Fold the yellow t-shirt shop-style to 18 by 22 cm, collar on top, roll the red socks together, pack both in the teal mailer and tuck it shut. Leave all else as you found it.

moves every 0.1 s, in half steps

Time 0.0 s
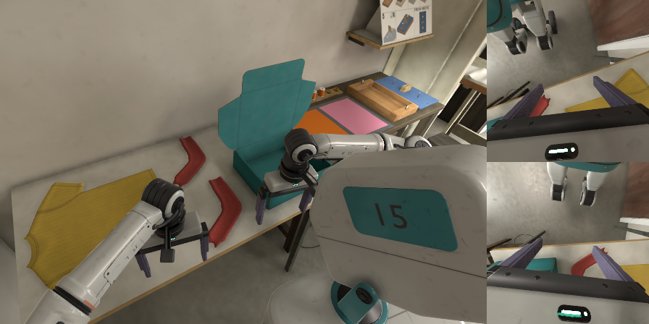C544 R538669370500600500406500466128e612613381 L469674332500600500406500466128e439613264

hold
B505500504
B516500513
B531501524
R497502504 L498502502 B544501534
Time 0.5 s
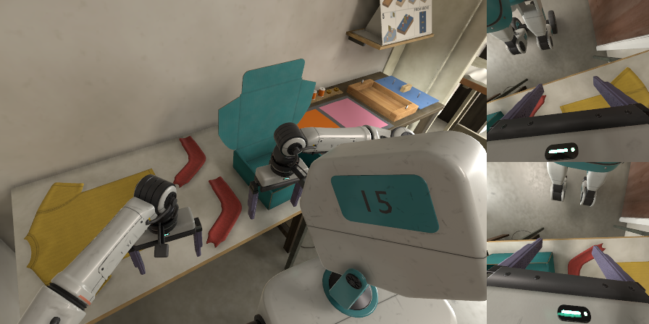C544 R530669377500600500408500461128e605613389 L464673336500600500408500461128e437613265

B553502541
B556502544
B553502542
B545502536
B534501527
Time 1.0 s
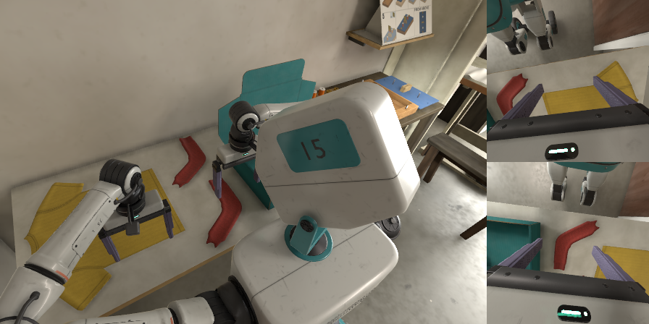C544 R505669396500600500415500448128e577613419 L445674345500600500415500448128e430613271

B519500515
L502498500
hold
hold
hold
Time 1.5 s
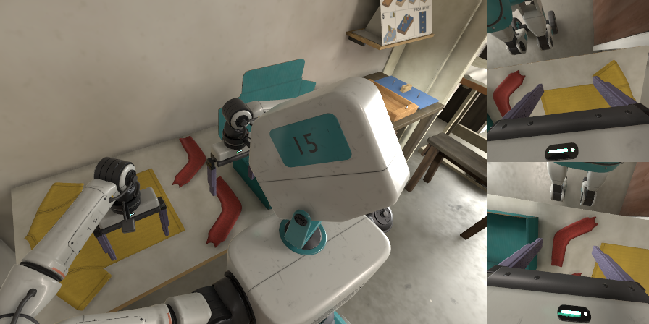C544 R502669398500600500415500447128e571613424 L443673346500600500416500446128e429613273

hold
hold
R492506497498514500492 L492504497500486500492
R482512495496528501485 L485510492500470500485
R477518493496534501500 L479516489500466500500
R475520492496534501487 L476518486500466500477
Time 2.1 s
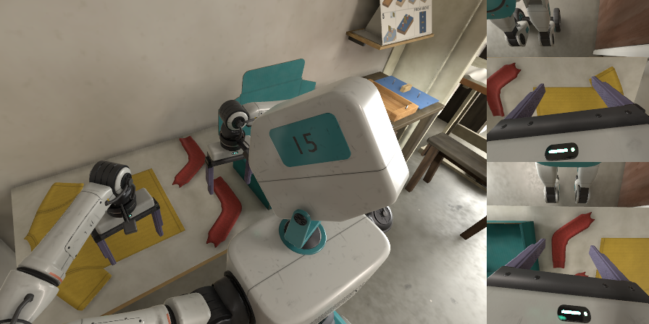C544 R499671397499600498408498462113e570614423 L440675344500600500426500433113e428615271

R469522491496534501500 L472520484500466500500
R465524489496534501493 L470520484500466500492
R463526489496534499500 L466522481500466500500
R465526489496532501500 L466522483500468500500
R477518493498520502500 L479516489500482500500
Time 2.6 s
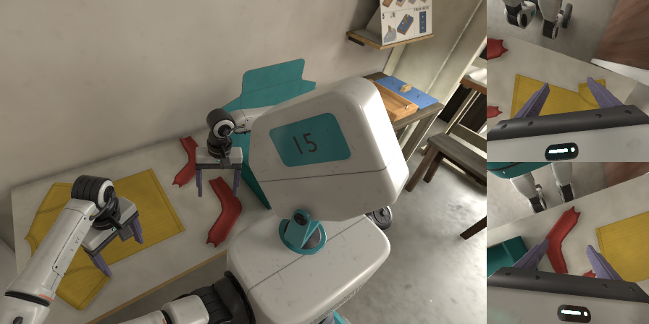C544 R490678394498600494400497493098e562616421 L432681340501600500451500413097e426623265

hold
L500500500500500502500
hold
L500500500
Le508482499
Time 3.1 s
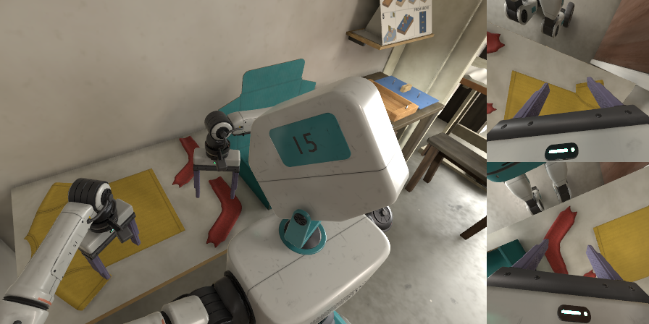C544 R489679394497600494400497496098e562616421 L431682339500600500454500411097e426624265

Le521460497
Le527452498
Le530448500
Le536444503
Le540442506
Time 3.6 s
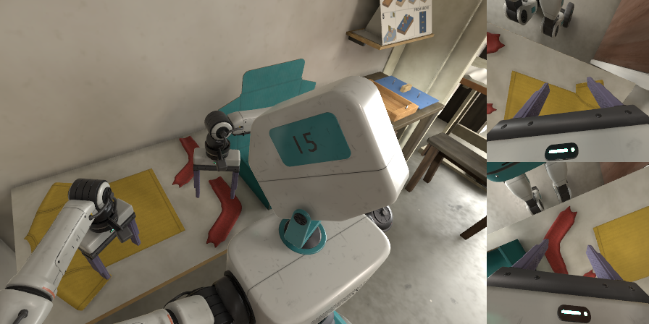C544 R489679394497600494400497496098e562616421 L431682339500600500454500411097e434611264

Le531456507
hold
hold
hold
R492506499498512500493 L492506497500486500493
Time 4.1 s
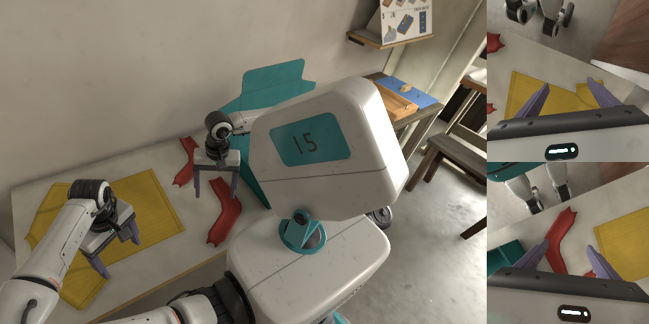C544 R489679394497600494400497496098e562616421 L431682339500600500454500411097e438605265

R484514496498526502486 L485512492500474500487
R477520493498530502500e487496490 L477516489500470500500
R473522492496530499479 L474518486500470500480
R467526491496530501500 L470522484500470500500e503502492
R463530489496530501493 L468526483500470500490
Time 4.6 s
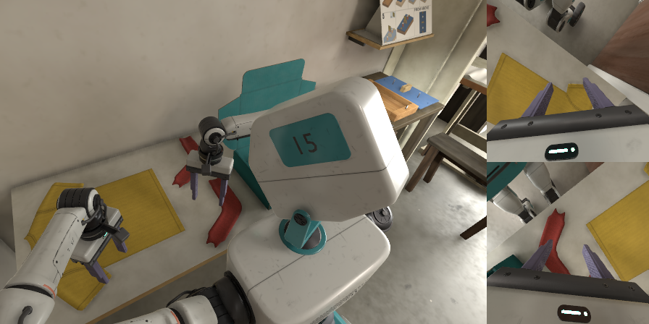C544 R482684392495600492403497523077e558616419 L425687336500600500479500402077e438606263

R461532488496530501500 L464528481500470500500
R459532488496530501494 L462528480500470500493
R459532488498530502500 L463528478500470502500
R459534488498530502493 L463528478500470502493
R460534486496530501500 L462530480500470500500
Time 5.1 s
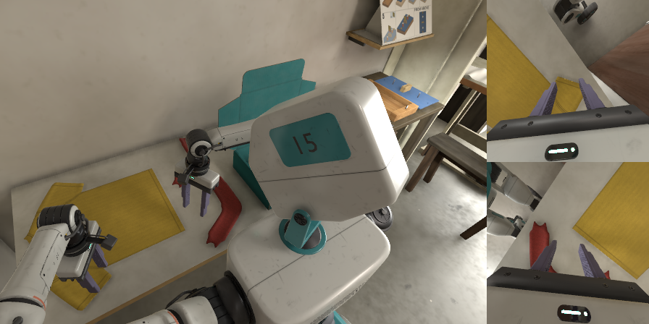C544 R471693389492599491413497550057e549620415 L415694331500600500508500400056e437608261

R459532488496530501493 L464530481500470500493
R461530488498530502500 L464526481500470500500
R465528489498530502493 L468524481500470500494e499498506
R469526491498530502500 L472522486500470502500e499494508
R473522494495530503493 L474518486500470502493
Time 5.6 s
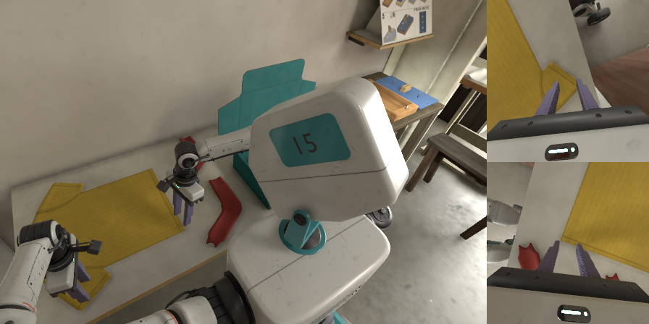C544 R461701386488599491431499573043e541625410 L406702326500600500536500407043e436609262

R477518495495530503500 L479516489500470500500
R482514495498528502500 L485512492500472500500
R490506497498516500500 L490506497500482500500
hold
hold
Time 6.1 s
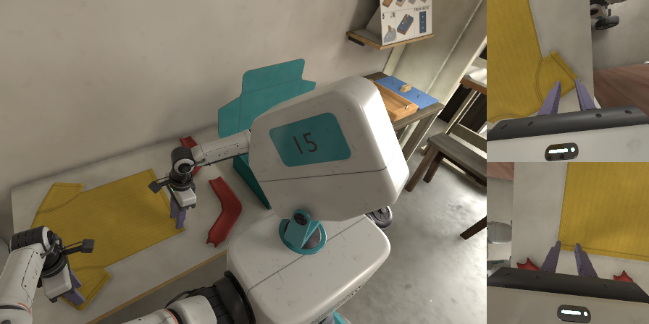C544 R457704384486599490446500584036e539626409 L402704324500600500554500416036e436609262

hold
hold
R500504500 L502504500
R498510500 L502510500
R498514498 L502516500
R496516497 L502518500
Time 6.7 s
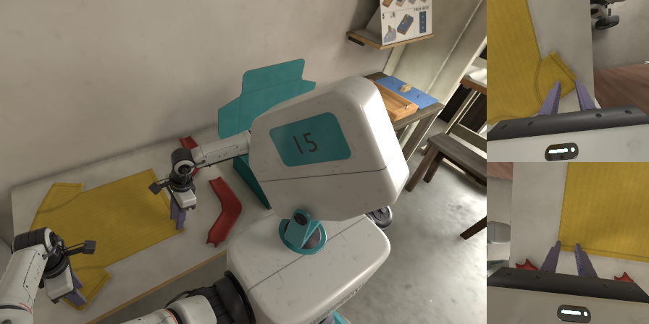C544 R457706384486599490446500584036e538627409 L402706324500600500554500416036e435610263

R496518497 L502516502
R496516497 L500516502
R498512498 L500514500
R498510498 L502512500
hold
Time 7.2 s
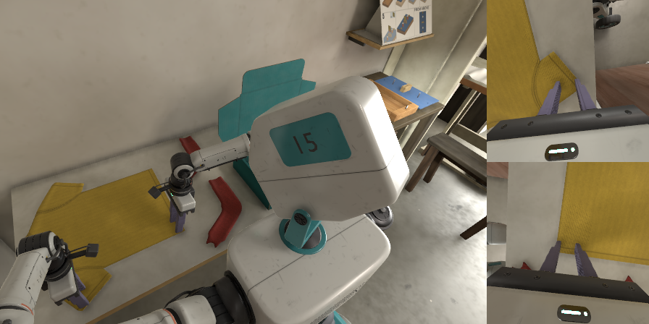C544 R456709384486599491446500584036e537629409 L403710324500600500554500416036e434611263

hold
R500506500500500500500 L502508500500500500500
hold
hold
R498504498500500500494 L500506500500500498493
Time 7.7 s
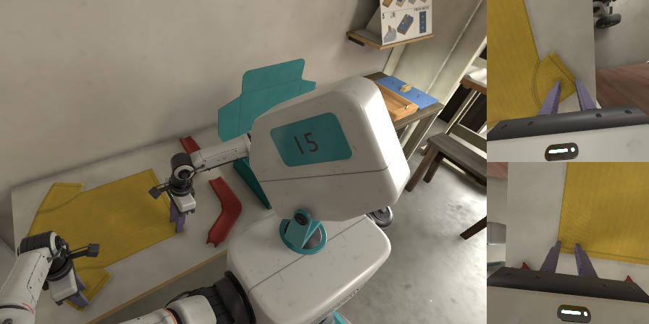C544 R456709384485598491446500584036e537629409 L403710324499600500554500416036e434611263

R498504498500500500490 L500504500500500498490
hold
R500504500
L500504500500500500497
hold
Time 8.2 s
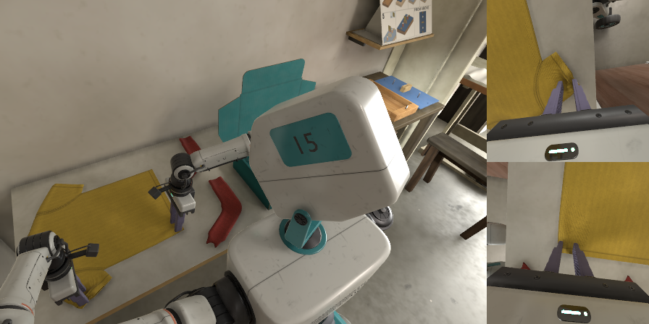C544 R456709384485598491446499584026e537629409 L403710324500600500553500415024e434611263

hold
R500504500500500500493 L500504500500500500496
hold
hold
R500504500500500498495 L500504500500500500494
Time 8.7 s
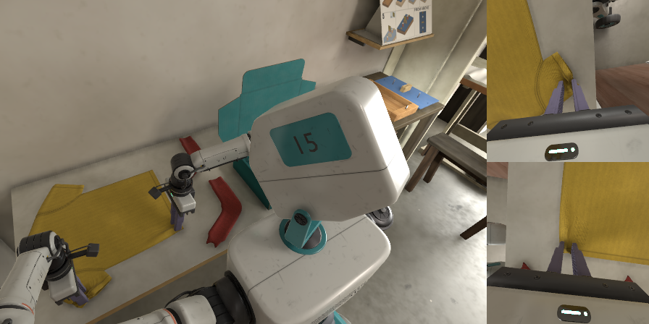C544 R456709384485598491446499584019e538629409 L403710324500600500553500415020e434611263

hold
hold
hold
R500504500498500500495 L500504500500500500495
hold
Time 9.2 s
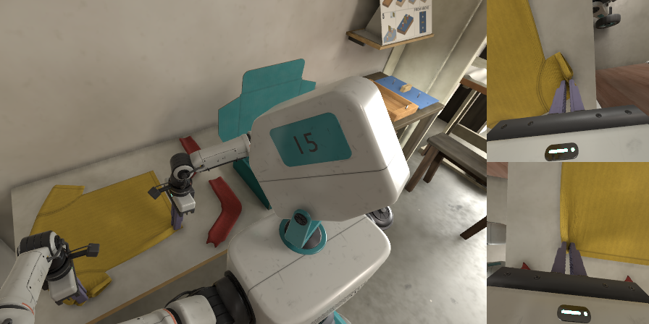C544 R456709384485599491446500584009e537629408 L403710324500600500553500415009e434611263

R500504500500500500500
hold
R500504500500500500497 L500504500500500500497
hold
R500504500500500500503 L500504500500500498503
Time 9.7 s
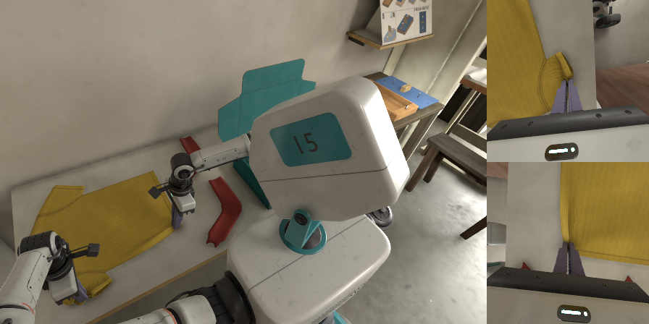C544 R456709384485598491446500584005e537629409 L403710324499600500553500415004e434611263

hold
R500504500500500498495 L500504500500500500495
hold
R502504500500500500500
hold
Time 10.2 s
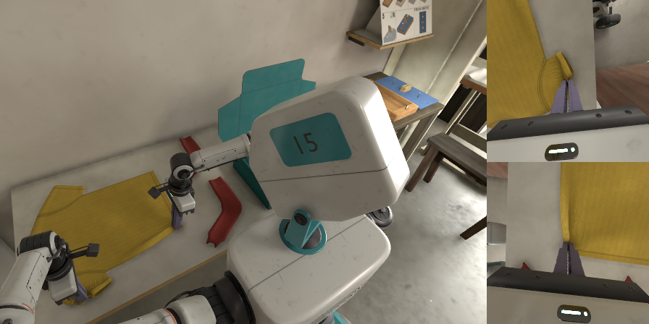C544 R456709384485598491446500584004e537629409 L403710324500600500553500415005e434611263

R500504500
hold
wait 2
R503498496 L503498496
R505492495 L503490494
R505488493 L505486493
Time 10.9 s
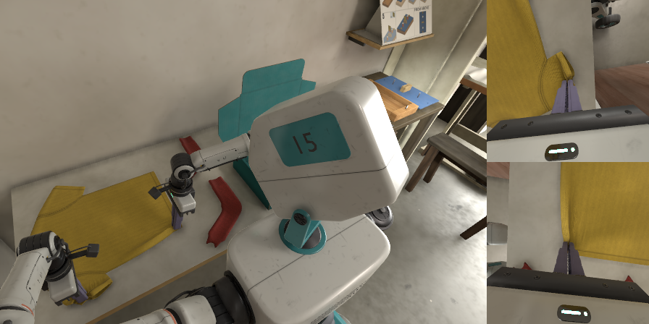C544 R457709383485598491446500584004e538628409 L403709324500600500553500415003e435611263

R505488491 L505484493
R508492487 L508488489
R510496485 L508492485
R512496484 L510494483
R513496480 L513494480
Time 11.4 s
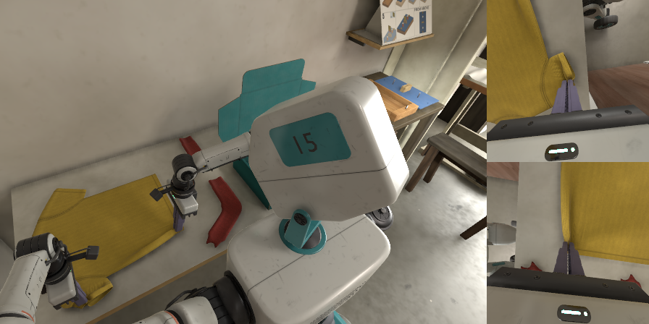C544 R459707380485598491446500584004e539625409 L405706320500600500553500415003e438609259

R514498476e505484495 L516494476
R516498474 L516494474e524484485
R518498472 L518496472
R518498470 L518496472
R520498471 L518496470
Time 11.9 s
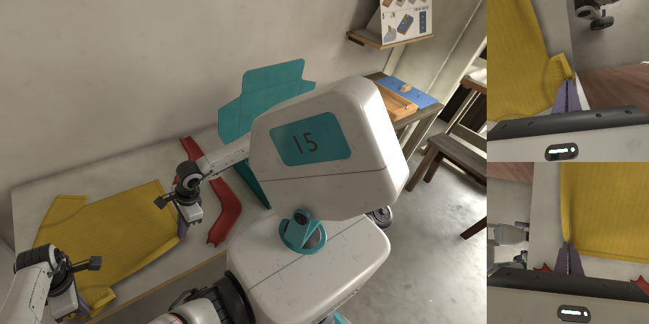C544 R463706372485598491446500584004e540621408 L410704313500600500553500415003e445605255

R520498473 L518496470
R518500472 L518498470
R516500472 L516498472
R516500474 L516498476
R516500476 L515498478
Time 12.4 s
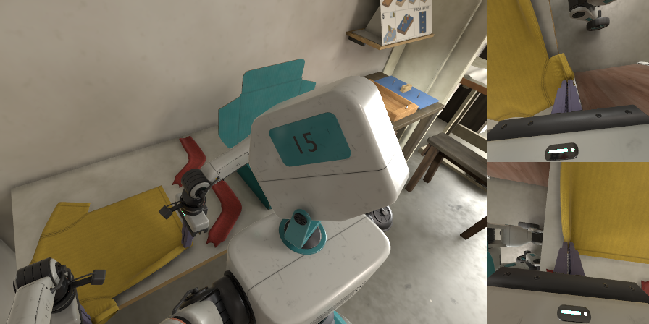C544 R468706365485598491446499584004e541618406 L415704306500600500553500415003e452603249

R513500480 L513500480
R510498485 L509500483e514506484
R505500493 L505500491e508508487
hold
R500500500
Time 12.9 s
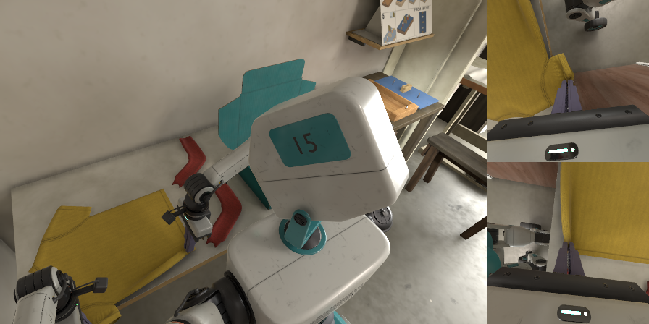C544 R470706361485598491446500584004e541617406 L417704302500600500553500415003e456604246

hold
hold
hold
hold
R500498502 L497488506e495512491
R497496504 L492476513e490522486
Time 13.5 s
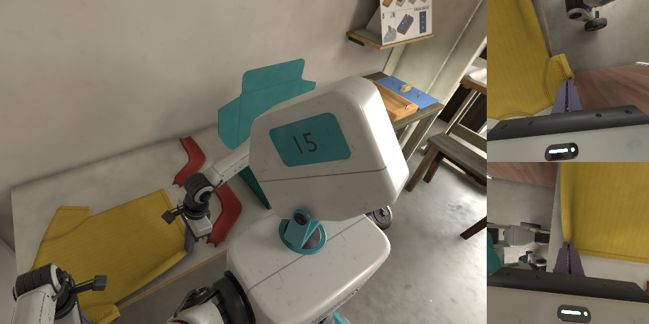C544 R470705362485598491446500584004e541617406 L416702303500600500553500415003e455605246

R495494505 L487468518e486516496
R495494505 L485466522
R497492508 L484464526
R495492507 L484462528
R495494509 L484466530
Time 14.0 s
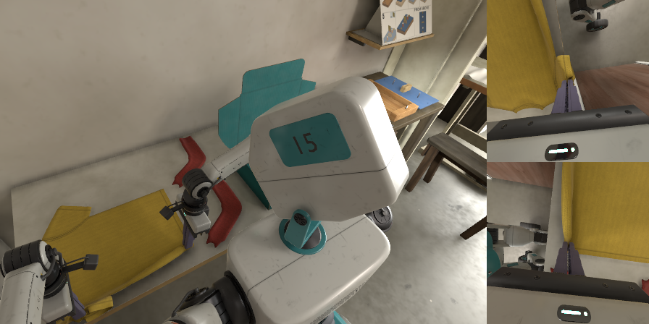C544 R469703364485598491446500584004e542617406 L412692310500600500553500415003e451607247

R495496507 L482472530
R495496507 L480478529
R495494509 L480482529
R495494509 L479484531
R493496509 L479484533
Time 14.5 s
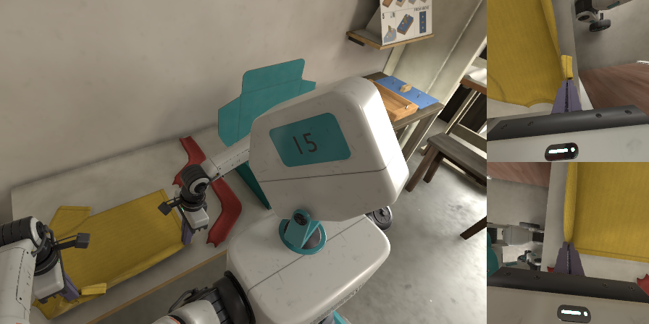C544 R467702366485598491446500584004e542618407 L406686319500600500553500415003e443607255

R493498509 L479484535
R494498511 L477488535
R494498511 L477492535
R495498509 L479496535e483492534
R495500507 L479500533
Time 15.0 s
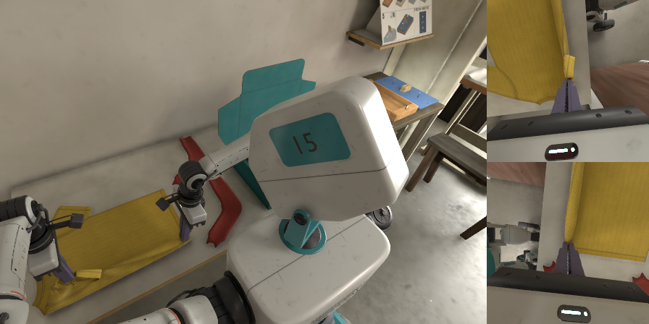C544 R466701369485598491446500584004e542618407 L401684328500600500553500415003e438606263

R495502509 L477504533
R495502509 L477512533
R495504509 L479518533
R495504507 L481520532
R495504507 L481522532
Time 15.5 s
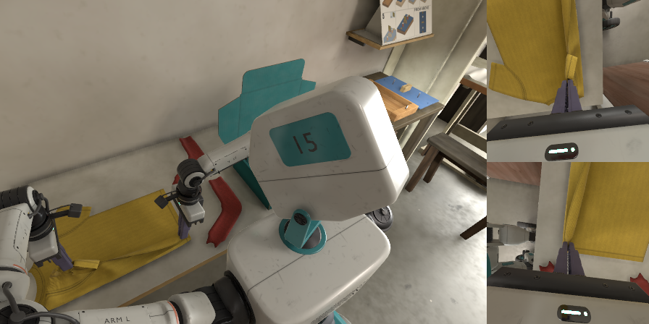C544 R464702371485598491446500584004e541619408 L395688337500600500553500415003e433606273

R495506507 L480524529
R495506507 L482524528
R497506506 L484526526
R497506504 L484528524
R497506506 L484532524
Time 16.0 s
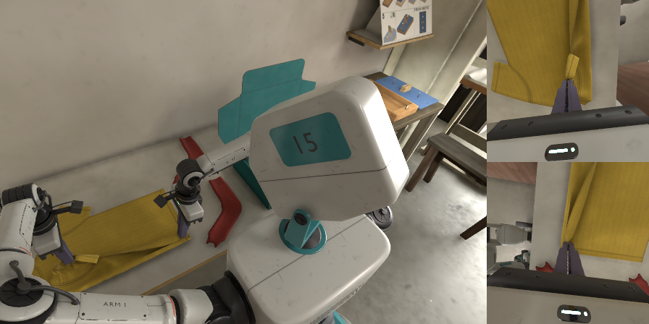C544 R463704373485598491446500584004e541621408 L390695344500600500553500415003e429608282

R497506506 L484534524
R497508506 L485532522
R495508503 L487530518
R498506502 L490526515
R500504502 L493520509
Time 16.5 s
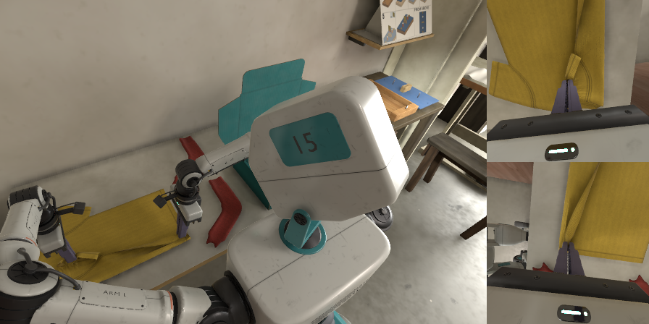C544 R463706374485598491446500584004e540622408 L387704349500600500553500415003e426612289

L497510506
hold
R500500500
L500500500
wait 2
R497500504500500500510 L497500504500500500510
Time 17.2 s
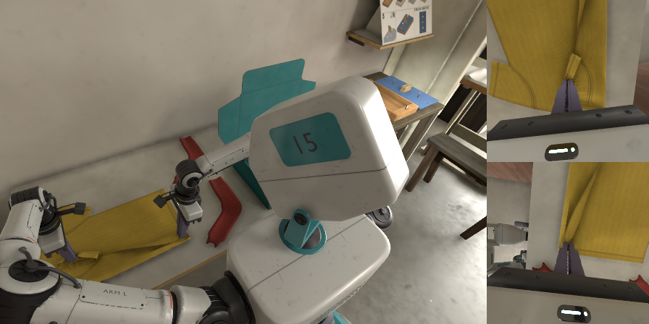C544 R463706374485598491446500584004e540622408 L387704350500600500553500415003e425612290

R495500509500500500520 L495502509500500500521
R492500513 L492502513
R492500513500500500532 L490502513500498500533
R492500513 L492502511
R494500511 L493500509
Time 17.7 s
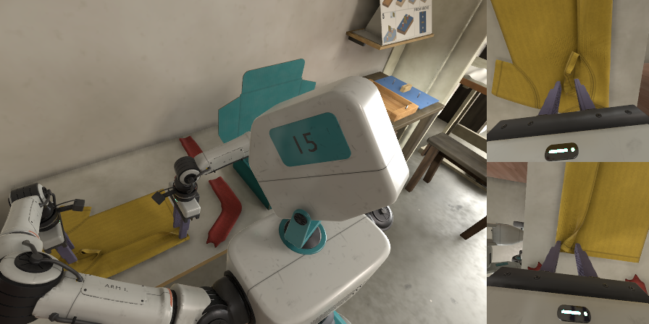C544 R461706377485598491446500584036e540624408 L385705353500600500554500416036e424613294

L495500505
R498500502
hold
hold
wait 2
R497500506 L499500508
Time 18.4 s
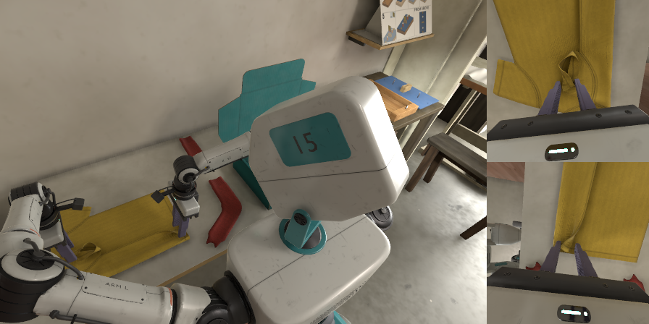C544 R460706378485598491446500584036e539624408 L384705353500600500554500416036e424613295

R492500513 L496502516
R489500521 L491502519
R486500524 L489500523
R486500526 L488500525
R484500526 L488502525
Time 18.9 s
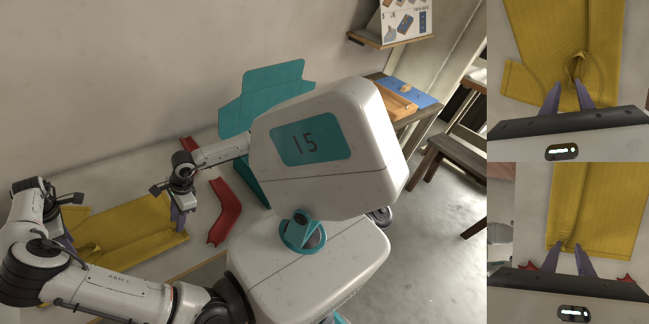C544 R457706383485598491446500584036e538627409 L382705359500600500554500416036e424615301

R484498526 L487502522
R486498524 L487500522
R486494524500500502500 L487494520
R485486522497500504500 L487486518
R485476522497500506500 L487476518
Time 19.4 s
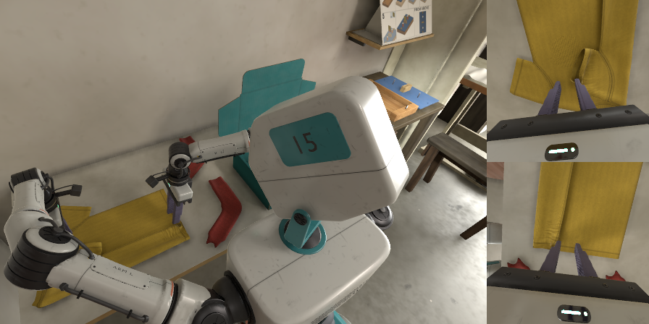C544 R453704390484598490446500584036e537629409 L378704365500600500554500416036e423617308

R487472522497500506500 L488472516
R489474519497500506500 L490474515
R490478513497500506500 L492480511
R495488507 L495488505
hold
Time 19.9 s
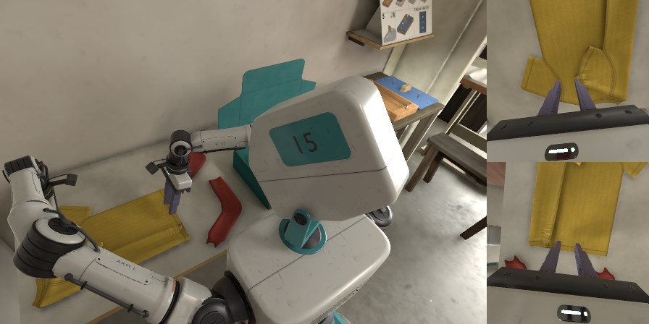C544 R450698394480597487446500584036e539629410 L376698368500600500554500416036e424617312

hold
L500500500
hold
B509500500
B525500500
R497502504 B539500500
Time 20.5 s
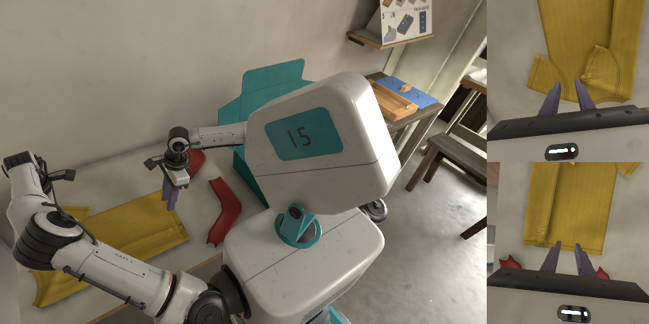C544 R447698400479597488446499584036e536628414 L373697374500600501554500416036e422617316

B545500499
B542500499
B530500500
B512500500
hold
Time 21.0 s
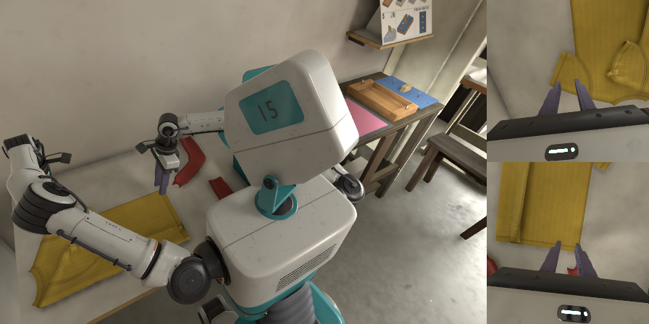C544 R438698414480597487446500584036e527629429 L364698388500600500554500416036e412617332

hold
hold
hold
hold
hold
R498506502 L493508507
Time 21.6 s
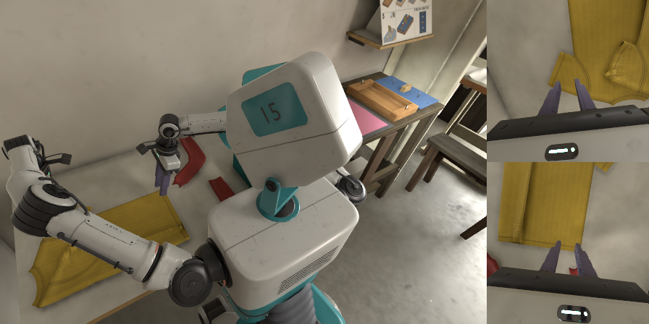C544 R439698413480597487446500584036e527629429 L364698387500600500554500416036e412617331

R495514505500500498500 L488514512500500500497
R493520507 L484520516
R493522507502500498497 L479522519
R493522507502500498500 L481522519
R493522507 L483522518
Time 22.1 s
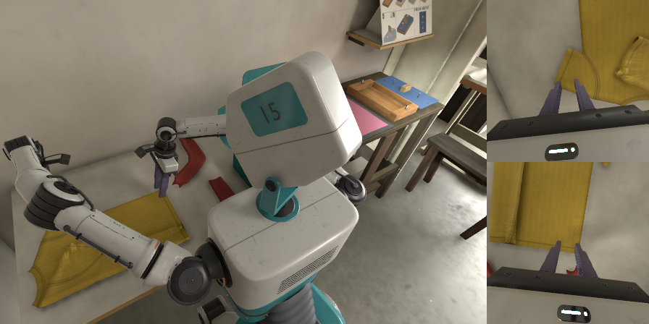C544 R437703415481598488446500584036e524632427 L360703391501600500554500416033e412623338

R495520507500500498500 L486520514
R495518503 L491518509
R498516502 L493516503
R500514500 L498514502
R500512500 L500514500
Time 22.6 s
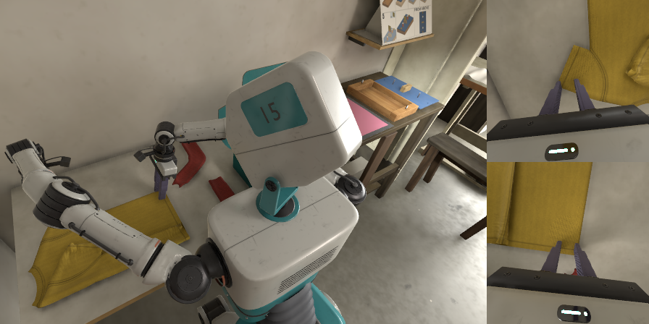C544 R436708416482598488446500584033e523635426 L358708394500600500554500416033e411628342

R500510500 L500512500
R500508500 L500510500
R500506500500500500497 L500506500
L500504500500500500497
L498504500500500500496
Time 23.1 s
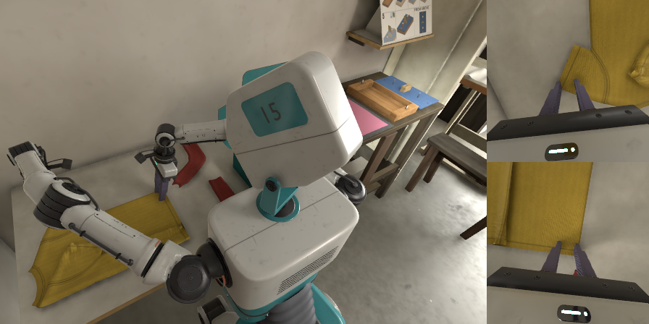C544 R436709416482598488446500584033e523636427 L358710394500600500554500416033e411629342

R500504500500500498496 L500504500500500500509
R500504500500500498509
hold
hold
hold
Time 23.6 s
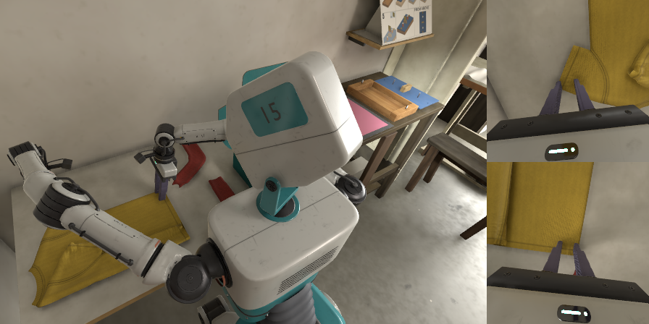C544 R436709416483598489446500584031e522636426 L358710394500600500554500416032e411629342

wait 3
R500504500500500500493 L498502500500500500493
hold
hold
L500504500500500500504
hold
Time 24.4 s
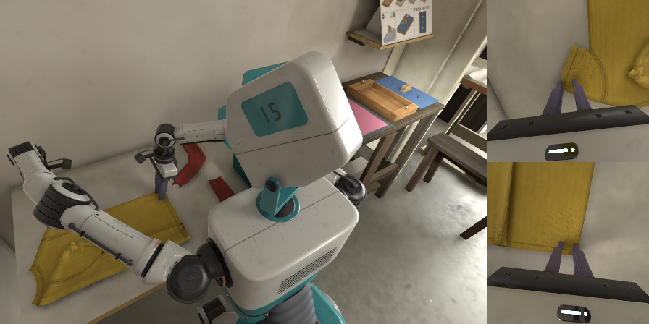C544 R436709416482598489446500584025e522636426 L358710394500600500554500416025e411629342

hold
R500504500500500500496 L500504498498500500496
R502504498 L501504496
R503504496500500500494 L503504494500500500490
R503504494 L503504494
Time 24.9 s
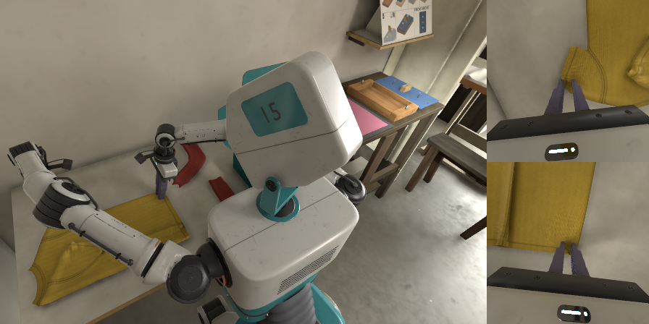C544 R436709415482598489446500584015e523636427 L358710393500600500553500415016e411628342

R503504494500500500495 L503504494500500500494
R503504494 L503504494
R503504494500500498497 L503504494500500500497
R505504495 L503504494
R505504495500500500495 L503504494
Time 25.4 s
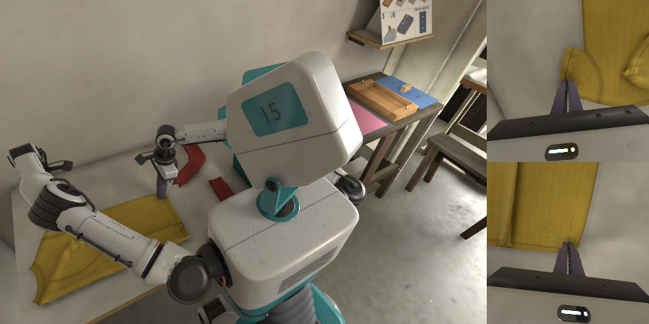C544 R437709414482598489447500585005e523635427 L359710392500600501553501415005e411627339

R505504495 L503504494498500500495
R503504494 L503504494
R503504494 L503504494
L503504494
hold
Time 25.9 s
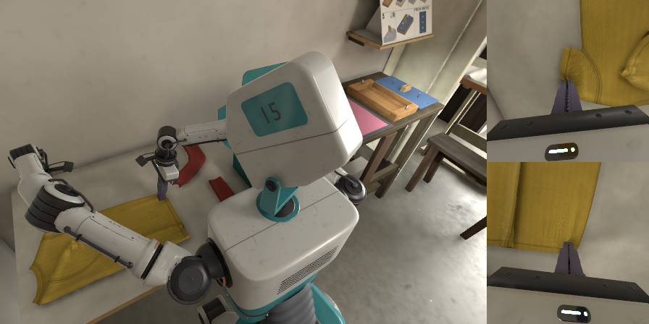C544 R438709413482598489447500585001e524634428 L360710391499600500553500415003e411625338

hold
hold
R500498498
R500490500
R500486502
R500486502500500500513
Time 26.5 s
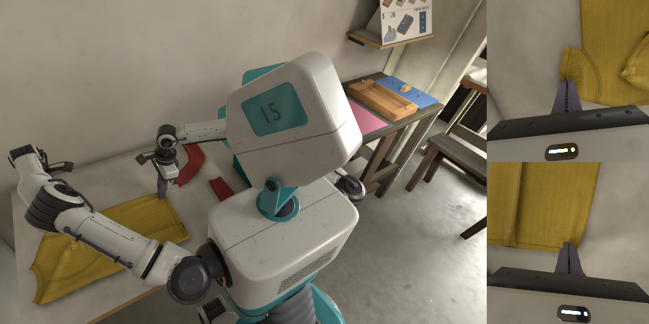C544 R438707413482598489447500585001e524633427 L360710391499600500553500415003e411625338

R498492502502500498500
R495496503503500496500
hold
R500500500500500498500e496516501
R500502500500500498513e499524506
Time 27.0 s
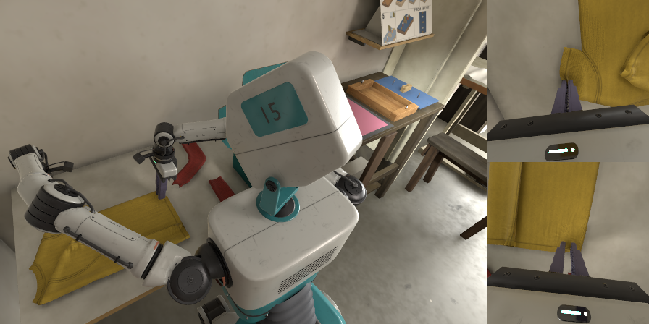C544 R437706413484598490446500584014e523634426 L360710391499600500553500415003e411625338

R497502504500500498500e496522501
R495500505503500496513e489514490
R495500503e488508488
R496500501502500498500
R500500502502500498500
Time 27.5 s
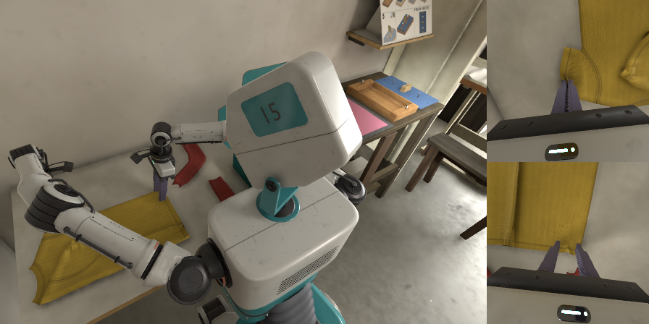C544 R437706414486599491446500584040e521638425 L360710391499600500553500415003e411625338

hold
hold
R498502500
hold
R500504500498500502500
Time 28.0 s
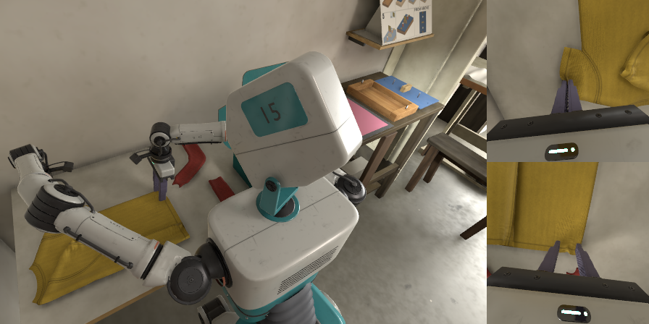C544 R436706414487599492446500584040e520638424 L360710391499600500553500415003e411625338

R502506500
R502510502498500502500
R500512502497500504500
R500512502
R502510502500500502500
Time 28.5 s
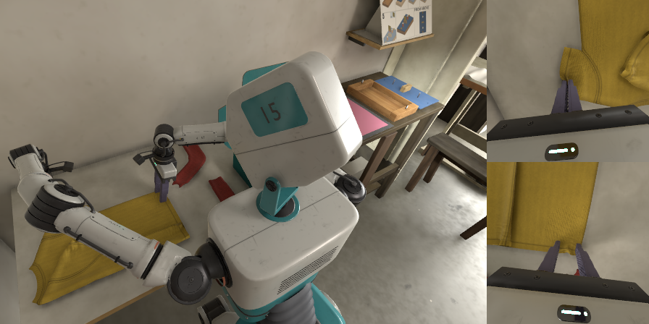C544 R437709415484598490446500584040e522639427 L360710391499600500553500415003e411625338

R502510500499500504500
R500508500497500504500
hold
hold
R500508500500500498494
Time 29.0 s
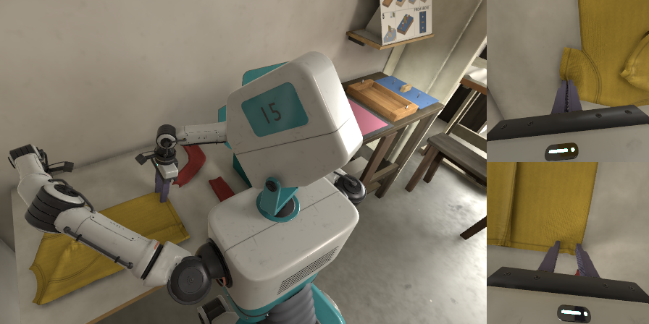C544 R437709415482598489447500585040e524640429 L360710391499600500553500415003e411625338

hold
hold
hold
R500506500500500500496
hold
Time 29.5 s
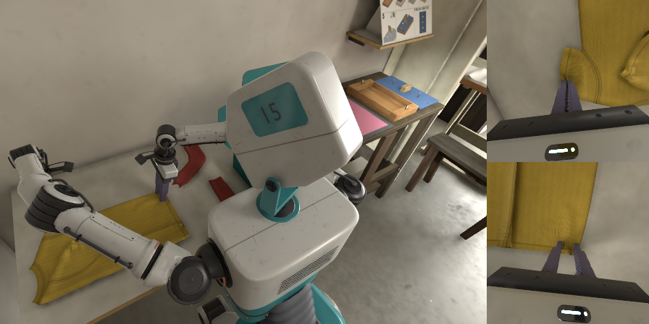C544 R437709415482598489447500585031e523640428 L360710391499600500553500415003e411625338

R502508498500500500495
hold
R502508498500500498496
hold
R502508498500500500495
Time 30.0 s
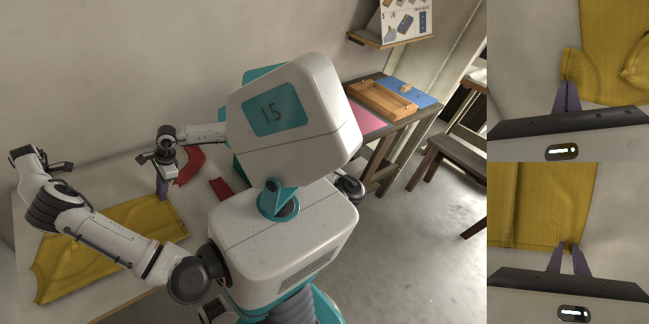C544 R437709414482598490447499585017e524639429 L360710391499600500553500415003e411625338

R503508496
R503508496498500498496
hold
R503508496500498498496
hold
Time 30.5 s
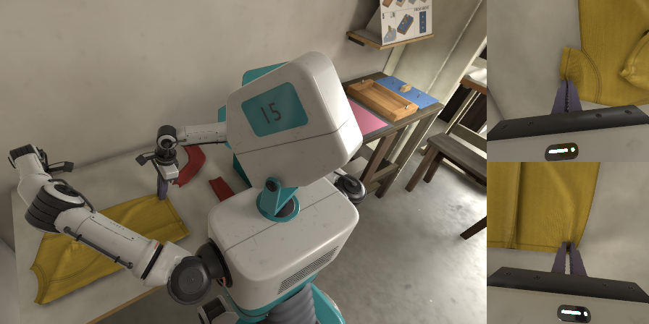C544 R438709414482598489446499584009e524639429 L360710391499600500553500415003e411625338

R503508496500500500497
hold
hold
R503508496
hold
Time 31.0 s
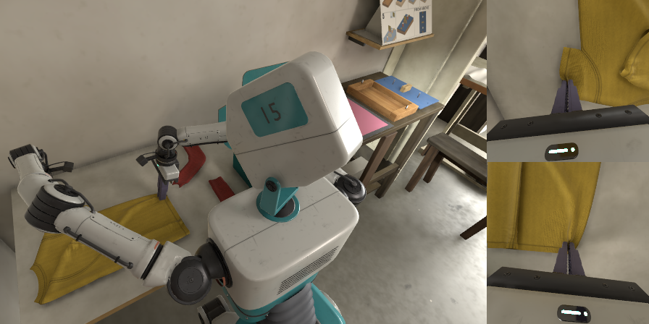C544 R438709413482598490447499585004e524639429 L360710391499600500553500415003e411625338

R503508494
hold
hold
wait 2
R503504496 L503490492
R503500496 L508474487
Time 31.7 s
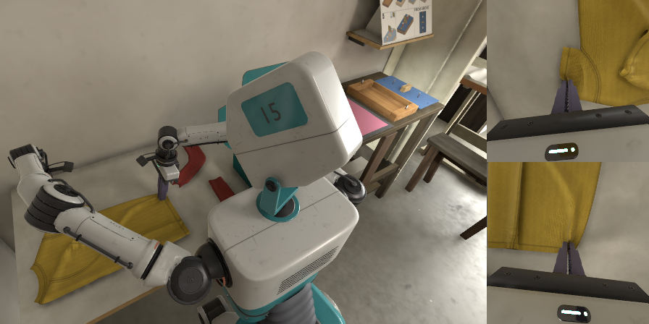C544 R438709413482598490447499585004e525639430 L360709390500600500553500415003e411625337

R503496496 L510460483
R501492496 L513452482
R500488498 L515450478
R500488498 L516452474
R503490496 L518458472500500498500
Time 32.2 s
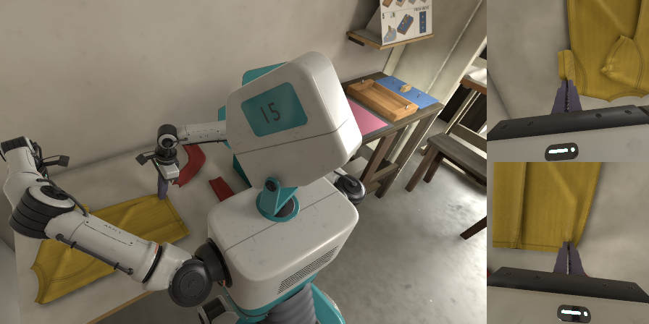C544 R438707412482598489446500584004e525638429 L364697384499600500553500415003e413616328

R503490496 L518462472
R503490496 L518468470
R503492496 L521472469
R503494496 L523476465
R505494495 L523478465
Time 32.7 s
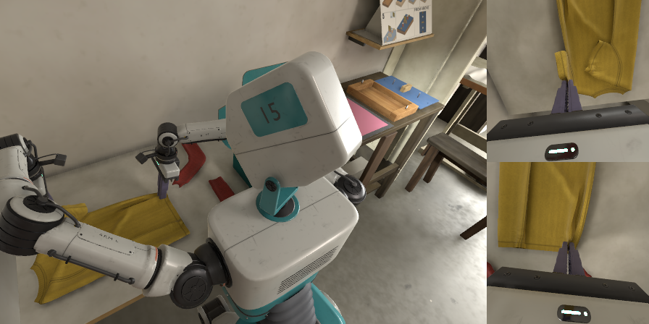C544 R439705411482598489446500584004e525636430 L369688376500600500553500415003e415609317

R505494495 L524480463
R503494494 L524482463
R503496492 L524486463
R505498493 L524492463
R505498495 L523500465
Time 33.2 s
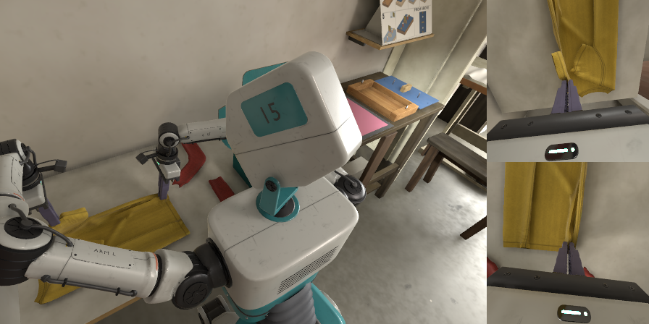C544 R440703409482598489447500584004e526635430 L375684365500600500554500416003e418607304

R503500494 L523506467
R503500494 L521512467
R505502495 L521514467
R505502495 L521518469
R503502494 L519522468
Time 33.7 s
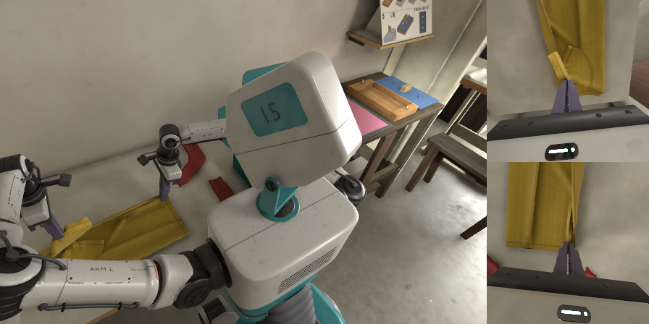C544 R441703408482598489446500584004e527634431 L381687356500600500553500416003e419608292

R503502494 L518522470
R503502494 L518522474
R505502495 L518524474
R505502495 L516528474
R503504494 L516530476
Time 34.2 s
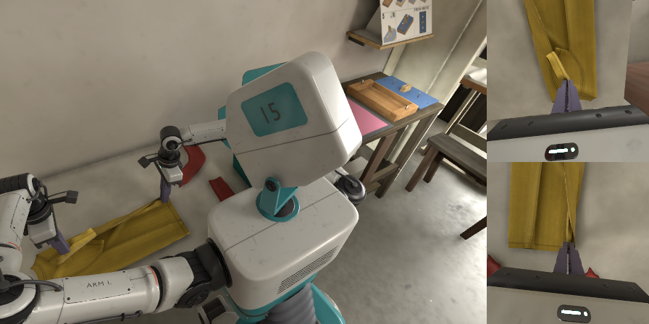C544 R442704406482598489447500584004e527634431 L386694349500600500554500416003e421612283

R503504496 L514530476
R503506496 L513530478
R503506496 L513530480
R503504496 L510526485
R502502498 L508520489
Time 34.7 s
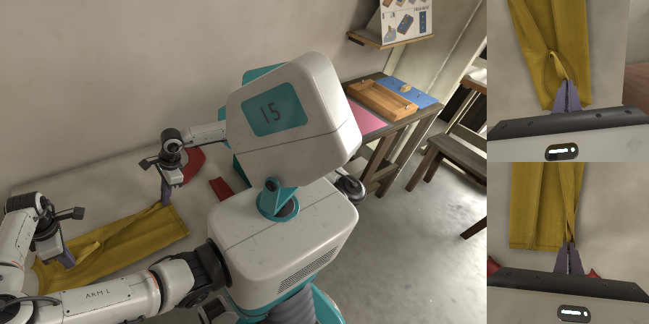C544 R443705405482598489446500584004e528634431 L390702343500600500554500416003e422615278

hold
hold
L500500500
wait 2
R498500502 L498502502
R497500504500500500508 L497504504500500500510
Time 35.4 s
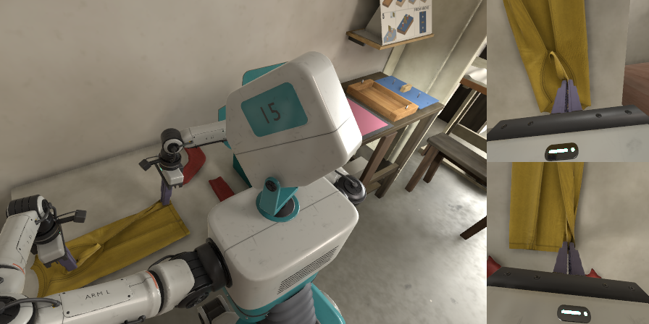C544 R443705405482598489446500584004e527634431 L390703343500600500554500416003e422615278

R500498502 L498504500500500500509
R502498498500500500520 L501500496500500500521
R505498493 L505498493
R506500489500500500512 L508500489500500500523
R508500487 L508500489
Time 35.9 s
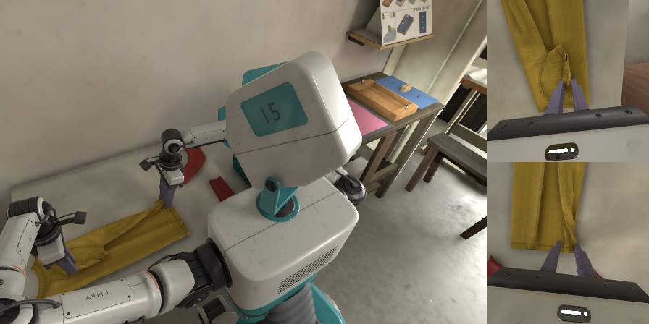C544 R444705404482598489446500584036e528634432 L391703341500600500554500416030e423615277

R510498485 L510500487
R510498483 L510500483
R511498481 L513500482
R513500480 L515500482
R513500478 L517500480
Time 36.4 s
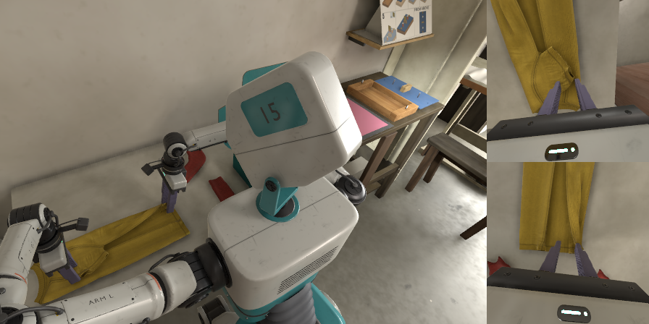C544 R447705399482598489446500584036e529632432 L394703337500600500554500416036e427613273

R515498478 L518500476
R516496476 L519502479
R513496478 L517502482
R513496480 L512498484
R513488482 L510488487
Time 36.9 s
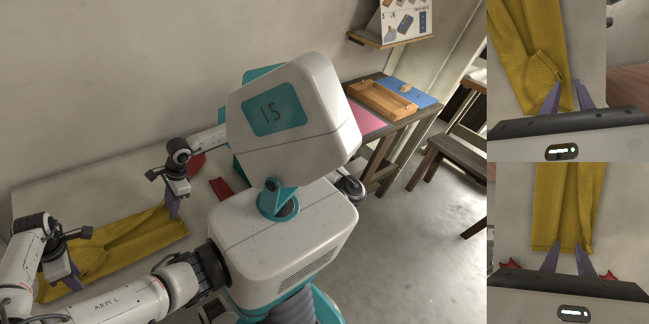C544 R451704393482598489446499584036e530630433 L398703332500600500554500416036e432611269

R511478481 L509476491
R508472485 L507468493
R508474489 L505468495
R505484493 L502480498
hold
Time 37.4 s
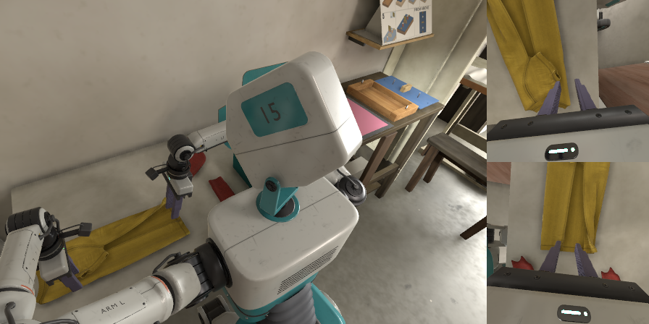C544 R453698390482598489446499584036e531627432 L400697330500600500554500416036e436608267

hold
hold
R492502515
R483502532
R476504543
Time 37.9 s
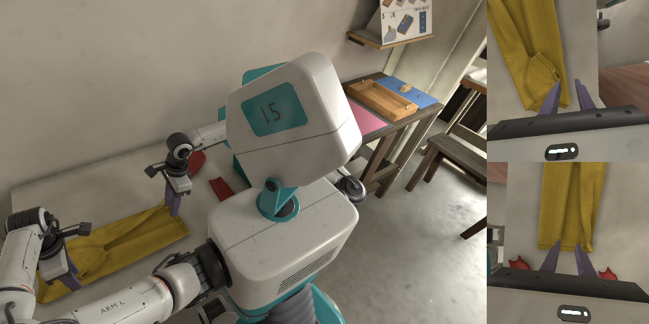C544 R451698393482598489446500584036e531628432 L400697330500600500554500416036e436608267

R471504550
R468504552
R470504552500500500500
R476504543
R479502531
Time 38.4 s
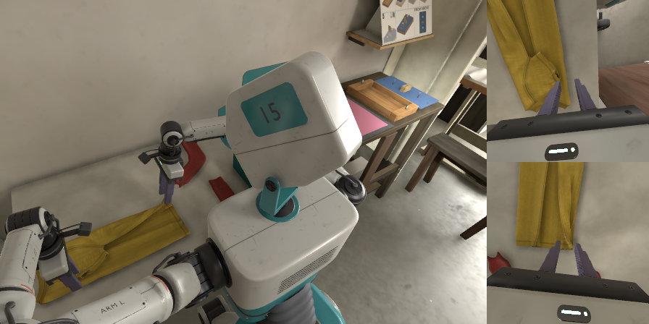C544 R443699406483598488446501584036e528632431 L400697330500600500554500416036e436608267

R490500517
R497500506
R500500502
hold
R500502500
R500506500
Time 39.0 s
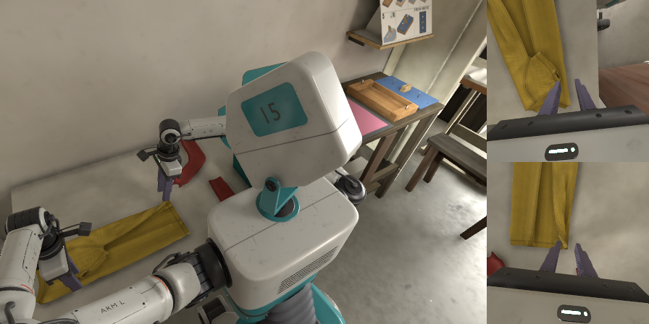C544 R442700408483598489446500584036e527633431 L400697330500600500554500416036e436608267

R498514498
R498518498
R498520498
R498520498
R499520496
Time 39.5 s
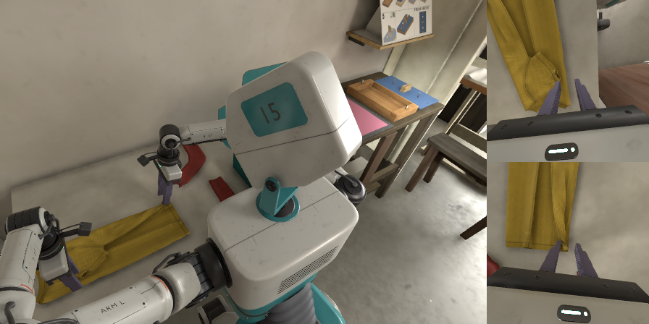C544 R441705408483598489446500584036e527635431 L400697330500600500554500416036e436608267

R498516498
R498510498500500500491
R501506496
R503502494500500500482
R505500495
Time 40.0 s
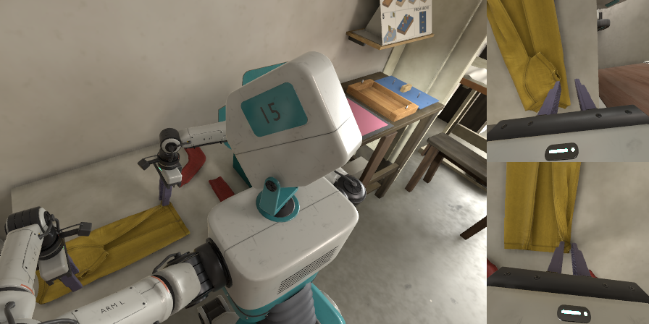C544 R442707407483598489446500584018e526637431 L400697330500600500554500416036e436608267

R505498493500500500491
R505498493
R505500493500500500495
hold
R503500496
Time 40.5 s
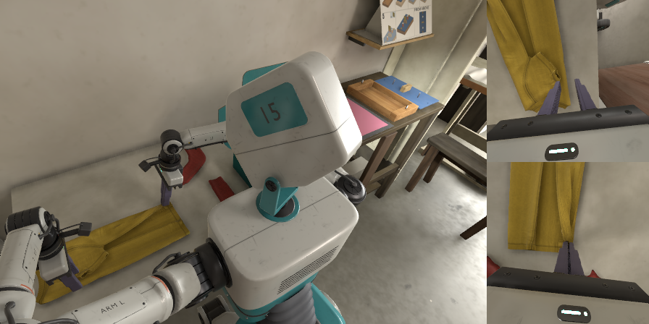C544 R443707405483598489446500584003e527636431 L400697330500600500554500416036e436608267

hold
hold
hold
R502496498
R503492496
R505490495
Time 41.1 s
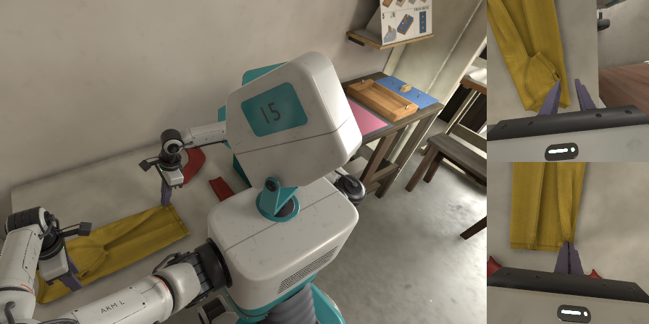C544 R443705404483598489446500584003e527635432 L400697330500600500554500416036e436608267

R507488495
R507490495
R505494493
R505498491
R508500489
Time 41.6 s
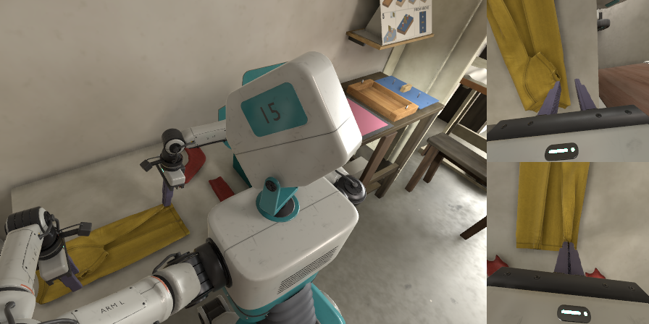C544 R445704402483598489446500584003e528634432 L400697330500600500554500416036e436608267

R510502489
R510504487
R510504487
R510504487
R507504491
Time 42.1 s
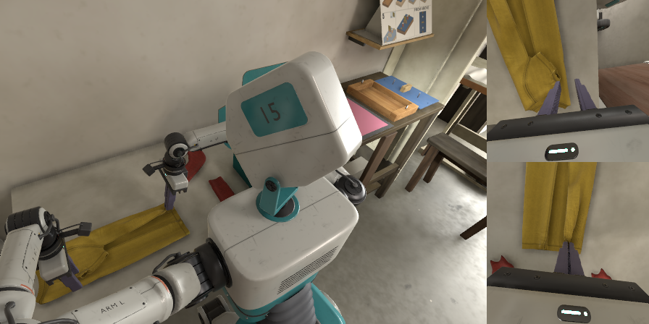C544 R448705399483598489446500584003e530633433 L400697330500600500554500416036e436608267

R505504493
R503502494
Re500494498
hold
hold
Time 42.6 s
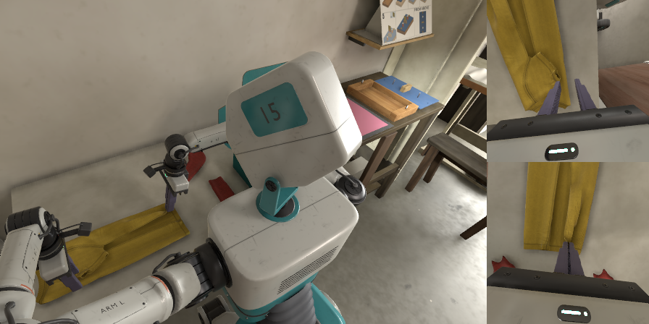C544 R448705398483598489446500584003e530632433 L400697330500600500554500416036e436608267

R502500498500500500510
R505502495500500500522
R505502493
R505502491500500500519
R508500489
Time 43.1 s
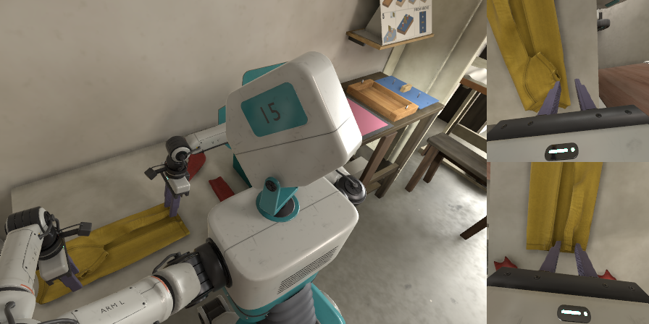C544 R450705396483598489446500584036e530632433 L400697330500600500554500416036e436608267

R510500487
R510500483
R510500483
R511500481
R511500479
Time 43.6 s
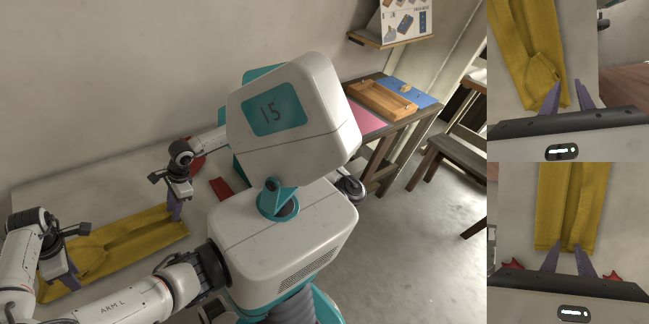C544 R453705392483598489446500584036e531631433 L400697330500600500554500416036e436608267

R513500480
R513498482
R510490483
R508480485
R508472487
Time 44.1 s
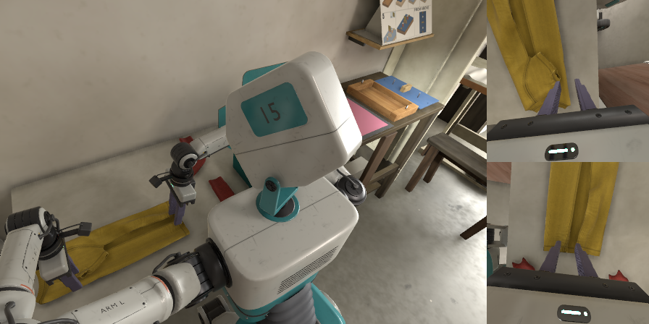C544 R455702387483598489446500584036e531628433 L400697330500600500554500416036e436608267

R510466487
R507464491
R505470493
R503484496
hold
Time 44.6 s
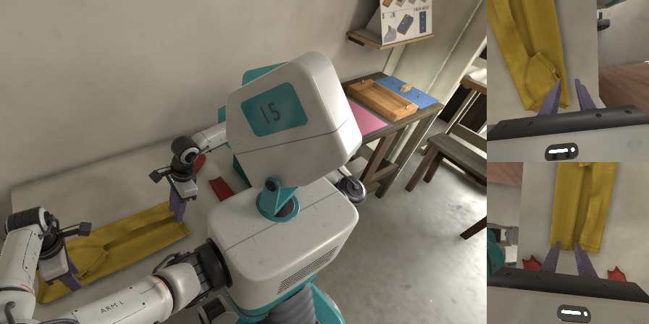C544 R457695385483598489446500584036e532624432 L400697330500600500554500416036e436608267

hold
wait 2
R500502500e498492500 L500502500e499488504
Re498488500 Le495482503
Re496486501 Le493480503
Re496486501 Le492480503
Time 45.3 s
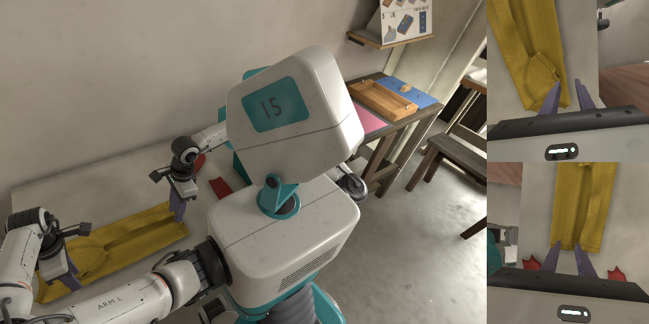C544 R457696385483598489446500584036e532622432 L400697330500600500554500416036e435605268

Re495482503 Le490476503
Re493480503 Le485474504
Re493480503 Le485472506
Re494480501 Le485472506
R500502500e494480501 Le485472506
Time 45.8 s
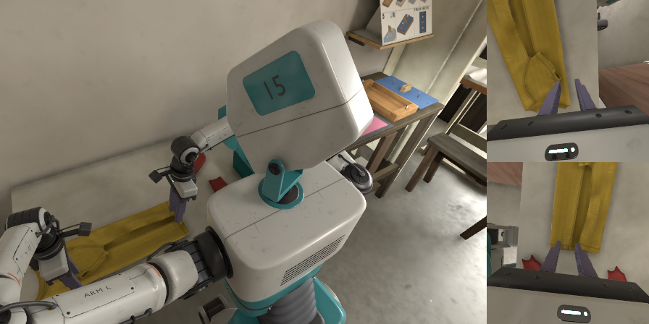C544 R457696385483598489446500584036e531617433 L400697330500600500554500416036e431598269

Re494478501 Le485472506
Re494478501 Le485474506
Re494480501 Le485476506
Re494480501 Le485476506
Re494480501 Le483476506
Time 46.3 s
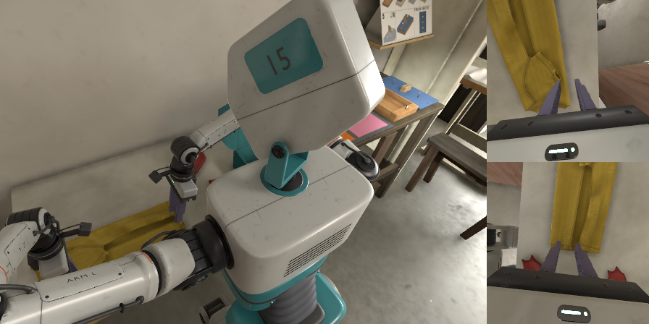C544 R457696385483598489446500584036e529611433 L400697330500600500554500416036e427591271

R500498500e496484499 Le487480506
Re496488499 L500498500e491486505
Re498492500 Le494490501
hold
hold
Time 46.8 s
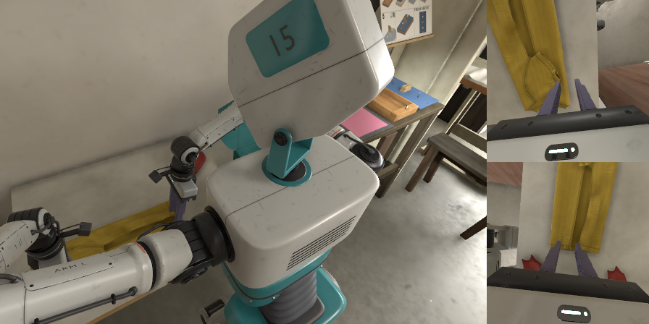C544 R457696385483598489446500584036e528608433 L400697330500600500554500416036e424588272

hold
hold
hold
Le497514490
Le497532477
Le497542475
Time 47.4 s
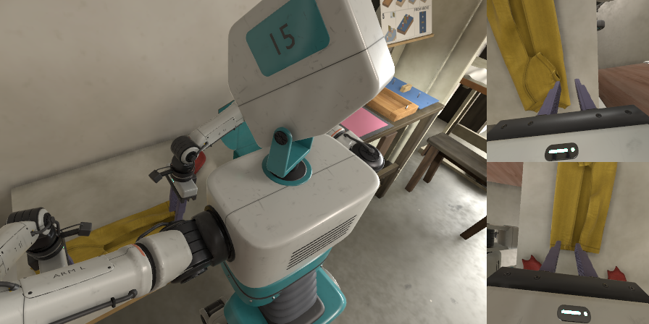C544 R457695385483598489446500584036e528608433 L400697330500600500554500416036e424591270

Le499540476
Le499540482
Le501538482
Le500536484
Le500532486
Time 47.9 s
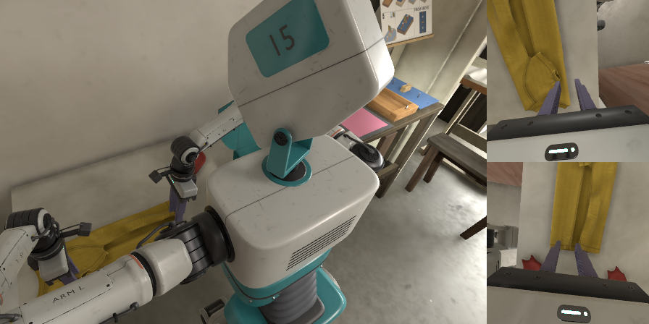C544 R457695385483598489446500584036e528608433 L400697330500600500554500416036e424602264

Le499532490
Le499534492
hold
Le501512496
hold
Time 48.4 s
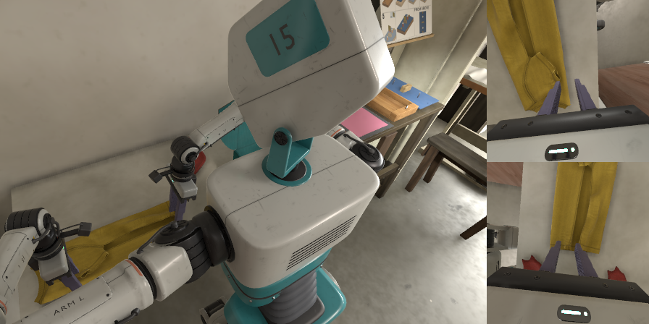C544 R457696385483598489446500584036e528608433 L400697330500600500554500416036e424608262

hold
R502500500502492500500 L504498513500488500500
R506500501506482499500 L506496527500476500500
R508500499508478499500 L509496536500472500500
R508500499506480501500 L510496540500470500500
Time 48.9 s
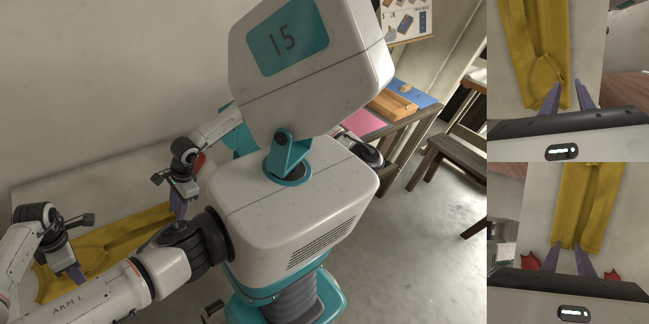C544 R458696385484598491438497578036e528608432 L401696335500600500565500424036e421611265

R508500499506480501500 L514496546500470500500
R510500501508480501500 L517496551500472500500
R512500500508478499500 L518496555500472500500
R514502500506478499500 L520496557500470500500
R512502500506480499500 L520496557500470500500
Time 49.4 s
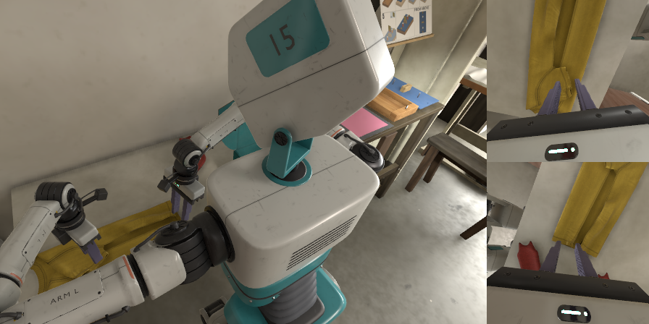C544 R461696385485599494423492564036e528607432 L406695349500600500584500445036e413620275

R514500500508480499500 L522496560500470500500
R514500498508480501500 L524498558500472500500
R514502500506480501500 L526498556502472500500
R516502500506480499500 L527498554502470500500
R516500500506480499500 L527500552500470500500
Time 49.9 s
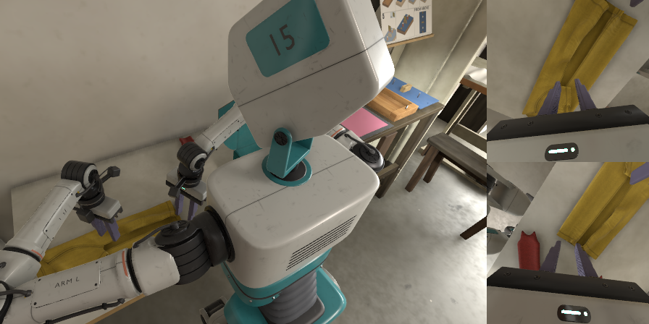C544 R465696385486599498413489547036e528605432 L413694365500600500596500471036e407630290

R516500500506480501500 L529500551500472502500
R514502502508480501500 L531500551499472504500
R514502500508478499500 L535502552499470504500e492522568
R514500498506478499500 L539504554500470502500
R516500500506480499500 L540504556502472502500
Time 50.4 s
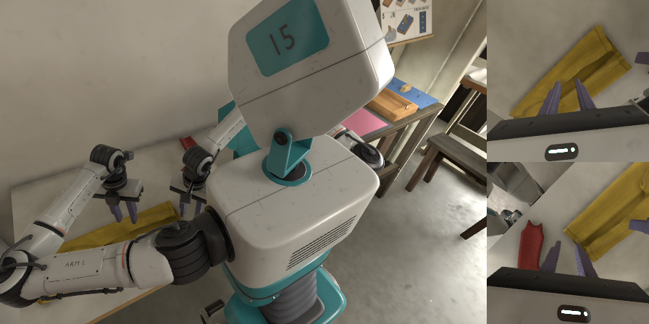C544 R469696385486599502405486527036e529603433 L422695379498600499600502498036e404638308

R514502500508480501500 L542504557499472504500
R514502500508480501500 L543504555499470504500
R512500500506480499500 L545504555500470502500e508508572
R512500500506480499500 L543504553502470502500e508496568
R510500499506480499500 L540504548501472504500e511488566
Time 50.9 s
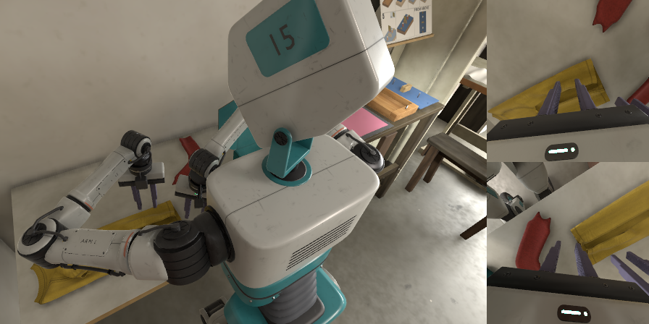C544 R473696385485599506401485508036e529601432 L433696394495600497596506526036e406642329

R508500499508480499500 L536504542499472504500e512486560
R508500499508480501500 L533504537500470502500e511482552
R506502499506478501500 L526504530502470502500e510484542
R506500501506480499500 L521502523501474504500e510492532
L512500514500484502500
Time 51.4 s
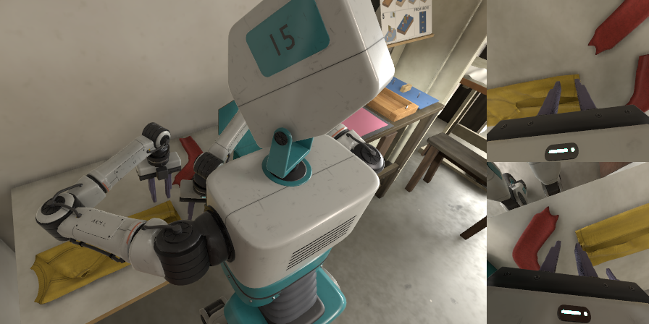C544 R475697385484598509402485487036e529600432 L442697404492600495586509551036e409638342

R500500500502496500500 L503500505
hold
hold
hold
R502500502500502500500 L500500502 B499500501
R501500504 L501500504 B499500503
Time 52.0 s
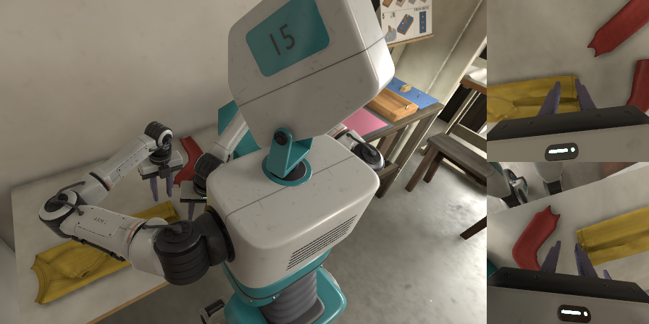C544 R475697385483598510402485486036e529600431 L442697404492600495584509553036e410638343

R499500504 L501500506 B498500506
R499500506500502500500 L501500510500502500500 B498500508
R501500510 L500500512 B497500510
R502500514500502500500 L502500514500504500500 B497500512
R502500516500504500500 L505500519 B496500514
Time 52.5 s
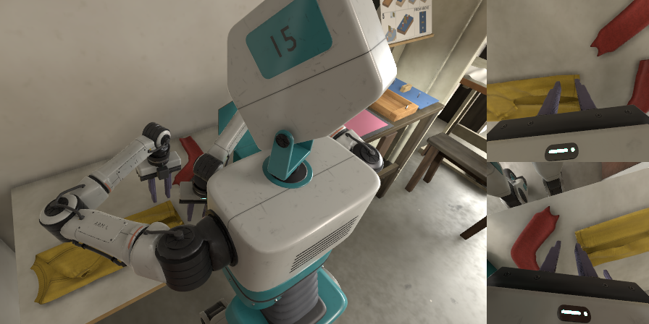C544 R474697384483598510402485484036e528600431 L441697403492600495584509554036e411638340

R502500516500506500500 L507500523502504500500 B495500516
R503500519500506500500 L506500527502506500500 B495500518
R505500521500506500500 L508500529500506500500 B495500520
R504500525500506500500 L510500532500506500500 B494500521
R506500527500506500500 L511500536500508500500 B494500521
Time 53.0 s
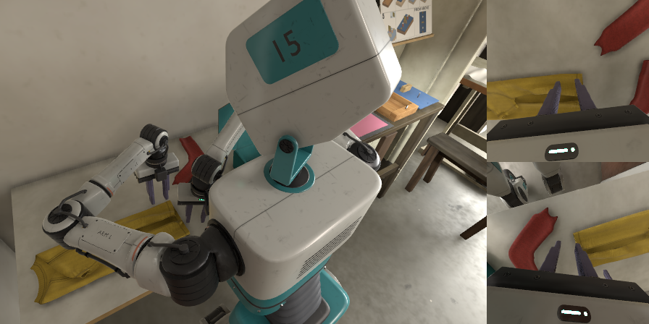C544 R473697382483598509403485482036e526599431 L440697401493600495582509556036e416638336

R506500529500508500500 L513498538500508500500 B494500522
R506500531500510500500e516492512 L512500540500508500500 B494500523
R508500531500510500500 L512500540502510500500 B494500523
R508500529500508500500 L512500540502510500500 B493499523
R508500529500508500500 L512500540500508500500 B493499523
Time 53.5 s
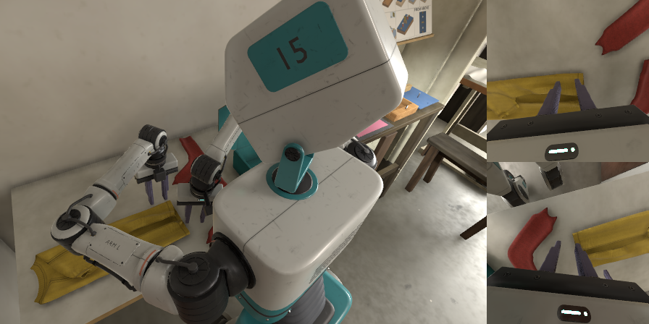C544 R473697382483598509403485482036e524598431 L439697400493600495582509556036e422637333

R508500529500508500500 L514500540500508500500 B494500523
R506500531500510500500 L512500540502510500500 B494500522
R506500529500510500500 L512500540502510500500 B494500521
R508500529500508500500 L515498538500508500500 B494500520
R508500527500508500500 L515500537500508500500 B495500519
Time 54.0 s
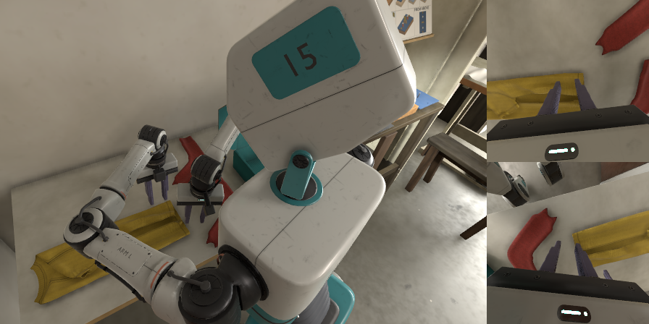C544 R473697382483598509403485482036e523598432 L439697400493600495582509556036e430636331

R508500525500508500500 L513502534500508500500 B495500518
R509500523500508500500 L511500534500508502500 B496500516
R507500523500506500500 L512498530502506502500 B496500514
R507500521500506500500 L512500528502506500500 B497500512
R508500517502506500500 L511500524500506500500 B497500510
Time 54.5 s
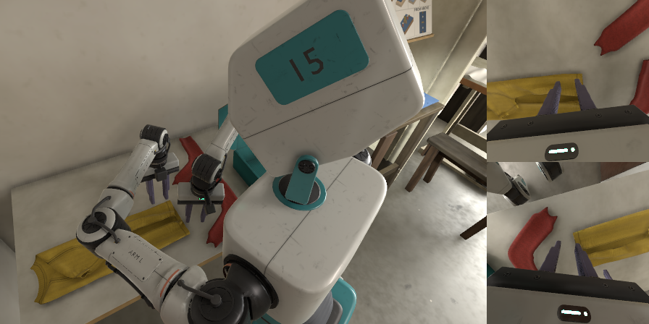C544 R473697383483598509403484483036e522598433 L440697401492600495583509555036e436635330

R506500515502504498500 L509500522500506500500 B498500508
R506500513500504498500 L508500517 B498500506
R505500509500504500500 L506500513500502500500
R505500507 L506500511500502500500
R503500505500502500500 L507500509
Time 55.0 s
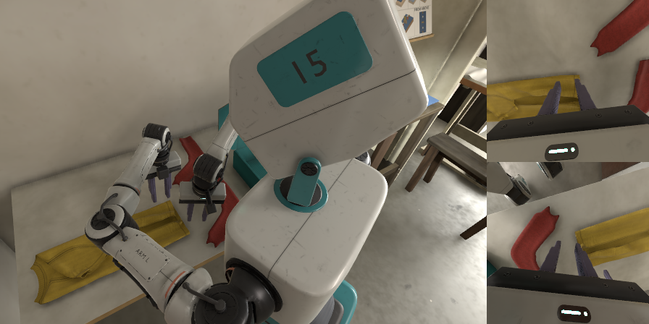C544 R474697384483598510402485484036e523597434 L441697403492600495584509554036e440634332

R501500504 L503500505500502500500
hold
hold
R493502495502490498500 L502502500
R483506490502482498503 L504506501500500500503
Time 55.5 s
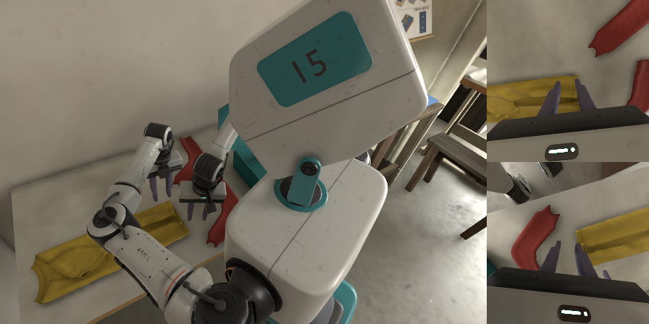C544 R474697384484598510403486482036e522597434 L442697404492600495584509553036e440634333

R478508487502478498500 L506508501
R476510484502478498500 L508510499
R474512482502478498500 L508512499
R474512482503478496500 L508512499
R476514486503478496500 L508512501
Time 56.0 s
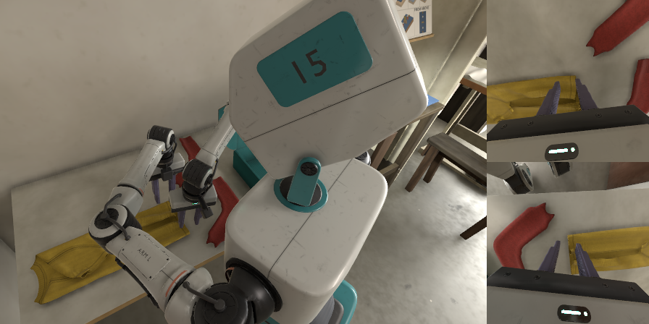C544 R467700380484598509408489462039e517601429 L444700404492600495584509553039e441636333

R477514489502478498503 L506514501502500500503
R483514490504478499500 L504514501
R489514492504480499500 L504514501
R496514497502488500500 L502514500
R500516500 L500516500
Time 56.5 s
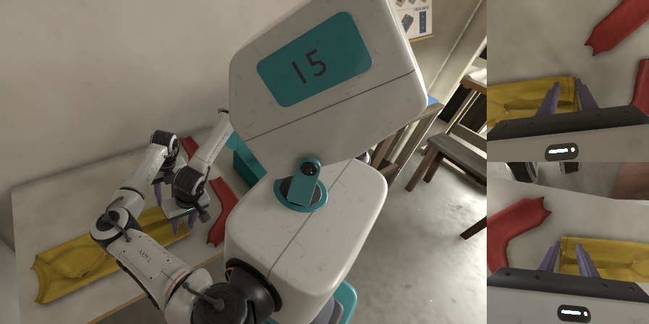C544 R463704378484598509416492446042e513604426 L445704404492600496584509553042e441638333

R500518500 L500518500
R500518502500500500500 L500518500
R500516502 L500518500
R500516500 L500518500
R500514498 L500516500
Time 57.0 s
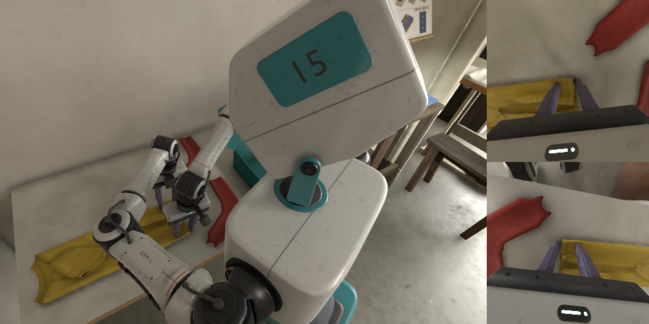C544 R463708378484598509416492446042e513607426 L445708404492600496584509553042e442640333

R500510500 L500512500
R500506500
hold
hold
R500504500500500500495 L500502500500500498495
hold
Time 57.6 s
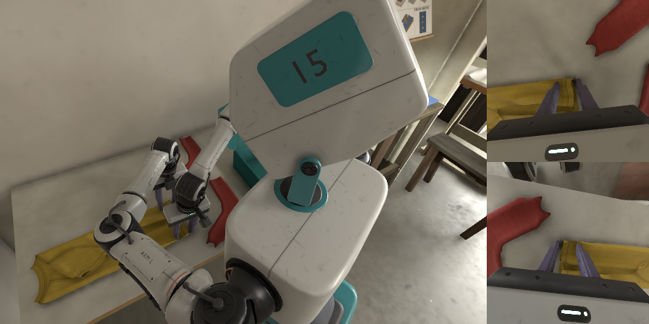C544 R463709378484598509416492446042e512608426 L445710404493600496584509553042e442641333

hold
L500502500
R498502500498500500494 L500502500500500500494
hold
R496502499500500502495 L498502500500500500496
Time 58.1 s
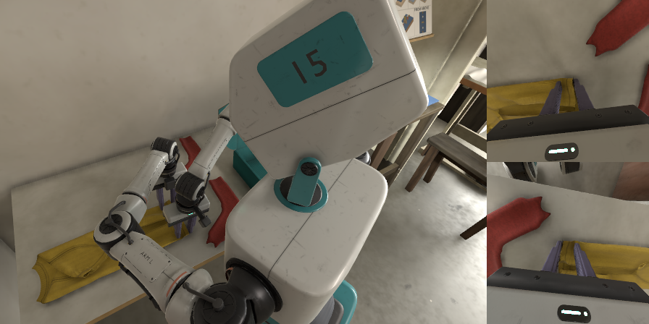C544 R463709378485599508416492446032e512608426 L445710404493600496584509553031e442641333

R494502497 L496502497
R496502497500500500496 L496502497500500500495
R494502497 L496502497
R496502497500500500495 L496502497500500500495
R496502497 L494504497
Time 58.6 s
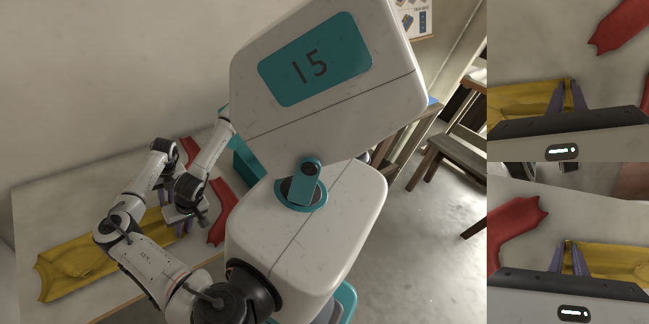C544 R462710377484598508416491446018e512608425 L444710404492600495584509553018e441640332

R496502497500500500495 L494504497500500498496
R496502497 L494504497
R496502497500500500496 L494504497500500500495
R496502497 L494504497
R496502499500500500497 L494504497500500500497
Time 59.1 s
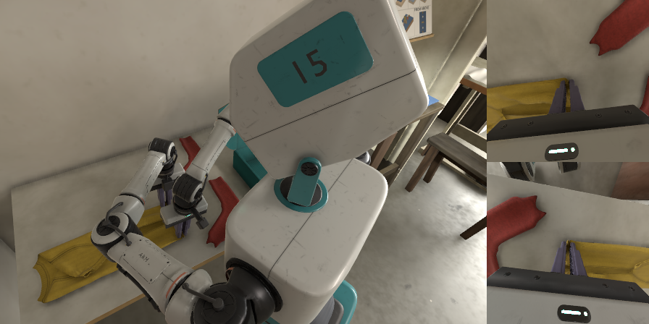C544 R462709377484598509416491446010e511608425 L443710403493600496584509553009e441640331

R496502497 L494504497
R496504497 L494504497
R496504497 L494504497
R496502497 L494504497
R494502497 L494504497
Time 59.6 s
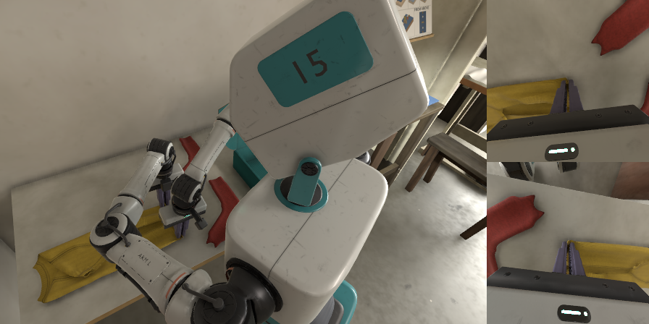C544 R461709376484598509416491446006e511609424 L442710403493600496584508553006e440640331

R494504497 L494504497
L494504497
hold
hold
R502496500 L500496500
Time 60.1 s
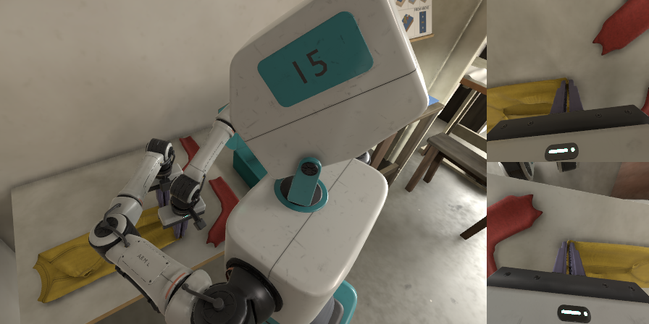C544 R460709376484598509416491446006e510609424 L442710402493600496584508553006e440640330

R506486503 L504488503500500498500
R511478506500500500490 L509478507
R513472508 L513472510502500498500
R517470510 L514468512
R519470511e517472510 L516468512500500498500
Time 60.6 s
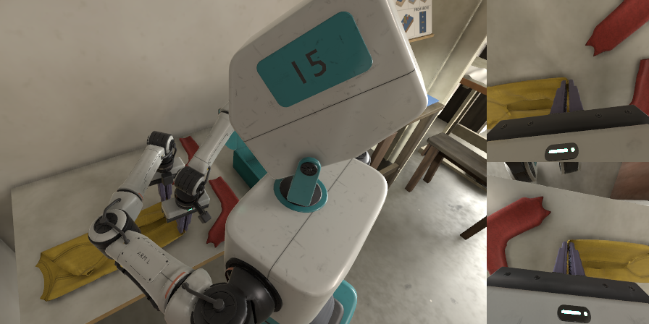C544 R463703378484598509416491446005e514605427 L445703404494600497584506553006e440638332

R519470511 L518468513500500498500
R519472511 L518470513502500498500
R520472513 L520472515503500496500
R524472514 L524472516503500492500
R528474516 L526472518505500493500
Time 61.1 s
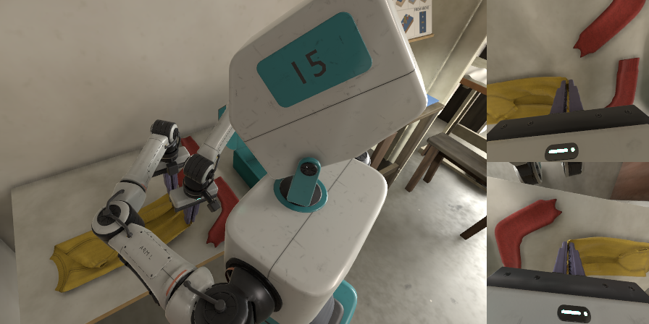C544 R470695381484598509416491446005e519598431 L451695408499600499585502553006e442634335

R530474518 L528472518505500493500
R532474519 L531472521505500493500
R534472519 L531474521505500493500
R535474521 L533476521503500492500
R533478521500500498500 L533476523503500492500
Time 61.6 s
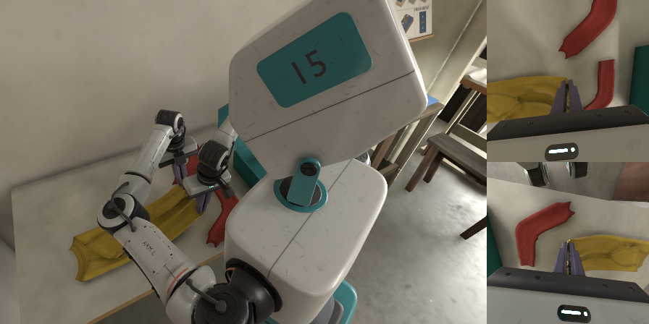C544 R478687387484598509416491446005e529593437 L459687414506600503584494553006e444632338

R533480521 L533478523505500495500
R531480521 L531482521505500495500
R532482519 L533482521505500493500
R531486521e538486518 L531484521505500493500
R533486521 L531486521505500495500
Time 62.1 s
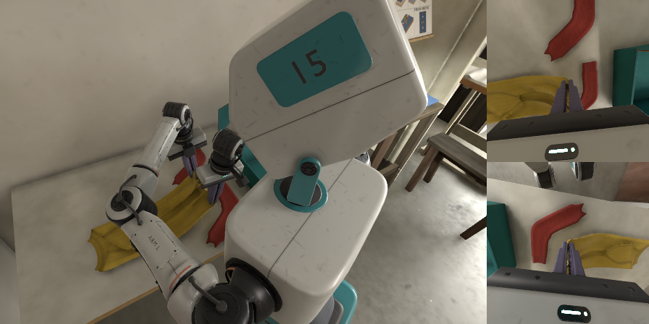C544 R487682393484598508417491446005e539590443 L468682420511599507584486553006e448630342

R535486521 L533486521505500495500
R533486521 L535486521503500492500
R531488521 L533486521503500492500
R530490518 L530488518505500495500
R528490516 L526492516505500495500
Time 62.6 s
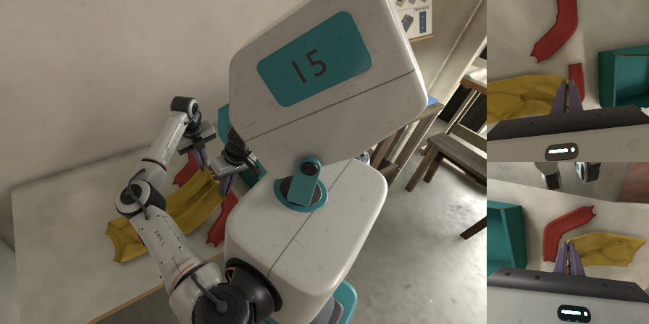C544 R496679398484598509416491446005e551589447 L477679425517598511583480552006e452629346

R522492513 L520494513505500493500
R515496510 L515496510
R507498505 L507498505503500496500
L504498503
R500500500
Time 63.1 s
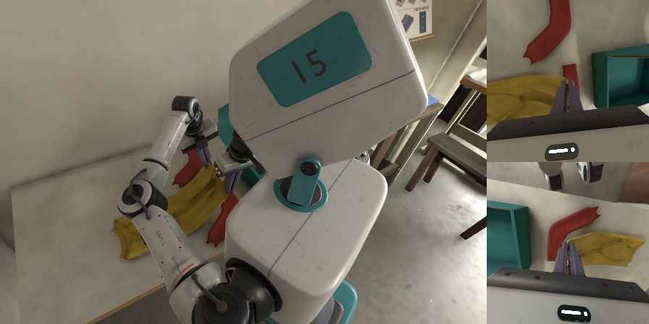C544 R499678400484598509416492446005e555589449 L480678427521597513582475552006e453629346

hold
hold
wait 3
R491494495 L491494495498500502500
R481486489 L481486489497500506500
R474480484 L474480486497500506500
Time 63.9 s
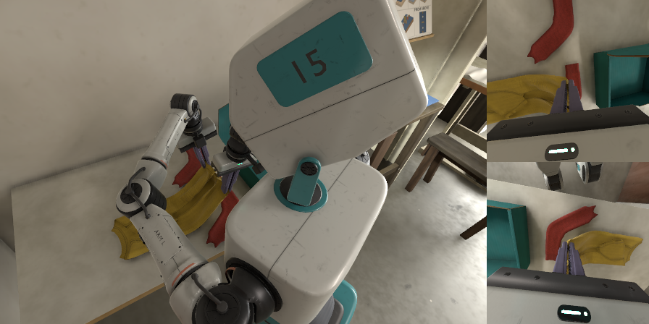C544 R496676398485598509416492446005e553588448 L477676426518598512583478552006e452628346

R469476479e473480480 L470478484495500505500
R463476476e467480477 L465476479495500505500
R459478476e463486476 L461478476497500506500
R457480474e463490478 L459480476497500506500
R459484474e463492476 L459482476495500505500
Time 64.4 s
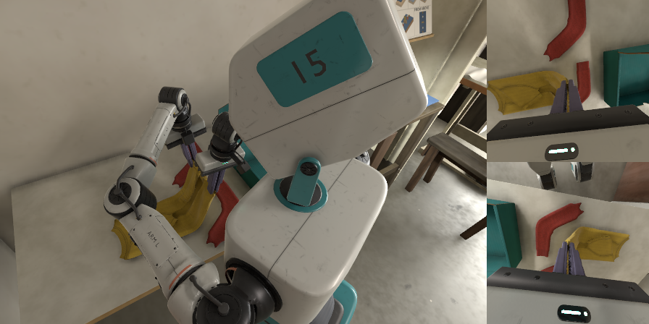C544 R485670392485598509416492446005e544584442 L467670420513599508584484553006e448624343

R457486476e465494477 L459486476495500507500
R455488475498500502500e465496477 L457488476497500508500
R453490473 L455490473495500507500
R454492471499498504500 L451492473495500507500
R454494471 L454496471495500505500e479484475
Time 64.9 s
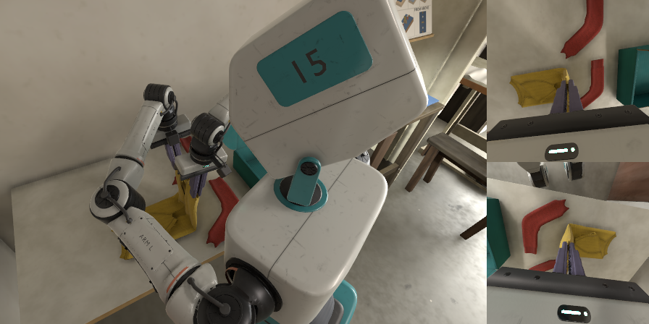C544 R473667384483598508417490445005e533583435 L455667412507600504584492553006e444621338

R454496471498500502500 L454496471497500506500
R453502473498500502500 L455500473497500506500
R455508473497500504500 L455506475497500504500
R455512473497500506500 L455514475497500504500
R455516473 L455520473497500504500
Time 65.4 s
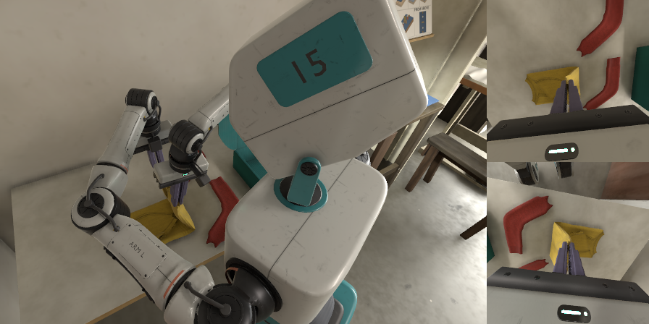C544 R461669377481598506417488446005e523586428 L442669405503600502585497553006e438619332

R457522476497498504500 L459522474497500504500
R459524476 L461524476
R461526476497500504500 L461526478497500504500
R463526476499500506500e474512472 L463526478
R467528479 L467528479
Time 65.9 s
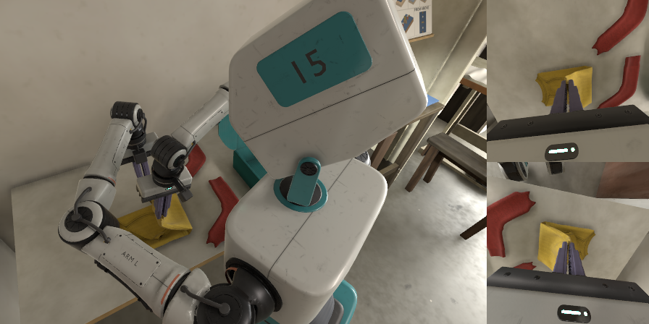C544 R450676370479598505418485445005e515591420 L432676399500600500585500553006e434623325

R467528479497500504500 L467530479
R469530479495500503500 L469532479
R468534481497498504500 L470532482
R470534482497498504500 L472534484
R474534482497500504500 L472534484
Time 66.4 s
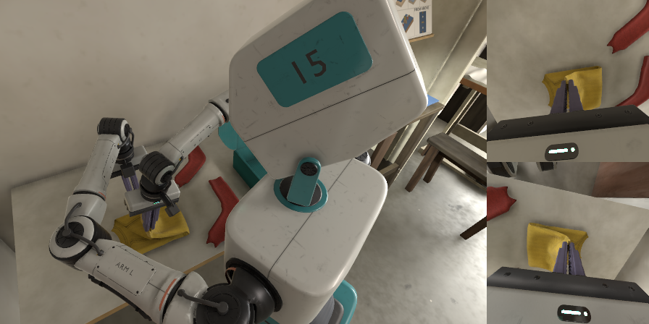C544 R441685365476597503419482445005e508597415 L423685393500600500585500553006e431627320

R476534484497500504500 L476534484
R478532487499500504500 L480532487
R480530487499500504500 L482530487
R482530487 L481530489
R483530490498500502500 L481530489
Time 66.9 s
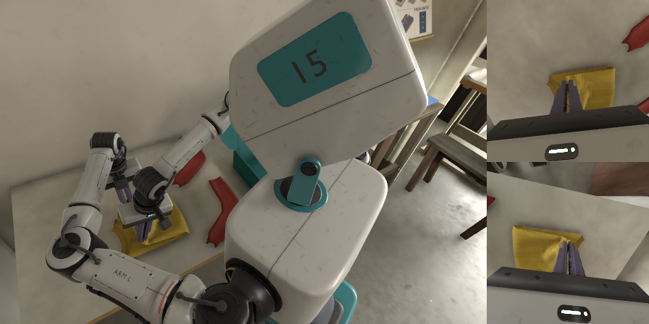C544 R435695361474597502419479445005e504605409 L417695389500600500585500553006e430632315

R483530490 L483530490
R485528490 L485528490
R487524490500498502500 L487526492
R491520493 L489520494
R492514497500500502500 L492514497
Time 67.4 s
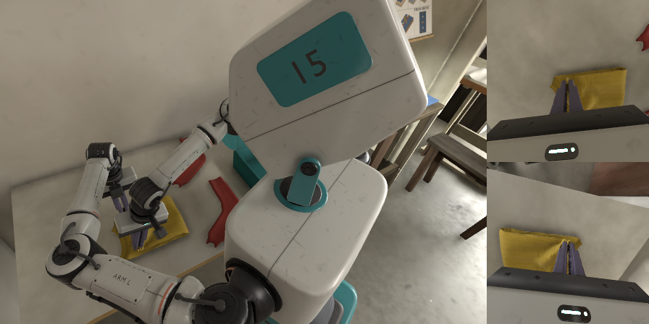C544 R432700359473596501420478445005e502609407 L414700387500600500585500553006e429634314

R496508497 L496508497
hold
hold
hold
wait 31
R500504500 L500504500
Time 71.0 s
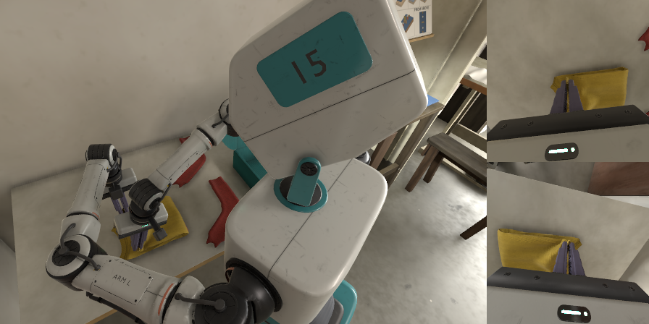C544 R432701359473596501419478445005e501610406 L414701387500600500585500553006e429635314

R498510500 L498510500
R498512498 L498512500
R498508498500500502510 L496510497500500500508
R496504497498500502509 L494506497
R492500497498500502522 L492504497500500500521
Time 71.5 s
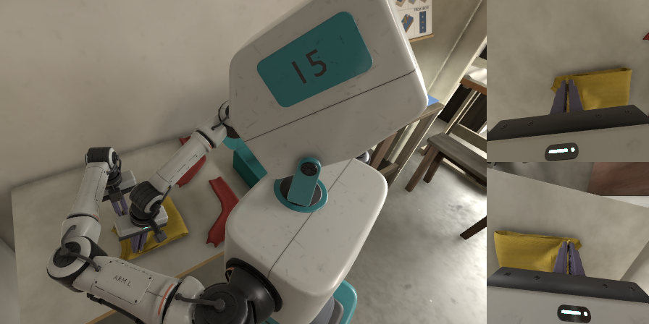C544 R431703359473596501420477445006e501612406 L413704387500600500585500553006e429636313

R489498494498500502500 L491502495
R489500492 L489502492
R493500495500500502500e501518506
Re503540519
R500500500e505550521 L500500500
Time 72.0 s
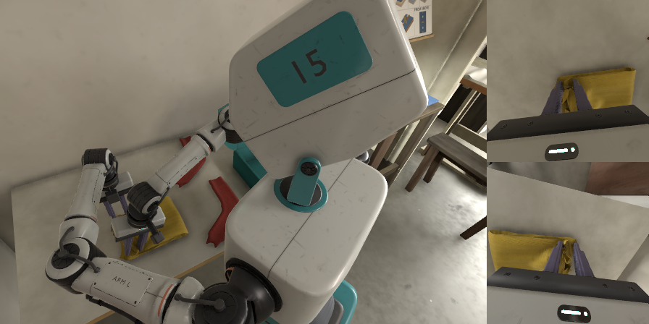C544 R429703357471596500420476445027e501616407 L412704386500600500585500553027e429636313

Re505556519
R500500500500500500513e506556513 L500498500500500500513e500498500
R494498497500500502500e505558509 L496500497e500500498
R488500496 L489502494
R483500490497498504500 L484502488500500502500
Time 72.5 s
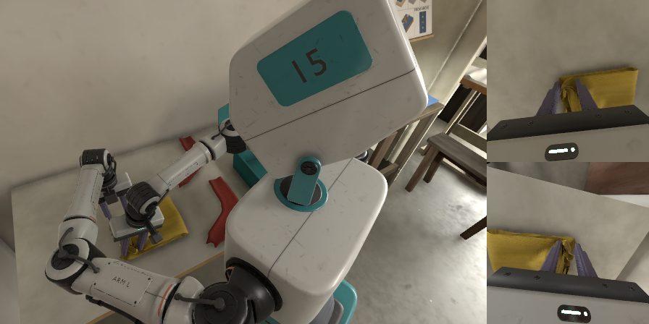C544 R428703357470596499420475445040e502628409 L410704385500600500585500553040e429636312

R480500485497498506500 L480500485
R478500487497500506500 L478502487497500504500
R476500484495500505500 L474502484
R474498484495498507500 L474502484497500504500
R476498484497498508500 L474500484
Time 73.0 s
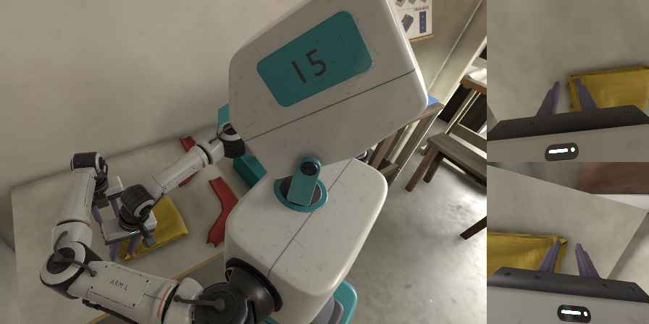C544 R420702352464593495423468445040e500629405 L403705380497600498585503553040e428635310

R482500487497498506500 L481500489497500504500
R487500490497500506500 L487500492
R494492497497500504500 L494494497
R502484500 L500484500
R505474505 L504472503
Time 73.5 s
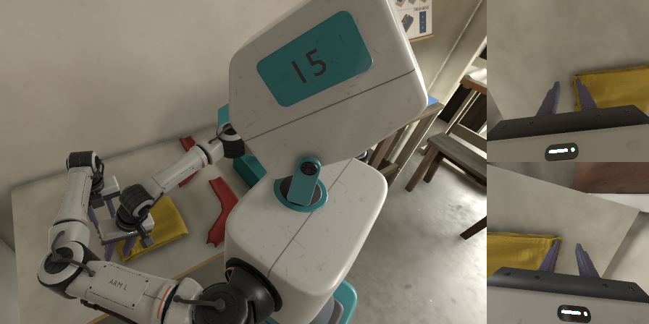C544 R419700351462592493424465445040e500629405 L401702379496600497585505553040e428634310

R509466505 L506462503
R509466507500500498500 L506462503
R509470507 L506468503
R506482503 L504482503
L502492500
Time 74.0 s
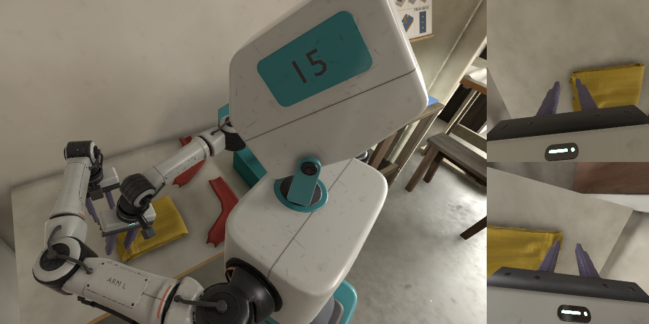C544 R421693352463593494424466445040e501624408 L403694380496600497585505553040e427631310

hold
hold
R515500510503500496500 L515500510500500502500
R531500521505502495500 L531502521
R541500526505502495500 L544502529497500504500
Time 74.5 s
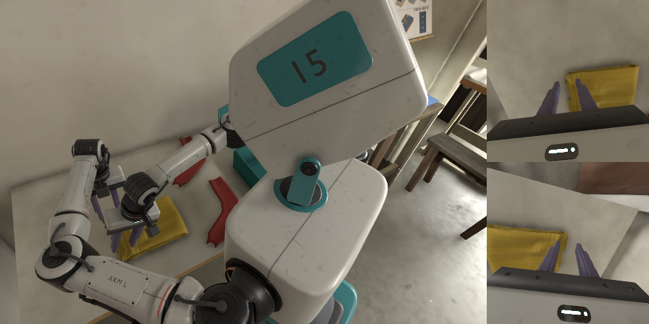C544 R426693355465594496422469445040e502623410 L407694383495600497584506553040e428631311

R544502529503500494500 L550500531
R548502531503500494500 L552500534498500502500
R552502534503502494500 L556500534498500502500
R556504534505502493500 L558502535
R556504534505502493500 L557502537500500502500
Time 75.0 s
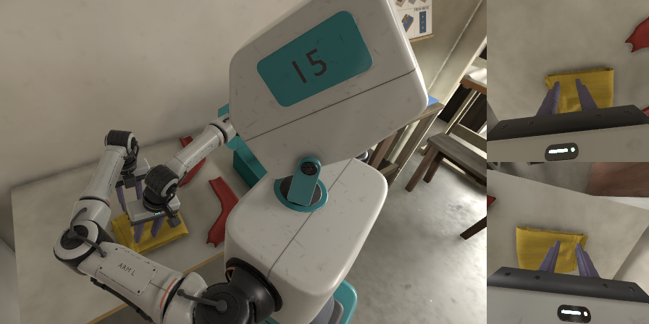C544 R440694364470595499420475445040e507621421 L422695392493600495584509553040e431631320

R554504534503500492500 L559502537499500504500
R553504536503500492500 L560502535
R552504534503502492500 L556502534498500502500
R548504529503502494500 L550502531
R545506527505500495500 L544502529498500502500
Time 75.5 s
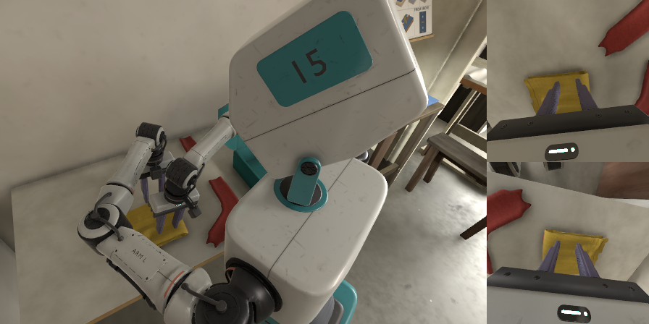C544 R454695373475597502419480445040e514620431 L437695401490599494584512553040e438631330

R539506524505500493500 L539504526
R531506521503502492500 L533504521500500502500
R526508516503502492500 L526504516500500502500
R518510513 L518508513500500502500
R515512508 L515512510
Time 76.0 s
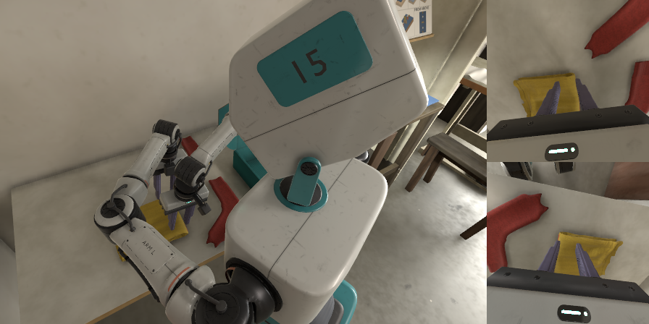C544 R461697378480598505417486445040e518619434 L445697406488599493584514553040e443631337

R513518508 L513518508
R511522506 L511520506
R507524505 L509522505
R503522505 L506524503
R502522502 L502526500
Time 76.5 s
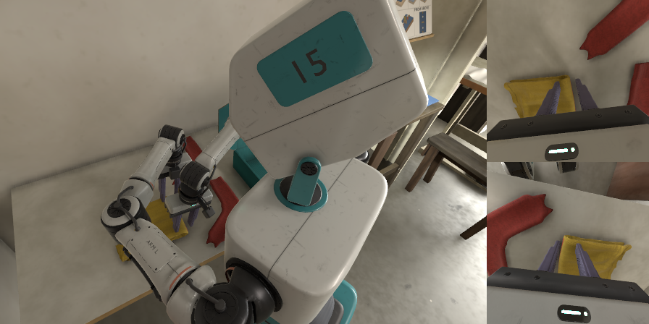C544 R463703379480598505417486445040e519622436 L447703408488599493584514553040e445634338

R500524500 L500524500
R500524498 L500524500
R500522500 L500524500
R500518500 L500520500
R500514500 L500516500
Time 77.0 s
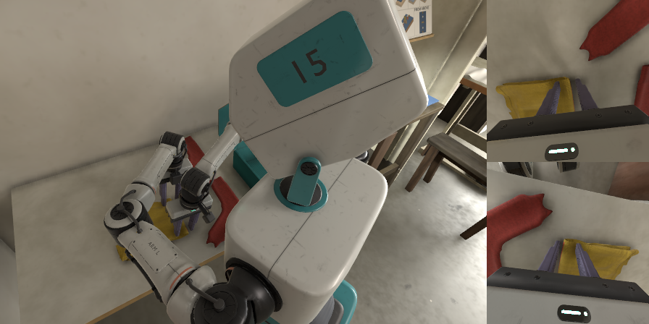C544 R463708379480598505417486445040e519626436 L447709408488599493584514553040e446637338

R500508500 L500510500
hold
R500504500
hold
hold
R500504500500500500495 L500506500500500498495
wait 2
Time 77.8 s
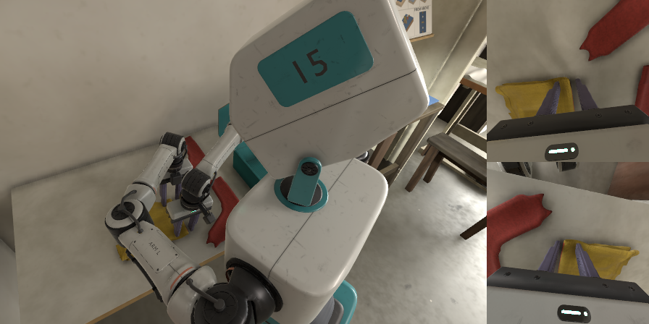C544 R463709379479598505417485445040e519626436 L447709408488599493584514553040e446637338

hold
hold
hold
R502504500500500498495 L500506500500500500495
R500504500
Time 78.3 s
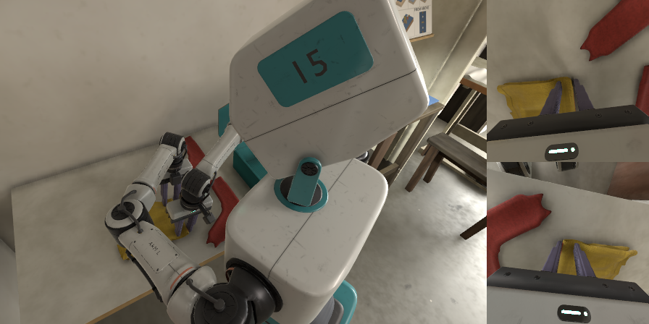C544 R463709379479598505418485445031e519626436 L447709408487599492584515553031e446637339

R500504500500500498495 L498506500500500498495
R498504500
R498504500502500498495 L498506498500500498495
R498504498 L496506497
R498504500500500498495 L496506497502500498495
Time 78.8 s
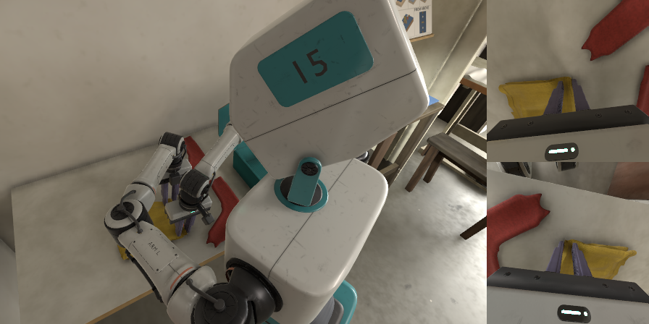C544 R463709378479598506417486445022e518626435 L446709407488599492584515553022e446637338

R496504499 L496506497
R496504499500500498495 L496506497500500498495
R496504497 L496506497
R498506498500500500496 L494508497500500500495
R498506498 L495508495
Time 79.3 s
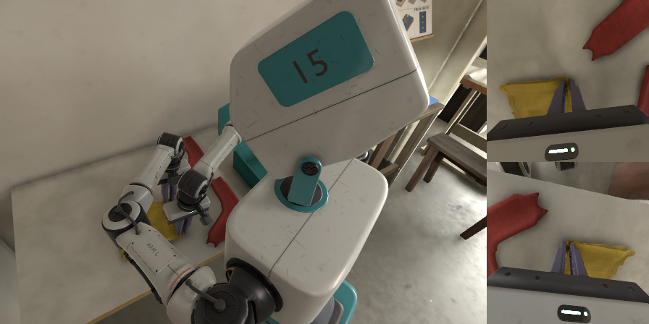C544 R461708378479598506417486445011e517626434 L445708407488599493584514553013e445637337

R498506498500500498497 L495508495498500500496
R496506497
R496506497 L494508497500500498497
R496506497498500500497 L495508495
R496506497 L495508495
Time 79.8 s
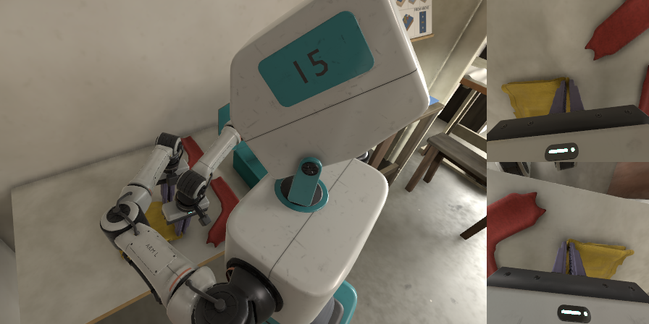C544 R461708377479598506417486446007e517626433 L445708406488599493584514553008e444637337

hold
L496510497498500500497
R500506498
hold
hold
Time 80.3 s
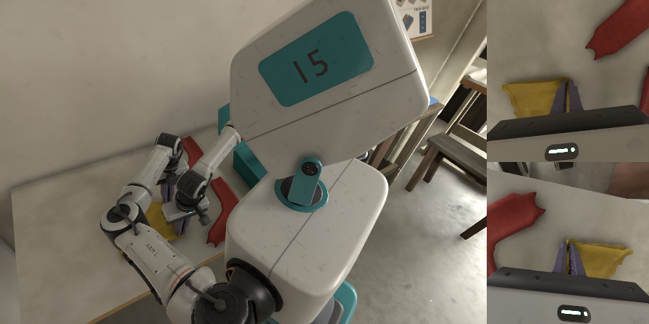C544 R460708377479598506417486446007e517626433 L444708406488599493584514553007e444637337

R499498496500500498500 L494500497
R495488495 L493490495
R493476495501500496500 L489478494502500498500
R493466493 L489466494
R491460491500500498500 L489458494502500498500
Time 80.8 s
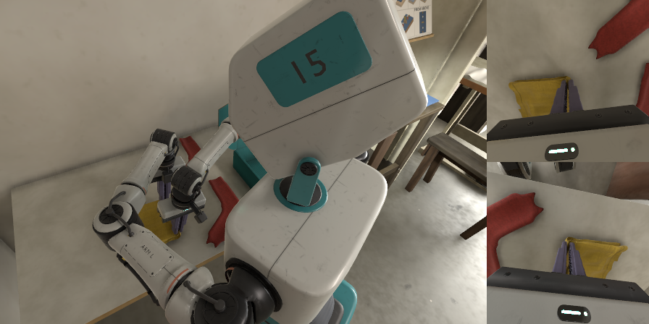C544 R459702376481598506417488445007e515623432 L442702405489599494584512553006e442635335

R491456493 L491456495500500498500
R489454492500500498500 L489456494501500496500
R489456492503500496500 L489456494
R489454490 L487454494
R489452492 L487452492502500498500
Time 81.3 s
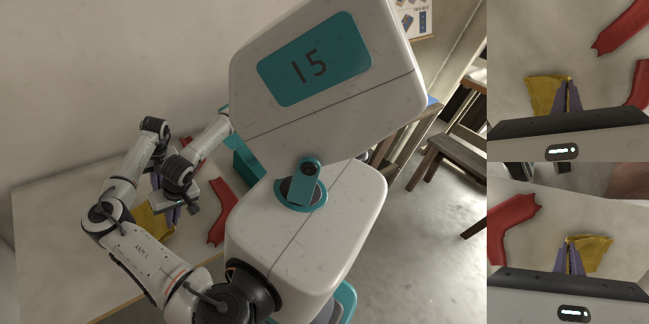C544 R456689374483598508417490445007e513617429 L439690403491599495584510553006e439629333

R487450492500500498500 L487450494
R485448490 L485448494
R485448492502502498500 L483446493500498498500
R485448492 L483446493
R485450492500500498500 L485450494500500498500
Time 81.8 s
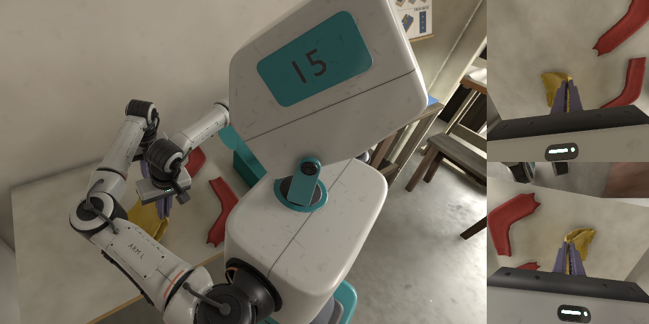C544 R452675372485598509416492446007e510609424 L435675401493600496584508554006e437622330

R487450494501500496500 L487454494e499464496
R488454496503498496500 L484454496502498498500
R488454498502496498500 L482454495503496496500
R490456501502494498500 L482454495503494496500e499468492
R492456503503492496500 L480456497503490496500e503460496
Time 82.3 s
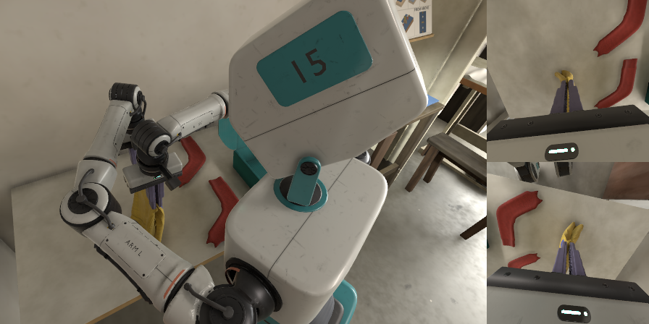C544 R449662371487599510418495443007e509603419 L430662400496600497582504557006e437613329

R493458505503488496500 L478458497503488496500
R495462507503486496500 L478464499503486496500
R496472512503486496500 L480472501505486497500
R498480514503486496500 L484480502505484497500
R499486518505484497500 L481486503505482497500
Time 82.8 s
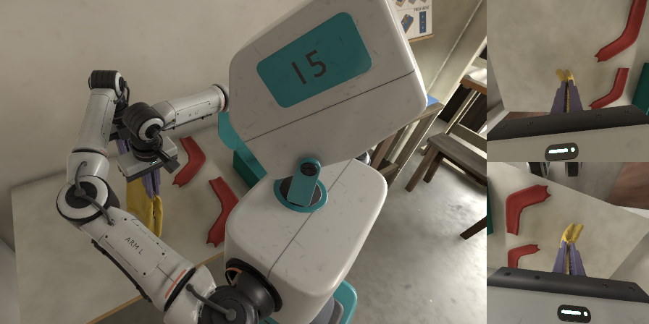C544 R448654374489599511426500432007e509599417 L425654400501600500573499568006e437607328

R501492522505480497500 L481490505505480497500
R502496527505478495500 L481494507505476497500
R502496531505476495500 L481496507505474497500
R501496535505472497500 L479496507505472497500
R501496536505470497500 L479496507505470497500
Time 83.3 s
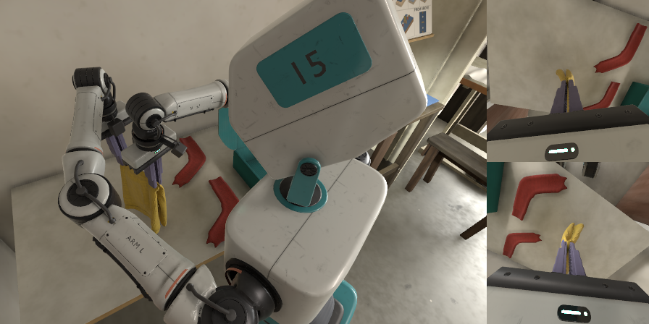C544 R448653383490599513445506417007e511599420 L420653401504600505555493583006e438606329

R499496538507470497500 L479498507506468499500
R498498540507470497500 L479498507506468499500
R496498540507470497500 L481498505507468497500
R496500540507470497500 L483498506507468497500
R494500540507470497500 L481500505506470499500
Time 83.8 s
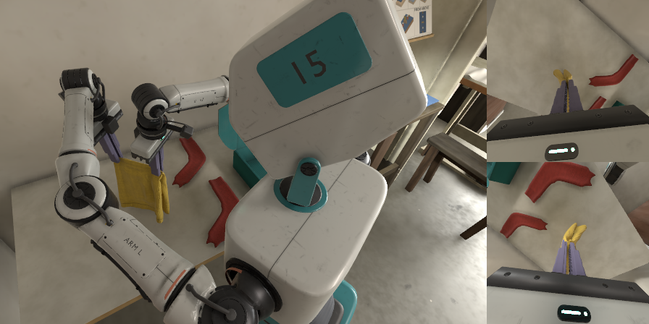C544 R447652393488598516471512405006e514599425 L414652403504599512527487595005e437607328

R492502541506470499500 L483502506506470499500
R491504545508468499500 L483504508508468499500
R489506547508468499500 L483506508508466499500
R487506547508468499500 L485506506508466499500
R487506547508468499500 L487506506506466501500
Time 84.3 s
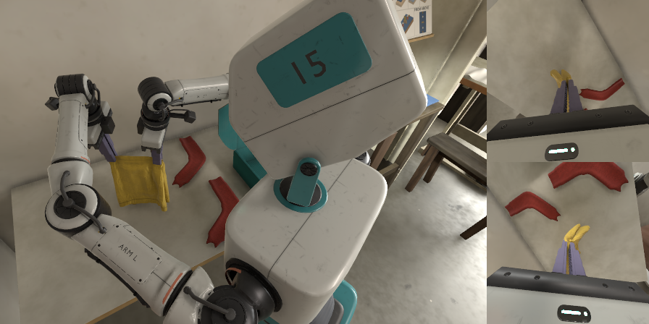C544 R444653406484597519500519402006e518601431 L410653405499598520496480598005e434608324

R486504540508470501500 L489506506506470501500
R489504537506474501500 L491506505506474501500
R489506531506480501500 L493506503506478501500
R491506523504484501500 L495504503504484501500
R494502511 L497502504502492500500
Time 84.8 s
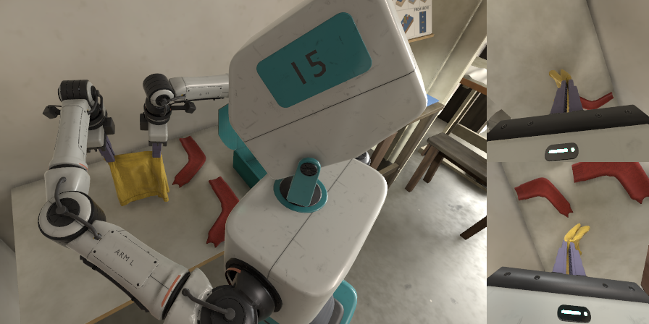C544 R441655414480596519520523405006e521602434 L408655406494597524477476594005e433610321

R499500504
R500500500502500500500 L500500500500498500500
R500500500
hold
hold
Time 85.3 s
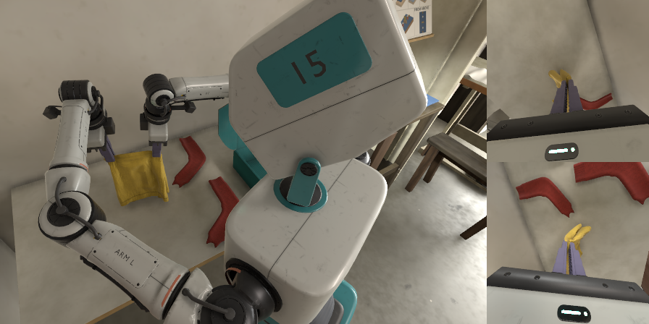C544 R441655415480596520520524405006e521603434 L408655406494597524476476594005e433610321

hold
hold
hold
hold
hold
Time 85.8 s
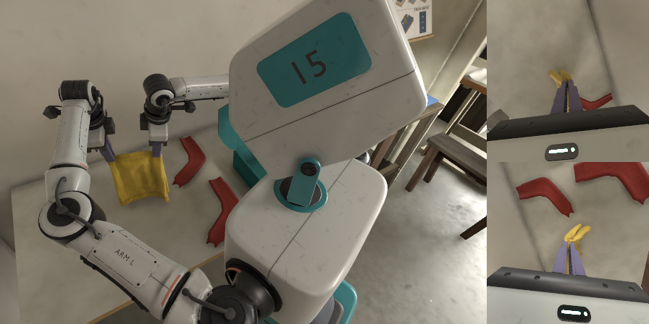C544 R441655415480596520520524405006e521602434 L408655406494597524476476594005e433610321

hold
hold
R503504494 L501504494
R504510488 L502510488
R504514484 L503514482
R505516482 L505518480
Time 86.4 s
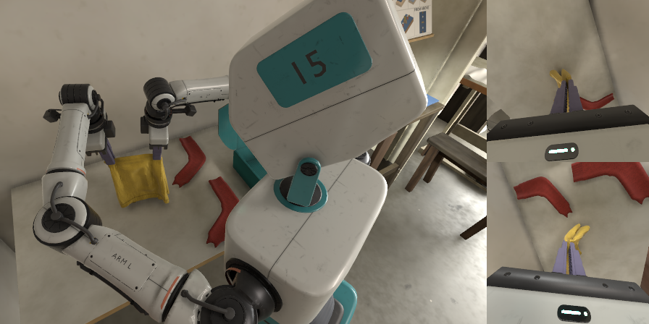C544 R441657412480596520520524405006e521603434 L409657404494597524476476594005e431611318

R505518479 L505518479
R505518477 L505518479
R505516477 L505516479
R507514479 L505514477
R507512481 L505512477
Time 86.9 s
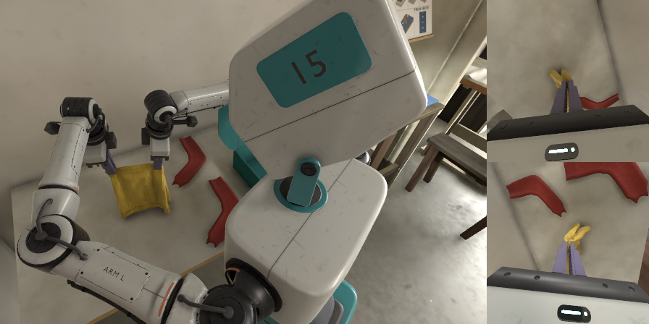C544 R443661406480596520520524405006e519605434 L410661398494597524476475594005e427614311

R505510479 L505510479
R505508479 L505508479
R505508479 L505508479
R507508479 L505508479
R507508479 L505508479
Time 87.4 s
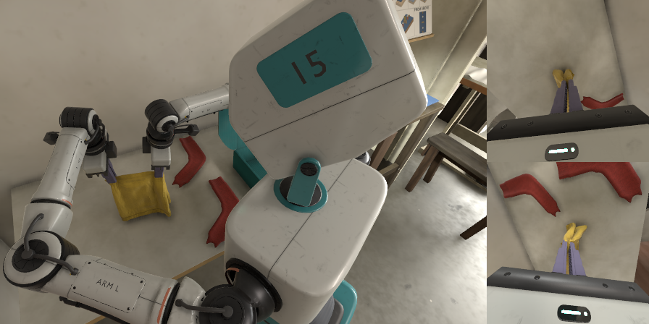C544 R444664400480596520520524405006e518606432 L411664392494597524476475594005e425616304

R505508477 L507508479
R505508477 L505510477
R508510475 L506512475
R508514473 L506514473
R508518471 L508516471
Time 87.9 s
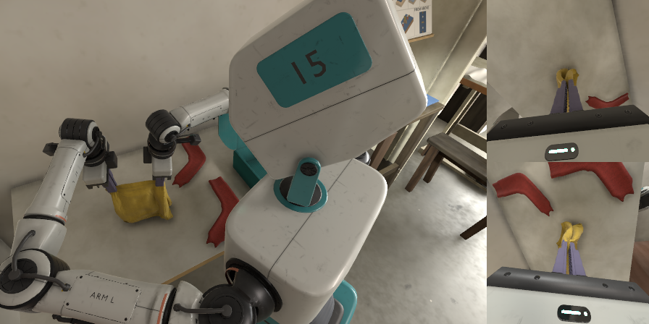C544 R446667394479596520520524405006e516606430 L413667385494597524476475594005e424618297

R508518471 L508518471
R506514475 L506516475
R505512480 L505512480
R503506490 L504506488
hold
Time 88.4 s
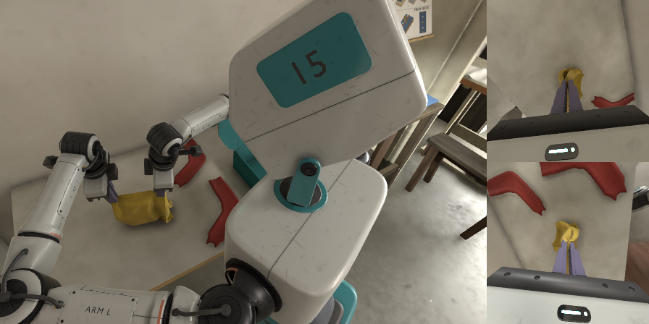C544 R448670388480596520520524405006e514608428 L415671379494597524476476594005e423620290

R500500500
hold
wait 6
R503500490 L501500492
R505500480 L505502480
R506502473 L506502473
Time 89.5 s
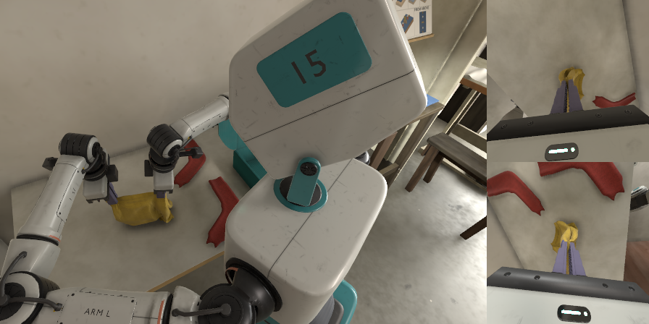C544 R448670386480596520520524405006e513608427 L415671378494597524476476594005e423621288

R509504469 L507504469
R511504467 L509506467
R509506465 L509506467
R509510467 L507508467
R509516469 L507514469
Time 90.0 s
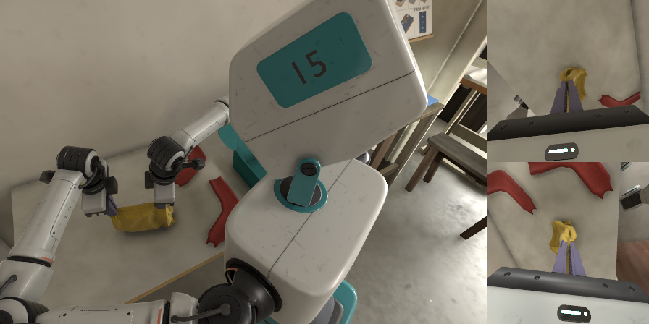C544 R450672377480596520520524405006e510608423 L418672369494597524476475594005e423622279

R509522469 L509522469
R508526471 L509528469
R508528471 L506530471
R508530473 L506530475
R505530477 L505530477
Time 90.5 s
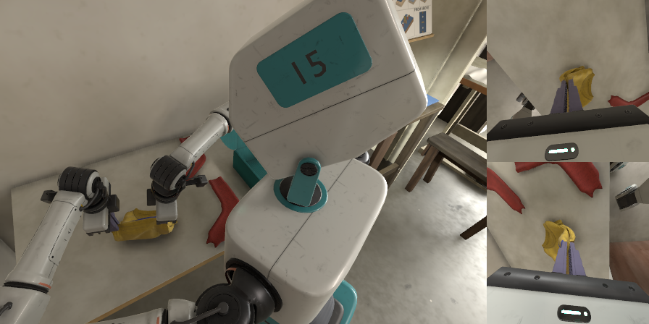C544 R453679369480596520520524405006e507611418 L420680361494597524476476594005e424625271

R505530480498500500500 L505528479
R505530480 L505530480498500500500
R505530480496498499500 L505532482496500499500
R505530482 L505532482
R504532484498500500500 L504532484498500498500
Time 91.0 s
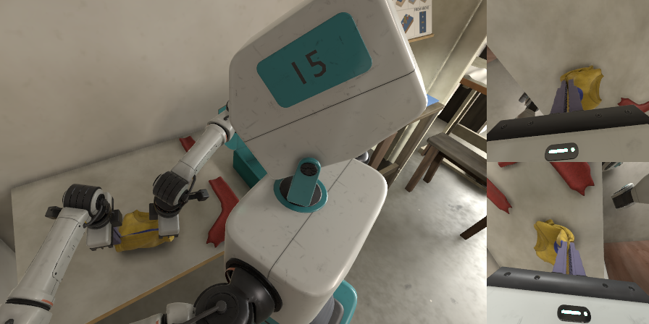C544 R454688364480596518521522405006e505615416 L421688355494597522476477594005e426628266

R504530486498500500500 L504530486498500498500
R504530488496500499500 L502530488496500499500
R503530490 L501528490
R503528490498498500500 L503528490498500500500
R503528490498498500500 L501528490498500500500
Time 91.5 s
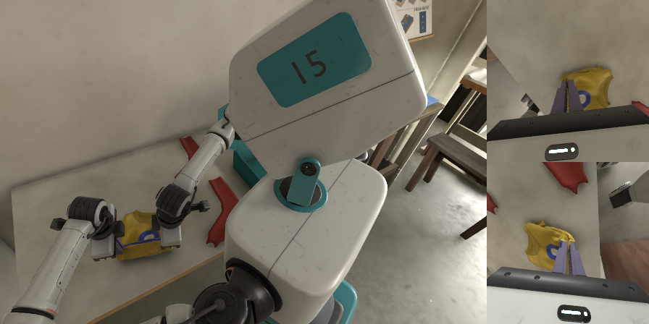C544 R455696360480597516521520404006e504620415 L422696352495598520476480595005e426631264

R501528492496500497500 L501528490496500499500
R501526494 L501528492e500500500
R503524494498500500500 L501524494498500500500
R503520494498498500500 L501518496
R501514496498498500500 L501516496498498500500
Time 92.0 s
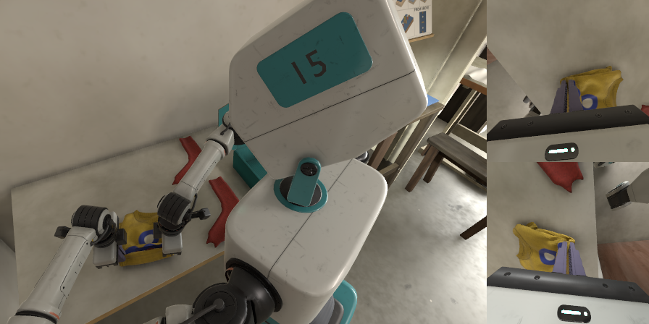C544 R455703358481597513522517404006e504624414 L422703350496598518476482595005e427632264

hold
R500502500
hold
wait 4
R502500498500500500508 L500500498498500500510
R503500494498500500520 L501502494498500500521
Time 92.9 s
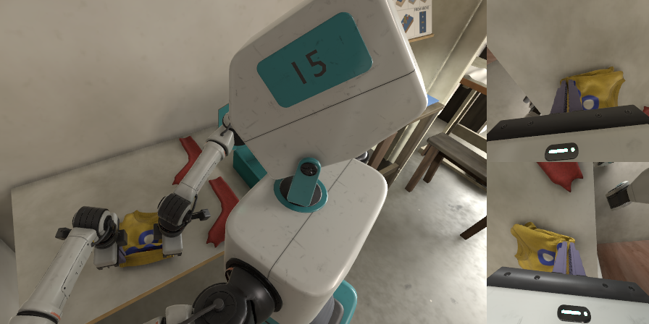C544 R455704358481597513522517404006e504625414 L422704350496599517475483595005e427632264

R503500492496500499500 L501502490498500500500
R504502488496500499530 L504500488496500499531
R502500486 L504500488
R502500486496498497500 L504500488496500499500
R504500484 L502502484496500499500
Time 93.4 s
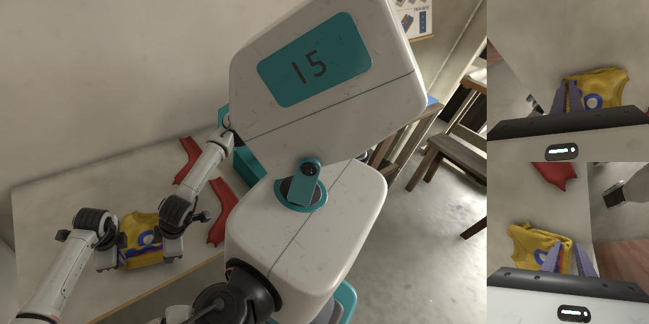C544 R456704355481598510522514404036e504625414 L423704347496599514475486596018e427632263

R505500482496500499500 L505500482496500499500
R505498480496500499500 L505498480496500497500
R505498480496500499500 L505498480496500497500
R504498484 L504498484
R503498490 L503498490498500500500
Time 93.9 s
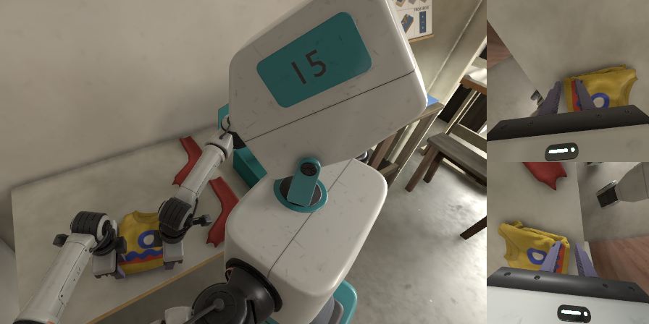C544 R457703350482598507523511403036e503626412 L424704342498599511475489596036e428631260

R500492500 L500492498500500500500
R497484508502500500500 L499484508502500500500
R496476516504500501500 L496476516504500501500
R495468521506500501500 L495468521506500503500
R492462529508502501500 L492462527508500503500
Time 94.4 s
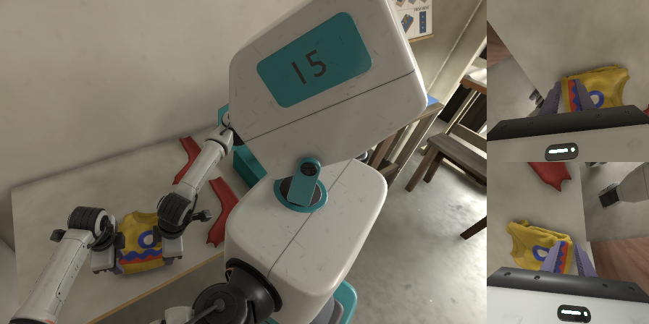C544 R457698353482598509523514404036e503622413 L424699344497599513475486596036e427630260

R491458531510502503500 L491458531510500501500
R491458531510502503500 L493458531510500501500
R494460529510502501500 L494460529510500503500
R494466527508502501500 L492464527508500503500
R495472521506500501500 L493472521506500501500
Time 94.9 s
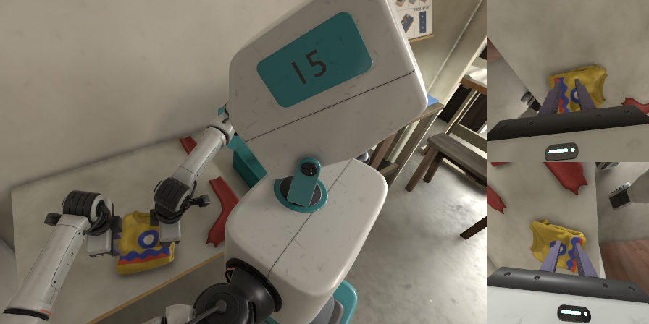C544 R455687361480596518520522405036e504615414 L422688352494597522476478594036e426627263

R496484512504500501500 L496484514
L499496504502500500500
hold
hold
R499502520498510502500
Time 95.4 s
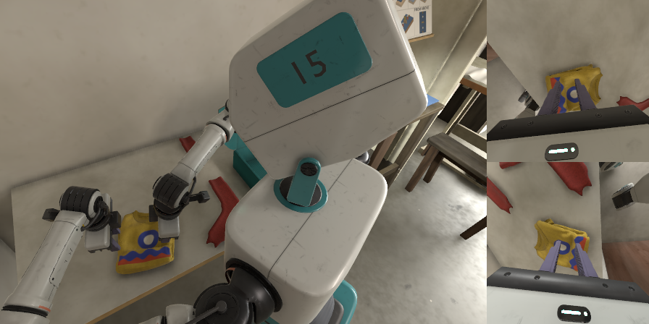C544 R454685362479596519520524405036e504613415 L421686354494597524476476594036e426627264

R498502542495518503503
R498504558493522505500
R497506564493522505504
R498506572493522505500
R499508579493522505500
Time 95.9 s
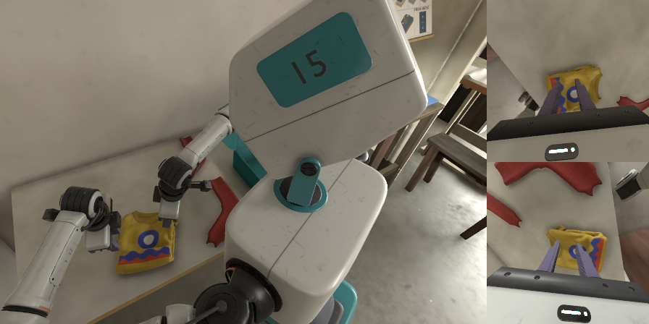C544 R454686378479596518500519402040e511615427 L421686354494597524476476594036e426627264

R496510582495522505500
R496510584495524503503
R498510585493524503500
R498510583493522505500
R499512579495522505500
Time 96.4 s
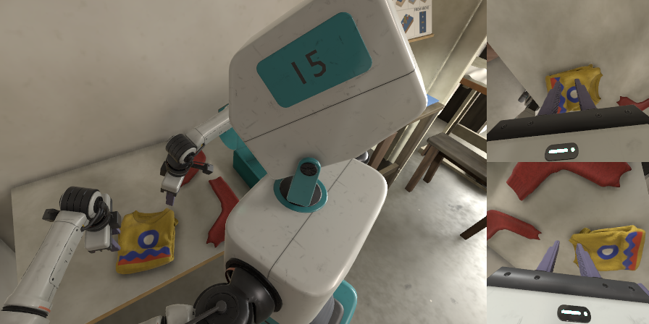C544 R453689401479596517478512403043e523617440 L421686354494597524476476594036e426627264

R498512570495522503500
R498514568497522504500
R499516566499522504500
R499520566500522502500
R499522564500522502500
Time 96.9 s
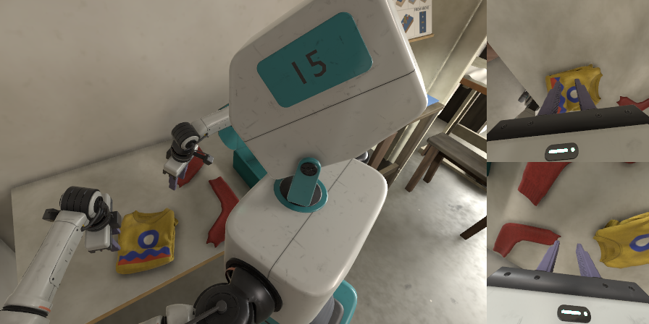C544 R453693420479596519458508410043e531621445 L421686354494597524476476594036e426627264

R499524564500522502500
R499524563500522502500
R500524555500522502500
R501522549500524502500
R500518540502522502500
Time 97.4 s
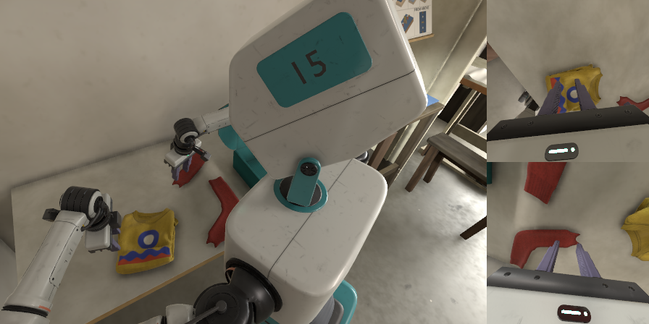C544 R452700436482596522439507421043e534624448 L421686354494597524476476594036e426627264

R500514528502520502500
R500508514500512502500
hold
hold
R498498498500500500500
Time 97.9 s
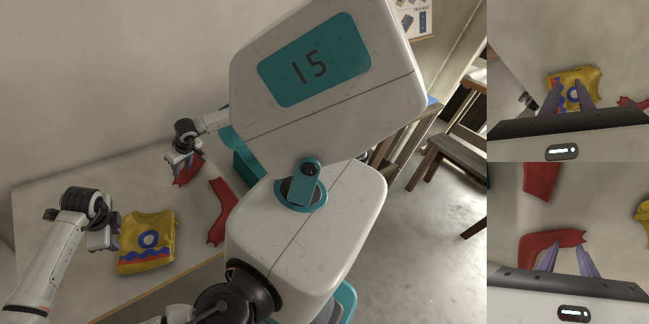C544 R453702440483596524432506427043e534625448 L421686354494597524476476594036e426627264

hold
R500500500
R502506500
R502512498
R502518498
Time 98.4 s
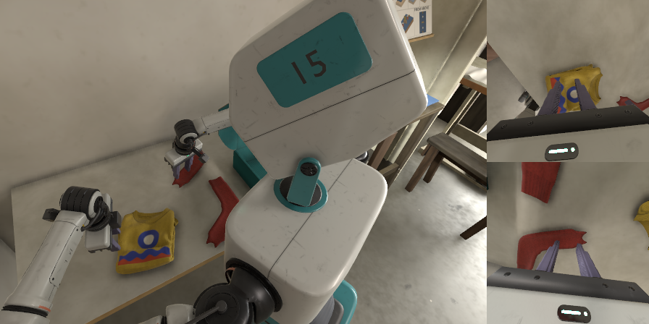C544 R453704440483596524432506427043e534626447 L421686354494597524476476594036e426627264

R502520498
R504520499
R504520499
R504518499
R502514498
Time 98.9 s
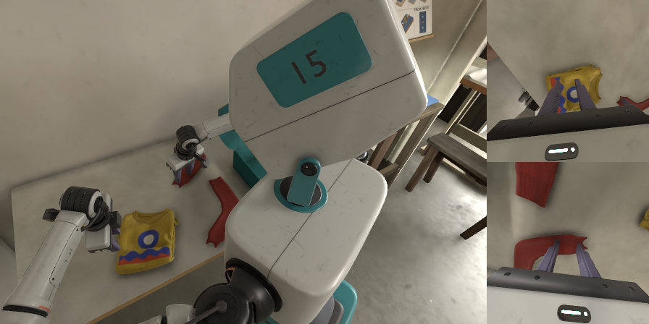C544 R454709439483596524432506427043e534628447 L421686354494597524476476594036e426627264

hold
R502504500500500500503
R500504500500500498503
hold
R502504500500500500503
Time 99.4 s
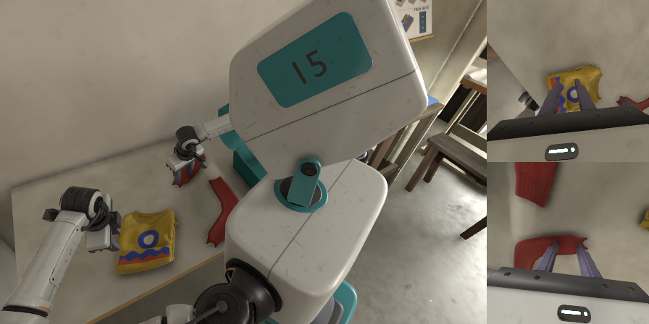C544 R453709439483596524432506427046e534629447 L421686354494597524476476594036e426627264

hold
R500504500500500500497
hold
R502504500
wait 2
R502504500500500498495
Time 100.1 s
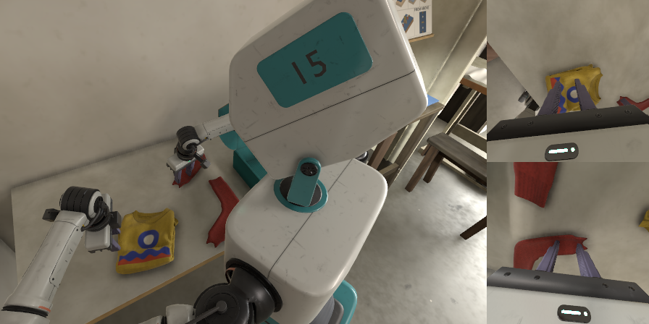C544 R453709439483596524432506427043e535629448 L421686354494597524476476594036e426627264

hold
hold
hold
R502504500500500498495
R502504502
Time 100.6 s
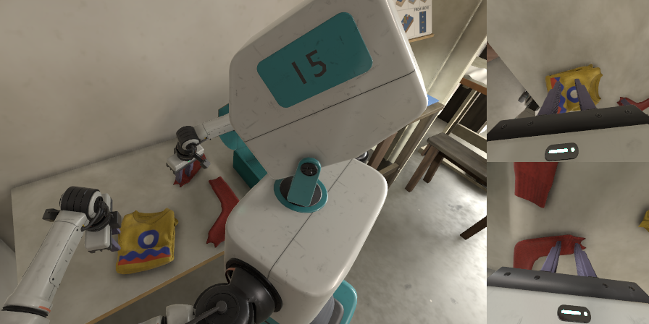C544 R453709439483596524432506427033e534629447 L421686354494597524476476594036e426627264

R504504503500500498495
R503504505
R505504505500500500495
hold
R504504503500500498495
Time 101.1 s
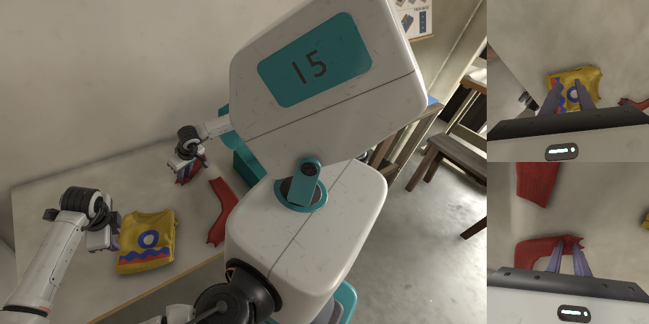C544 R454709440483596523432506427019e535629448 L421686354494597524476476594036e426627264

R503504505
R505504505502502500495
R505504505
R503502505500500498496
R503504505
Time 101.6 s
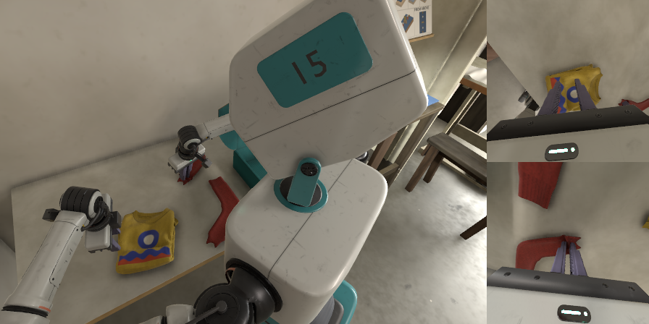C544 R455709441483596524432506427010e535629448 L421686354494597524476476594036e426627264

R503504505500500500497
R505502505
R503502505500500500497
R503502505
hold
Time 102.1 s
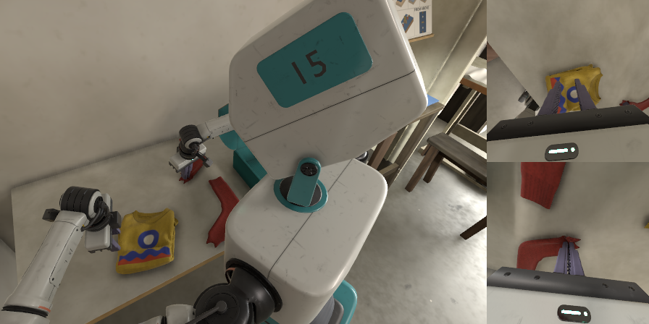C544 R456709441483596524432506427003e536629449 L421686354494597524476476594036e426627264

R503502505
hold
R502502502500500498505
hold
R500502500500500500500
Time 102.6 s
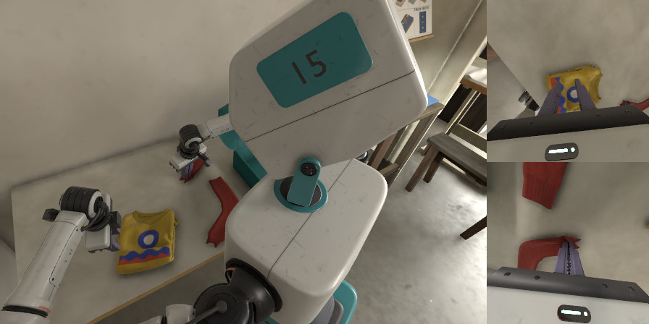C544 R456709442484596524432507427004e537629449 L421686354494597524476476594036e426627264

hold
hold
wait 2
R500490500
R500474500
R500460500
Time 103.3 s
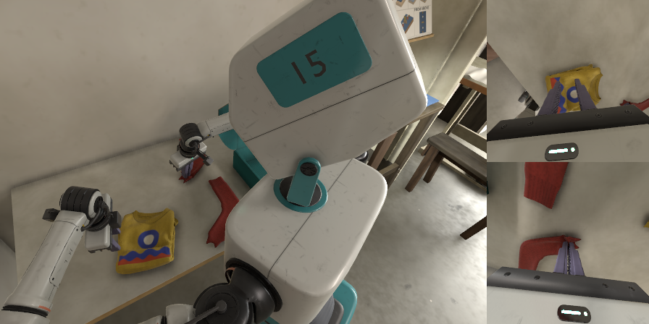C544 R456707442483596524432506427003e537627449 L421686354494597523476476594036e426627264

R502454498
R502450498
R500446498
R502448498
R503452496
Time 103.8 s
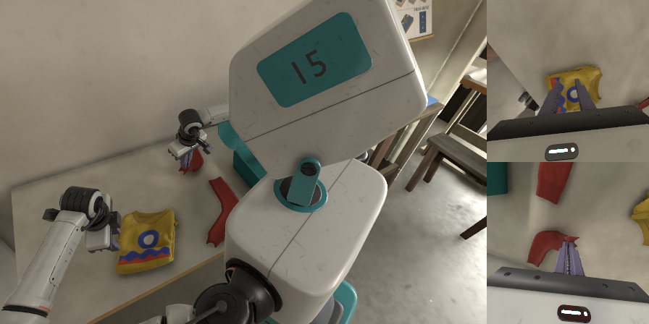C544 R457693441483596524432506427003e538621450 L421686354494597524476476594036e426627264

R505454495502500498500
R507454491503498496500
R512454486502496498500
R517456482502496498500
R521458479503498496500
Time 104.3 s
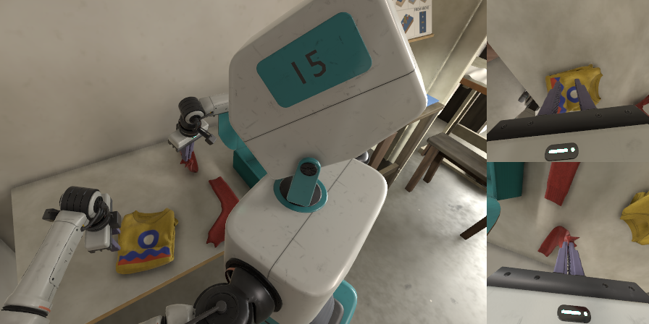C544 R459680438484595526433509426003e539615450 L421686354494597523476476594036e426627264

R522460477503498496500
R524466477503498496500
R525472479503498496500
R527478480
R529482480500498498500
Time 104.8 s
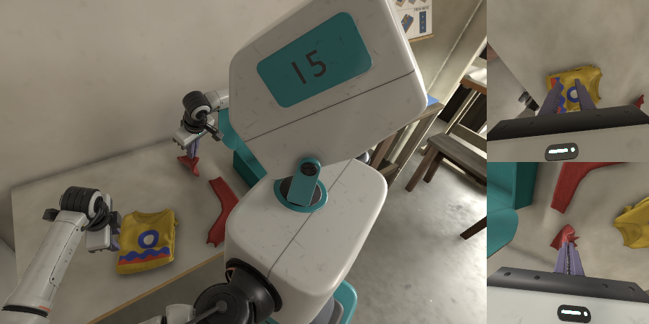C544 R466671432486595528435512425003e541610450 L421686354494597524476476594036e426627264

R533484481501498496500
R537486481501498496500
R539488481501498496500
R541490482501498496500
R538492477503498496500
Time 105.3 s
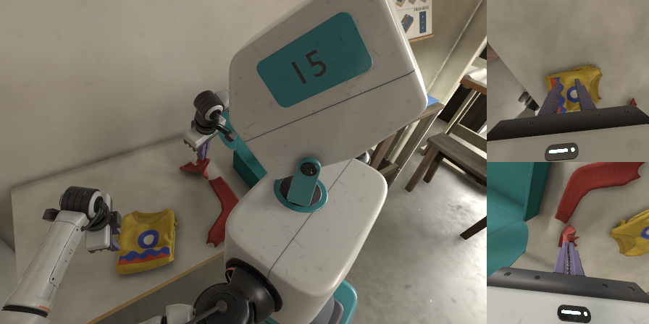C544 R476667427488595528437515424003e545607452 L421686354494597524476476594036e426627264

R536496477501498496500
R534498475
R534500473499500496500
R533500470497500495500
R531500468
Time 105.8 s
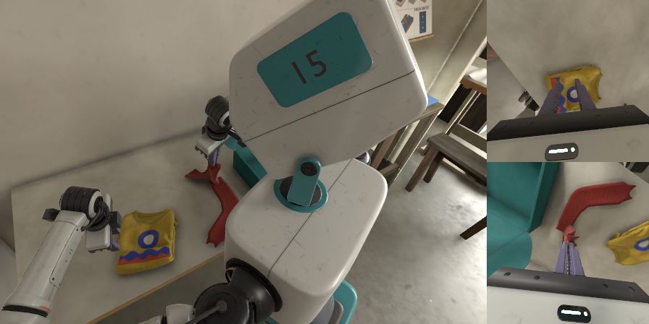C544 R486667419490596528438516423003e547606452 L421686354494597524476476594036e426627264

R531500470496500497500
R528500472496500497500
R522500477496500497500
R515500482496500497500
R508500489
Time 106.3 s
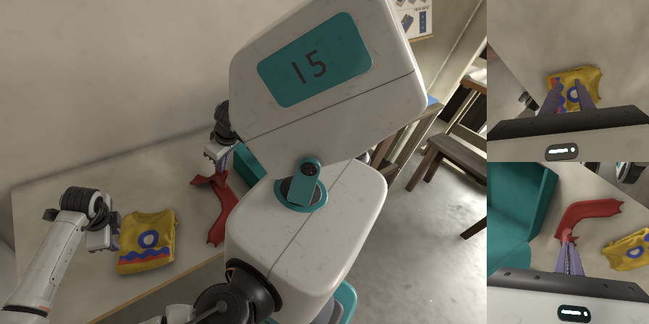C544 R492667412492597525438515423003e547606452 L421686354494597524476476594036e426627264

hold
hold
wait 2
R508492503500508500500e506486499
R513482506500516500500e510474497
R517478509500518500500e518468499
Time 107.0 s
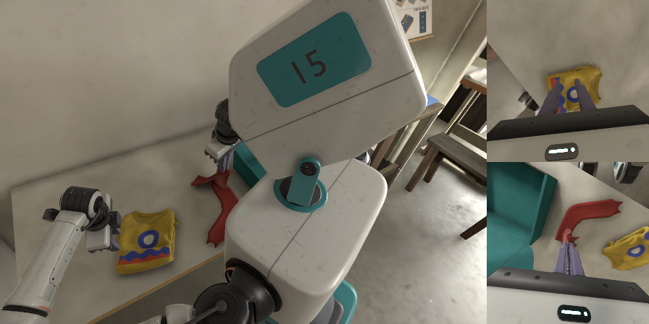C544 R494665413494597525434515426003e548603452 L421686354494597524476476594036e426627264

R519478509500518500500e516474498
R519480507500518500500e516484502
R520486505500518500500
R518496503500516502500
R516502500500514502500
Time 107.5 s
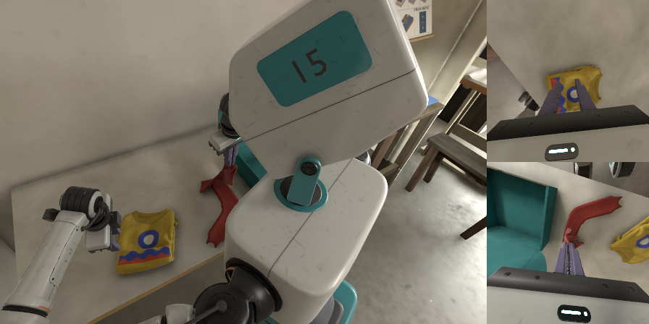C544 R499661414497597526423514438003e552599452 L421686354494597524476476594036e426627264

R516506498498512502500
R517508496498512500500
R517510494500512500500
R515512492500512502500
R511510494498512502500
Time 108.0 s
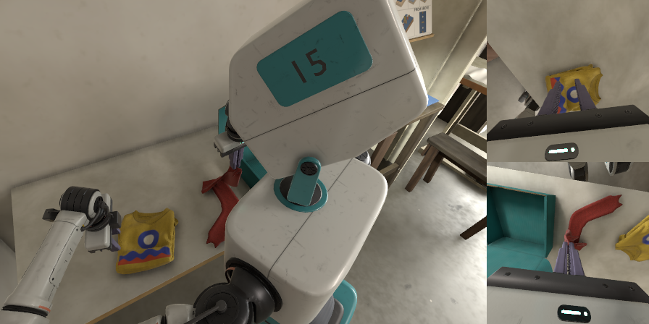C544 R504663413498597525416512448003e554600453 L421686354494597524476476594036e426627264

R509508495498512502500
R505506497
R502502498500502500500
hold
hold
R503506494
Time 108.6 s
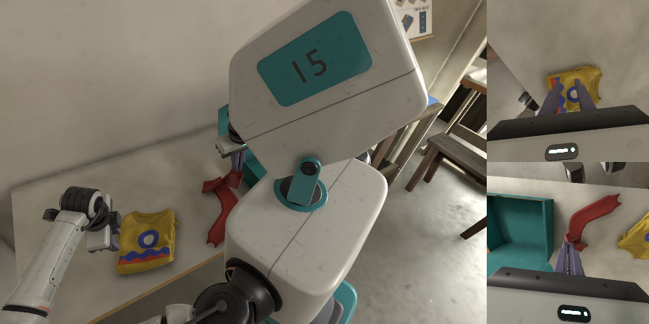C544 R505664412499597524413511452003e554600453 L421686354494597523476476594036e426627264

R506514487500500502500
R509520481
R509522477500500502500
R508526475500500502500
R508528475500500502500
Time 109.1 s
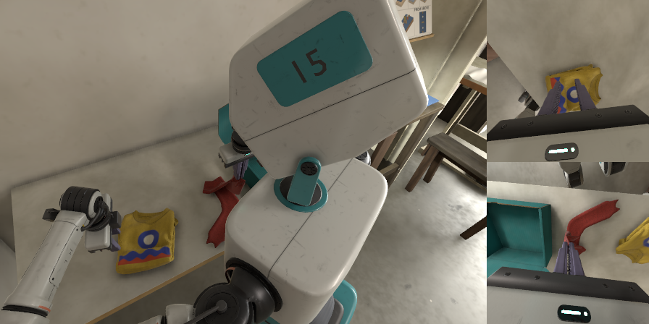C544 R507670407498597524413510452003e551602453 L421686354494597523476476594036e426627264

R506530475498500502500
R504532474497500504500
R500536474e475506492
R498538471500498502500e467508489
R496538471499498504500
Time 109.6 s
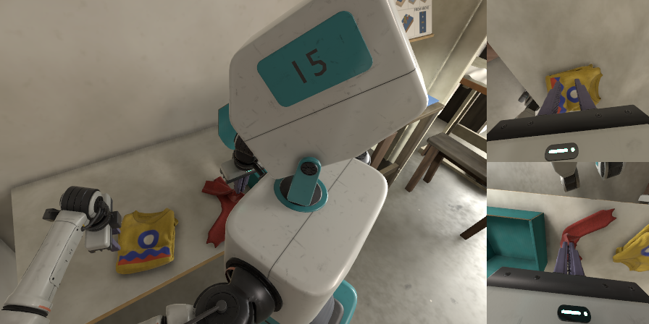C544 R508679400495597524413508452003e544605451 L421686354494597523476476594036e426627264

R494538471
R494538473500500502500
R492536475499500504500
R490534474
R488534474499500504500
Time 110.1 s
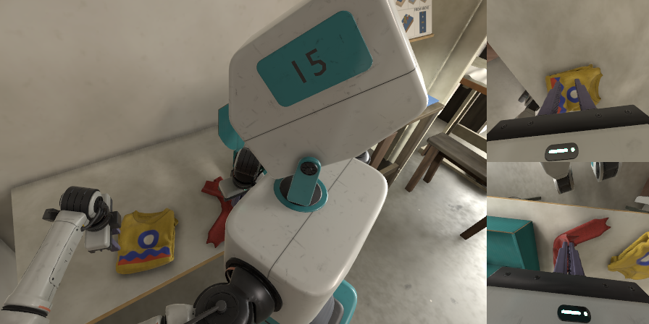C544 R506689392493597523413505452003e534610447 L421686354494597523476476594036e426627264

R486534474
R486534474499500504500
R485532476
R485528478499498504500
R486522482
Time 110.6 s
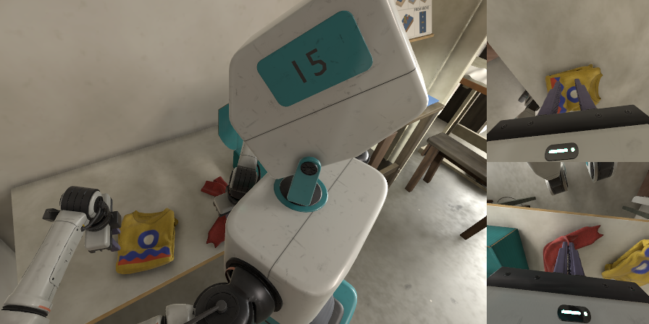C544 R502698385490597524413502451003e525617441 L421686354494597523476476594036e426627264

R490516486499500504500
hold
R500502498
hold
R500500500
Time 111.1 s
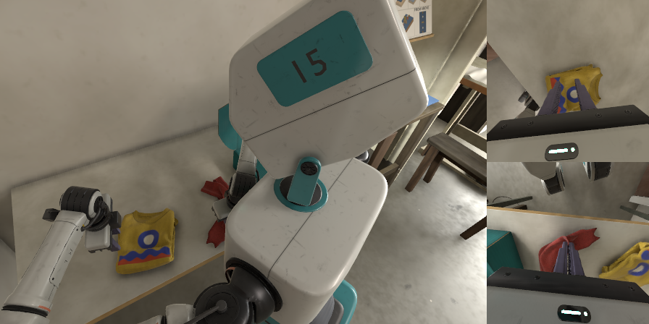C544 R500701384488597523413501451003e523618440 L421686354494597524476476594036e426627264

R498502500500498500500
R494508497498492498500
R493516493498488498500
R489520490500484498500
R486522486500484498500
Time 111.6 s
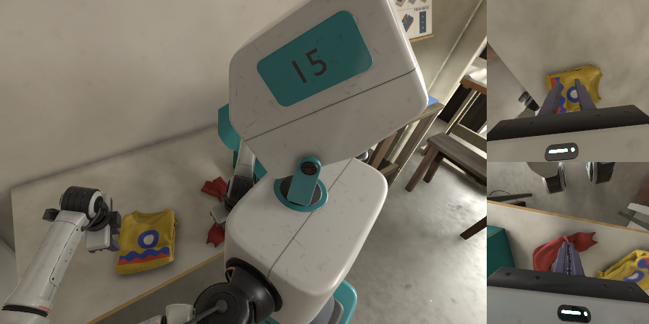C544 R498704382488597522418502443003e522620439 L421686354494597523476476594036e426627264

R486518486500484498500
R486512486500484498515
R486506488498490498500
R486502488498498500533
R486500488500500500500
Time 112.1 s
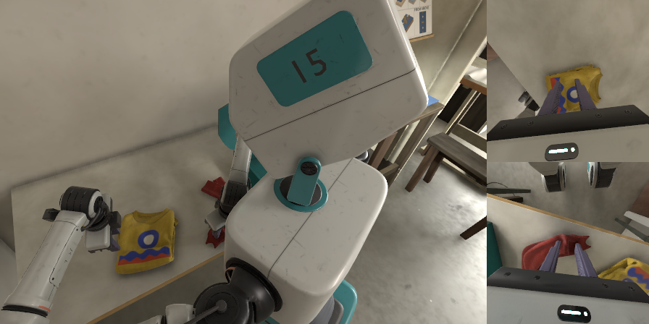C544 R494707378487597520423503436036e519621436 L421686354494597523476476594036e426627264

R486500488
R484496486
R484494486
R488490486
R489486490498502502503
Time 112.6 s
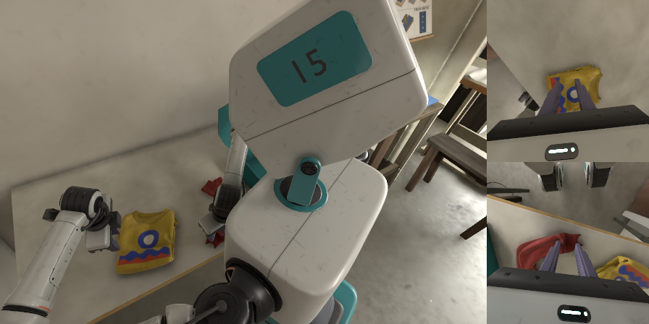C544 R491705375487597520423504436036e515621432 L421686354494597523476476594036e426627264

R490478501496508501500
R490470511494514501506
R487462520492518503500
R482458530490520503503
R479464533490520503500
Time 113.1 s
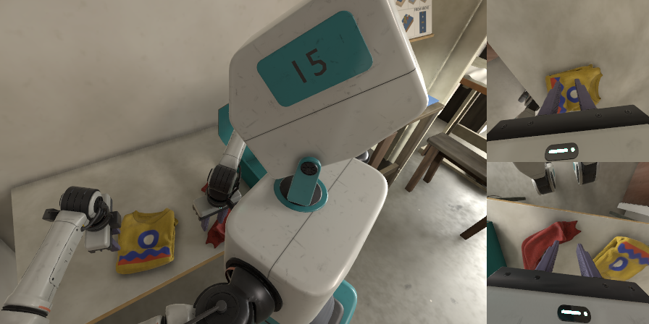C544 R487695380488598515415497448045e521617438 L421686354494597524476476594036e426627264

R479476535492520503500
R478488537494522501500
R480496540494526501500
R484502544494528501500
R485502550496528501500
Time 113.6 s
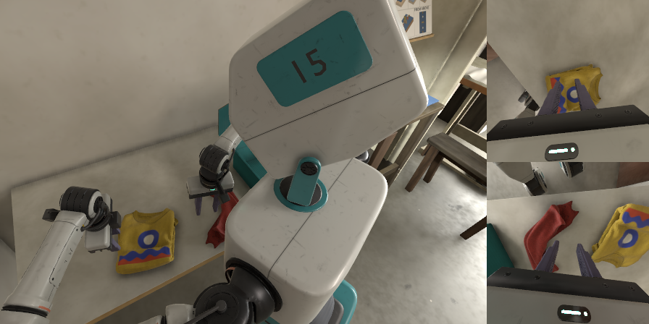C544 R481693391490599511405493470045e529617444 L421686354494597524476476594036e426627264

R484502554496528501500
R484504556495528503500
R486504559495528503500
R487502561494528501500
R487502561494528501500
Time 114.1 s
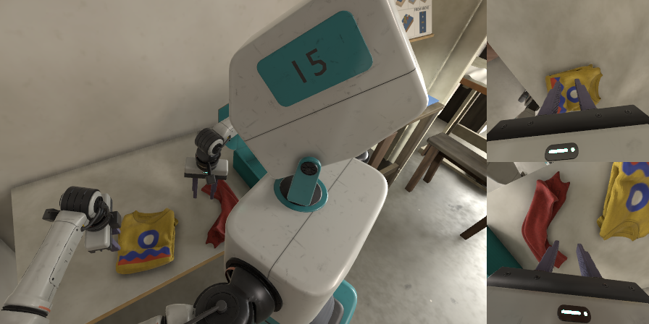C544 R477694407491599508400491497045e539619450 L421686354494597524476476594036e426627264

R489504559495528503500
R492504557495528503500
R492504555496526501500e523500509
R493504549494526501500e523500509
R494504544494528501500e519500507
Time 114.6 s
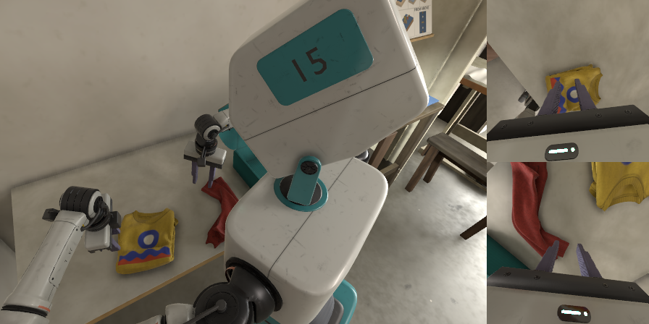C544 R475695422491599505403490524045e547620454 L421686354494597524476476594036e426627264

R495504538496528501500
R496502530496526501500
R497500518498516502500
hold
hold
hold
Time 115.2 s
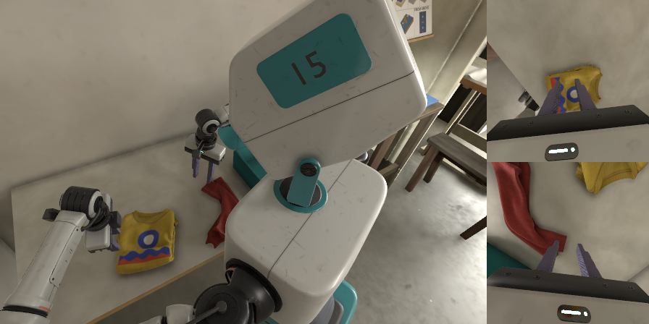C544 R474696427491599504408490538045e549621455 L421686354494597524476476594036e426627264

R505506497503504496497
R511514495503510490495
R513522496504512486500
R513526496504512486500
R513526496504510488500
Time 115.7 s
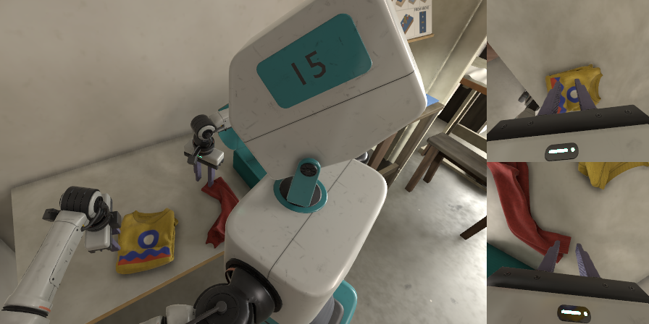C544 R477700426500600507411497545040e544622453 L421686354494597523476476594036e426627264

R508524497505510491496
R504524499503506492500
R500526498
R500526500500500500500
R500524500
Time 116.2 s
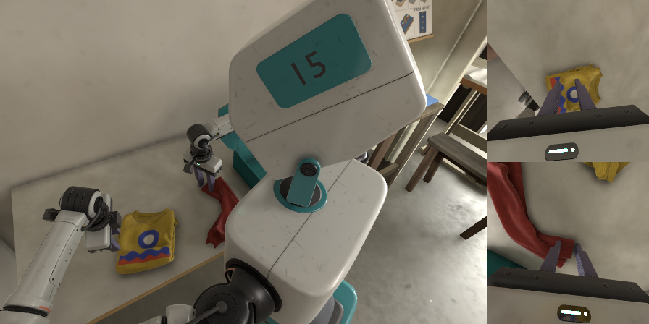C544 R478707426506599509413500549036e541625451 L421686354494597523476476594036e426627264

R500520500
R500516500
R500510500
hold
hold
R500506500500500500495
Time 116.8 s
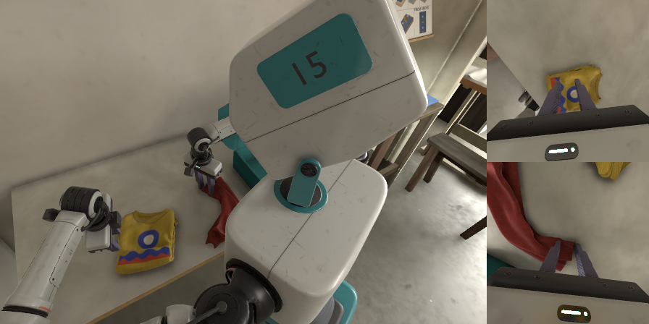C544 R478710426505599509413500549036e541626451 L421686354494597524476476594036e426627264

hold
hold
hold
hold
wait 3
R500506502500500502495
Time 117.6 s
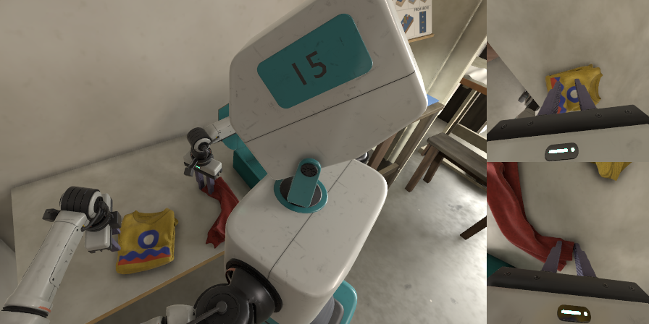C544 R478710425506599509413501549032e541626451 L421686354494597524476476594036e426627264

R502506500
R502506500502500500495
R504506501
R504506501500500500495
R504506499
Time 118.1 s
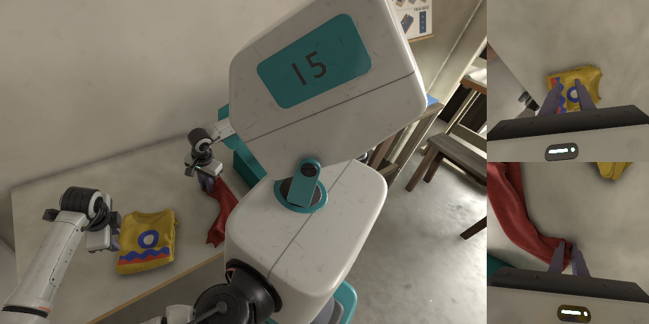C544 R479710425505599509413500549017e541626451 L421686354494597524476476594036e426627264

R504506499500500500495
hold
R504506499502500500497
R506506499
R506506499500502500497
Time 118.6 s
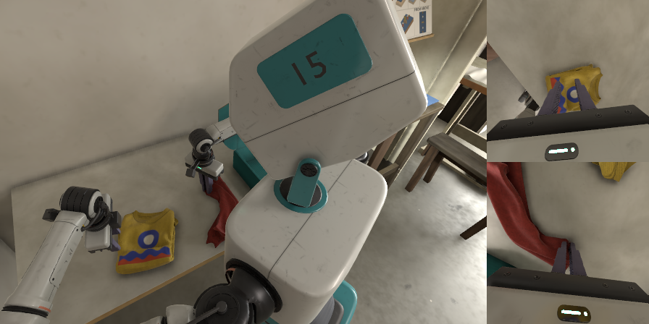C544 R479710425505599509413500549008e541626451 L421686354494597524476476594036e426627264

hold
R506506499500500500497
hold
R507506497
R507506497500500498505
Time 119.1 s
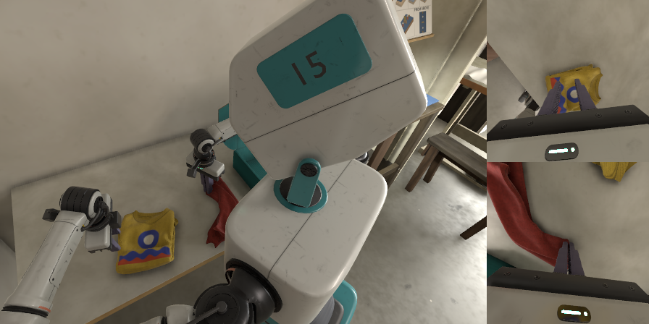C544 R480710424504599509413499549003e542626452 L421686354494597524476476594036e426627264

R506506499
hold
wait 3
R504496501500504498500
R506486503501508496500
R501476506502510498500
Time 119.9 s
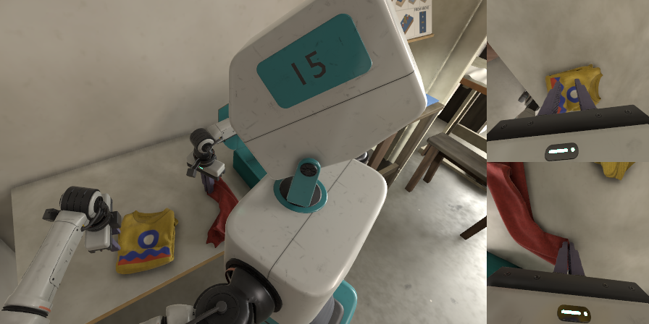C544 R481708424506599509414501552004e542626452 L421686354494597523476476594036e426627264

R501472506502510498500
R503476507502508498500
R503482508502510498500
R505490511503516496500
R505496511505520495500
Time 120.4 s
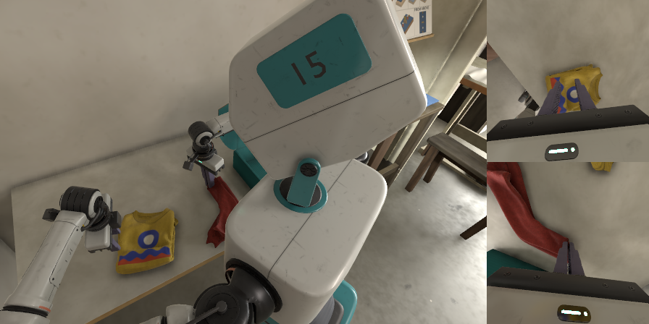C544 R482703427509599511421501561004e542623452 L421686354494597524476476594036e426627264

R508500513505522495500
R510500516505524497500
R510500516505524497500
R510498514505522497500
R508498511503522496500
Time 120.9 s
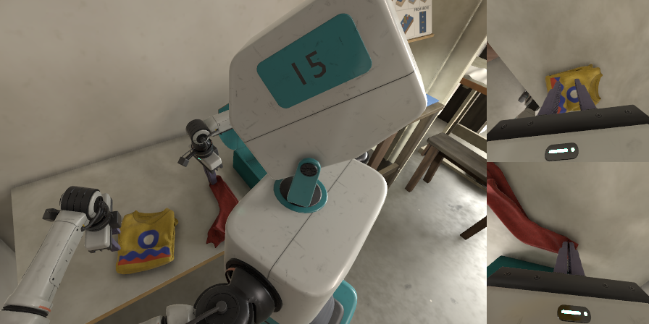C544 R484703430516598512436501576004e541623451 L421686354494597524476476594036e426627264

R506502511503522496500
R505508507505514497500
R505512505505508497500
R504514503502504498500
R502516502500504500500
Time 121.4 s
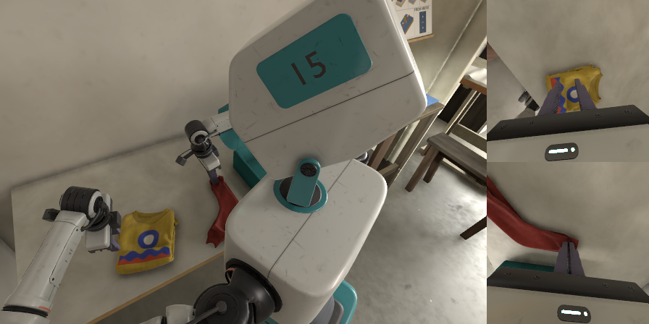C544 R486705432520597513446500584004e540624451 L421686354494597524476476594036e426627264

R502510502
hold
R500500500
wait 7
R499498504500500498512
R499496508498500498527
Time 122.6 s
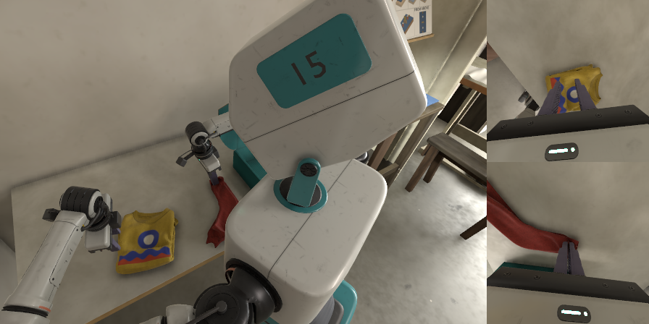C544 R486706433521597513446501584004e540624451 L421686354494597524476476594036e426627264

R499496510496500497500
R499498510496500497540
R499498508496500497532
R499500506496500497500
R499504504
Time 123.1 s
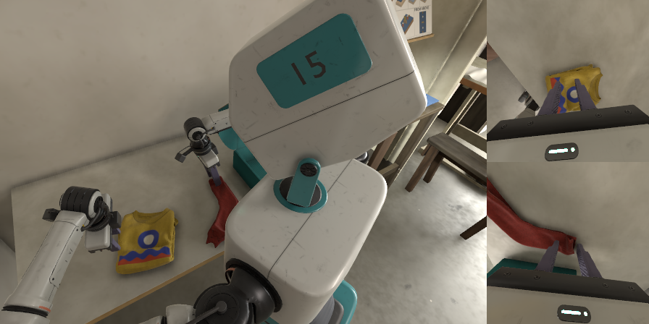C544 R485705435523597509446505584046e540625451 L421686354494597524476476594036e426627264

R502508502
R502514500
R502518500
R500518500
R500514500
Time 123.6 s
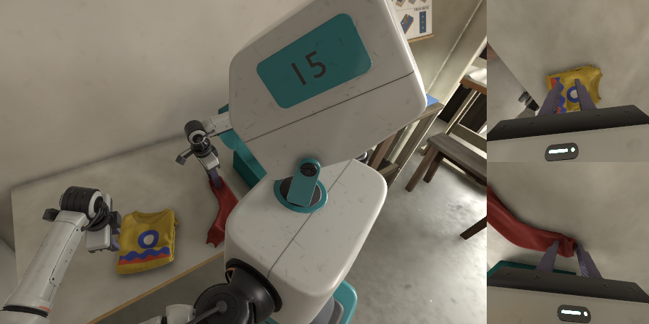C544 R486709435523597509446505584046e540626451 L421686354494597523476476594036e426627264

R500508500
hold
hold
R500504500500502500495
hold
R500506500500500500500
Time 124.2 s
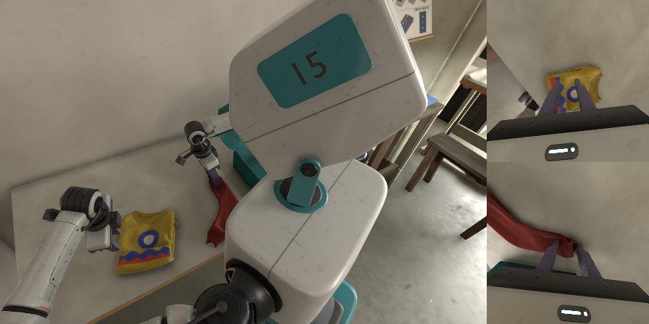C544 R486709435523597508447506584042e540627451 L421686354494597524476476594036e426627264

hold
hold
hold
R500504500502500500495
hold
R502506498500500502495
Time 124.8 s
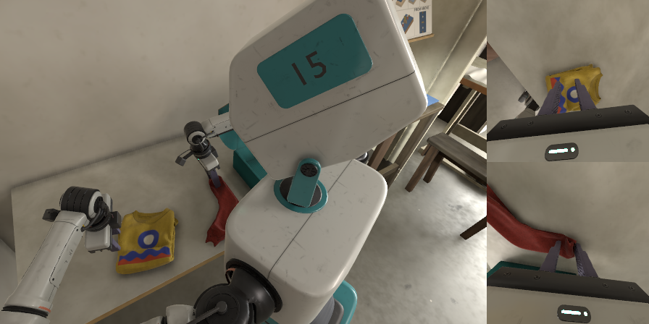C544 R486709435524597509446506584036e540627451 L421686354494597524476476594036e426627264

R503506496
R503506496500500500495
R505506495
R505506497502502500495
R505506497
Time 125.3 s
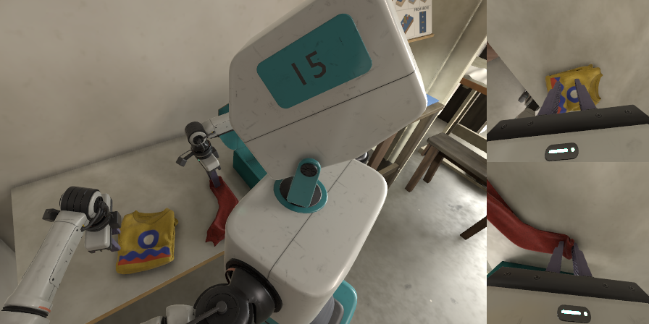C544 R486709434523597509447505584021e540627451 L421686354494597524476476594036e426627264

R505506497500500500495
hold
R505506497500500500495
R505506495
R505506497500500500497
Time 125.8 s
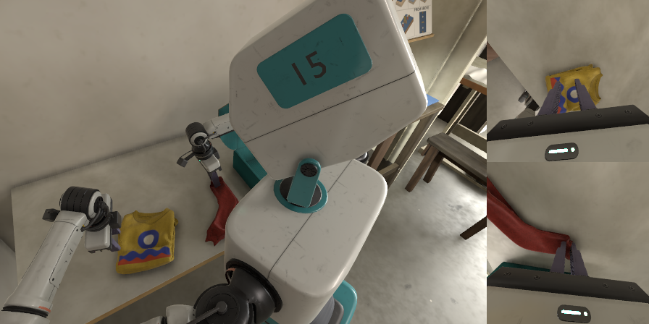C544 R487709433523597509447505584011e541627451 L421686354494597524476476594036e426627264

R505506495
R505506497500500498497
R505506495
R505506495
R505506495
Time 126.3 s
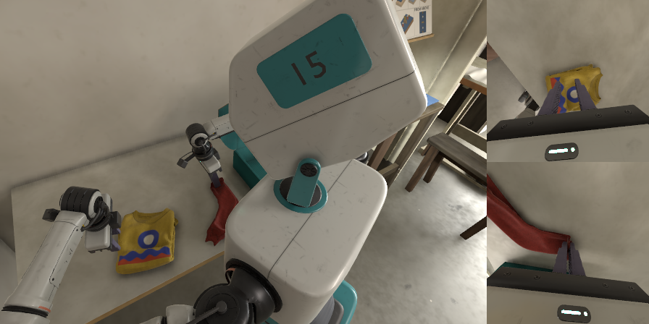C544 R488709432523597509447505584006e541627451 L421686354494597524476476594036e426627264

R505506497
hold
hold
R503492494500498502500
R503476490499496504500
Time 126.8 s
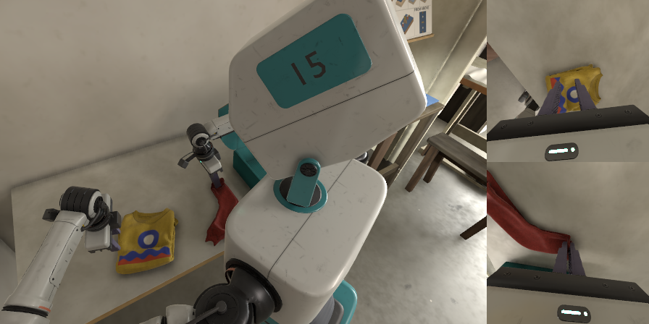C544 R488708431522597509446504584006e541626451 L421686354494597523476476594036e426627264

R502458488499494506500
R500446486499494504500e509468505
R498440484499494504500e508466503
R496436483499494504500e504466501
R498436484497496504500
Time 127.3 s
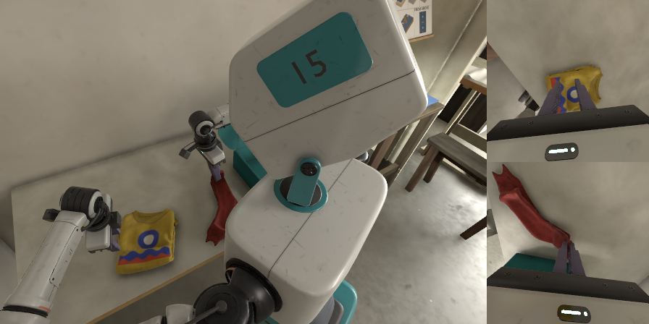C544 R488692427517598510441502581006e544619452 L421686354494597523476476594036e426627264

R499434482499494506500
R499434480499490508500
R497436477500486512500
R497436475500484514500
R498432473500484514500
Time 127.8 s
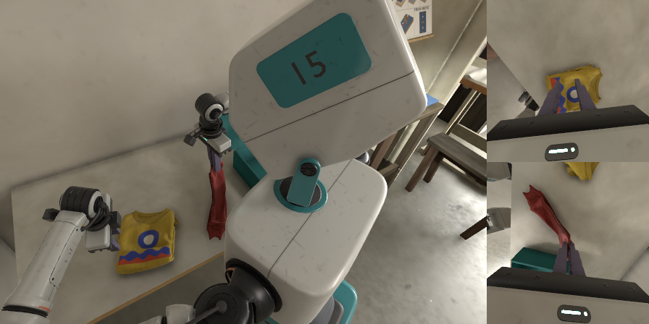C544 R487674421504599511432495573006e547611453 L421686354494597524476476594036e426627264

R496430473500486512500
R494432473500486512500
R491432477500484514500
R490432482500484514500
R488434488502484514500e511468495
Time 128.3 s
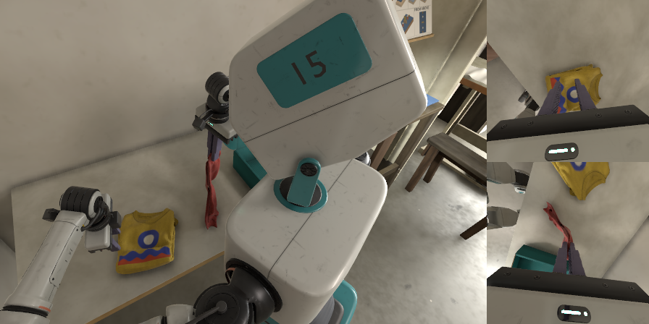C544 R485655415490599511424485563005e550603452 L421686354494597523476476594036e426627264

R485438492504486515500
R485438494506486515500
R484438496506486515500
R482438497506486515500
R480438497506486515500
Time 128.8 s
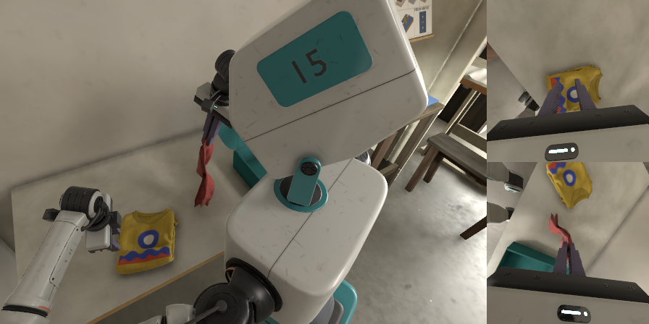C544 R481637413474596514419471551005e553596451 L421686354494597523476476594036e426627264

R480440497506486515500
R480440497506486515500
R480440501506488515500
R477440505506488515500
R475440508508488515500
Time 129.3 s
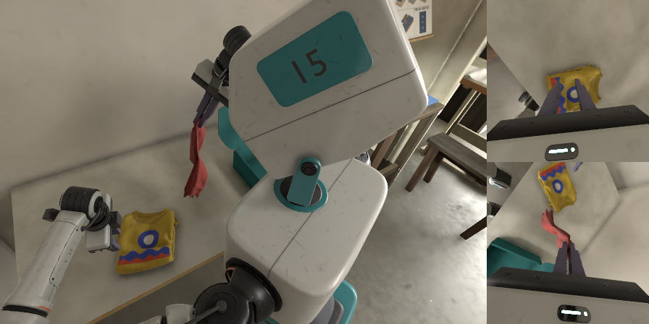C544 R475621414459590515419457539005e554591449 L421686354494597523476476594036e426627264

R472440512508490515500e507480493
R470442514506490515500
R469444516506488515500
R469448516506488515500
R469450516506490515500
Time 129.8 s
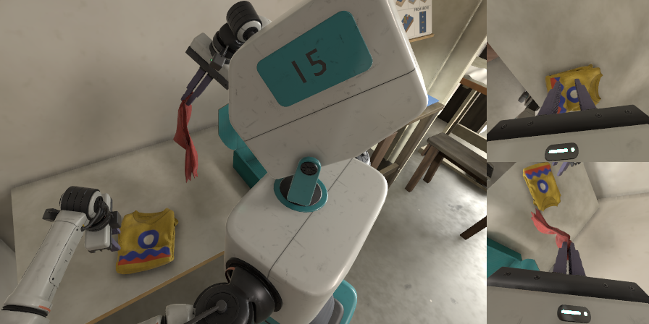C544 R467605417446583515422444528005e554587448 L421686354494597523476476594036e426627264

R469454516506492513500
R467456516506496511500
R463460515507496509500
R466464513507496509500
R472470512505498509500
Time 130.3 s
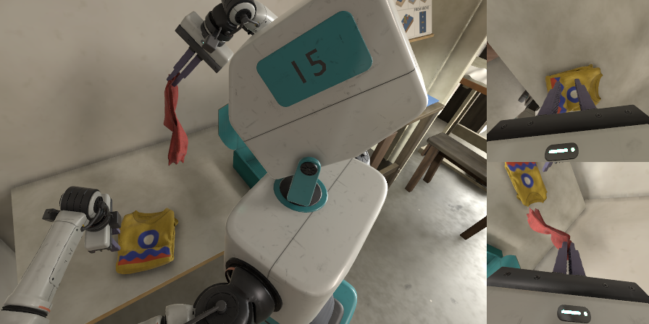C544 R458594422438577516426436521005e551585445 L421686354494597523476476594036e426627264

R479476507505498509500
R487486504503498507500
hold
hold
hold
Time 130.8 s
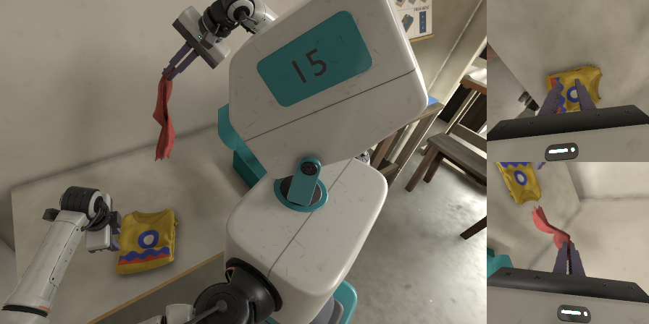C544 R455592422435574517428433519005e551584445 L421686354494597523476476594036e426627264

hold
hold
hold
hold
hold
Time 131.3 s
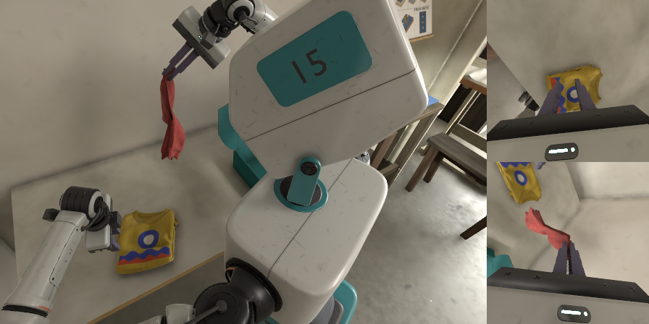C544 R455592422435574517428433519005e551584445 L421686354494597524476476594036e426627264

hold
hold
hold
hold
hold
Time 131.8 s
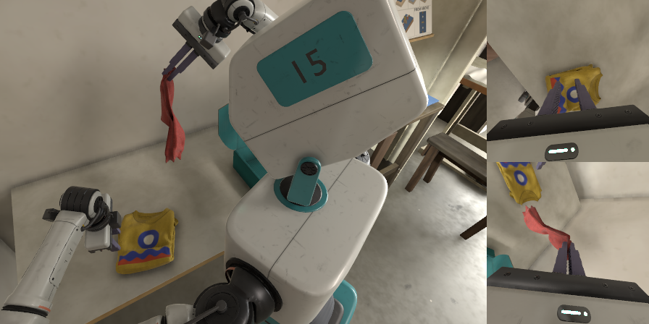C544 R455592422435574517428433519005e551584445 L421686354494597524476476594036e426627264

hold
hold
hold
hold
hold
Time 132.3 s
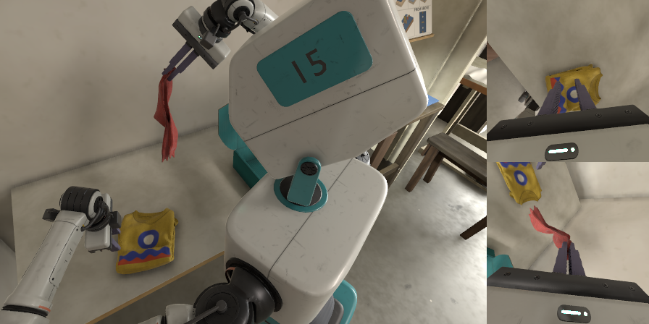C544 R455592422435574517428433519005e551584445 L421686354494597523476476594036e426627264

hold
hold
hold
hold
hold
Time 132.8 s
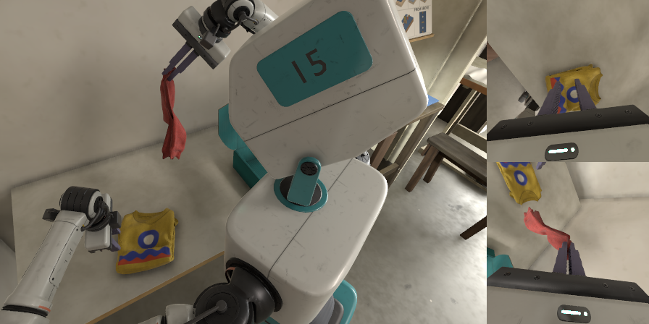C544 R455592422435574517428433519005e551584445 L421686354494597524476476594036e426627264

hold
hold
hold
hold
hold
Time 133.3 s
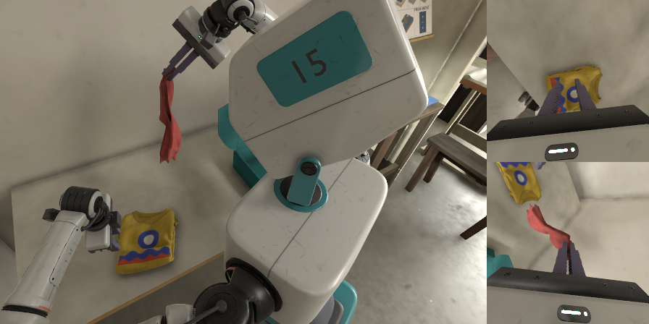C544 R455592422435574517428433519005e551584445 L421686354494597524476476594036e426627264

hold
hold
hold
hold
hold
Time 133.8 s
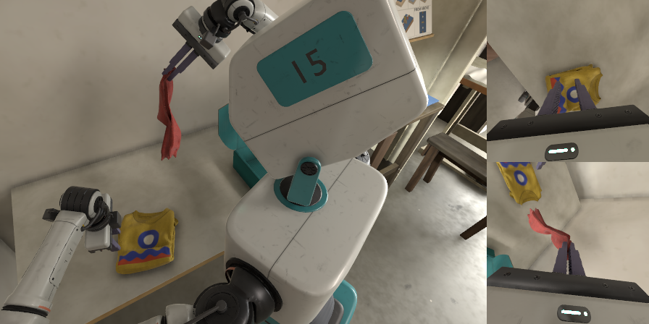C544 R455592422435574517428433519005e551584445 L421686354494597524476476594036e426627264

hold
hold
hold
hold
hold
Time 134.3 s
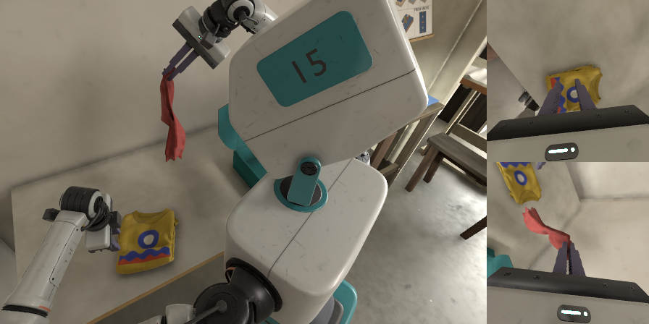C544 R455592422435574517428433519005e551584445 L421686354494597524476476594036e426627264

hold
hold
L500500500500502500500
L500500502500504502500
L499500506502508502500
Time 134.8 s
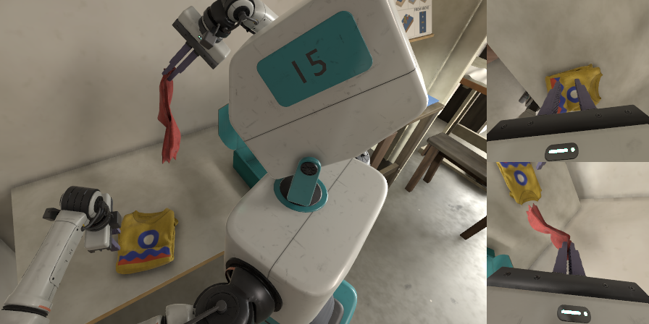C544 R455592422435574517428433519005e551584445 L421686354494597524478476594036e426627264

L501500510504514503500
L500502512503516505500
L500502512503520507500
L502502516503524507500e498494502
Re502498498 L503502521505528509500
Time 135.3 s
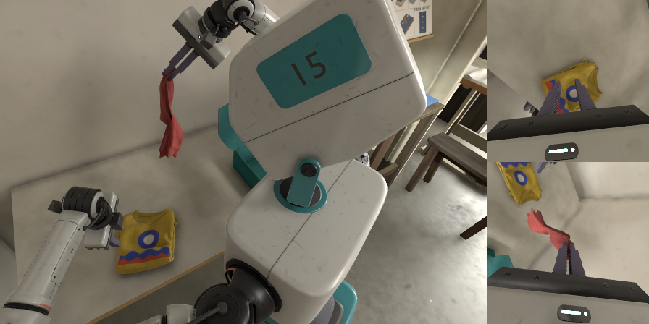C544 R455592422435574517428433519005e551585445 L422686358494596528498472596036e426627264

L501500522506532511500
L503502525506536511500
L502504527506540513500
L502502529508542515500
L504500531508544517500
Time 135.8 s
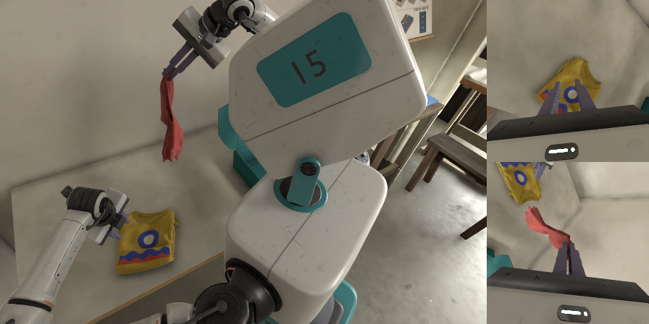C544 R455592422435574517428433519005e551584445 L422687366494593536536468588036e425627266

L503500533509548520500e499500510
L503500535509552522500e499498508
L505498535510554526500e499500508
L507498537510556528500e497498506
L507498537510556530500
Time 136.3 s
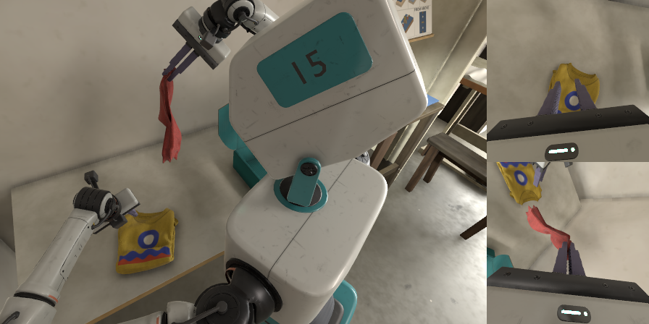C544 R455592422435574517428433519005e551584445 L423687376494588547580476554036e425627268

L506496539512558532500
L508496540511560534500
L510496540513560536500e499500508
L512496540513562538500e499500510
L511494538512562540500e499502510
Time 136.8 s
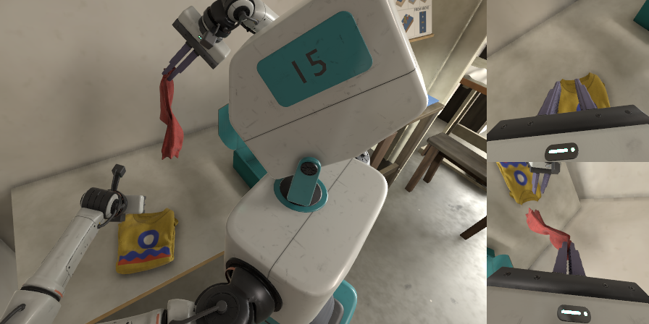C544 R455592422435574517428433519005e551584445 L426685387497580559600505499036e424628271

L511494538514560544500e499504508
L513490538515560547500e499500508
L517490539515560549500e499502510
L517488537515560551500e499502510
L517490535515558551500e499502510
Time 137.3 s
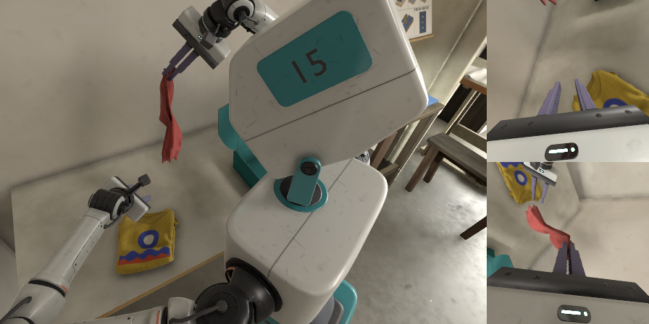C544 R455592422435574517428433519005e551584445 L430683397500570571572550451036e424629274

L517488535517556553500e499500510
L519488533519556553500
L520486531518554555500
L520488529518550555500
L520486527518548555500
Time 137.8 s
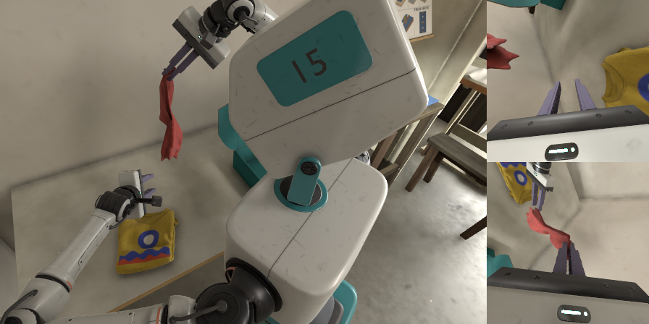C544 R455592422435574517428433519005e551584445 L435679406505558581508581441036e424629277

L520484527518546555500
L523486525520544555500e499504508
L523486522520540555500e501510510
L521488519519538553500e501508510
L521486519519536551500
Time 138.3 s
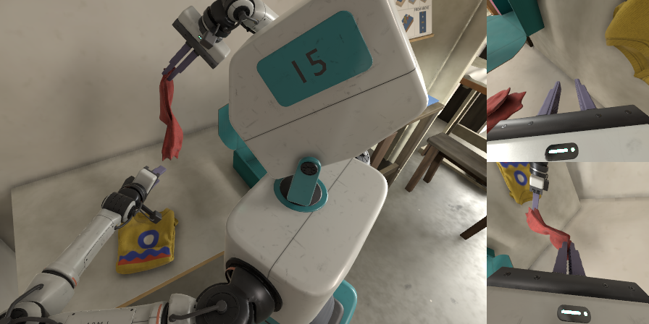C544 R455592422435574517428433519005e551584445 L441675412511547588446577466036e423630280

L522486517521534550500
L520486515521530550500e499500506
L518488513519528547500e501510508
L519488511518526543500e501508508
L519488511518522541500
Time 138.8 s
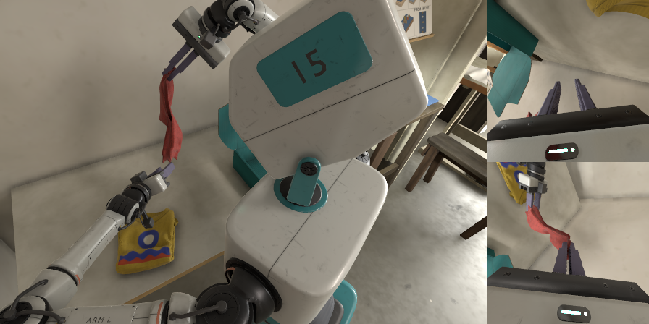C544 R455592422435574517428433519005e551584445 L447672416518537591412548498036e423630282

L519490509517520539500
L517488509515518535500
L513490506516516533500
L512492504514514530500
L512492504512512526500
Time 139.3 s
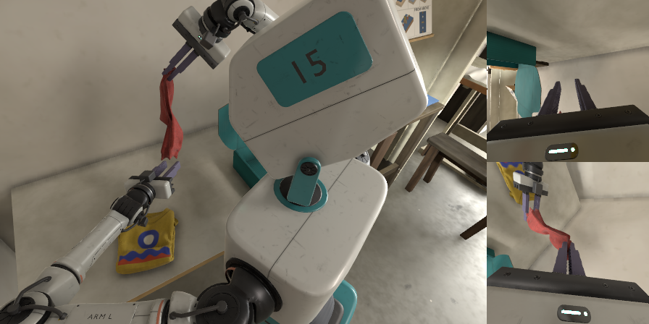C544 R455592422435574517428433519005e551584445 L451669418522530593403517517036e423630284

L511494506511512522500
L510496503510510518500
L506496501506506515500
L506496501505504511500
L504498501505504507500
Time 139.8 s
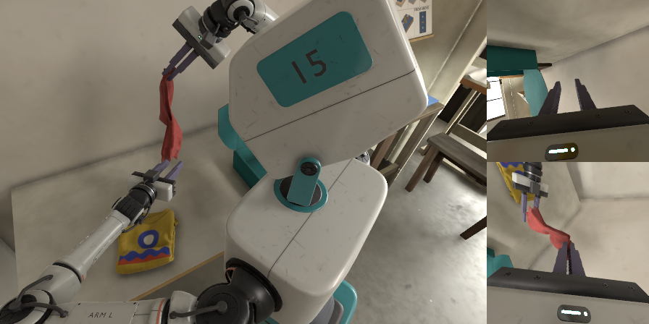C544 R455592422435574517428433519005e551584445 L453668419524526593403501525036e423630285

hold
L500500500
hold
hold
hold
hold
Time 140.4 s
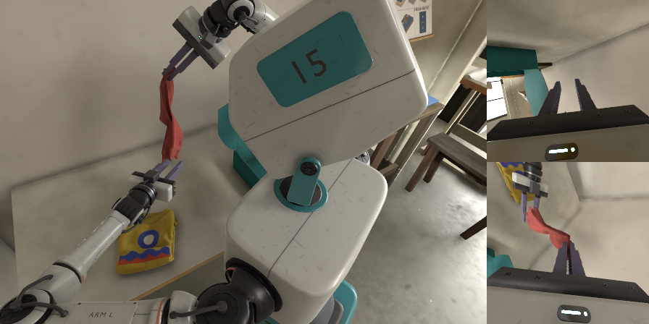C544 R455592422435574517428433519005e551584445 L453668419525526593403500525036e423630285

hold
hold
hold
hold
hold
hold
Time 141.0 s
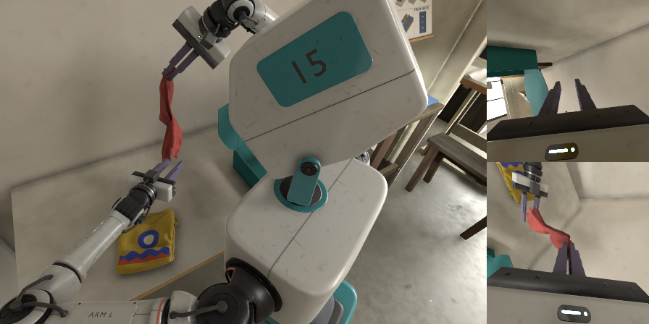C544 R455592422435574517428433519005e551584445 L453668419525526593403500525036e423630285

hold
R501502496 L500500500500500502508
R499506490 L500500500500500502517
R500508488
R500510488 L500502500500500500526
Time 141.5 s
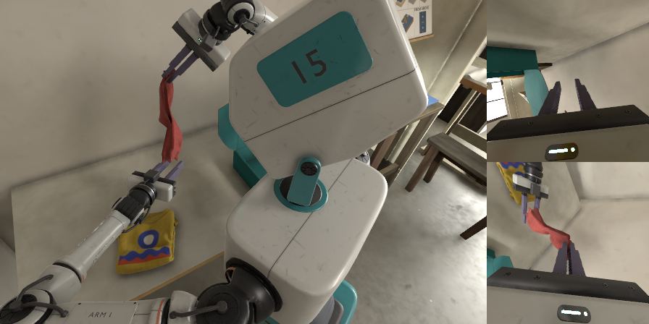C544 R455593421435574517428433519005e551584445 L453668419524526593403500525036e423630285

R501512490
R501516494
R501520496
R501524496
R501528496
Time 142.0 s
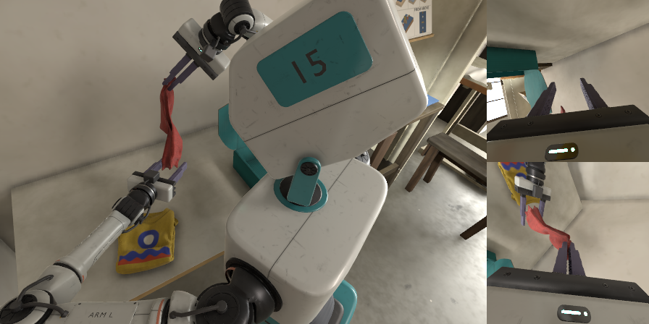C544 R456598419435574517428433519005e551586446 L453668419524526593403500525062e423630285

R500530498
R500532498
R500534498
R500534498
R498530498
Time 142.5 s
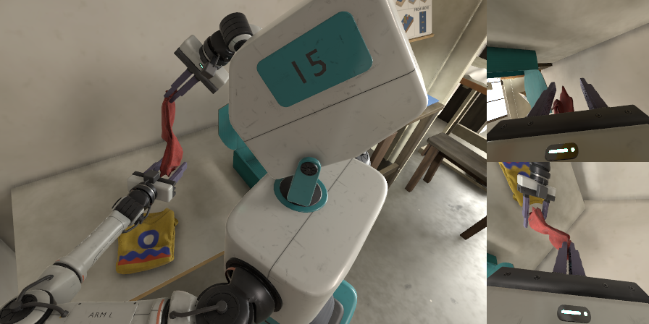C544 R456607418435574517428433519005e552590448 L453668419524526593403500525062e423630285

R500528498
R500526498
R500522498
R500518500
R500512500
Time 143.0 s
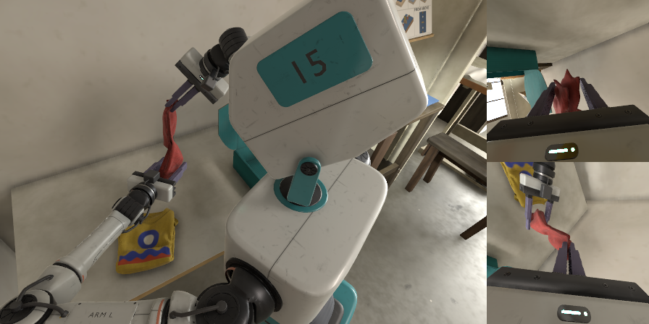C544 R456613418435574517428433519005e553593450 L453668419524526593403500525062e423630285

hold
hold
hold
hold
hold
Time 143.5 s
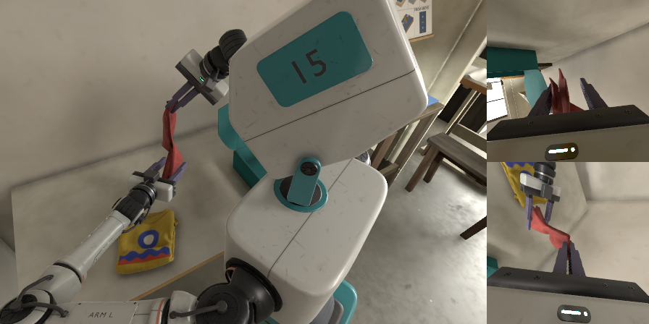C544 R456614418435574517428433519005e553593450 L453668419524526593403500525062e423630285

hold
hold
hold
hold
hold
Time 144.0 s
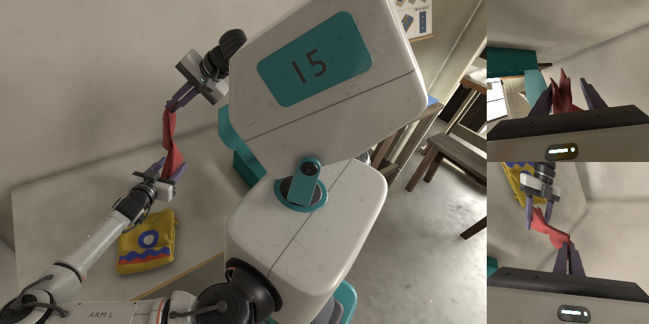C544 R456614418435574517428433519005e553593450 L453668419524526593403500525062e423630285

hold
hold
hold
hold
hold
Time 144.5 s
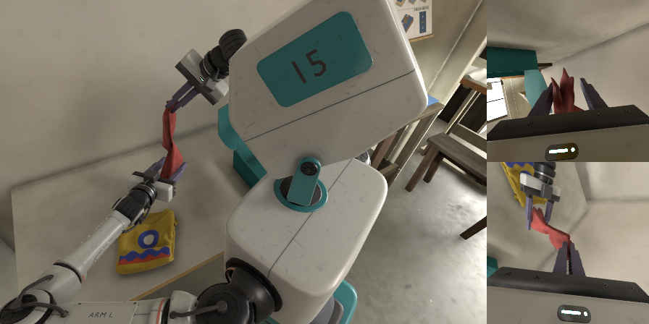C544 R456614418435574517428433519005e553593450 L453668419524526593403500525062e423630285

hold
hold
hold
hold
hold
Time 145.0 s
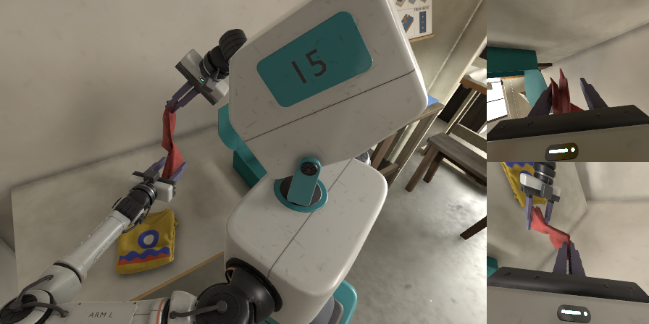C544 R456614418435574517428433519005e553593450 L453668419524526593403500525062e423630285

hold
hold
hold
hold
hold
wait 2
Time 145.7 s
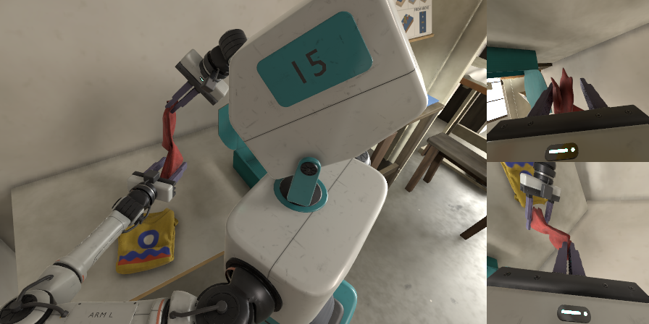C544 R456614418435574517428433519005e553593450 L453668419524526593403500525062e423630285

hold
hold
hold
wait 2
R500496500500500500506
R500492500 L500500500500500500496
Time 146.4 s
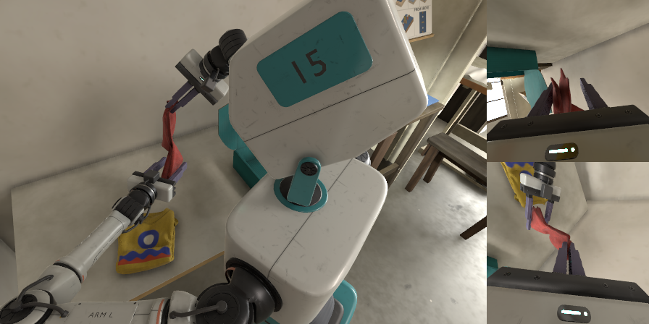C544 R456614418435574517428433519005e553593450 L453668419524526593403500525062e423630285

R500490500
R500492500
hold
hold
L500500500500500500496
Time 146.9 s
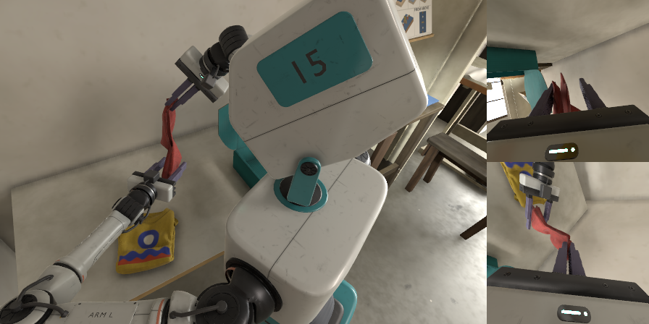C544 R456612418435574517428433519006e552593450 L453668419524526593403500525058e423630285

hold
L500500500500500500496
hold
L500500500500500500496
hold
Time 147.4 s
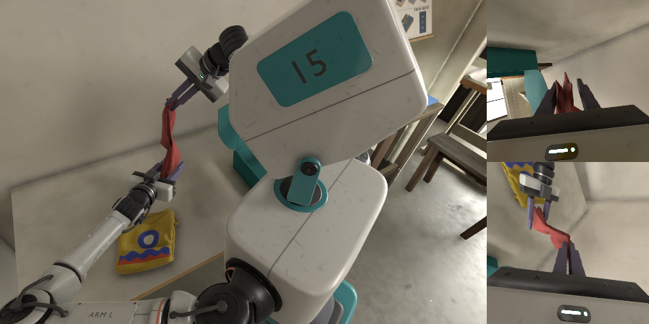C544 R456612418435574517428433519006e552593450 L453668419524526593403500525046e423630285

L500500500500500500496
hold
L500500500500500500496
hold
L500500500500500500496
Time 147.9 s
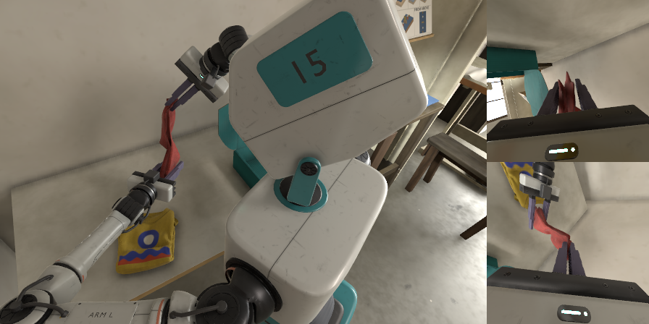C544 R456612418435574517428433519006e552593450 L453668419524526593403500525038e423630285

hold
L500500500500500500496
hold
L500500500500500500496
hold
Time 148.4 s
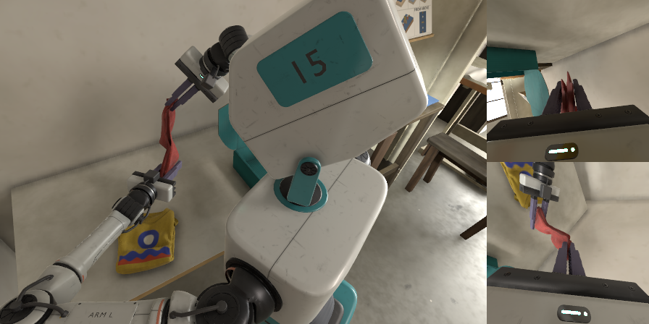C544 R456612418435574517428433519006e552593450 L453668419524526593403500525026e423630285

L500500500500500500496
hold
L500500500500500500496
hold
L500500500500500500496
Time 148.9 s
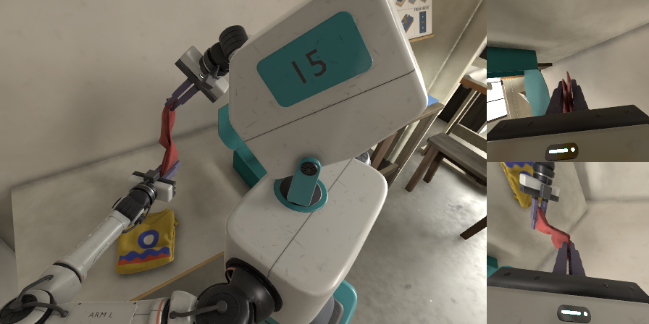C544 R456612418435574517428433519006e552593450 L453668419524526593403500525018e423630285

hold
L500500500500500500496
hold
L500500500500500500497
hold
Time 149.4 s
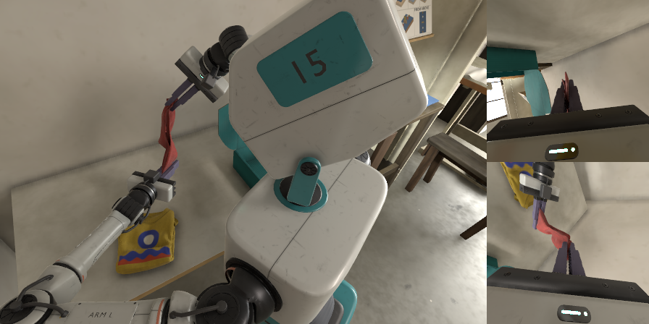C544 R456612418435574517428433519006e552593450 L453668419524526593403500525005e423630285

L500500500500500500497
hold
hold
hold
hold
L500500500500500500506
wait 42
R505500497 L500500500494494475500
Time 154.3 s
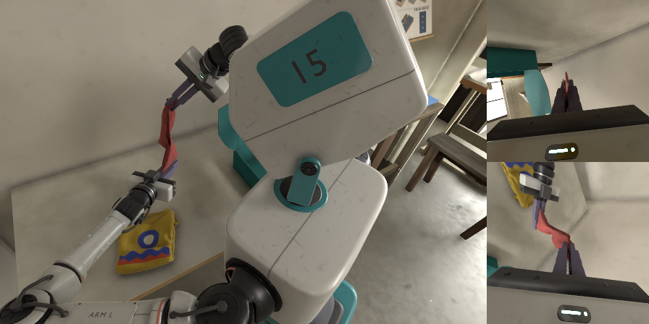C544 R456612418435574517428433519006e552593450 L453668419524526593403502525004e423630285

R507500493 L500500500487486450500
R509502493 L500498500484484441500
R511504494 L500500500484484443500
R511506495 L500500500484484443500
R511508495 L502500500486484441500
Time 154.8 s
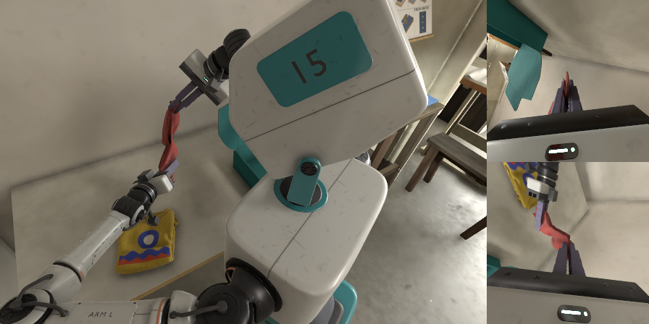C544 R458613416435574517428433519006e554593450 L453668419524526593417555506004e423630285

R511508495 L500500500486484441500
R511508495 L500500500486484443500
R511508495 L500500500484484443500e498500502
R511510494 L500500500484484443500
R509510495 L500500502486484443500e505532493
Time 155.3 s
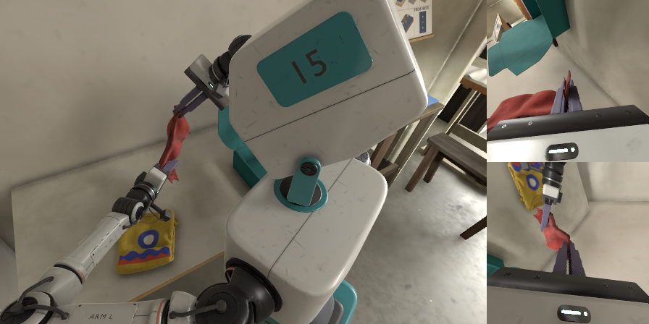C544 R462616414435574517428433519006e556594451 L453668419524526593464592483004e424634284

R507510495 L500500500486484441500e510556487
R507512495 L498500498486484441500e510548487
R505512497 L500500498486484443500
R505512497 L500498500486484443500
R505514495 L500500502484484443500
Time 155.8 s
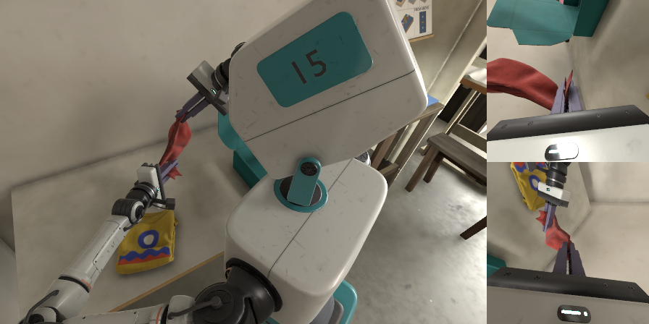C544 R463619413435574517428433519006e556595452 L453668419524526594515594470004e425641282

R505514495 L500500500484484441500
R505516495 L500500500486484441500
R507518493 L500500500486484441500
R507518491 L500500500484484441500
R509518491 L500500500484484443500
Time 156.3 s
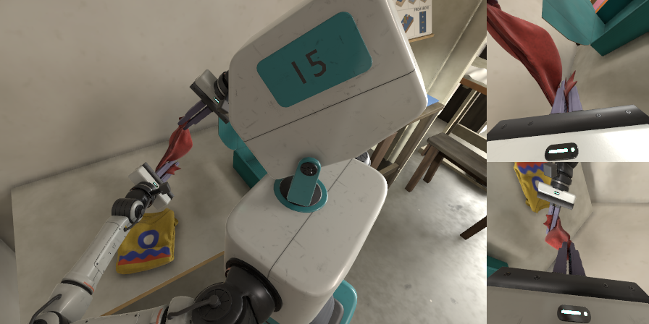C544 R465624411435574517428433519006e557596452 L453668419524526593566566464004e426645281

R511518494 L500502500486484443500e502506500
R507518495 L500500500486484441500
R503518494e504498501 L500500500486484441500
R503518494e504498501 L500500500484484441500
R503516494 L500500500484484441500
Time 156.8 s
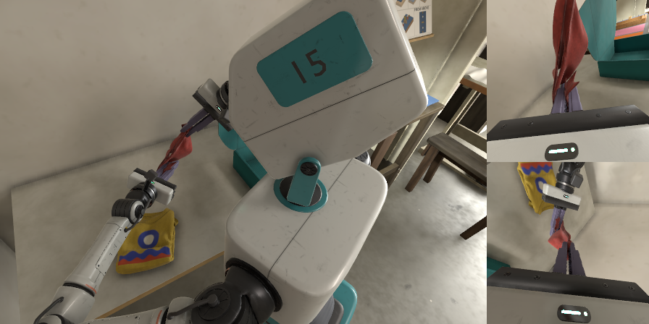C544 R466628410435574517428433519006e558597453 L453668419524526593595515471004e427647281

R503518494500498500500 L500500500484484443500
R503516494 L500500500487486448500
R503510496 L500500500493492467500
L500500502498496488500
hold
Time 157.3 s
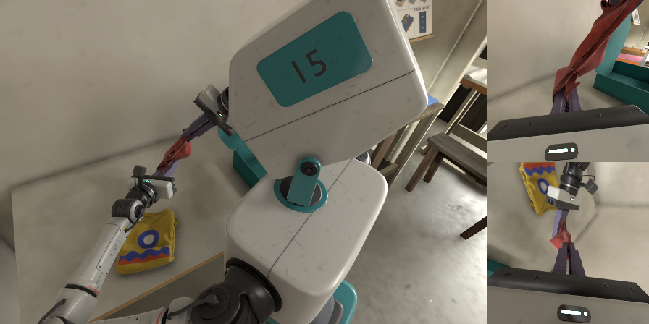C544 R467631409435574517428433519006e558599453 L453668419524526594596483480004e428650281

hold
L500500498
hold
hold
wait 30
R503508496 L500500500494494475500e500498502
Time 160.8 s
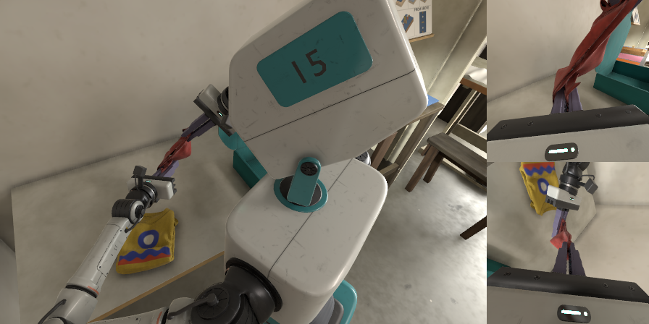C544 R467631409435574517428433519006e558599453 L453668419524526594597484480004e428650281

R505518491 L500500500487488452500
R508522489 L500500500484484443500
R508520487 L500500500484484443500
R508518489 L500500500486484443500
R508518489 L500500500486484443500
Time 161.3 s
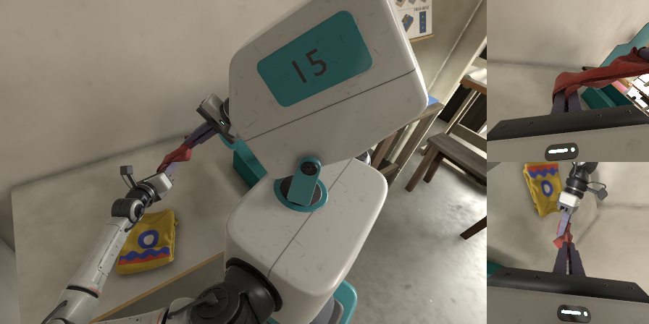C544 R468636406435574517428433519006e557600454 L453668419524526593577437497004e429652281

R503514492 L500500500486484443500
R497510495 L500498502486484443500e502506500
R493508495 L500500500486484441500
R493508495 L498500500484484441500
R495510495 L500502500484484443500
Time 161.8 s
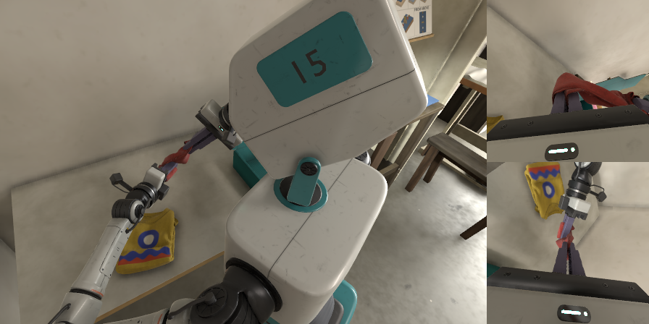C544 R468640404435574517428433519006e555601453 L453668419524526593532407517004e430655281

R495512495 L500500500486484443500
R495512493 L500500500486484441500e504506501
R495514493 L500500500486486443500
R495516493 L500500500484486443500
R495516493 L500502500484484441500
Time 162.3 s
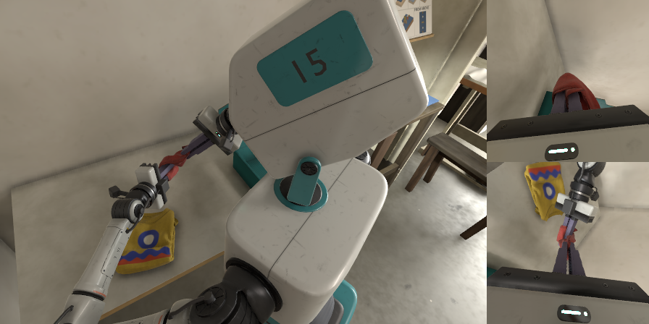C544 R466644403435574517428433519006e552602453 L453668419525526593477408532004e431657281

R495514493 L500500502486484443500
R495514493 L500500500486484443500
R493512495 L500500500484484441500
R490510497 L500500500484484441500e502506502
R491510495 L500500500486484443500
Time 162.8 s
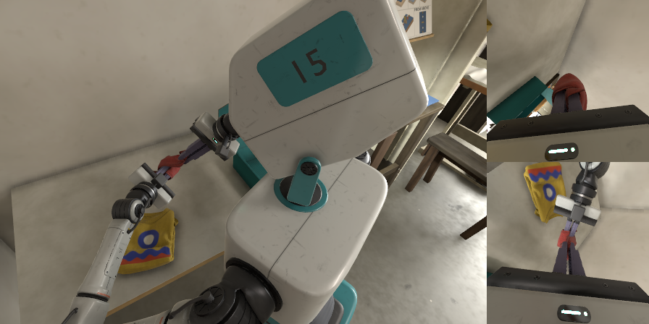C544 R464647401435574517428433519006e549604452 L453668419524526593429439535004e433660281

R493510495 L498500500486484443500
R493512495 L500500500484486441500
R493512495 L500500502486486445500
R497508495 L500500502491492466500
L500500500
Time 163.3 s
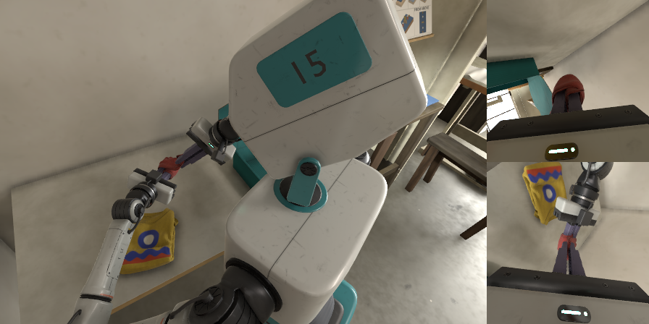C544 R462650400435574517428433519006e546605452 L453668419524526593406483529004e435663282

hold
hold
hold
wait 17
R505510497 L500500500499498496500
R507520495 L500500500499498494500
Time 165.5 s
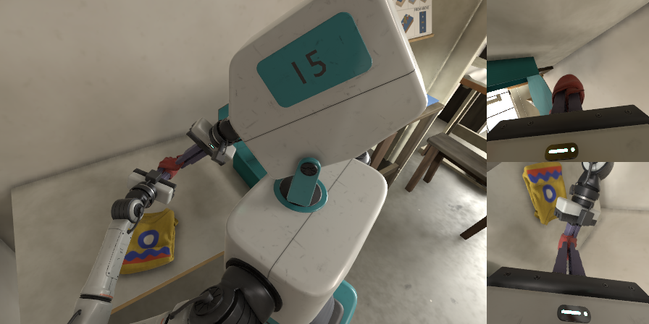C544 R462651400435574517428433519006e546606452 L453668419524526593406484529004e435663282

R507524493 L500500502499498492500
R505524493 L500500502497498492500
R505524493 L500500500497498492500
R505524495 L500500500499498492500
R503524494 L500500500499498492500
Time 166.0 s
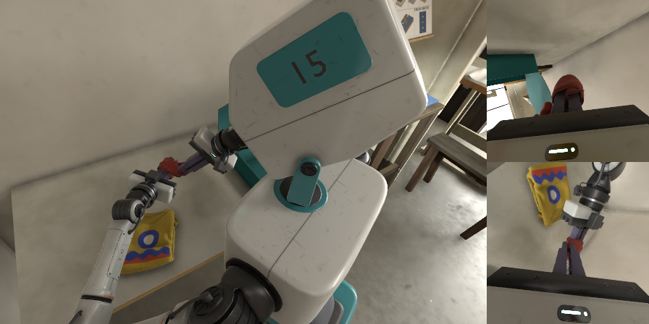C544 R463657399435574517429433519006e545609452 L453668419524526594404491527004e435664282

R501524494 L500500502497498492500
R501520496e494504497 L498498502497498492500
R498516498e496500497 L498498502497498492500
R498512498 L498498502497500492500
R498512498 L500498502497500492500
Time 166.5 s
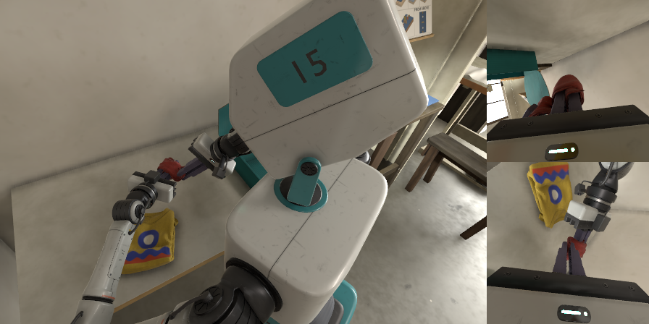C544 R462661398434574517429432519006e544611452 L453669418524526594403498526004e436664282

R498514498 L500496502497498492500
R498514498498500498510 L500496502497498492500
R498510498500500498504
R500506498501498496516
hold
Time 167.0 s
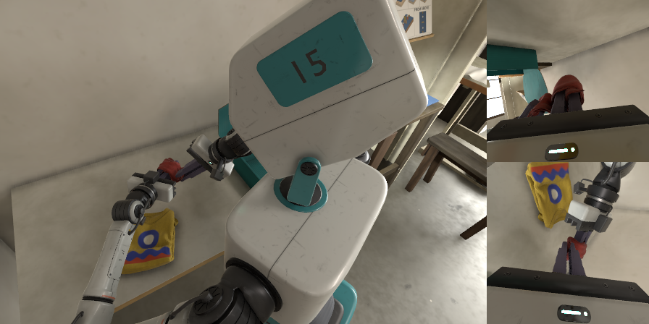C544 R461663399435573518429432519006e543611451 L453669418524526593403503524004e436664282

hold
L500496502500500500500
L500498500
hold
R502498500500500500508
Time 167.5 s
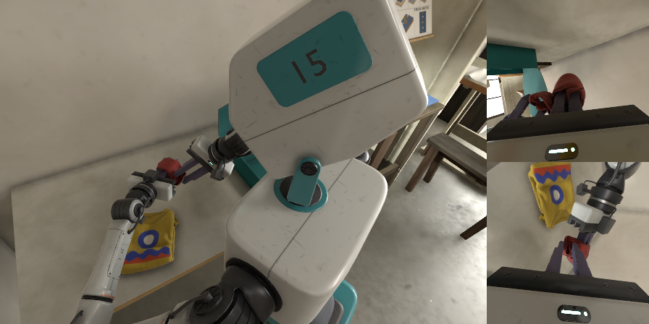C544 R462663398435574517428433518022e543611451 L453668419524526594403503524004e436664282

R506494499
R510488497
R517476496
R521464495
R525456494
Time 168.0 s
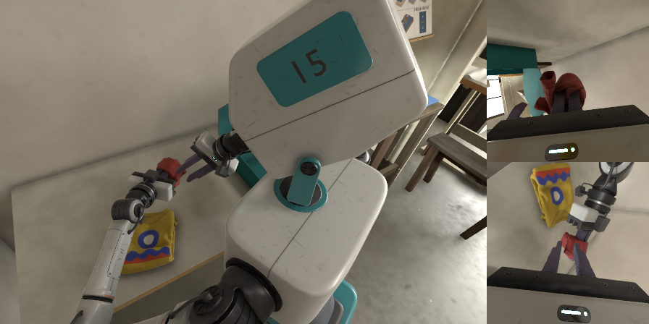C544 R465658397435574517428433518030e545608452 L453668419524526593403503524004e436664282

R527456494
R517472494
hold
R500500500
hold
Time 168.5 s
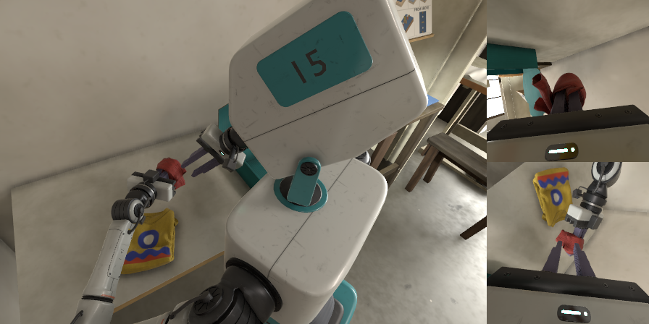C544 R469652396435574517428433518030e547605452 L453668419524526593403503524004e436664282

R500500500
hold
hold
hold
hold
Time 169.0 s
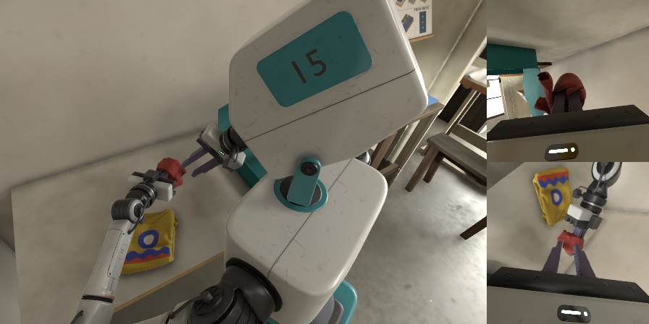C544 R469652396435574517428433518030e547605452 L453668419524526593403503524004e436664282

hold
hold
hold
hold
hold
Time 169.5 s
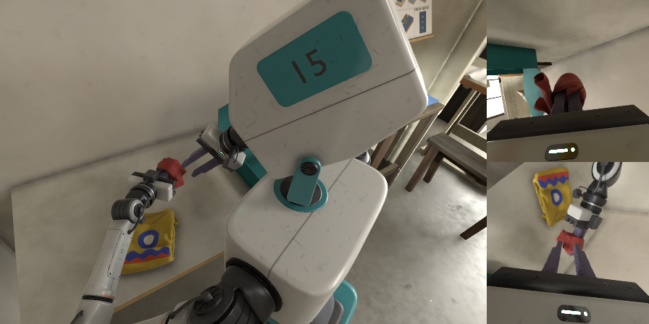C544 R469652396435574517428433518030e547605452 L453668419524526593403503524004e436664282

hold
R506498503499502492503 L502502500499502504500
R511496506500504484504 L504504501499504506500
R515496508501506480500 L504508501499504508500
R517496509501506480503 L506510501499504508500e493492503
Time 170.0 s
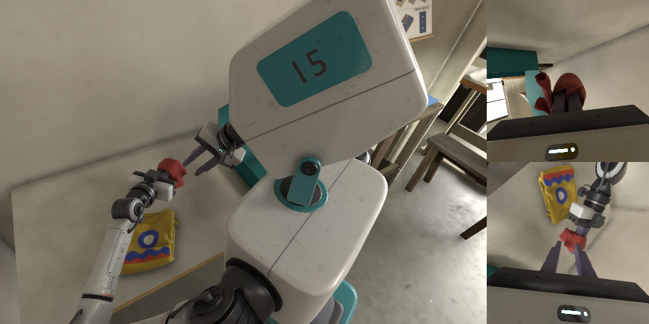C544 R471652397444580519422441520034e545602450 L454669419525527593404499527004e435664282

R519496509501506480500 L508512501497504508500
R521496511501506480500 L508514501497504508500
R521496511501506480500 L512516500499504508500
R523498509501504478504 L514516500499506510500
R521498507501504478500 L516518500498508512500
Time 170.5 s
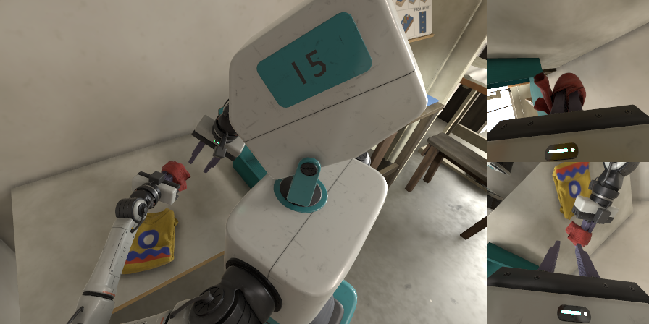C544 R477651400462590522413457524040e543599448 L457673419527531591405492531004e435663283

R519498507499506482500 L520522501498512514500
R517502507492504489500 L528528502498512516500
R516504504484502496500 L534530501496512516500
R518508505480502499500 L540532502496512516500
R518512503480502499500 L544534500497514518500
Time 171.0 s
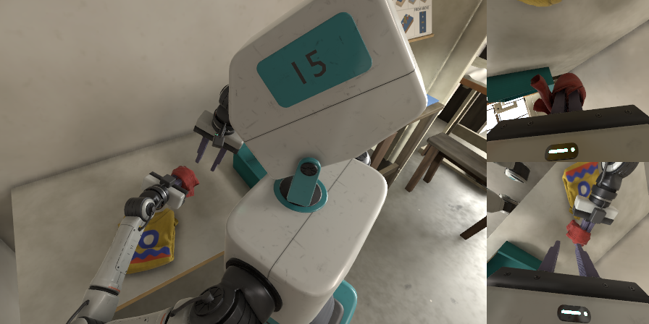C544 R482651401471595513410468531040e547601451 L465680419532538587411479542004e435664287

R516514500480502499500 L547536499498514516500
R516514498478502499500e540522518 L547538499498514516500
R516516500478500499500 L545536498498512516500
R516518500480500499500 L541534496496512516500
R514520500480502499500 L537530495496512516500
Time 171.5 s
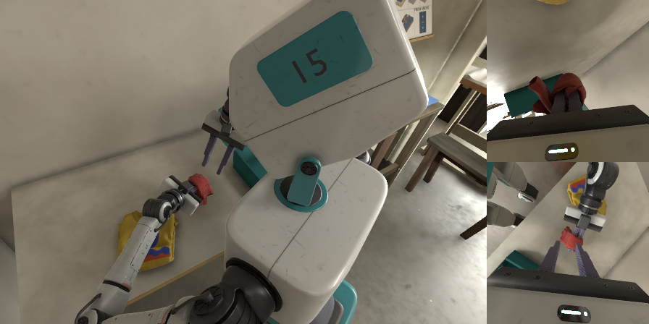C544 R486656401472596494410476537040e558608456 L477690419536545582421468553004e437666291

R512518500480502499500 L531526494497514518500
R512520502480500497500 L525522494503514521500
R512522504482500497500 L521520493507514521500
R510524503482500497500 L520520491509514522500e496494501
R510526503482500499500 L517518492509514523500e496494501
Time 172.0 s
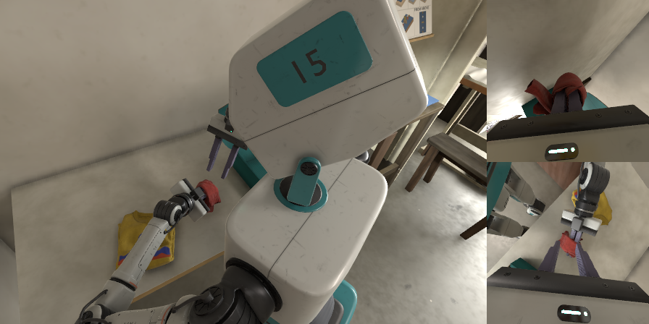C544 R489661402473594477410485541040e568616458 L484697417537549579437452560004e437666292

R510528503484500500500 L515516492509516523500
R512530502484500498500 L517514492509516523500
R510530503482500497500 L515512492509514523500
R510530503482500499500 L515514492509514523500
R508528501484500500500 L513512492509514523500
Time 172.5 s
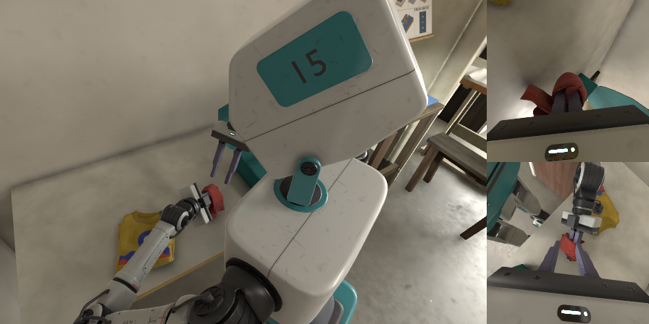C544 R492670403474589462410493543040e577623459 L488701415537551578458434563004e437666292

R506526501484500498500 L513510492509514523500
R504522501482498497500 L513508492509516523500
R504518499484498500500 L515508494511516522500
R503516496490500499500 L515508492511514522500e496494501
R499514494 L515508492511514522500e496494501
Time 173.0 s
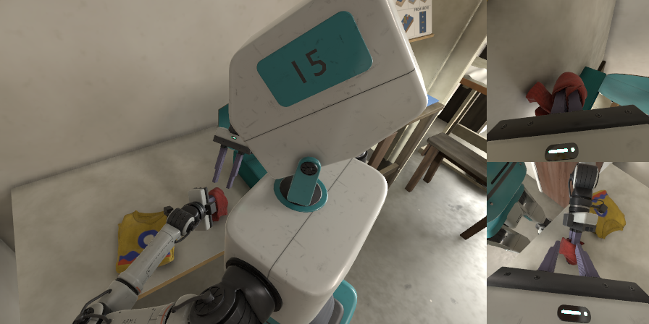C544 R493675402476583449410500543040e581628458 L492703413537552577483422560004e437665292

R495514489 L515506492509514522500
R496512487 L515506494509514522500
R496510487 L513506494511516522500
R494510489 L511504494511516522500
R494508489 L509504495509514522500
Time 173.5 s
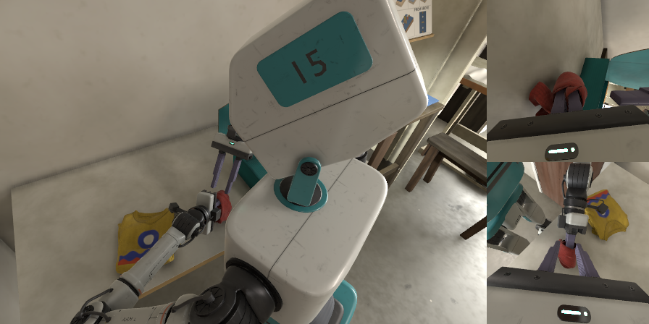C544 R492679399476583449410500543040e579629458 L496705411537552577508415553004e436665293

R495504491 L507502497509512520500
R497502495 L504500499506508511500
L500500500501504504500
L500500500
hold
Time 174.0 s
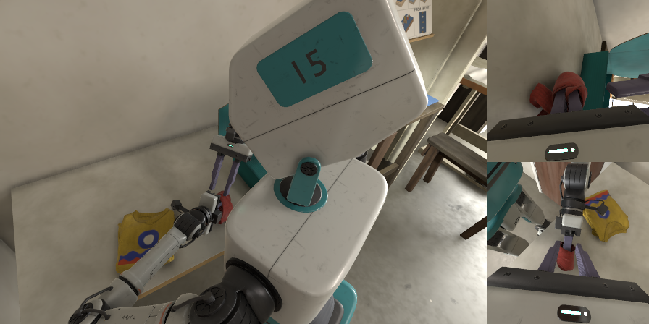C544 R491679398476583449410500543040e578630458 L497705411537552577520415548004e435664293

hold
L500500500
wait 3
R497506495500500500497
R495514489
R494520485
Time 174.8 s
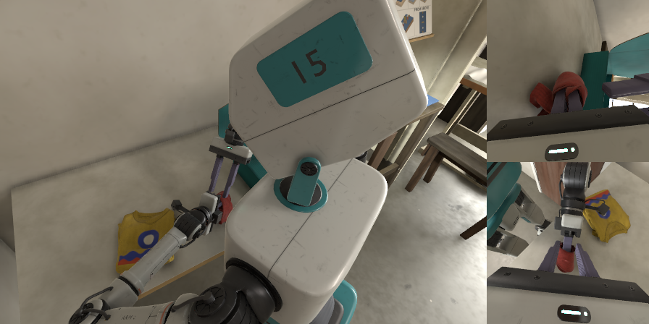C544 R491681397476583450410500543039e577631458 L497705411537552577520415548004e436664293

R492522483
R490522482500500502496
R492522485
R494522485e486502498
R494524485
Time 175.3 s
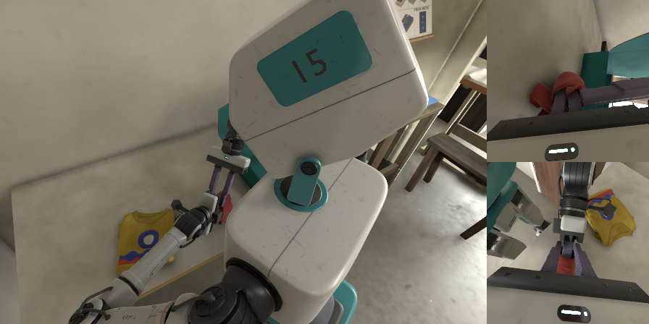C544 R488687392476583449410500543033e573633458 L497705411537552577520415548004e436664293

R492524487
R494524487
R494522489
R495522489
R495518491
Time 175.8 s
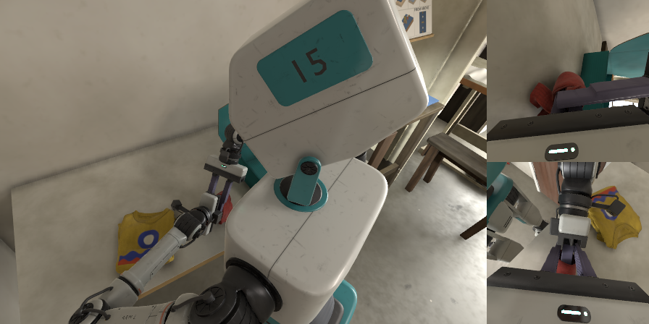C544 R487694389476583449410500543033e570636457 L497705410537552577520415548004e436664293

R497512493
R498506498
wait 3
L500500500500500500510
L500500500500500500504
L500500500500500500508
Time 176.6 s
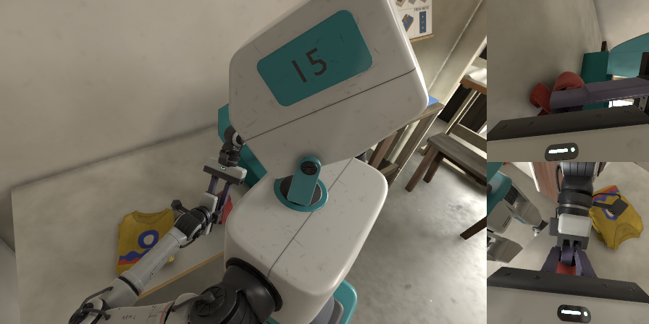C544 R486695388475583449410500543033e570637457 L497705411537552577520415548006e436663293

hold
hold
hold
hold
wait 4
L498498498
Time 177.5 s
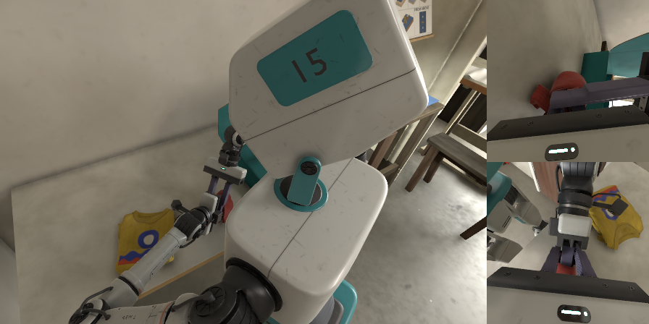C544 R486695388475583449410500543033e570637457 L497705410537552577520415548012e436664293

L497496493
L495492489
L494490487
L492490485e490486486
L490488482e488484484
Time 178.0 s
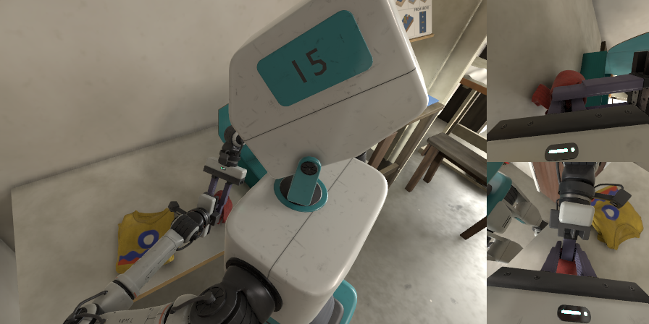C544 R486695388475583449410500543033e570637457 L495703407537552577520415548012e434662290

L491486480e489486480
L491486480e491486478
R500500500 L491486480e491486478
L491486480e493486479
L491488480e493486479
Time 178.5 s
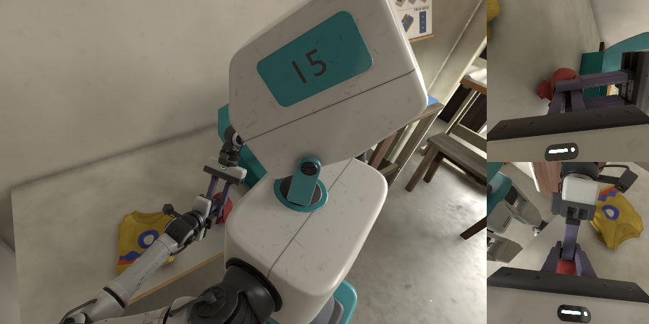C544 R486695388475583449410500543033e570637457 L493699402537552577520415548012e432658285

L492488483e492486483
L494492485e494490485
L495494491e497494490
Le499496496
hold
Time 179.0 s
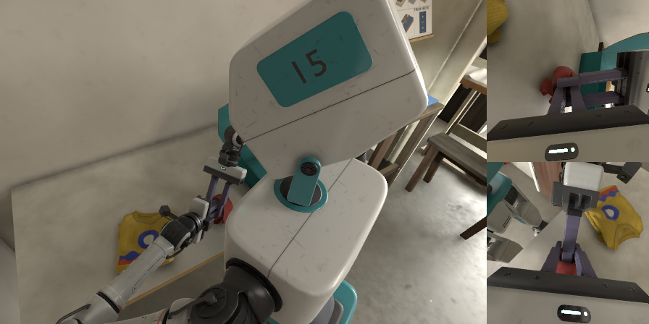C544 R486695388475583449410500543033e570637457 L491697399537552577520415548012e431656281

L500500500
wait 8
L499498496
L495496491498500502500
L494492489
L494490487498500502500
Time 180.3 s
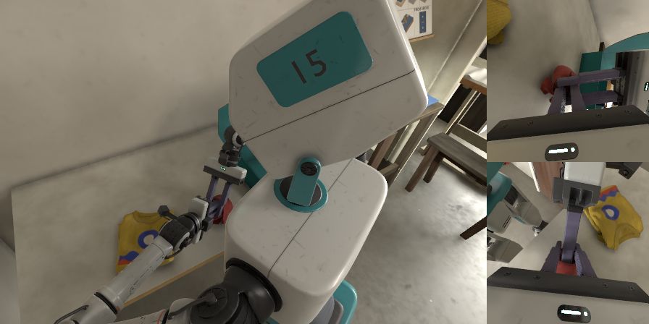C544 R486695388475583449410500543033e570637457 L491696397536553577520415549012e430654280

L494490485496500501500
L494490485496500501500
L494490485
L492490485498500502500e493480491
L494490487493500503500
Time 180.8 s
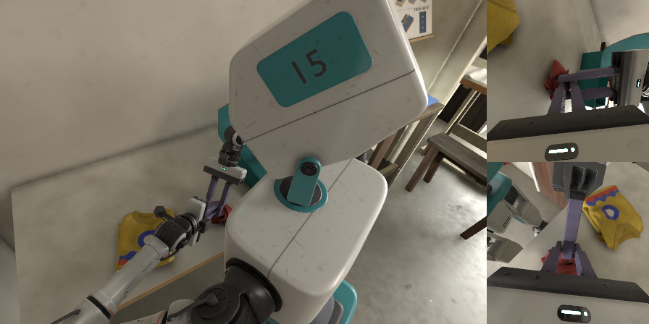C544 R486695388476583449410500543033e570637457 L489693393535556575521417552012e429650277

L494492487492500503500
L494492487492500503500
L494490487491500505500
L495490489491500505500
L495492489492500503500
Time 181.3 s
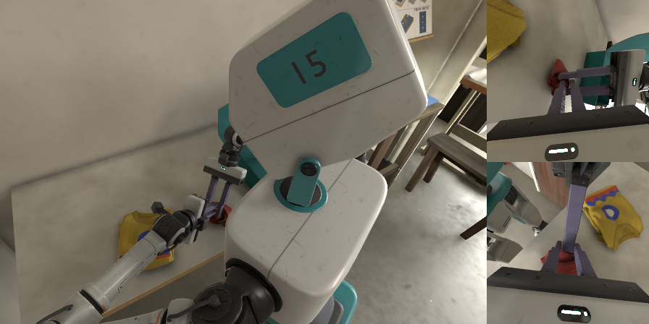C544 R486695388475583449410500543033e570637457 L487691390533563570524422558012e427645278

L495492491492500503500
L497494493493500505500
L500496498
L500498500498500500500
L498500500
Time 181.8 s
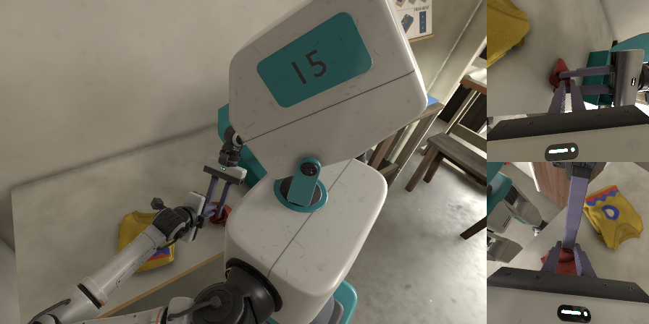C544 R486695388475583449410500543033e570637457 L487689388532567567526426562012e426642279

hold
R500500500500500500503 L498500500498500500503
L491494493492496499500
R500500500502502498506 L480488485484492498505
R500498500505506497500 L471484480480490497500e492462499
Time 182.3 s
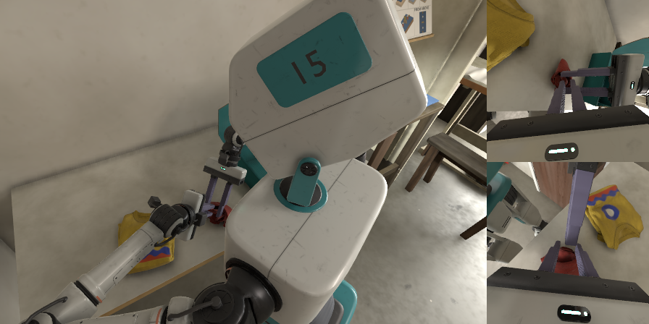C544 R486695388476583450410500544039e569637457 L484688387530571563523430567017e425640279

R500494498509510495503 L465482475479490495503e493458493
R498488498511512495500 L460478470479490495500
R496482497511512495503 L456474467478490497503
R496476497511514495500 L453474465478492497500
R497474495509514495503 L453474463479492495503
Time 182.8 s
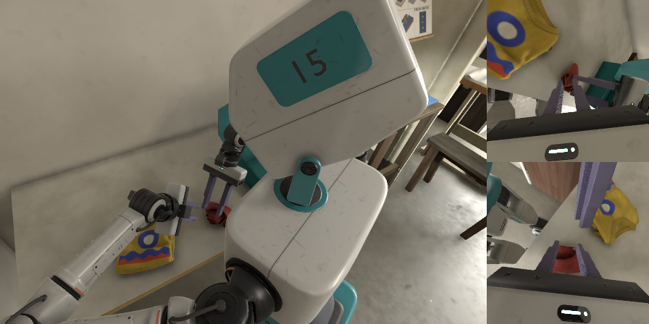C544 R486691388474588461416499554045e565633457 L473682378528582551514444582023e424629275

R497472495509512495500 L451472465479490495500
R495468495511512495503 L451472465478490497503
R495466495511514495500 L453474465480490497500
R495466495511514495503 L456476467480490497503
R495466495509512495500 L460478472478490497500
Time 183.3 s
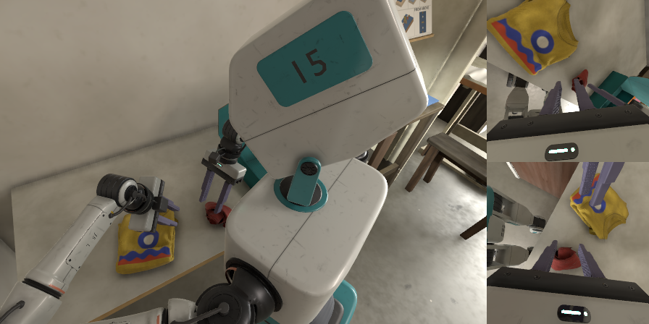C544 R485682387474593473423497564054e556626457 L460674368527589537504461592032e424623271

R495468495509512493503e463464493 L465482475478490497500
R495470495511512494500 L473486478479490495500
R497472495511512495503 L478488483480492495500
R496476497509514495500 L489494492488496498500
R498482498509512495500 L496498499496498501503
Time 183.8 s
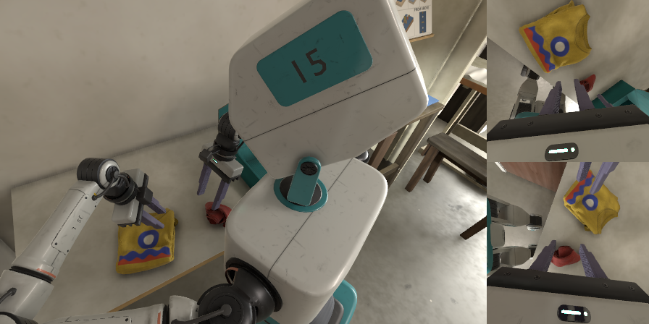C544 R483674385476596485431494572060e547617454 L453670363528593523495477597032e424619274

R498490498507508497500
L500500500500500500500
hold
hold
hold
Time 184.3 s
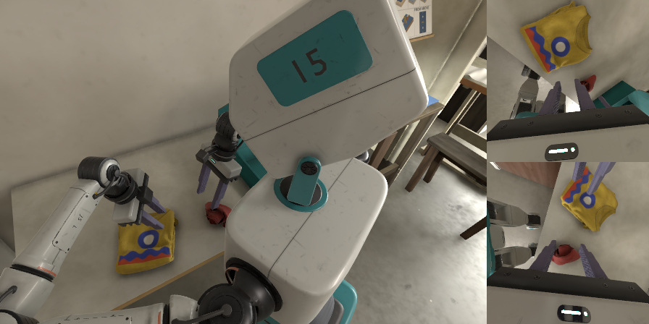C544 R483673385477597488434493575060e544615452 L453670363528593523495478597035e424619275

hold
R488504484502506500497 L487506490498496502500
R476508470504514499495 L474512482495492503500
R470512459505516497500 L465516475495490505500
R466514455505516497500 L462518472497490506500
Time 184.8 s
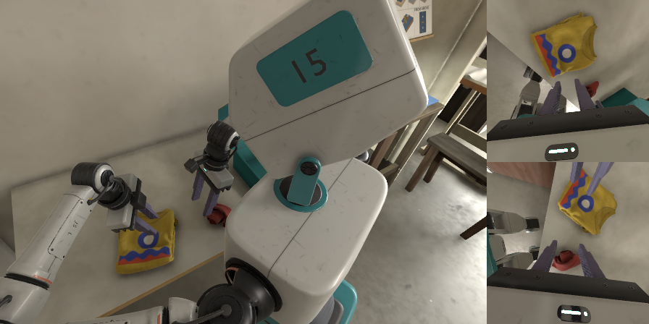C544 R478675378478597493441492580055e535614448 L447673359524595522490480598035e424619272

R462518452504518499497 L460520470497490506500
R459520448504518499495 L458524468495490505503e507500467
R459522448504516499497 L456526467495490507500e508496473
R459524448504516499496 L456528467495490507500
R461526450504516499500 L458530470495490505500
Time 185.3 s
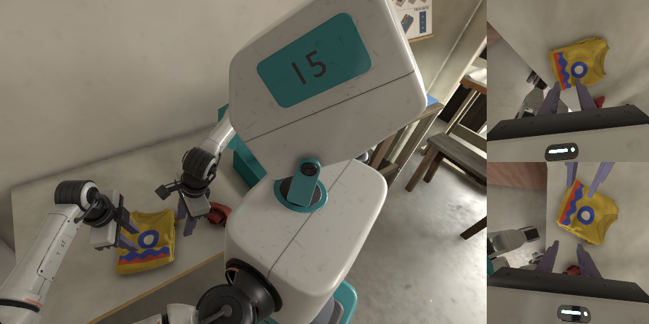C544 R467681364480598501455489589046e516615432 L436680351517597520482483597038e426620263

R462526452504516501497 L460530472495490505500
R468528457502518500500 L465532475497490506500
R471528463502518498497 L471530480497490506500
R476528472504516499500 L478532483495490505500
R481530481504514499500 L484532488495492505500
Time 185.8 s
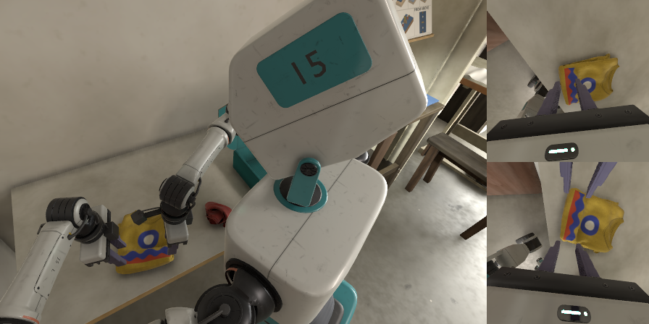C544 R459689354483598508470487594040e505617417 L428689344511598517473486595038e428622258

R486530488502510500500 L491532495497494504500
R489532494 L494534497500498502500
R493538495 L496538497
R493540495 L496540497
R495540495 L498540498
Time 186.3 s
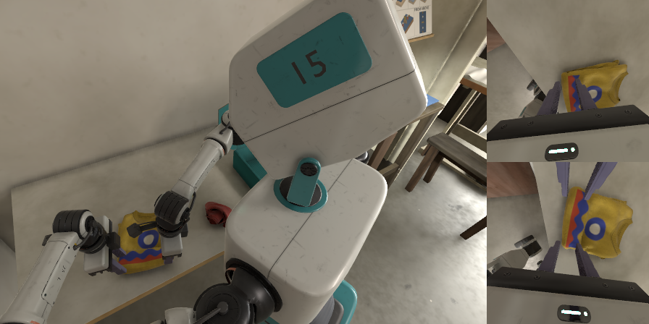C544 R456699353483598510473486595040e503622412 L426699344509598517472486595038e428626258

R494538497 L498538500
R496534497 L498532500
R498528498 L500528500
R500522500 L500522500
R500518500 L500518500
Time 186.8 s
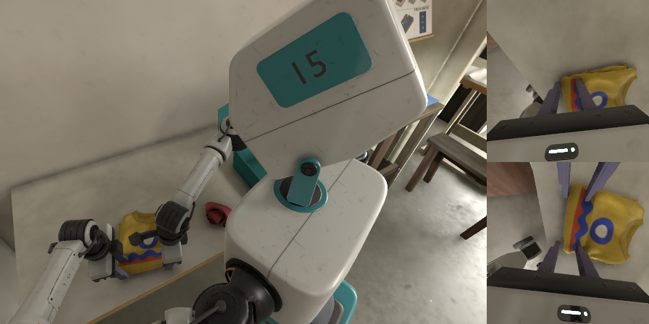C544 R456707352483598509472486595040e502627411 L426707344509598517472486595038e428629258

R500514500 L500514500
R500512500 L500512500
hold
hold
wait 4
R500502500498500498494 L500502500500500500495
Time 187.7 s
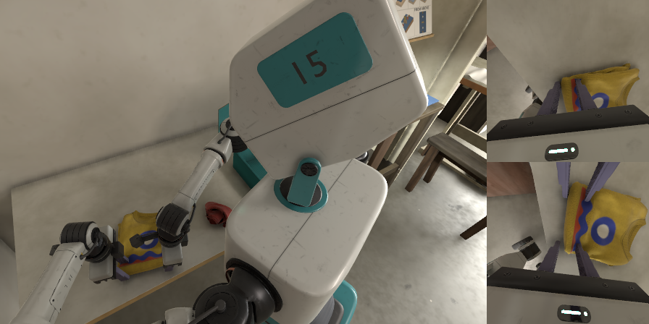C544 R455709352482598510473486595040e502628410 L426709344509598517472486595038e428629259

hold
R500504500500500500500 L500502500498500500495
hold
hold
hold
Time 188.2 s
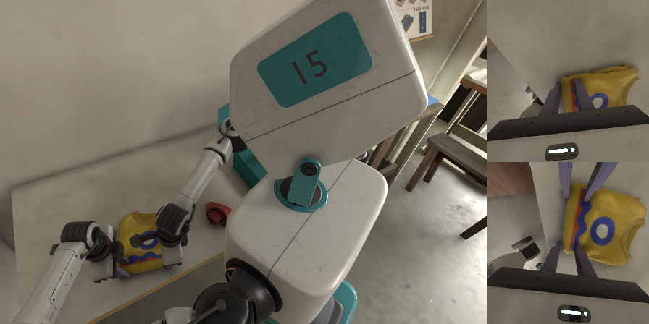C544 R455709352482598510473485595034e502628410 L426709344508598517472486595034e428629259

R500502498498500500494 L500504498500500500495
R500502500 L500504500
R500504502498500498495 L500502502498500498495
R499504504 L499502504
R499504504500500500495 L499504504498500500495
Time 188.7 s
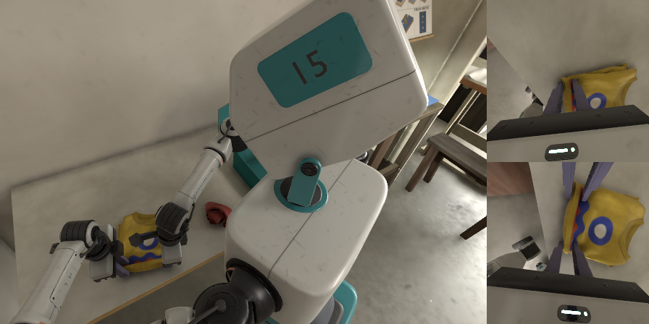C544 R455709353483598510473486595024e502628411 L426708344509598517472486595024e428630259

R499504506 L497504504
R499506506498498500495 L497504504500500500495
R499506506 L497504506
R499506506500500498495 L499504504500500500495
R499506508 L499504504
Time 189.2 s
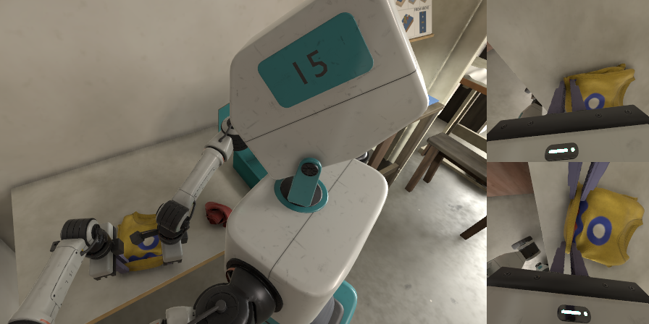C544 R455708354482598509472486595013e503628412 L425708346508598517472486595013e427630260

R499506508500502498496 L497506506498500498496
R499506510 L497506508
R497508510500500500497 L497506506500500500497
R497506510 L497506506
L497506506500498500497
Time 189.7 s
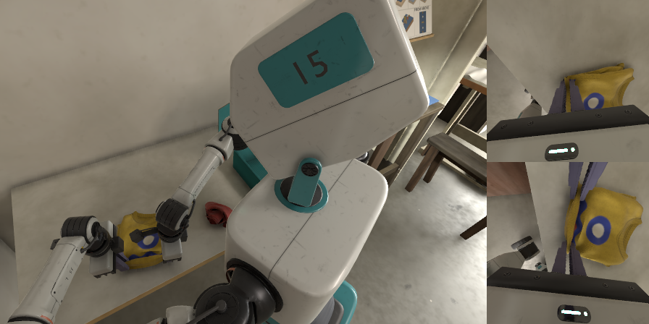C544 R455708355482598509472486595008e503628413 L425708347509598517472486595010e427630262

R499508506
R499508506500500498497
R499506504500500498504
R499506504
hold
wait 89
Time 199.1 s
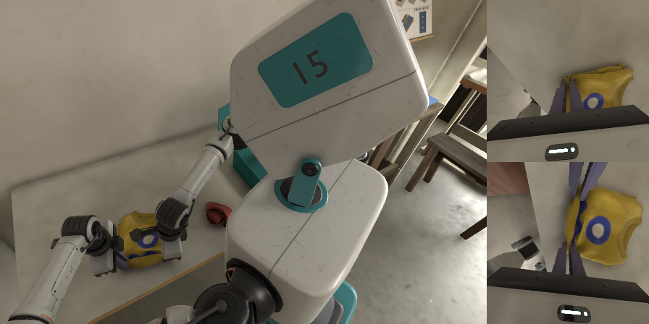C544 R454708356483598509472486595007e504628413 L425708347509598517472486595009e427630262

R499494506 L498494502
R499480510502502500500 L497482506e497486504
R498470514 L497470510500500500497
R498460514502500500500 L496462514502500500500
R498454516 L495454518
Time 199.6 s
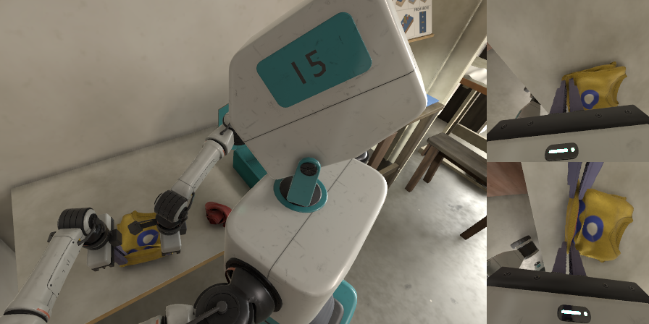C544 R454702358482598510472485595007e504624415 L424702349509598518472485595007e426627263

R497452518504500501500 L497452518502500500500
R497452520504500501500 L497450520504500503500
R495452521504500501500 L495450521
R495450523504500501500 L495450523504500501500
R494450529504500501500 L494450527504500501500
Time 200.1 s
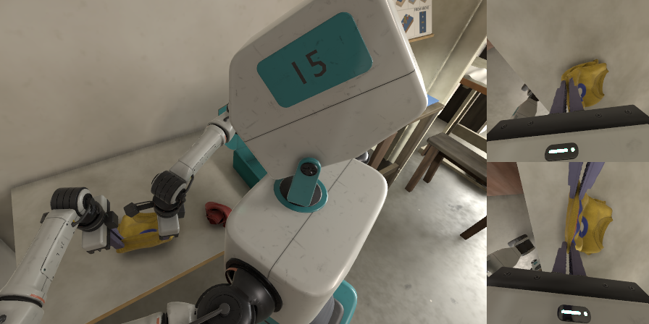C544 R453689364482597513472482594007e506616418 L423688355508598520472482594007e425623267

R493448533506498501500 L493448531506498501500
R493446537506496501500 L493446535506496503500
R492444539506496501500 L495446538506496503500
R492446543506496503500 L495446538506496501500
R494446544508496503500 L495446538508496501500
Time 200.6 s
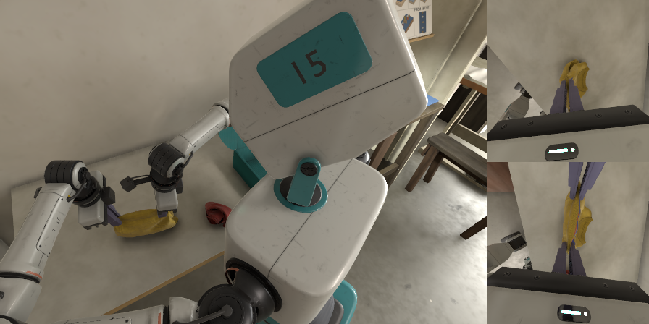C544 R451674374480596517470477593007e510608423 L421673365506597526470477593007e424618273

R494448542508496501500 L497448536508496503500e499474524
R496450540508494501500 L497450534508492503500
R496450542508492503500 L499450532508490503500
R496450542508488503500 L502450531508490503500
R496452542508486503500 L502452531508488503500
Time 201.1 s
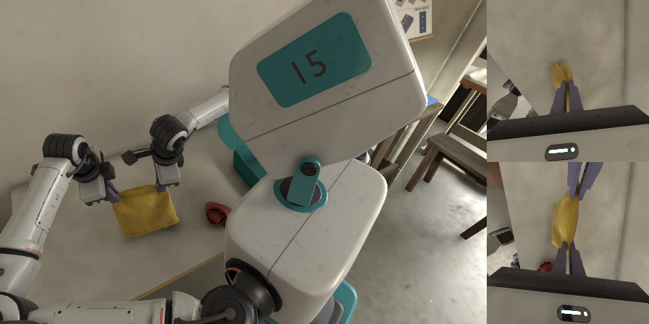C544 R450659386476595522464470588007e515601427 L421659374501595532464470588007e424612279

R498454544508486503500 L504454529508484503500
R498456544506484503500 L506456527508484503500
R500458540506484503500 L508458525506484503500
R503462537506484503500 L511462524506484503500
R505464537506486503500 L513464524506484503500
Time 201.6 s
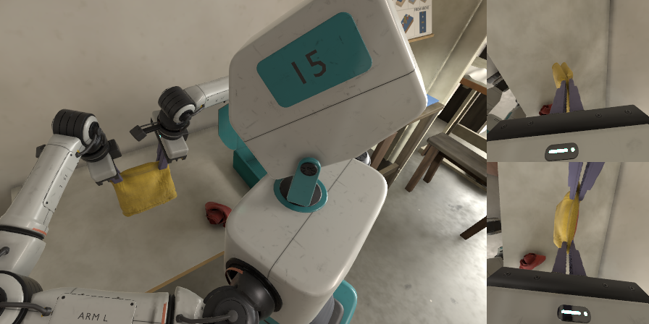C544 R450648397470593523452465580007e523596433 L423647381493593537452464580007e424606284

R509464538504486503500 L517464525504486503500
R511466538504484503500 L521466523504484503500
R512466540504484503500 L525466526504484503500
R514466540504484501500 L525468526504484503500
R515468538504484501500 L525468524504484503500
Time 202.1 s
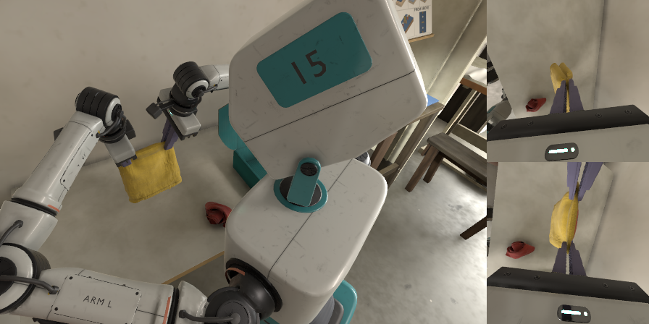C544 R453638408465591521442461571007e532594440 L429638388485591539442460571007e426600292

R515472537504484503500e541494524 L527472522502484502500
R515474535504484503500 L527472522502484502500
R514476530502486502500 L525476522502486500500
R512478526502488502500 L521480519502488500500
R511484522502490500500 L518486515502490500500
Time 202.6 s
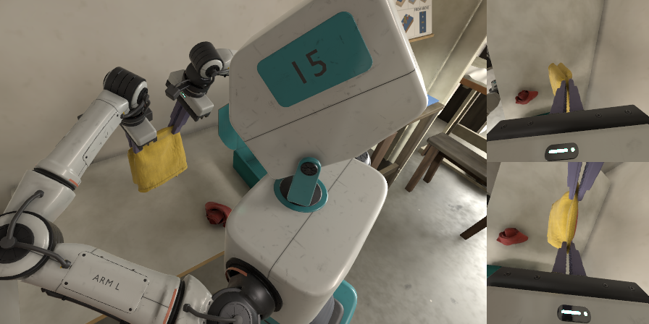C544 R457631417460590518433458561007e542594446 L436631394479590538433458562007e430593300

R508490515500492500500 L515488510502492502500
R505494509500496500500
hold
hold
L500500500
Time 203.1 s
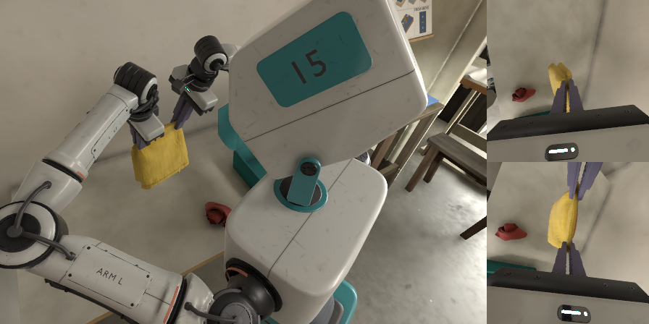C544 R458629419459590517431458559007e544594447 L438629395476590538431457559007e431592302

hold
hold
hold
B495500505
B487500514
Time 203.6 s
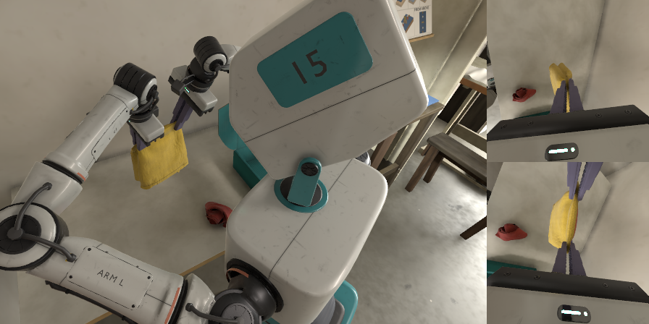C544 R458630417459590516430458558007e544594447 L438630394476590537431458558007e432592301

B477500524
R501496496 L503498494 B468499533
R501498496 B460498542
L500498498 B453498550
L500498498500498500500 B447497556
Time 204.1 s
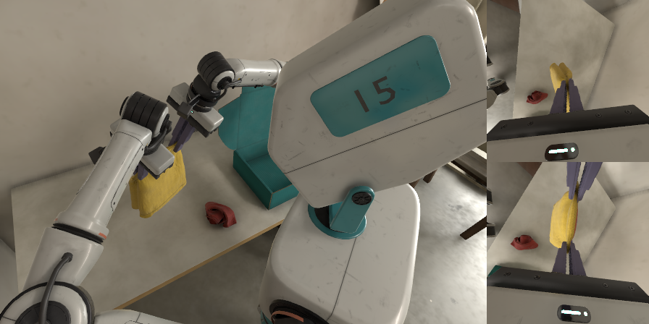C544 R462630391457590510422458547007e543594434 L446630364471590533423457547007e451592275

R500498498 B441497562
R500498498 B437496567
L502498498 B434496570
R500500500500498502500 B433495571
B432495571
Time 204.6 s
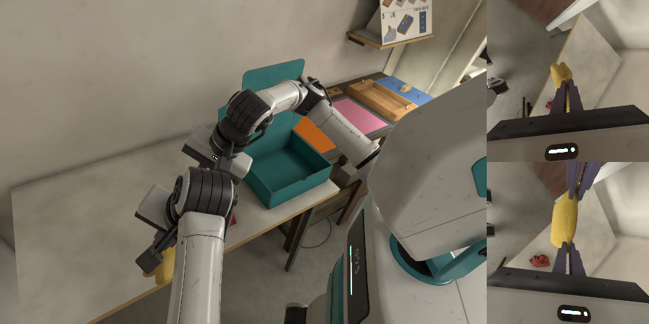C544 R479629348456590498413457525007e545594412 L471629318463590524413457525007e498592235

R502500502 B433496571
B436496569
B439496565
B444497559
B450498553
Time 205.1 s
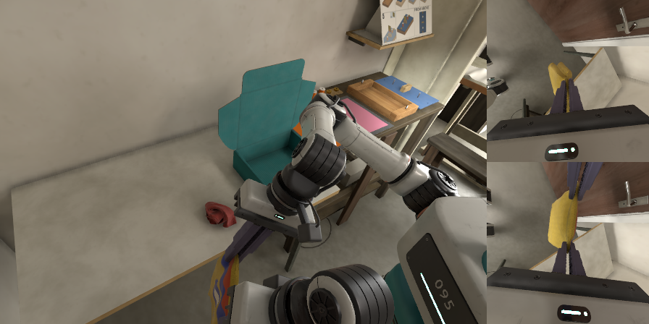C544 R505629314457589487410457502007e553594391 L504629283458590514410457502007e552592208

B457498546
B464498538
L497502504 B472499529
R497500504 B482500520
R498500502500500498500 B491500510
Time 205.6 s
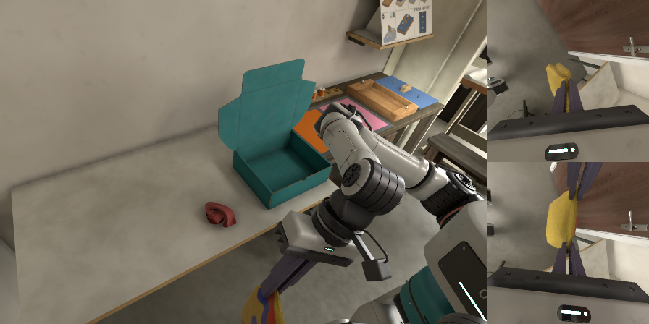C544 R520629300459589482410457492007e560594382 L523629269456590509410457492007e583592200

R498502502 L496502501 B498500500
B501500491
B501500484
B500500476
R500500502 B499500468
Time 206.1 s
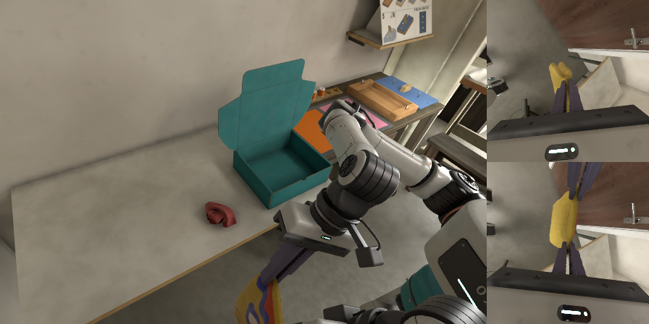C544 R520629308459590485409458497007e563594385 L521629277457590512410458497007e579592203

L500498502 B499500461
B499500454
L500500502 B500500448
B500500442
R502500502500502500500 L500500502500502500500 B500500437
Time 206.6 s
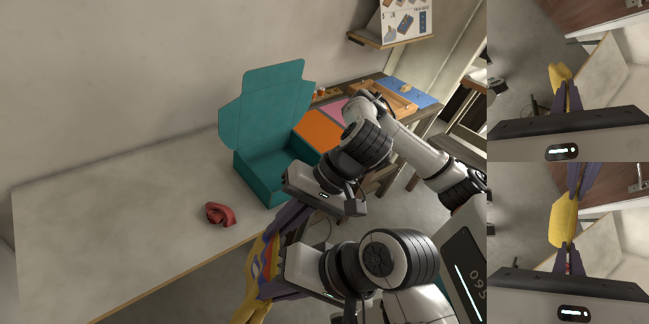C544 R524629333457590493410458515007e581594400 L519629303461590520411458515007e563591217

B500500432
B500500427
B500500424
B500500421
B500500419
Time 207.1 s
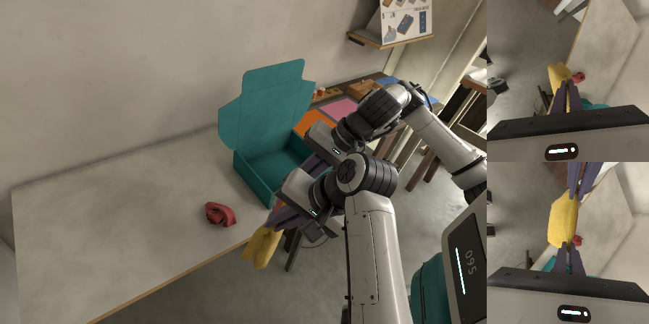C544 R539629367456590506419458540007e612594415 L525629340468590530419458540007e544592245

B500500418
B500500419
B500500419
B500500420
B500500422
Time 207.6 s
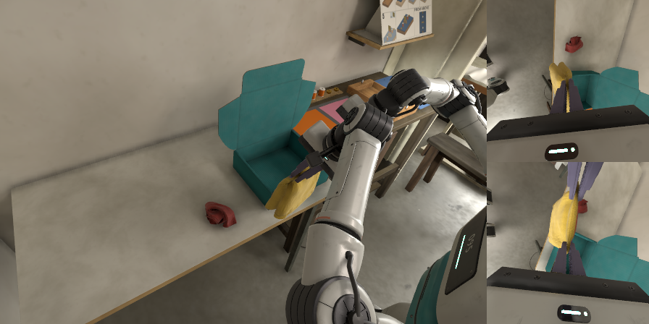C544 R566629398460590519435458563007e650594421 L544629376479590539435458563007e532592280

B500500424
B500500428
B500500432
B500500437
B500500443
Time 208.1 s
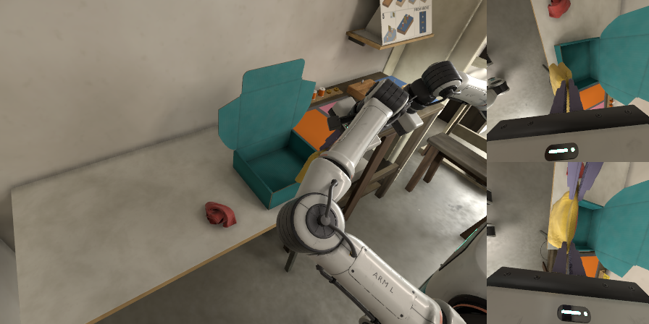C544 R594629416467590529454458578007e683594416 L568629400490590543454458578007e531592312

B500500449
B500500455
R498498500 L498500498 B500500462
B500500470
B500500477
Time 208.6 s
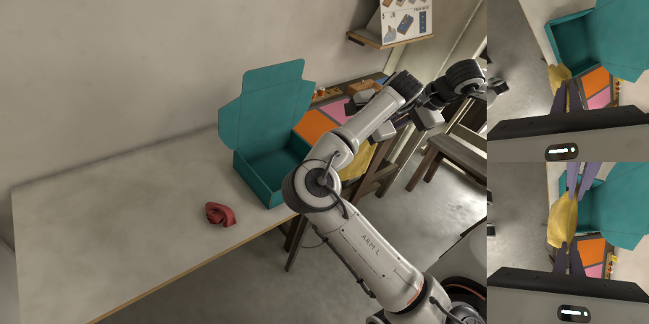C544 R612629423471590533466458584007e701594409 L584629411496590544466458584007e535592330

B500500485
R498500500 L498500500 B500500493
hold
hold
hold
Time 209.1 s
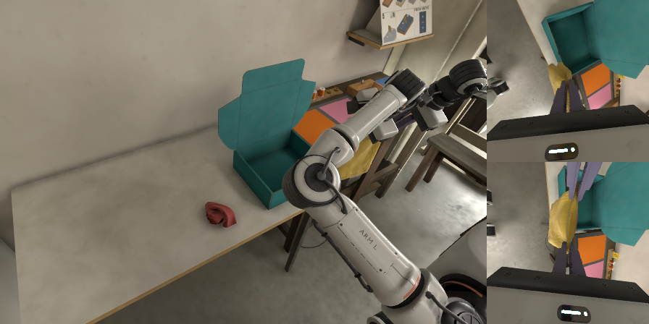C544 R614629423472590534468458585007e703594407 L585629412497590544468458585007e535592334

hold
hold
hold
hold
hold
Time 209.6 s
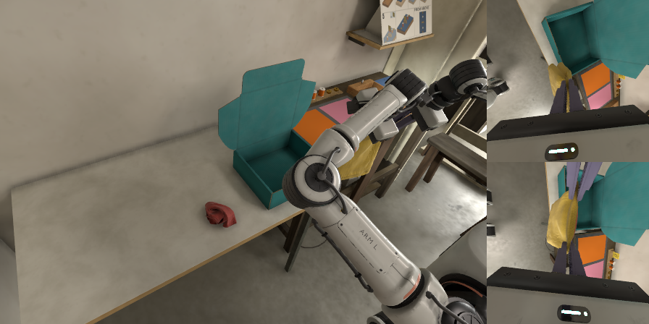C544 R614629423472590534468458585007e704594407 L586629412497590544468458585007e535592334

hold
hold
hold
hold
hold
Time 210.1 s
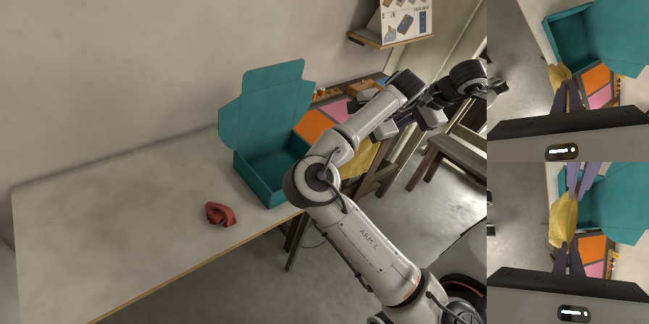C544 R614629423472590534468458585007e704594407 L586629412497590544468458585007e535592334

hold
hold
hold
hold
hold
hold
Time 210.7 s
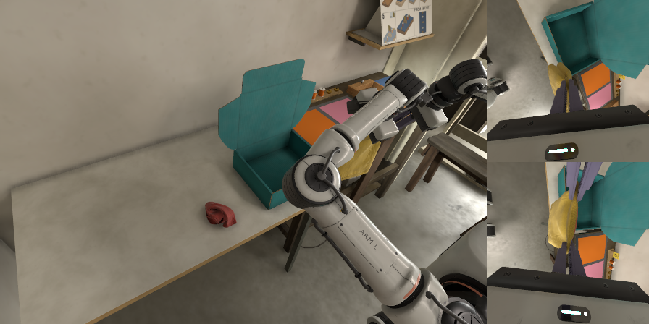C544 R614629423472590534468458585007e704594407 L586629412497590544468458585007e535592334

hold
hold
hold
hold
hold
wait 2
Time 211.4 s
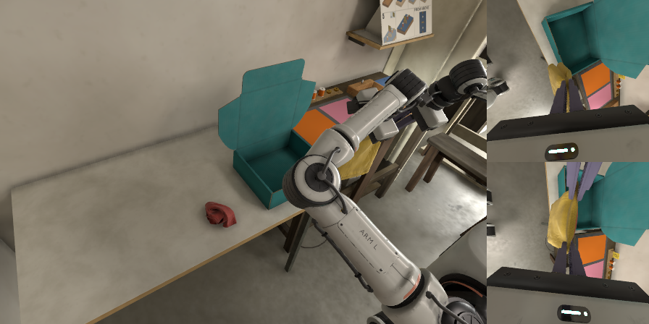C544 R614629423472590534468458585007e704594407 L586629412497590544468458585007e535592334

hold
hold
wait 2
B507500500
B521500500
B537500500
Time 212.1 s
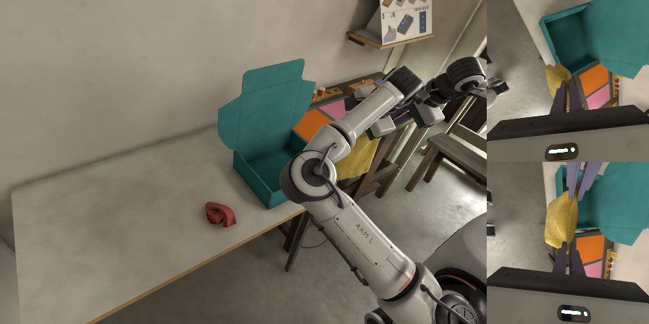C544 R612629428472590535468457585007e702594411 L584629417497590544468457584007e534592337

B548500501
B554500501
B555500500
B550500500
B540500501
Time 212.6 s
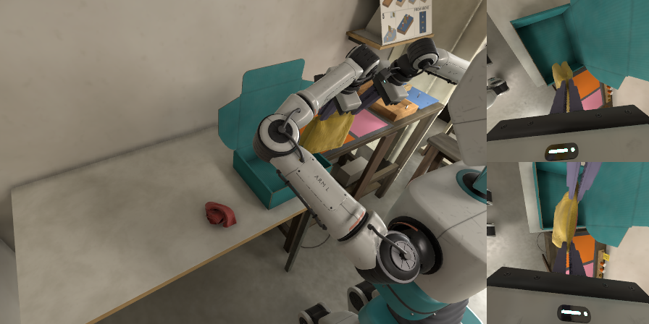C544 R600630455472590534467458585007e690594436 L571630444497590544467458585007e522592362

B525500501
B511500501
B507500510
B516501528
R496502501 L496502501 B527501544
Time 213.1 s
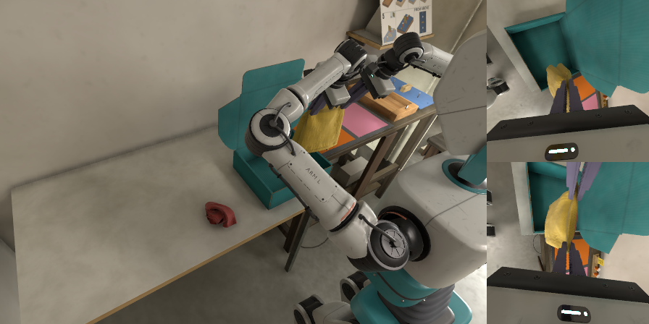C544 R590629460470589533463457583007e682594447 L562629447494590544463457582007e517592367

B534501552
L496502501 B534501550
B527501540
B514501522
hold
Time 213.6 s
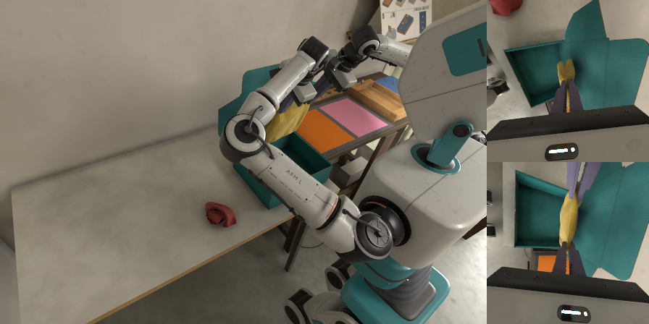C544 R565630465466590528451458577007e656594467 L539630448489590542451458577007e506592361

R506496499 L507496497
hold
hold
L498502502
hold
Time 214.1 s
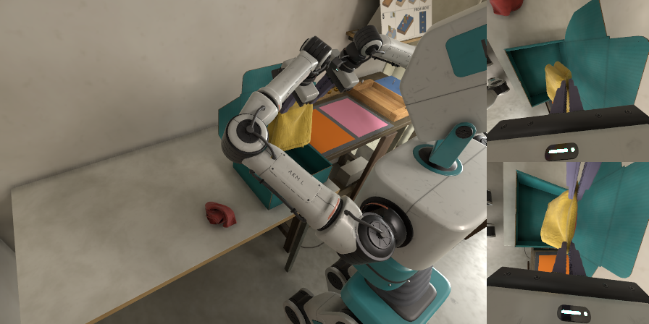C544 R566629465466590528452458577007e657594466 L540629448489590543452458577007e506592361

hold
hold
hold
hold
hold
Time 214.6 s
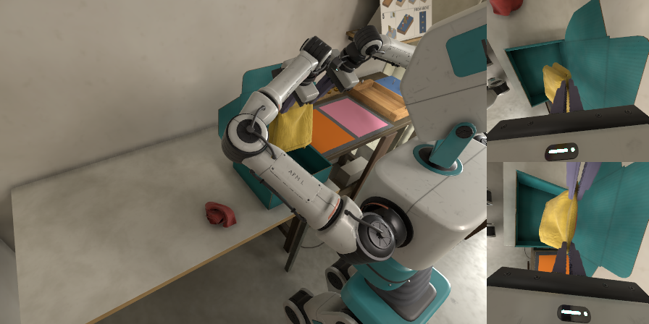C544 R566629465466590528452458577007e657594466 L540629448489590543452458577007e506592361

hold
hold
hold
hold
hold
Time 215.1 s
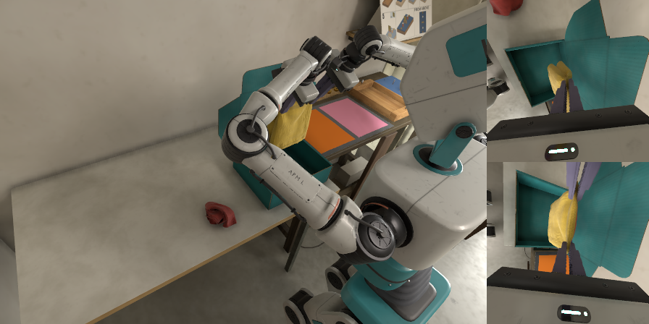C544 R566629465466590528452458577007e657594466 L540629448489590543452458577007e506592361

hold
hold
hold
hold
hold
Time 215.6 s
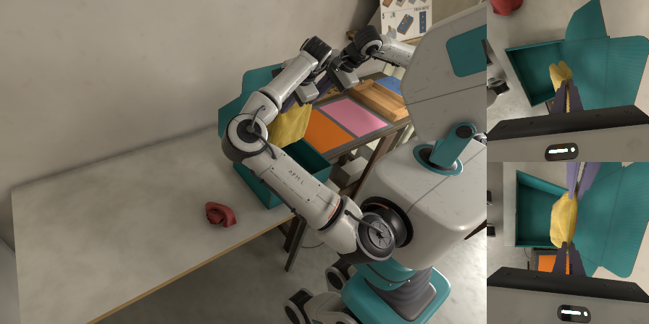C544 R566629465466590528452458577007e657594466 L540629448489590543452458577007e506592361

hold
hold
hold
hold
hold
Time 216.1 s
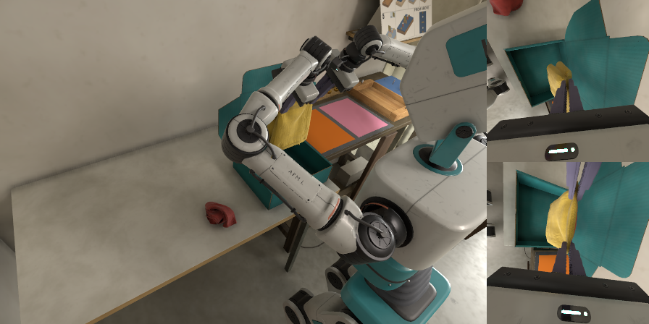C544 R566629465466590528452458577007e657594466 L540629448489590543452458577007e506592361

hold
hold
hold
hold
hold
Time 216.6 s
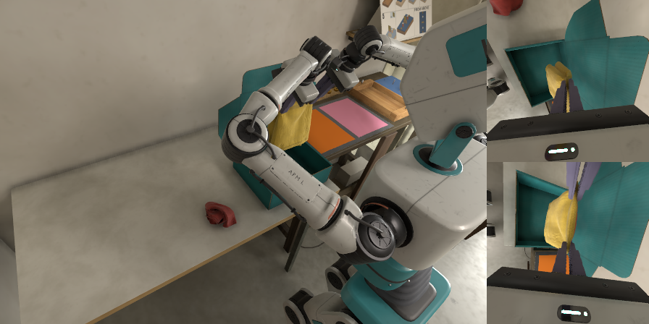C544 R566629465466590528452458577007e657594466 L540629448489590543452458577007e506592361

hold
hold
hold
hold
R495504507 L495504507
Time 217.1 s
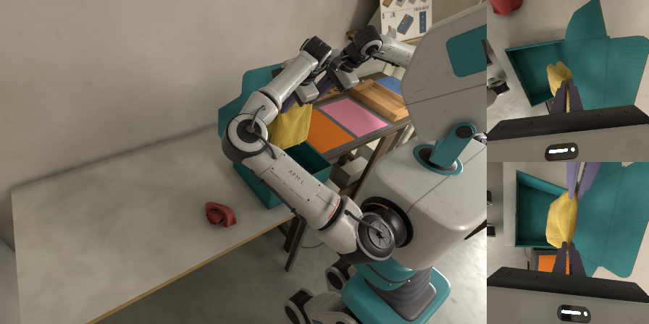C544 R566629465466590528452458577007e657594466 L540629448489590543452458577007e506592361

R490508517502500500500 L490508517502500502500
R486512524504500503500 L486512524504500503500
R484514528504500503500 L484512526
R484516530504500503500 L482514528504500503500
R482518530504500503500 L482518530506500503500
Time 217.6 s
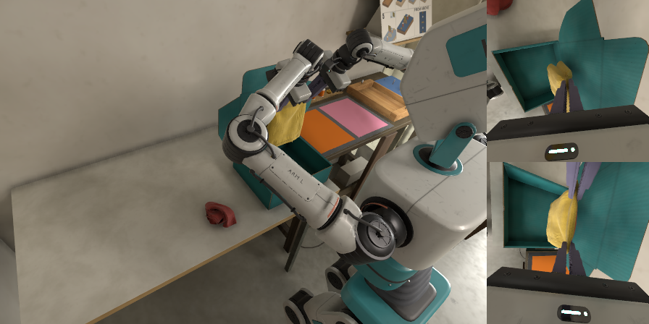C544 R562633472465588530452455576007e655597467 L536633455487588545453455575007e506594363

R482520530504500503500 L481522532506500503500
R482522530506500503500 L482522530504500503500
R484522528506500503500 L484522528504500503500
R486524524503500505500 L486524524504500503500
R489524519504500503500 L487524518504500503500
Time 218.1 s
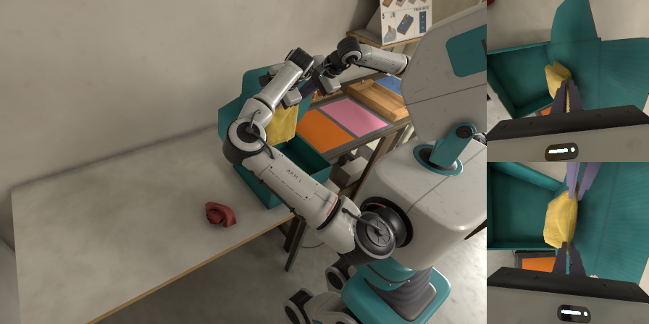C544 R557640480462586533454451574007e654601468 L531640463485587548454451574007e506598366

R490524515504500503500 L490524515504500503500
R492526511 L492526511
R495530507502500502500 L495528507504500501500
R497532508 L495532507
R497536506502500500500 L495538505502500502500
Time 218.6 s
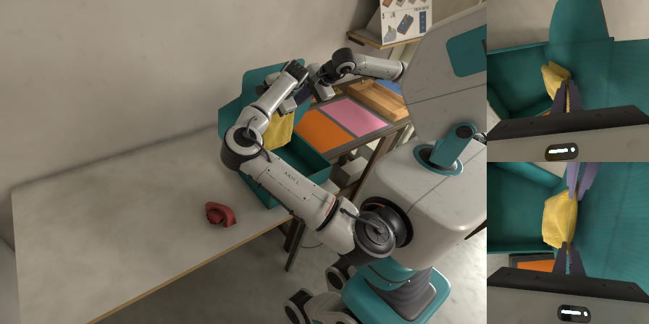C544 R555648482461585535454449573007e654605469 L529648465484585550454449573007e505602366

R497538506502500500500 L497538506502500502500
R497540506502500502500 L497538504502500500500
R497538504502500502500 L497536504502500500500
R497532504 L497534504502500500500
R500528502502500500500 L498528502
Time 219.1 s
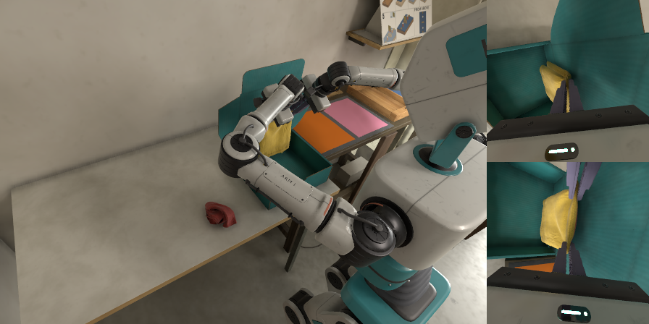C544 R555658484460584536455448572007e655610470 L529658467484584551455447572007e504607367

R500520502 L498520500502500502500
R500512500 L500512500
hold
hold
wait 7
R503502494 L503502494
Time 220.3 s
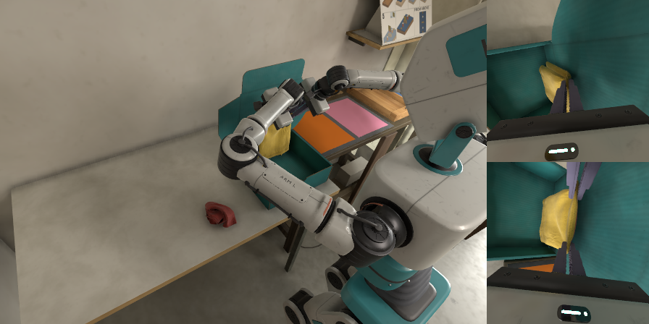C544 R555660484460584537455447572007e655611471 L528660467483584552455447572007e504609367

R506504489502500502500 L506504489502500500500
R510508483 L509508483
R513510480502500502500 L513510480502500502500e494498489
R515512480504500501500 L513512478504500503500e494494487
R515512478504500501500 L513512478e492500487
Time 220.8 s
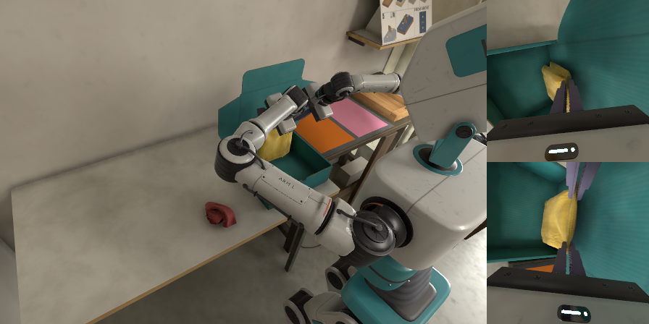C544 R558662479459583538455445571007e658612471 L531662462482582553456444570007e502609364

R513514478504500503500 L515514478504500503500
R515516478504500503500 L515514478504500503500
R516516476504500503500 L516516476504500503500
R516516474504500503500 L516516474504500503500
R516518474 L516518474
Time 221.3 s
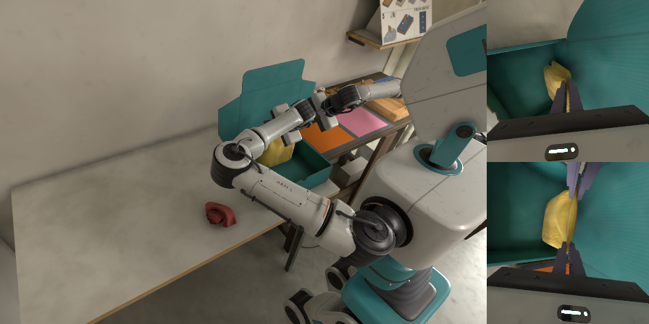C544 R562667472457580542457441568007e661615472 L536667455480580557457441568007e500611361

R516518476504500501500 L516520476504500503500e491536493
R515520478504500503500e504500501 L513522478e493562493
R513522478504500503500e504504501 L513522478504500503500e494570497
R515522478504500503500 L513522478504500503500e499572496
R516524476504500503500 L513522478504500503500e501566494
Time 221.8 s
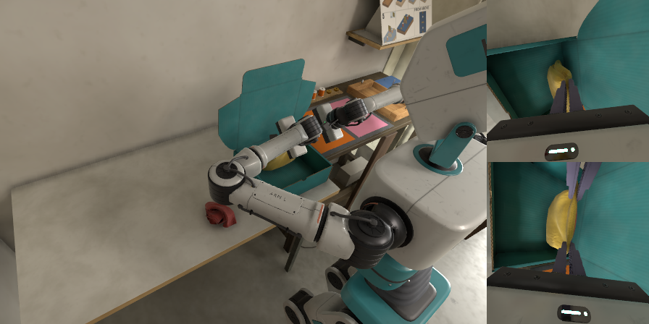C544 R566672466455578544458438566007e662616472 L539672449478578559458438567007e498626360

R513524478 L513522478504500503500e501556492
R511522479502500500500 L513522480504500503500e503550492
R510518483502500500500 L510518485e505542495
R508512489502500502500 L508514489502500502500e503526496
R505506495 Le502516498
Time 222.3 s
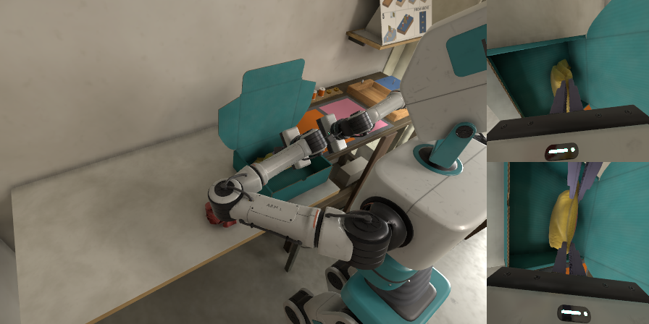C544 R569677461454576546459436565007e662619472 L542677444477576561459436565007e499638358

R502502498502500500500
L500500500
hold
hold
hold
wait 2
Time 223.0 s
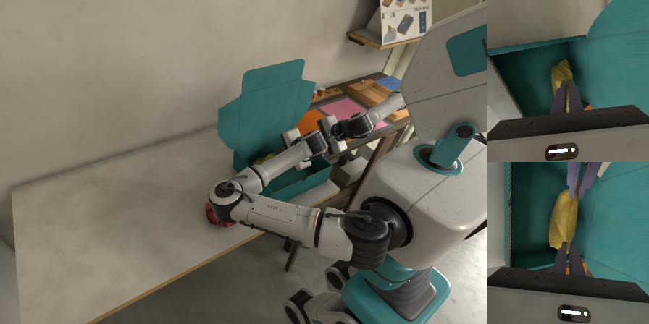C544 R569677461454576546459436565007e662619472 L543678444477576561460436565007e500639358

R503508494496500497500 L503508494496500497500
R506516489493500495500 L506516489493500495500e504518499
R508524485489500492500 L508524485489500492500e507530497
R510528483487500492500 L510530483487500492500
R513530482485500492500 L513530482487500492500
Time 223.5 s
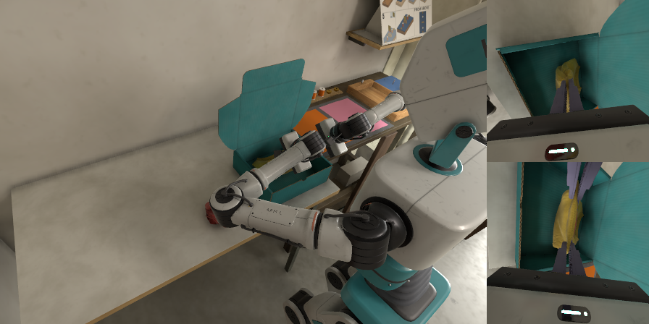C544 R571683457459582539455444570007e661621472 L545683441482582554456444570007e501643357

R515532482483500490500 L513530482485500490500
R513530480483500490500 L513532482483500490500
R511530479485500490500 L513532482483500490500
R513532480483500490500 L511530479483500490500
R513532482483500490500 L511530479483500490500
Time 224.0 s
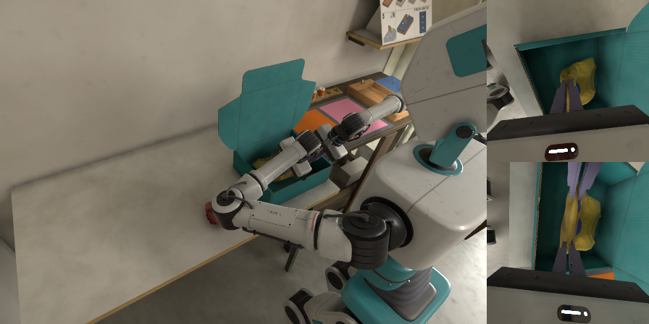C544 R575692452467591525451461578007e662624472 L548692435490591540451460578007e501646357

R510530483485500490500 L511530481485500490500
R510528485485500492500 L510530485487500492500
R508524487487500492500 L508526487487500492500
R508524489489500492500 L506524489487500492500
R506524489489500492500 L505522491489500494500
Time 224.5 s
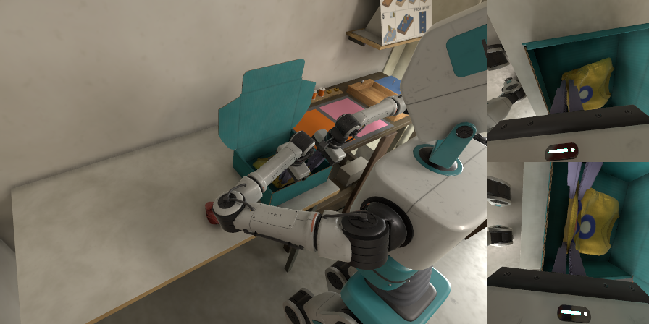C544 R577699448475596514448475582007e661627472 L550699431498596529449474582006e502649357

R505522491491502495500 L505522491491500495500
R507520493491500495500 L505522491491500495500
R505520493491500495500 L503520492491500495500
R505518495493500495500 L505518493493500495500
R505516495495500495500 L505516495493500495500
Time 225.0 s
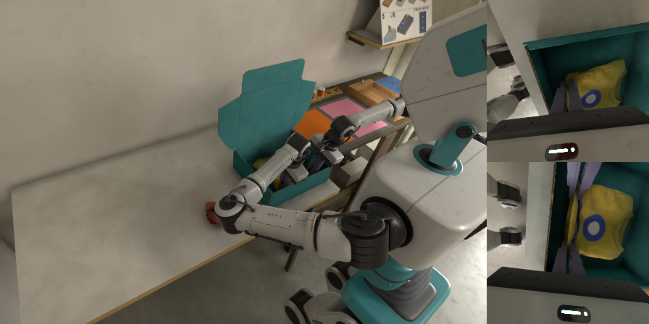C544 R578704446479598506447483583007e661630472 L552705429502598521447483583006e503651358

R503512496494500497500 L503512496
R502510498496500497500 L500510498496500497500
hold
hold
hold
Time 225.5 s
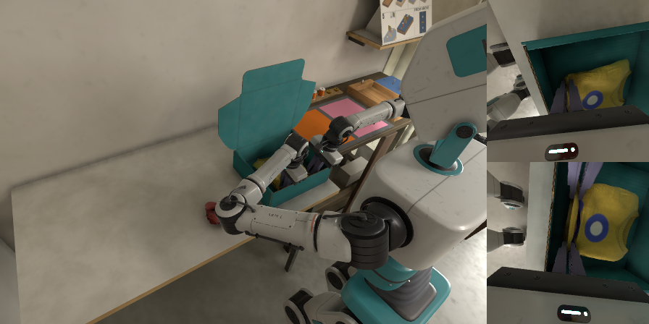C544 R579706446481598504447486584007e660631471 L552706429504598519447486584007e504651358

R500500500496500497510 L500504498496500499505
R500498500494500497514 L500502498494500497514
R500496500495500495500 L498500498492500497500
R500494500495500495500 L498498498492500497500
R498494500494500497500 L498498500
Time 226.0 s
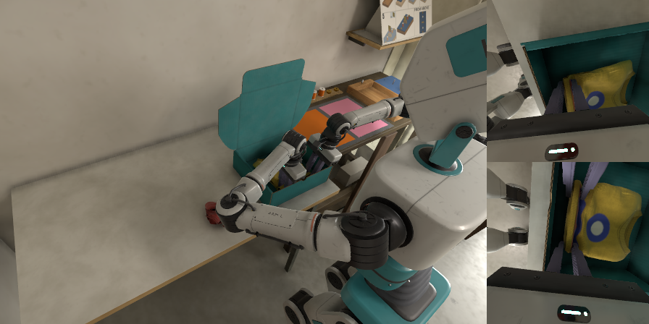C544 R579705446484599500447492584021e660631471 L552705429506599514447491584021e504651359

R498496500 L500494502498500498500
R500496500498500500500e498492500 L500494502498500498500
R500494500e498492500 L500494500
R500490500498500498500e500490502 L500490500498500500500
R500484500 L500484500
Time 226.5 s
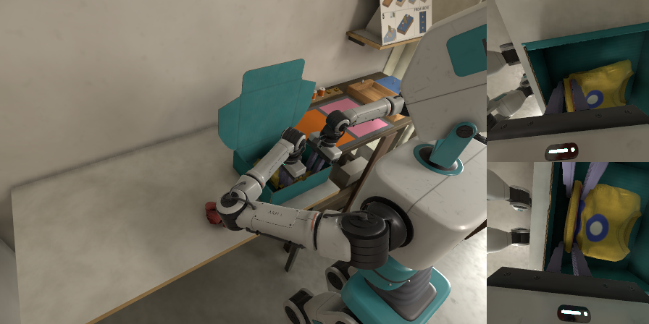C544 R579703446485599498447494584021e659629472 L552703429507599513447493584021e504650360

R500474500498500500500 L500476500498500498500
R500470498498500500500 L502470498498500498500
R500468500498500498500 L500468500496500499500
R500468502 L500468502
R500472502498500500500 L500472500498500498500
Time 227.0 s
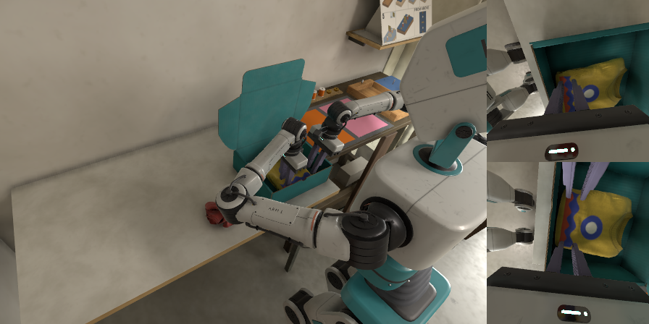C544 R579695446486599496447496585021e659625472 L552695429509599511447495585021e504646362

R500478500498500500500 L500478498
L500488500
R500498500 L500496500
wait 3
R500500500
R500498500 L500500500498500500503
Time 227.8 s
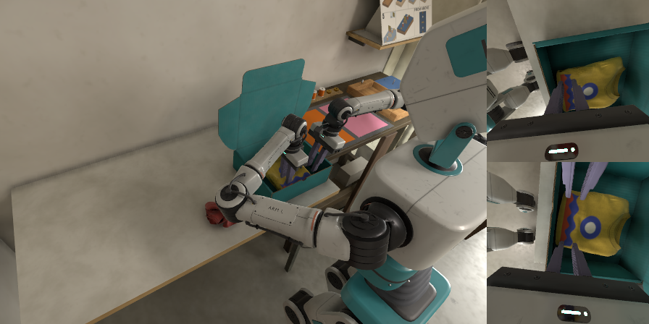C544 R579693446486599496447496585021e660624472 L552693429509599511447496585021e504645362

R500490502500502502500 L498490500498500502500
R500478502499506506500 L498480500500500502505
R499468504499508508500 L496470499
R499464506499508508497 L492466499500500502500
R499460508499508508500 L490464499499500504500
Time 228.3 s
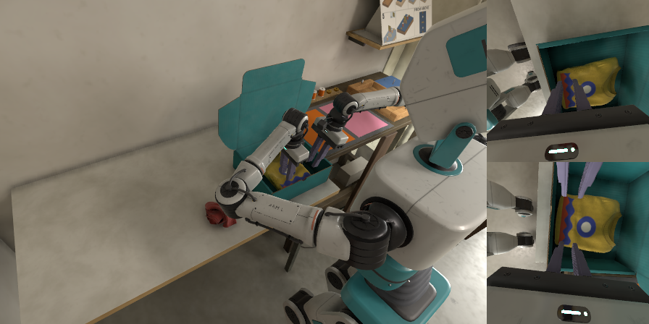C544 R578686446481598496451494587021e663622472 L551687429508599510447496585026e504642364

R501460510499508508500 L488464496499500504504
R500460512499506508500 L487470494e490470497
R500464512499506508496 L485476492500498502514e489466494
R504468517500512512500 L479482491499494504500
R509470522499518518500 L472486486497490506514e488478486
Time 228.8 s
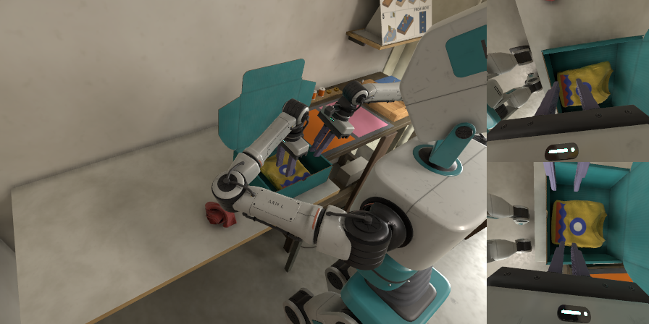C544 R579676450472596497459491591017e670619472 L547679427505599510445494583044e501635363

R514470528499520522500 L459490478497488506500e482478473
R521472535499520522496 L447490472497488506514e477476462
R524474542497518522500 L440492467497488506500e475480452
R528474546497518522500 L434492464499488506514
R529478549499520520500 L433494462497488506500
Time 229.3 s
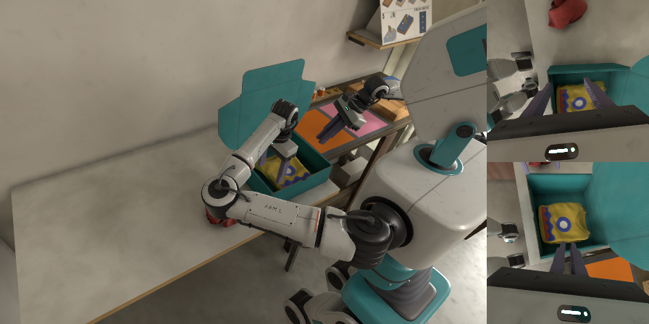C544 R585668460452588502479486597013e691620468 L532676419498600508436492577086e495630352

R527480548499520520497 L433494462497488506514
R525486548499520522500 L438496465497488506500
R524488546499520522500 L444498468497488506504
R520494545499518520500 L450500471497488504500
R515496547499516518500 L454504471500488502504
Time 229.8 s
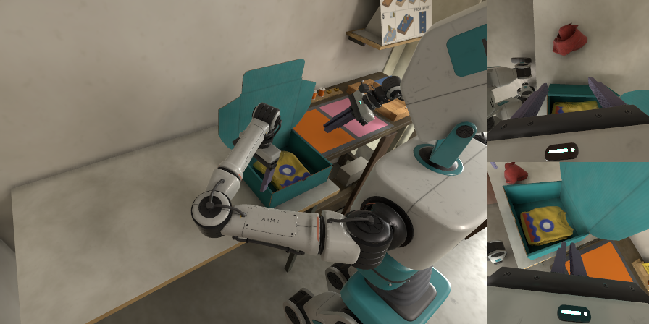C544 R592664473437577512501485599010e708623460 L516675409493600506428491569104e492628339

R513498548497516518500 L455508473500490500500
R513498550497518518503 L455510473500490500504
R513498552499518518503 L455514473500488502500
R513498552499518518497 L455516473500488502504
R511498552499516518500 L459518476500490500500
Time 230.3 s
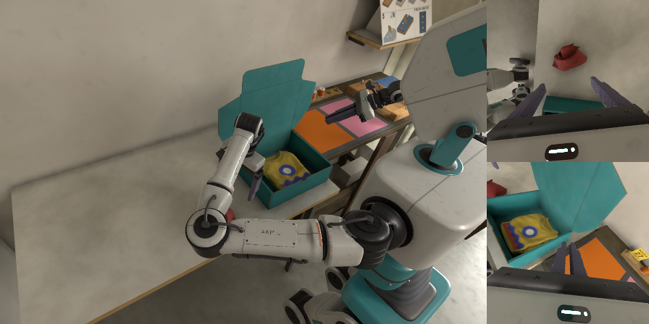C544 R595663487427565522519488597011e717624453 L504679402492600505421491561116e490629328

R509498552499516518497 L461518476500490500504
R507500550499518518500 L463520476500488500500
R507500548499518520500 L465520479500488500504
R506500543499516520497 L470518484500490500500
R505498537497516518497 L476516484500490500504
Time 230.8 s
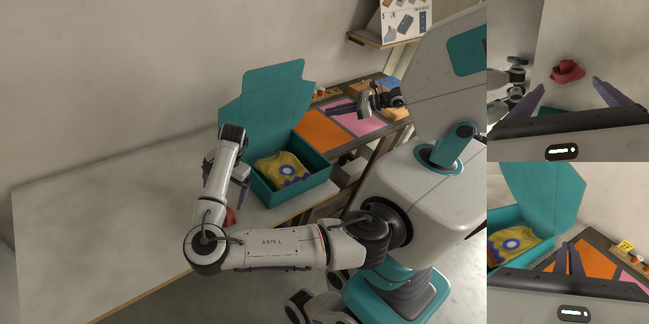C544 R597663500421551533536494593006e720625450 L494684396492600504415491553124e491630320

R504498531497518518500 L480514487500488500500
R503500525499518518500 L485512492500488502500
L493508495
R501500504499504504500 L498502498500498500500
hold
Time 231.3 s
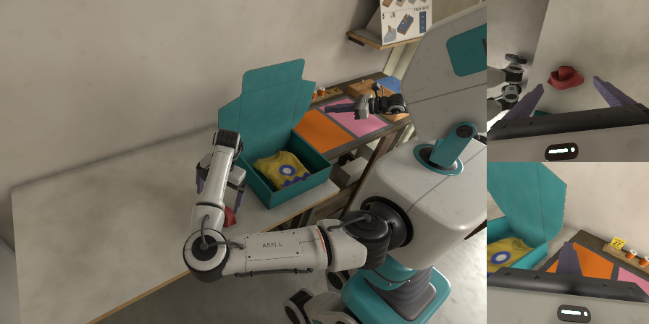C544 R598663506420542542547500588000e721625449 L491686394491600504412491546128e491631317

R500500500
hold
hold
L497512504498508498500
L497522508497516495500
L495532509495518493500
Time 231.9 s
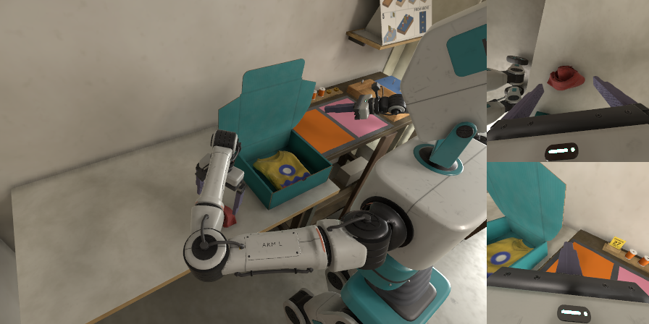C544 R598663506420542542547500588000e721625449 L490690395494600503415494553128e491632319

L494536511495518493500
L497538510497518493500
L497538506497518495500
L499538504
L500540502
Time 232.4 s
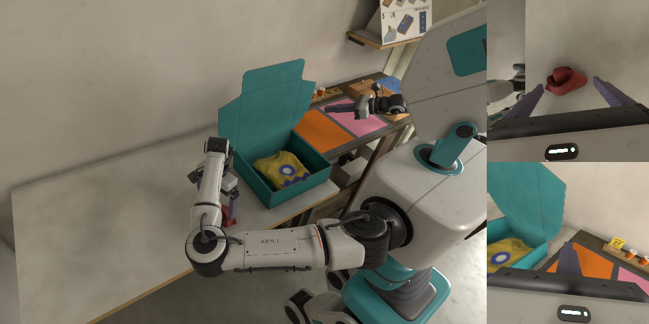C544 R598663506420542542547500588000e721625449 L489699397499600500423500564128e491635322

L500540500500500500500
L500536500
L500528500
L500520500500500500497
L500510498
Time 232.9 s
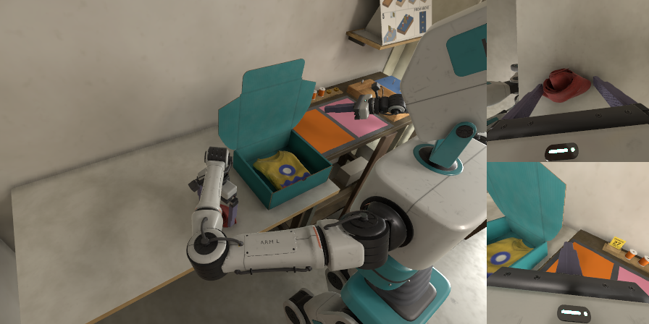C544 R598663506420542542547500588000e721625449 L489708397499600499423500564128e492638322

L503502496
L507500495500500500497
L509500493
L507500493500500500497
L509500493
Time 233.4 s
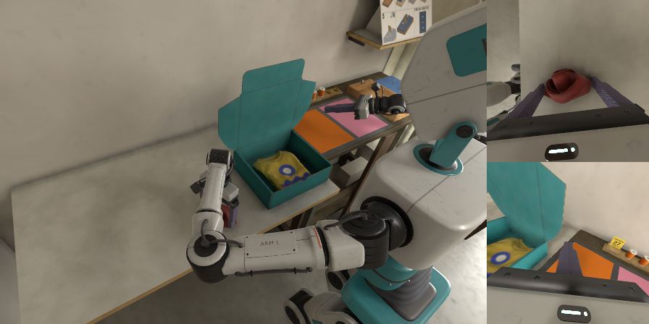C544 R598663506420542542547500588000e721625449 L491708395499600499423500564119e492638321

L509500491500500500497
L509500491e499494494
L507500495500500500497e499494496
L505498497e499494494
L503500496500500498497
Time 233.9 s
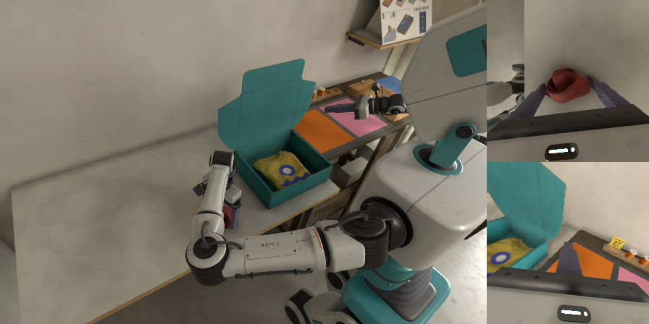C544 R598663506420542542547500588000e721625449 L493708394499600500423499564113e492637319

hold
L500500500500500500497
hold
L502500500500500500497
hold
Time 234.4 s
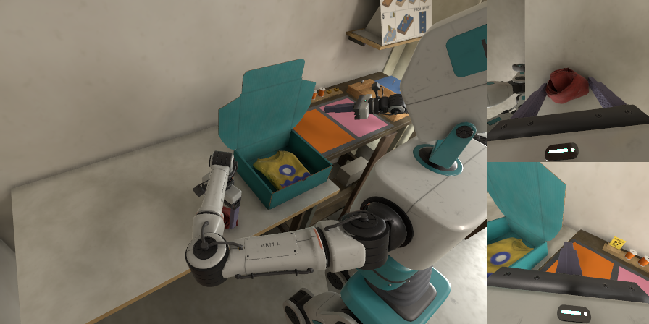C544 R598663506420542542547500588000e721625449 L493708393499600500423500564104e492637319

L500500500500500500497
L500500500
L500500500500500500497
hold
L500500500500500500497
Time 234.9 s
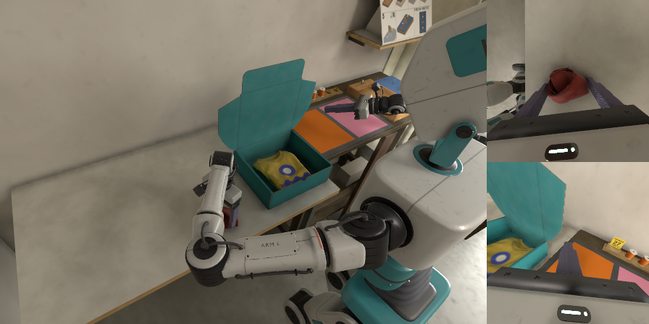C544 R598663506420542542547500588000e721625449 L493708393499600500423500564098e492637319

hold
L500500500500500500497
hold
L500500500500500500497
hold
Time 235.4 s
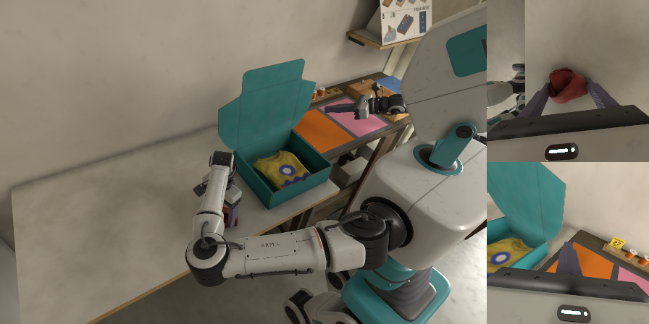C544 R598663506420542542547500588000e721625449 L493708393499600500423500564089e492637319

L500500500500500500497
hold
L500500500500500500497
hold
L500500500500500500497
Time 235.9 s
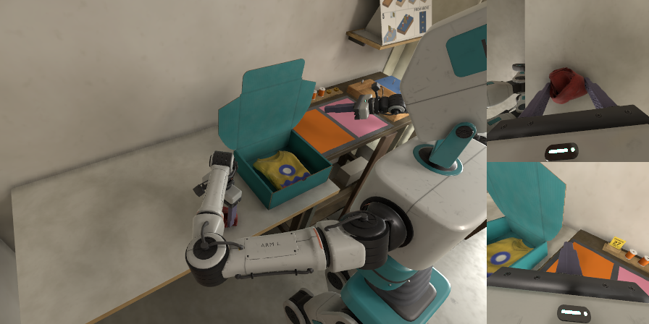C544 R598663506420542542547500588000e721625449 L493708394499600500423500564083e492637319

hold
hold
L500500500500500500497
hold
L500500498500500500497
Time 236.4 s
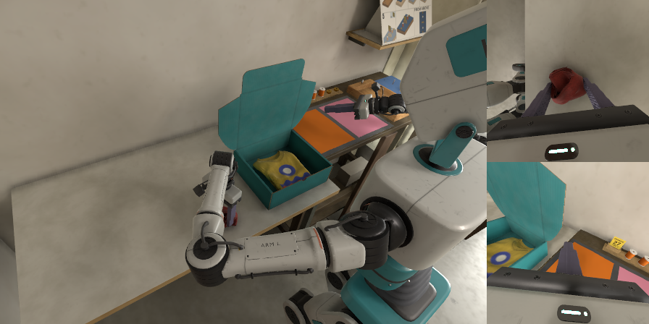C544 R598663506420542542547500588000e721625449 L493708394499600500423500564077e492637319

hold
L500502500500500500497
hold
L502500500
L502500500500500500497
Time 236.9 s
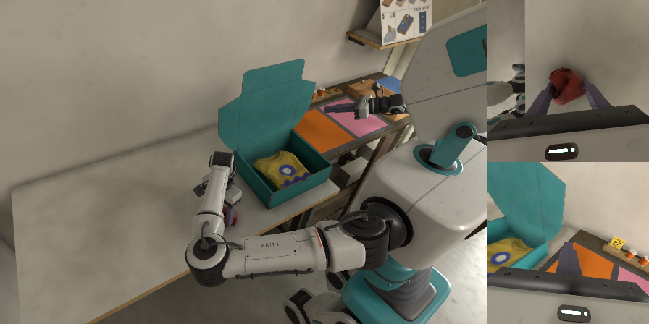C544 R598663506420542542547500588000e721625449 L493708393499600500423500564071e492637319

L500500500
L500500500500500500497
hold
L500500500500500500497
hold
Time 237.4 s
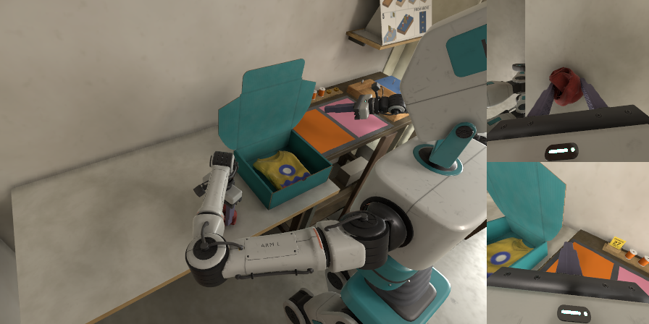C544 R598663506420542542547500588000e721625449 L493708393499600500423499564062e492637319

L500500500500500500497
hold
L500500498500500500497
hold
hold
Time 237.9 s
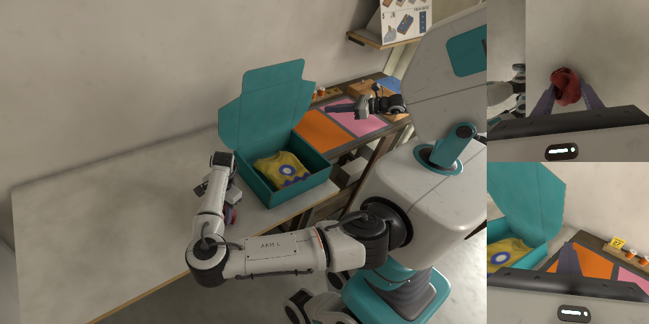C544 R598663506420542542547500588000e721625449 L493708393499600500423499564056e492637318

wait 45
L500500500500500500497
hold
hold
hold
hold
L500500500500500500497
hold
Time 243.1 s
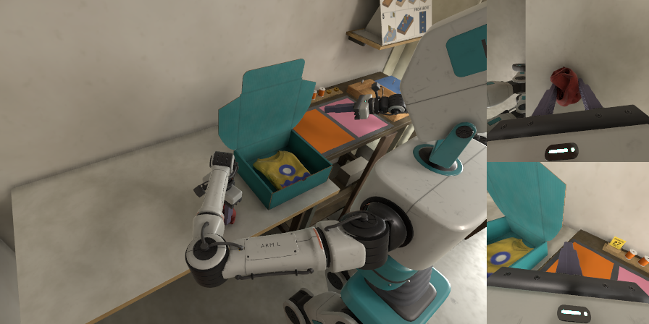C544 R598663506420542542547500588000e721625449 L493708393499600500423499564051e492637318

L500500500500500500497
hold
hold
L500500500500500500497
hold
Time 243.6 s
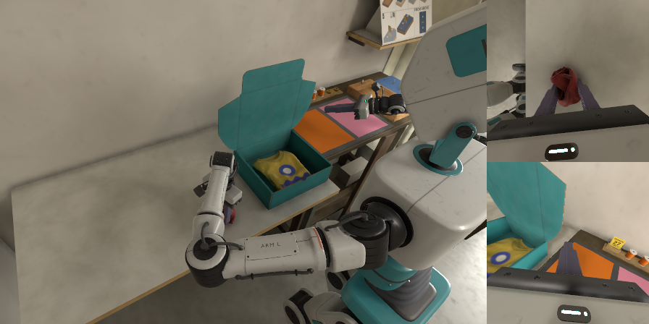C544 R598663506420542542547500588000e721625449 L493708393499600500423499564045e492637318

L500500500500500500497
hold
L500500500500500500497
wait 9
L500500500500500500497
hold
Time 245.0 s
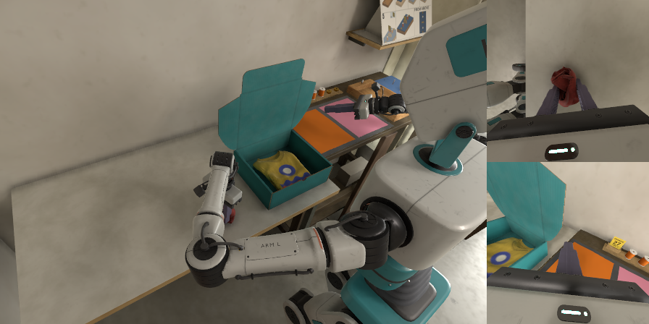C544 R598663506420542542547500588000e721625449 L493708393499600500423499564039e492637318

hold
hold
L500500500500500500497
hold
L500500500500500500497
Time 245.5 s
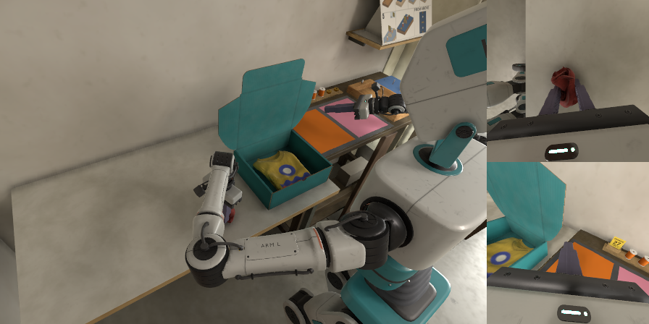C544 R598663506420542542547500588000e721625449 L493708393499600500423499564031e492637318

hold
L500500500500500500497
hold
L500500500500500500497
hold
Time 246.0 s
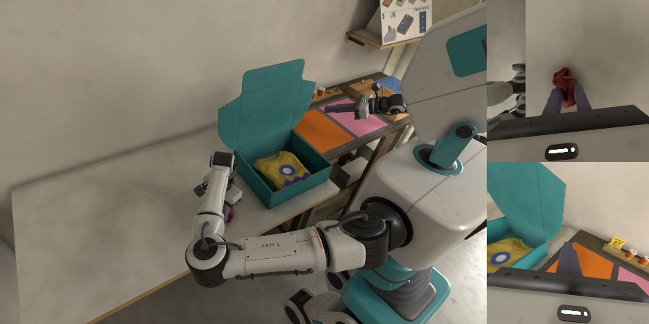C544 R598663506420542542547500588000e721625449 L493708393499600500423499564026e492637318

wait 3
L500498500
L500494500
L500486500
L500482500
L498478502
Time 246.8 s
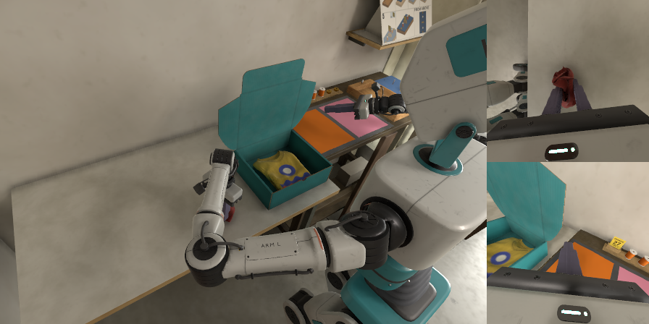C544 R598663506420542542547500588000e721625449 L494705393499600500423499564026e492636318

L498474502
L500474502
L500476502
L500478502
L498482502
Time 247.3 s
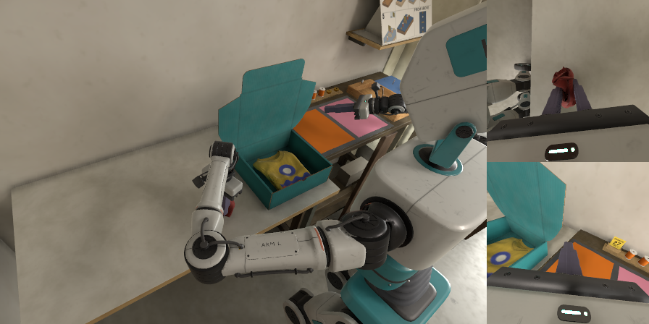C544 R598663506420542542547500588000e721625449 L493698394499600500423499564026e491634319

L500490500
hold
L500500500
hold
L500498500
L502486502502504500500
L503472507504508503500
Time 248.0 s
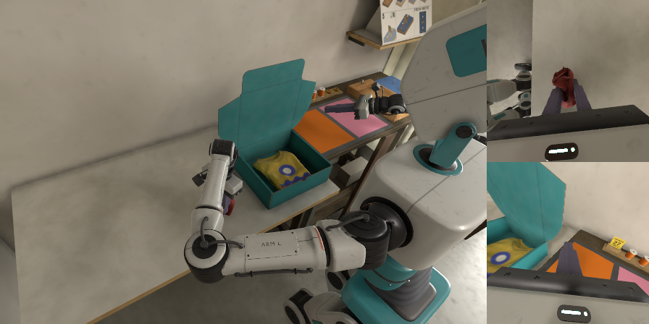C544 R598663506420542542547500588000e721625449 L493696394499600501424499565026e491634319

L506458513503508505500
L512450518504508503500
L513450522504510503500
L515450524506510503500
L516458527504508503500
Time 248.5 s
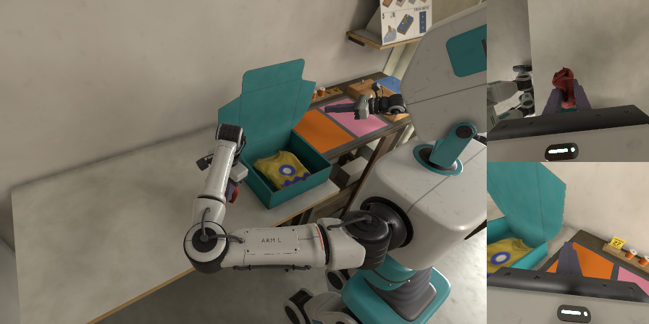C544 R598663506420542542547500588000e721625449 L496684399496600505430494571026e491630322

L518466529503508505500
L519474533507510507500
L525482536511510508500
L530486545511508508500
L537486554511508510500
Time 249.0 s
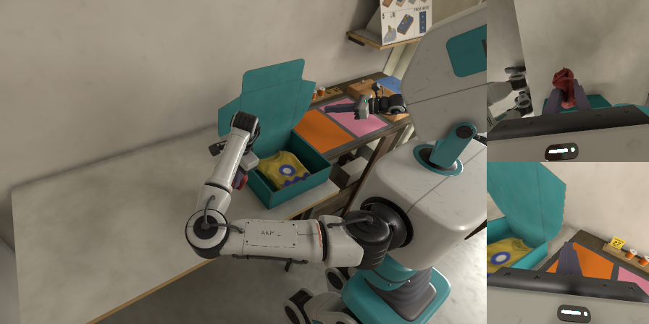C544 R598663506420542542547500588000e721625449 L502677409491599513437484576026e491629330

L542488559511510510500
L543490563511510510500
L545490565511508510500e508494554
L545492565511508510500
L541492565513510510500
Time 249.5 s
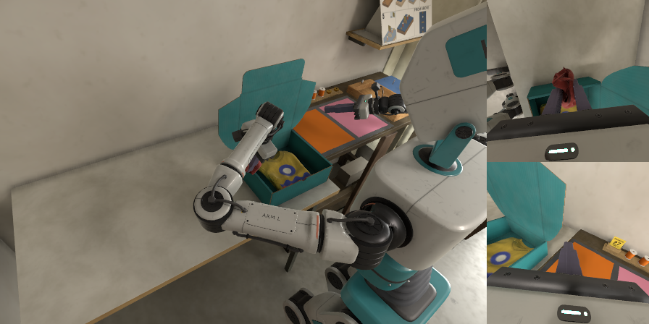C544 R598663506420543542547500588000e721626449 L514674426483596523445471579026e493629346

L538494562513510510500
L532496557511508510500
L527498552511508508500
L519504549513508510500
L514514546514506512500
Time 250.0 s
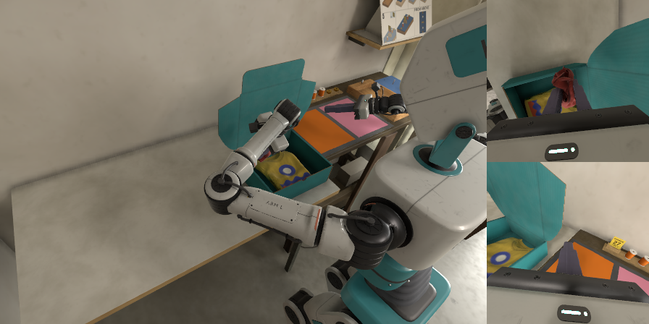C544 R598663506420542542547500588000e721626449 L523673441476591535455458579026e498629357

L510526546514504512500
L508532544515504510500
L506540541515504510500
L504542539514504512500
L502542531514504512500
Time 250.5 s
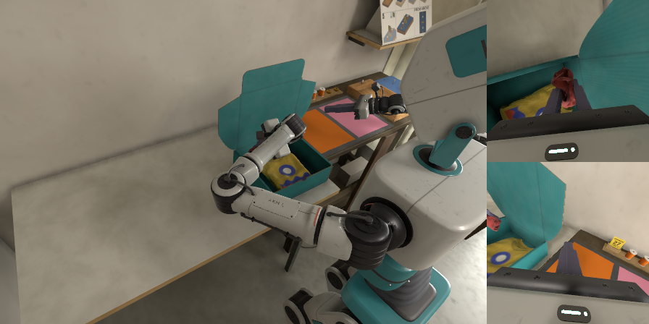C544 R598663506420543542547500588000e721626449 L524683453468582547463443574026e501636362

L501538522515504510500
L500536514511504508500
L499532508e502510498
L497530506
L497530506
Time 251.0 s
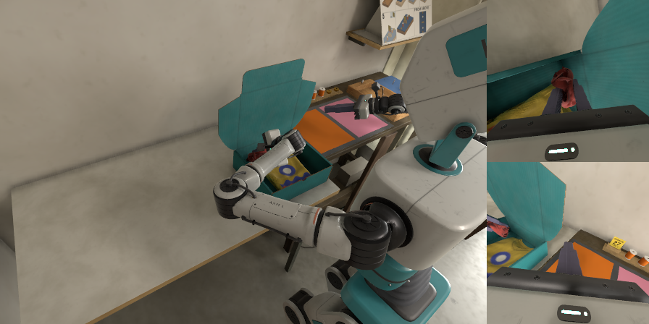C544 R598663506420542542547500588000e721625449 L524692457465576554469436570026e502641362

L497530504
L499528504
L500524502
L500522500
L502516498
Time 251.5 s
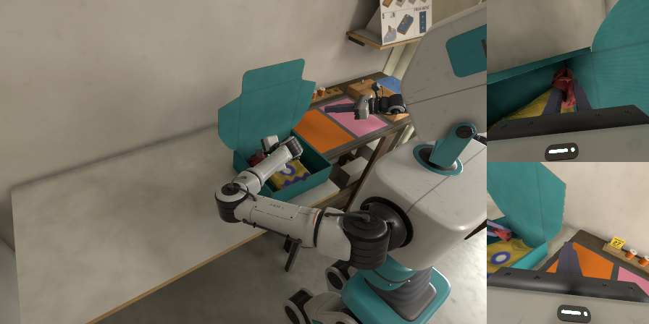C544 R598663506420543542547500588000e721626449 L524700458465576554469436570026e503644361

L503514494
L505514491
L508512487
L508508487
L505506491
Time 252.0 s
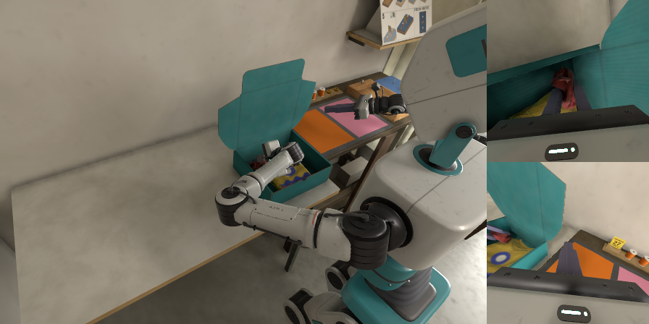C544 R598663506420542542547500588000e721626449 L526703456465576554469436570026e503647360

L503504494
hold
hold
L499500504500500500510
L497498506500500500519
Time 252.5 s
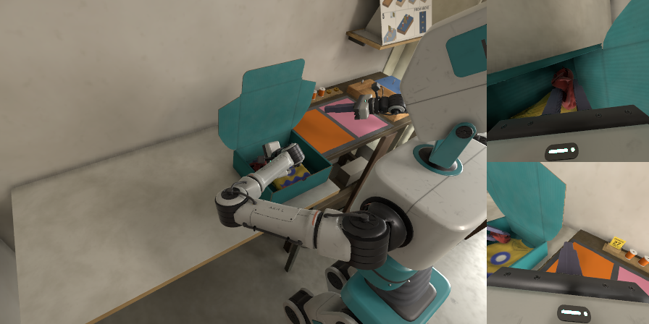C544 R598663506420542542547500588000e721626449 L526704455465576554469436570026e503647360

L497494508
L497494510500500500527
L497492510
L497492510500500500521
L497492508
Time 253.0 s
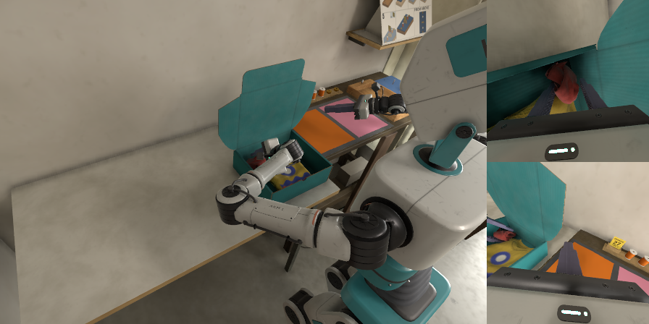C544 R598663506420542542547500588000e721626449 L525702458465577554469436570061e504646361

L497492508500500500509
L497492506
L500494502500500500504
L502494500
L503494496500500500505e496490499
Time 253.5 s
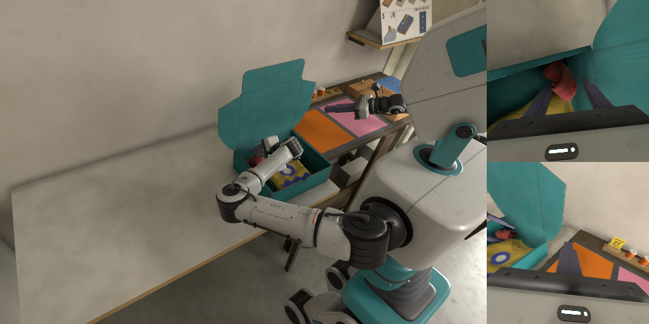C544 R598663506420542542547500588000e721626449 L525700459465576554468436570079e504645362

L503492492
L503492490500500500504
L506492489
L506492487500500500505
L506492485
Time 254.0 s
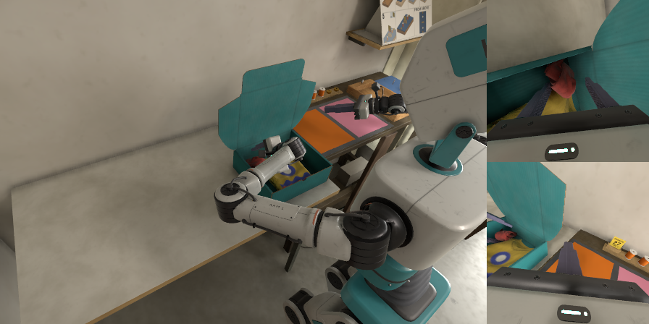C544 R598663506420542542547500588000e721625449 L526698455465576554469436570088e502644361

L506492487
L508492487
L508490485
L509490483
L507490483500500500503
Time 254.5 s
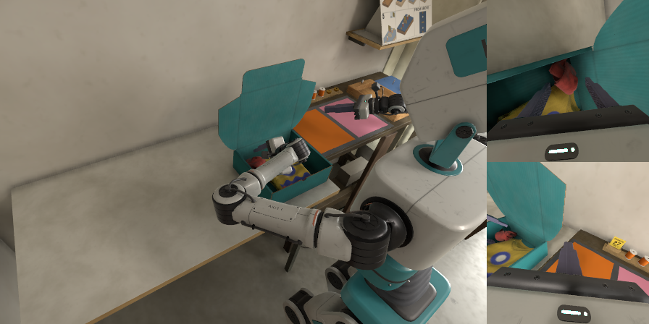C544 R598663506420542542547500588000e721625449 L528695451465576554469436570088e501643359

L507490483
L506488485500500500504
L506486485
L506484485498500500500
L506480487496500497500
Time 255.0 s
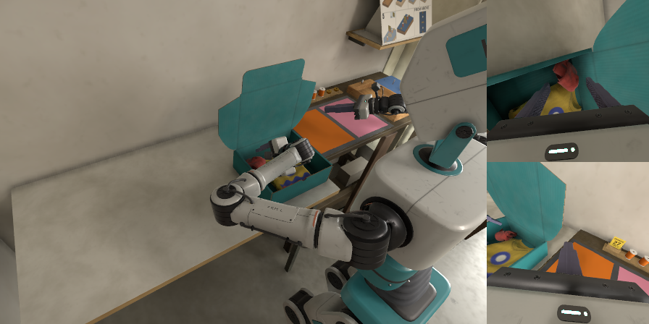C544 R598663506420542542547500588000e721625449 L530691447465577554469436571092e500642358

L506476487494502497500
L506470487492504499500e495476503
L506464487492504499500e495470505
L506462487492502497500
L506462489492502497500
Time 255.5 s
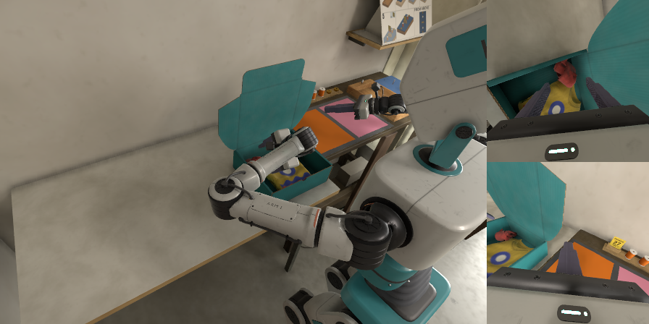C544 R598663506420542542547500588000e721626449 L532682443468581549469442575092e499636358

L505462491492502499500
L503464490492502499500
L503470494492504499500
L501478496492502497500
L502486498
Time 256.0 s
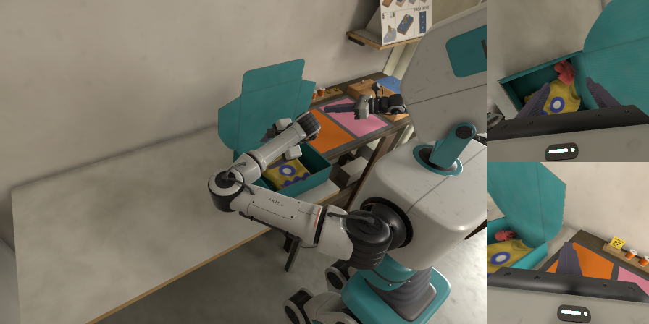C544 R598663506420542542547500588000e721626449 L532674441471585544470448580092e499631360

hold
hold
hold
L497508493494500497497
L494514489491498495500
L490520486489496494500
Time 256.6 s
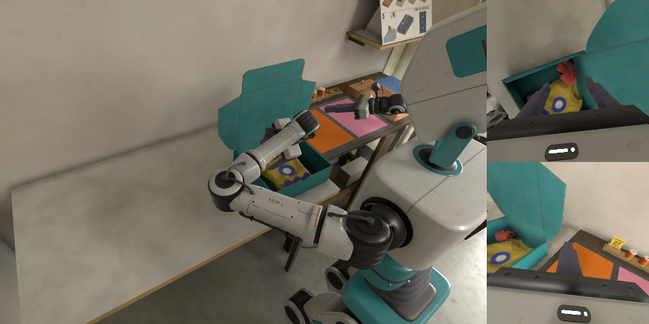C544 R598663506420542542547500588000e721626449 L532675440473587541468452582091e499631360

L490526482487498494500
L488530482487498494497
L488532484489496494500
L490534486489496494497
L490536488489496494500
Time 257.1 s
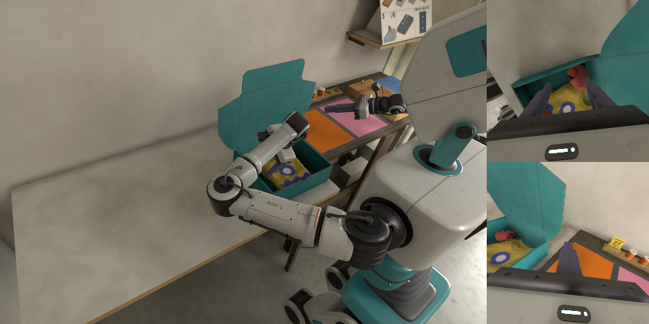C544 R598663506420542542547500588000e721626449 L529683436477593530463463585083e498633358

L491538493491498495497
L490542497494498497500e499510494
L492546497496498497497
L492550499496496497500
L492550499494496497497
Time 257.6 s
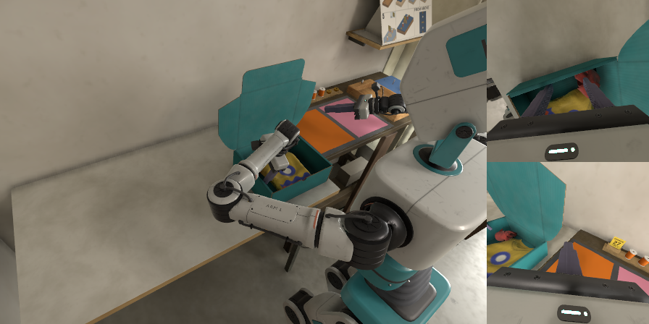C544 R598663506420542542547500588000e721626449 L526695434479595523460470586077e499638357

L494546501494498497500
L496536501496498497497
L495528503496498497500
L493518507498498500497
L493512509
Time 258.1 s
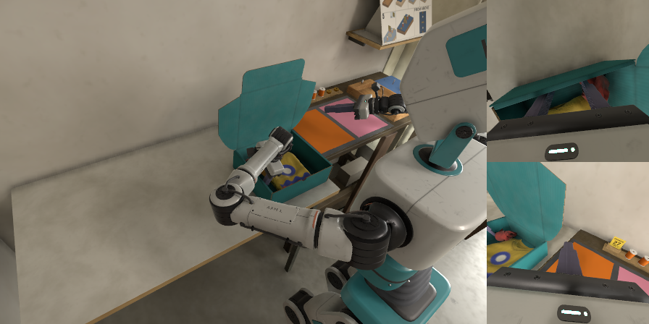C544 R598663506420543542547500588000e721626449 L525704435481596519457475587068e500641358

L492508513500500500497
L491506517
L490504517500500500497
L490502515
L494500511500500500497
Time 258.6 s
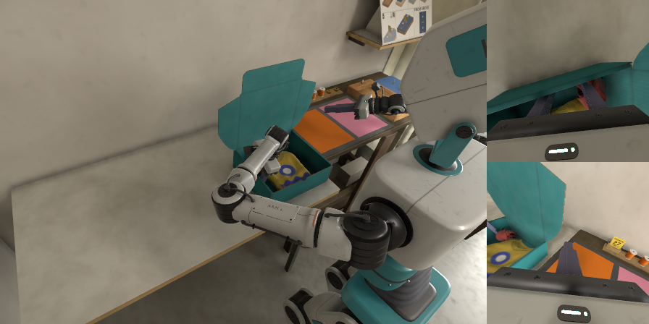C544 R598663506420542542547500588000e721626449 L522706439481596518457475587062e501642360

L497500510
L499500510500500500497
L501500510
L501498510502500500497
L503498508
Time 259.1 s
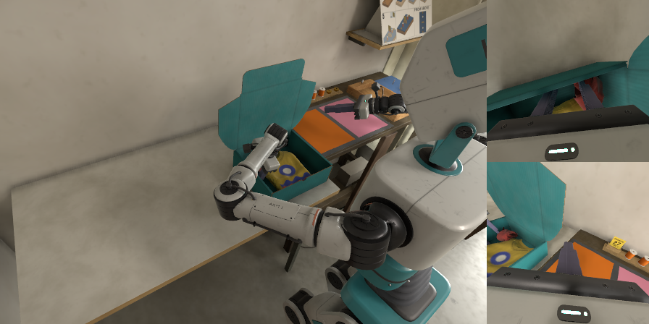C544 R598663506420542542547500588000e721626449 L522706442481596518457475587053e502642362

L503500508500500500497
L505500509
L505500507500500500497
L505500507
L505500507500500500497
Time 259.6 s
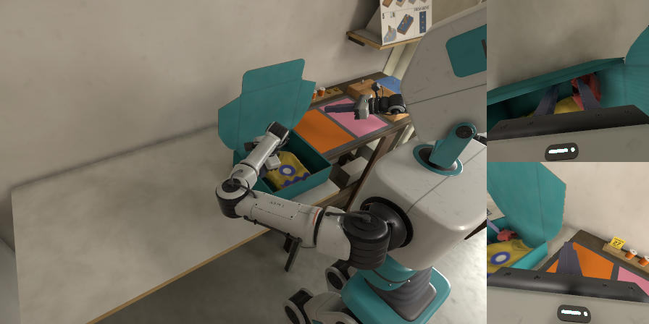C544 R598663506420542542547500588000e721626449 L523706444481596519457475587047e504642364

L505500505
L504498499500502500497
L503496492
L504490484500500500497
L507486481
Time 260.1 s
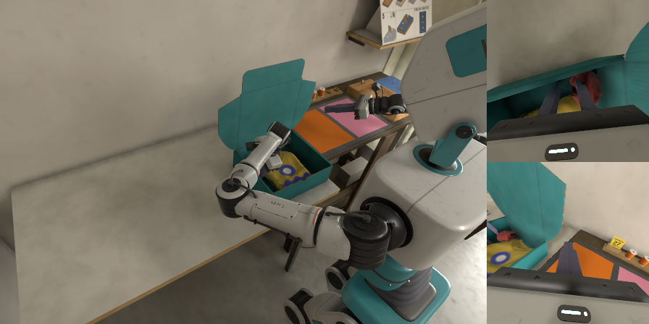C544 R598663506420542542547500588000e721626449 L525705443481596519458475587038e503642363

L507484483500500500497
L504482484
L502476488502504502497
L501470490504510503500
L503460492503514505497
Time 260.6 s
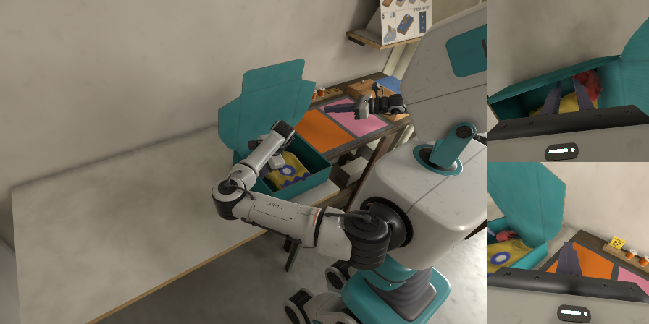C544 R598663506420542542547500588000e721626449 L526699439480596521461473588032e501639360

L501452492503514505500
L501446492503512505497e488470488
L501444492503512505500e489468490
L501446494503512505497e491474491
L501450496503514505500e491474491
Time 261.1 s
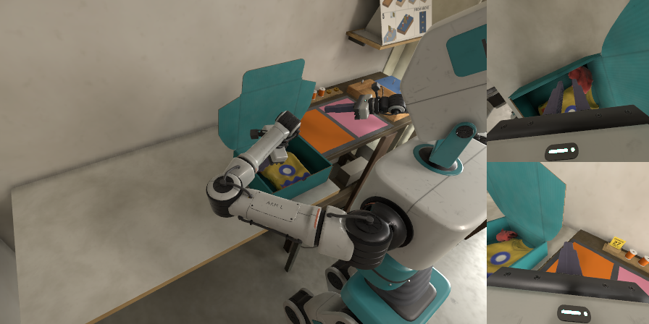C544 R598663506420542542547500588000e721625449 L526684437479594527474468591023e498632357

L499456496503514505497e493478491
L498466498503512505500
L500482500502506502497
L502494500
L500500500500500500497
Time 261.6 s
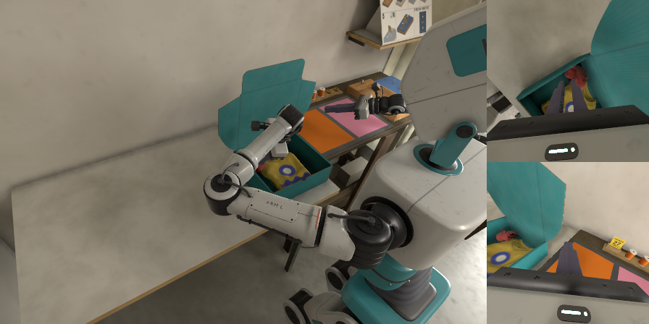C544 R598663506420542542547500588000e721625449 L526677436479593531482465592017e497629356

hold
L500502500500500500497
hold
L500500500500500500497
hold
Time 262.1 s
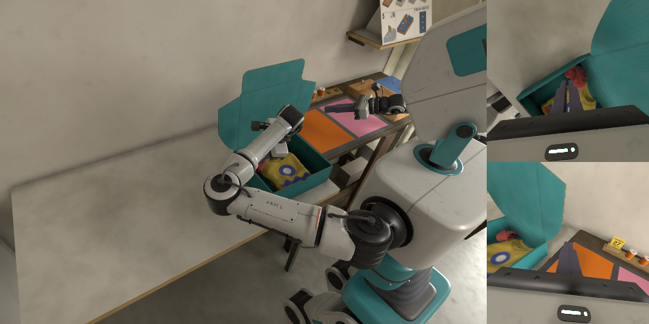C544 R598663506420542542547500588000e721625449 L526677436479593531482465592006e497629356

L500500500500500500497
hold
L498498500500504502500
L493492495503512508500
L485486490506518515500
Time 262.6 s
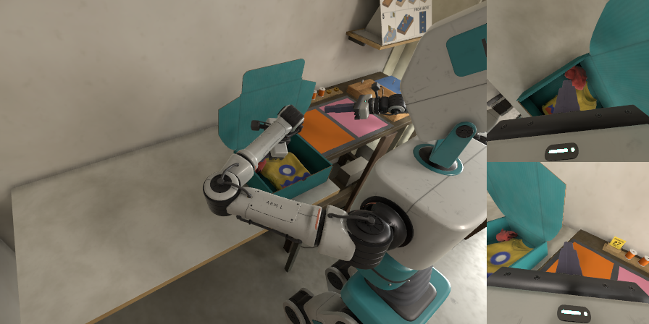C544 R598663506420542542547501588000e721625449 L525676436478592533487464592000e496628355

L478482487506522517500
L476480486506522517500
L472478486506522515500
L470478486506522515500
L468478483506520517500
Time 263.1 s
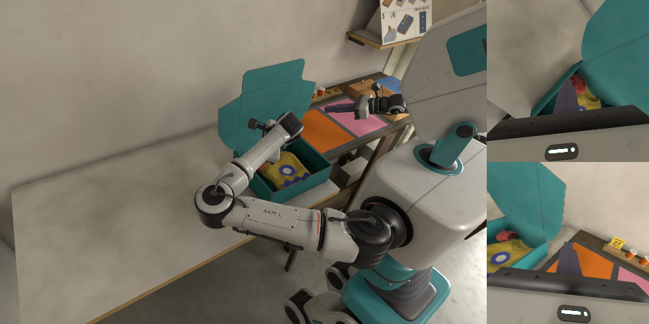C544 R598663506420542542547501588000e721625449 L518671432472586544513458590000e493626344

L470480484506520517500
L472482486506522517500
L471486488506522517500
L469488488507524519500
L469490489507526521500
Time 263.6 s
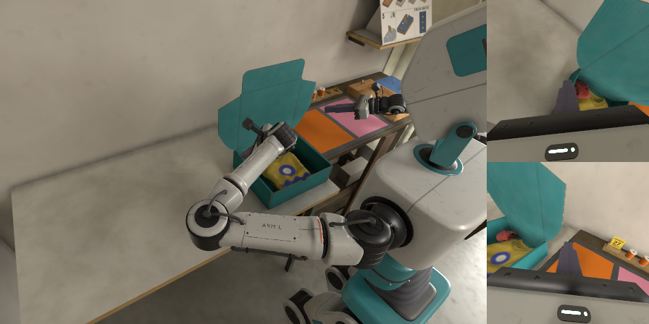C544 R598663506420542542547501588000e721625449 L510666428468577555538458582000e490625329

L467490491507528521500
L465492493507528521500
L465492493507526521500
L464492495507526519500
L466494497507528519500
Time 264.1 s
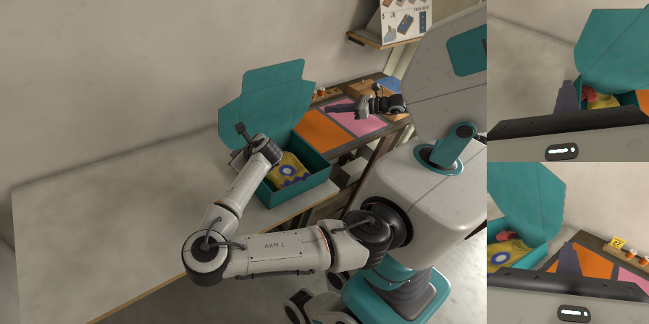C544 R598663506420542542547501588000e721625449 L501664426470567568566463566000e491626312

L468496499509528522500
L471496502509528522500
L473498502507526519500
L475500504506522517500
L477500507506520515500
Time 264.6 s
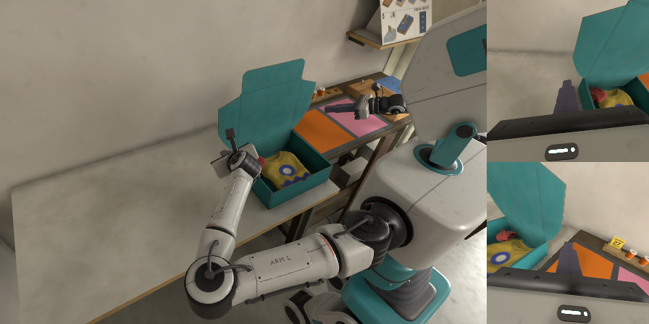C544 R598663506420542542547500588000e721625449 L493663427477557579586474544000e494625300

L477500507506518515500
L477500507506518515500
L478500509506520515500
L478500511504520515500
L480500511504518515500
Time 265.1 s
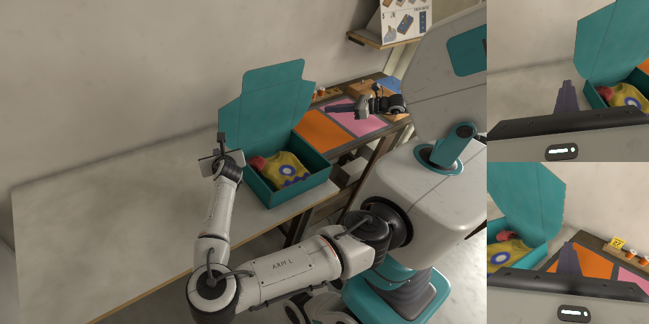C544 R598663506420542542547500588000e721625449 L486663429485550585595485526000e495625297

L482498512506518515500
L484500510506520515500
L487500508506520515500
L489500508506518515500
L491500505504516515500
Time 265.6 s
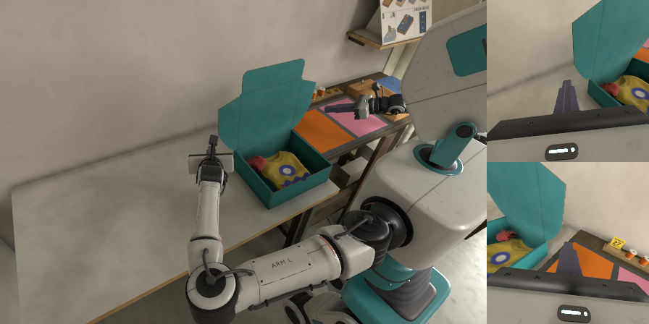C544 R598663506420542542547500588000e721625449 L482663432494544590600497508000e495626297

L496500501
hold
hold
R493502507 L499500510
R484502514 L495502521
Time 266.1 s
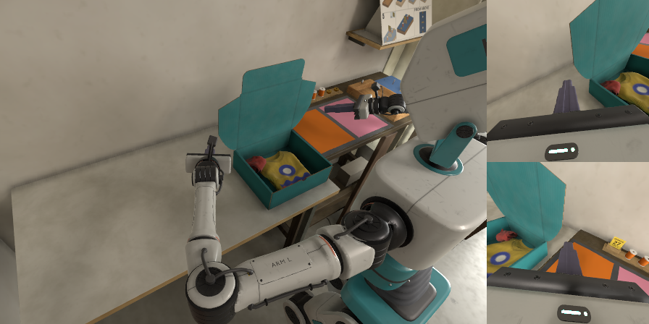C544 R597663506420542542547500588000e720626450 L482663433496543590600501504000e495626298

R477502519 L492504529e490500527
R475502519 L493504531e489496531
R473502520 L493502533
R471502522e470502524 L493502535
R469502520 L495502536
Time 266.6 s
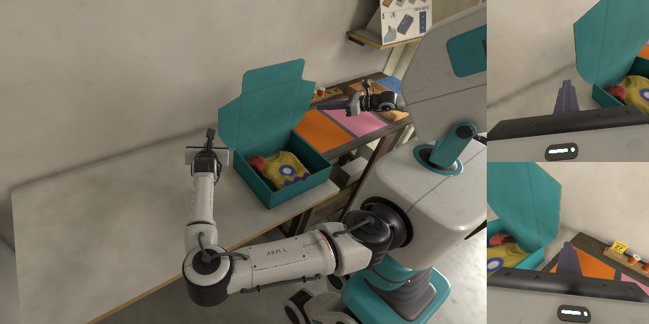C544 R590664512420543542547501588000e714628456 L480664442496543590600501504000e492626307

R469502516 L495502534
R474502512 L498502530
R477500509 L502502527
R477500505 L505500523
R479502503 L507500519
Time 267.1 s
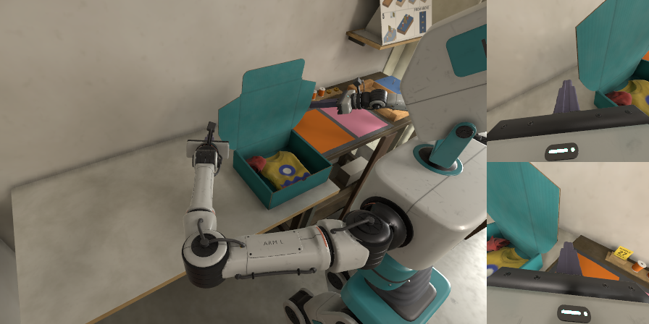C544 R583664515420542542547501588000e707629460 L480664450496543590600501504000e491627315

R480502499 L510500518
R478500497 L512500518
R482500497 L510500516
R486500496 L510500512
R493500493 L512500504
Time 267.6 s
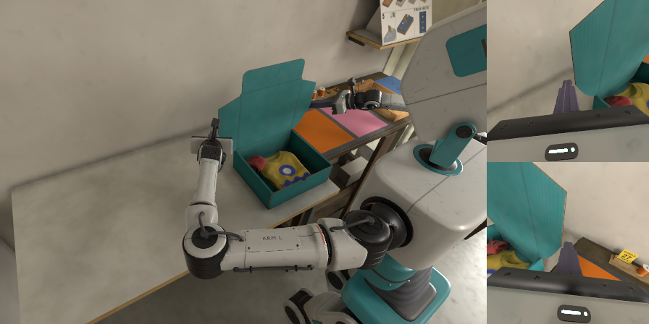C544 R578665514420543542547501588000e703631462 L483664454496543590600501505000e490628319

R497498490 L510500497
R502498486 L509500491
R505500482 L512500490
R505500480 L516500488
R503500478 L520500489
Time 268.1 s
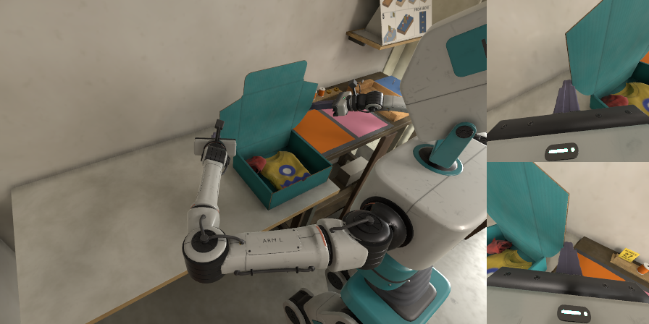C544 R578664511420543543547500588000e704632461 L485664452495543590600501505000e491628316

R499500476500498500500 L522500489
R498498473 L523500491
R496498471 L527500492
R494498469 L531500494
R490498468 L533498497
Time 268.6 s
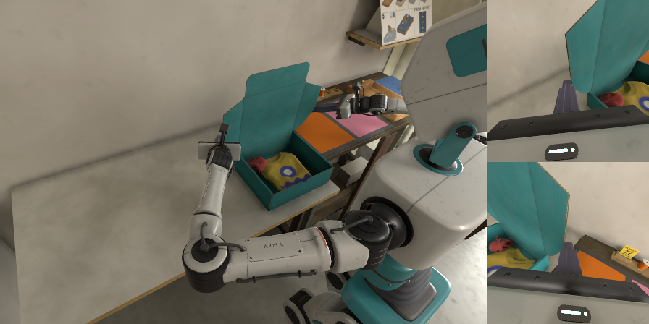C544 R581665506421543543548500588000e707632460 L488664448494543590600501506000e491628312

R487498466 L536498499
R485498465 L538500499
R488500470 L533502499
R488502472 L530504500
R488502474 L530504500
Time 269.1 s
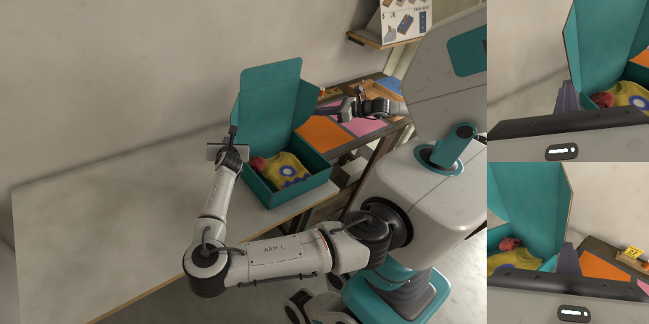C544 R579664499420542543547500588000e708633459 L496664446495543590600501505000e492630311

R488504474 L528504500
R487502476 L526502500
R489502480 L522502501
R492502485 L518502503
R495502491 L512502504
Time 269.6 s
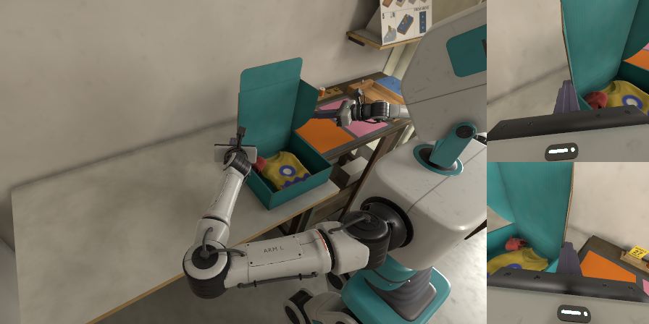C544 R577664494420542542547500588000e706634460 L501664446495543590600501505000e492631311

hold
hold
hold
R491500493e493496505 L512500504
R486500486 L519500507
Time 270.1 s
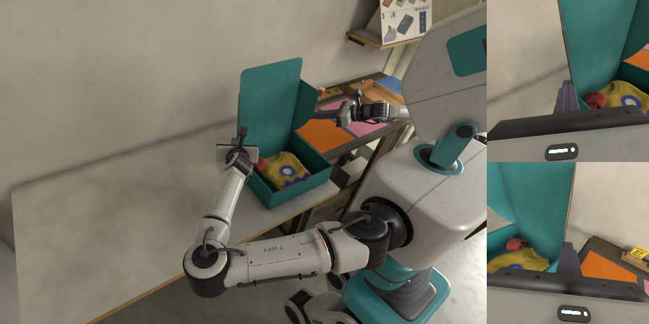C544 R577664493420543542547500588000e706634460 L502664446495543590600501505000e492631311

R481500481 L525500510
R477500476 L531500512
R477500478 L532500515e497502522
R475498480 L530500514
R474498482 L528498516
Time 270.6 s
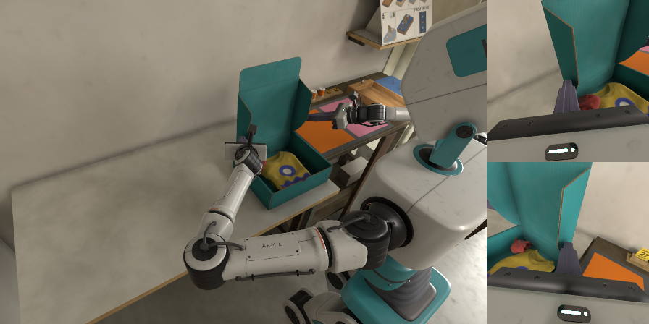C544 R571664488420543543547500588000e701636462 L509664449495543590600501505000e491633316

R476498482 L526498516
R476496484 L526498516
R476496484 L526496514
R478496485 L524496514
R480494485 L522496513
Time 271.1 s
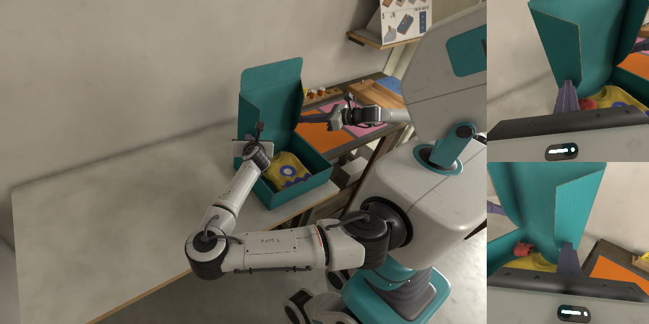C544 R566664485420543543547500588000e695638465 L514663452495543590600501506000e491635321

R478494487 L522496515
R477494489e477498509 L520496515
R477496493 L518498517
R477496495 L516496518
R478498497 L513496520
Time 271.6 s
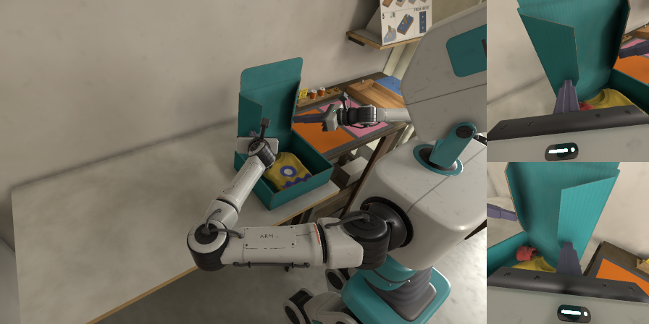C544 R561663483420543542547500588000e689639467 L518663456495543590600501505000e491636326

R478498499 L511496520
R482498499 L510498518
R486500500 L506500513
L503500507
hold
hold
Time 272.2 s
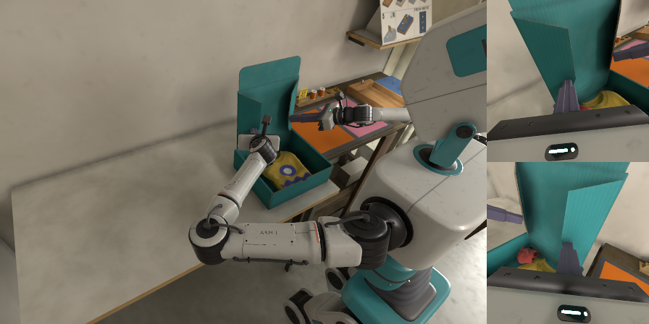C544 R558662484420542542547500588000e685640467 L519662459495543590600501505000e492637330

R506500499 L499500496
R512500500 L495498489
R520500503 L490498484
R521500505 L486498482
R521498507 L486500482e497486477
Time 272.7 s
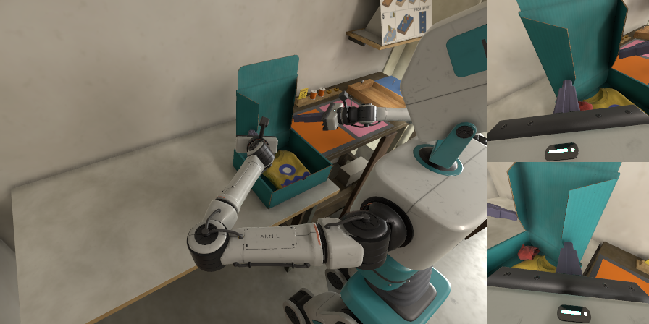C544 R562662484420542542547500589000e690639466 L517662455495543590600501505000e491636326

R521498507 L484498484
R521496509 L484498486
R521496511 L484496488
R518494513 L480494487
R519492511 L480492487
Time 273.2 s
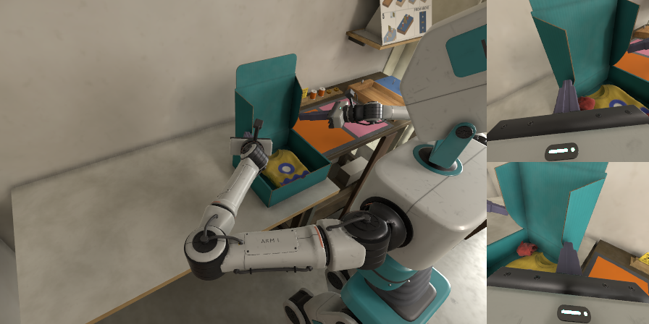C544 R568661487420543542546500589000e696637465 L512661451495543590600501505000e491633320

R519492511 L482492487
R517492510 L483492490
R515494508 L485494492
R511496506 L489496492
R506498503
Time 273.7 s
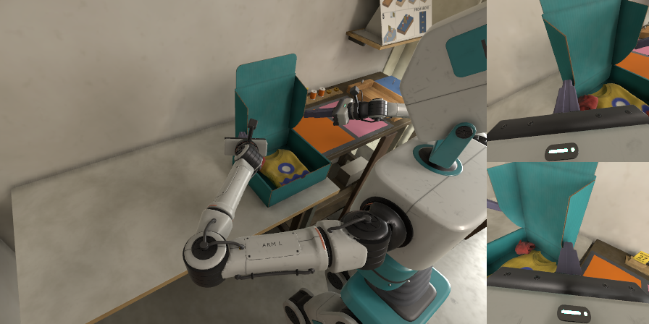C544 R572659489420543542546500589000e701635463 L508659449495543590600501505000e491631316

hold
hold
R506500503 L495500495
R513500506 L489500490
R519500509 L484500486
R521500509 L482498483
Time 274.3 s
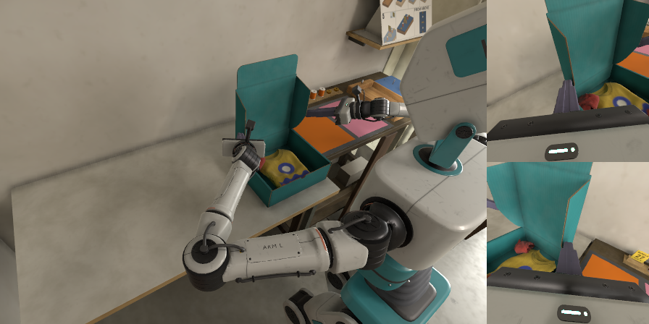C544 R574659490420542542547500589000e703634461 L506659447496543590600501505000e491630313

R523500507 L480498483
R525498508 L482498481
R525496508 L481498479
R527494506 L483496477
R528492504 L485492476
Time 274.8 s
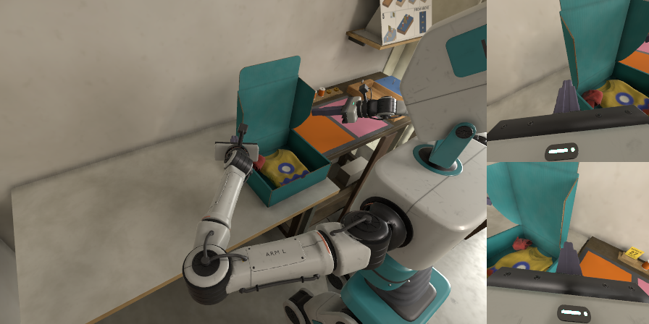C544 R581658492420543542547500589000e710631458 L501658441496543590600501505000e492628307

R528490502 L486488474
R524486499 L487486478
R520486501 L490486482
R516484500 L494484485
R512480498 L498480488
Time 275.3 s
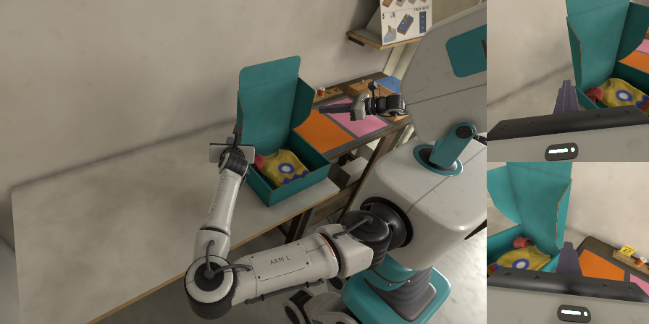C544 R587655492420542542546500589000e716628454 L498655436496543590600501505000e494626300

R510476499 L497476490
R508474499 L495474491
R508474499 L497474493
R508476499 L499474496
R506478501 L499478496
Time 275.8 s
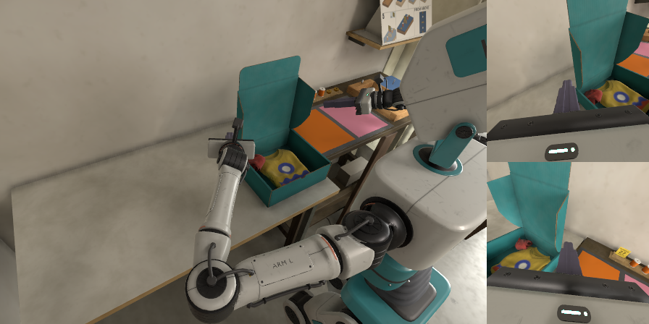C544 R590648492420542542547500589000e718625452 L498648433496543590600501504000e495624298

R502484500 L498484498
R500490500 L498492500
hold
hold
hold
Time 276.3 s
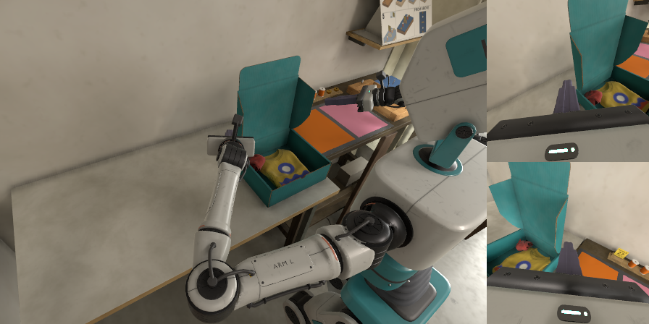C544 R590645492420543542547500589000e718625452 L497645433496543590600501505000e495624298

R495500507500490500510 L497498506500510500510
R490498513500480500518 L492496513500522500518
R488494516502476500500e497500504 L489494519500524502500e493494519
R487494518502474500527e490494511 L491492521502524502523
R485494520502474500500 L491494523502524502500
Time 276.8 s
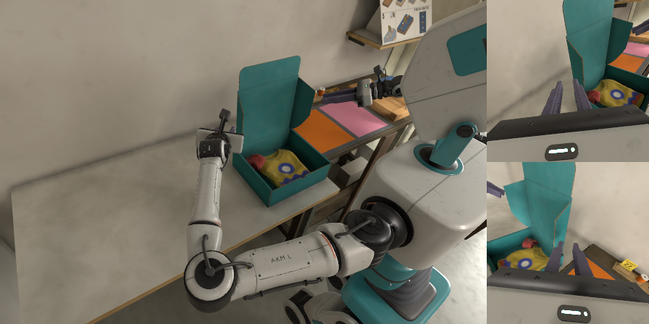C544 R588644496413542526529500596027e717624453 L495644437513543590599502485027e493623302

R483492520502476500511 L490494525500524500510
R481492519502476500500 L490494525500526500500
R481492519502476500509 L492492527500526502509
R479492519502476498500 L492492527500524502500
R479494519502476498509 L494492527502524502509
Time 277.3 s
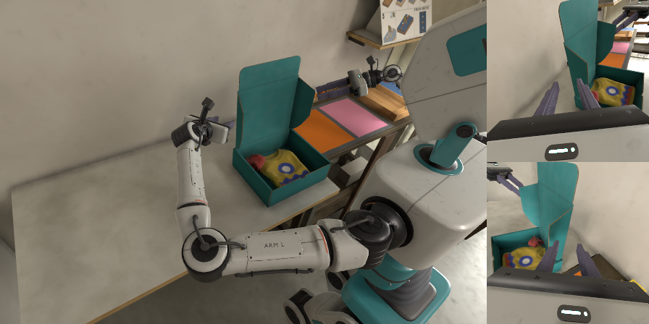C544 R582642501410542506506498600054e708627459 L493642445533543584593502462054e491626315

R479494517502476500500 L494494527502524502500
R482494516500476500509 L494494527500524502509
R482494516500476500500 L496492526500522502500
R482494514502476500509 L497494524500522500509
R482496510502476500500 L499496520500524500500
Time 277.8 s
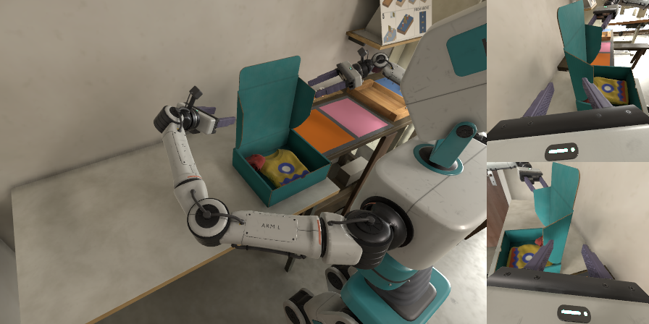C544 R577641505411542485482498598072e694630467 L492640451552543574581503442073e491627334

R485496508502476500510 L501498518500524502509
R485496504502476500500 L504498515500522502500
R488498500502478500500 L506500511500522502500
R489500494500486500500 L509500509500514500500
R487500492 L513500510
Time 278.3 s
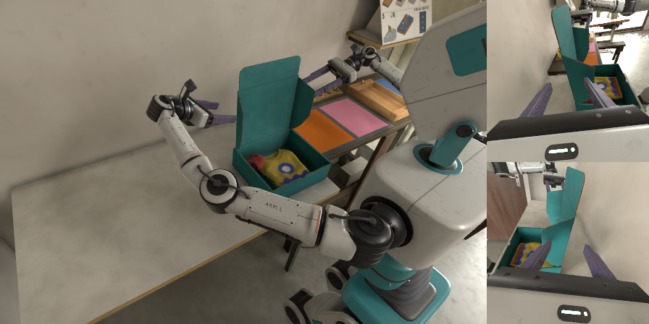C544 R573640505415542469464497593082e679629471 L494640455564543564569504428082e495624353

R485500490500498498500 L515500508500500500500
R484500488 L517502509500502500500
R480502487 L518502513
R480502485498500500500 L522502513498500500500
R480502485498498500500 L523502511498502500500
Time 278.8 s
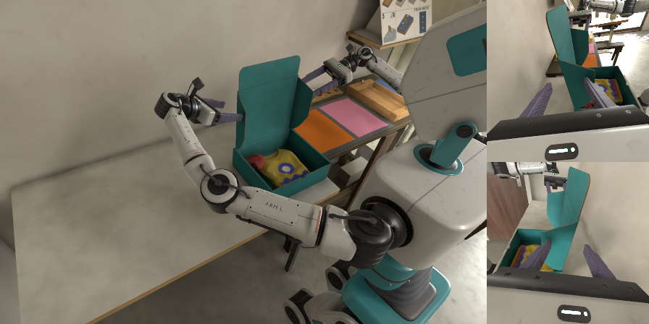C544 R568640502416543468463498593082e676629471 L499640458565543563568503427082e496625354

R478502485 L520502513
R480502487e493494503 L520502513
R482502487500498500500 L519502511500500500500e498496500
R484500488 L517502510
R482500487 L516500512500502500500
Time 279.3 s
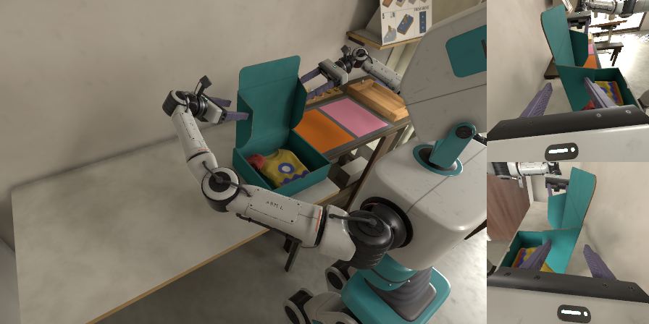C544 R563640498416543466462498592082e674629471 L504640461566543562567503426082e496624355

R481502489 L519502511
R483502490 L519502511
R485502490498498500500 L517502509
R485502490498498500497 L515502508500500498497
R489500492 L511502508
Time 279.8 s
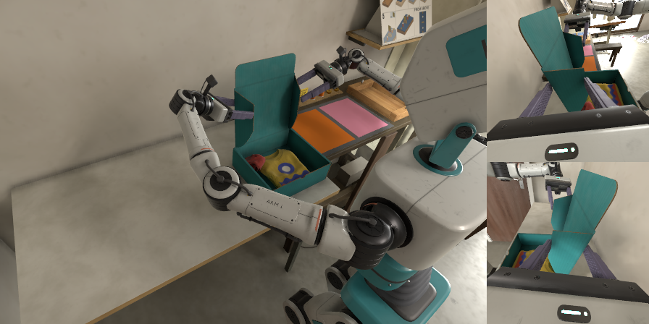C544 R559641495416542465461499592083e671629472 L509641463567543561567502425082e497625356

R493500495 L509500505498502500500
R497500493 L506498501500502500494
R501500492500500500495 L505498497
R503500492 L505500493500498500495
R503500492502500500495 L505500493500498502494
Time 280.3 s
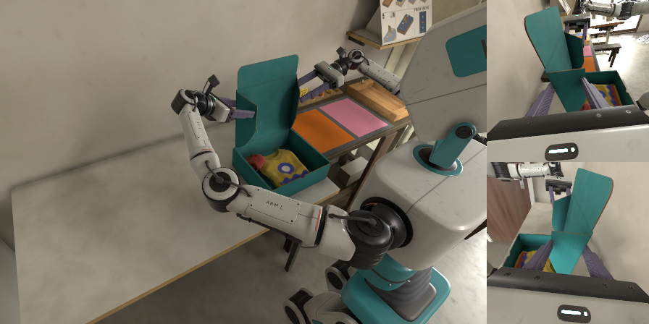C544 R559641493416543465461498592070e672629472 L511641463567543560566502425067e496625355

L505500497
R500500498500500500497
hold
hold
hold
R503500494504498503500 L503500494506502503500
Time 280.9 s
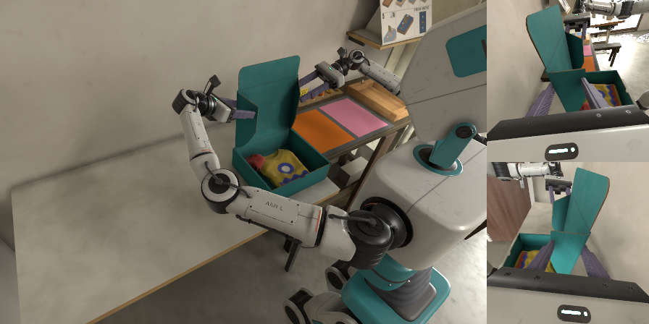C544 R559641493416543465461498592067e673630471 L511641462567543561566503425067e496625354

R508500489509494505500 L508502489509504505500
R510502483511494508500 L509502483509506505500
R513502480511496508500 L511504481509506505500
R515504478511496506500 L513504478511506508500
R516506476511494506500 L514504474511504508500
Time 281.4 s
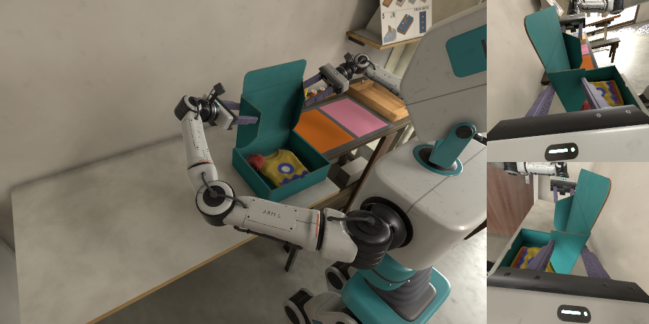C544 R563641488416541466457486589067e679632470 L514642457567542561562515423067e494628347

R515506478509494505500 L516506474511504506500
R515506478509494505500 L516506476509506505500
R516508476511494506500 L516508476509508507500
R516510476513492506500 L516510476511508510500
R516512474513490506500 L516512474510510512500
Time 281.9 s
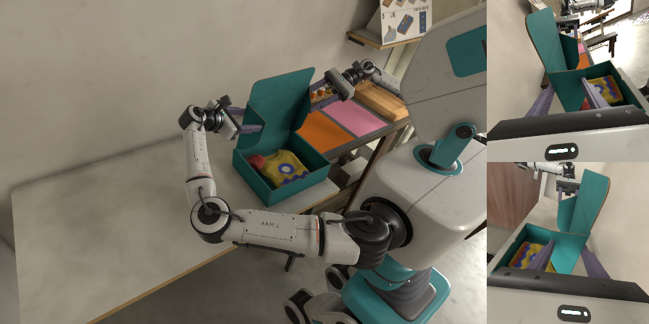C544 R567644481416540464452473584067e686634468 L518644450568541561555527421067e492631338

R516512474513490506500 L516512474510510512500
R518514474513492506500 L516514474511510510500
R518516474514492504500 L516516474511510510500
R516518476514490504500 L516518474511508510500
R515516478515490506500 L514516476511508510500
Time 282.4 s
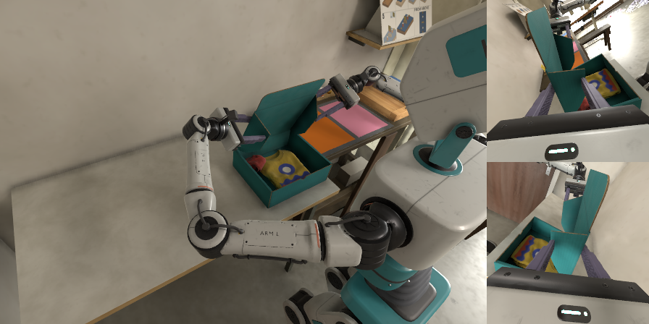C544 R572648475417541463447460575067e693636466 L522648443569541560545541421067e491634331

R513516478513492506500 L513518478508508511500
R513518478514494504500 L513518480508508511500
R513520480514494502500 L513520480508508511500
R513520482514494502500 L511520479508506511500
R513520482514494504500e517496492 L511520481509506509500
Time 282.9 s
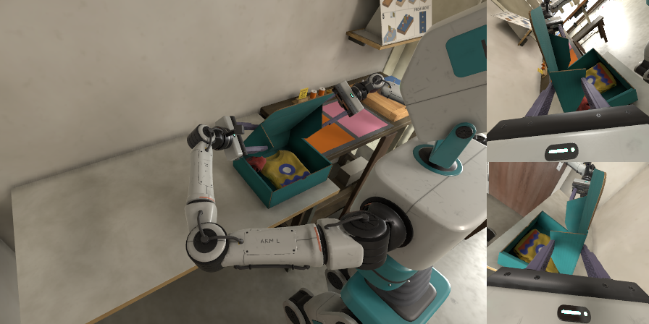C544 R576653469417543463445448565067e698637463 L525653437568543559535552422067e491636325

R511518481514494504500 L510520483509506509500
R510518483514494504500 L510520483508506511500
R510520485512494504500 L510518485508506511500
R510518489512494504500 L508518487507506509500
R508518489510496501500 L508518487507504507500
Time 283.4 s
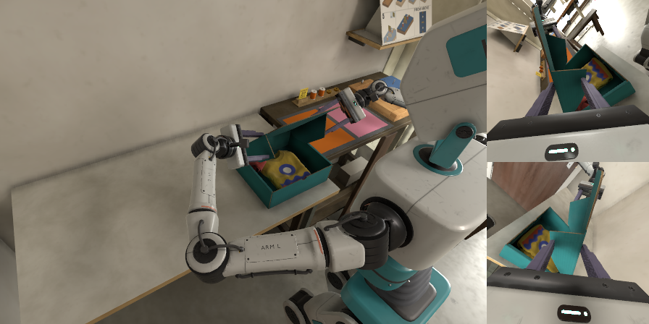C544 R578658465417544464444439555067e703637461 L528658433567545559525561425067e492637320

R508520489510498501500 L506520489507502507500
R508520489510498501500 L506520489505504507500
R507518491510496501500 L506518489505504509500
R505516493508496501500 L505516491505502509500
R503512492508498503500 L505512495505502507500
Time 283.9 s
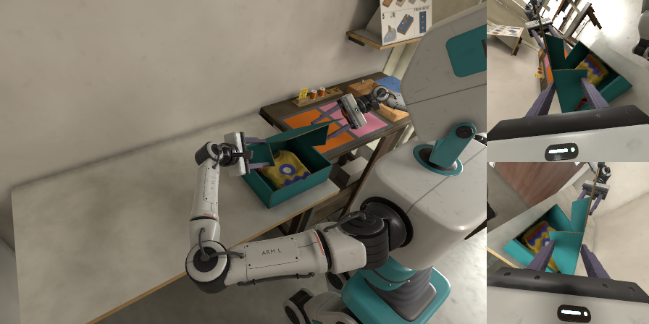C544 R580662463418545466443433548067e706638459 L529662430565546560519567428067e492638315

R503510494510498503500 L503510496505504507500
L502506498503502505500
hold
hold
hold
L501502496500500500510
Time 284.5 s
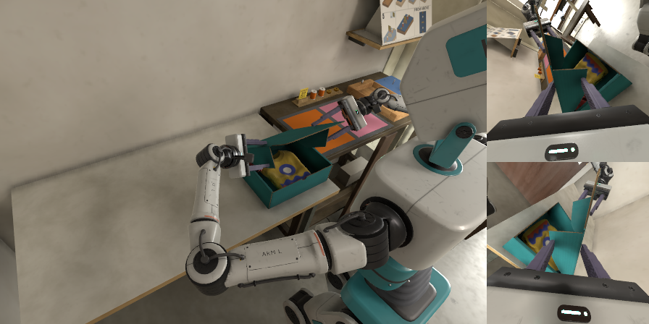C544 R581663462417545467444431545067e707638459 L529664430565546560516569430067e492638314

L499506492500500500522
L497510490
L497512492500500500534
L497512492
L499510492498500500531
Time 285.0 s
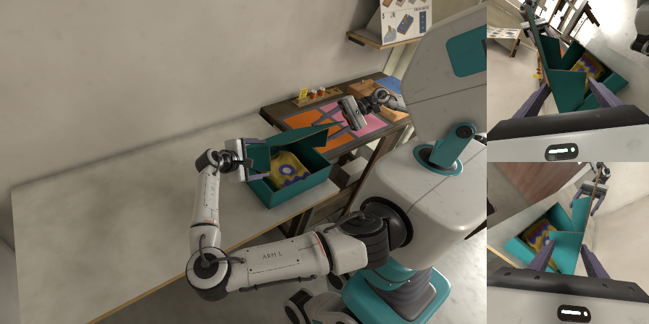C544 R581663462417545467444431545067e707638459 L529666427565546560516569429111e493639312

L499508494
L501506496
L506504503
L511502508e499498510
L516502512e498500514
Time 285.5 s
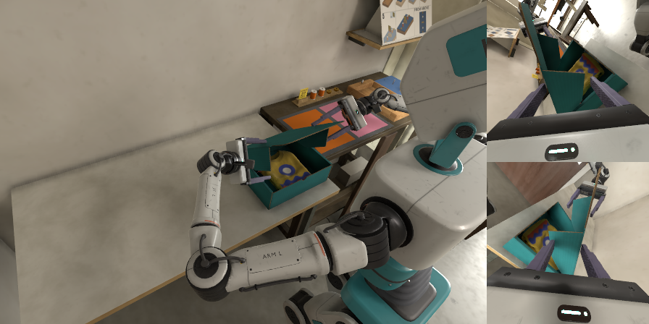C544 R581663462417545467444431545067e707638459 L531667428565547560516569429113e493639312

L520502515e498500514
L520502515
L514500512
hold
L502500502
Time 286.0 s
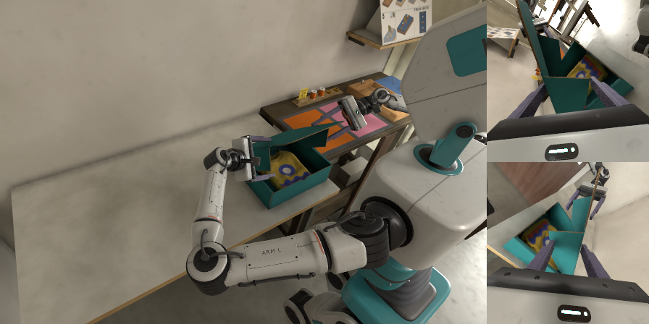C544 R581663462417545467444431545067e707638459 L535668431565547560516569429113e493639315

L500500500
L500500500500500500497
hold
L500500502
hold
L500500500500500500497
L500500500
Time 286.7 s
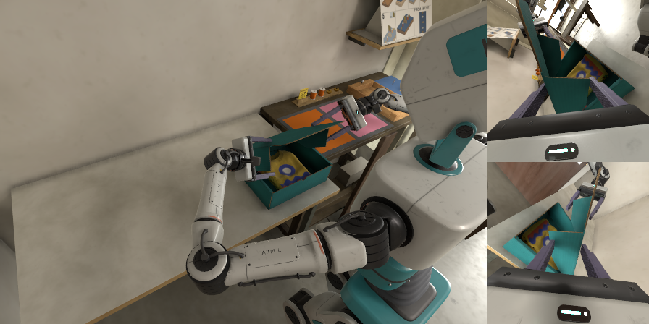C544 R581663462417545467444431545067e707638459 L535668431565547560516569429107e493639315

L500500500500500500497
hold
hold
hold
L500500500500500500497
hold
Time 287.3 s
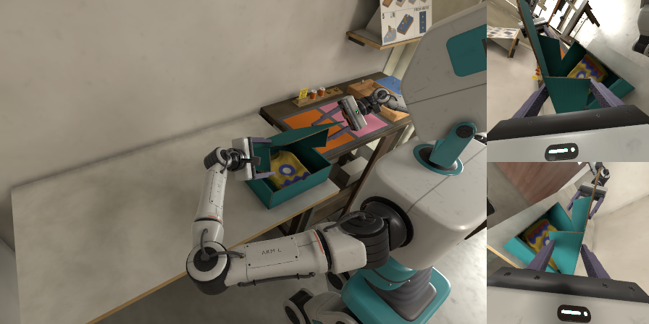C544 R581663462417545467444431545067e707638459 L535668431565547560516569429101e493639315

L500500500500500500497
hold
L500502500500500500497
hold
hold
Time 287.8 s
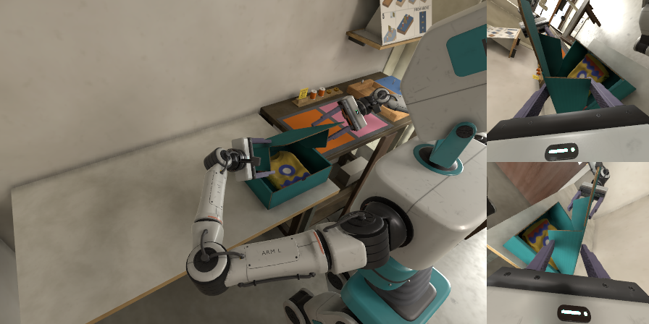C544 R581663462417545467444431545067e707638459 L534668431565546561517569430097e493639315

L502502498498502500497
hold
hold
hold
hold
R509496505 L500502498498502502503
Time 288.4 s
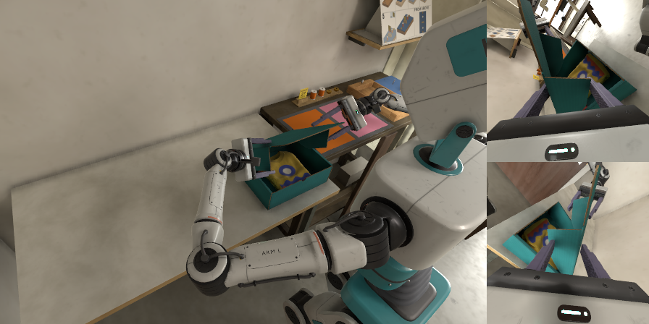C544 R581663462417545467444431545067e707638459 L535667431565546561517569430096e493639315

R519492509
R527490512
R530486514
R532484515 L500502500498502502503
R533482513
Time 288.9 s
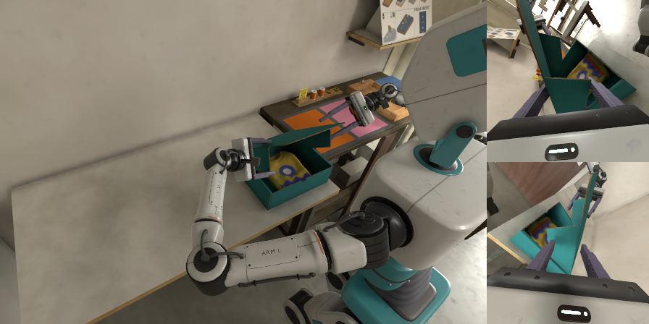C544 R589660466417545467444431545067e712635456 L535668431565546560516569429099e493639315

R527482510
R523482507500500498497
R518480505501504494500
R514478500499508490500
R513476496500512486500
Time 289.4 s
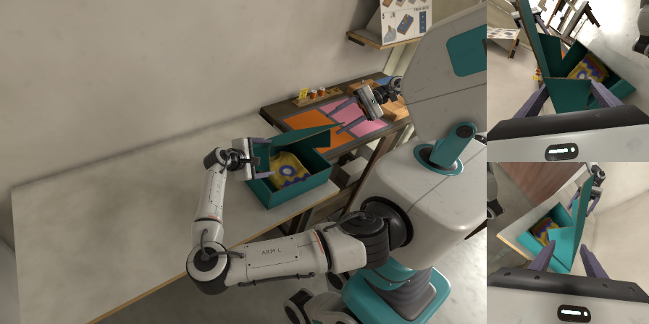C544 R594654467419550471442434548064e716631454 L534668431565546560516569429099e493639315

R515474496500512486497
R513472496500510486500
R513472496500510486497
R511472494500512488500
R511470492500512488497
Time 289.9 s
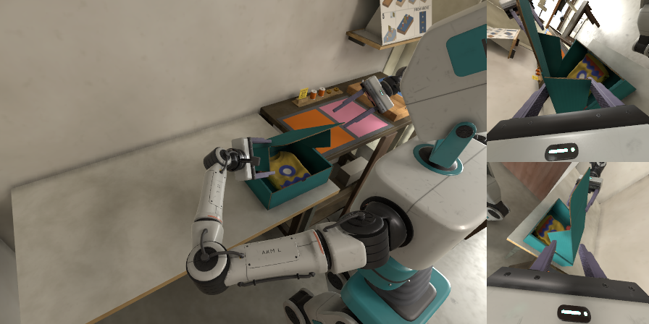C544 R598646465423560480440442555055e717626453 L535668431565547560516569429099e493639315

R509470491500510486500
R507472491500510486497
R504472488500512486500
R500468484500512486497
R495466479500512486500
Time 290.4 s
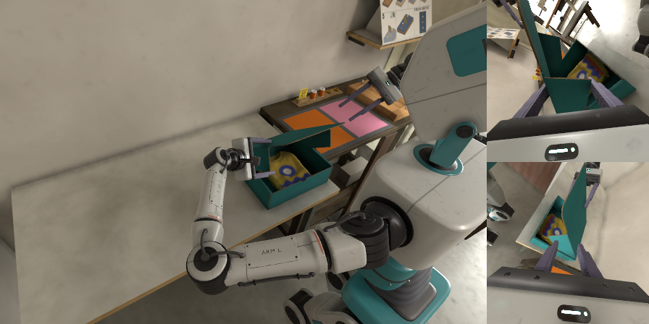C544 R599638462430571488439450561049e713624456 L535668431565547560516569429099e493639315

R490466474500512486497
R484466471500512486500
R480466469500512486497
R478470469500512486500e439466530
R478476471500510486497
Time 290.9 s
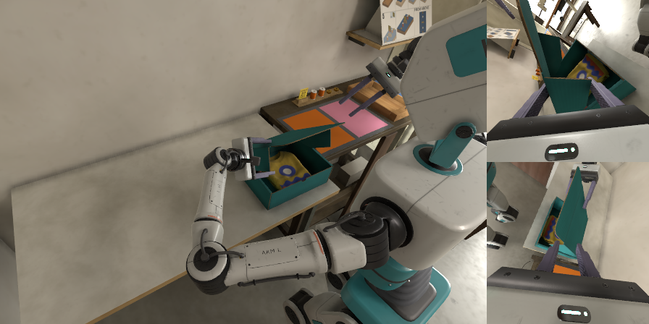C544 R594629454440580496440458568040e698618465 L535668431565547560516569429099e493639316

R476482472500510486500
R475488474500512486497
R473494474500512488500
R471500476499510490497
R469502475499508490500
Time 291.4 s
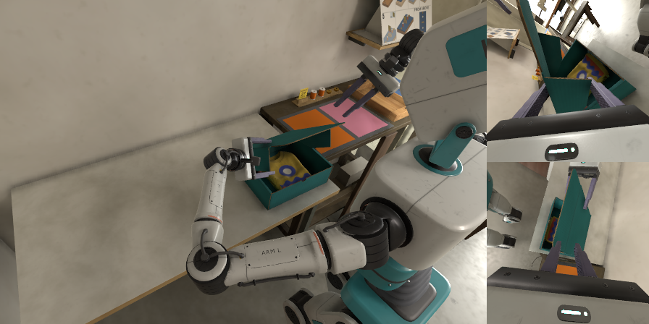C544 R587627447450586501443465574034e681609470 L535668431565547560516569429099e493640315

R467502475499508490497
R465504475499510490500
R466504473499508490497
R467504475499508490500
R471504480501510490497
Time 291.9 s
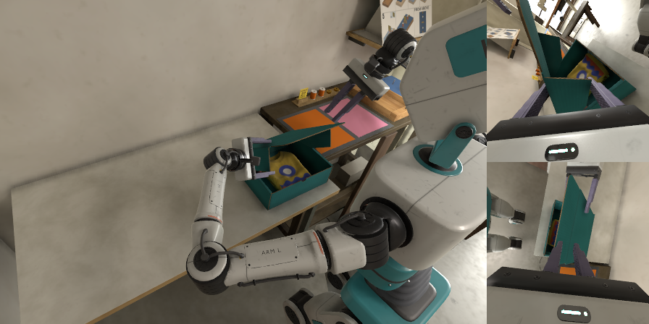C544 R578628440459591505446472579025e664602470 L535668431565547560516569429099e493640315

R476504484501510490500
R482502487499508490497
R491500493
R498500498500502498497
hold
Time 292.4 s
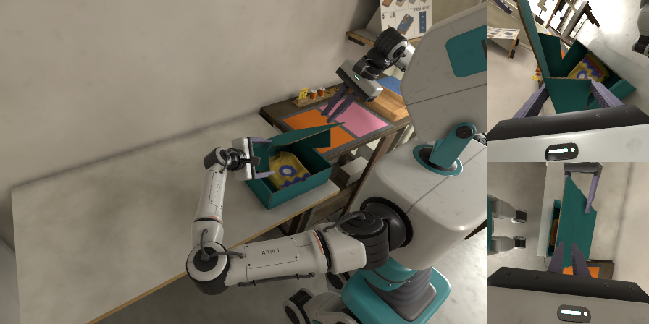C544 R575628438466594507449475582019e655598468 L534668431565547560516569429099e493640315

R500500500500500502497
hold
R500500500500500500497
hold
R500500500500500500497
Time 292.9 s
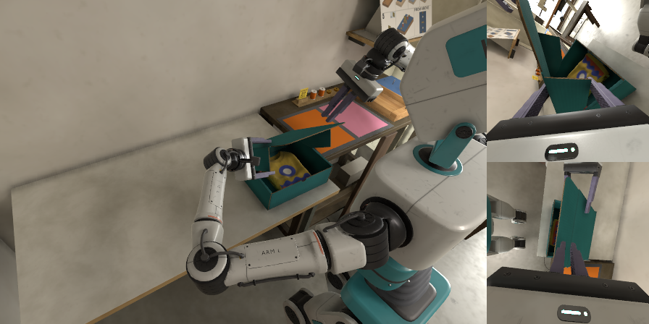C544 R575628438465593507449474582010e656598468 L534668431565547560516569429099e493640315

hold
R500500500500500500497
hold
R500502500500500500497
R500504500
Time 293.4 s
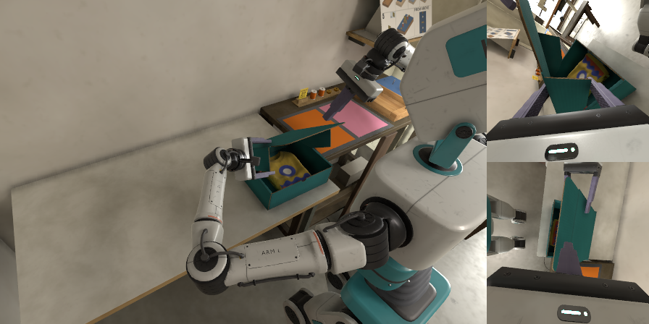C544 R575628438465593507449474582000e656598468 L534668431565547560516569429099e493640315

R500506498
R500510498
R503514496500498500500
R505516497
R505516495
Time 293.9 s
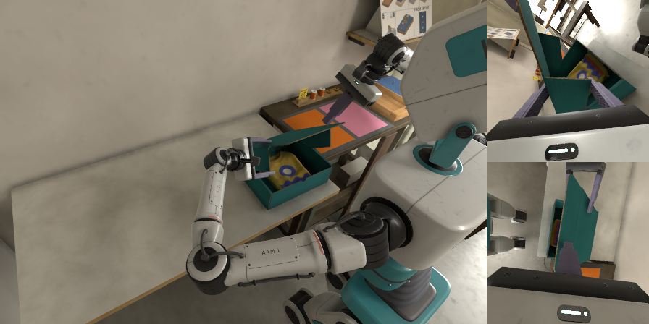C544 R575632437465593507448474582000e656600468 L534668431565547560516569429099e493640315

R503518494
R503518494
R503518492
R505518491
R505520491
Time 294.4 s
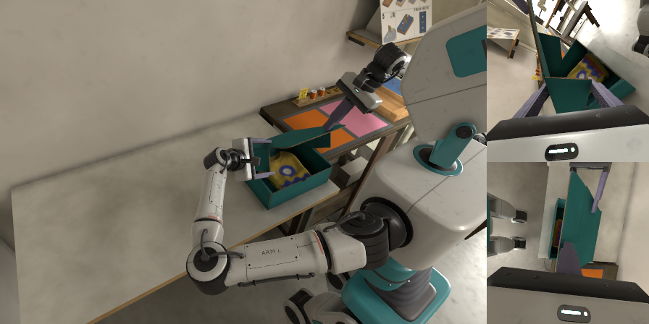C544 R576636435465593507448474581000e657602469 L535668431565547560516569429099e493640315

R507524491
R505524491
R505524493
R503522494
R503522496
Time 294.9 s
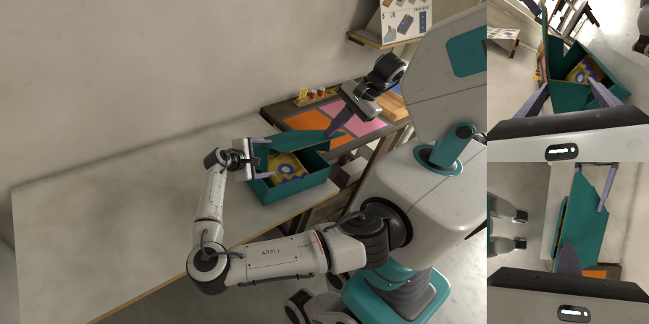C544 R578642433465593507448474581000e658605470 L535668431565547560516569429099e493640315

R502524498
R502524498
R500524500
R500522500 L500500500
R500522500
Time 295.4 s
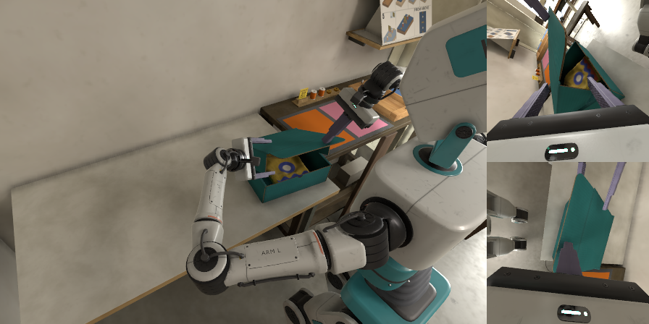C544 R578648432465593507448474581000e659608470 L535668431565546560516569429099e493640315

R500522502
R500520502
R500518502
R497516504e504502501
R497516506
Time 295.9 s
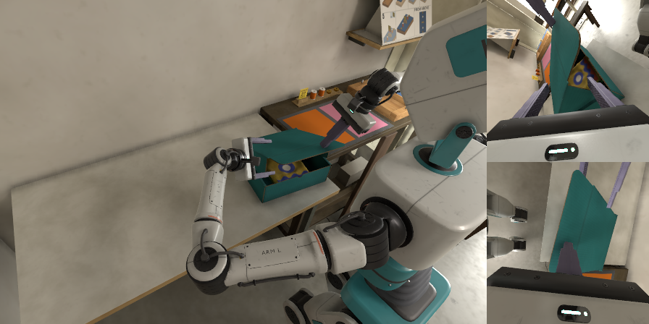C544 R578653433465593507448474582000e659610471 L535668431565547560516569429099e493639315

R497514506
R495514505
R495512507
R495512507
R495512509
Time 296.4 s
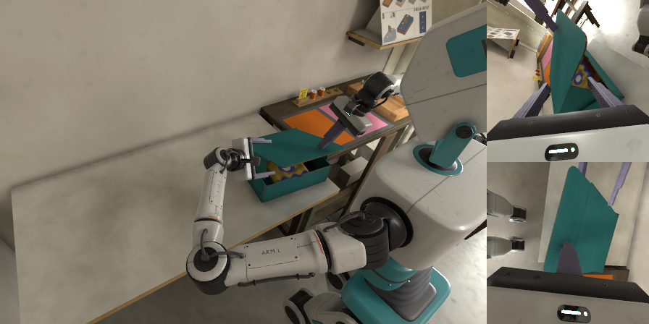C544 R576656435465593507448474582000e660612471 L535668431565547560516569429099e493639315

R495512509
R495510509
R493508509
R493506507
R495506507
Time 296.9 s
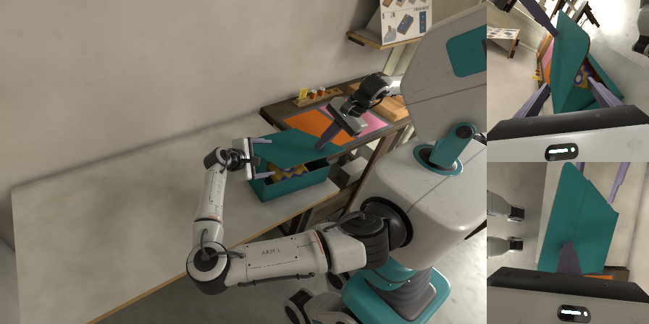C544 R575658437465593507448474582000e660614471 L535668431565547560516569429099e493639315

R497506506
R497504506
hold
hold
hold
L493494491
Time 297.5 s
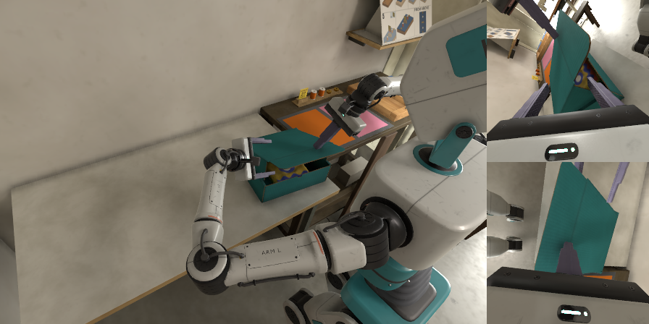C544 R574659438465593507448474582000e660614472 L535668431565547560516569429099e493639315

L484488482
L477482476
L473480474
L471480476
L471480476
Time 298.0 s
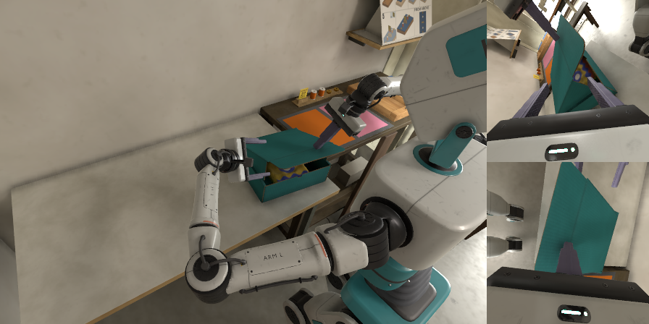C544 R574659438465593507448474581000e660614472 L528663425565547560516569429099e493637310

L475482478
L478486483498498498488
L483492491492492497500
L484492496486488496477
L484494500483486493500
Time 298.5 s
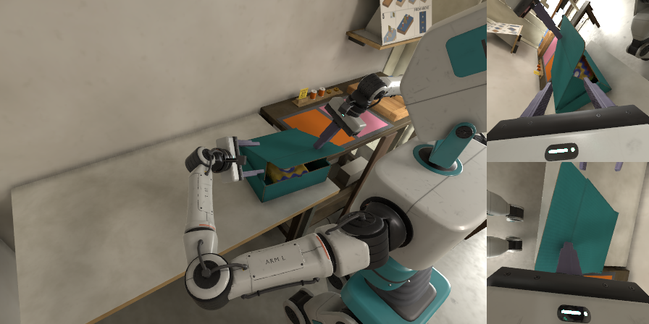C544 R574659438465593507448474581000e660614472 L523659421563549561521564427076e493634306

L483496504483484493488
L482496510483484493500
L480496511483484493488
L480496513483484493500
L482496516483484493488
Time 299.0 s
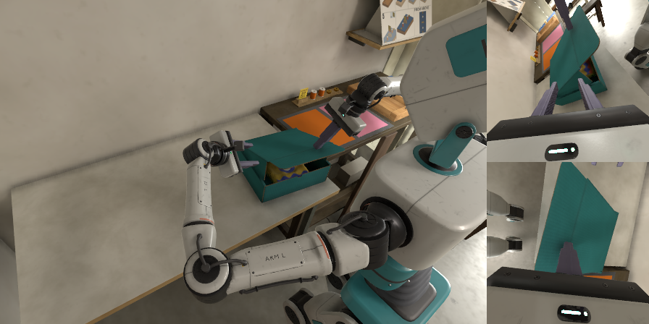C544 R574659438465593507448474581000e660614472 L517658423557555561537550421052e492632309

L483498518483484493500
L487498520485484494492
L490500525485484494500
L498502530484484496492
L506502539482484495500e494486542
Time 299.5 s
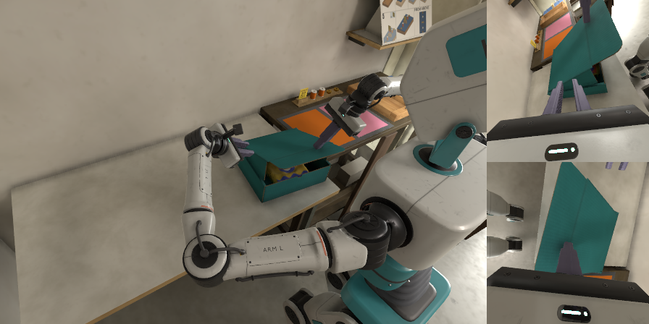C544 R574659438465593507448474581000e660614472 L515658429551561560551534421024e491631316

L513502550483484493492
L522504558485486494500
L525506562485486494493
L529506563485484494500
L533506563484484496492
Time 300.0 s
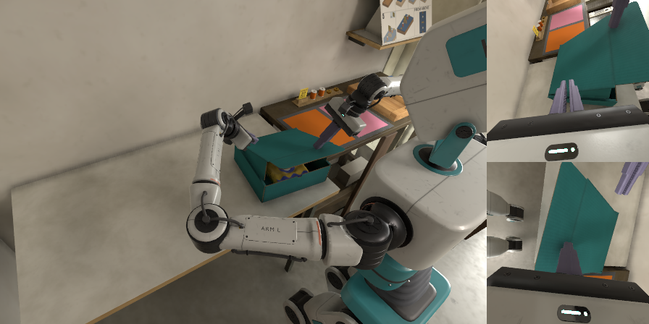C544 R574659438465593507448474581000e660614472 L521659445547568557564518425008e491629333

L534506561484484496500
L534508559485484494500
L536512558491488495500
L540516558494492497500
L545522563494494499500
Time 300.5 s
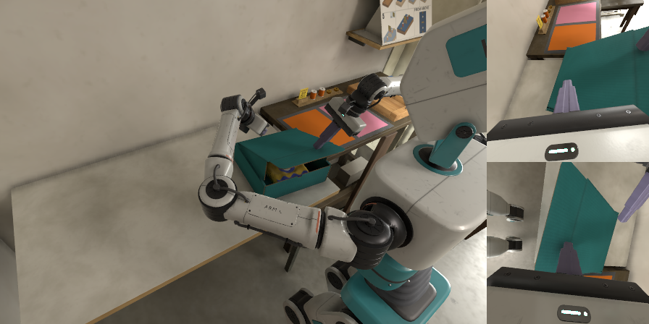C544 R574659438465593507448474582000e660614472 L531662462544572554573506432000e495627352

L551528564494494499500
L550532560496494499500
L543532553496494497500
L533530539494494497500
L523524525496494499500
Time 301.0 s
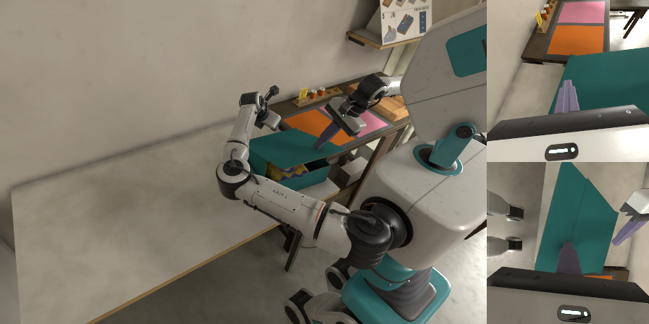C544 R574659438465593507448474582000e660614472 L543671477543575551576501435000e504628368

L511520510
L504520501
L501518496500500498500
L503514494
L503510492500500500500
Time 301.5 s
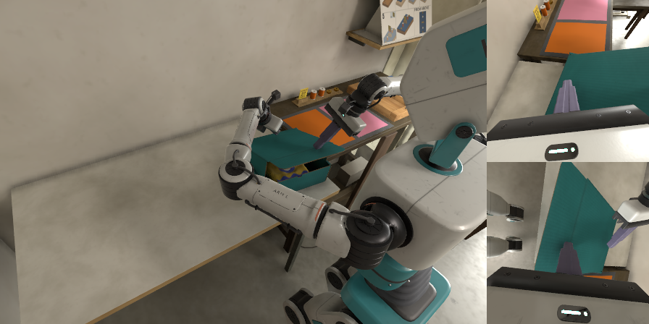C544 R574659438465593507448474581000e660614472 L545676477542575551577500436000e504630369

L503508492
hold
L500502498
hold
L500500500
hold
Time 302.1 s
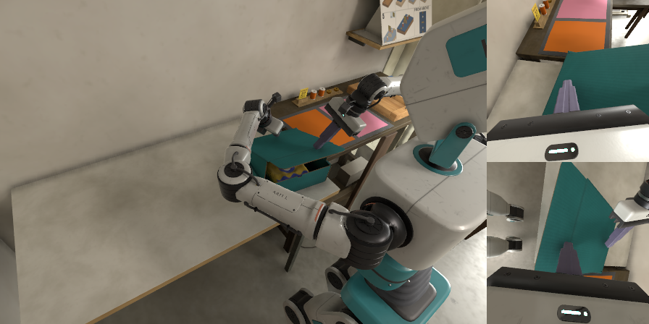C544 R574659438465593507448474581000e660614472 L545677476542575551577500436000e504631368

R500492500497502495500
R500482498495504493500
R501474494495502493500
R505470495495502493500
R505470495495502493500
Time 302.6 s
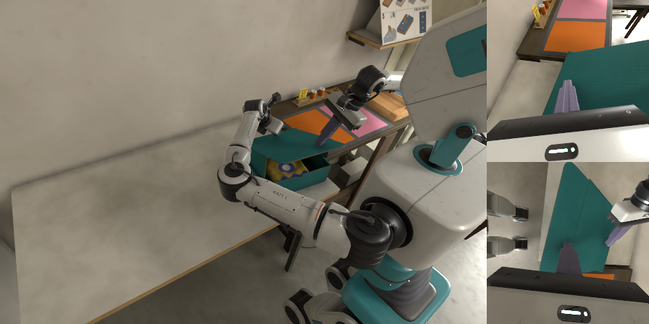C544 R575654437470595504448480583000e657611471 L545677476542575551577500436000e504631368

R503472492493504491500
R502476484493504491500
R502480474492504489500
R501480464492504489500
R501482454492504489500
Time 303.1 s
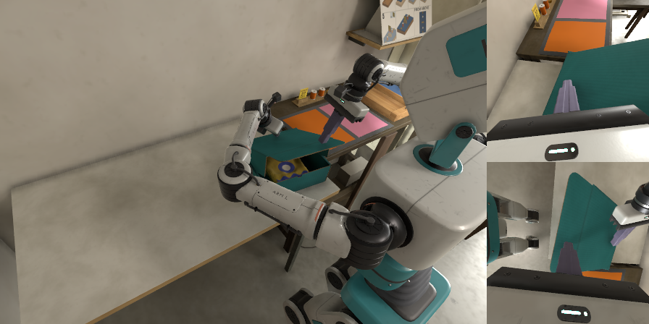C544 R576647431479598498450491586000e651606469 L545677476542575551577500436000e504631368

R499484447492504489500
R499486447492504489500
R503490454492504489500
R503494462492504489500
R506500471493504491500
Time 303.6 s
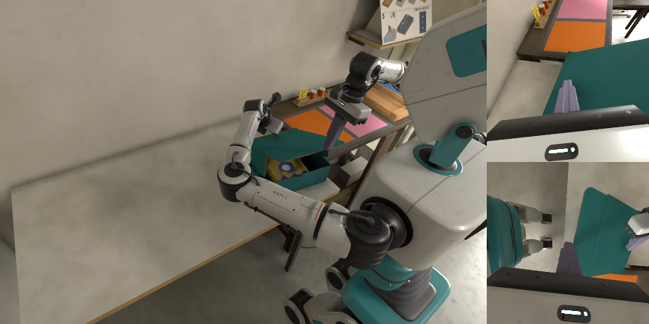C544 R576644418490599491453503588000e641602465 L545677476542575551577500436000e504631368

R509508477495502493500
R509514479495502495500
R509518479495502495500
R509520483495502495500
R506522485495502495500
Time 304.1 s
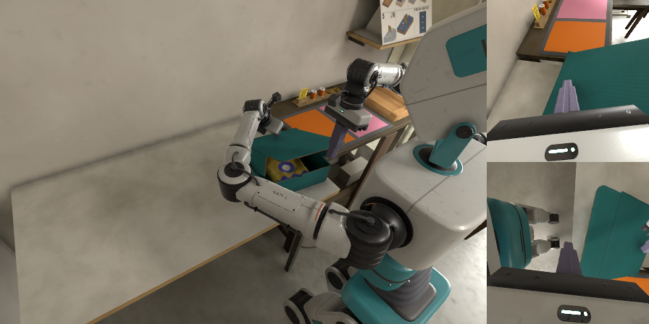C544 R578648412495599486456510589000e639604465 L545677476542575551577500436000e504631368

R506520489495502493500
R505516493
R503510496498500498500
hold
hold
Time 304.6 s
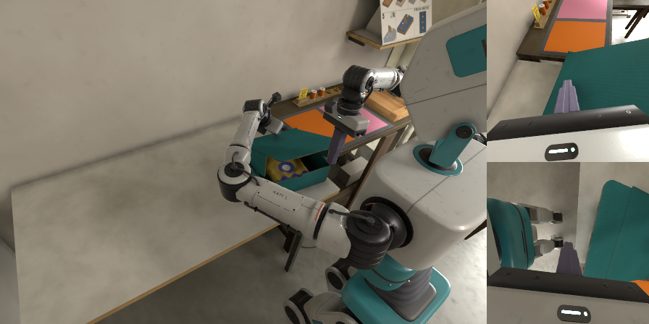C544 R579651411498599484457514589000e638606465 L545677476542575551577500436000e504631368

hold
R498500502496500497500
R495502503492500497500 L500502500
R493504505492500497500
R493504507492500497500 L500504498
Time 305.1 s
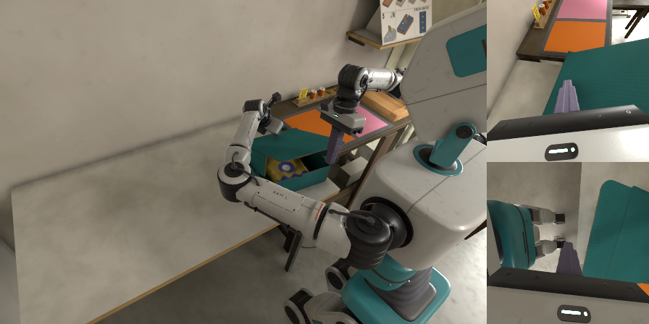C544 R578652411500598479457519588000e638608465 L545677476542575551577500436000e504631368

R493504507493500495500 L500506498
R491504507493500495500
R491506505490498497500 L500506498
R493506505490500497500
R493504507492500497500
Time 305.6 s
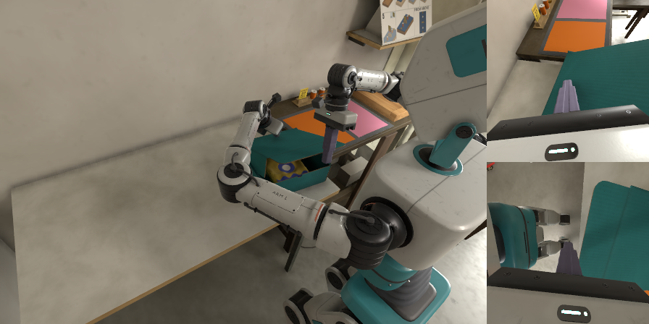C544 R576653413504595471458529586000e637611466 L545677476542575552577501436000e504631368

R491504507492500497500
R493504505493500495500
R495502503493500495500
hold
hold
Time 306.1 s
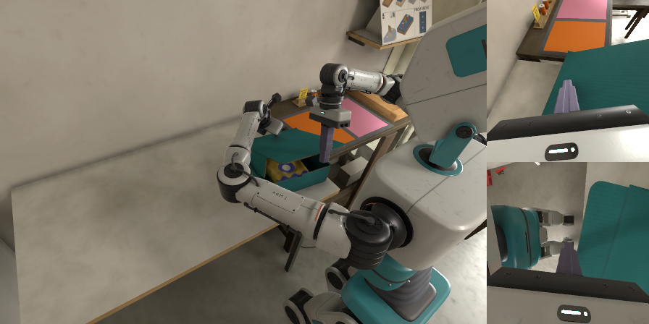C544 R575654414508593465459535584000e636613465 L545677476542575552577500436000e504631368

hold
R497496504
R495492509
R492490511
R492490511
R495492509
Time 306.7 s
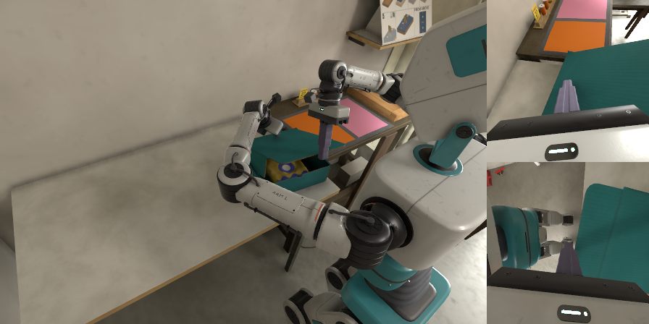C544 R574652416507593465459535584000e635612465 L545677476542575552577500436000e504631368

R497496508
R497502504
R500508500
R500512498
R503514496
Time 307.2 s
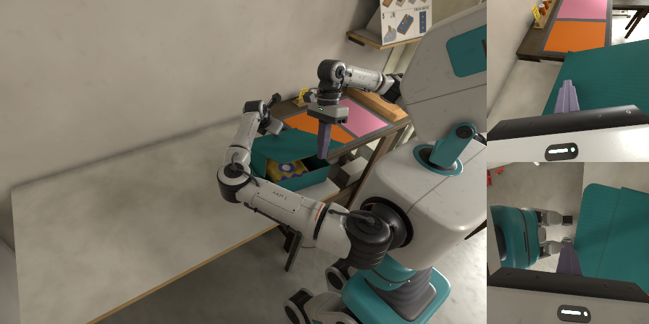C544 R573653417507594465459534584000e635613465 L545677476542575552577500436000e504631368

R503514496
R500514498
R500514498
R500514498
R500514498
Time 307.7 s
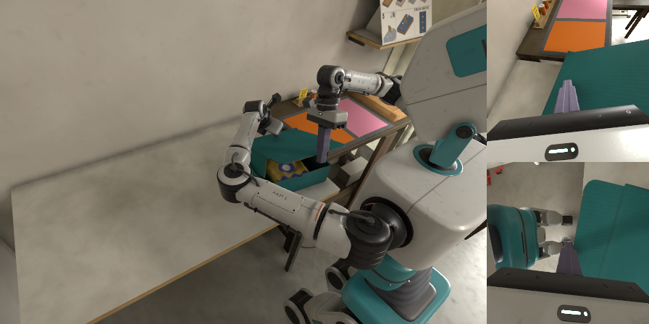C544 R574656416507593465459535584000e636615466 L545677476542575552577500436000e504631368

R500514500502502500500
R500516500
R500516502502500502500
R499516504504500503500
R497516504506500503500
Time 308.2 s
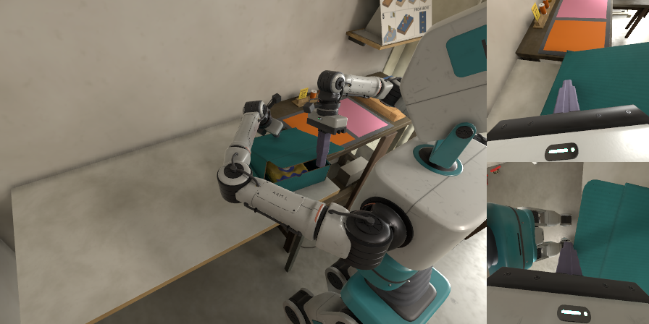C544 R574660415506594467459533585000e636617466 L545678476542575552577501437000e504631368

R497518504
R497518504504500501500
R499516504506500503500
R497514504
R499514504504500503500
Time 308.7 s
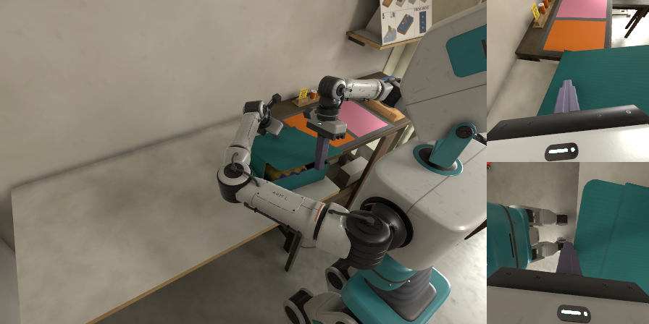C544 R573665416504596471458528586000e637618466 L545678476542575551577500436000e504631368

R497514504504500503500
R500510502504500501500
R500508502504500501500
hold
hold
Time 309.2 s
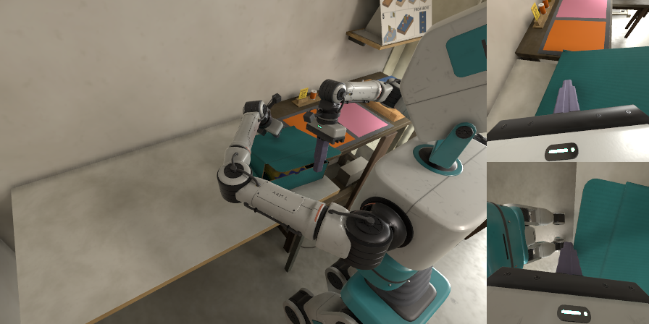C544 R573667416503597474458525587000e637618466 L545678476542575551577500436000e504631368

hold
R505500495496506501500
R512500488492510503500
R517500482490510503500e527506510
R519500481490510501500
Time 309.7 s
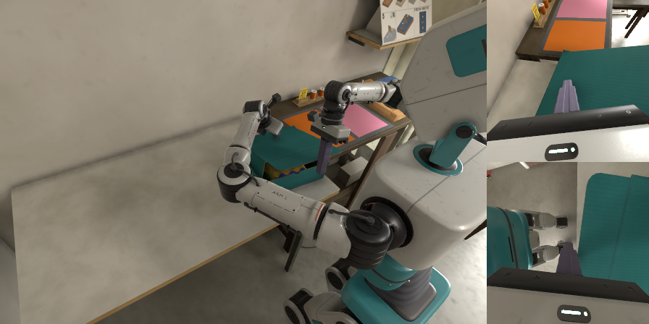C544 R576667414500595468463529588000e641619468 L545678476542575551577500436000e504631368

R519500482490512501500
R518500486488514502510
R521498493483516504506
R524498499479520503507
R530498504477524503500
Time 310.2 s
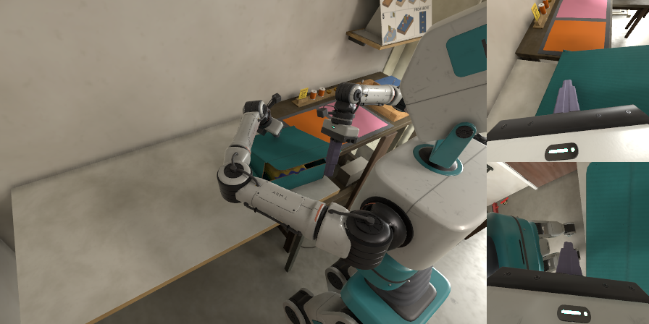C544 R582667412491589455477542588000e653624471 L545678476542575551577500436000e504631368

R533496509477526503509
R538496514477524503500
R542496516477524505510
R544494518477524503500
R544494520477524503500
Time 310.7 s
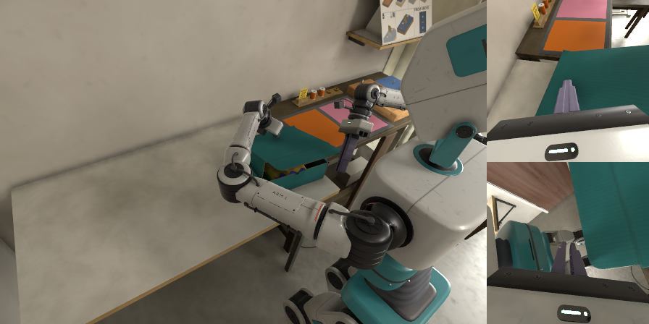C544 R593665416475577441496560580010e679631471 L545678476542575551577500436000e504631368

R542494520479524503500
R540494520479524503505
R534494517477524505500
R530496516477524505504
R526496516477524503500
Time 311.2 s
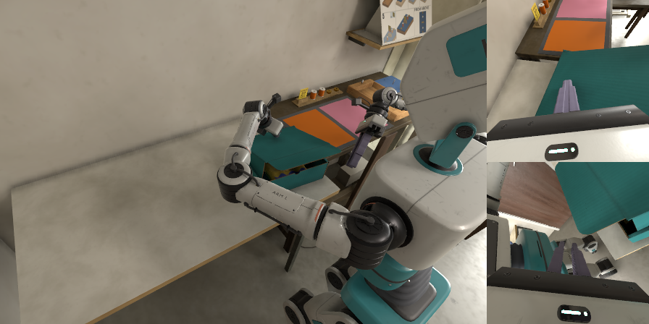C544 R603664421457563435510575565019e704632461 L545678476542575551577500436000e504631368

R520496517475526503503
R518496519475526504500
R515496520477524505503
R513496522477524503500
R513498524475526503504
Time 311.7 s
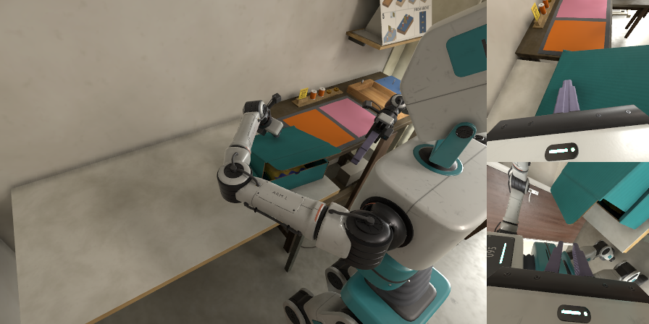C544 R607663426439545435521588542029e719628451 L545678476542575551577500436000e504631368

R511498524475526504500
R507496523477526505504
R505496523477526505500
R503496521477526503503
R499498518477526503500
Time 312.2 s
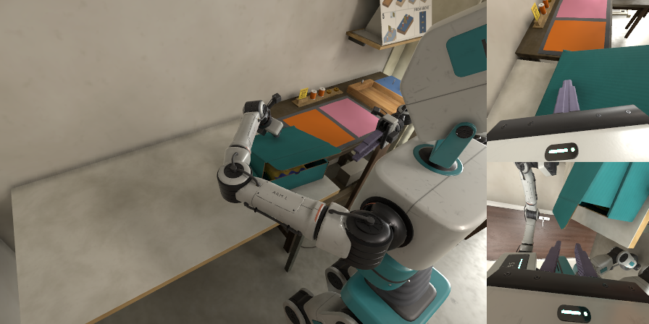C544 R609662433422529444524596516036e727622442 L545678476542575551577500436000e504631368

R496498514477526505500
R494498511479522503500
R492496511483518504500
R491496509486516502500
R487498508486518502500
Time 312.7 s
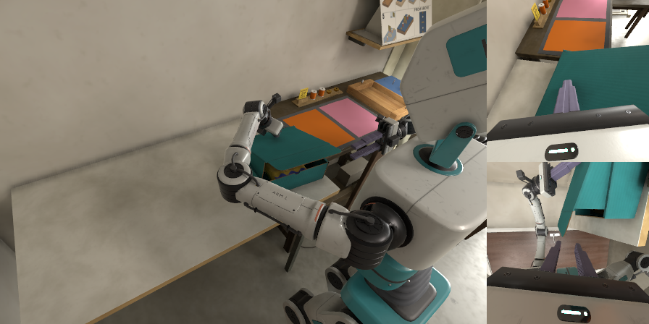C544 R607661436412518456522597494036e730619439 L545678476542575551577500436000e504631368

R485498506485518504500
R487498506485516504500
R487498506484516502500
R488496502484516502500
R490496503486518502500
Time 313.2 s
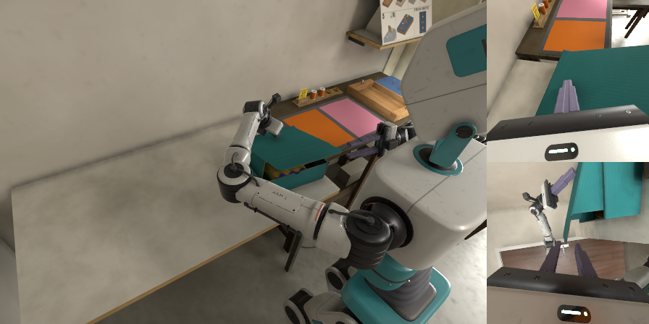C544 R603660437405509469517596476036e730619438 L545678476542575551577500436000e504631368

R492498501488516502500
R496500501492510503500
hold
hold
hold
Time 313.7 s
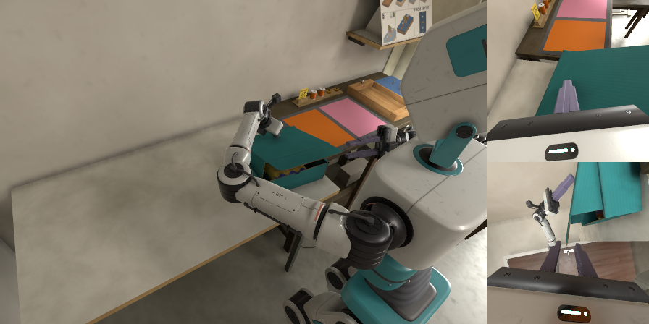C544 R602660437403507475514594470036e731618437 L545678476542575551577500436000e504631368

R490500497
R480500495500500500497
R475500494
R471500494
R471500494
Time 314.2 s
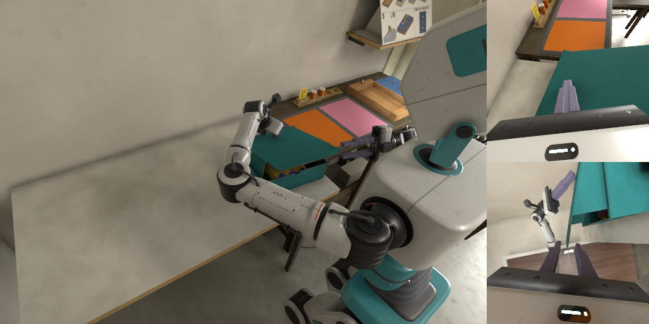C544 R596660436403507475514594470033e728622441 L545678476542575551577500436000e504631368

R471500494
R473500492
R477498493500500500497
R482498495
R488500498
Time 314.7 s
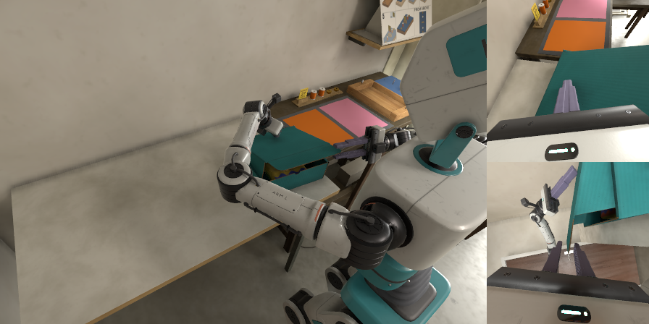C544 R590660434403507475514594470030e725627445 L545678476542575551577500436000e504631368

R494502499500502500500
hold
R500500500
R500500502500500500493
hold
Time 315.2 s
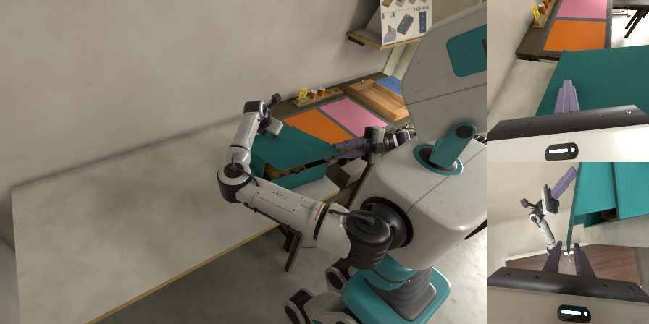C544 R589660434403507476514594470030e724628445 L545678476542575551577500436000e504631368

R500500500
hold
hold
hold
R500500500500500500493
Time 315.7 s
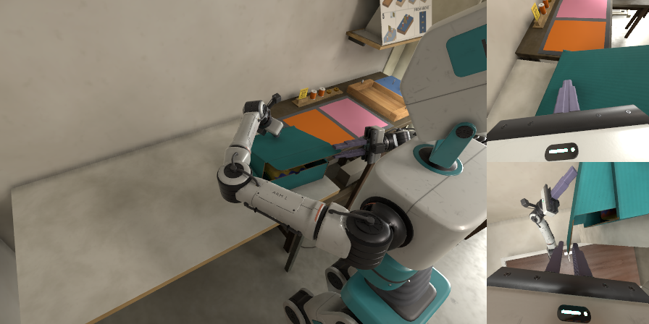C544 R589660434403507476514594470016e724628445 L545678476542575551577500436000e504631368

hold
R500500500500500500493
hold
R500500500500500500497
hold
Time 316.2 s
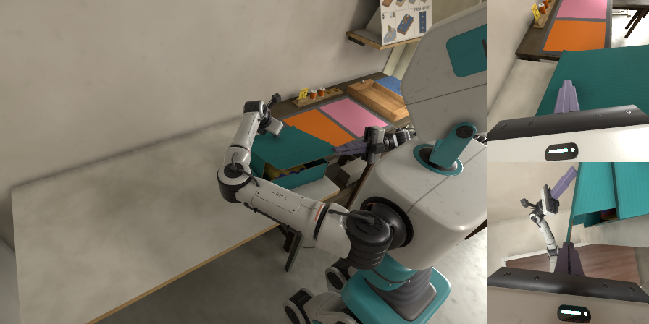C544 R589660434403507476514594470002e724628445 L545678476542575551577500436000e504631368

R500500500500500500497
hold
hold
R500500500500500500504
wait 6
R500500500508500503500 L502500500
R502502500513500506500 L502498500
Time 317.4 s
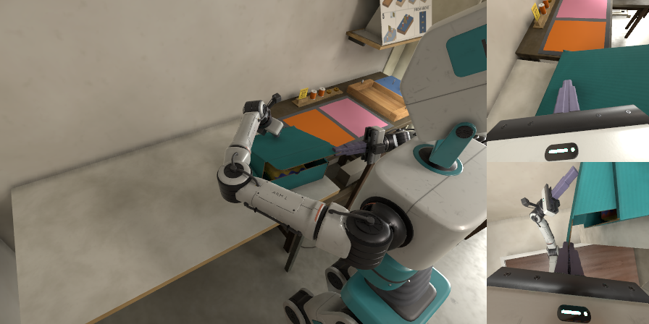C544 R589660434403506476513595473002e724628445 L545677476542575551577500437000e504631368

R502504500515500506500 L500496500
R500506500517500507500 L500494500
R500506500517500507500 L500492500
R500506500517500509500 L500490500
R500506500523500509500 L500492500
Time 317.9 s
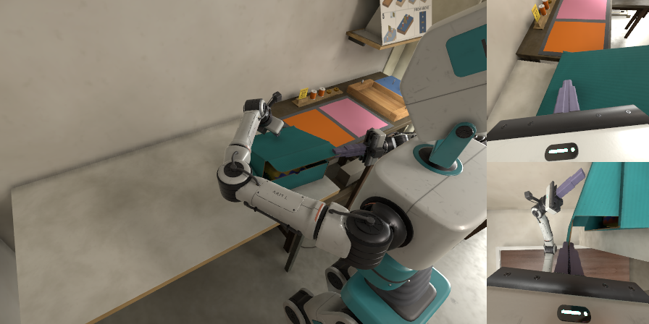C544 R590662434403503476506599487002e724629446 L545676476542575551577500436000e504630368

R500506502527500512500 L500494500
R498508502529500512500 L500494500
R497508504528500514500
R499508504528500514500 L500496500
R499508504528502514500 L500496500
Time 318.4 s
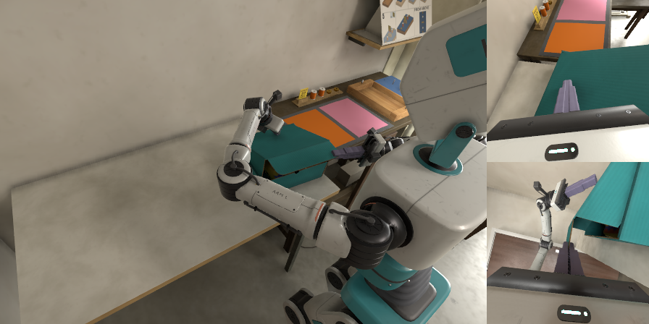C544 R589664434403497476494599511002e722633447 L545675476542575551577500436000e503630368

R497508504529502512500
R497508506527500512500 L500498500
R497508506527500512500e489510508
R497510506527500512500 Le498492498
R497510506527500512500
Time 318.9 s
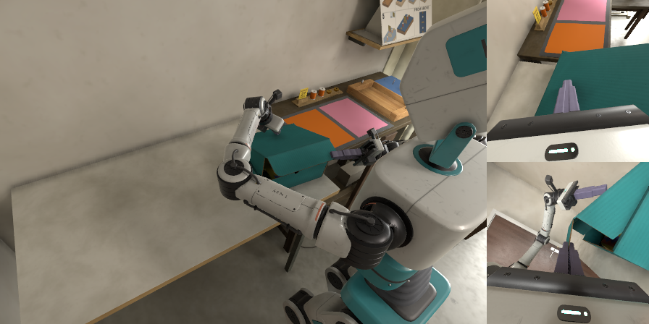C544 R589667436404492475484593534002e720636448 L545674476542575552577500437000e503629368

R497510506525500512500
R495506505525502512500
R497504504525500512500
R500502502517500507500
hold
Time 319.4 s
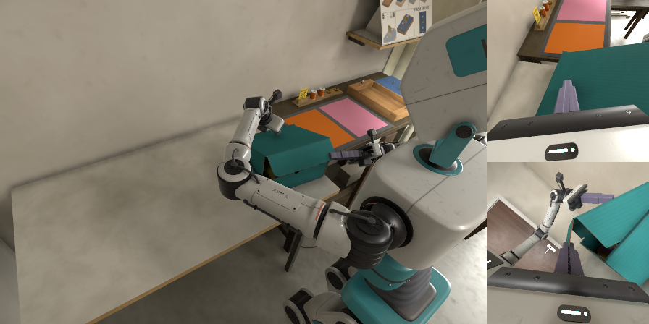C544 R588668437404489474477584549002e718639449 L545674476542575551577500436000e503629368

hold
R500502502511500506500
R497504506521500511500
R497506508527500512500
R495508507527500512500
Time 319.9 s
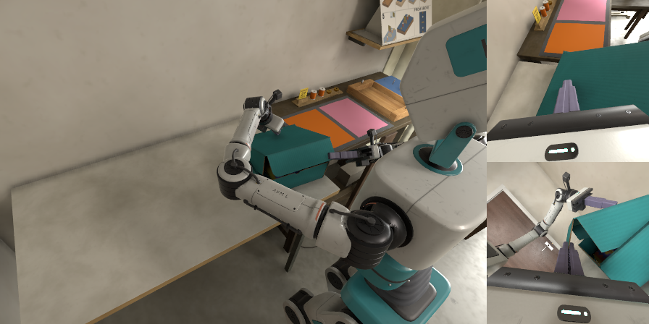C544 R587670438405486472471573561002e716642450 L545674476542575551577500436000e503629368

R495510507525500512500
R495510509525500512500
R495508509525500512500
R495506509525500512500
R497504510523500509500
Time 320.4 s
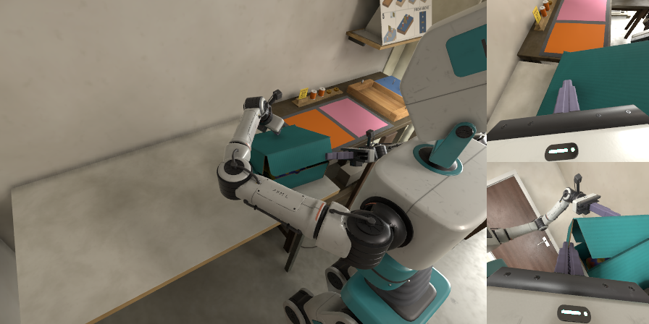C544 R586672441407483468464557574002e714646451 L545674476542575551577500436000e503629368

R497504510521500509500
R495504509519500509500
R495504509517500509500
R495504509517500509500
R495504509519500509500
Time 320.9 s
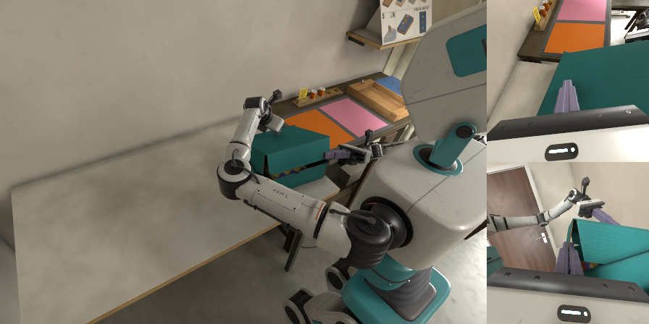C544 R585673443408481465460541582002e711649452 L545674476542575551577500436000e503629368

R495502509519500509500
R497502510519500509500e489504506
R497502506519500509500e491500507
R497502504517500507500
hold
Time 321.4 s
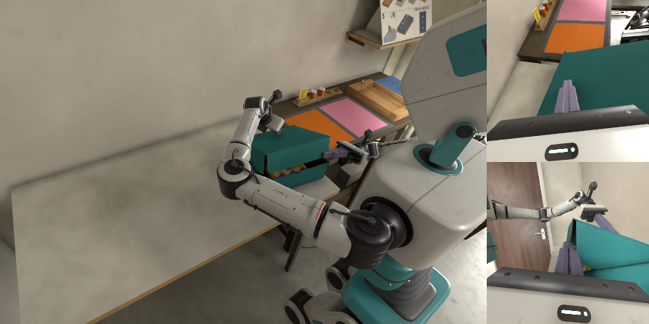C544 R584674445410480463458526587002e708651453 L545674476542575551577500436000e503628368

R500500500506500501500
hold
R500500500502500500500
R500500500
hold
R500498498502498500500 L500500498
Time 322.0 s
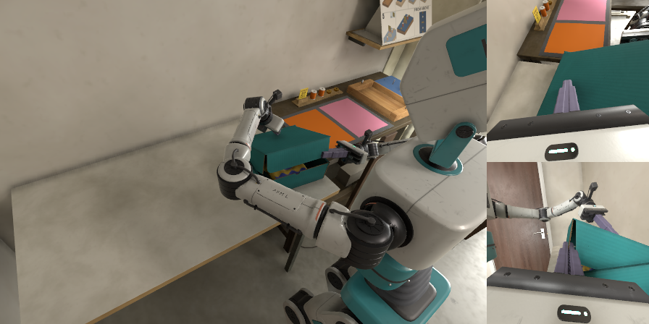C544 R584674445409480463458525587002e708651453 L545674476542575551577500436000e503629368

R502500498502496500500 L501500496
R505500497502494500500 L499500492
R505500495 L499500492
R505500495502496500500 L501500490
R505500497502496500500 L501500490
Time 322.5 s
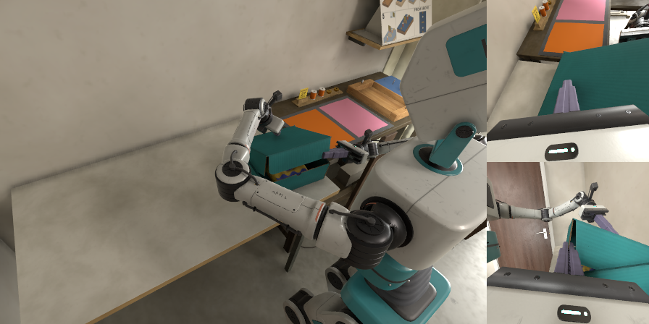C544 R585674445411479460456525586002e708651453 L545674474542575551577500436000e502629366

R505500497502494500500 L501500490
R505500497 L501500490
R505500497502496500500 L501500490
R505500497502496500500 L499500490
R505500497500496498500 L499500490
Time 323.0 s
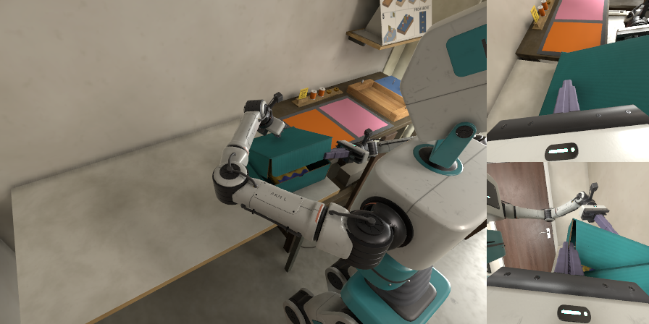C544 R586674444412479456452525584002e708650454 L546674472542575551577500436000e501629364

R505498497500496498500 L499500490
R507500497502496500500 L501498490
R507500497502494500500 L501500492
R505500497 L501500494
R503498494500496498500 L501500496
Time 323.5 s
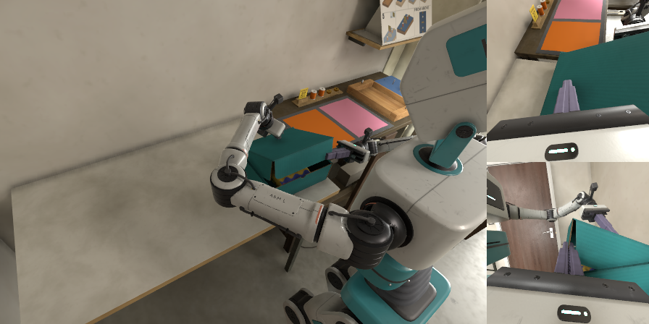C544 R588674443414480454450526582002e707650454 L546674469542575551577500437000e500628362

R505498493493496495500
R505498491485498490500
R506498489482500487500
R508498487480498487500
R508498489480498487500
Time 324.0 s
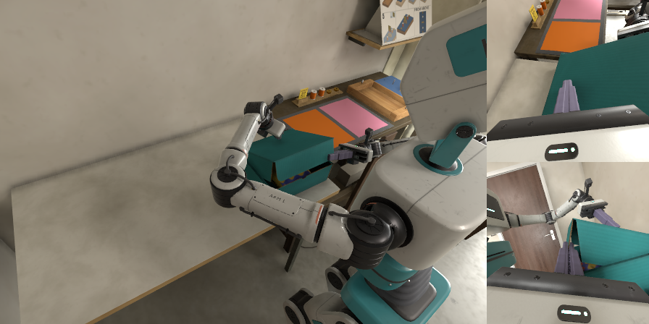C544 R589673441412481456452543577002e710648453 L546674469542575551577500436000e500628362

R508498489482498487500
R507498491484500488500
R507498491485500490500
R505498491485498490500
R505498491485498490500
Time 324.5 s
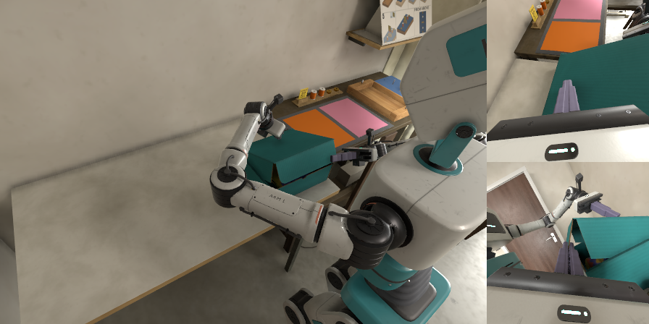C544 R591672438410483459458560568002e714644451 L546674469542575551577500436000e500629362

R505498491485498490500
R505498493485498490500
R505498493485498490500
R503498494487500490500
R500500498493500495500
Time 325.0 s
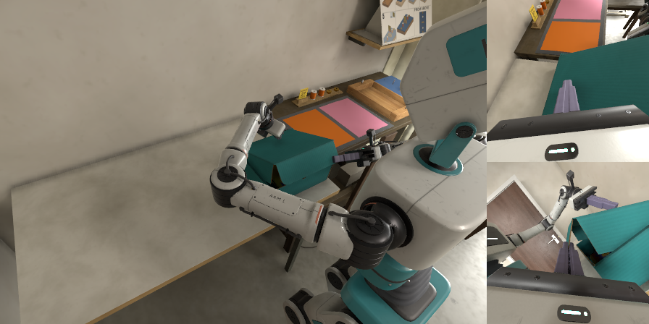C544 R592672436409486461464573558002e716642450 L546674469542575551577500436000e500628362

R500500500
hold
hold
R500498500500500498511 L500502498
R500496498500500498523 L500504498
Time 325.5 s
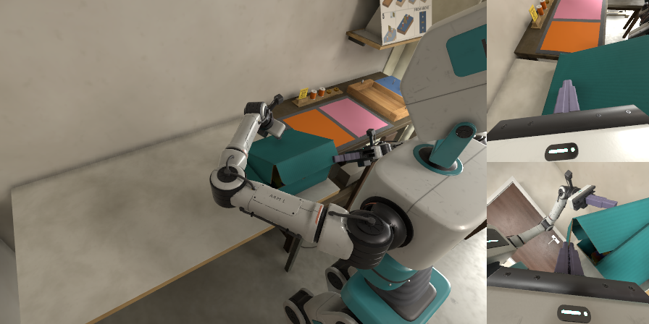C544 R592671436409486461464574557002e716641450 L546674469542575551577500436000e500629362

R503494496 L500506498
R503494496502498500534 L500504498
R503496496 L500504498
R505498497500500500500 L500504498
R510500499
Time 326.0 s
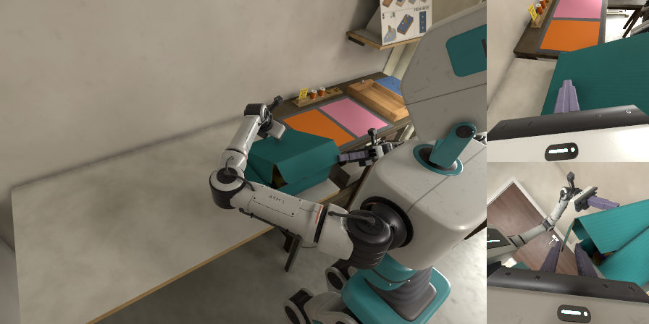C544 R593670435409486461464574557036e717640450 L546675468542575551577500436000e499629361

R516500504
R525502512
R532504515
R536506517
R536506517
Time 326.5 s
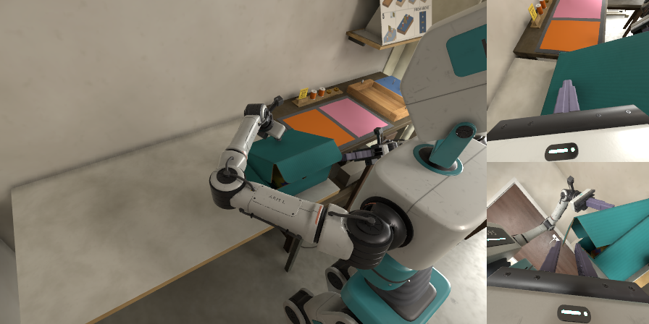C544 R601671439409486461464574557036e720637448 L546675468542575551577500436000e499629361

R529504510
R520502503502498498495
R513500496509496493500
R509498491518492488490
R508498485522490485500
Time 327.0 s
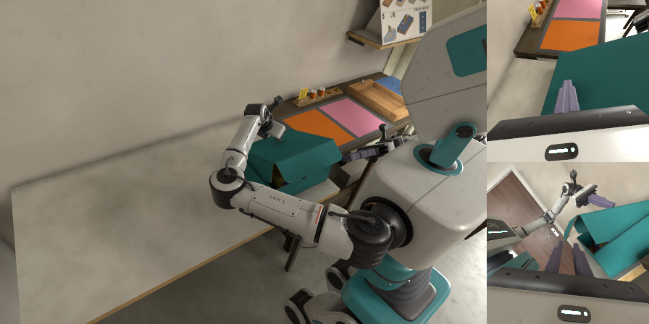C544 R606671438410496456466571562026e723632446 L546675468542575551577500436000e499629361

R509496479523488483494
R510494475520488485500
R510494475520490485495
R509496477522490485500
R507496479522488485495
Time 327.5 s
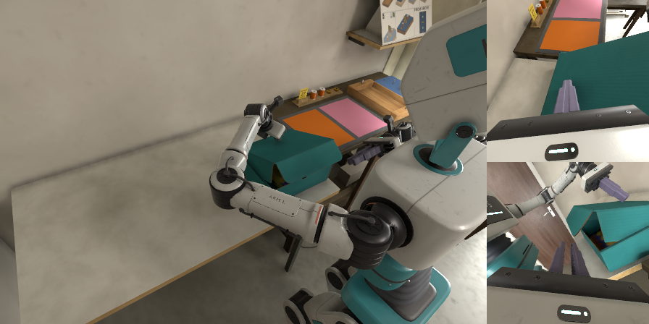C544 R608670432416519449469561573010e727624442 L546675468542575551577500436000e499629361

R505498480521488483500
R502498484521490483500
R496498485522488485500
R492500487525488483500
R488502484525488483500
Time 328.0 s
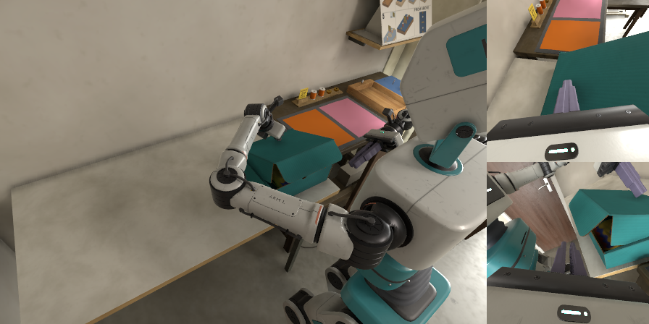C544 R607670428427543447470549582010e727622442 L546675468542575551577500436000e499629361

R484502482523488483503
R481502481523488481503
R478502483525488481497
R477504480525488483500e449522547
R475504480523488483487
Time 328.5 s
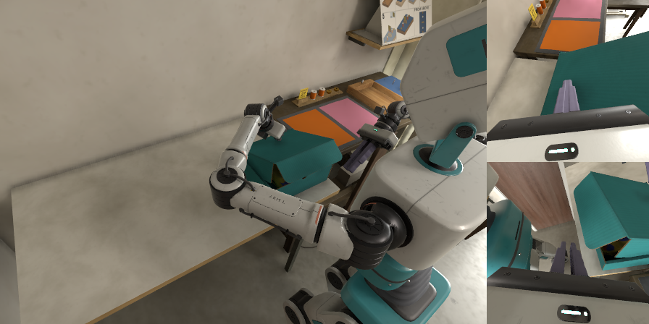C544 R602671422442566452467535588001e718629452 L546675468542575551577500436000e499629361

R473504480523490481500
R473504480525490481500
R474504482525488483500
R474504484523488483500
R474504484523490483500
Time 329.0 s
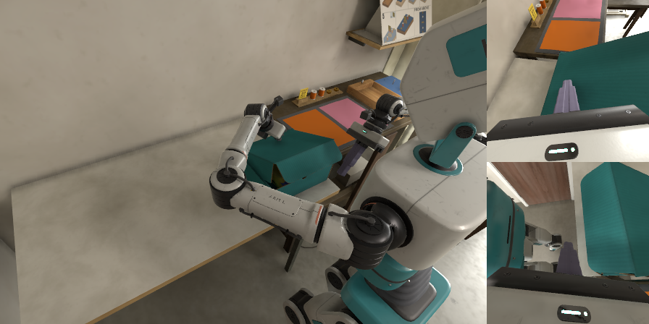C544 R594672417460584464462520590000e693632467 L546675468542575551577500436000e499629361

R472504486522490485500
R469502488522490485500
R467502487522490485500
R467504487522490485500
R469504489522490485500
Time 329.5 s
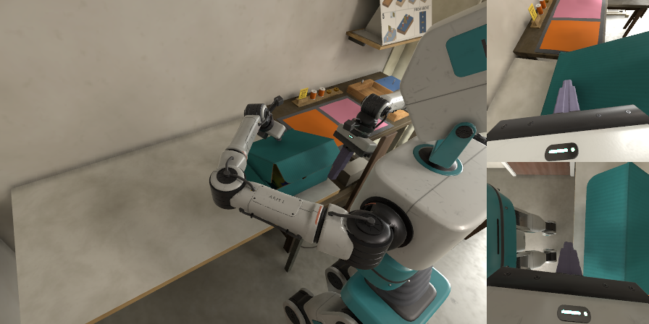C544 R585673414477596482454506589000e657624472 L546675468542575551577500436000e499629361

R471504492522490485500
R473504492520490485500
R477502493520488485500
R482500495520490487500
R490500499513494492500
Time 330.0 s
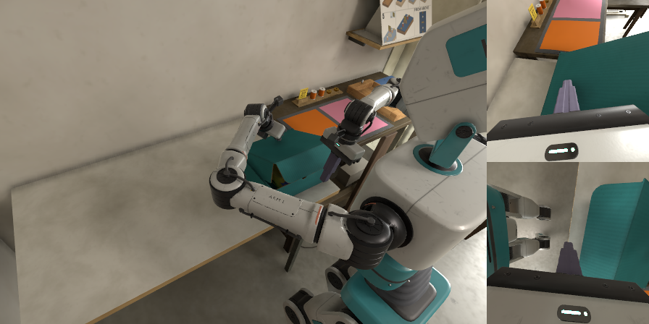C544 R579673412490600498447497585000e639618467 L546675468542575551577500436000e499629361

R496500499
hold
hold
R497496504
R495494507
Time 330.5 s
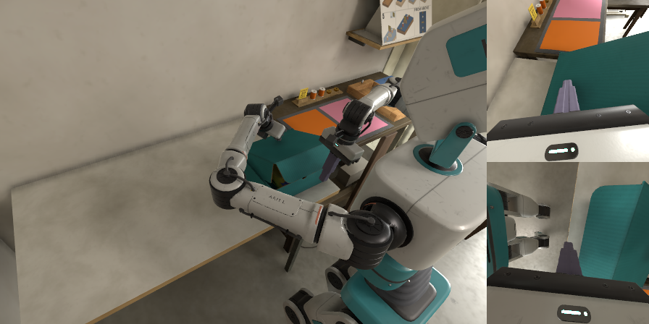C544 R579673413491600498447496585000e637617466 L546675468542575551577500436000e499629361

R492492511
R490492513
R490494511
R492498511
R495502509
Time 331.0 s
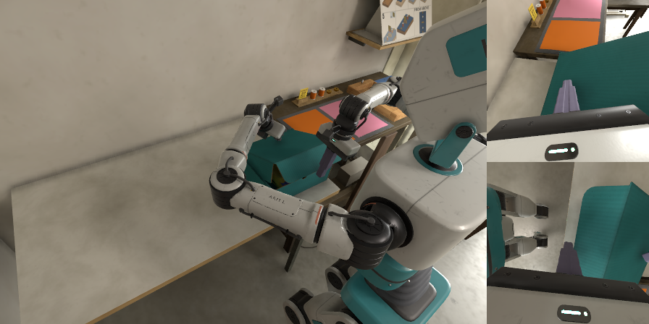C544 R576671416491600498447497585000e638616467 L546675468542575551577500436000e499629361

R495508507502500500500
R495512507
R495514507502498502500
R495514507504500503500
R495512507504500503500
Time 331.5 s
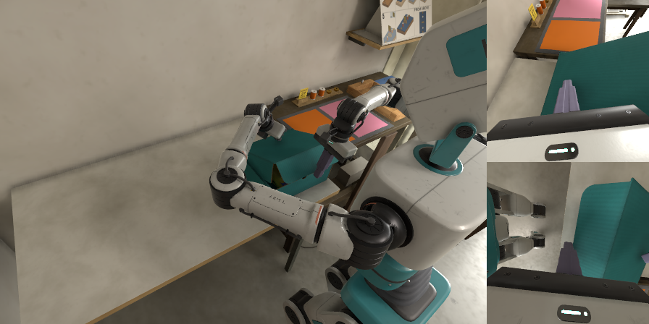C544 R575675418490599501447494584000e638618467 L546675468542575551577500436000e499629361

R495512509504500503500
R494512511504500503500
R492512513504500503500
R492512513504500503500
R492510513504500503500
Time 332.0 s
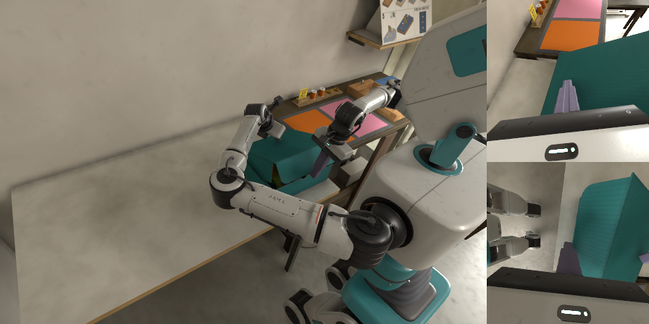C544 R573678421487599504447490584000e638619467 L546675468542575551577500436000e499629361

R492508511504500503500
hold
R498502502502500500500
hold
hold
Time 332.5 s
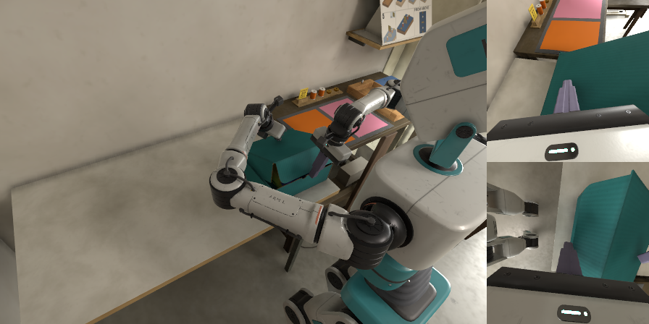C544 R573679422487599505447488584000e638619467 L546675468542575552577500436000e499629361

R495502507502500502500
R492506513505500505500
R491510517505500505500 L502504498
R491510519506500503500
R491508519506500503500
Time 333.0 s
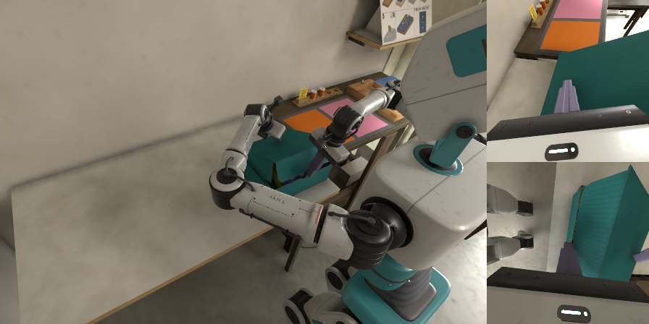C544 R571681425484598509447483583000e639620467 L546675468542575552577501437000e499629361

R489506519506500503500
R491506517506500503500
R492504513 L500506498
R497504508
R497506506 L503508496
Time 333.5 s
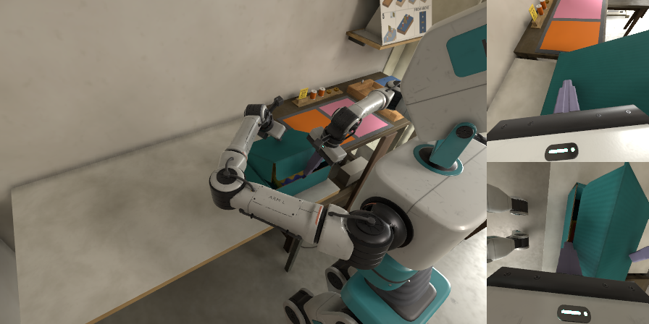C544 R569682428482598512447480583000e639620467 L546675468542574552577501437000e499629361

R499508504502500500500
R499506504 L503508496
R499504504 L503508496
R499504504
L503508496
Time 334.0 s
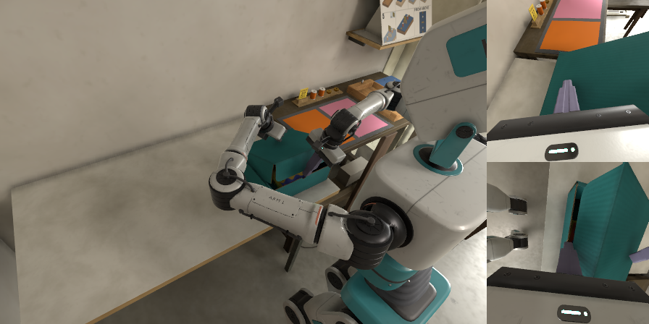C544 R569684428482598513447480582000e639621467 L546676468542574552577501437000e499630360

hold
R500500502
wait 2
R500500502 L503508496
R500502502 L503510496
R500504502
R500504502 L503512494
R500504502 L505512495
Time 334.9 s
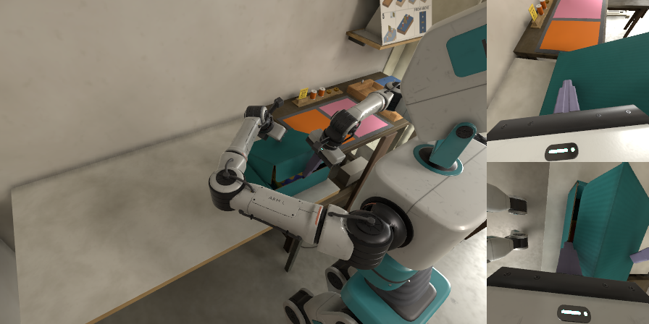C544 R569684428482598513447480582000e639622467 L546676468542574552578501437000e499630360

L505514495
R499502504
L505514495
L505516495
hold
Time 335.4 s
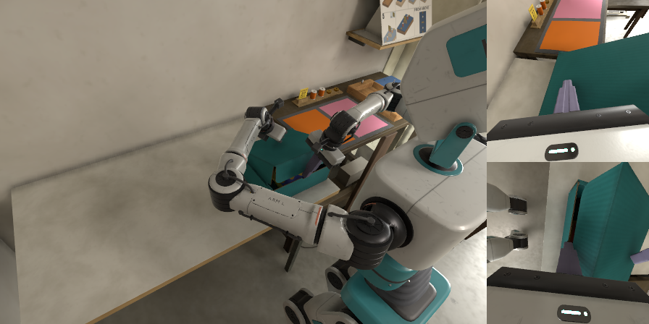C544 R569685428482598512447480582000e639622467 L546677468542574553578501437000e499630360

L503518494
hold
R499498504 L503520492
hold
R499498504
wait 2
R497496504496500499500
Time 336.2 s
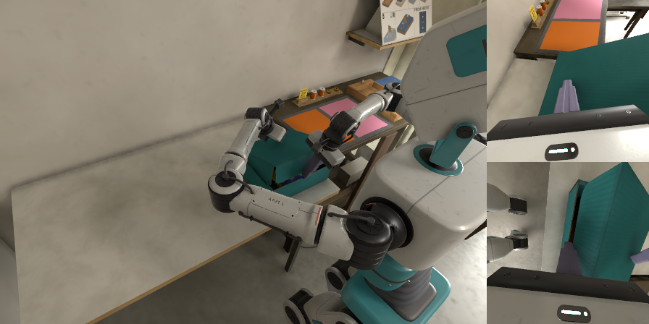C544 R569686428482598512447480582000e639622467 L546677468542573553578501437000e499630359

R497496504492500497500 L503520494
R497496504493500495500 L503520496
R497496504493500495500
R499496504493500495500
R497496504493502495500 L503520494
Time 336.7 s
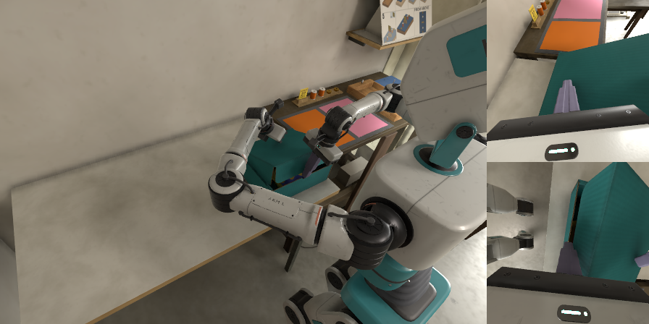C544 R569685428486599505446489584000e640623468 L546677468542574553578501437000e499630360

R497498504493502495500
R497498504493500495500
L503522494
R500496502498500500500 L503522492
L503520494
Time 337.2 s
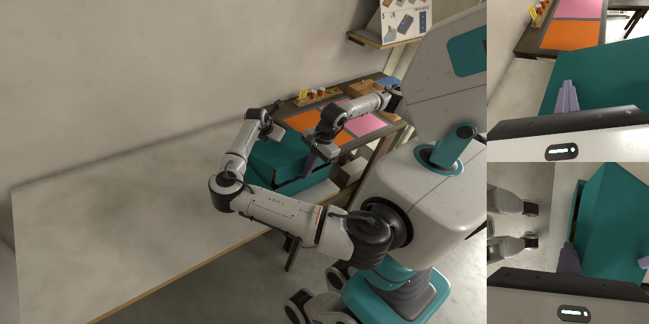C544 R569685428490599499446495584000e640624468 L546678468542574553578501437000e499631360

hold
L503518494
hold
L503518494
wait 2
R497498504502500500500
L503520494
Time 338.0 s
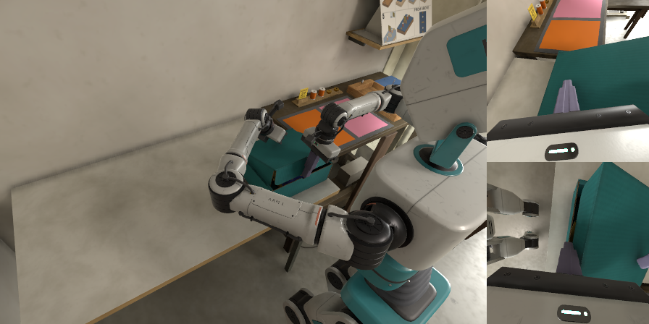C544 R569686428490600500446495584000e640624468 L546678468542574553578501437000e499631360

L503522494
R497496504502500502500
L503524494
R499498504502500500500 L503524494
R500498502502500500500 L503526494
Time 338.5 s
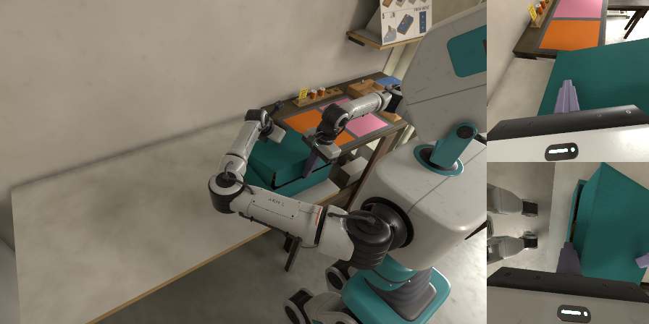C544 R569686428489599501446494584000e640624468 L547678468542573553578501437000e499631360

hold
R497496504502500502500 L503524492
R497496504504500503500 L503524492
hold
hold
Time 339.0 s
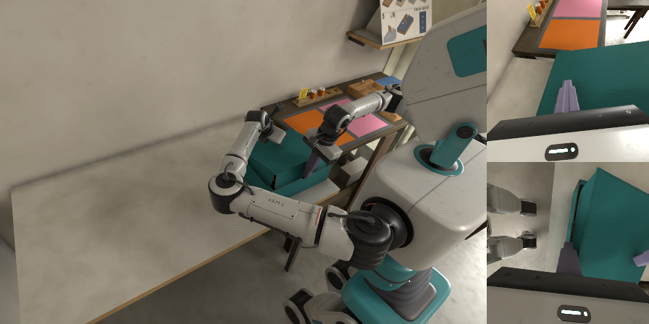C544 R569685427488599502446492584000e640624468 L547679468542573553578501437000e499632359

hold
R500496498502500500500
R505494493504500503500
R508494489504500503500 L501518496
R507492491504500503500 L500514498
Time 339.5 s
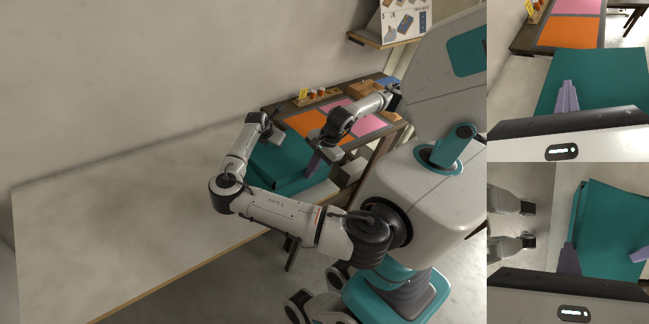C544 R571684426487599504447489584000e640623468 L547681467542574552577500437000e499632359

R505486491504500503500 L500506502
R503478492
R503470494 L500506502
R503464496500500500500 L500508502
R502462498502500500500
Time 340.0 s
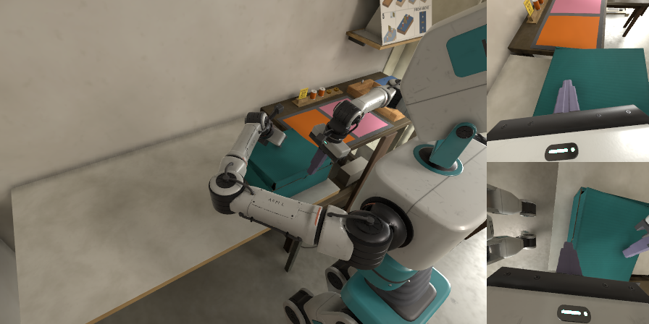C544 R572676424485599506447487584000e639619467 L547682467542575551577500436000e499632360

R500464500 L498508502
R495466505 L498508502
R492468511 L498510502
R490476517
R487482520
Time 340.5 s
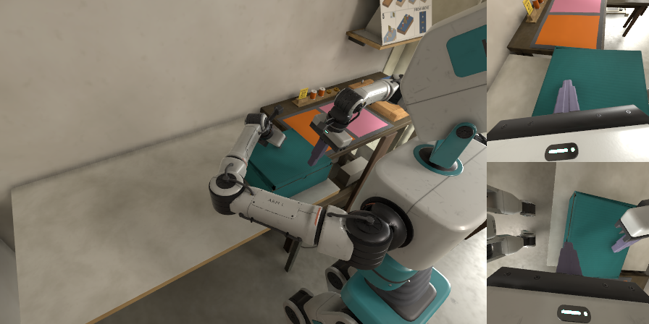C544 R570668427486599507447487584000e639614467 L547683467542575551577500436000e499633360

R486492524 L497504504
R486502524
R486510524
R487512520 L498504502
R490516515
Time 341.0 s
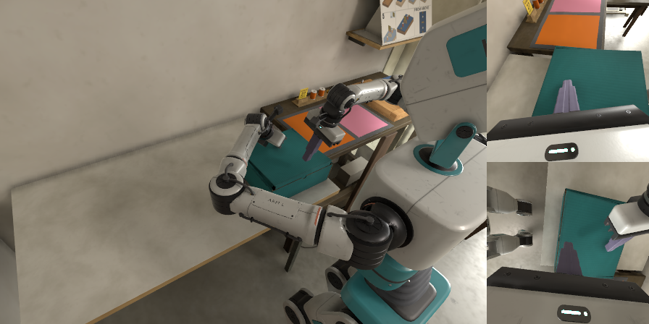C544 R566669433486599507447487584000e639615467 L547683467542575551577500436000e499633360

R495518507
R497520504
R497518504
R500512502
hold
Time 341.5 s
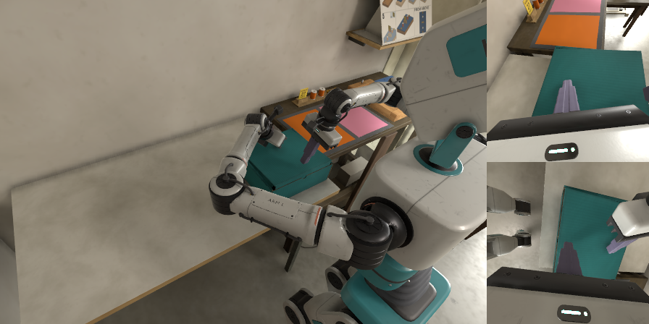C544 R566673433486599507447487584000e639617467 L547683467542575551577500436000e499633360

hold
hold
R500506500e502494500
R500514498498500500500
R500520498
R502524498498500498500
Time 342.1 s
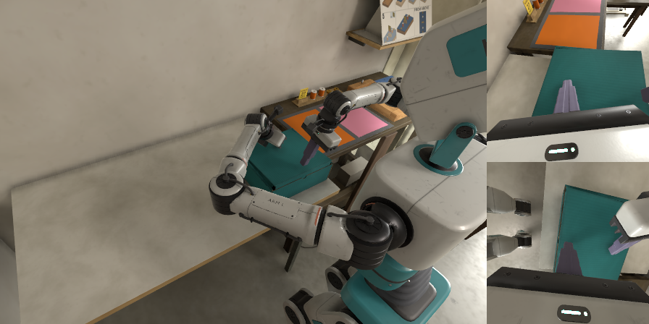C544 R566676433486599506447487584000e640618467 L547683467542575551577500436000e499633360

R502524498498500498500
R501524496 L498504502500500502510
R500522498498500500500 L496494499500500502507
R500518498 L493482495500500500510
R500516500498500500500 L491466491
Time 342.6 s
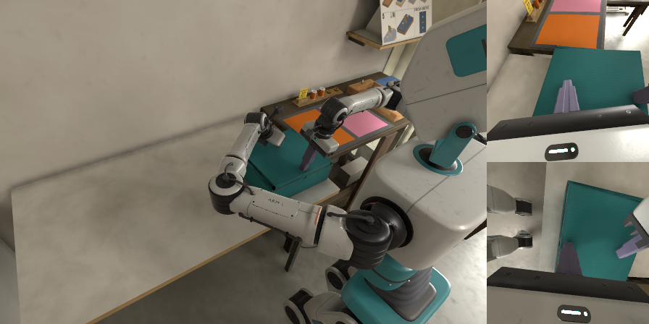C544 R566682432487599504447489584000e640621468 L546682466542575551577500436000e499632359

R500514498 L488458486500500500527
R500514498 L481460477
R500512498 L472462468500500500516
R500510498 L460462454
R500508498 L452462443500500500517
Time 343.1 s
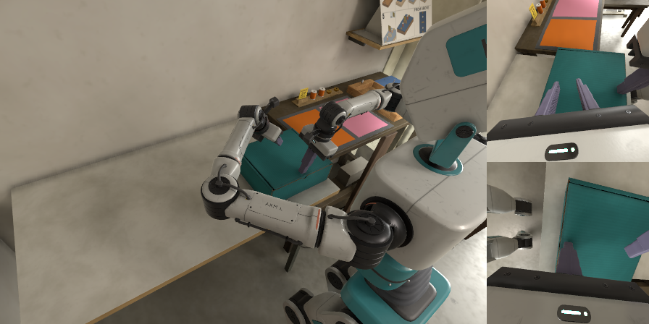C544 R566685432487599504447490584000e640623468 L540671458542575551577500436043e495628351

R500508500 L445462433
R500506500 L440464427500500500517
L436464422
L436466422498502500516
L438470426e494486428
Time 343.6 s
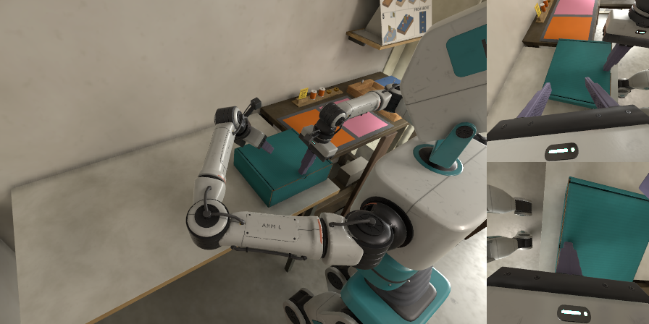C544 R566686432487599504447490584000e640623468 L523661438542575552577501437093e490625330

L443474433500500500517e499486435
L452480443
L462486454
L479494475
L493498493
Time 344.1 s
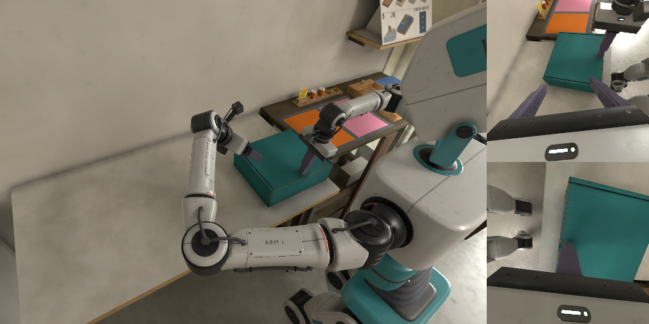C544 R566686432487599504447490584000e640623468 L512656424542575552577501437110e490623317

hold
hold
R500494500 L500500500
R502488500
R502482498
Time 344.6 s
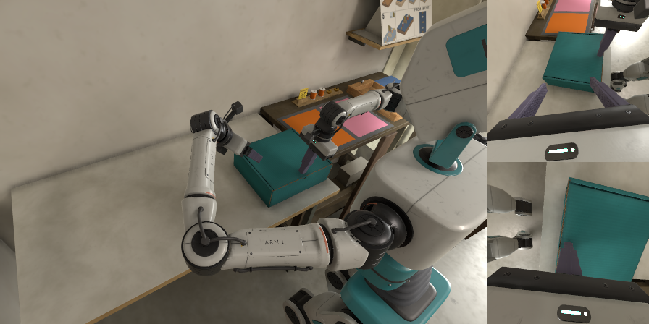C544 R567685432487599504447490584000e640623468 L511656424542575552577501437110e490623317

R501478496
R501474496
R502474498500500500518
R508472497
R516468498502500500537
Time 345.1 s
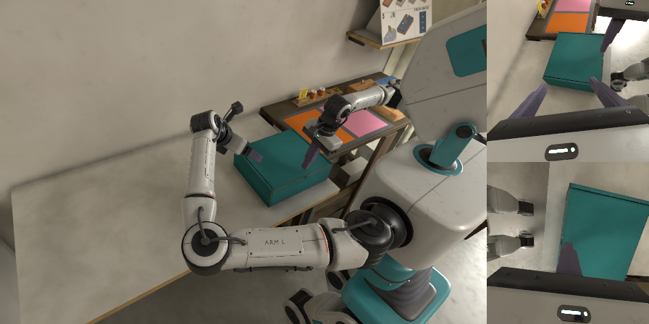C544 R568677431487599504447489584000e640619468 L511656424542575552577501437110e490623317

R529464498
R541462498500500500540
R549458499500502500525
R555458500502500500525
R559456500
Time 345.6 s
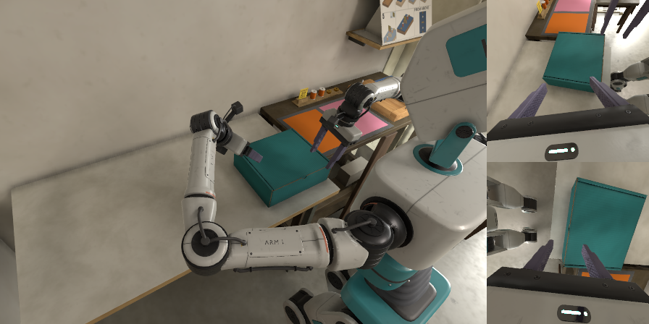C544 R581666431485599506447487584073e649614470 L511656424542575552577501437110e490623317

R561458501500500498519
R557462500
R553466499500500500518
R545470498502500500500
R536478499
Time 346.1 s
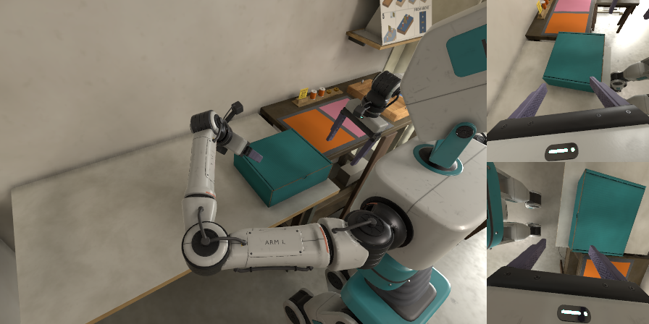C544 R595656431485599507447486584110e661609471 L512656424542575552577501437110e490623317

R520488501
hold
hold
hold
hold
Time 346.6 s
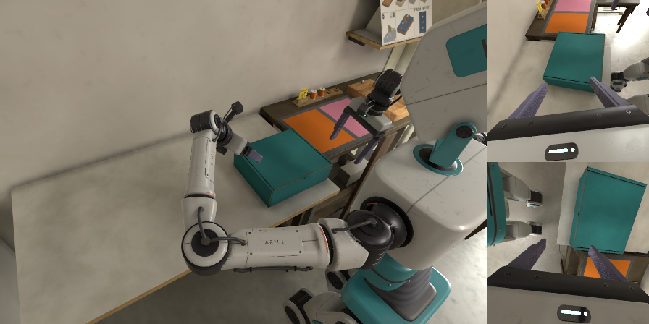C544 R596655431486599507447486584110e663608471 L511656424542575552577501437110e490623317

hold
hold
hold
hold
hold
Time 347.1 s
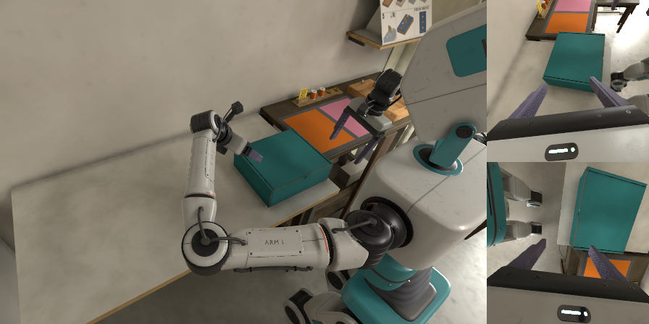C544 R596655431486599507447487584110e663608471 L511656424542575552577501437110e490623317

hold
hold
hold
hold
hold
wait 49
done
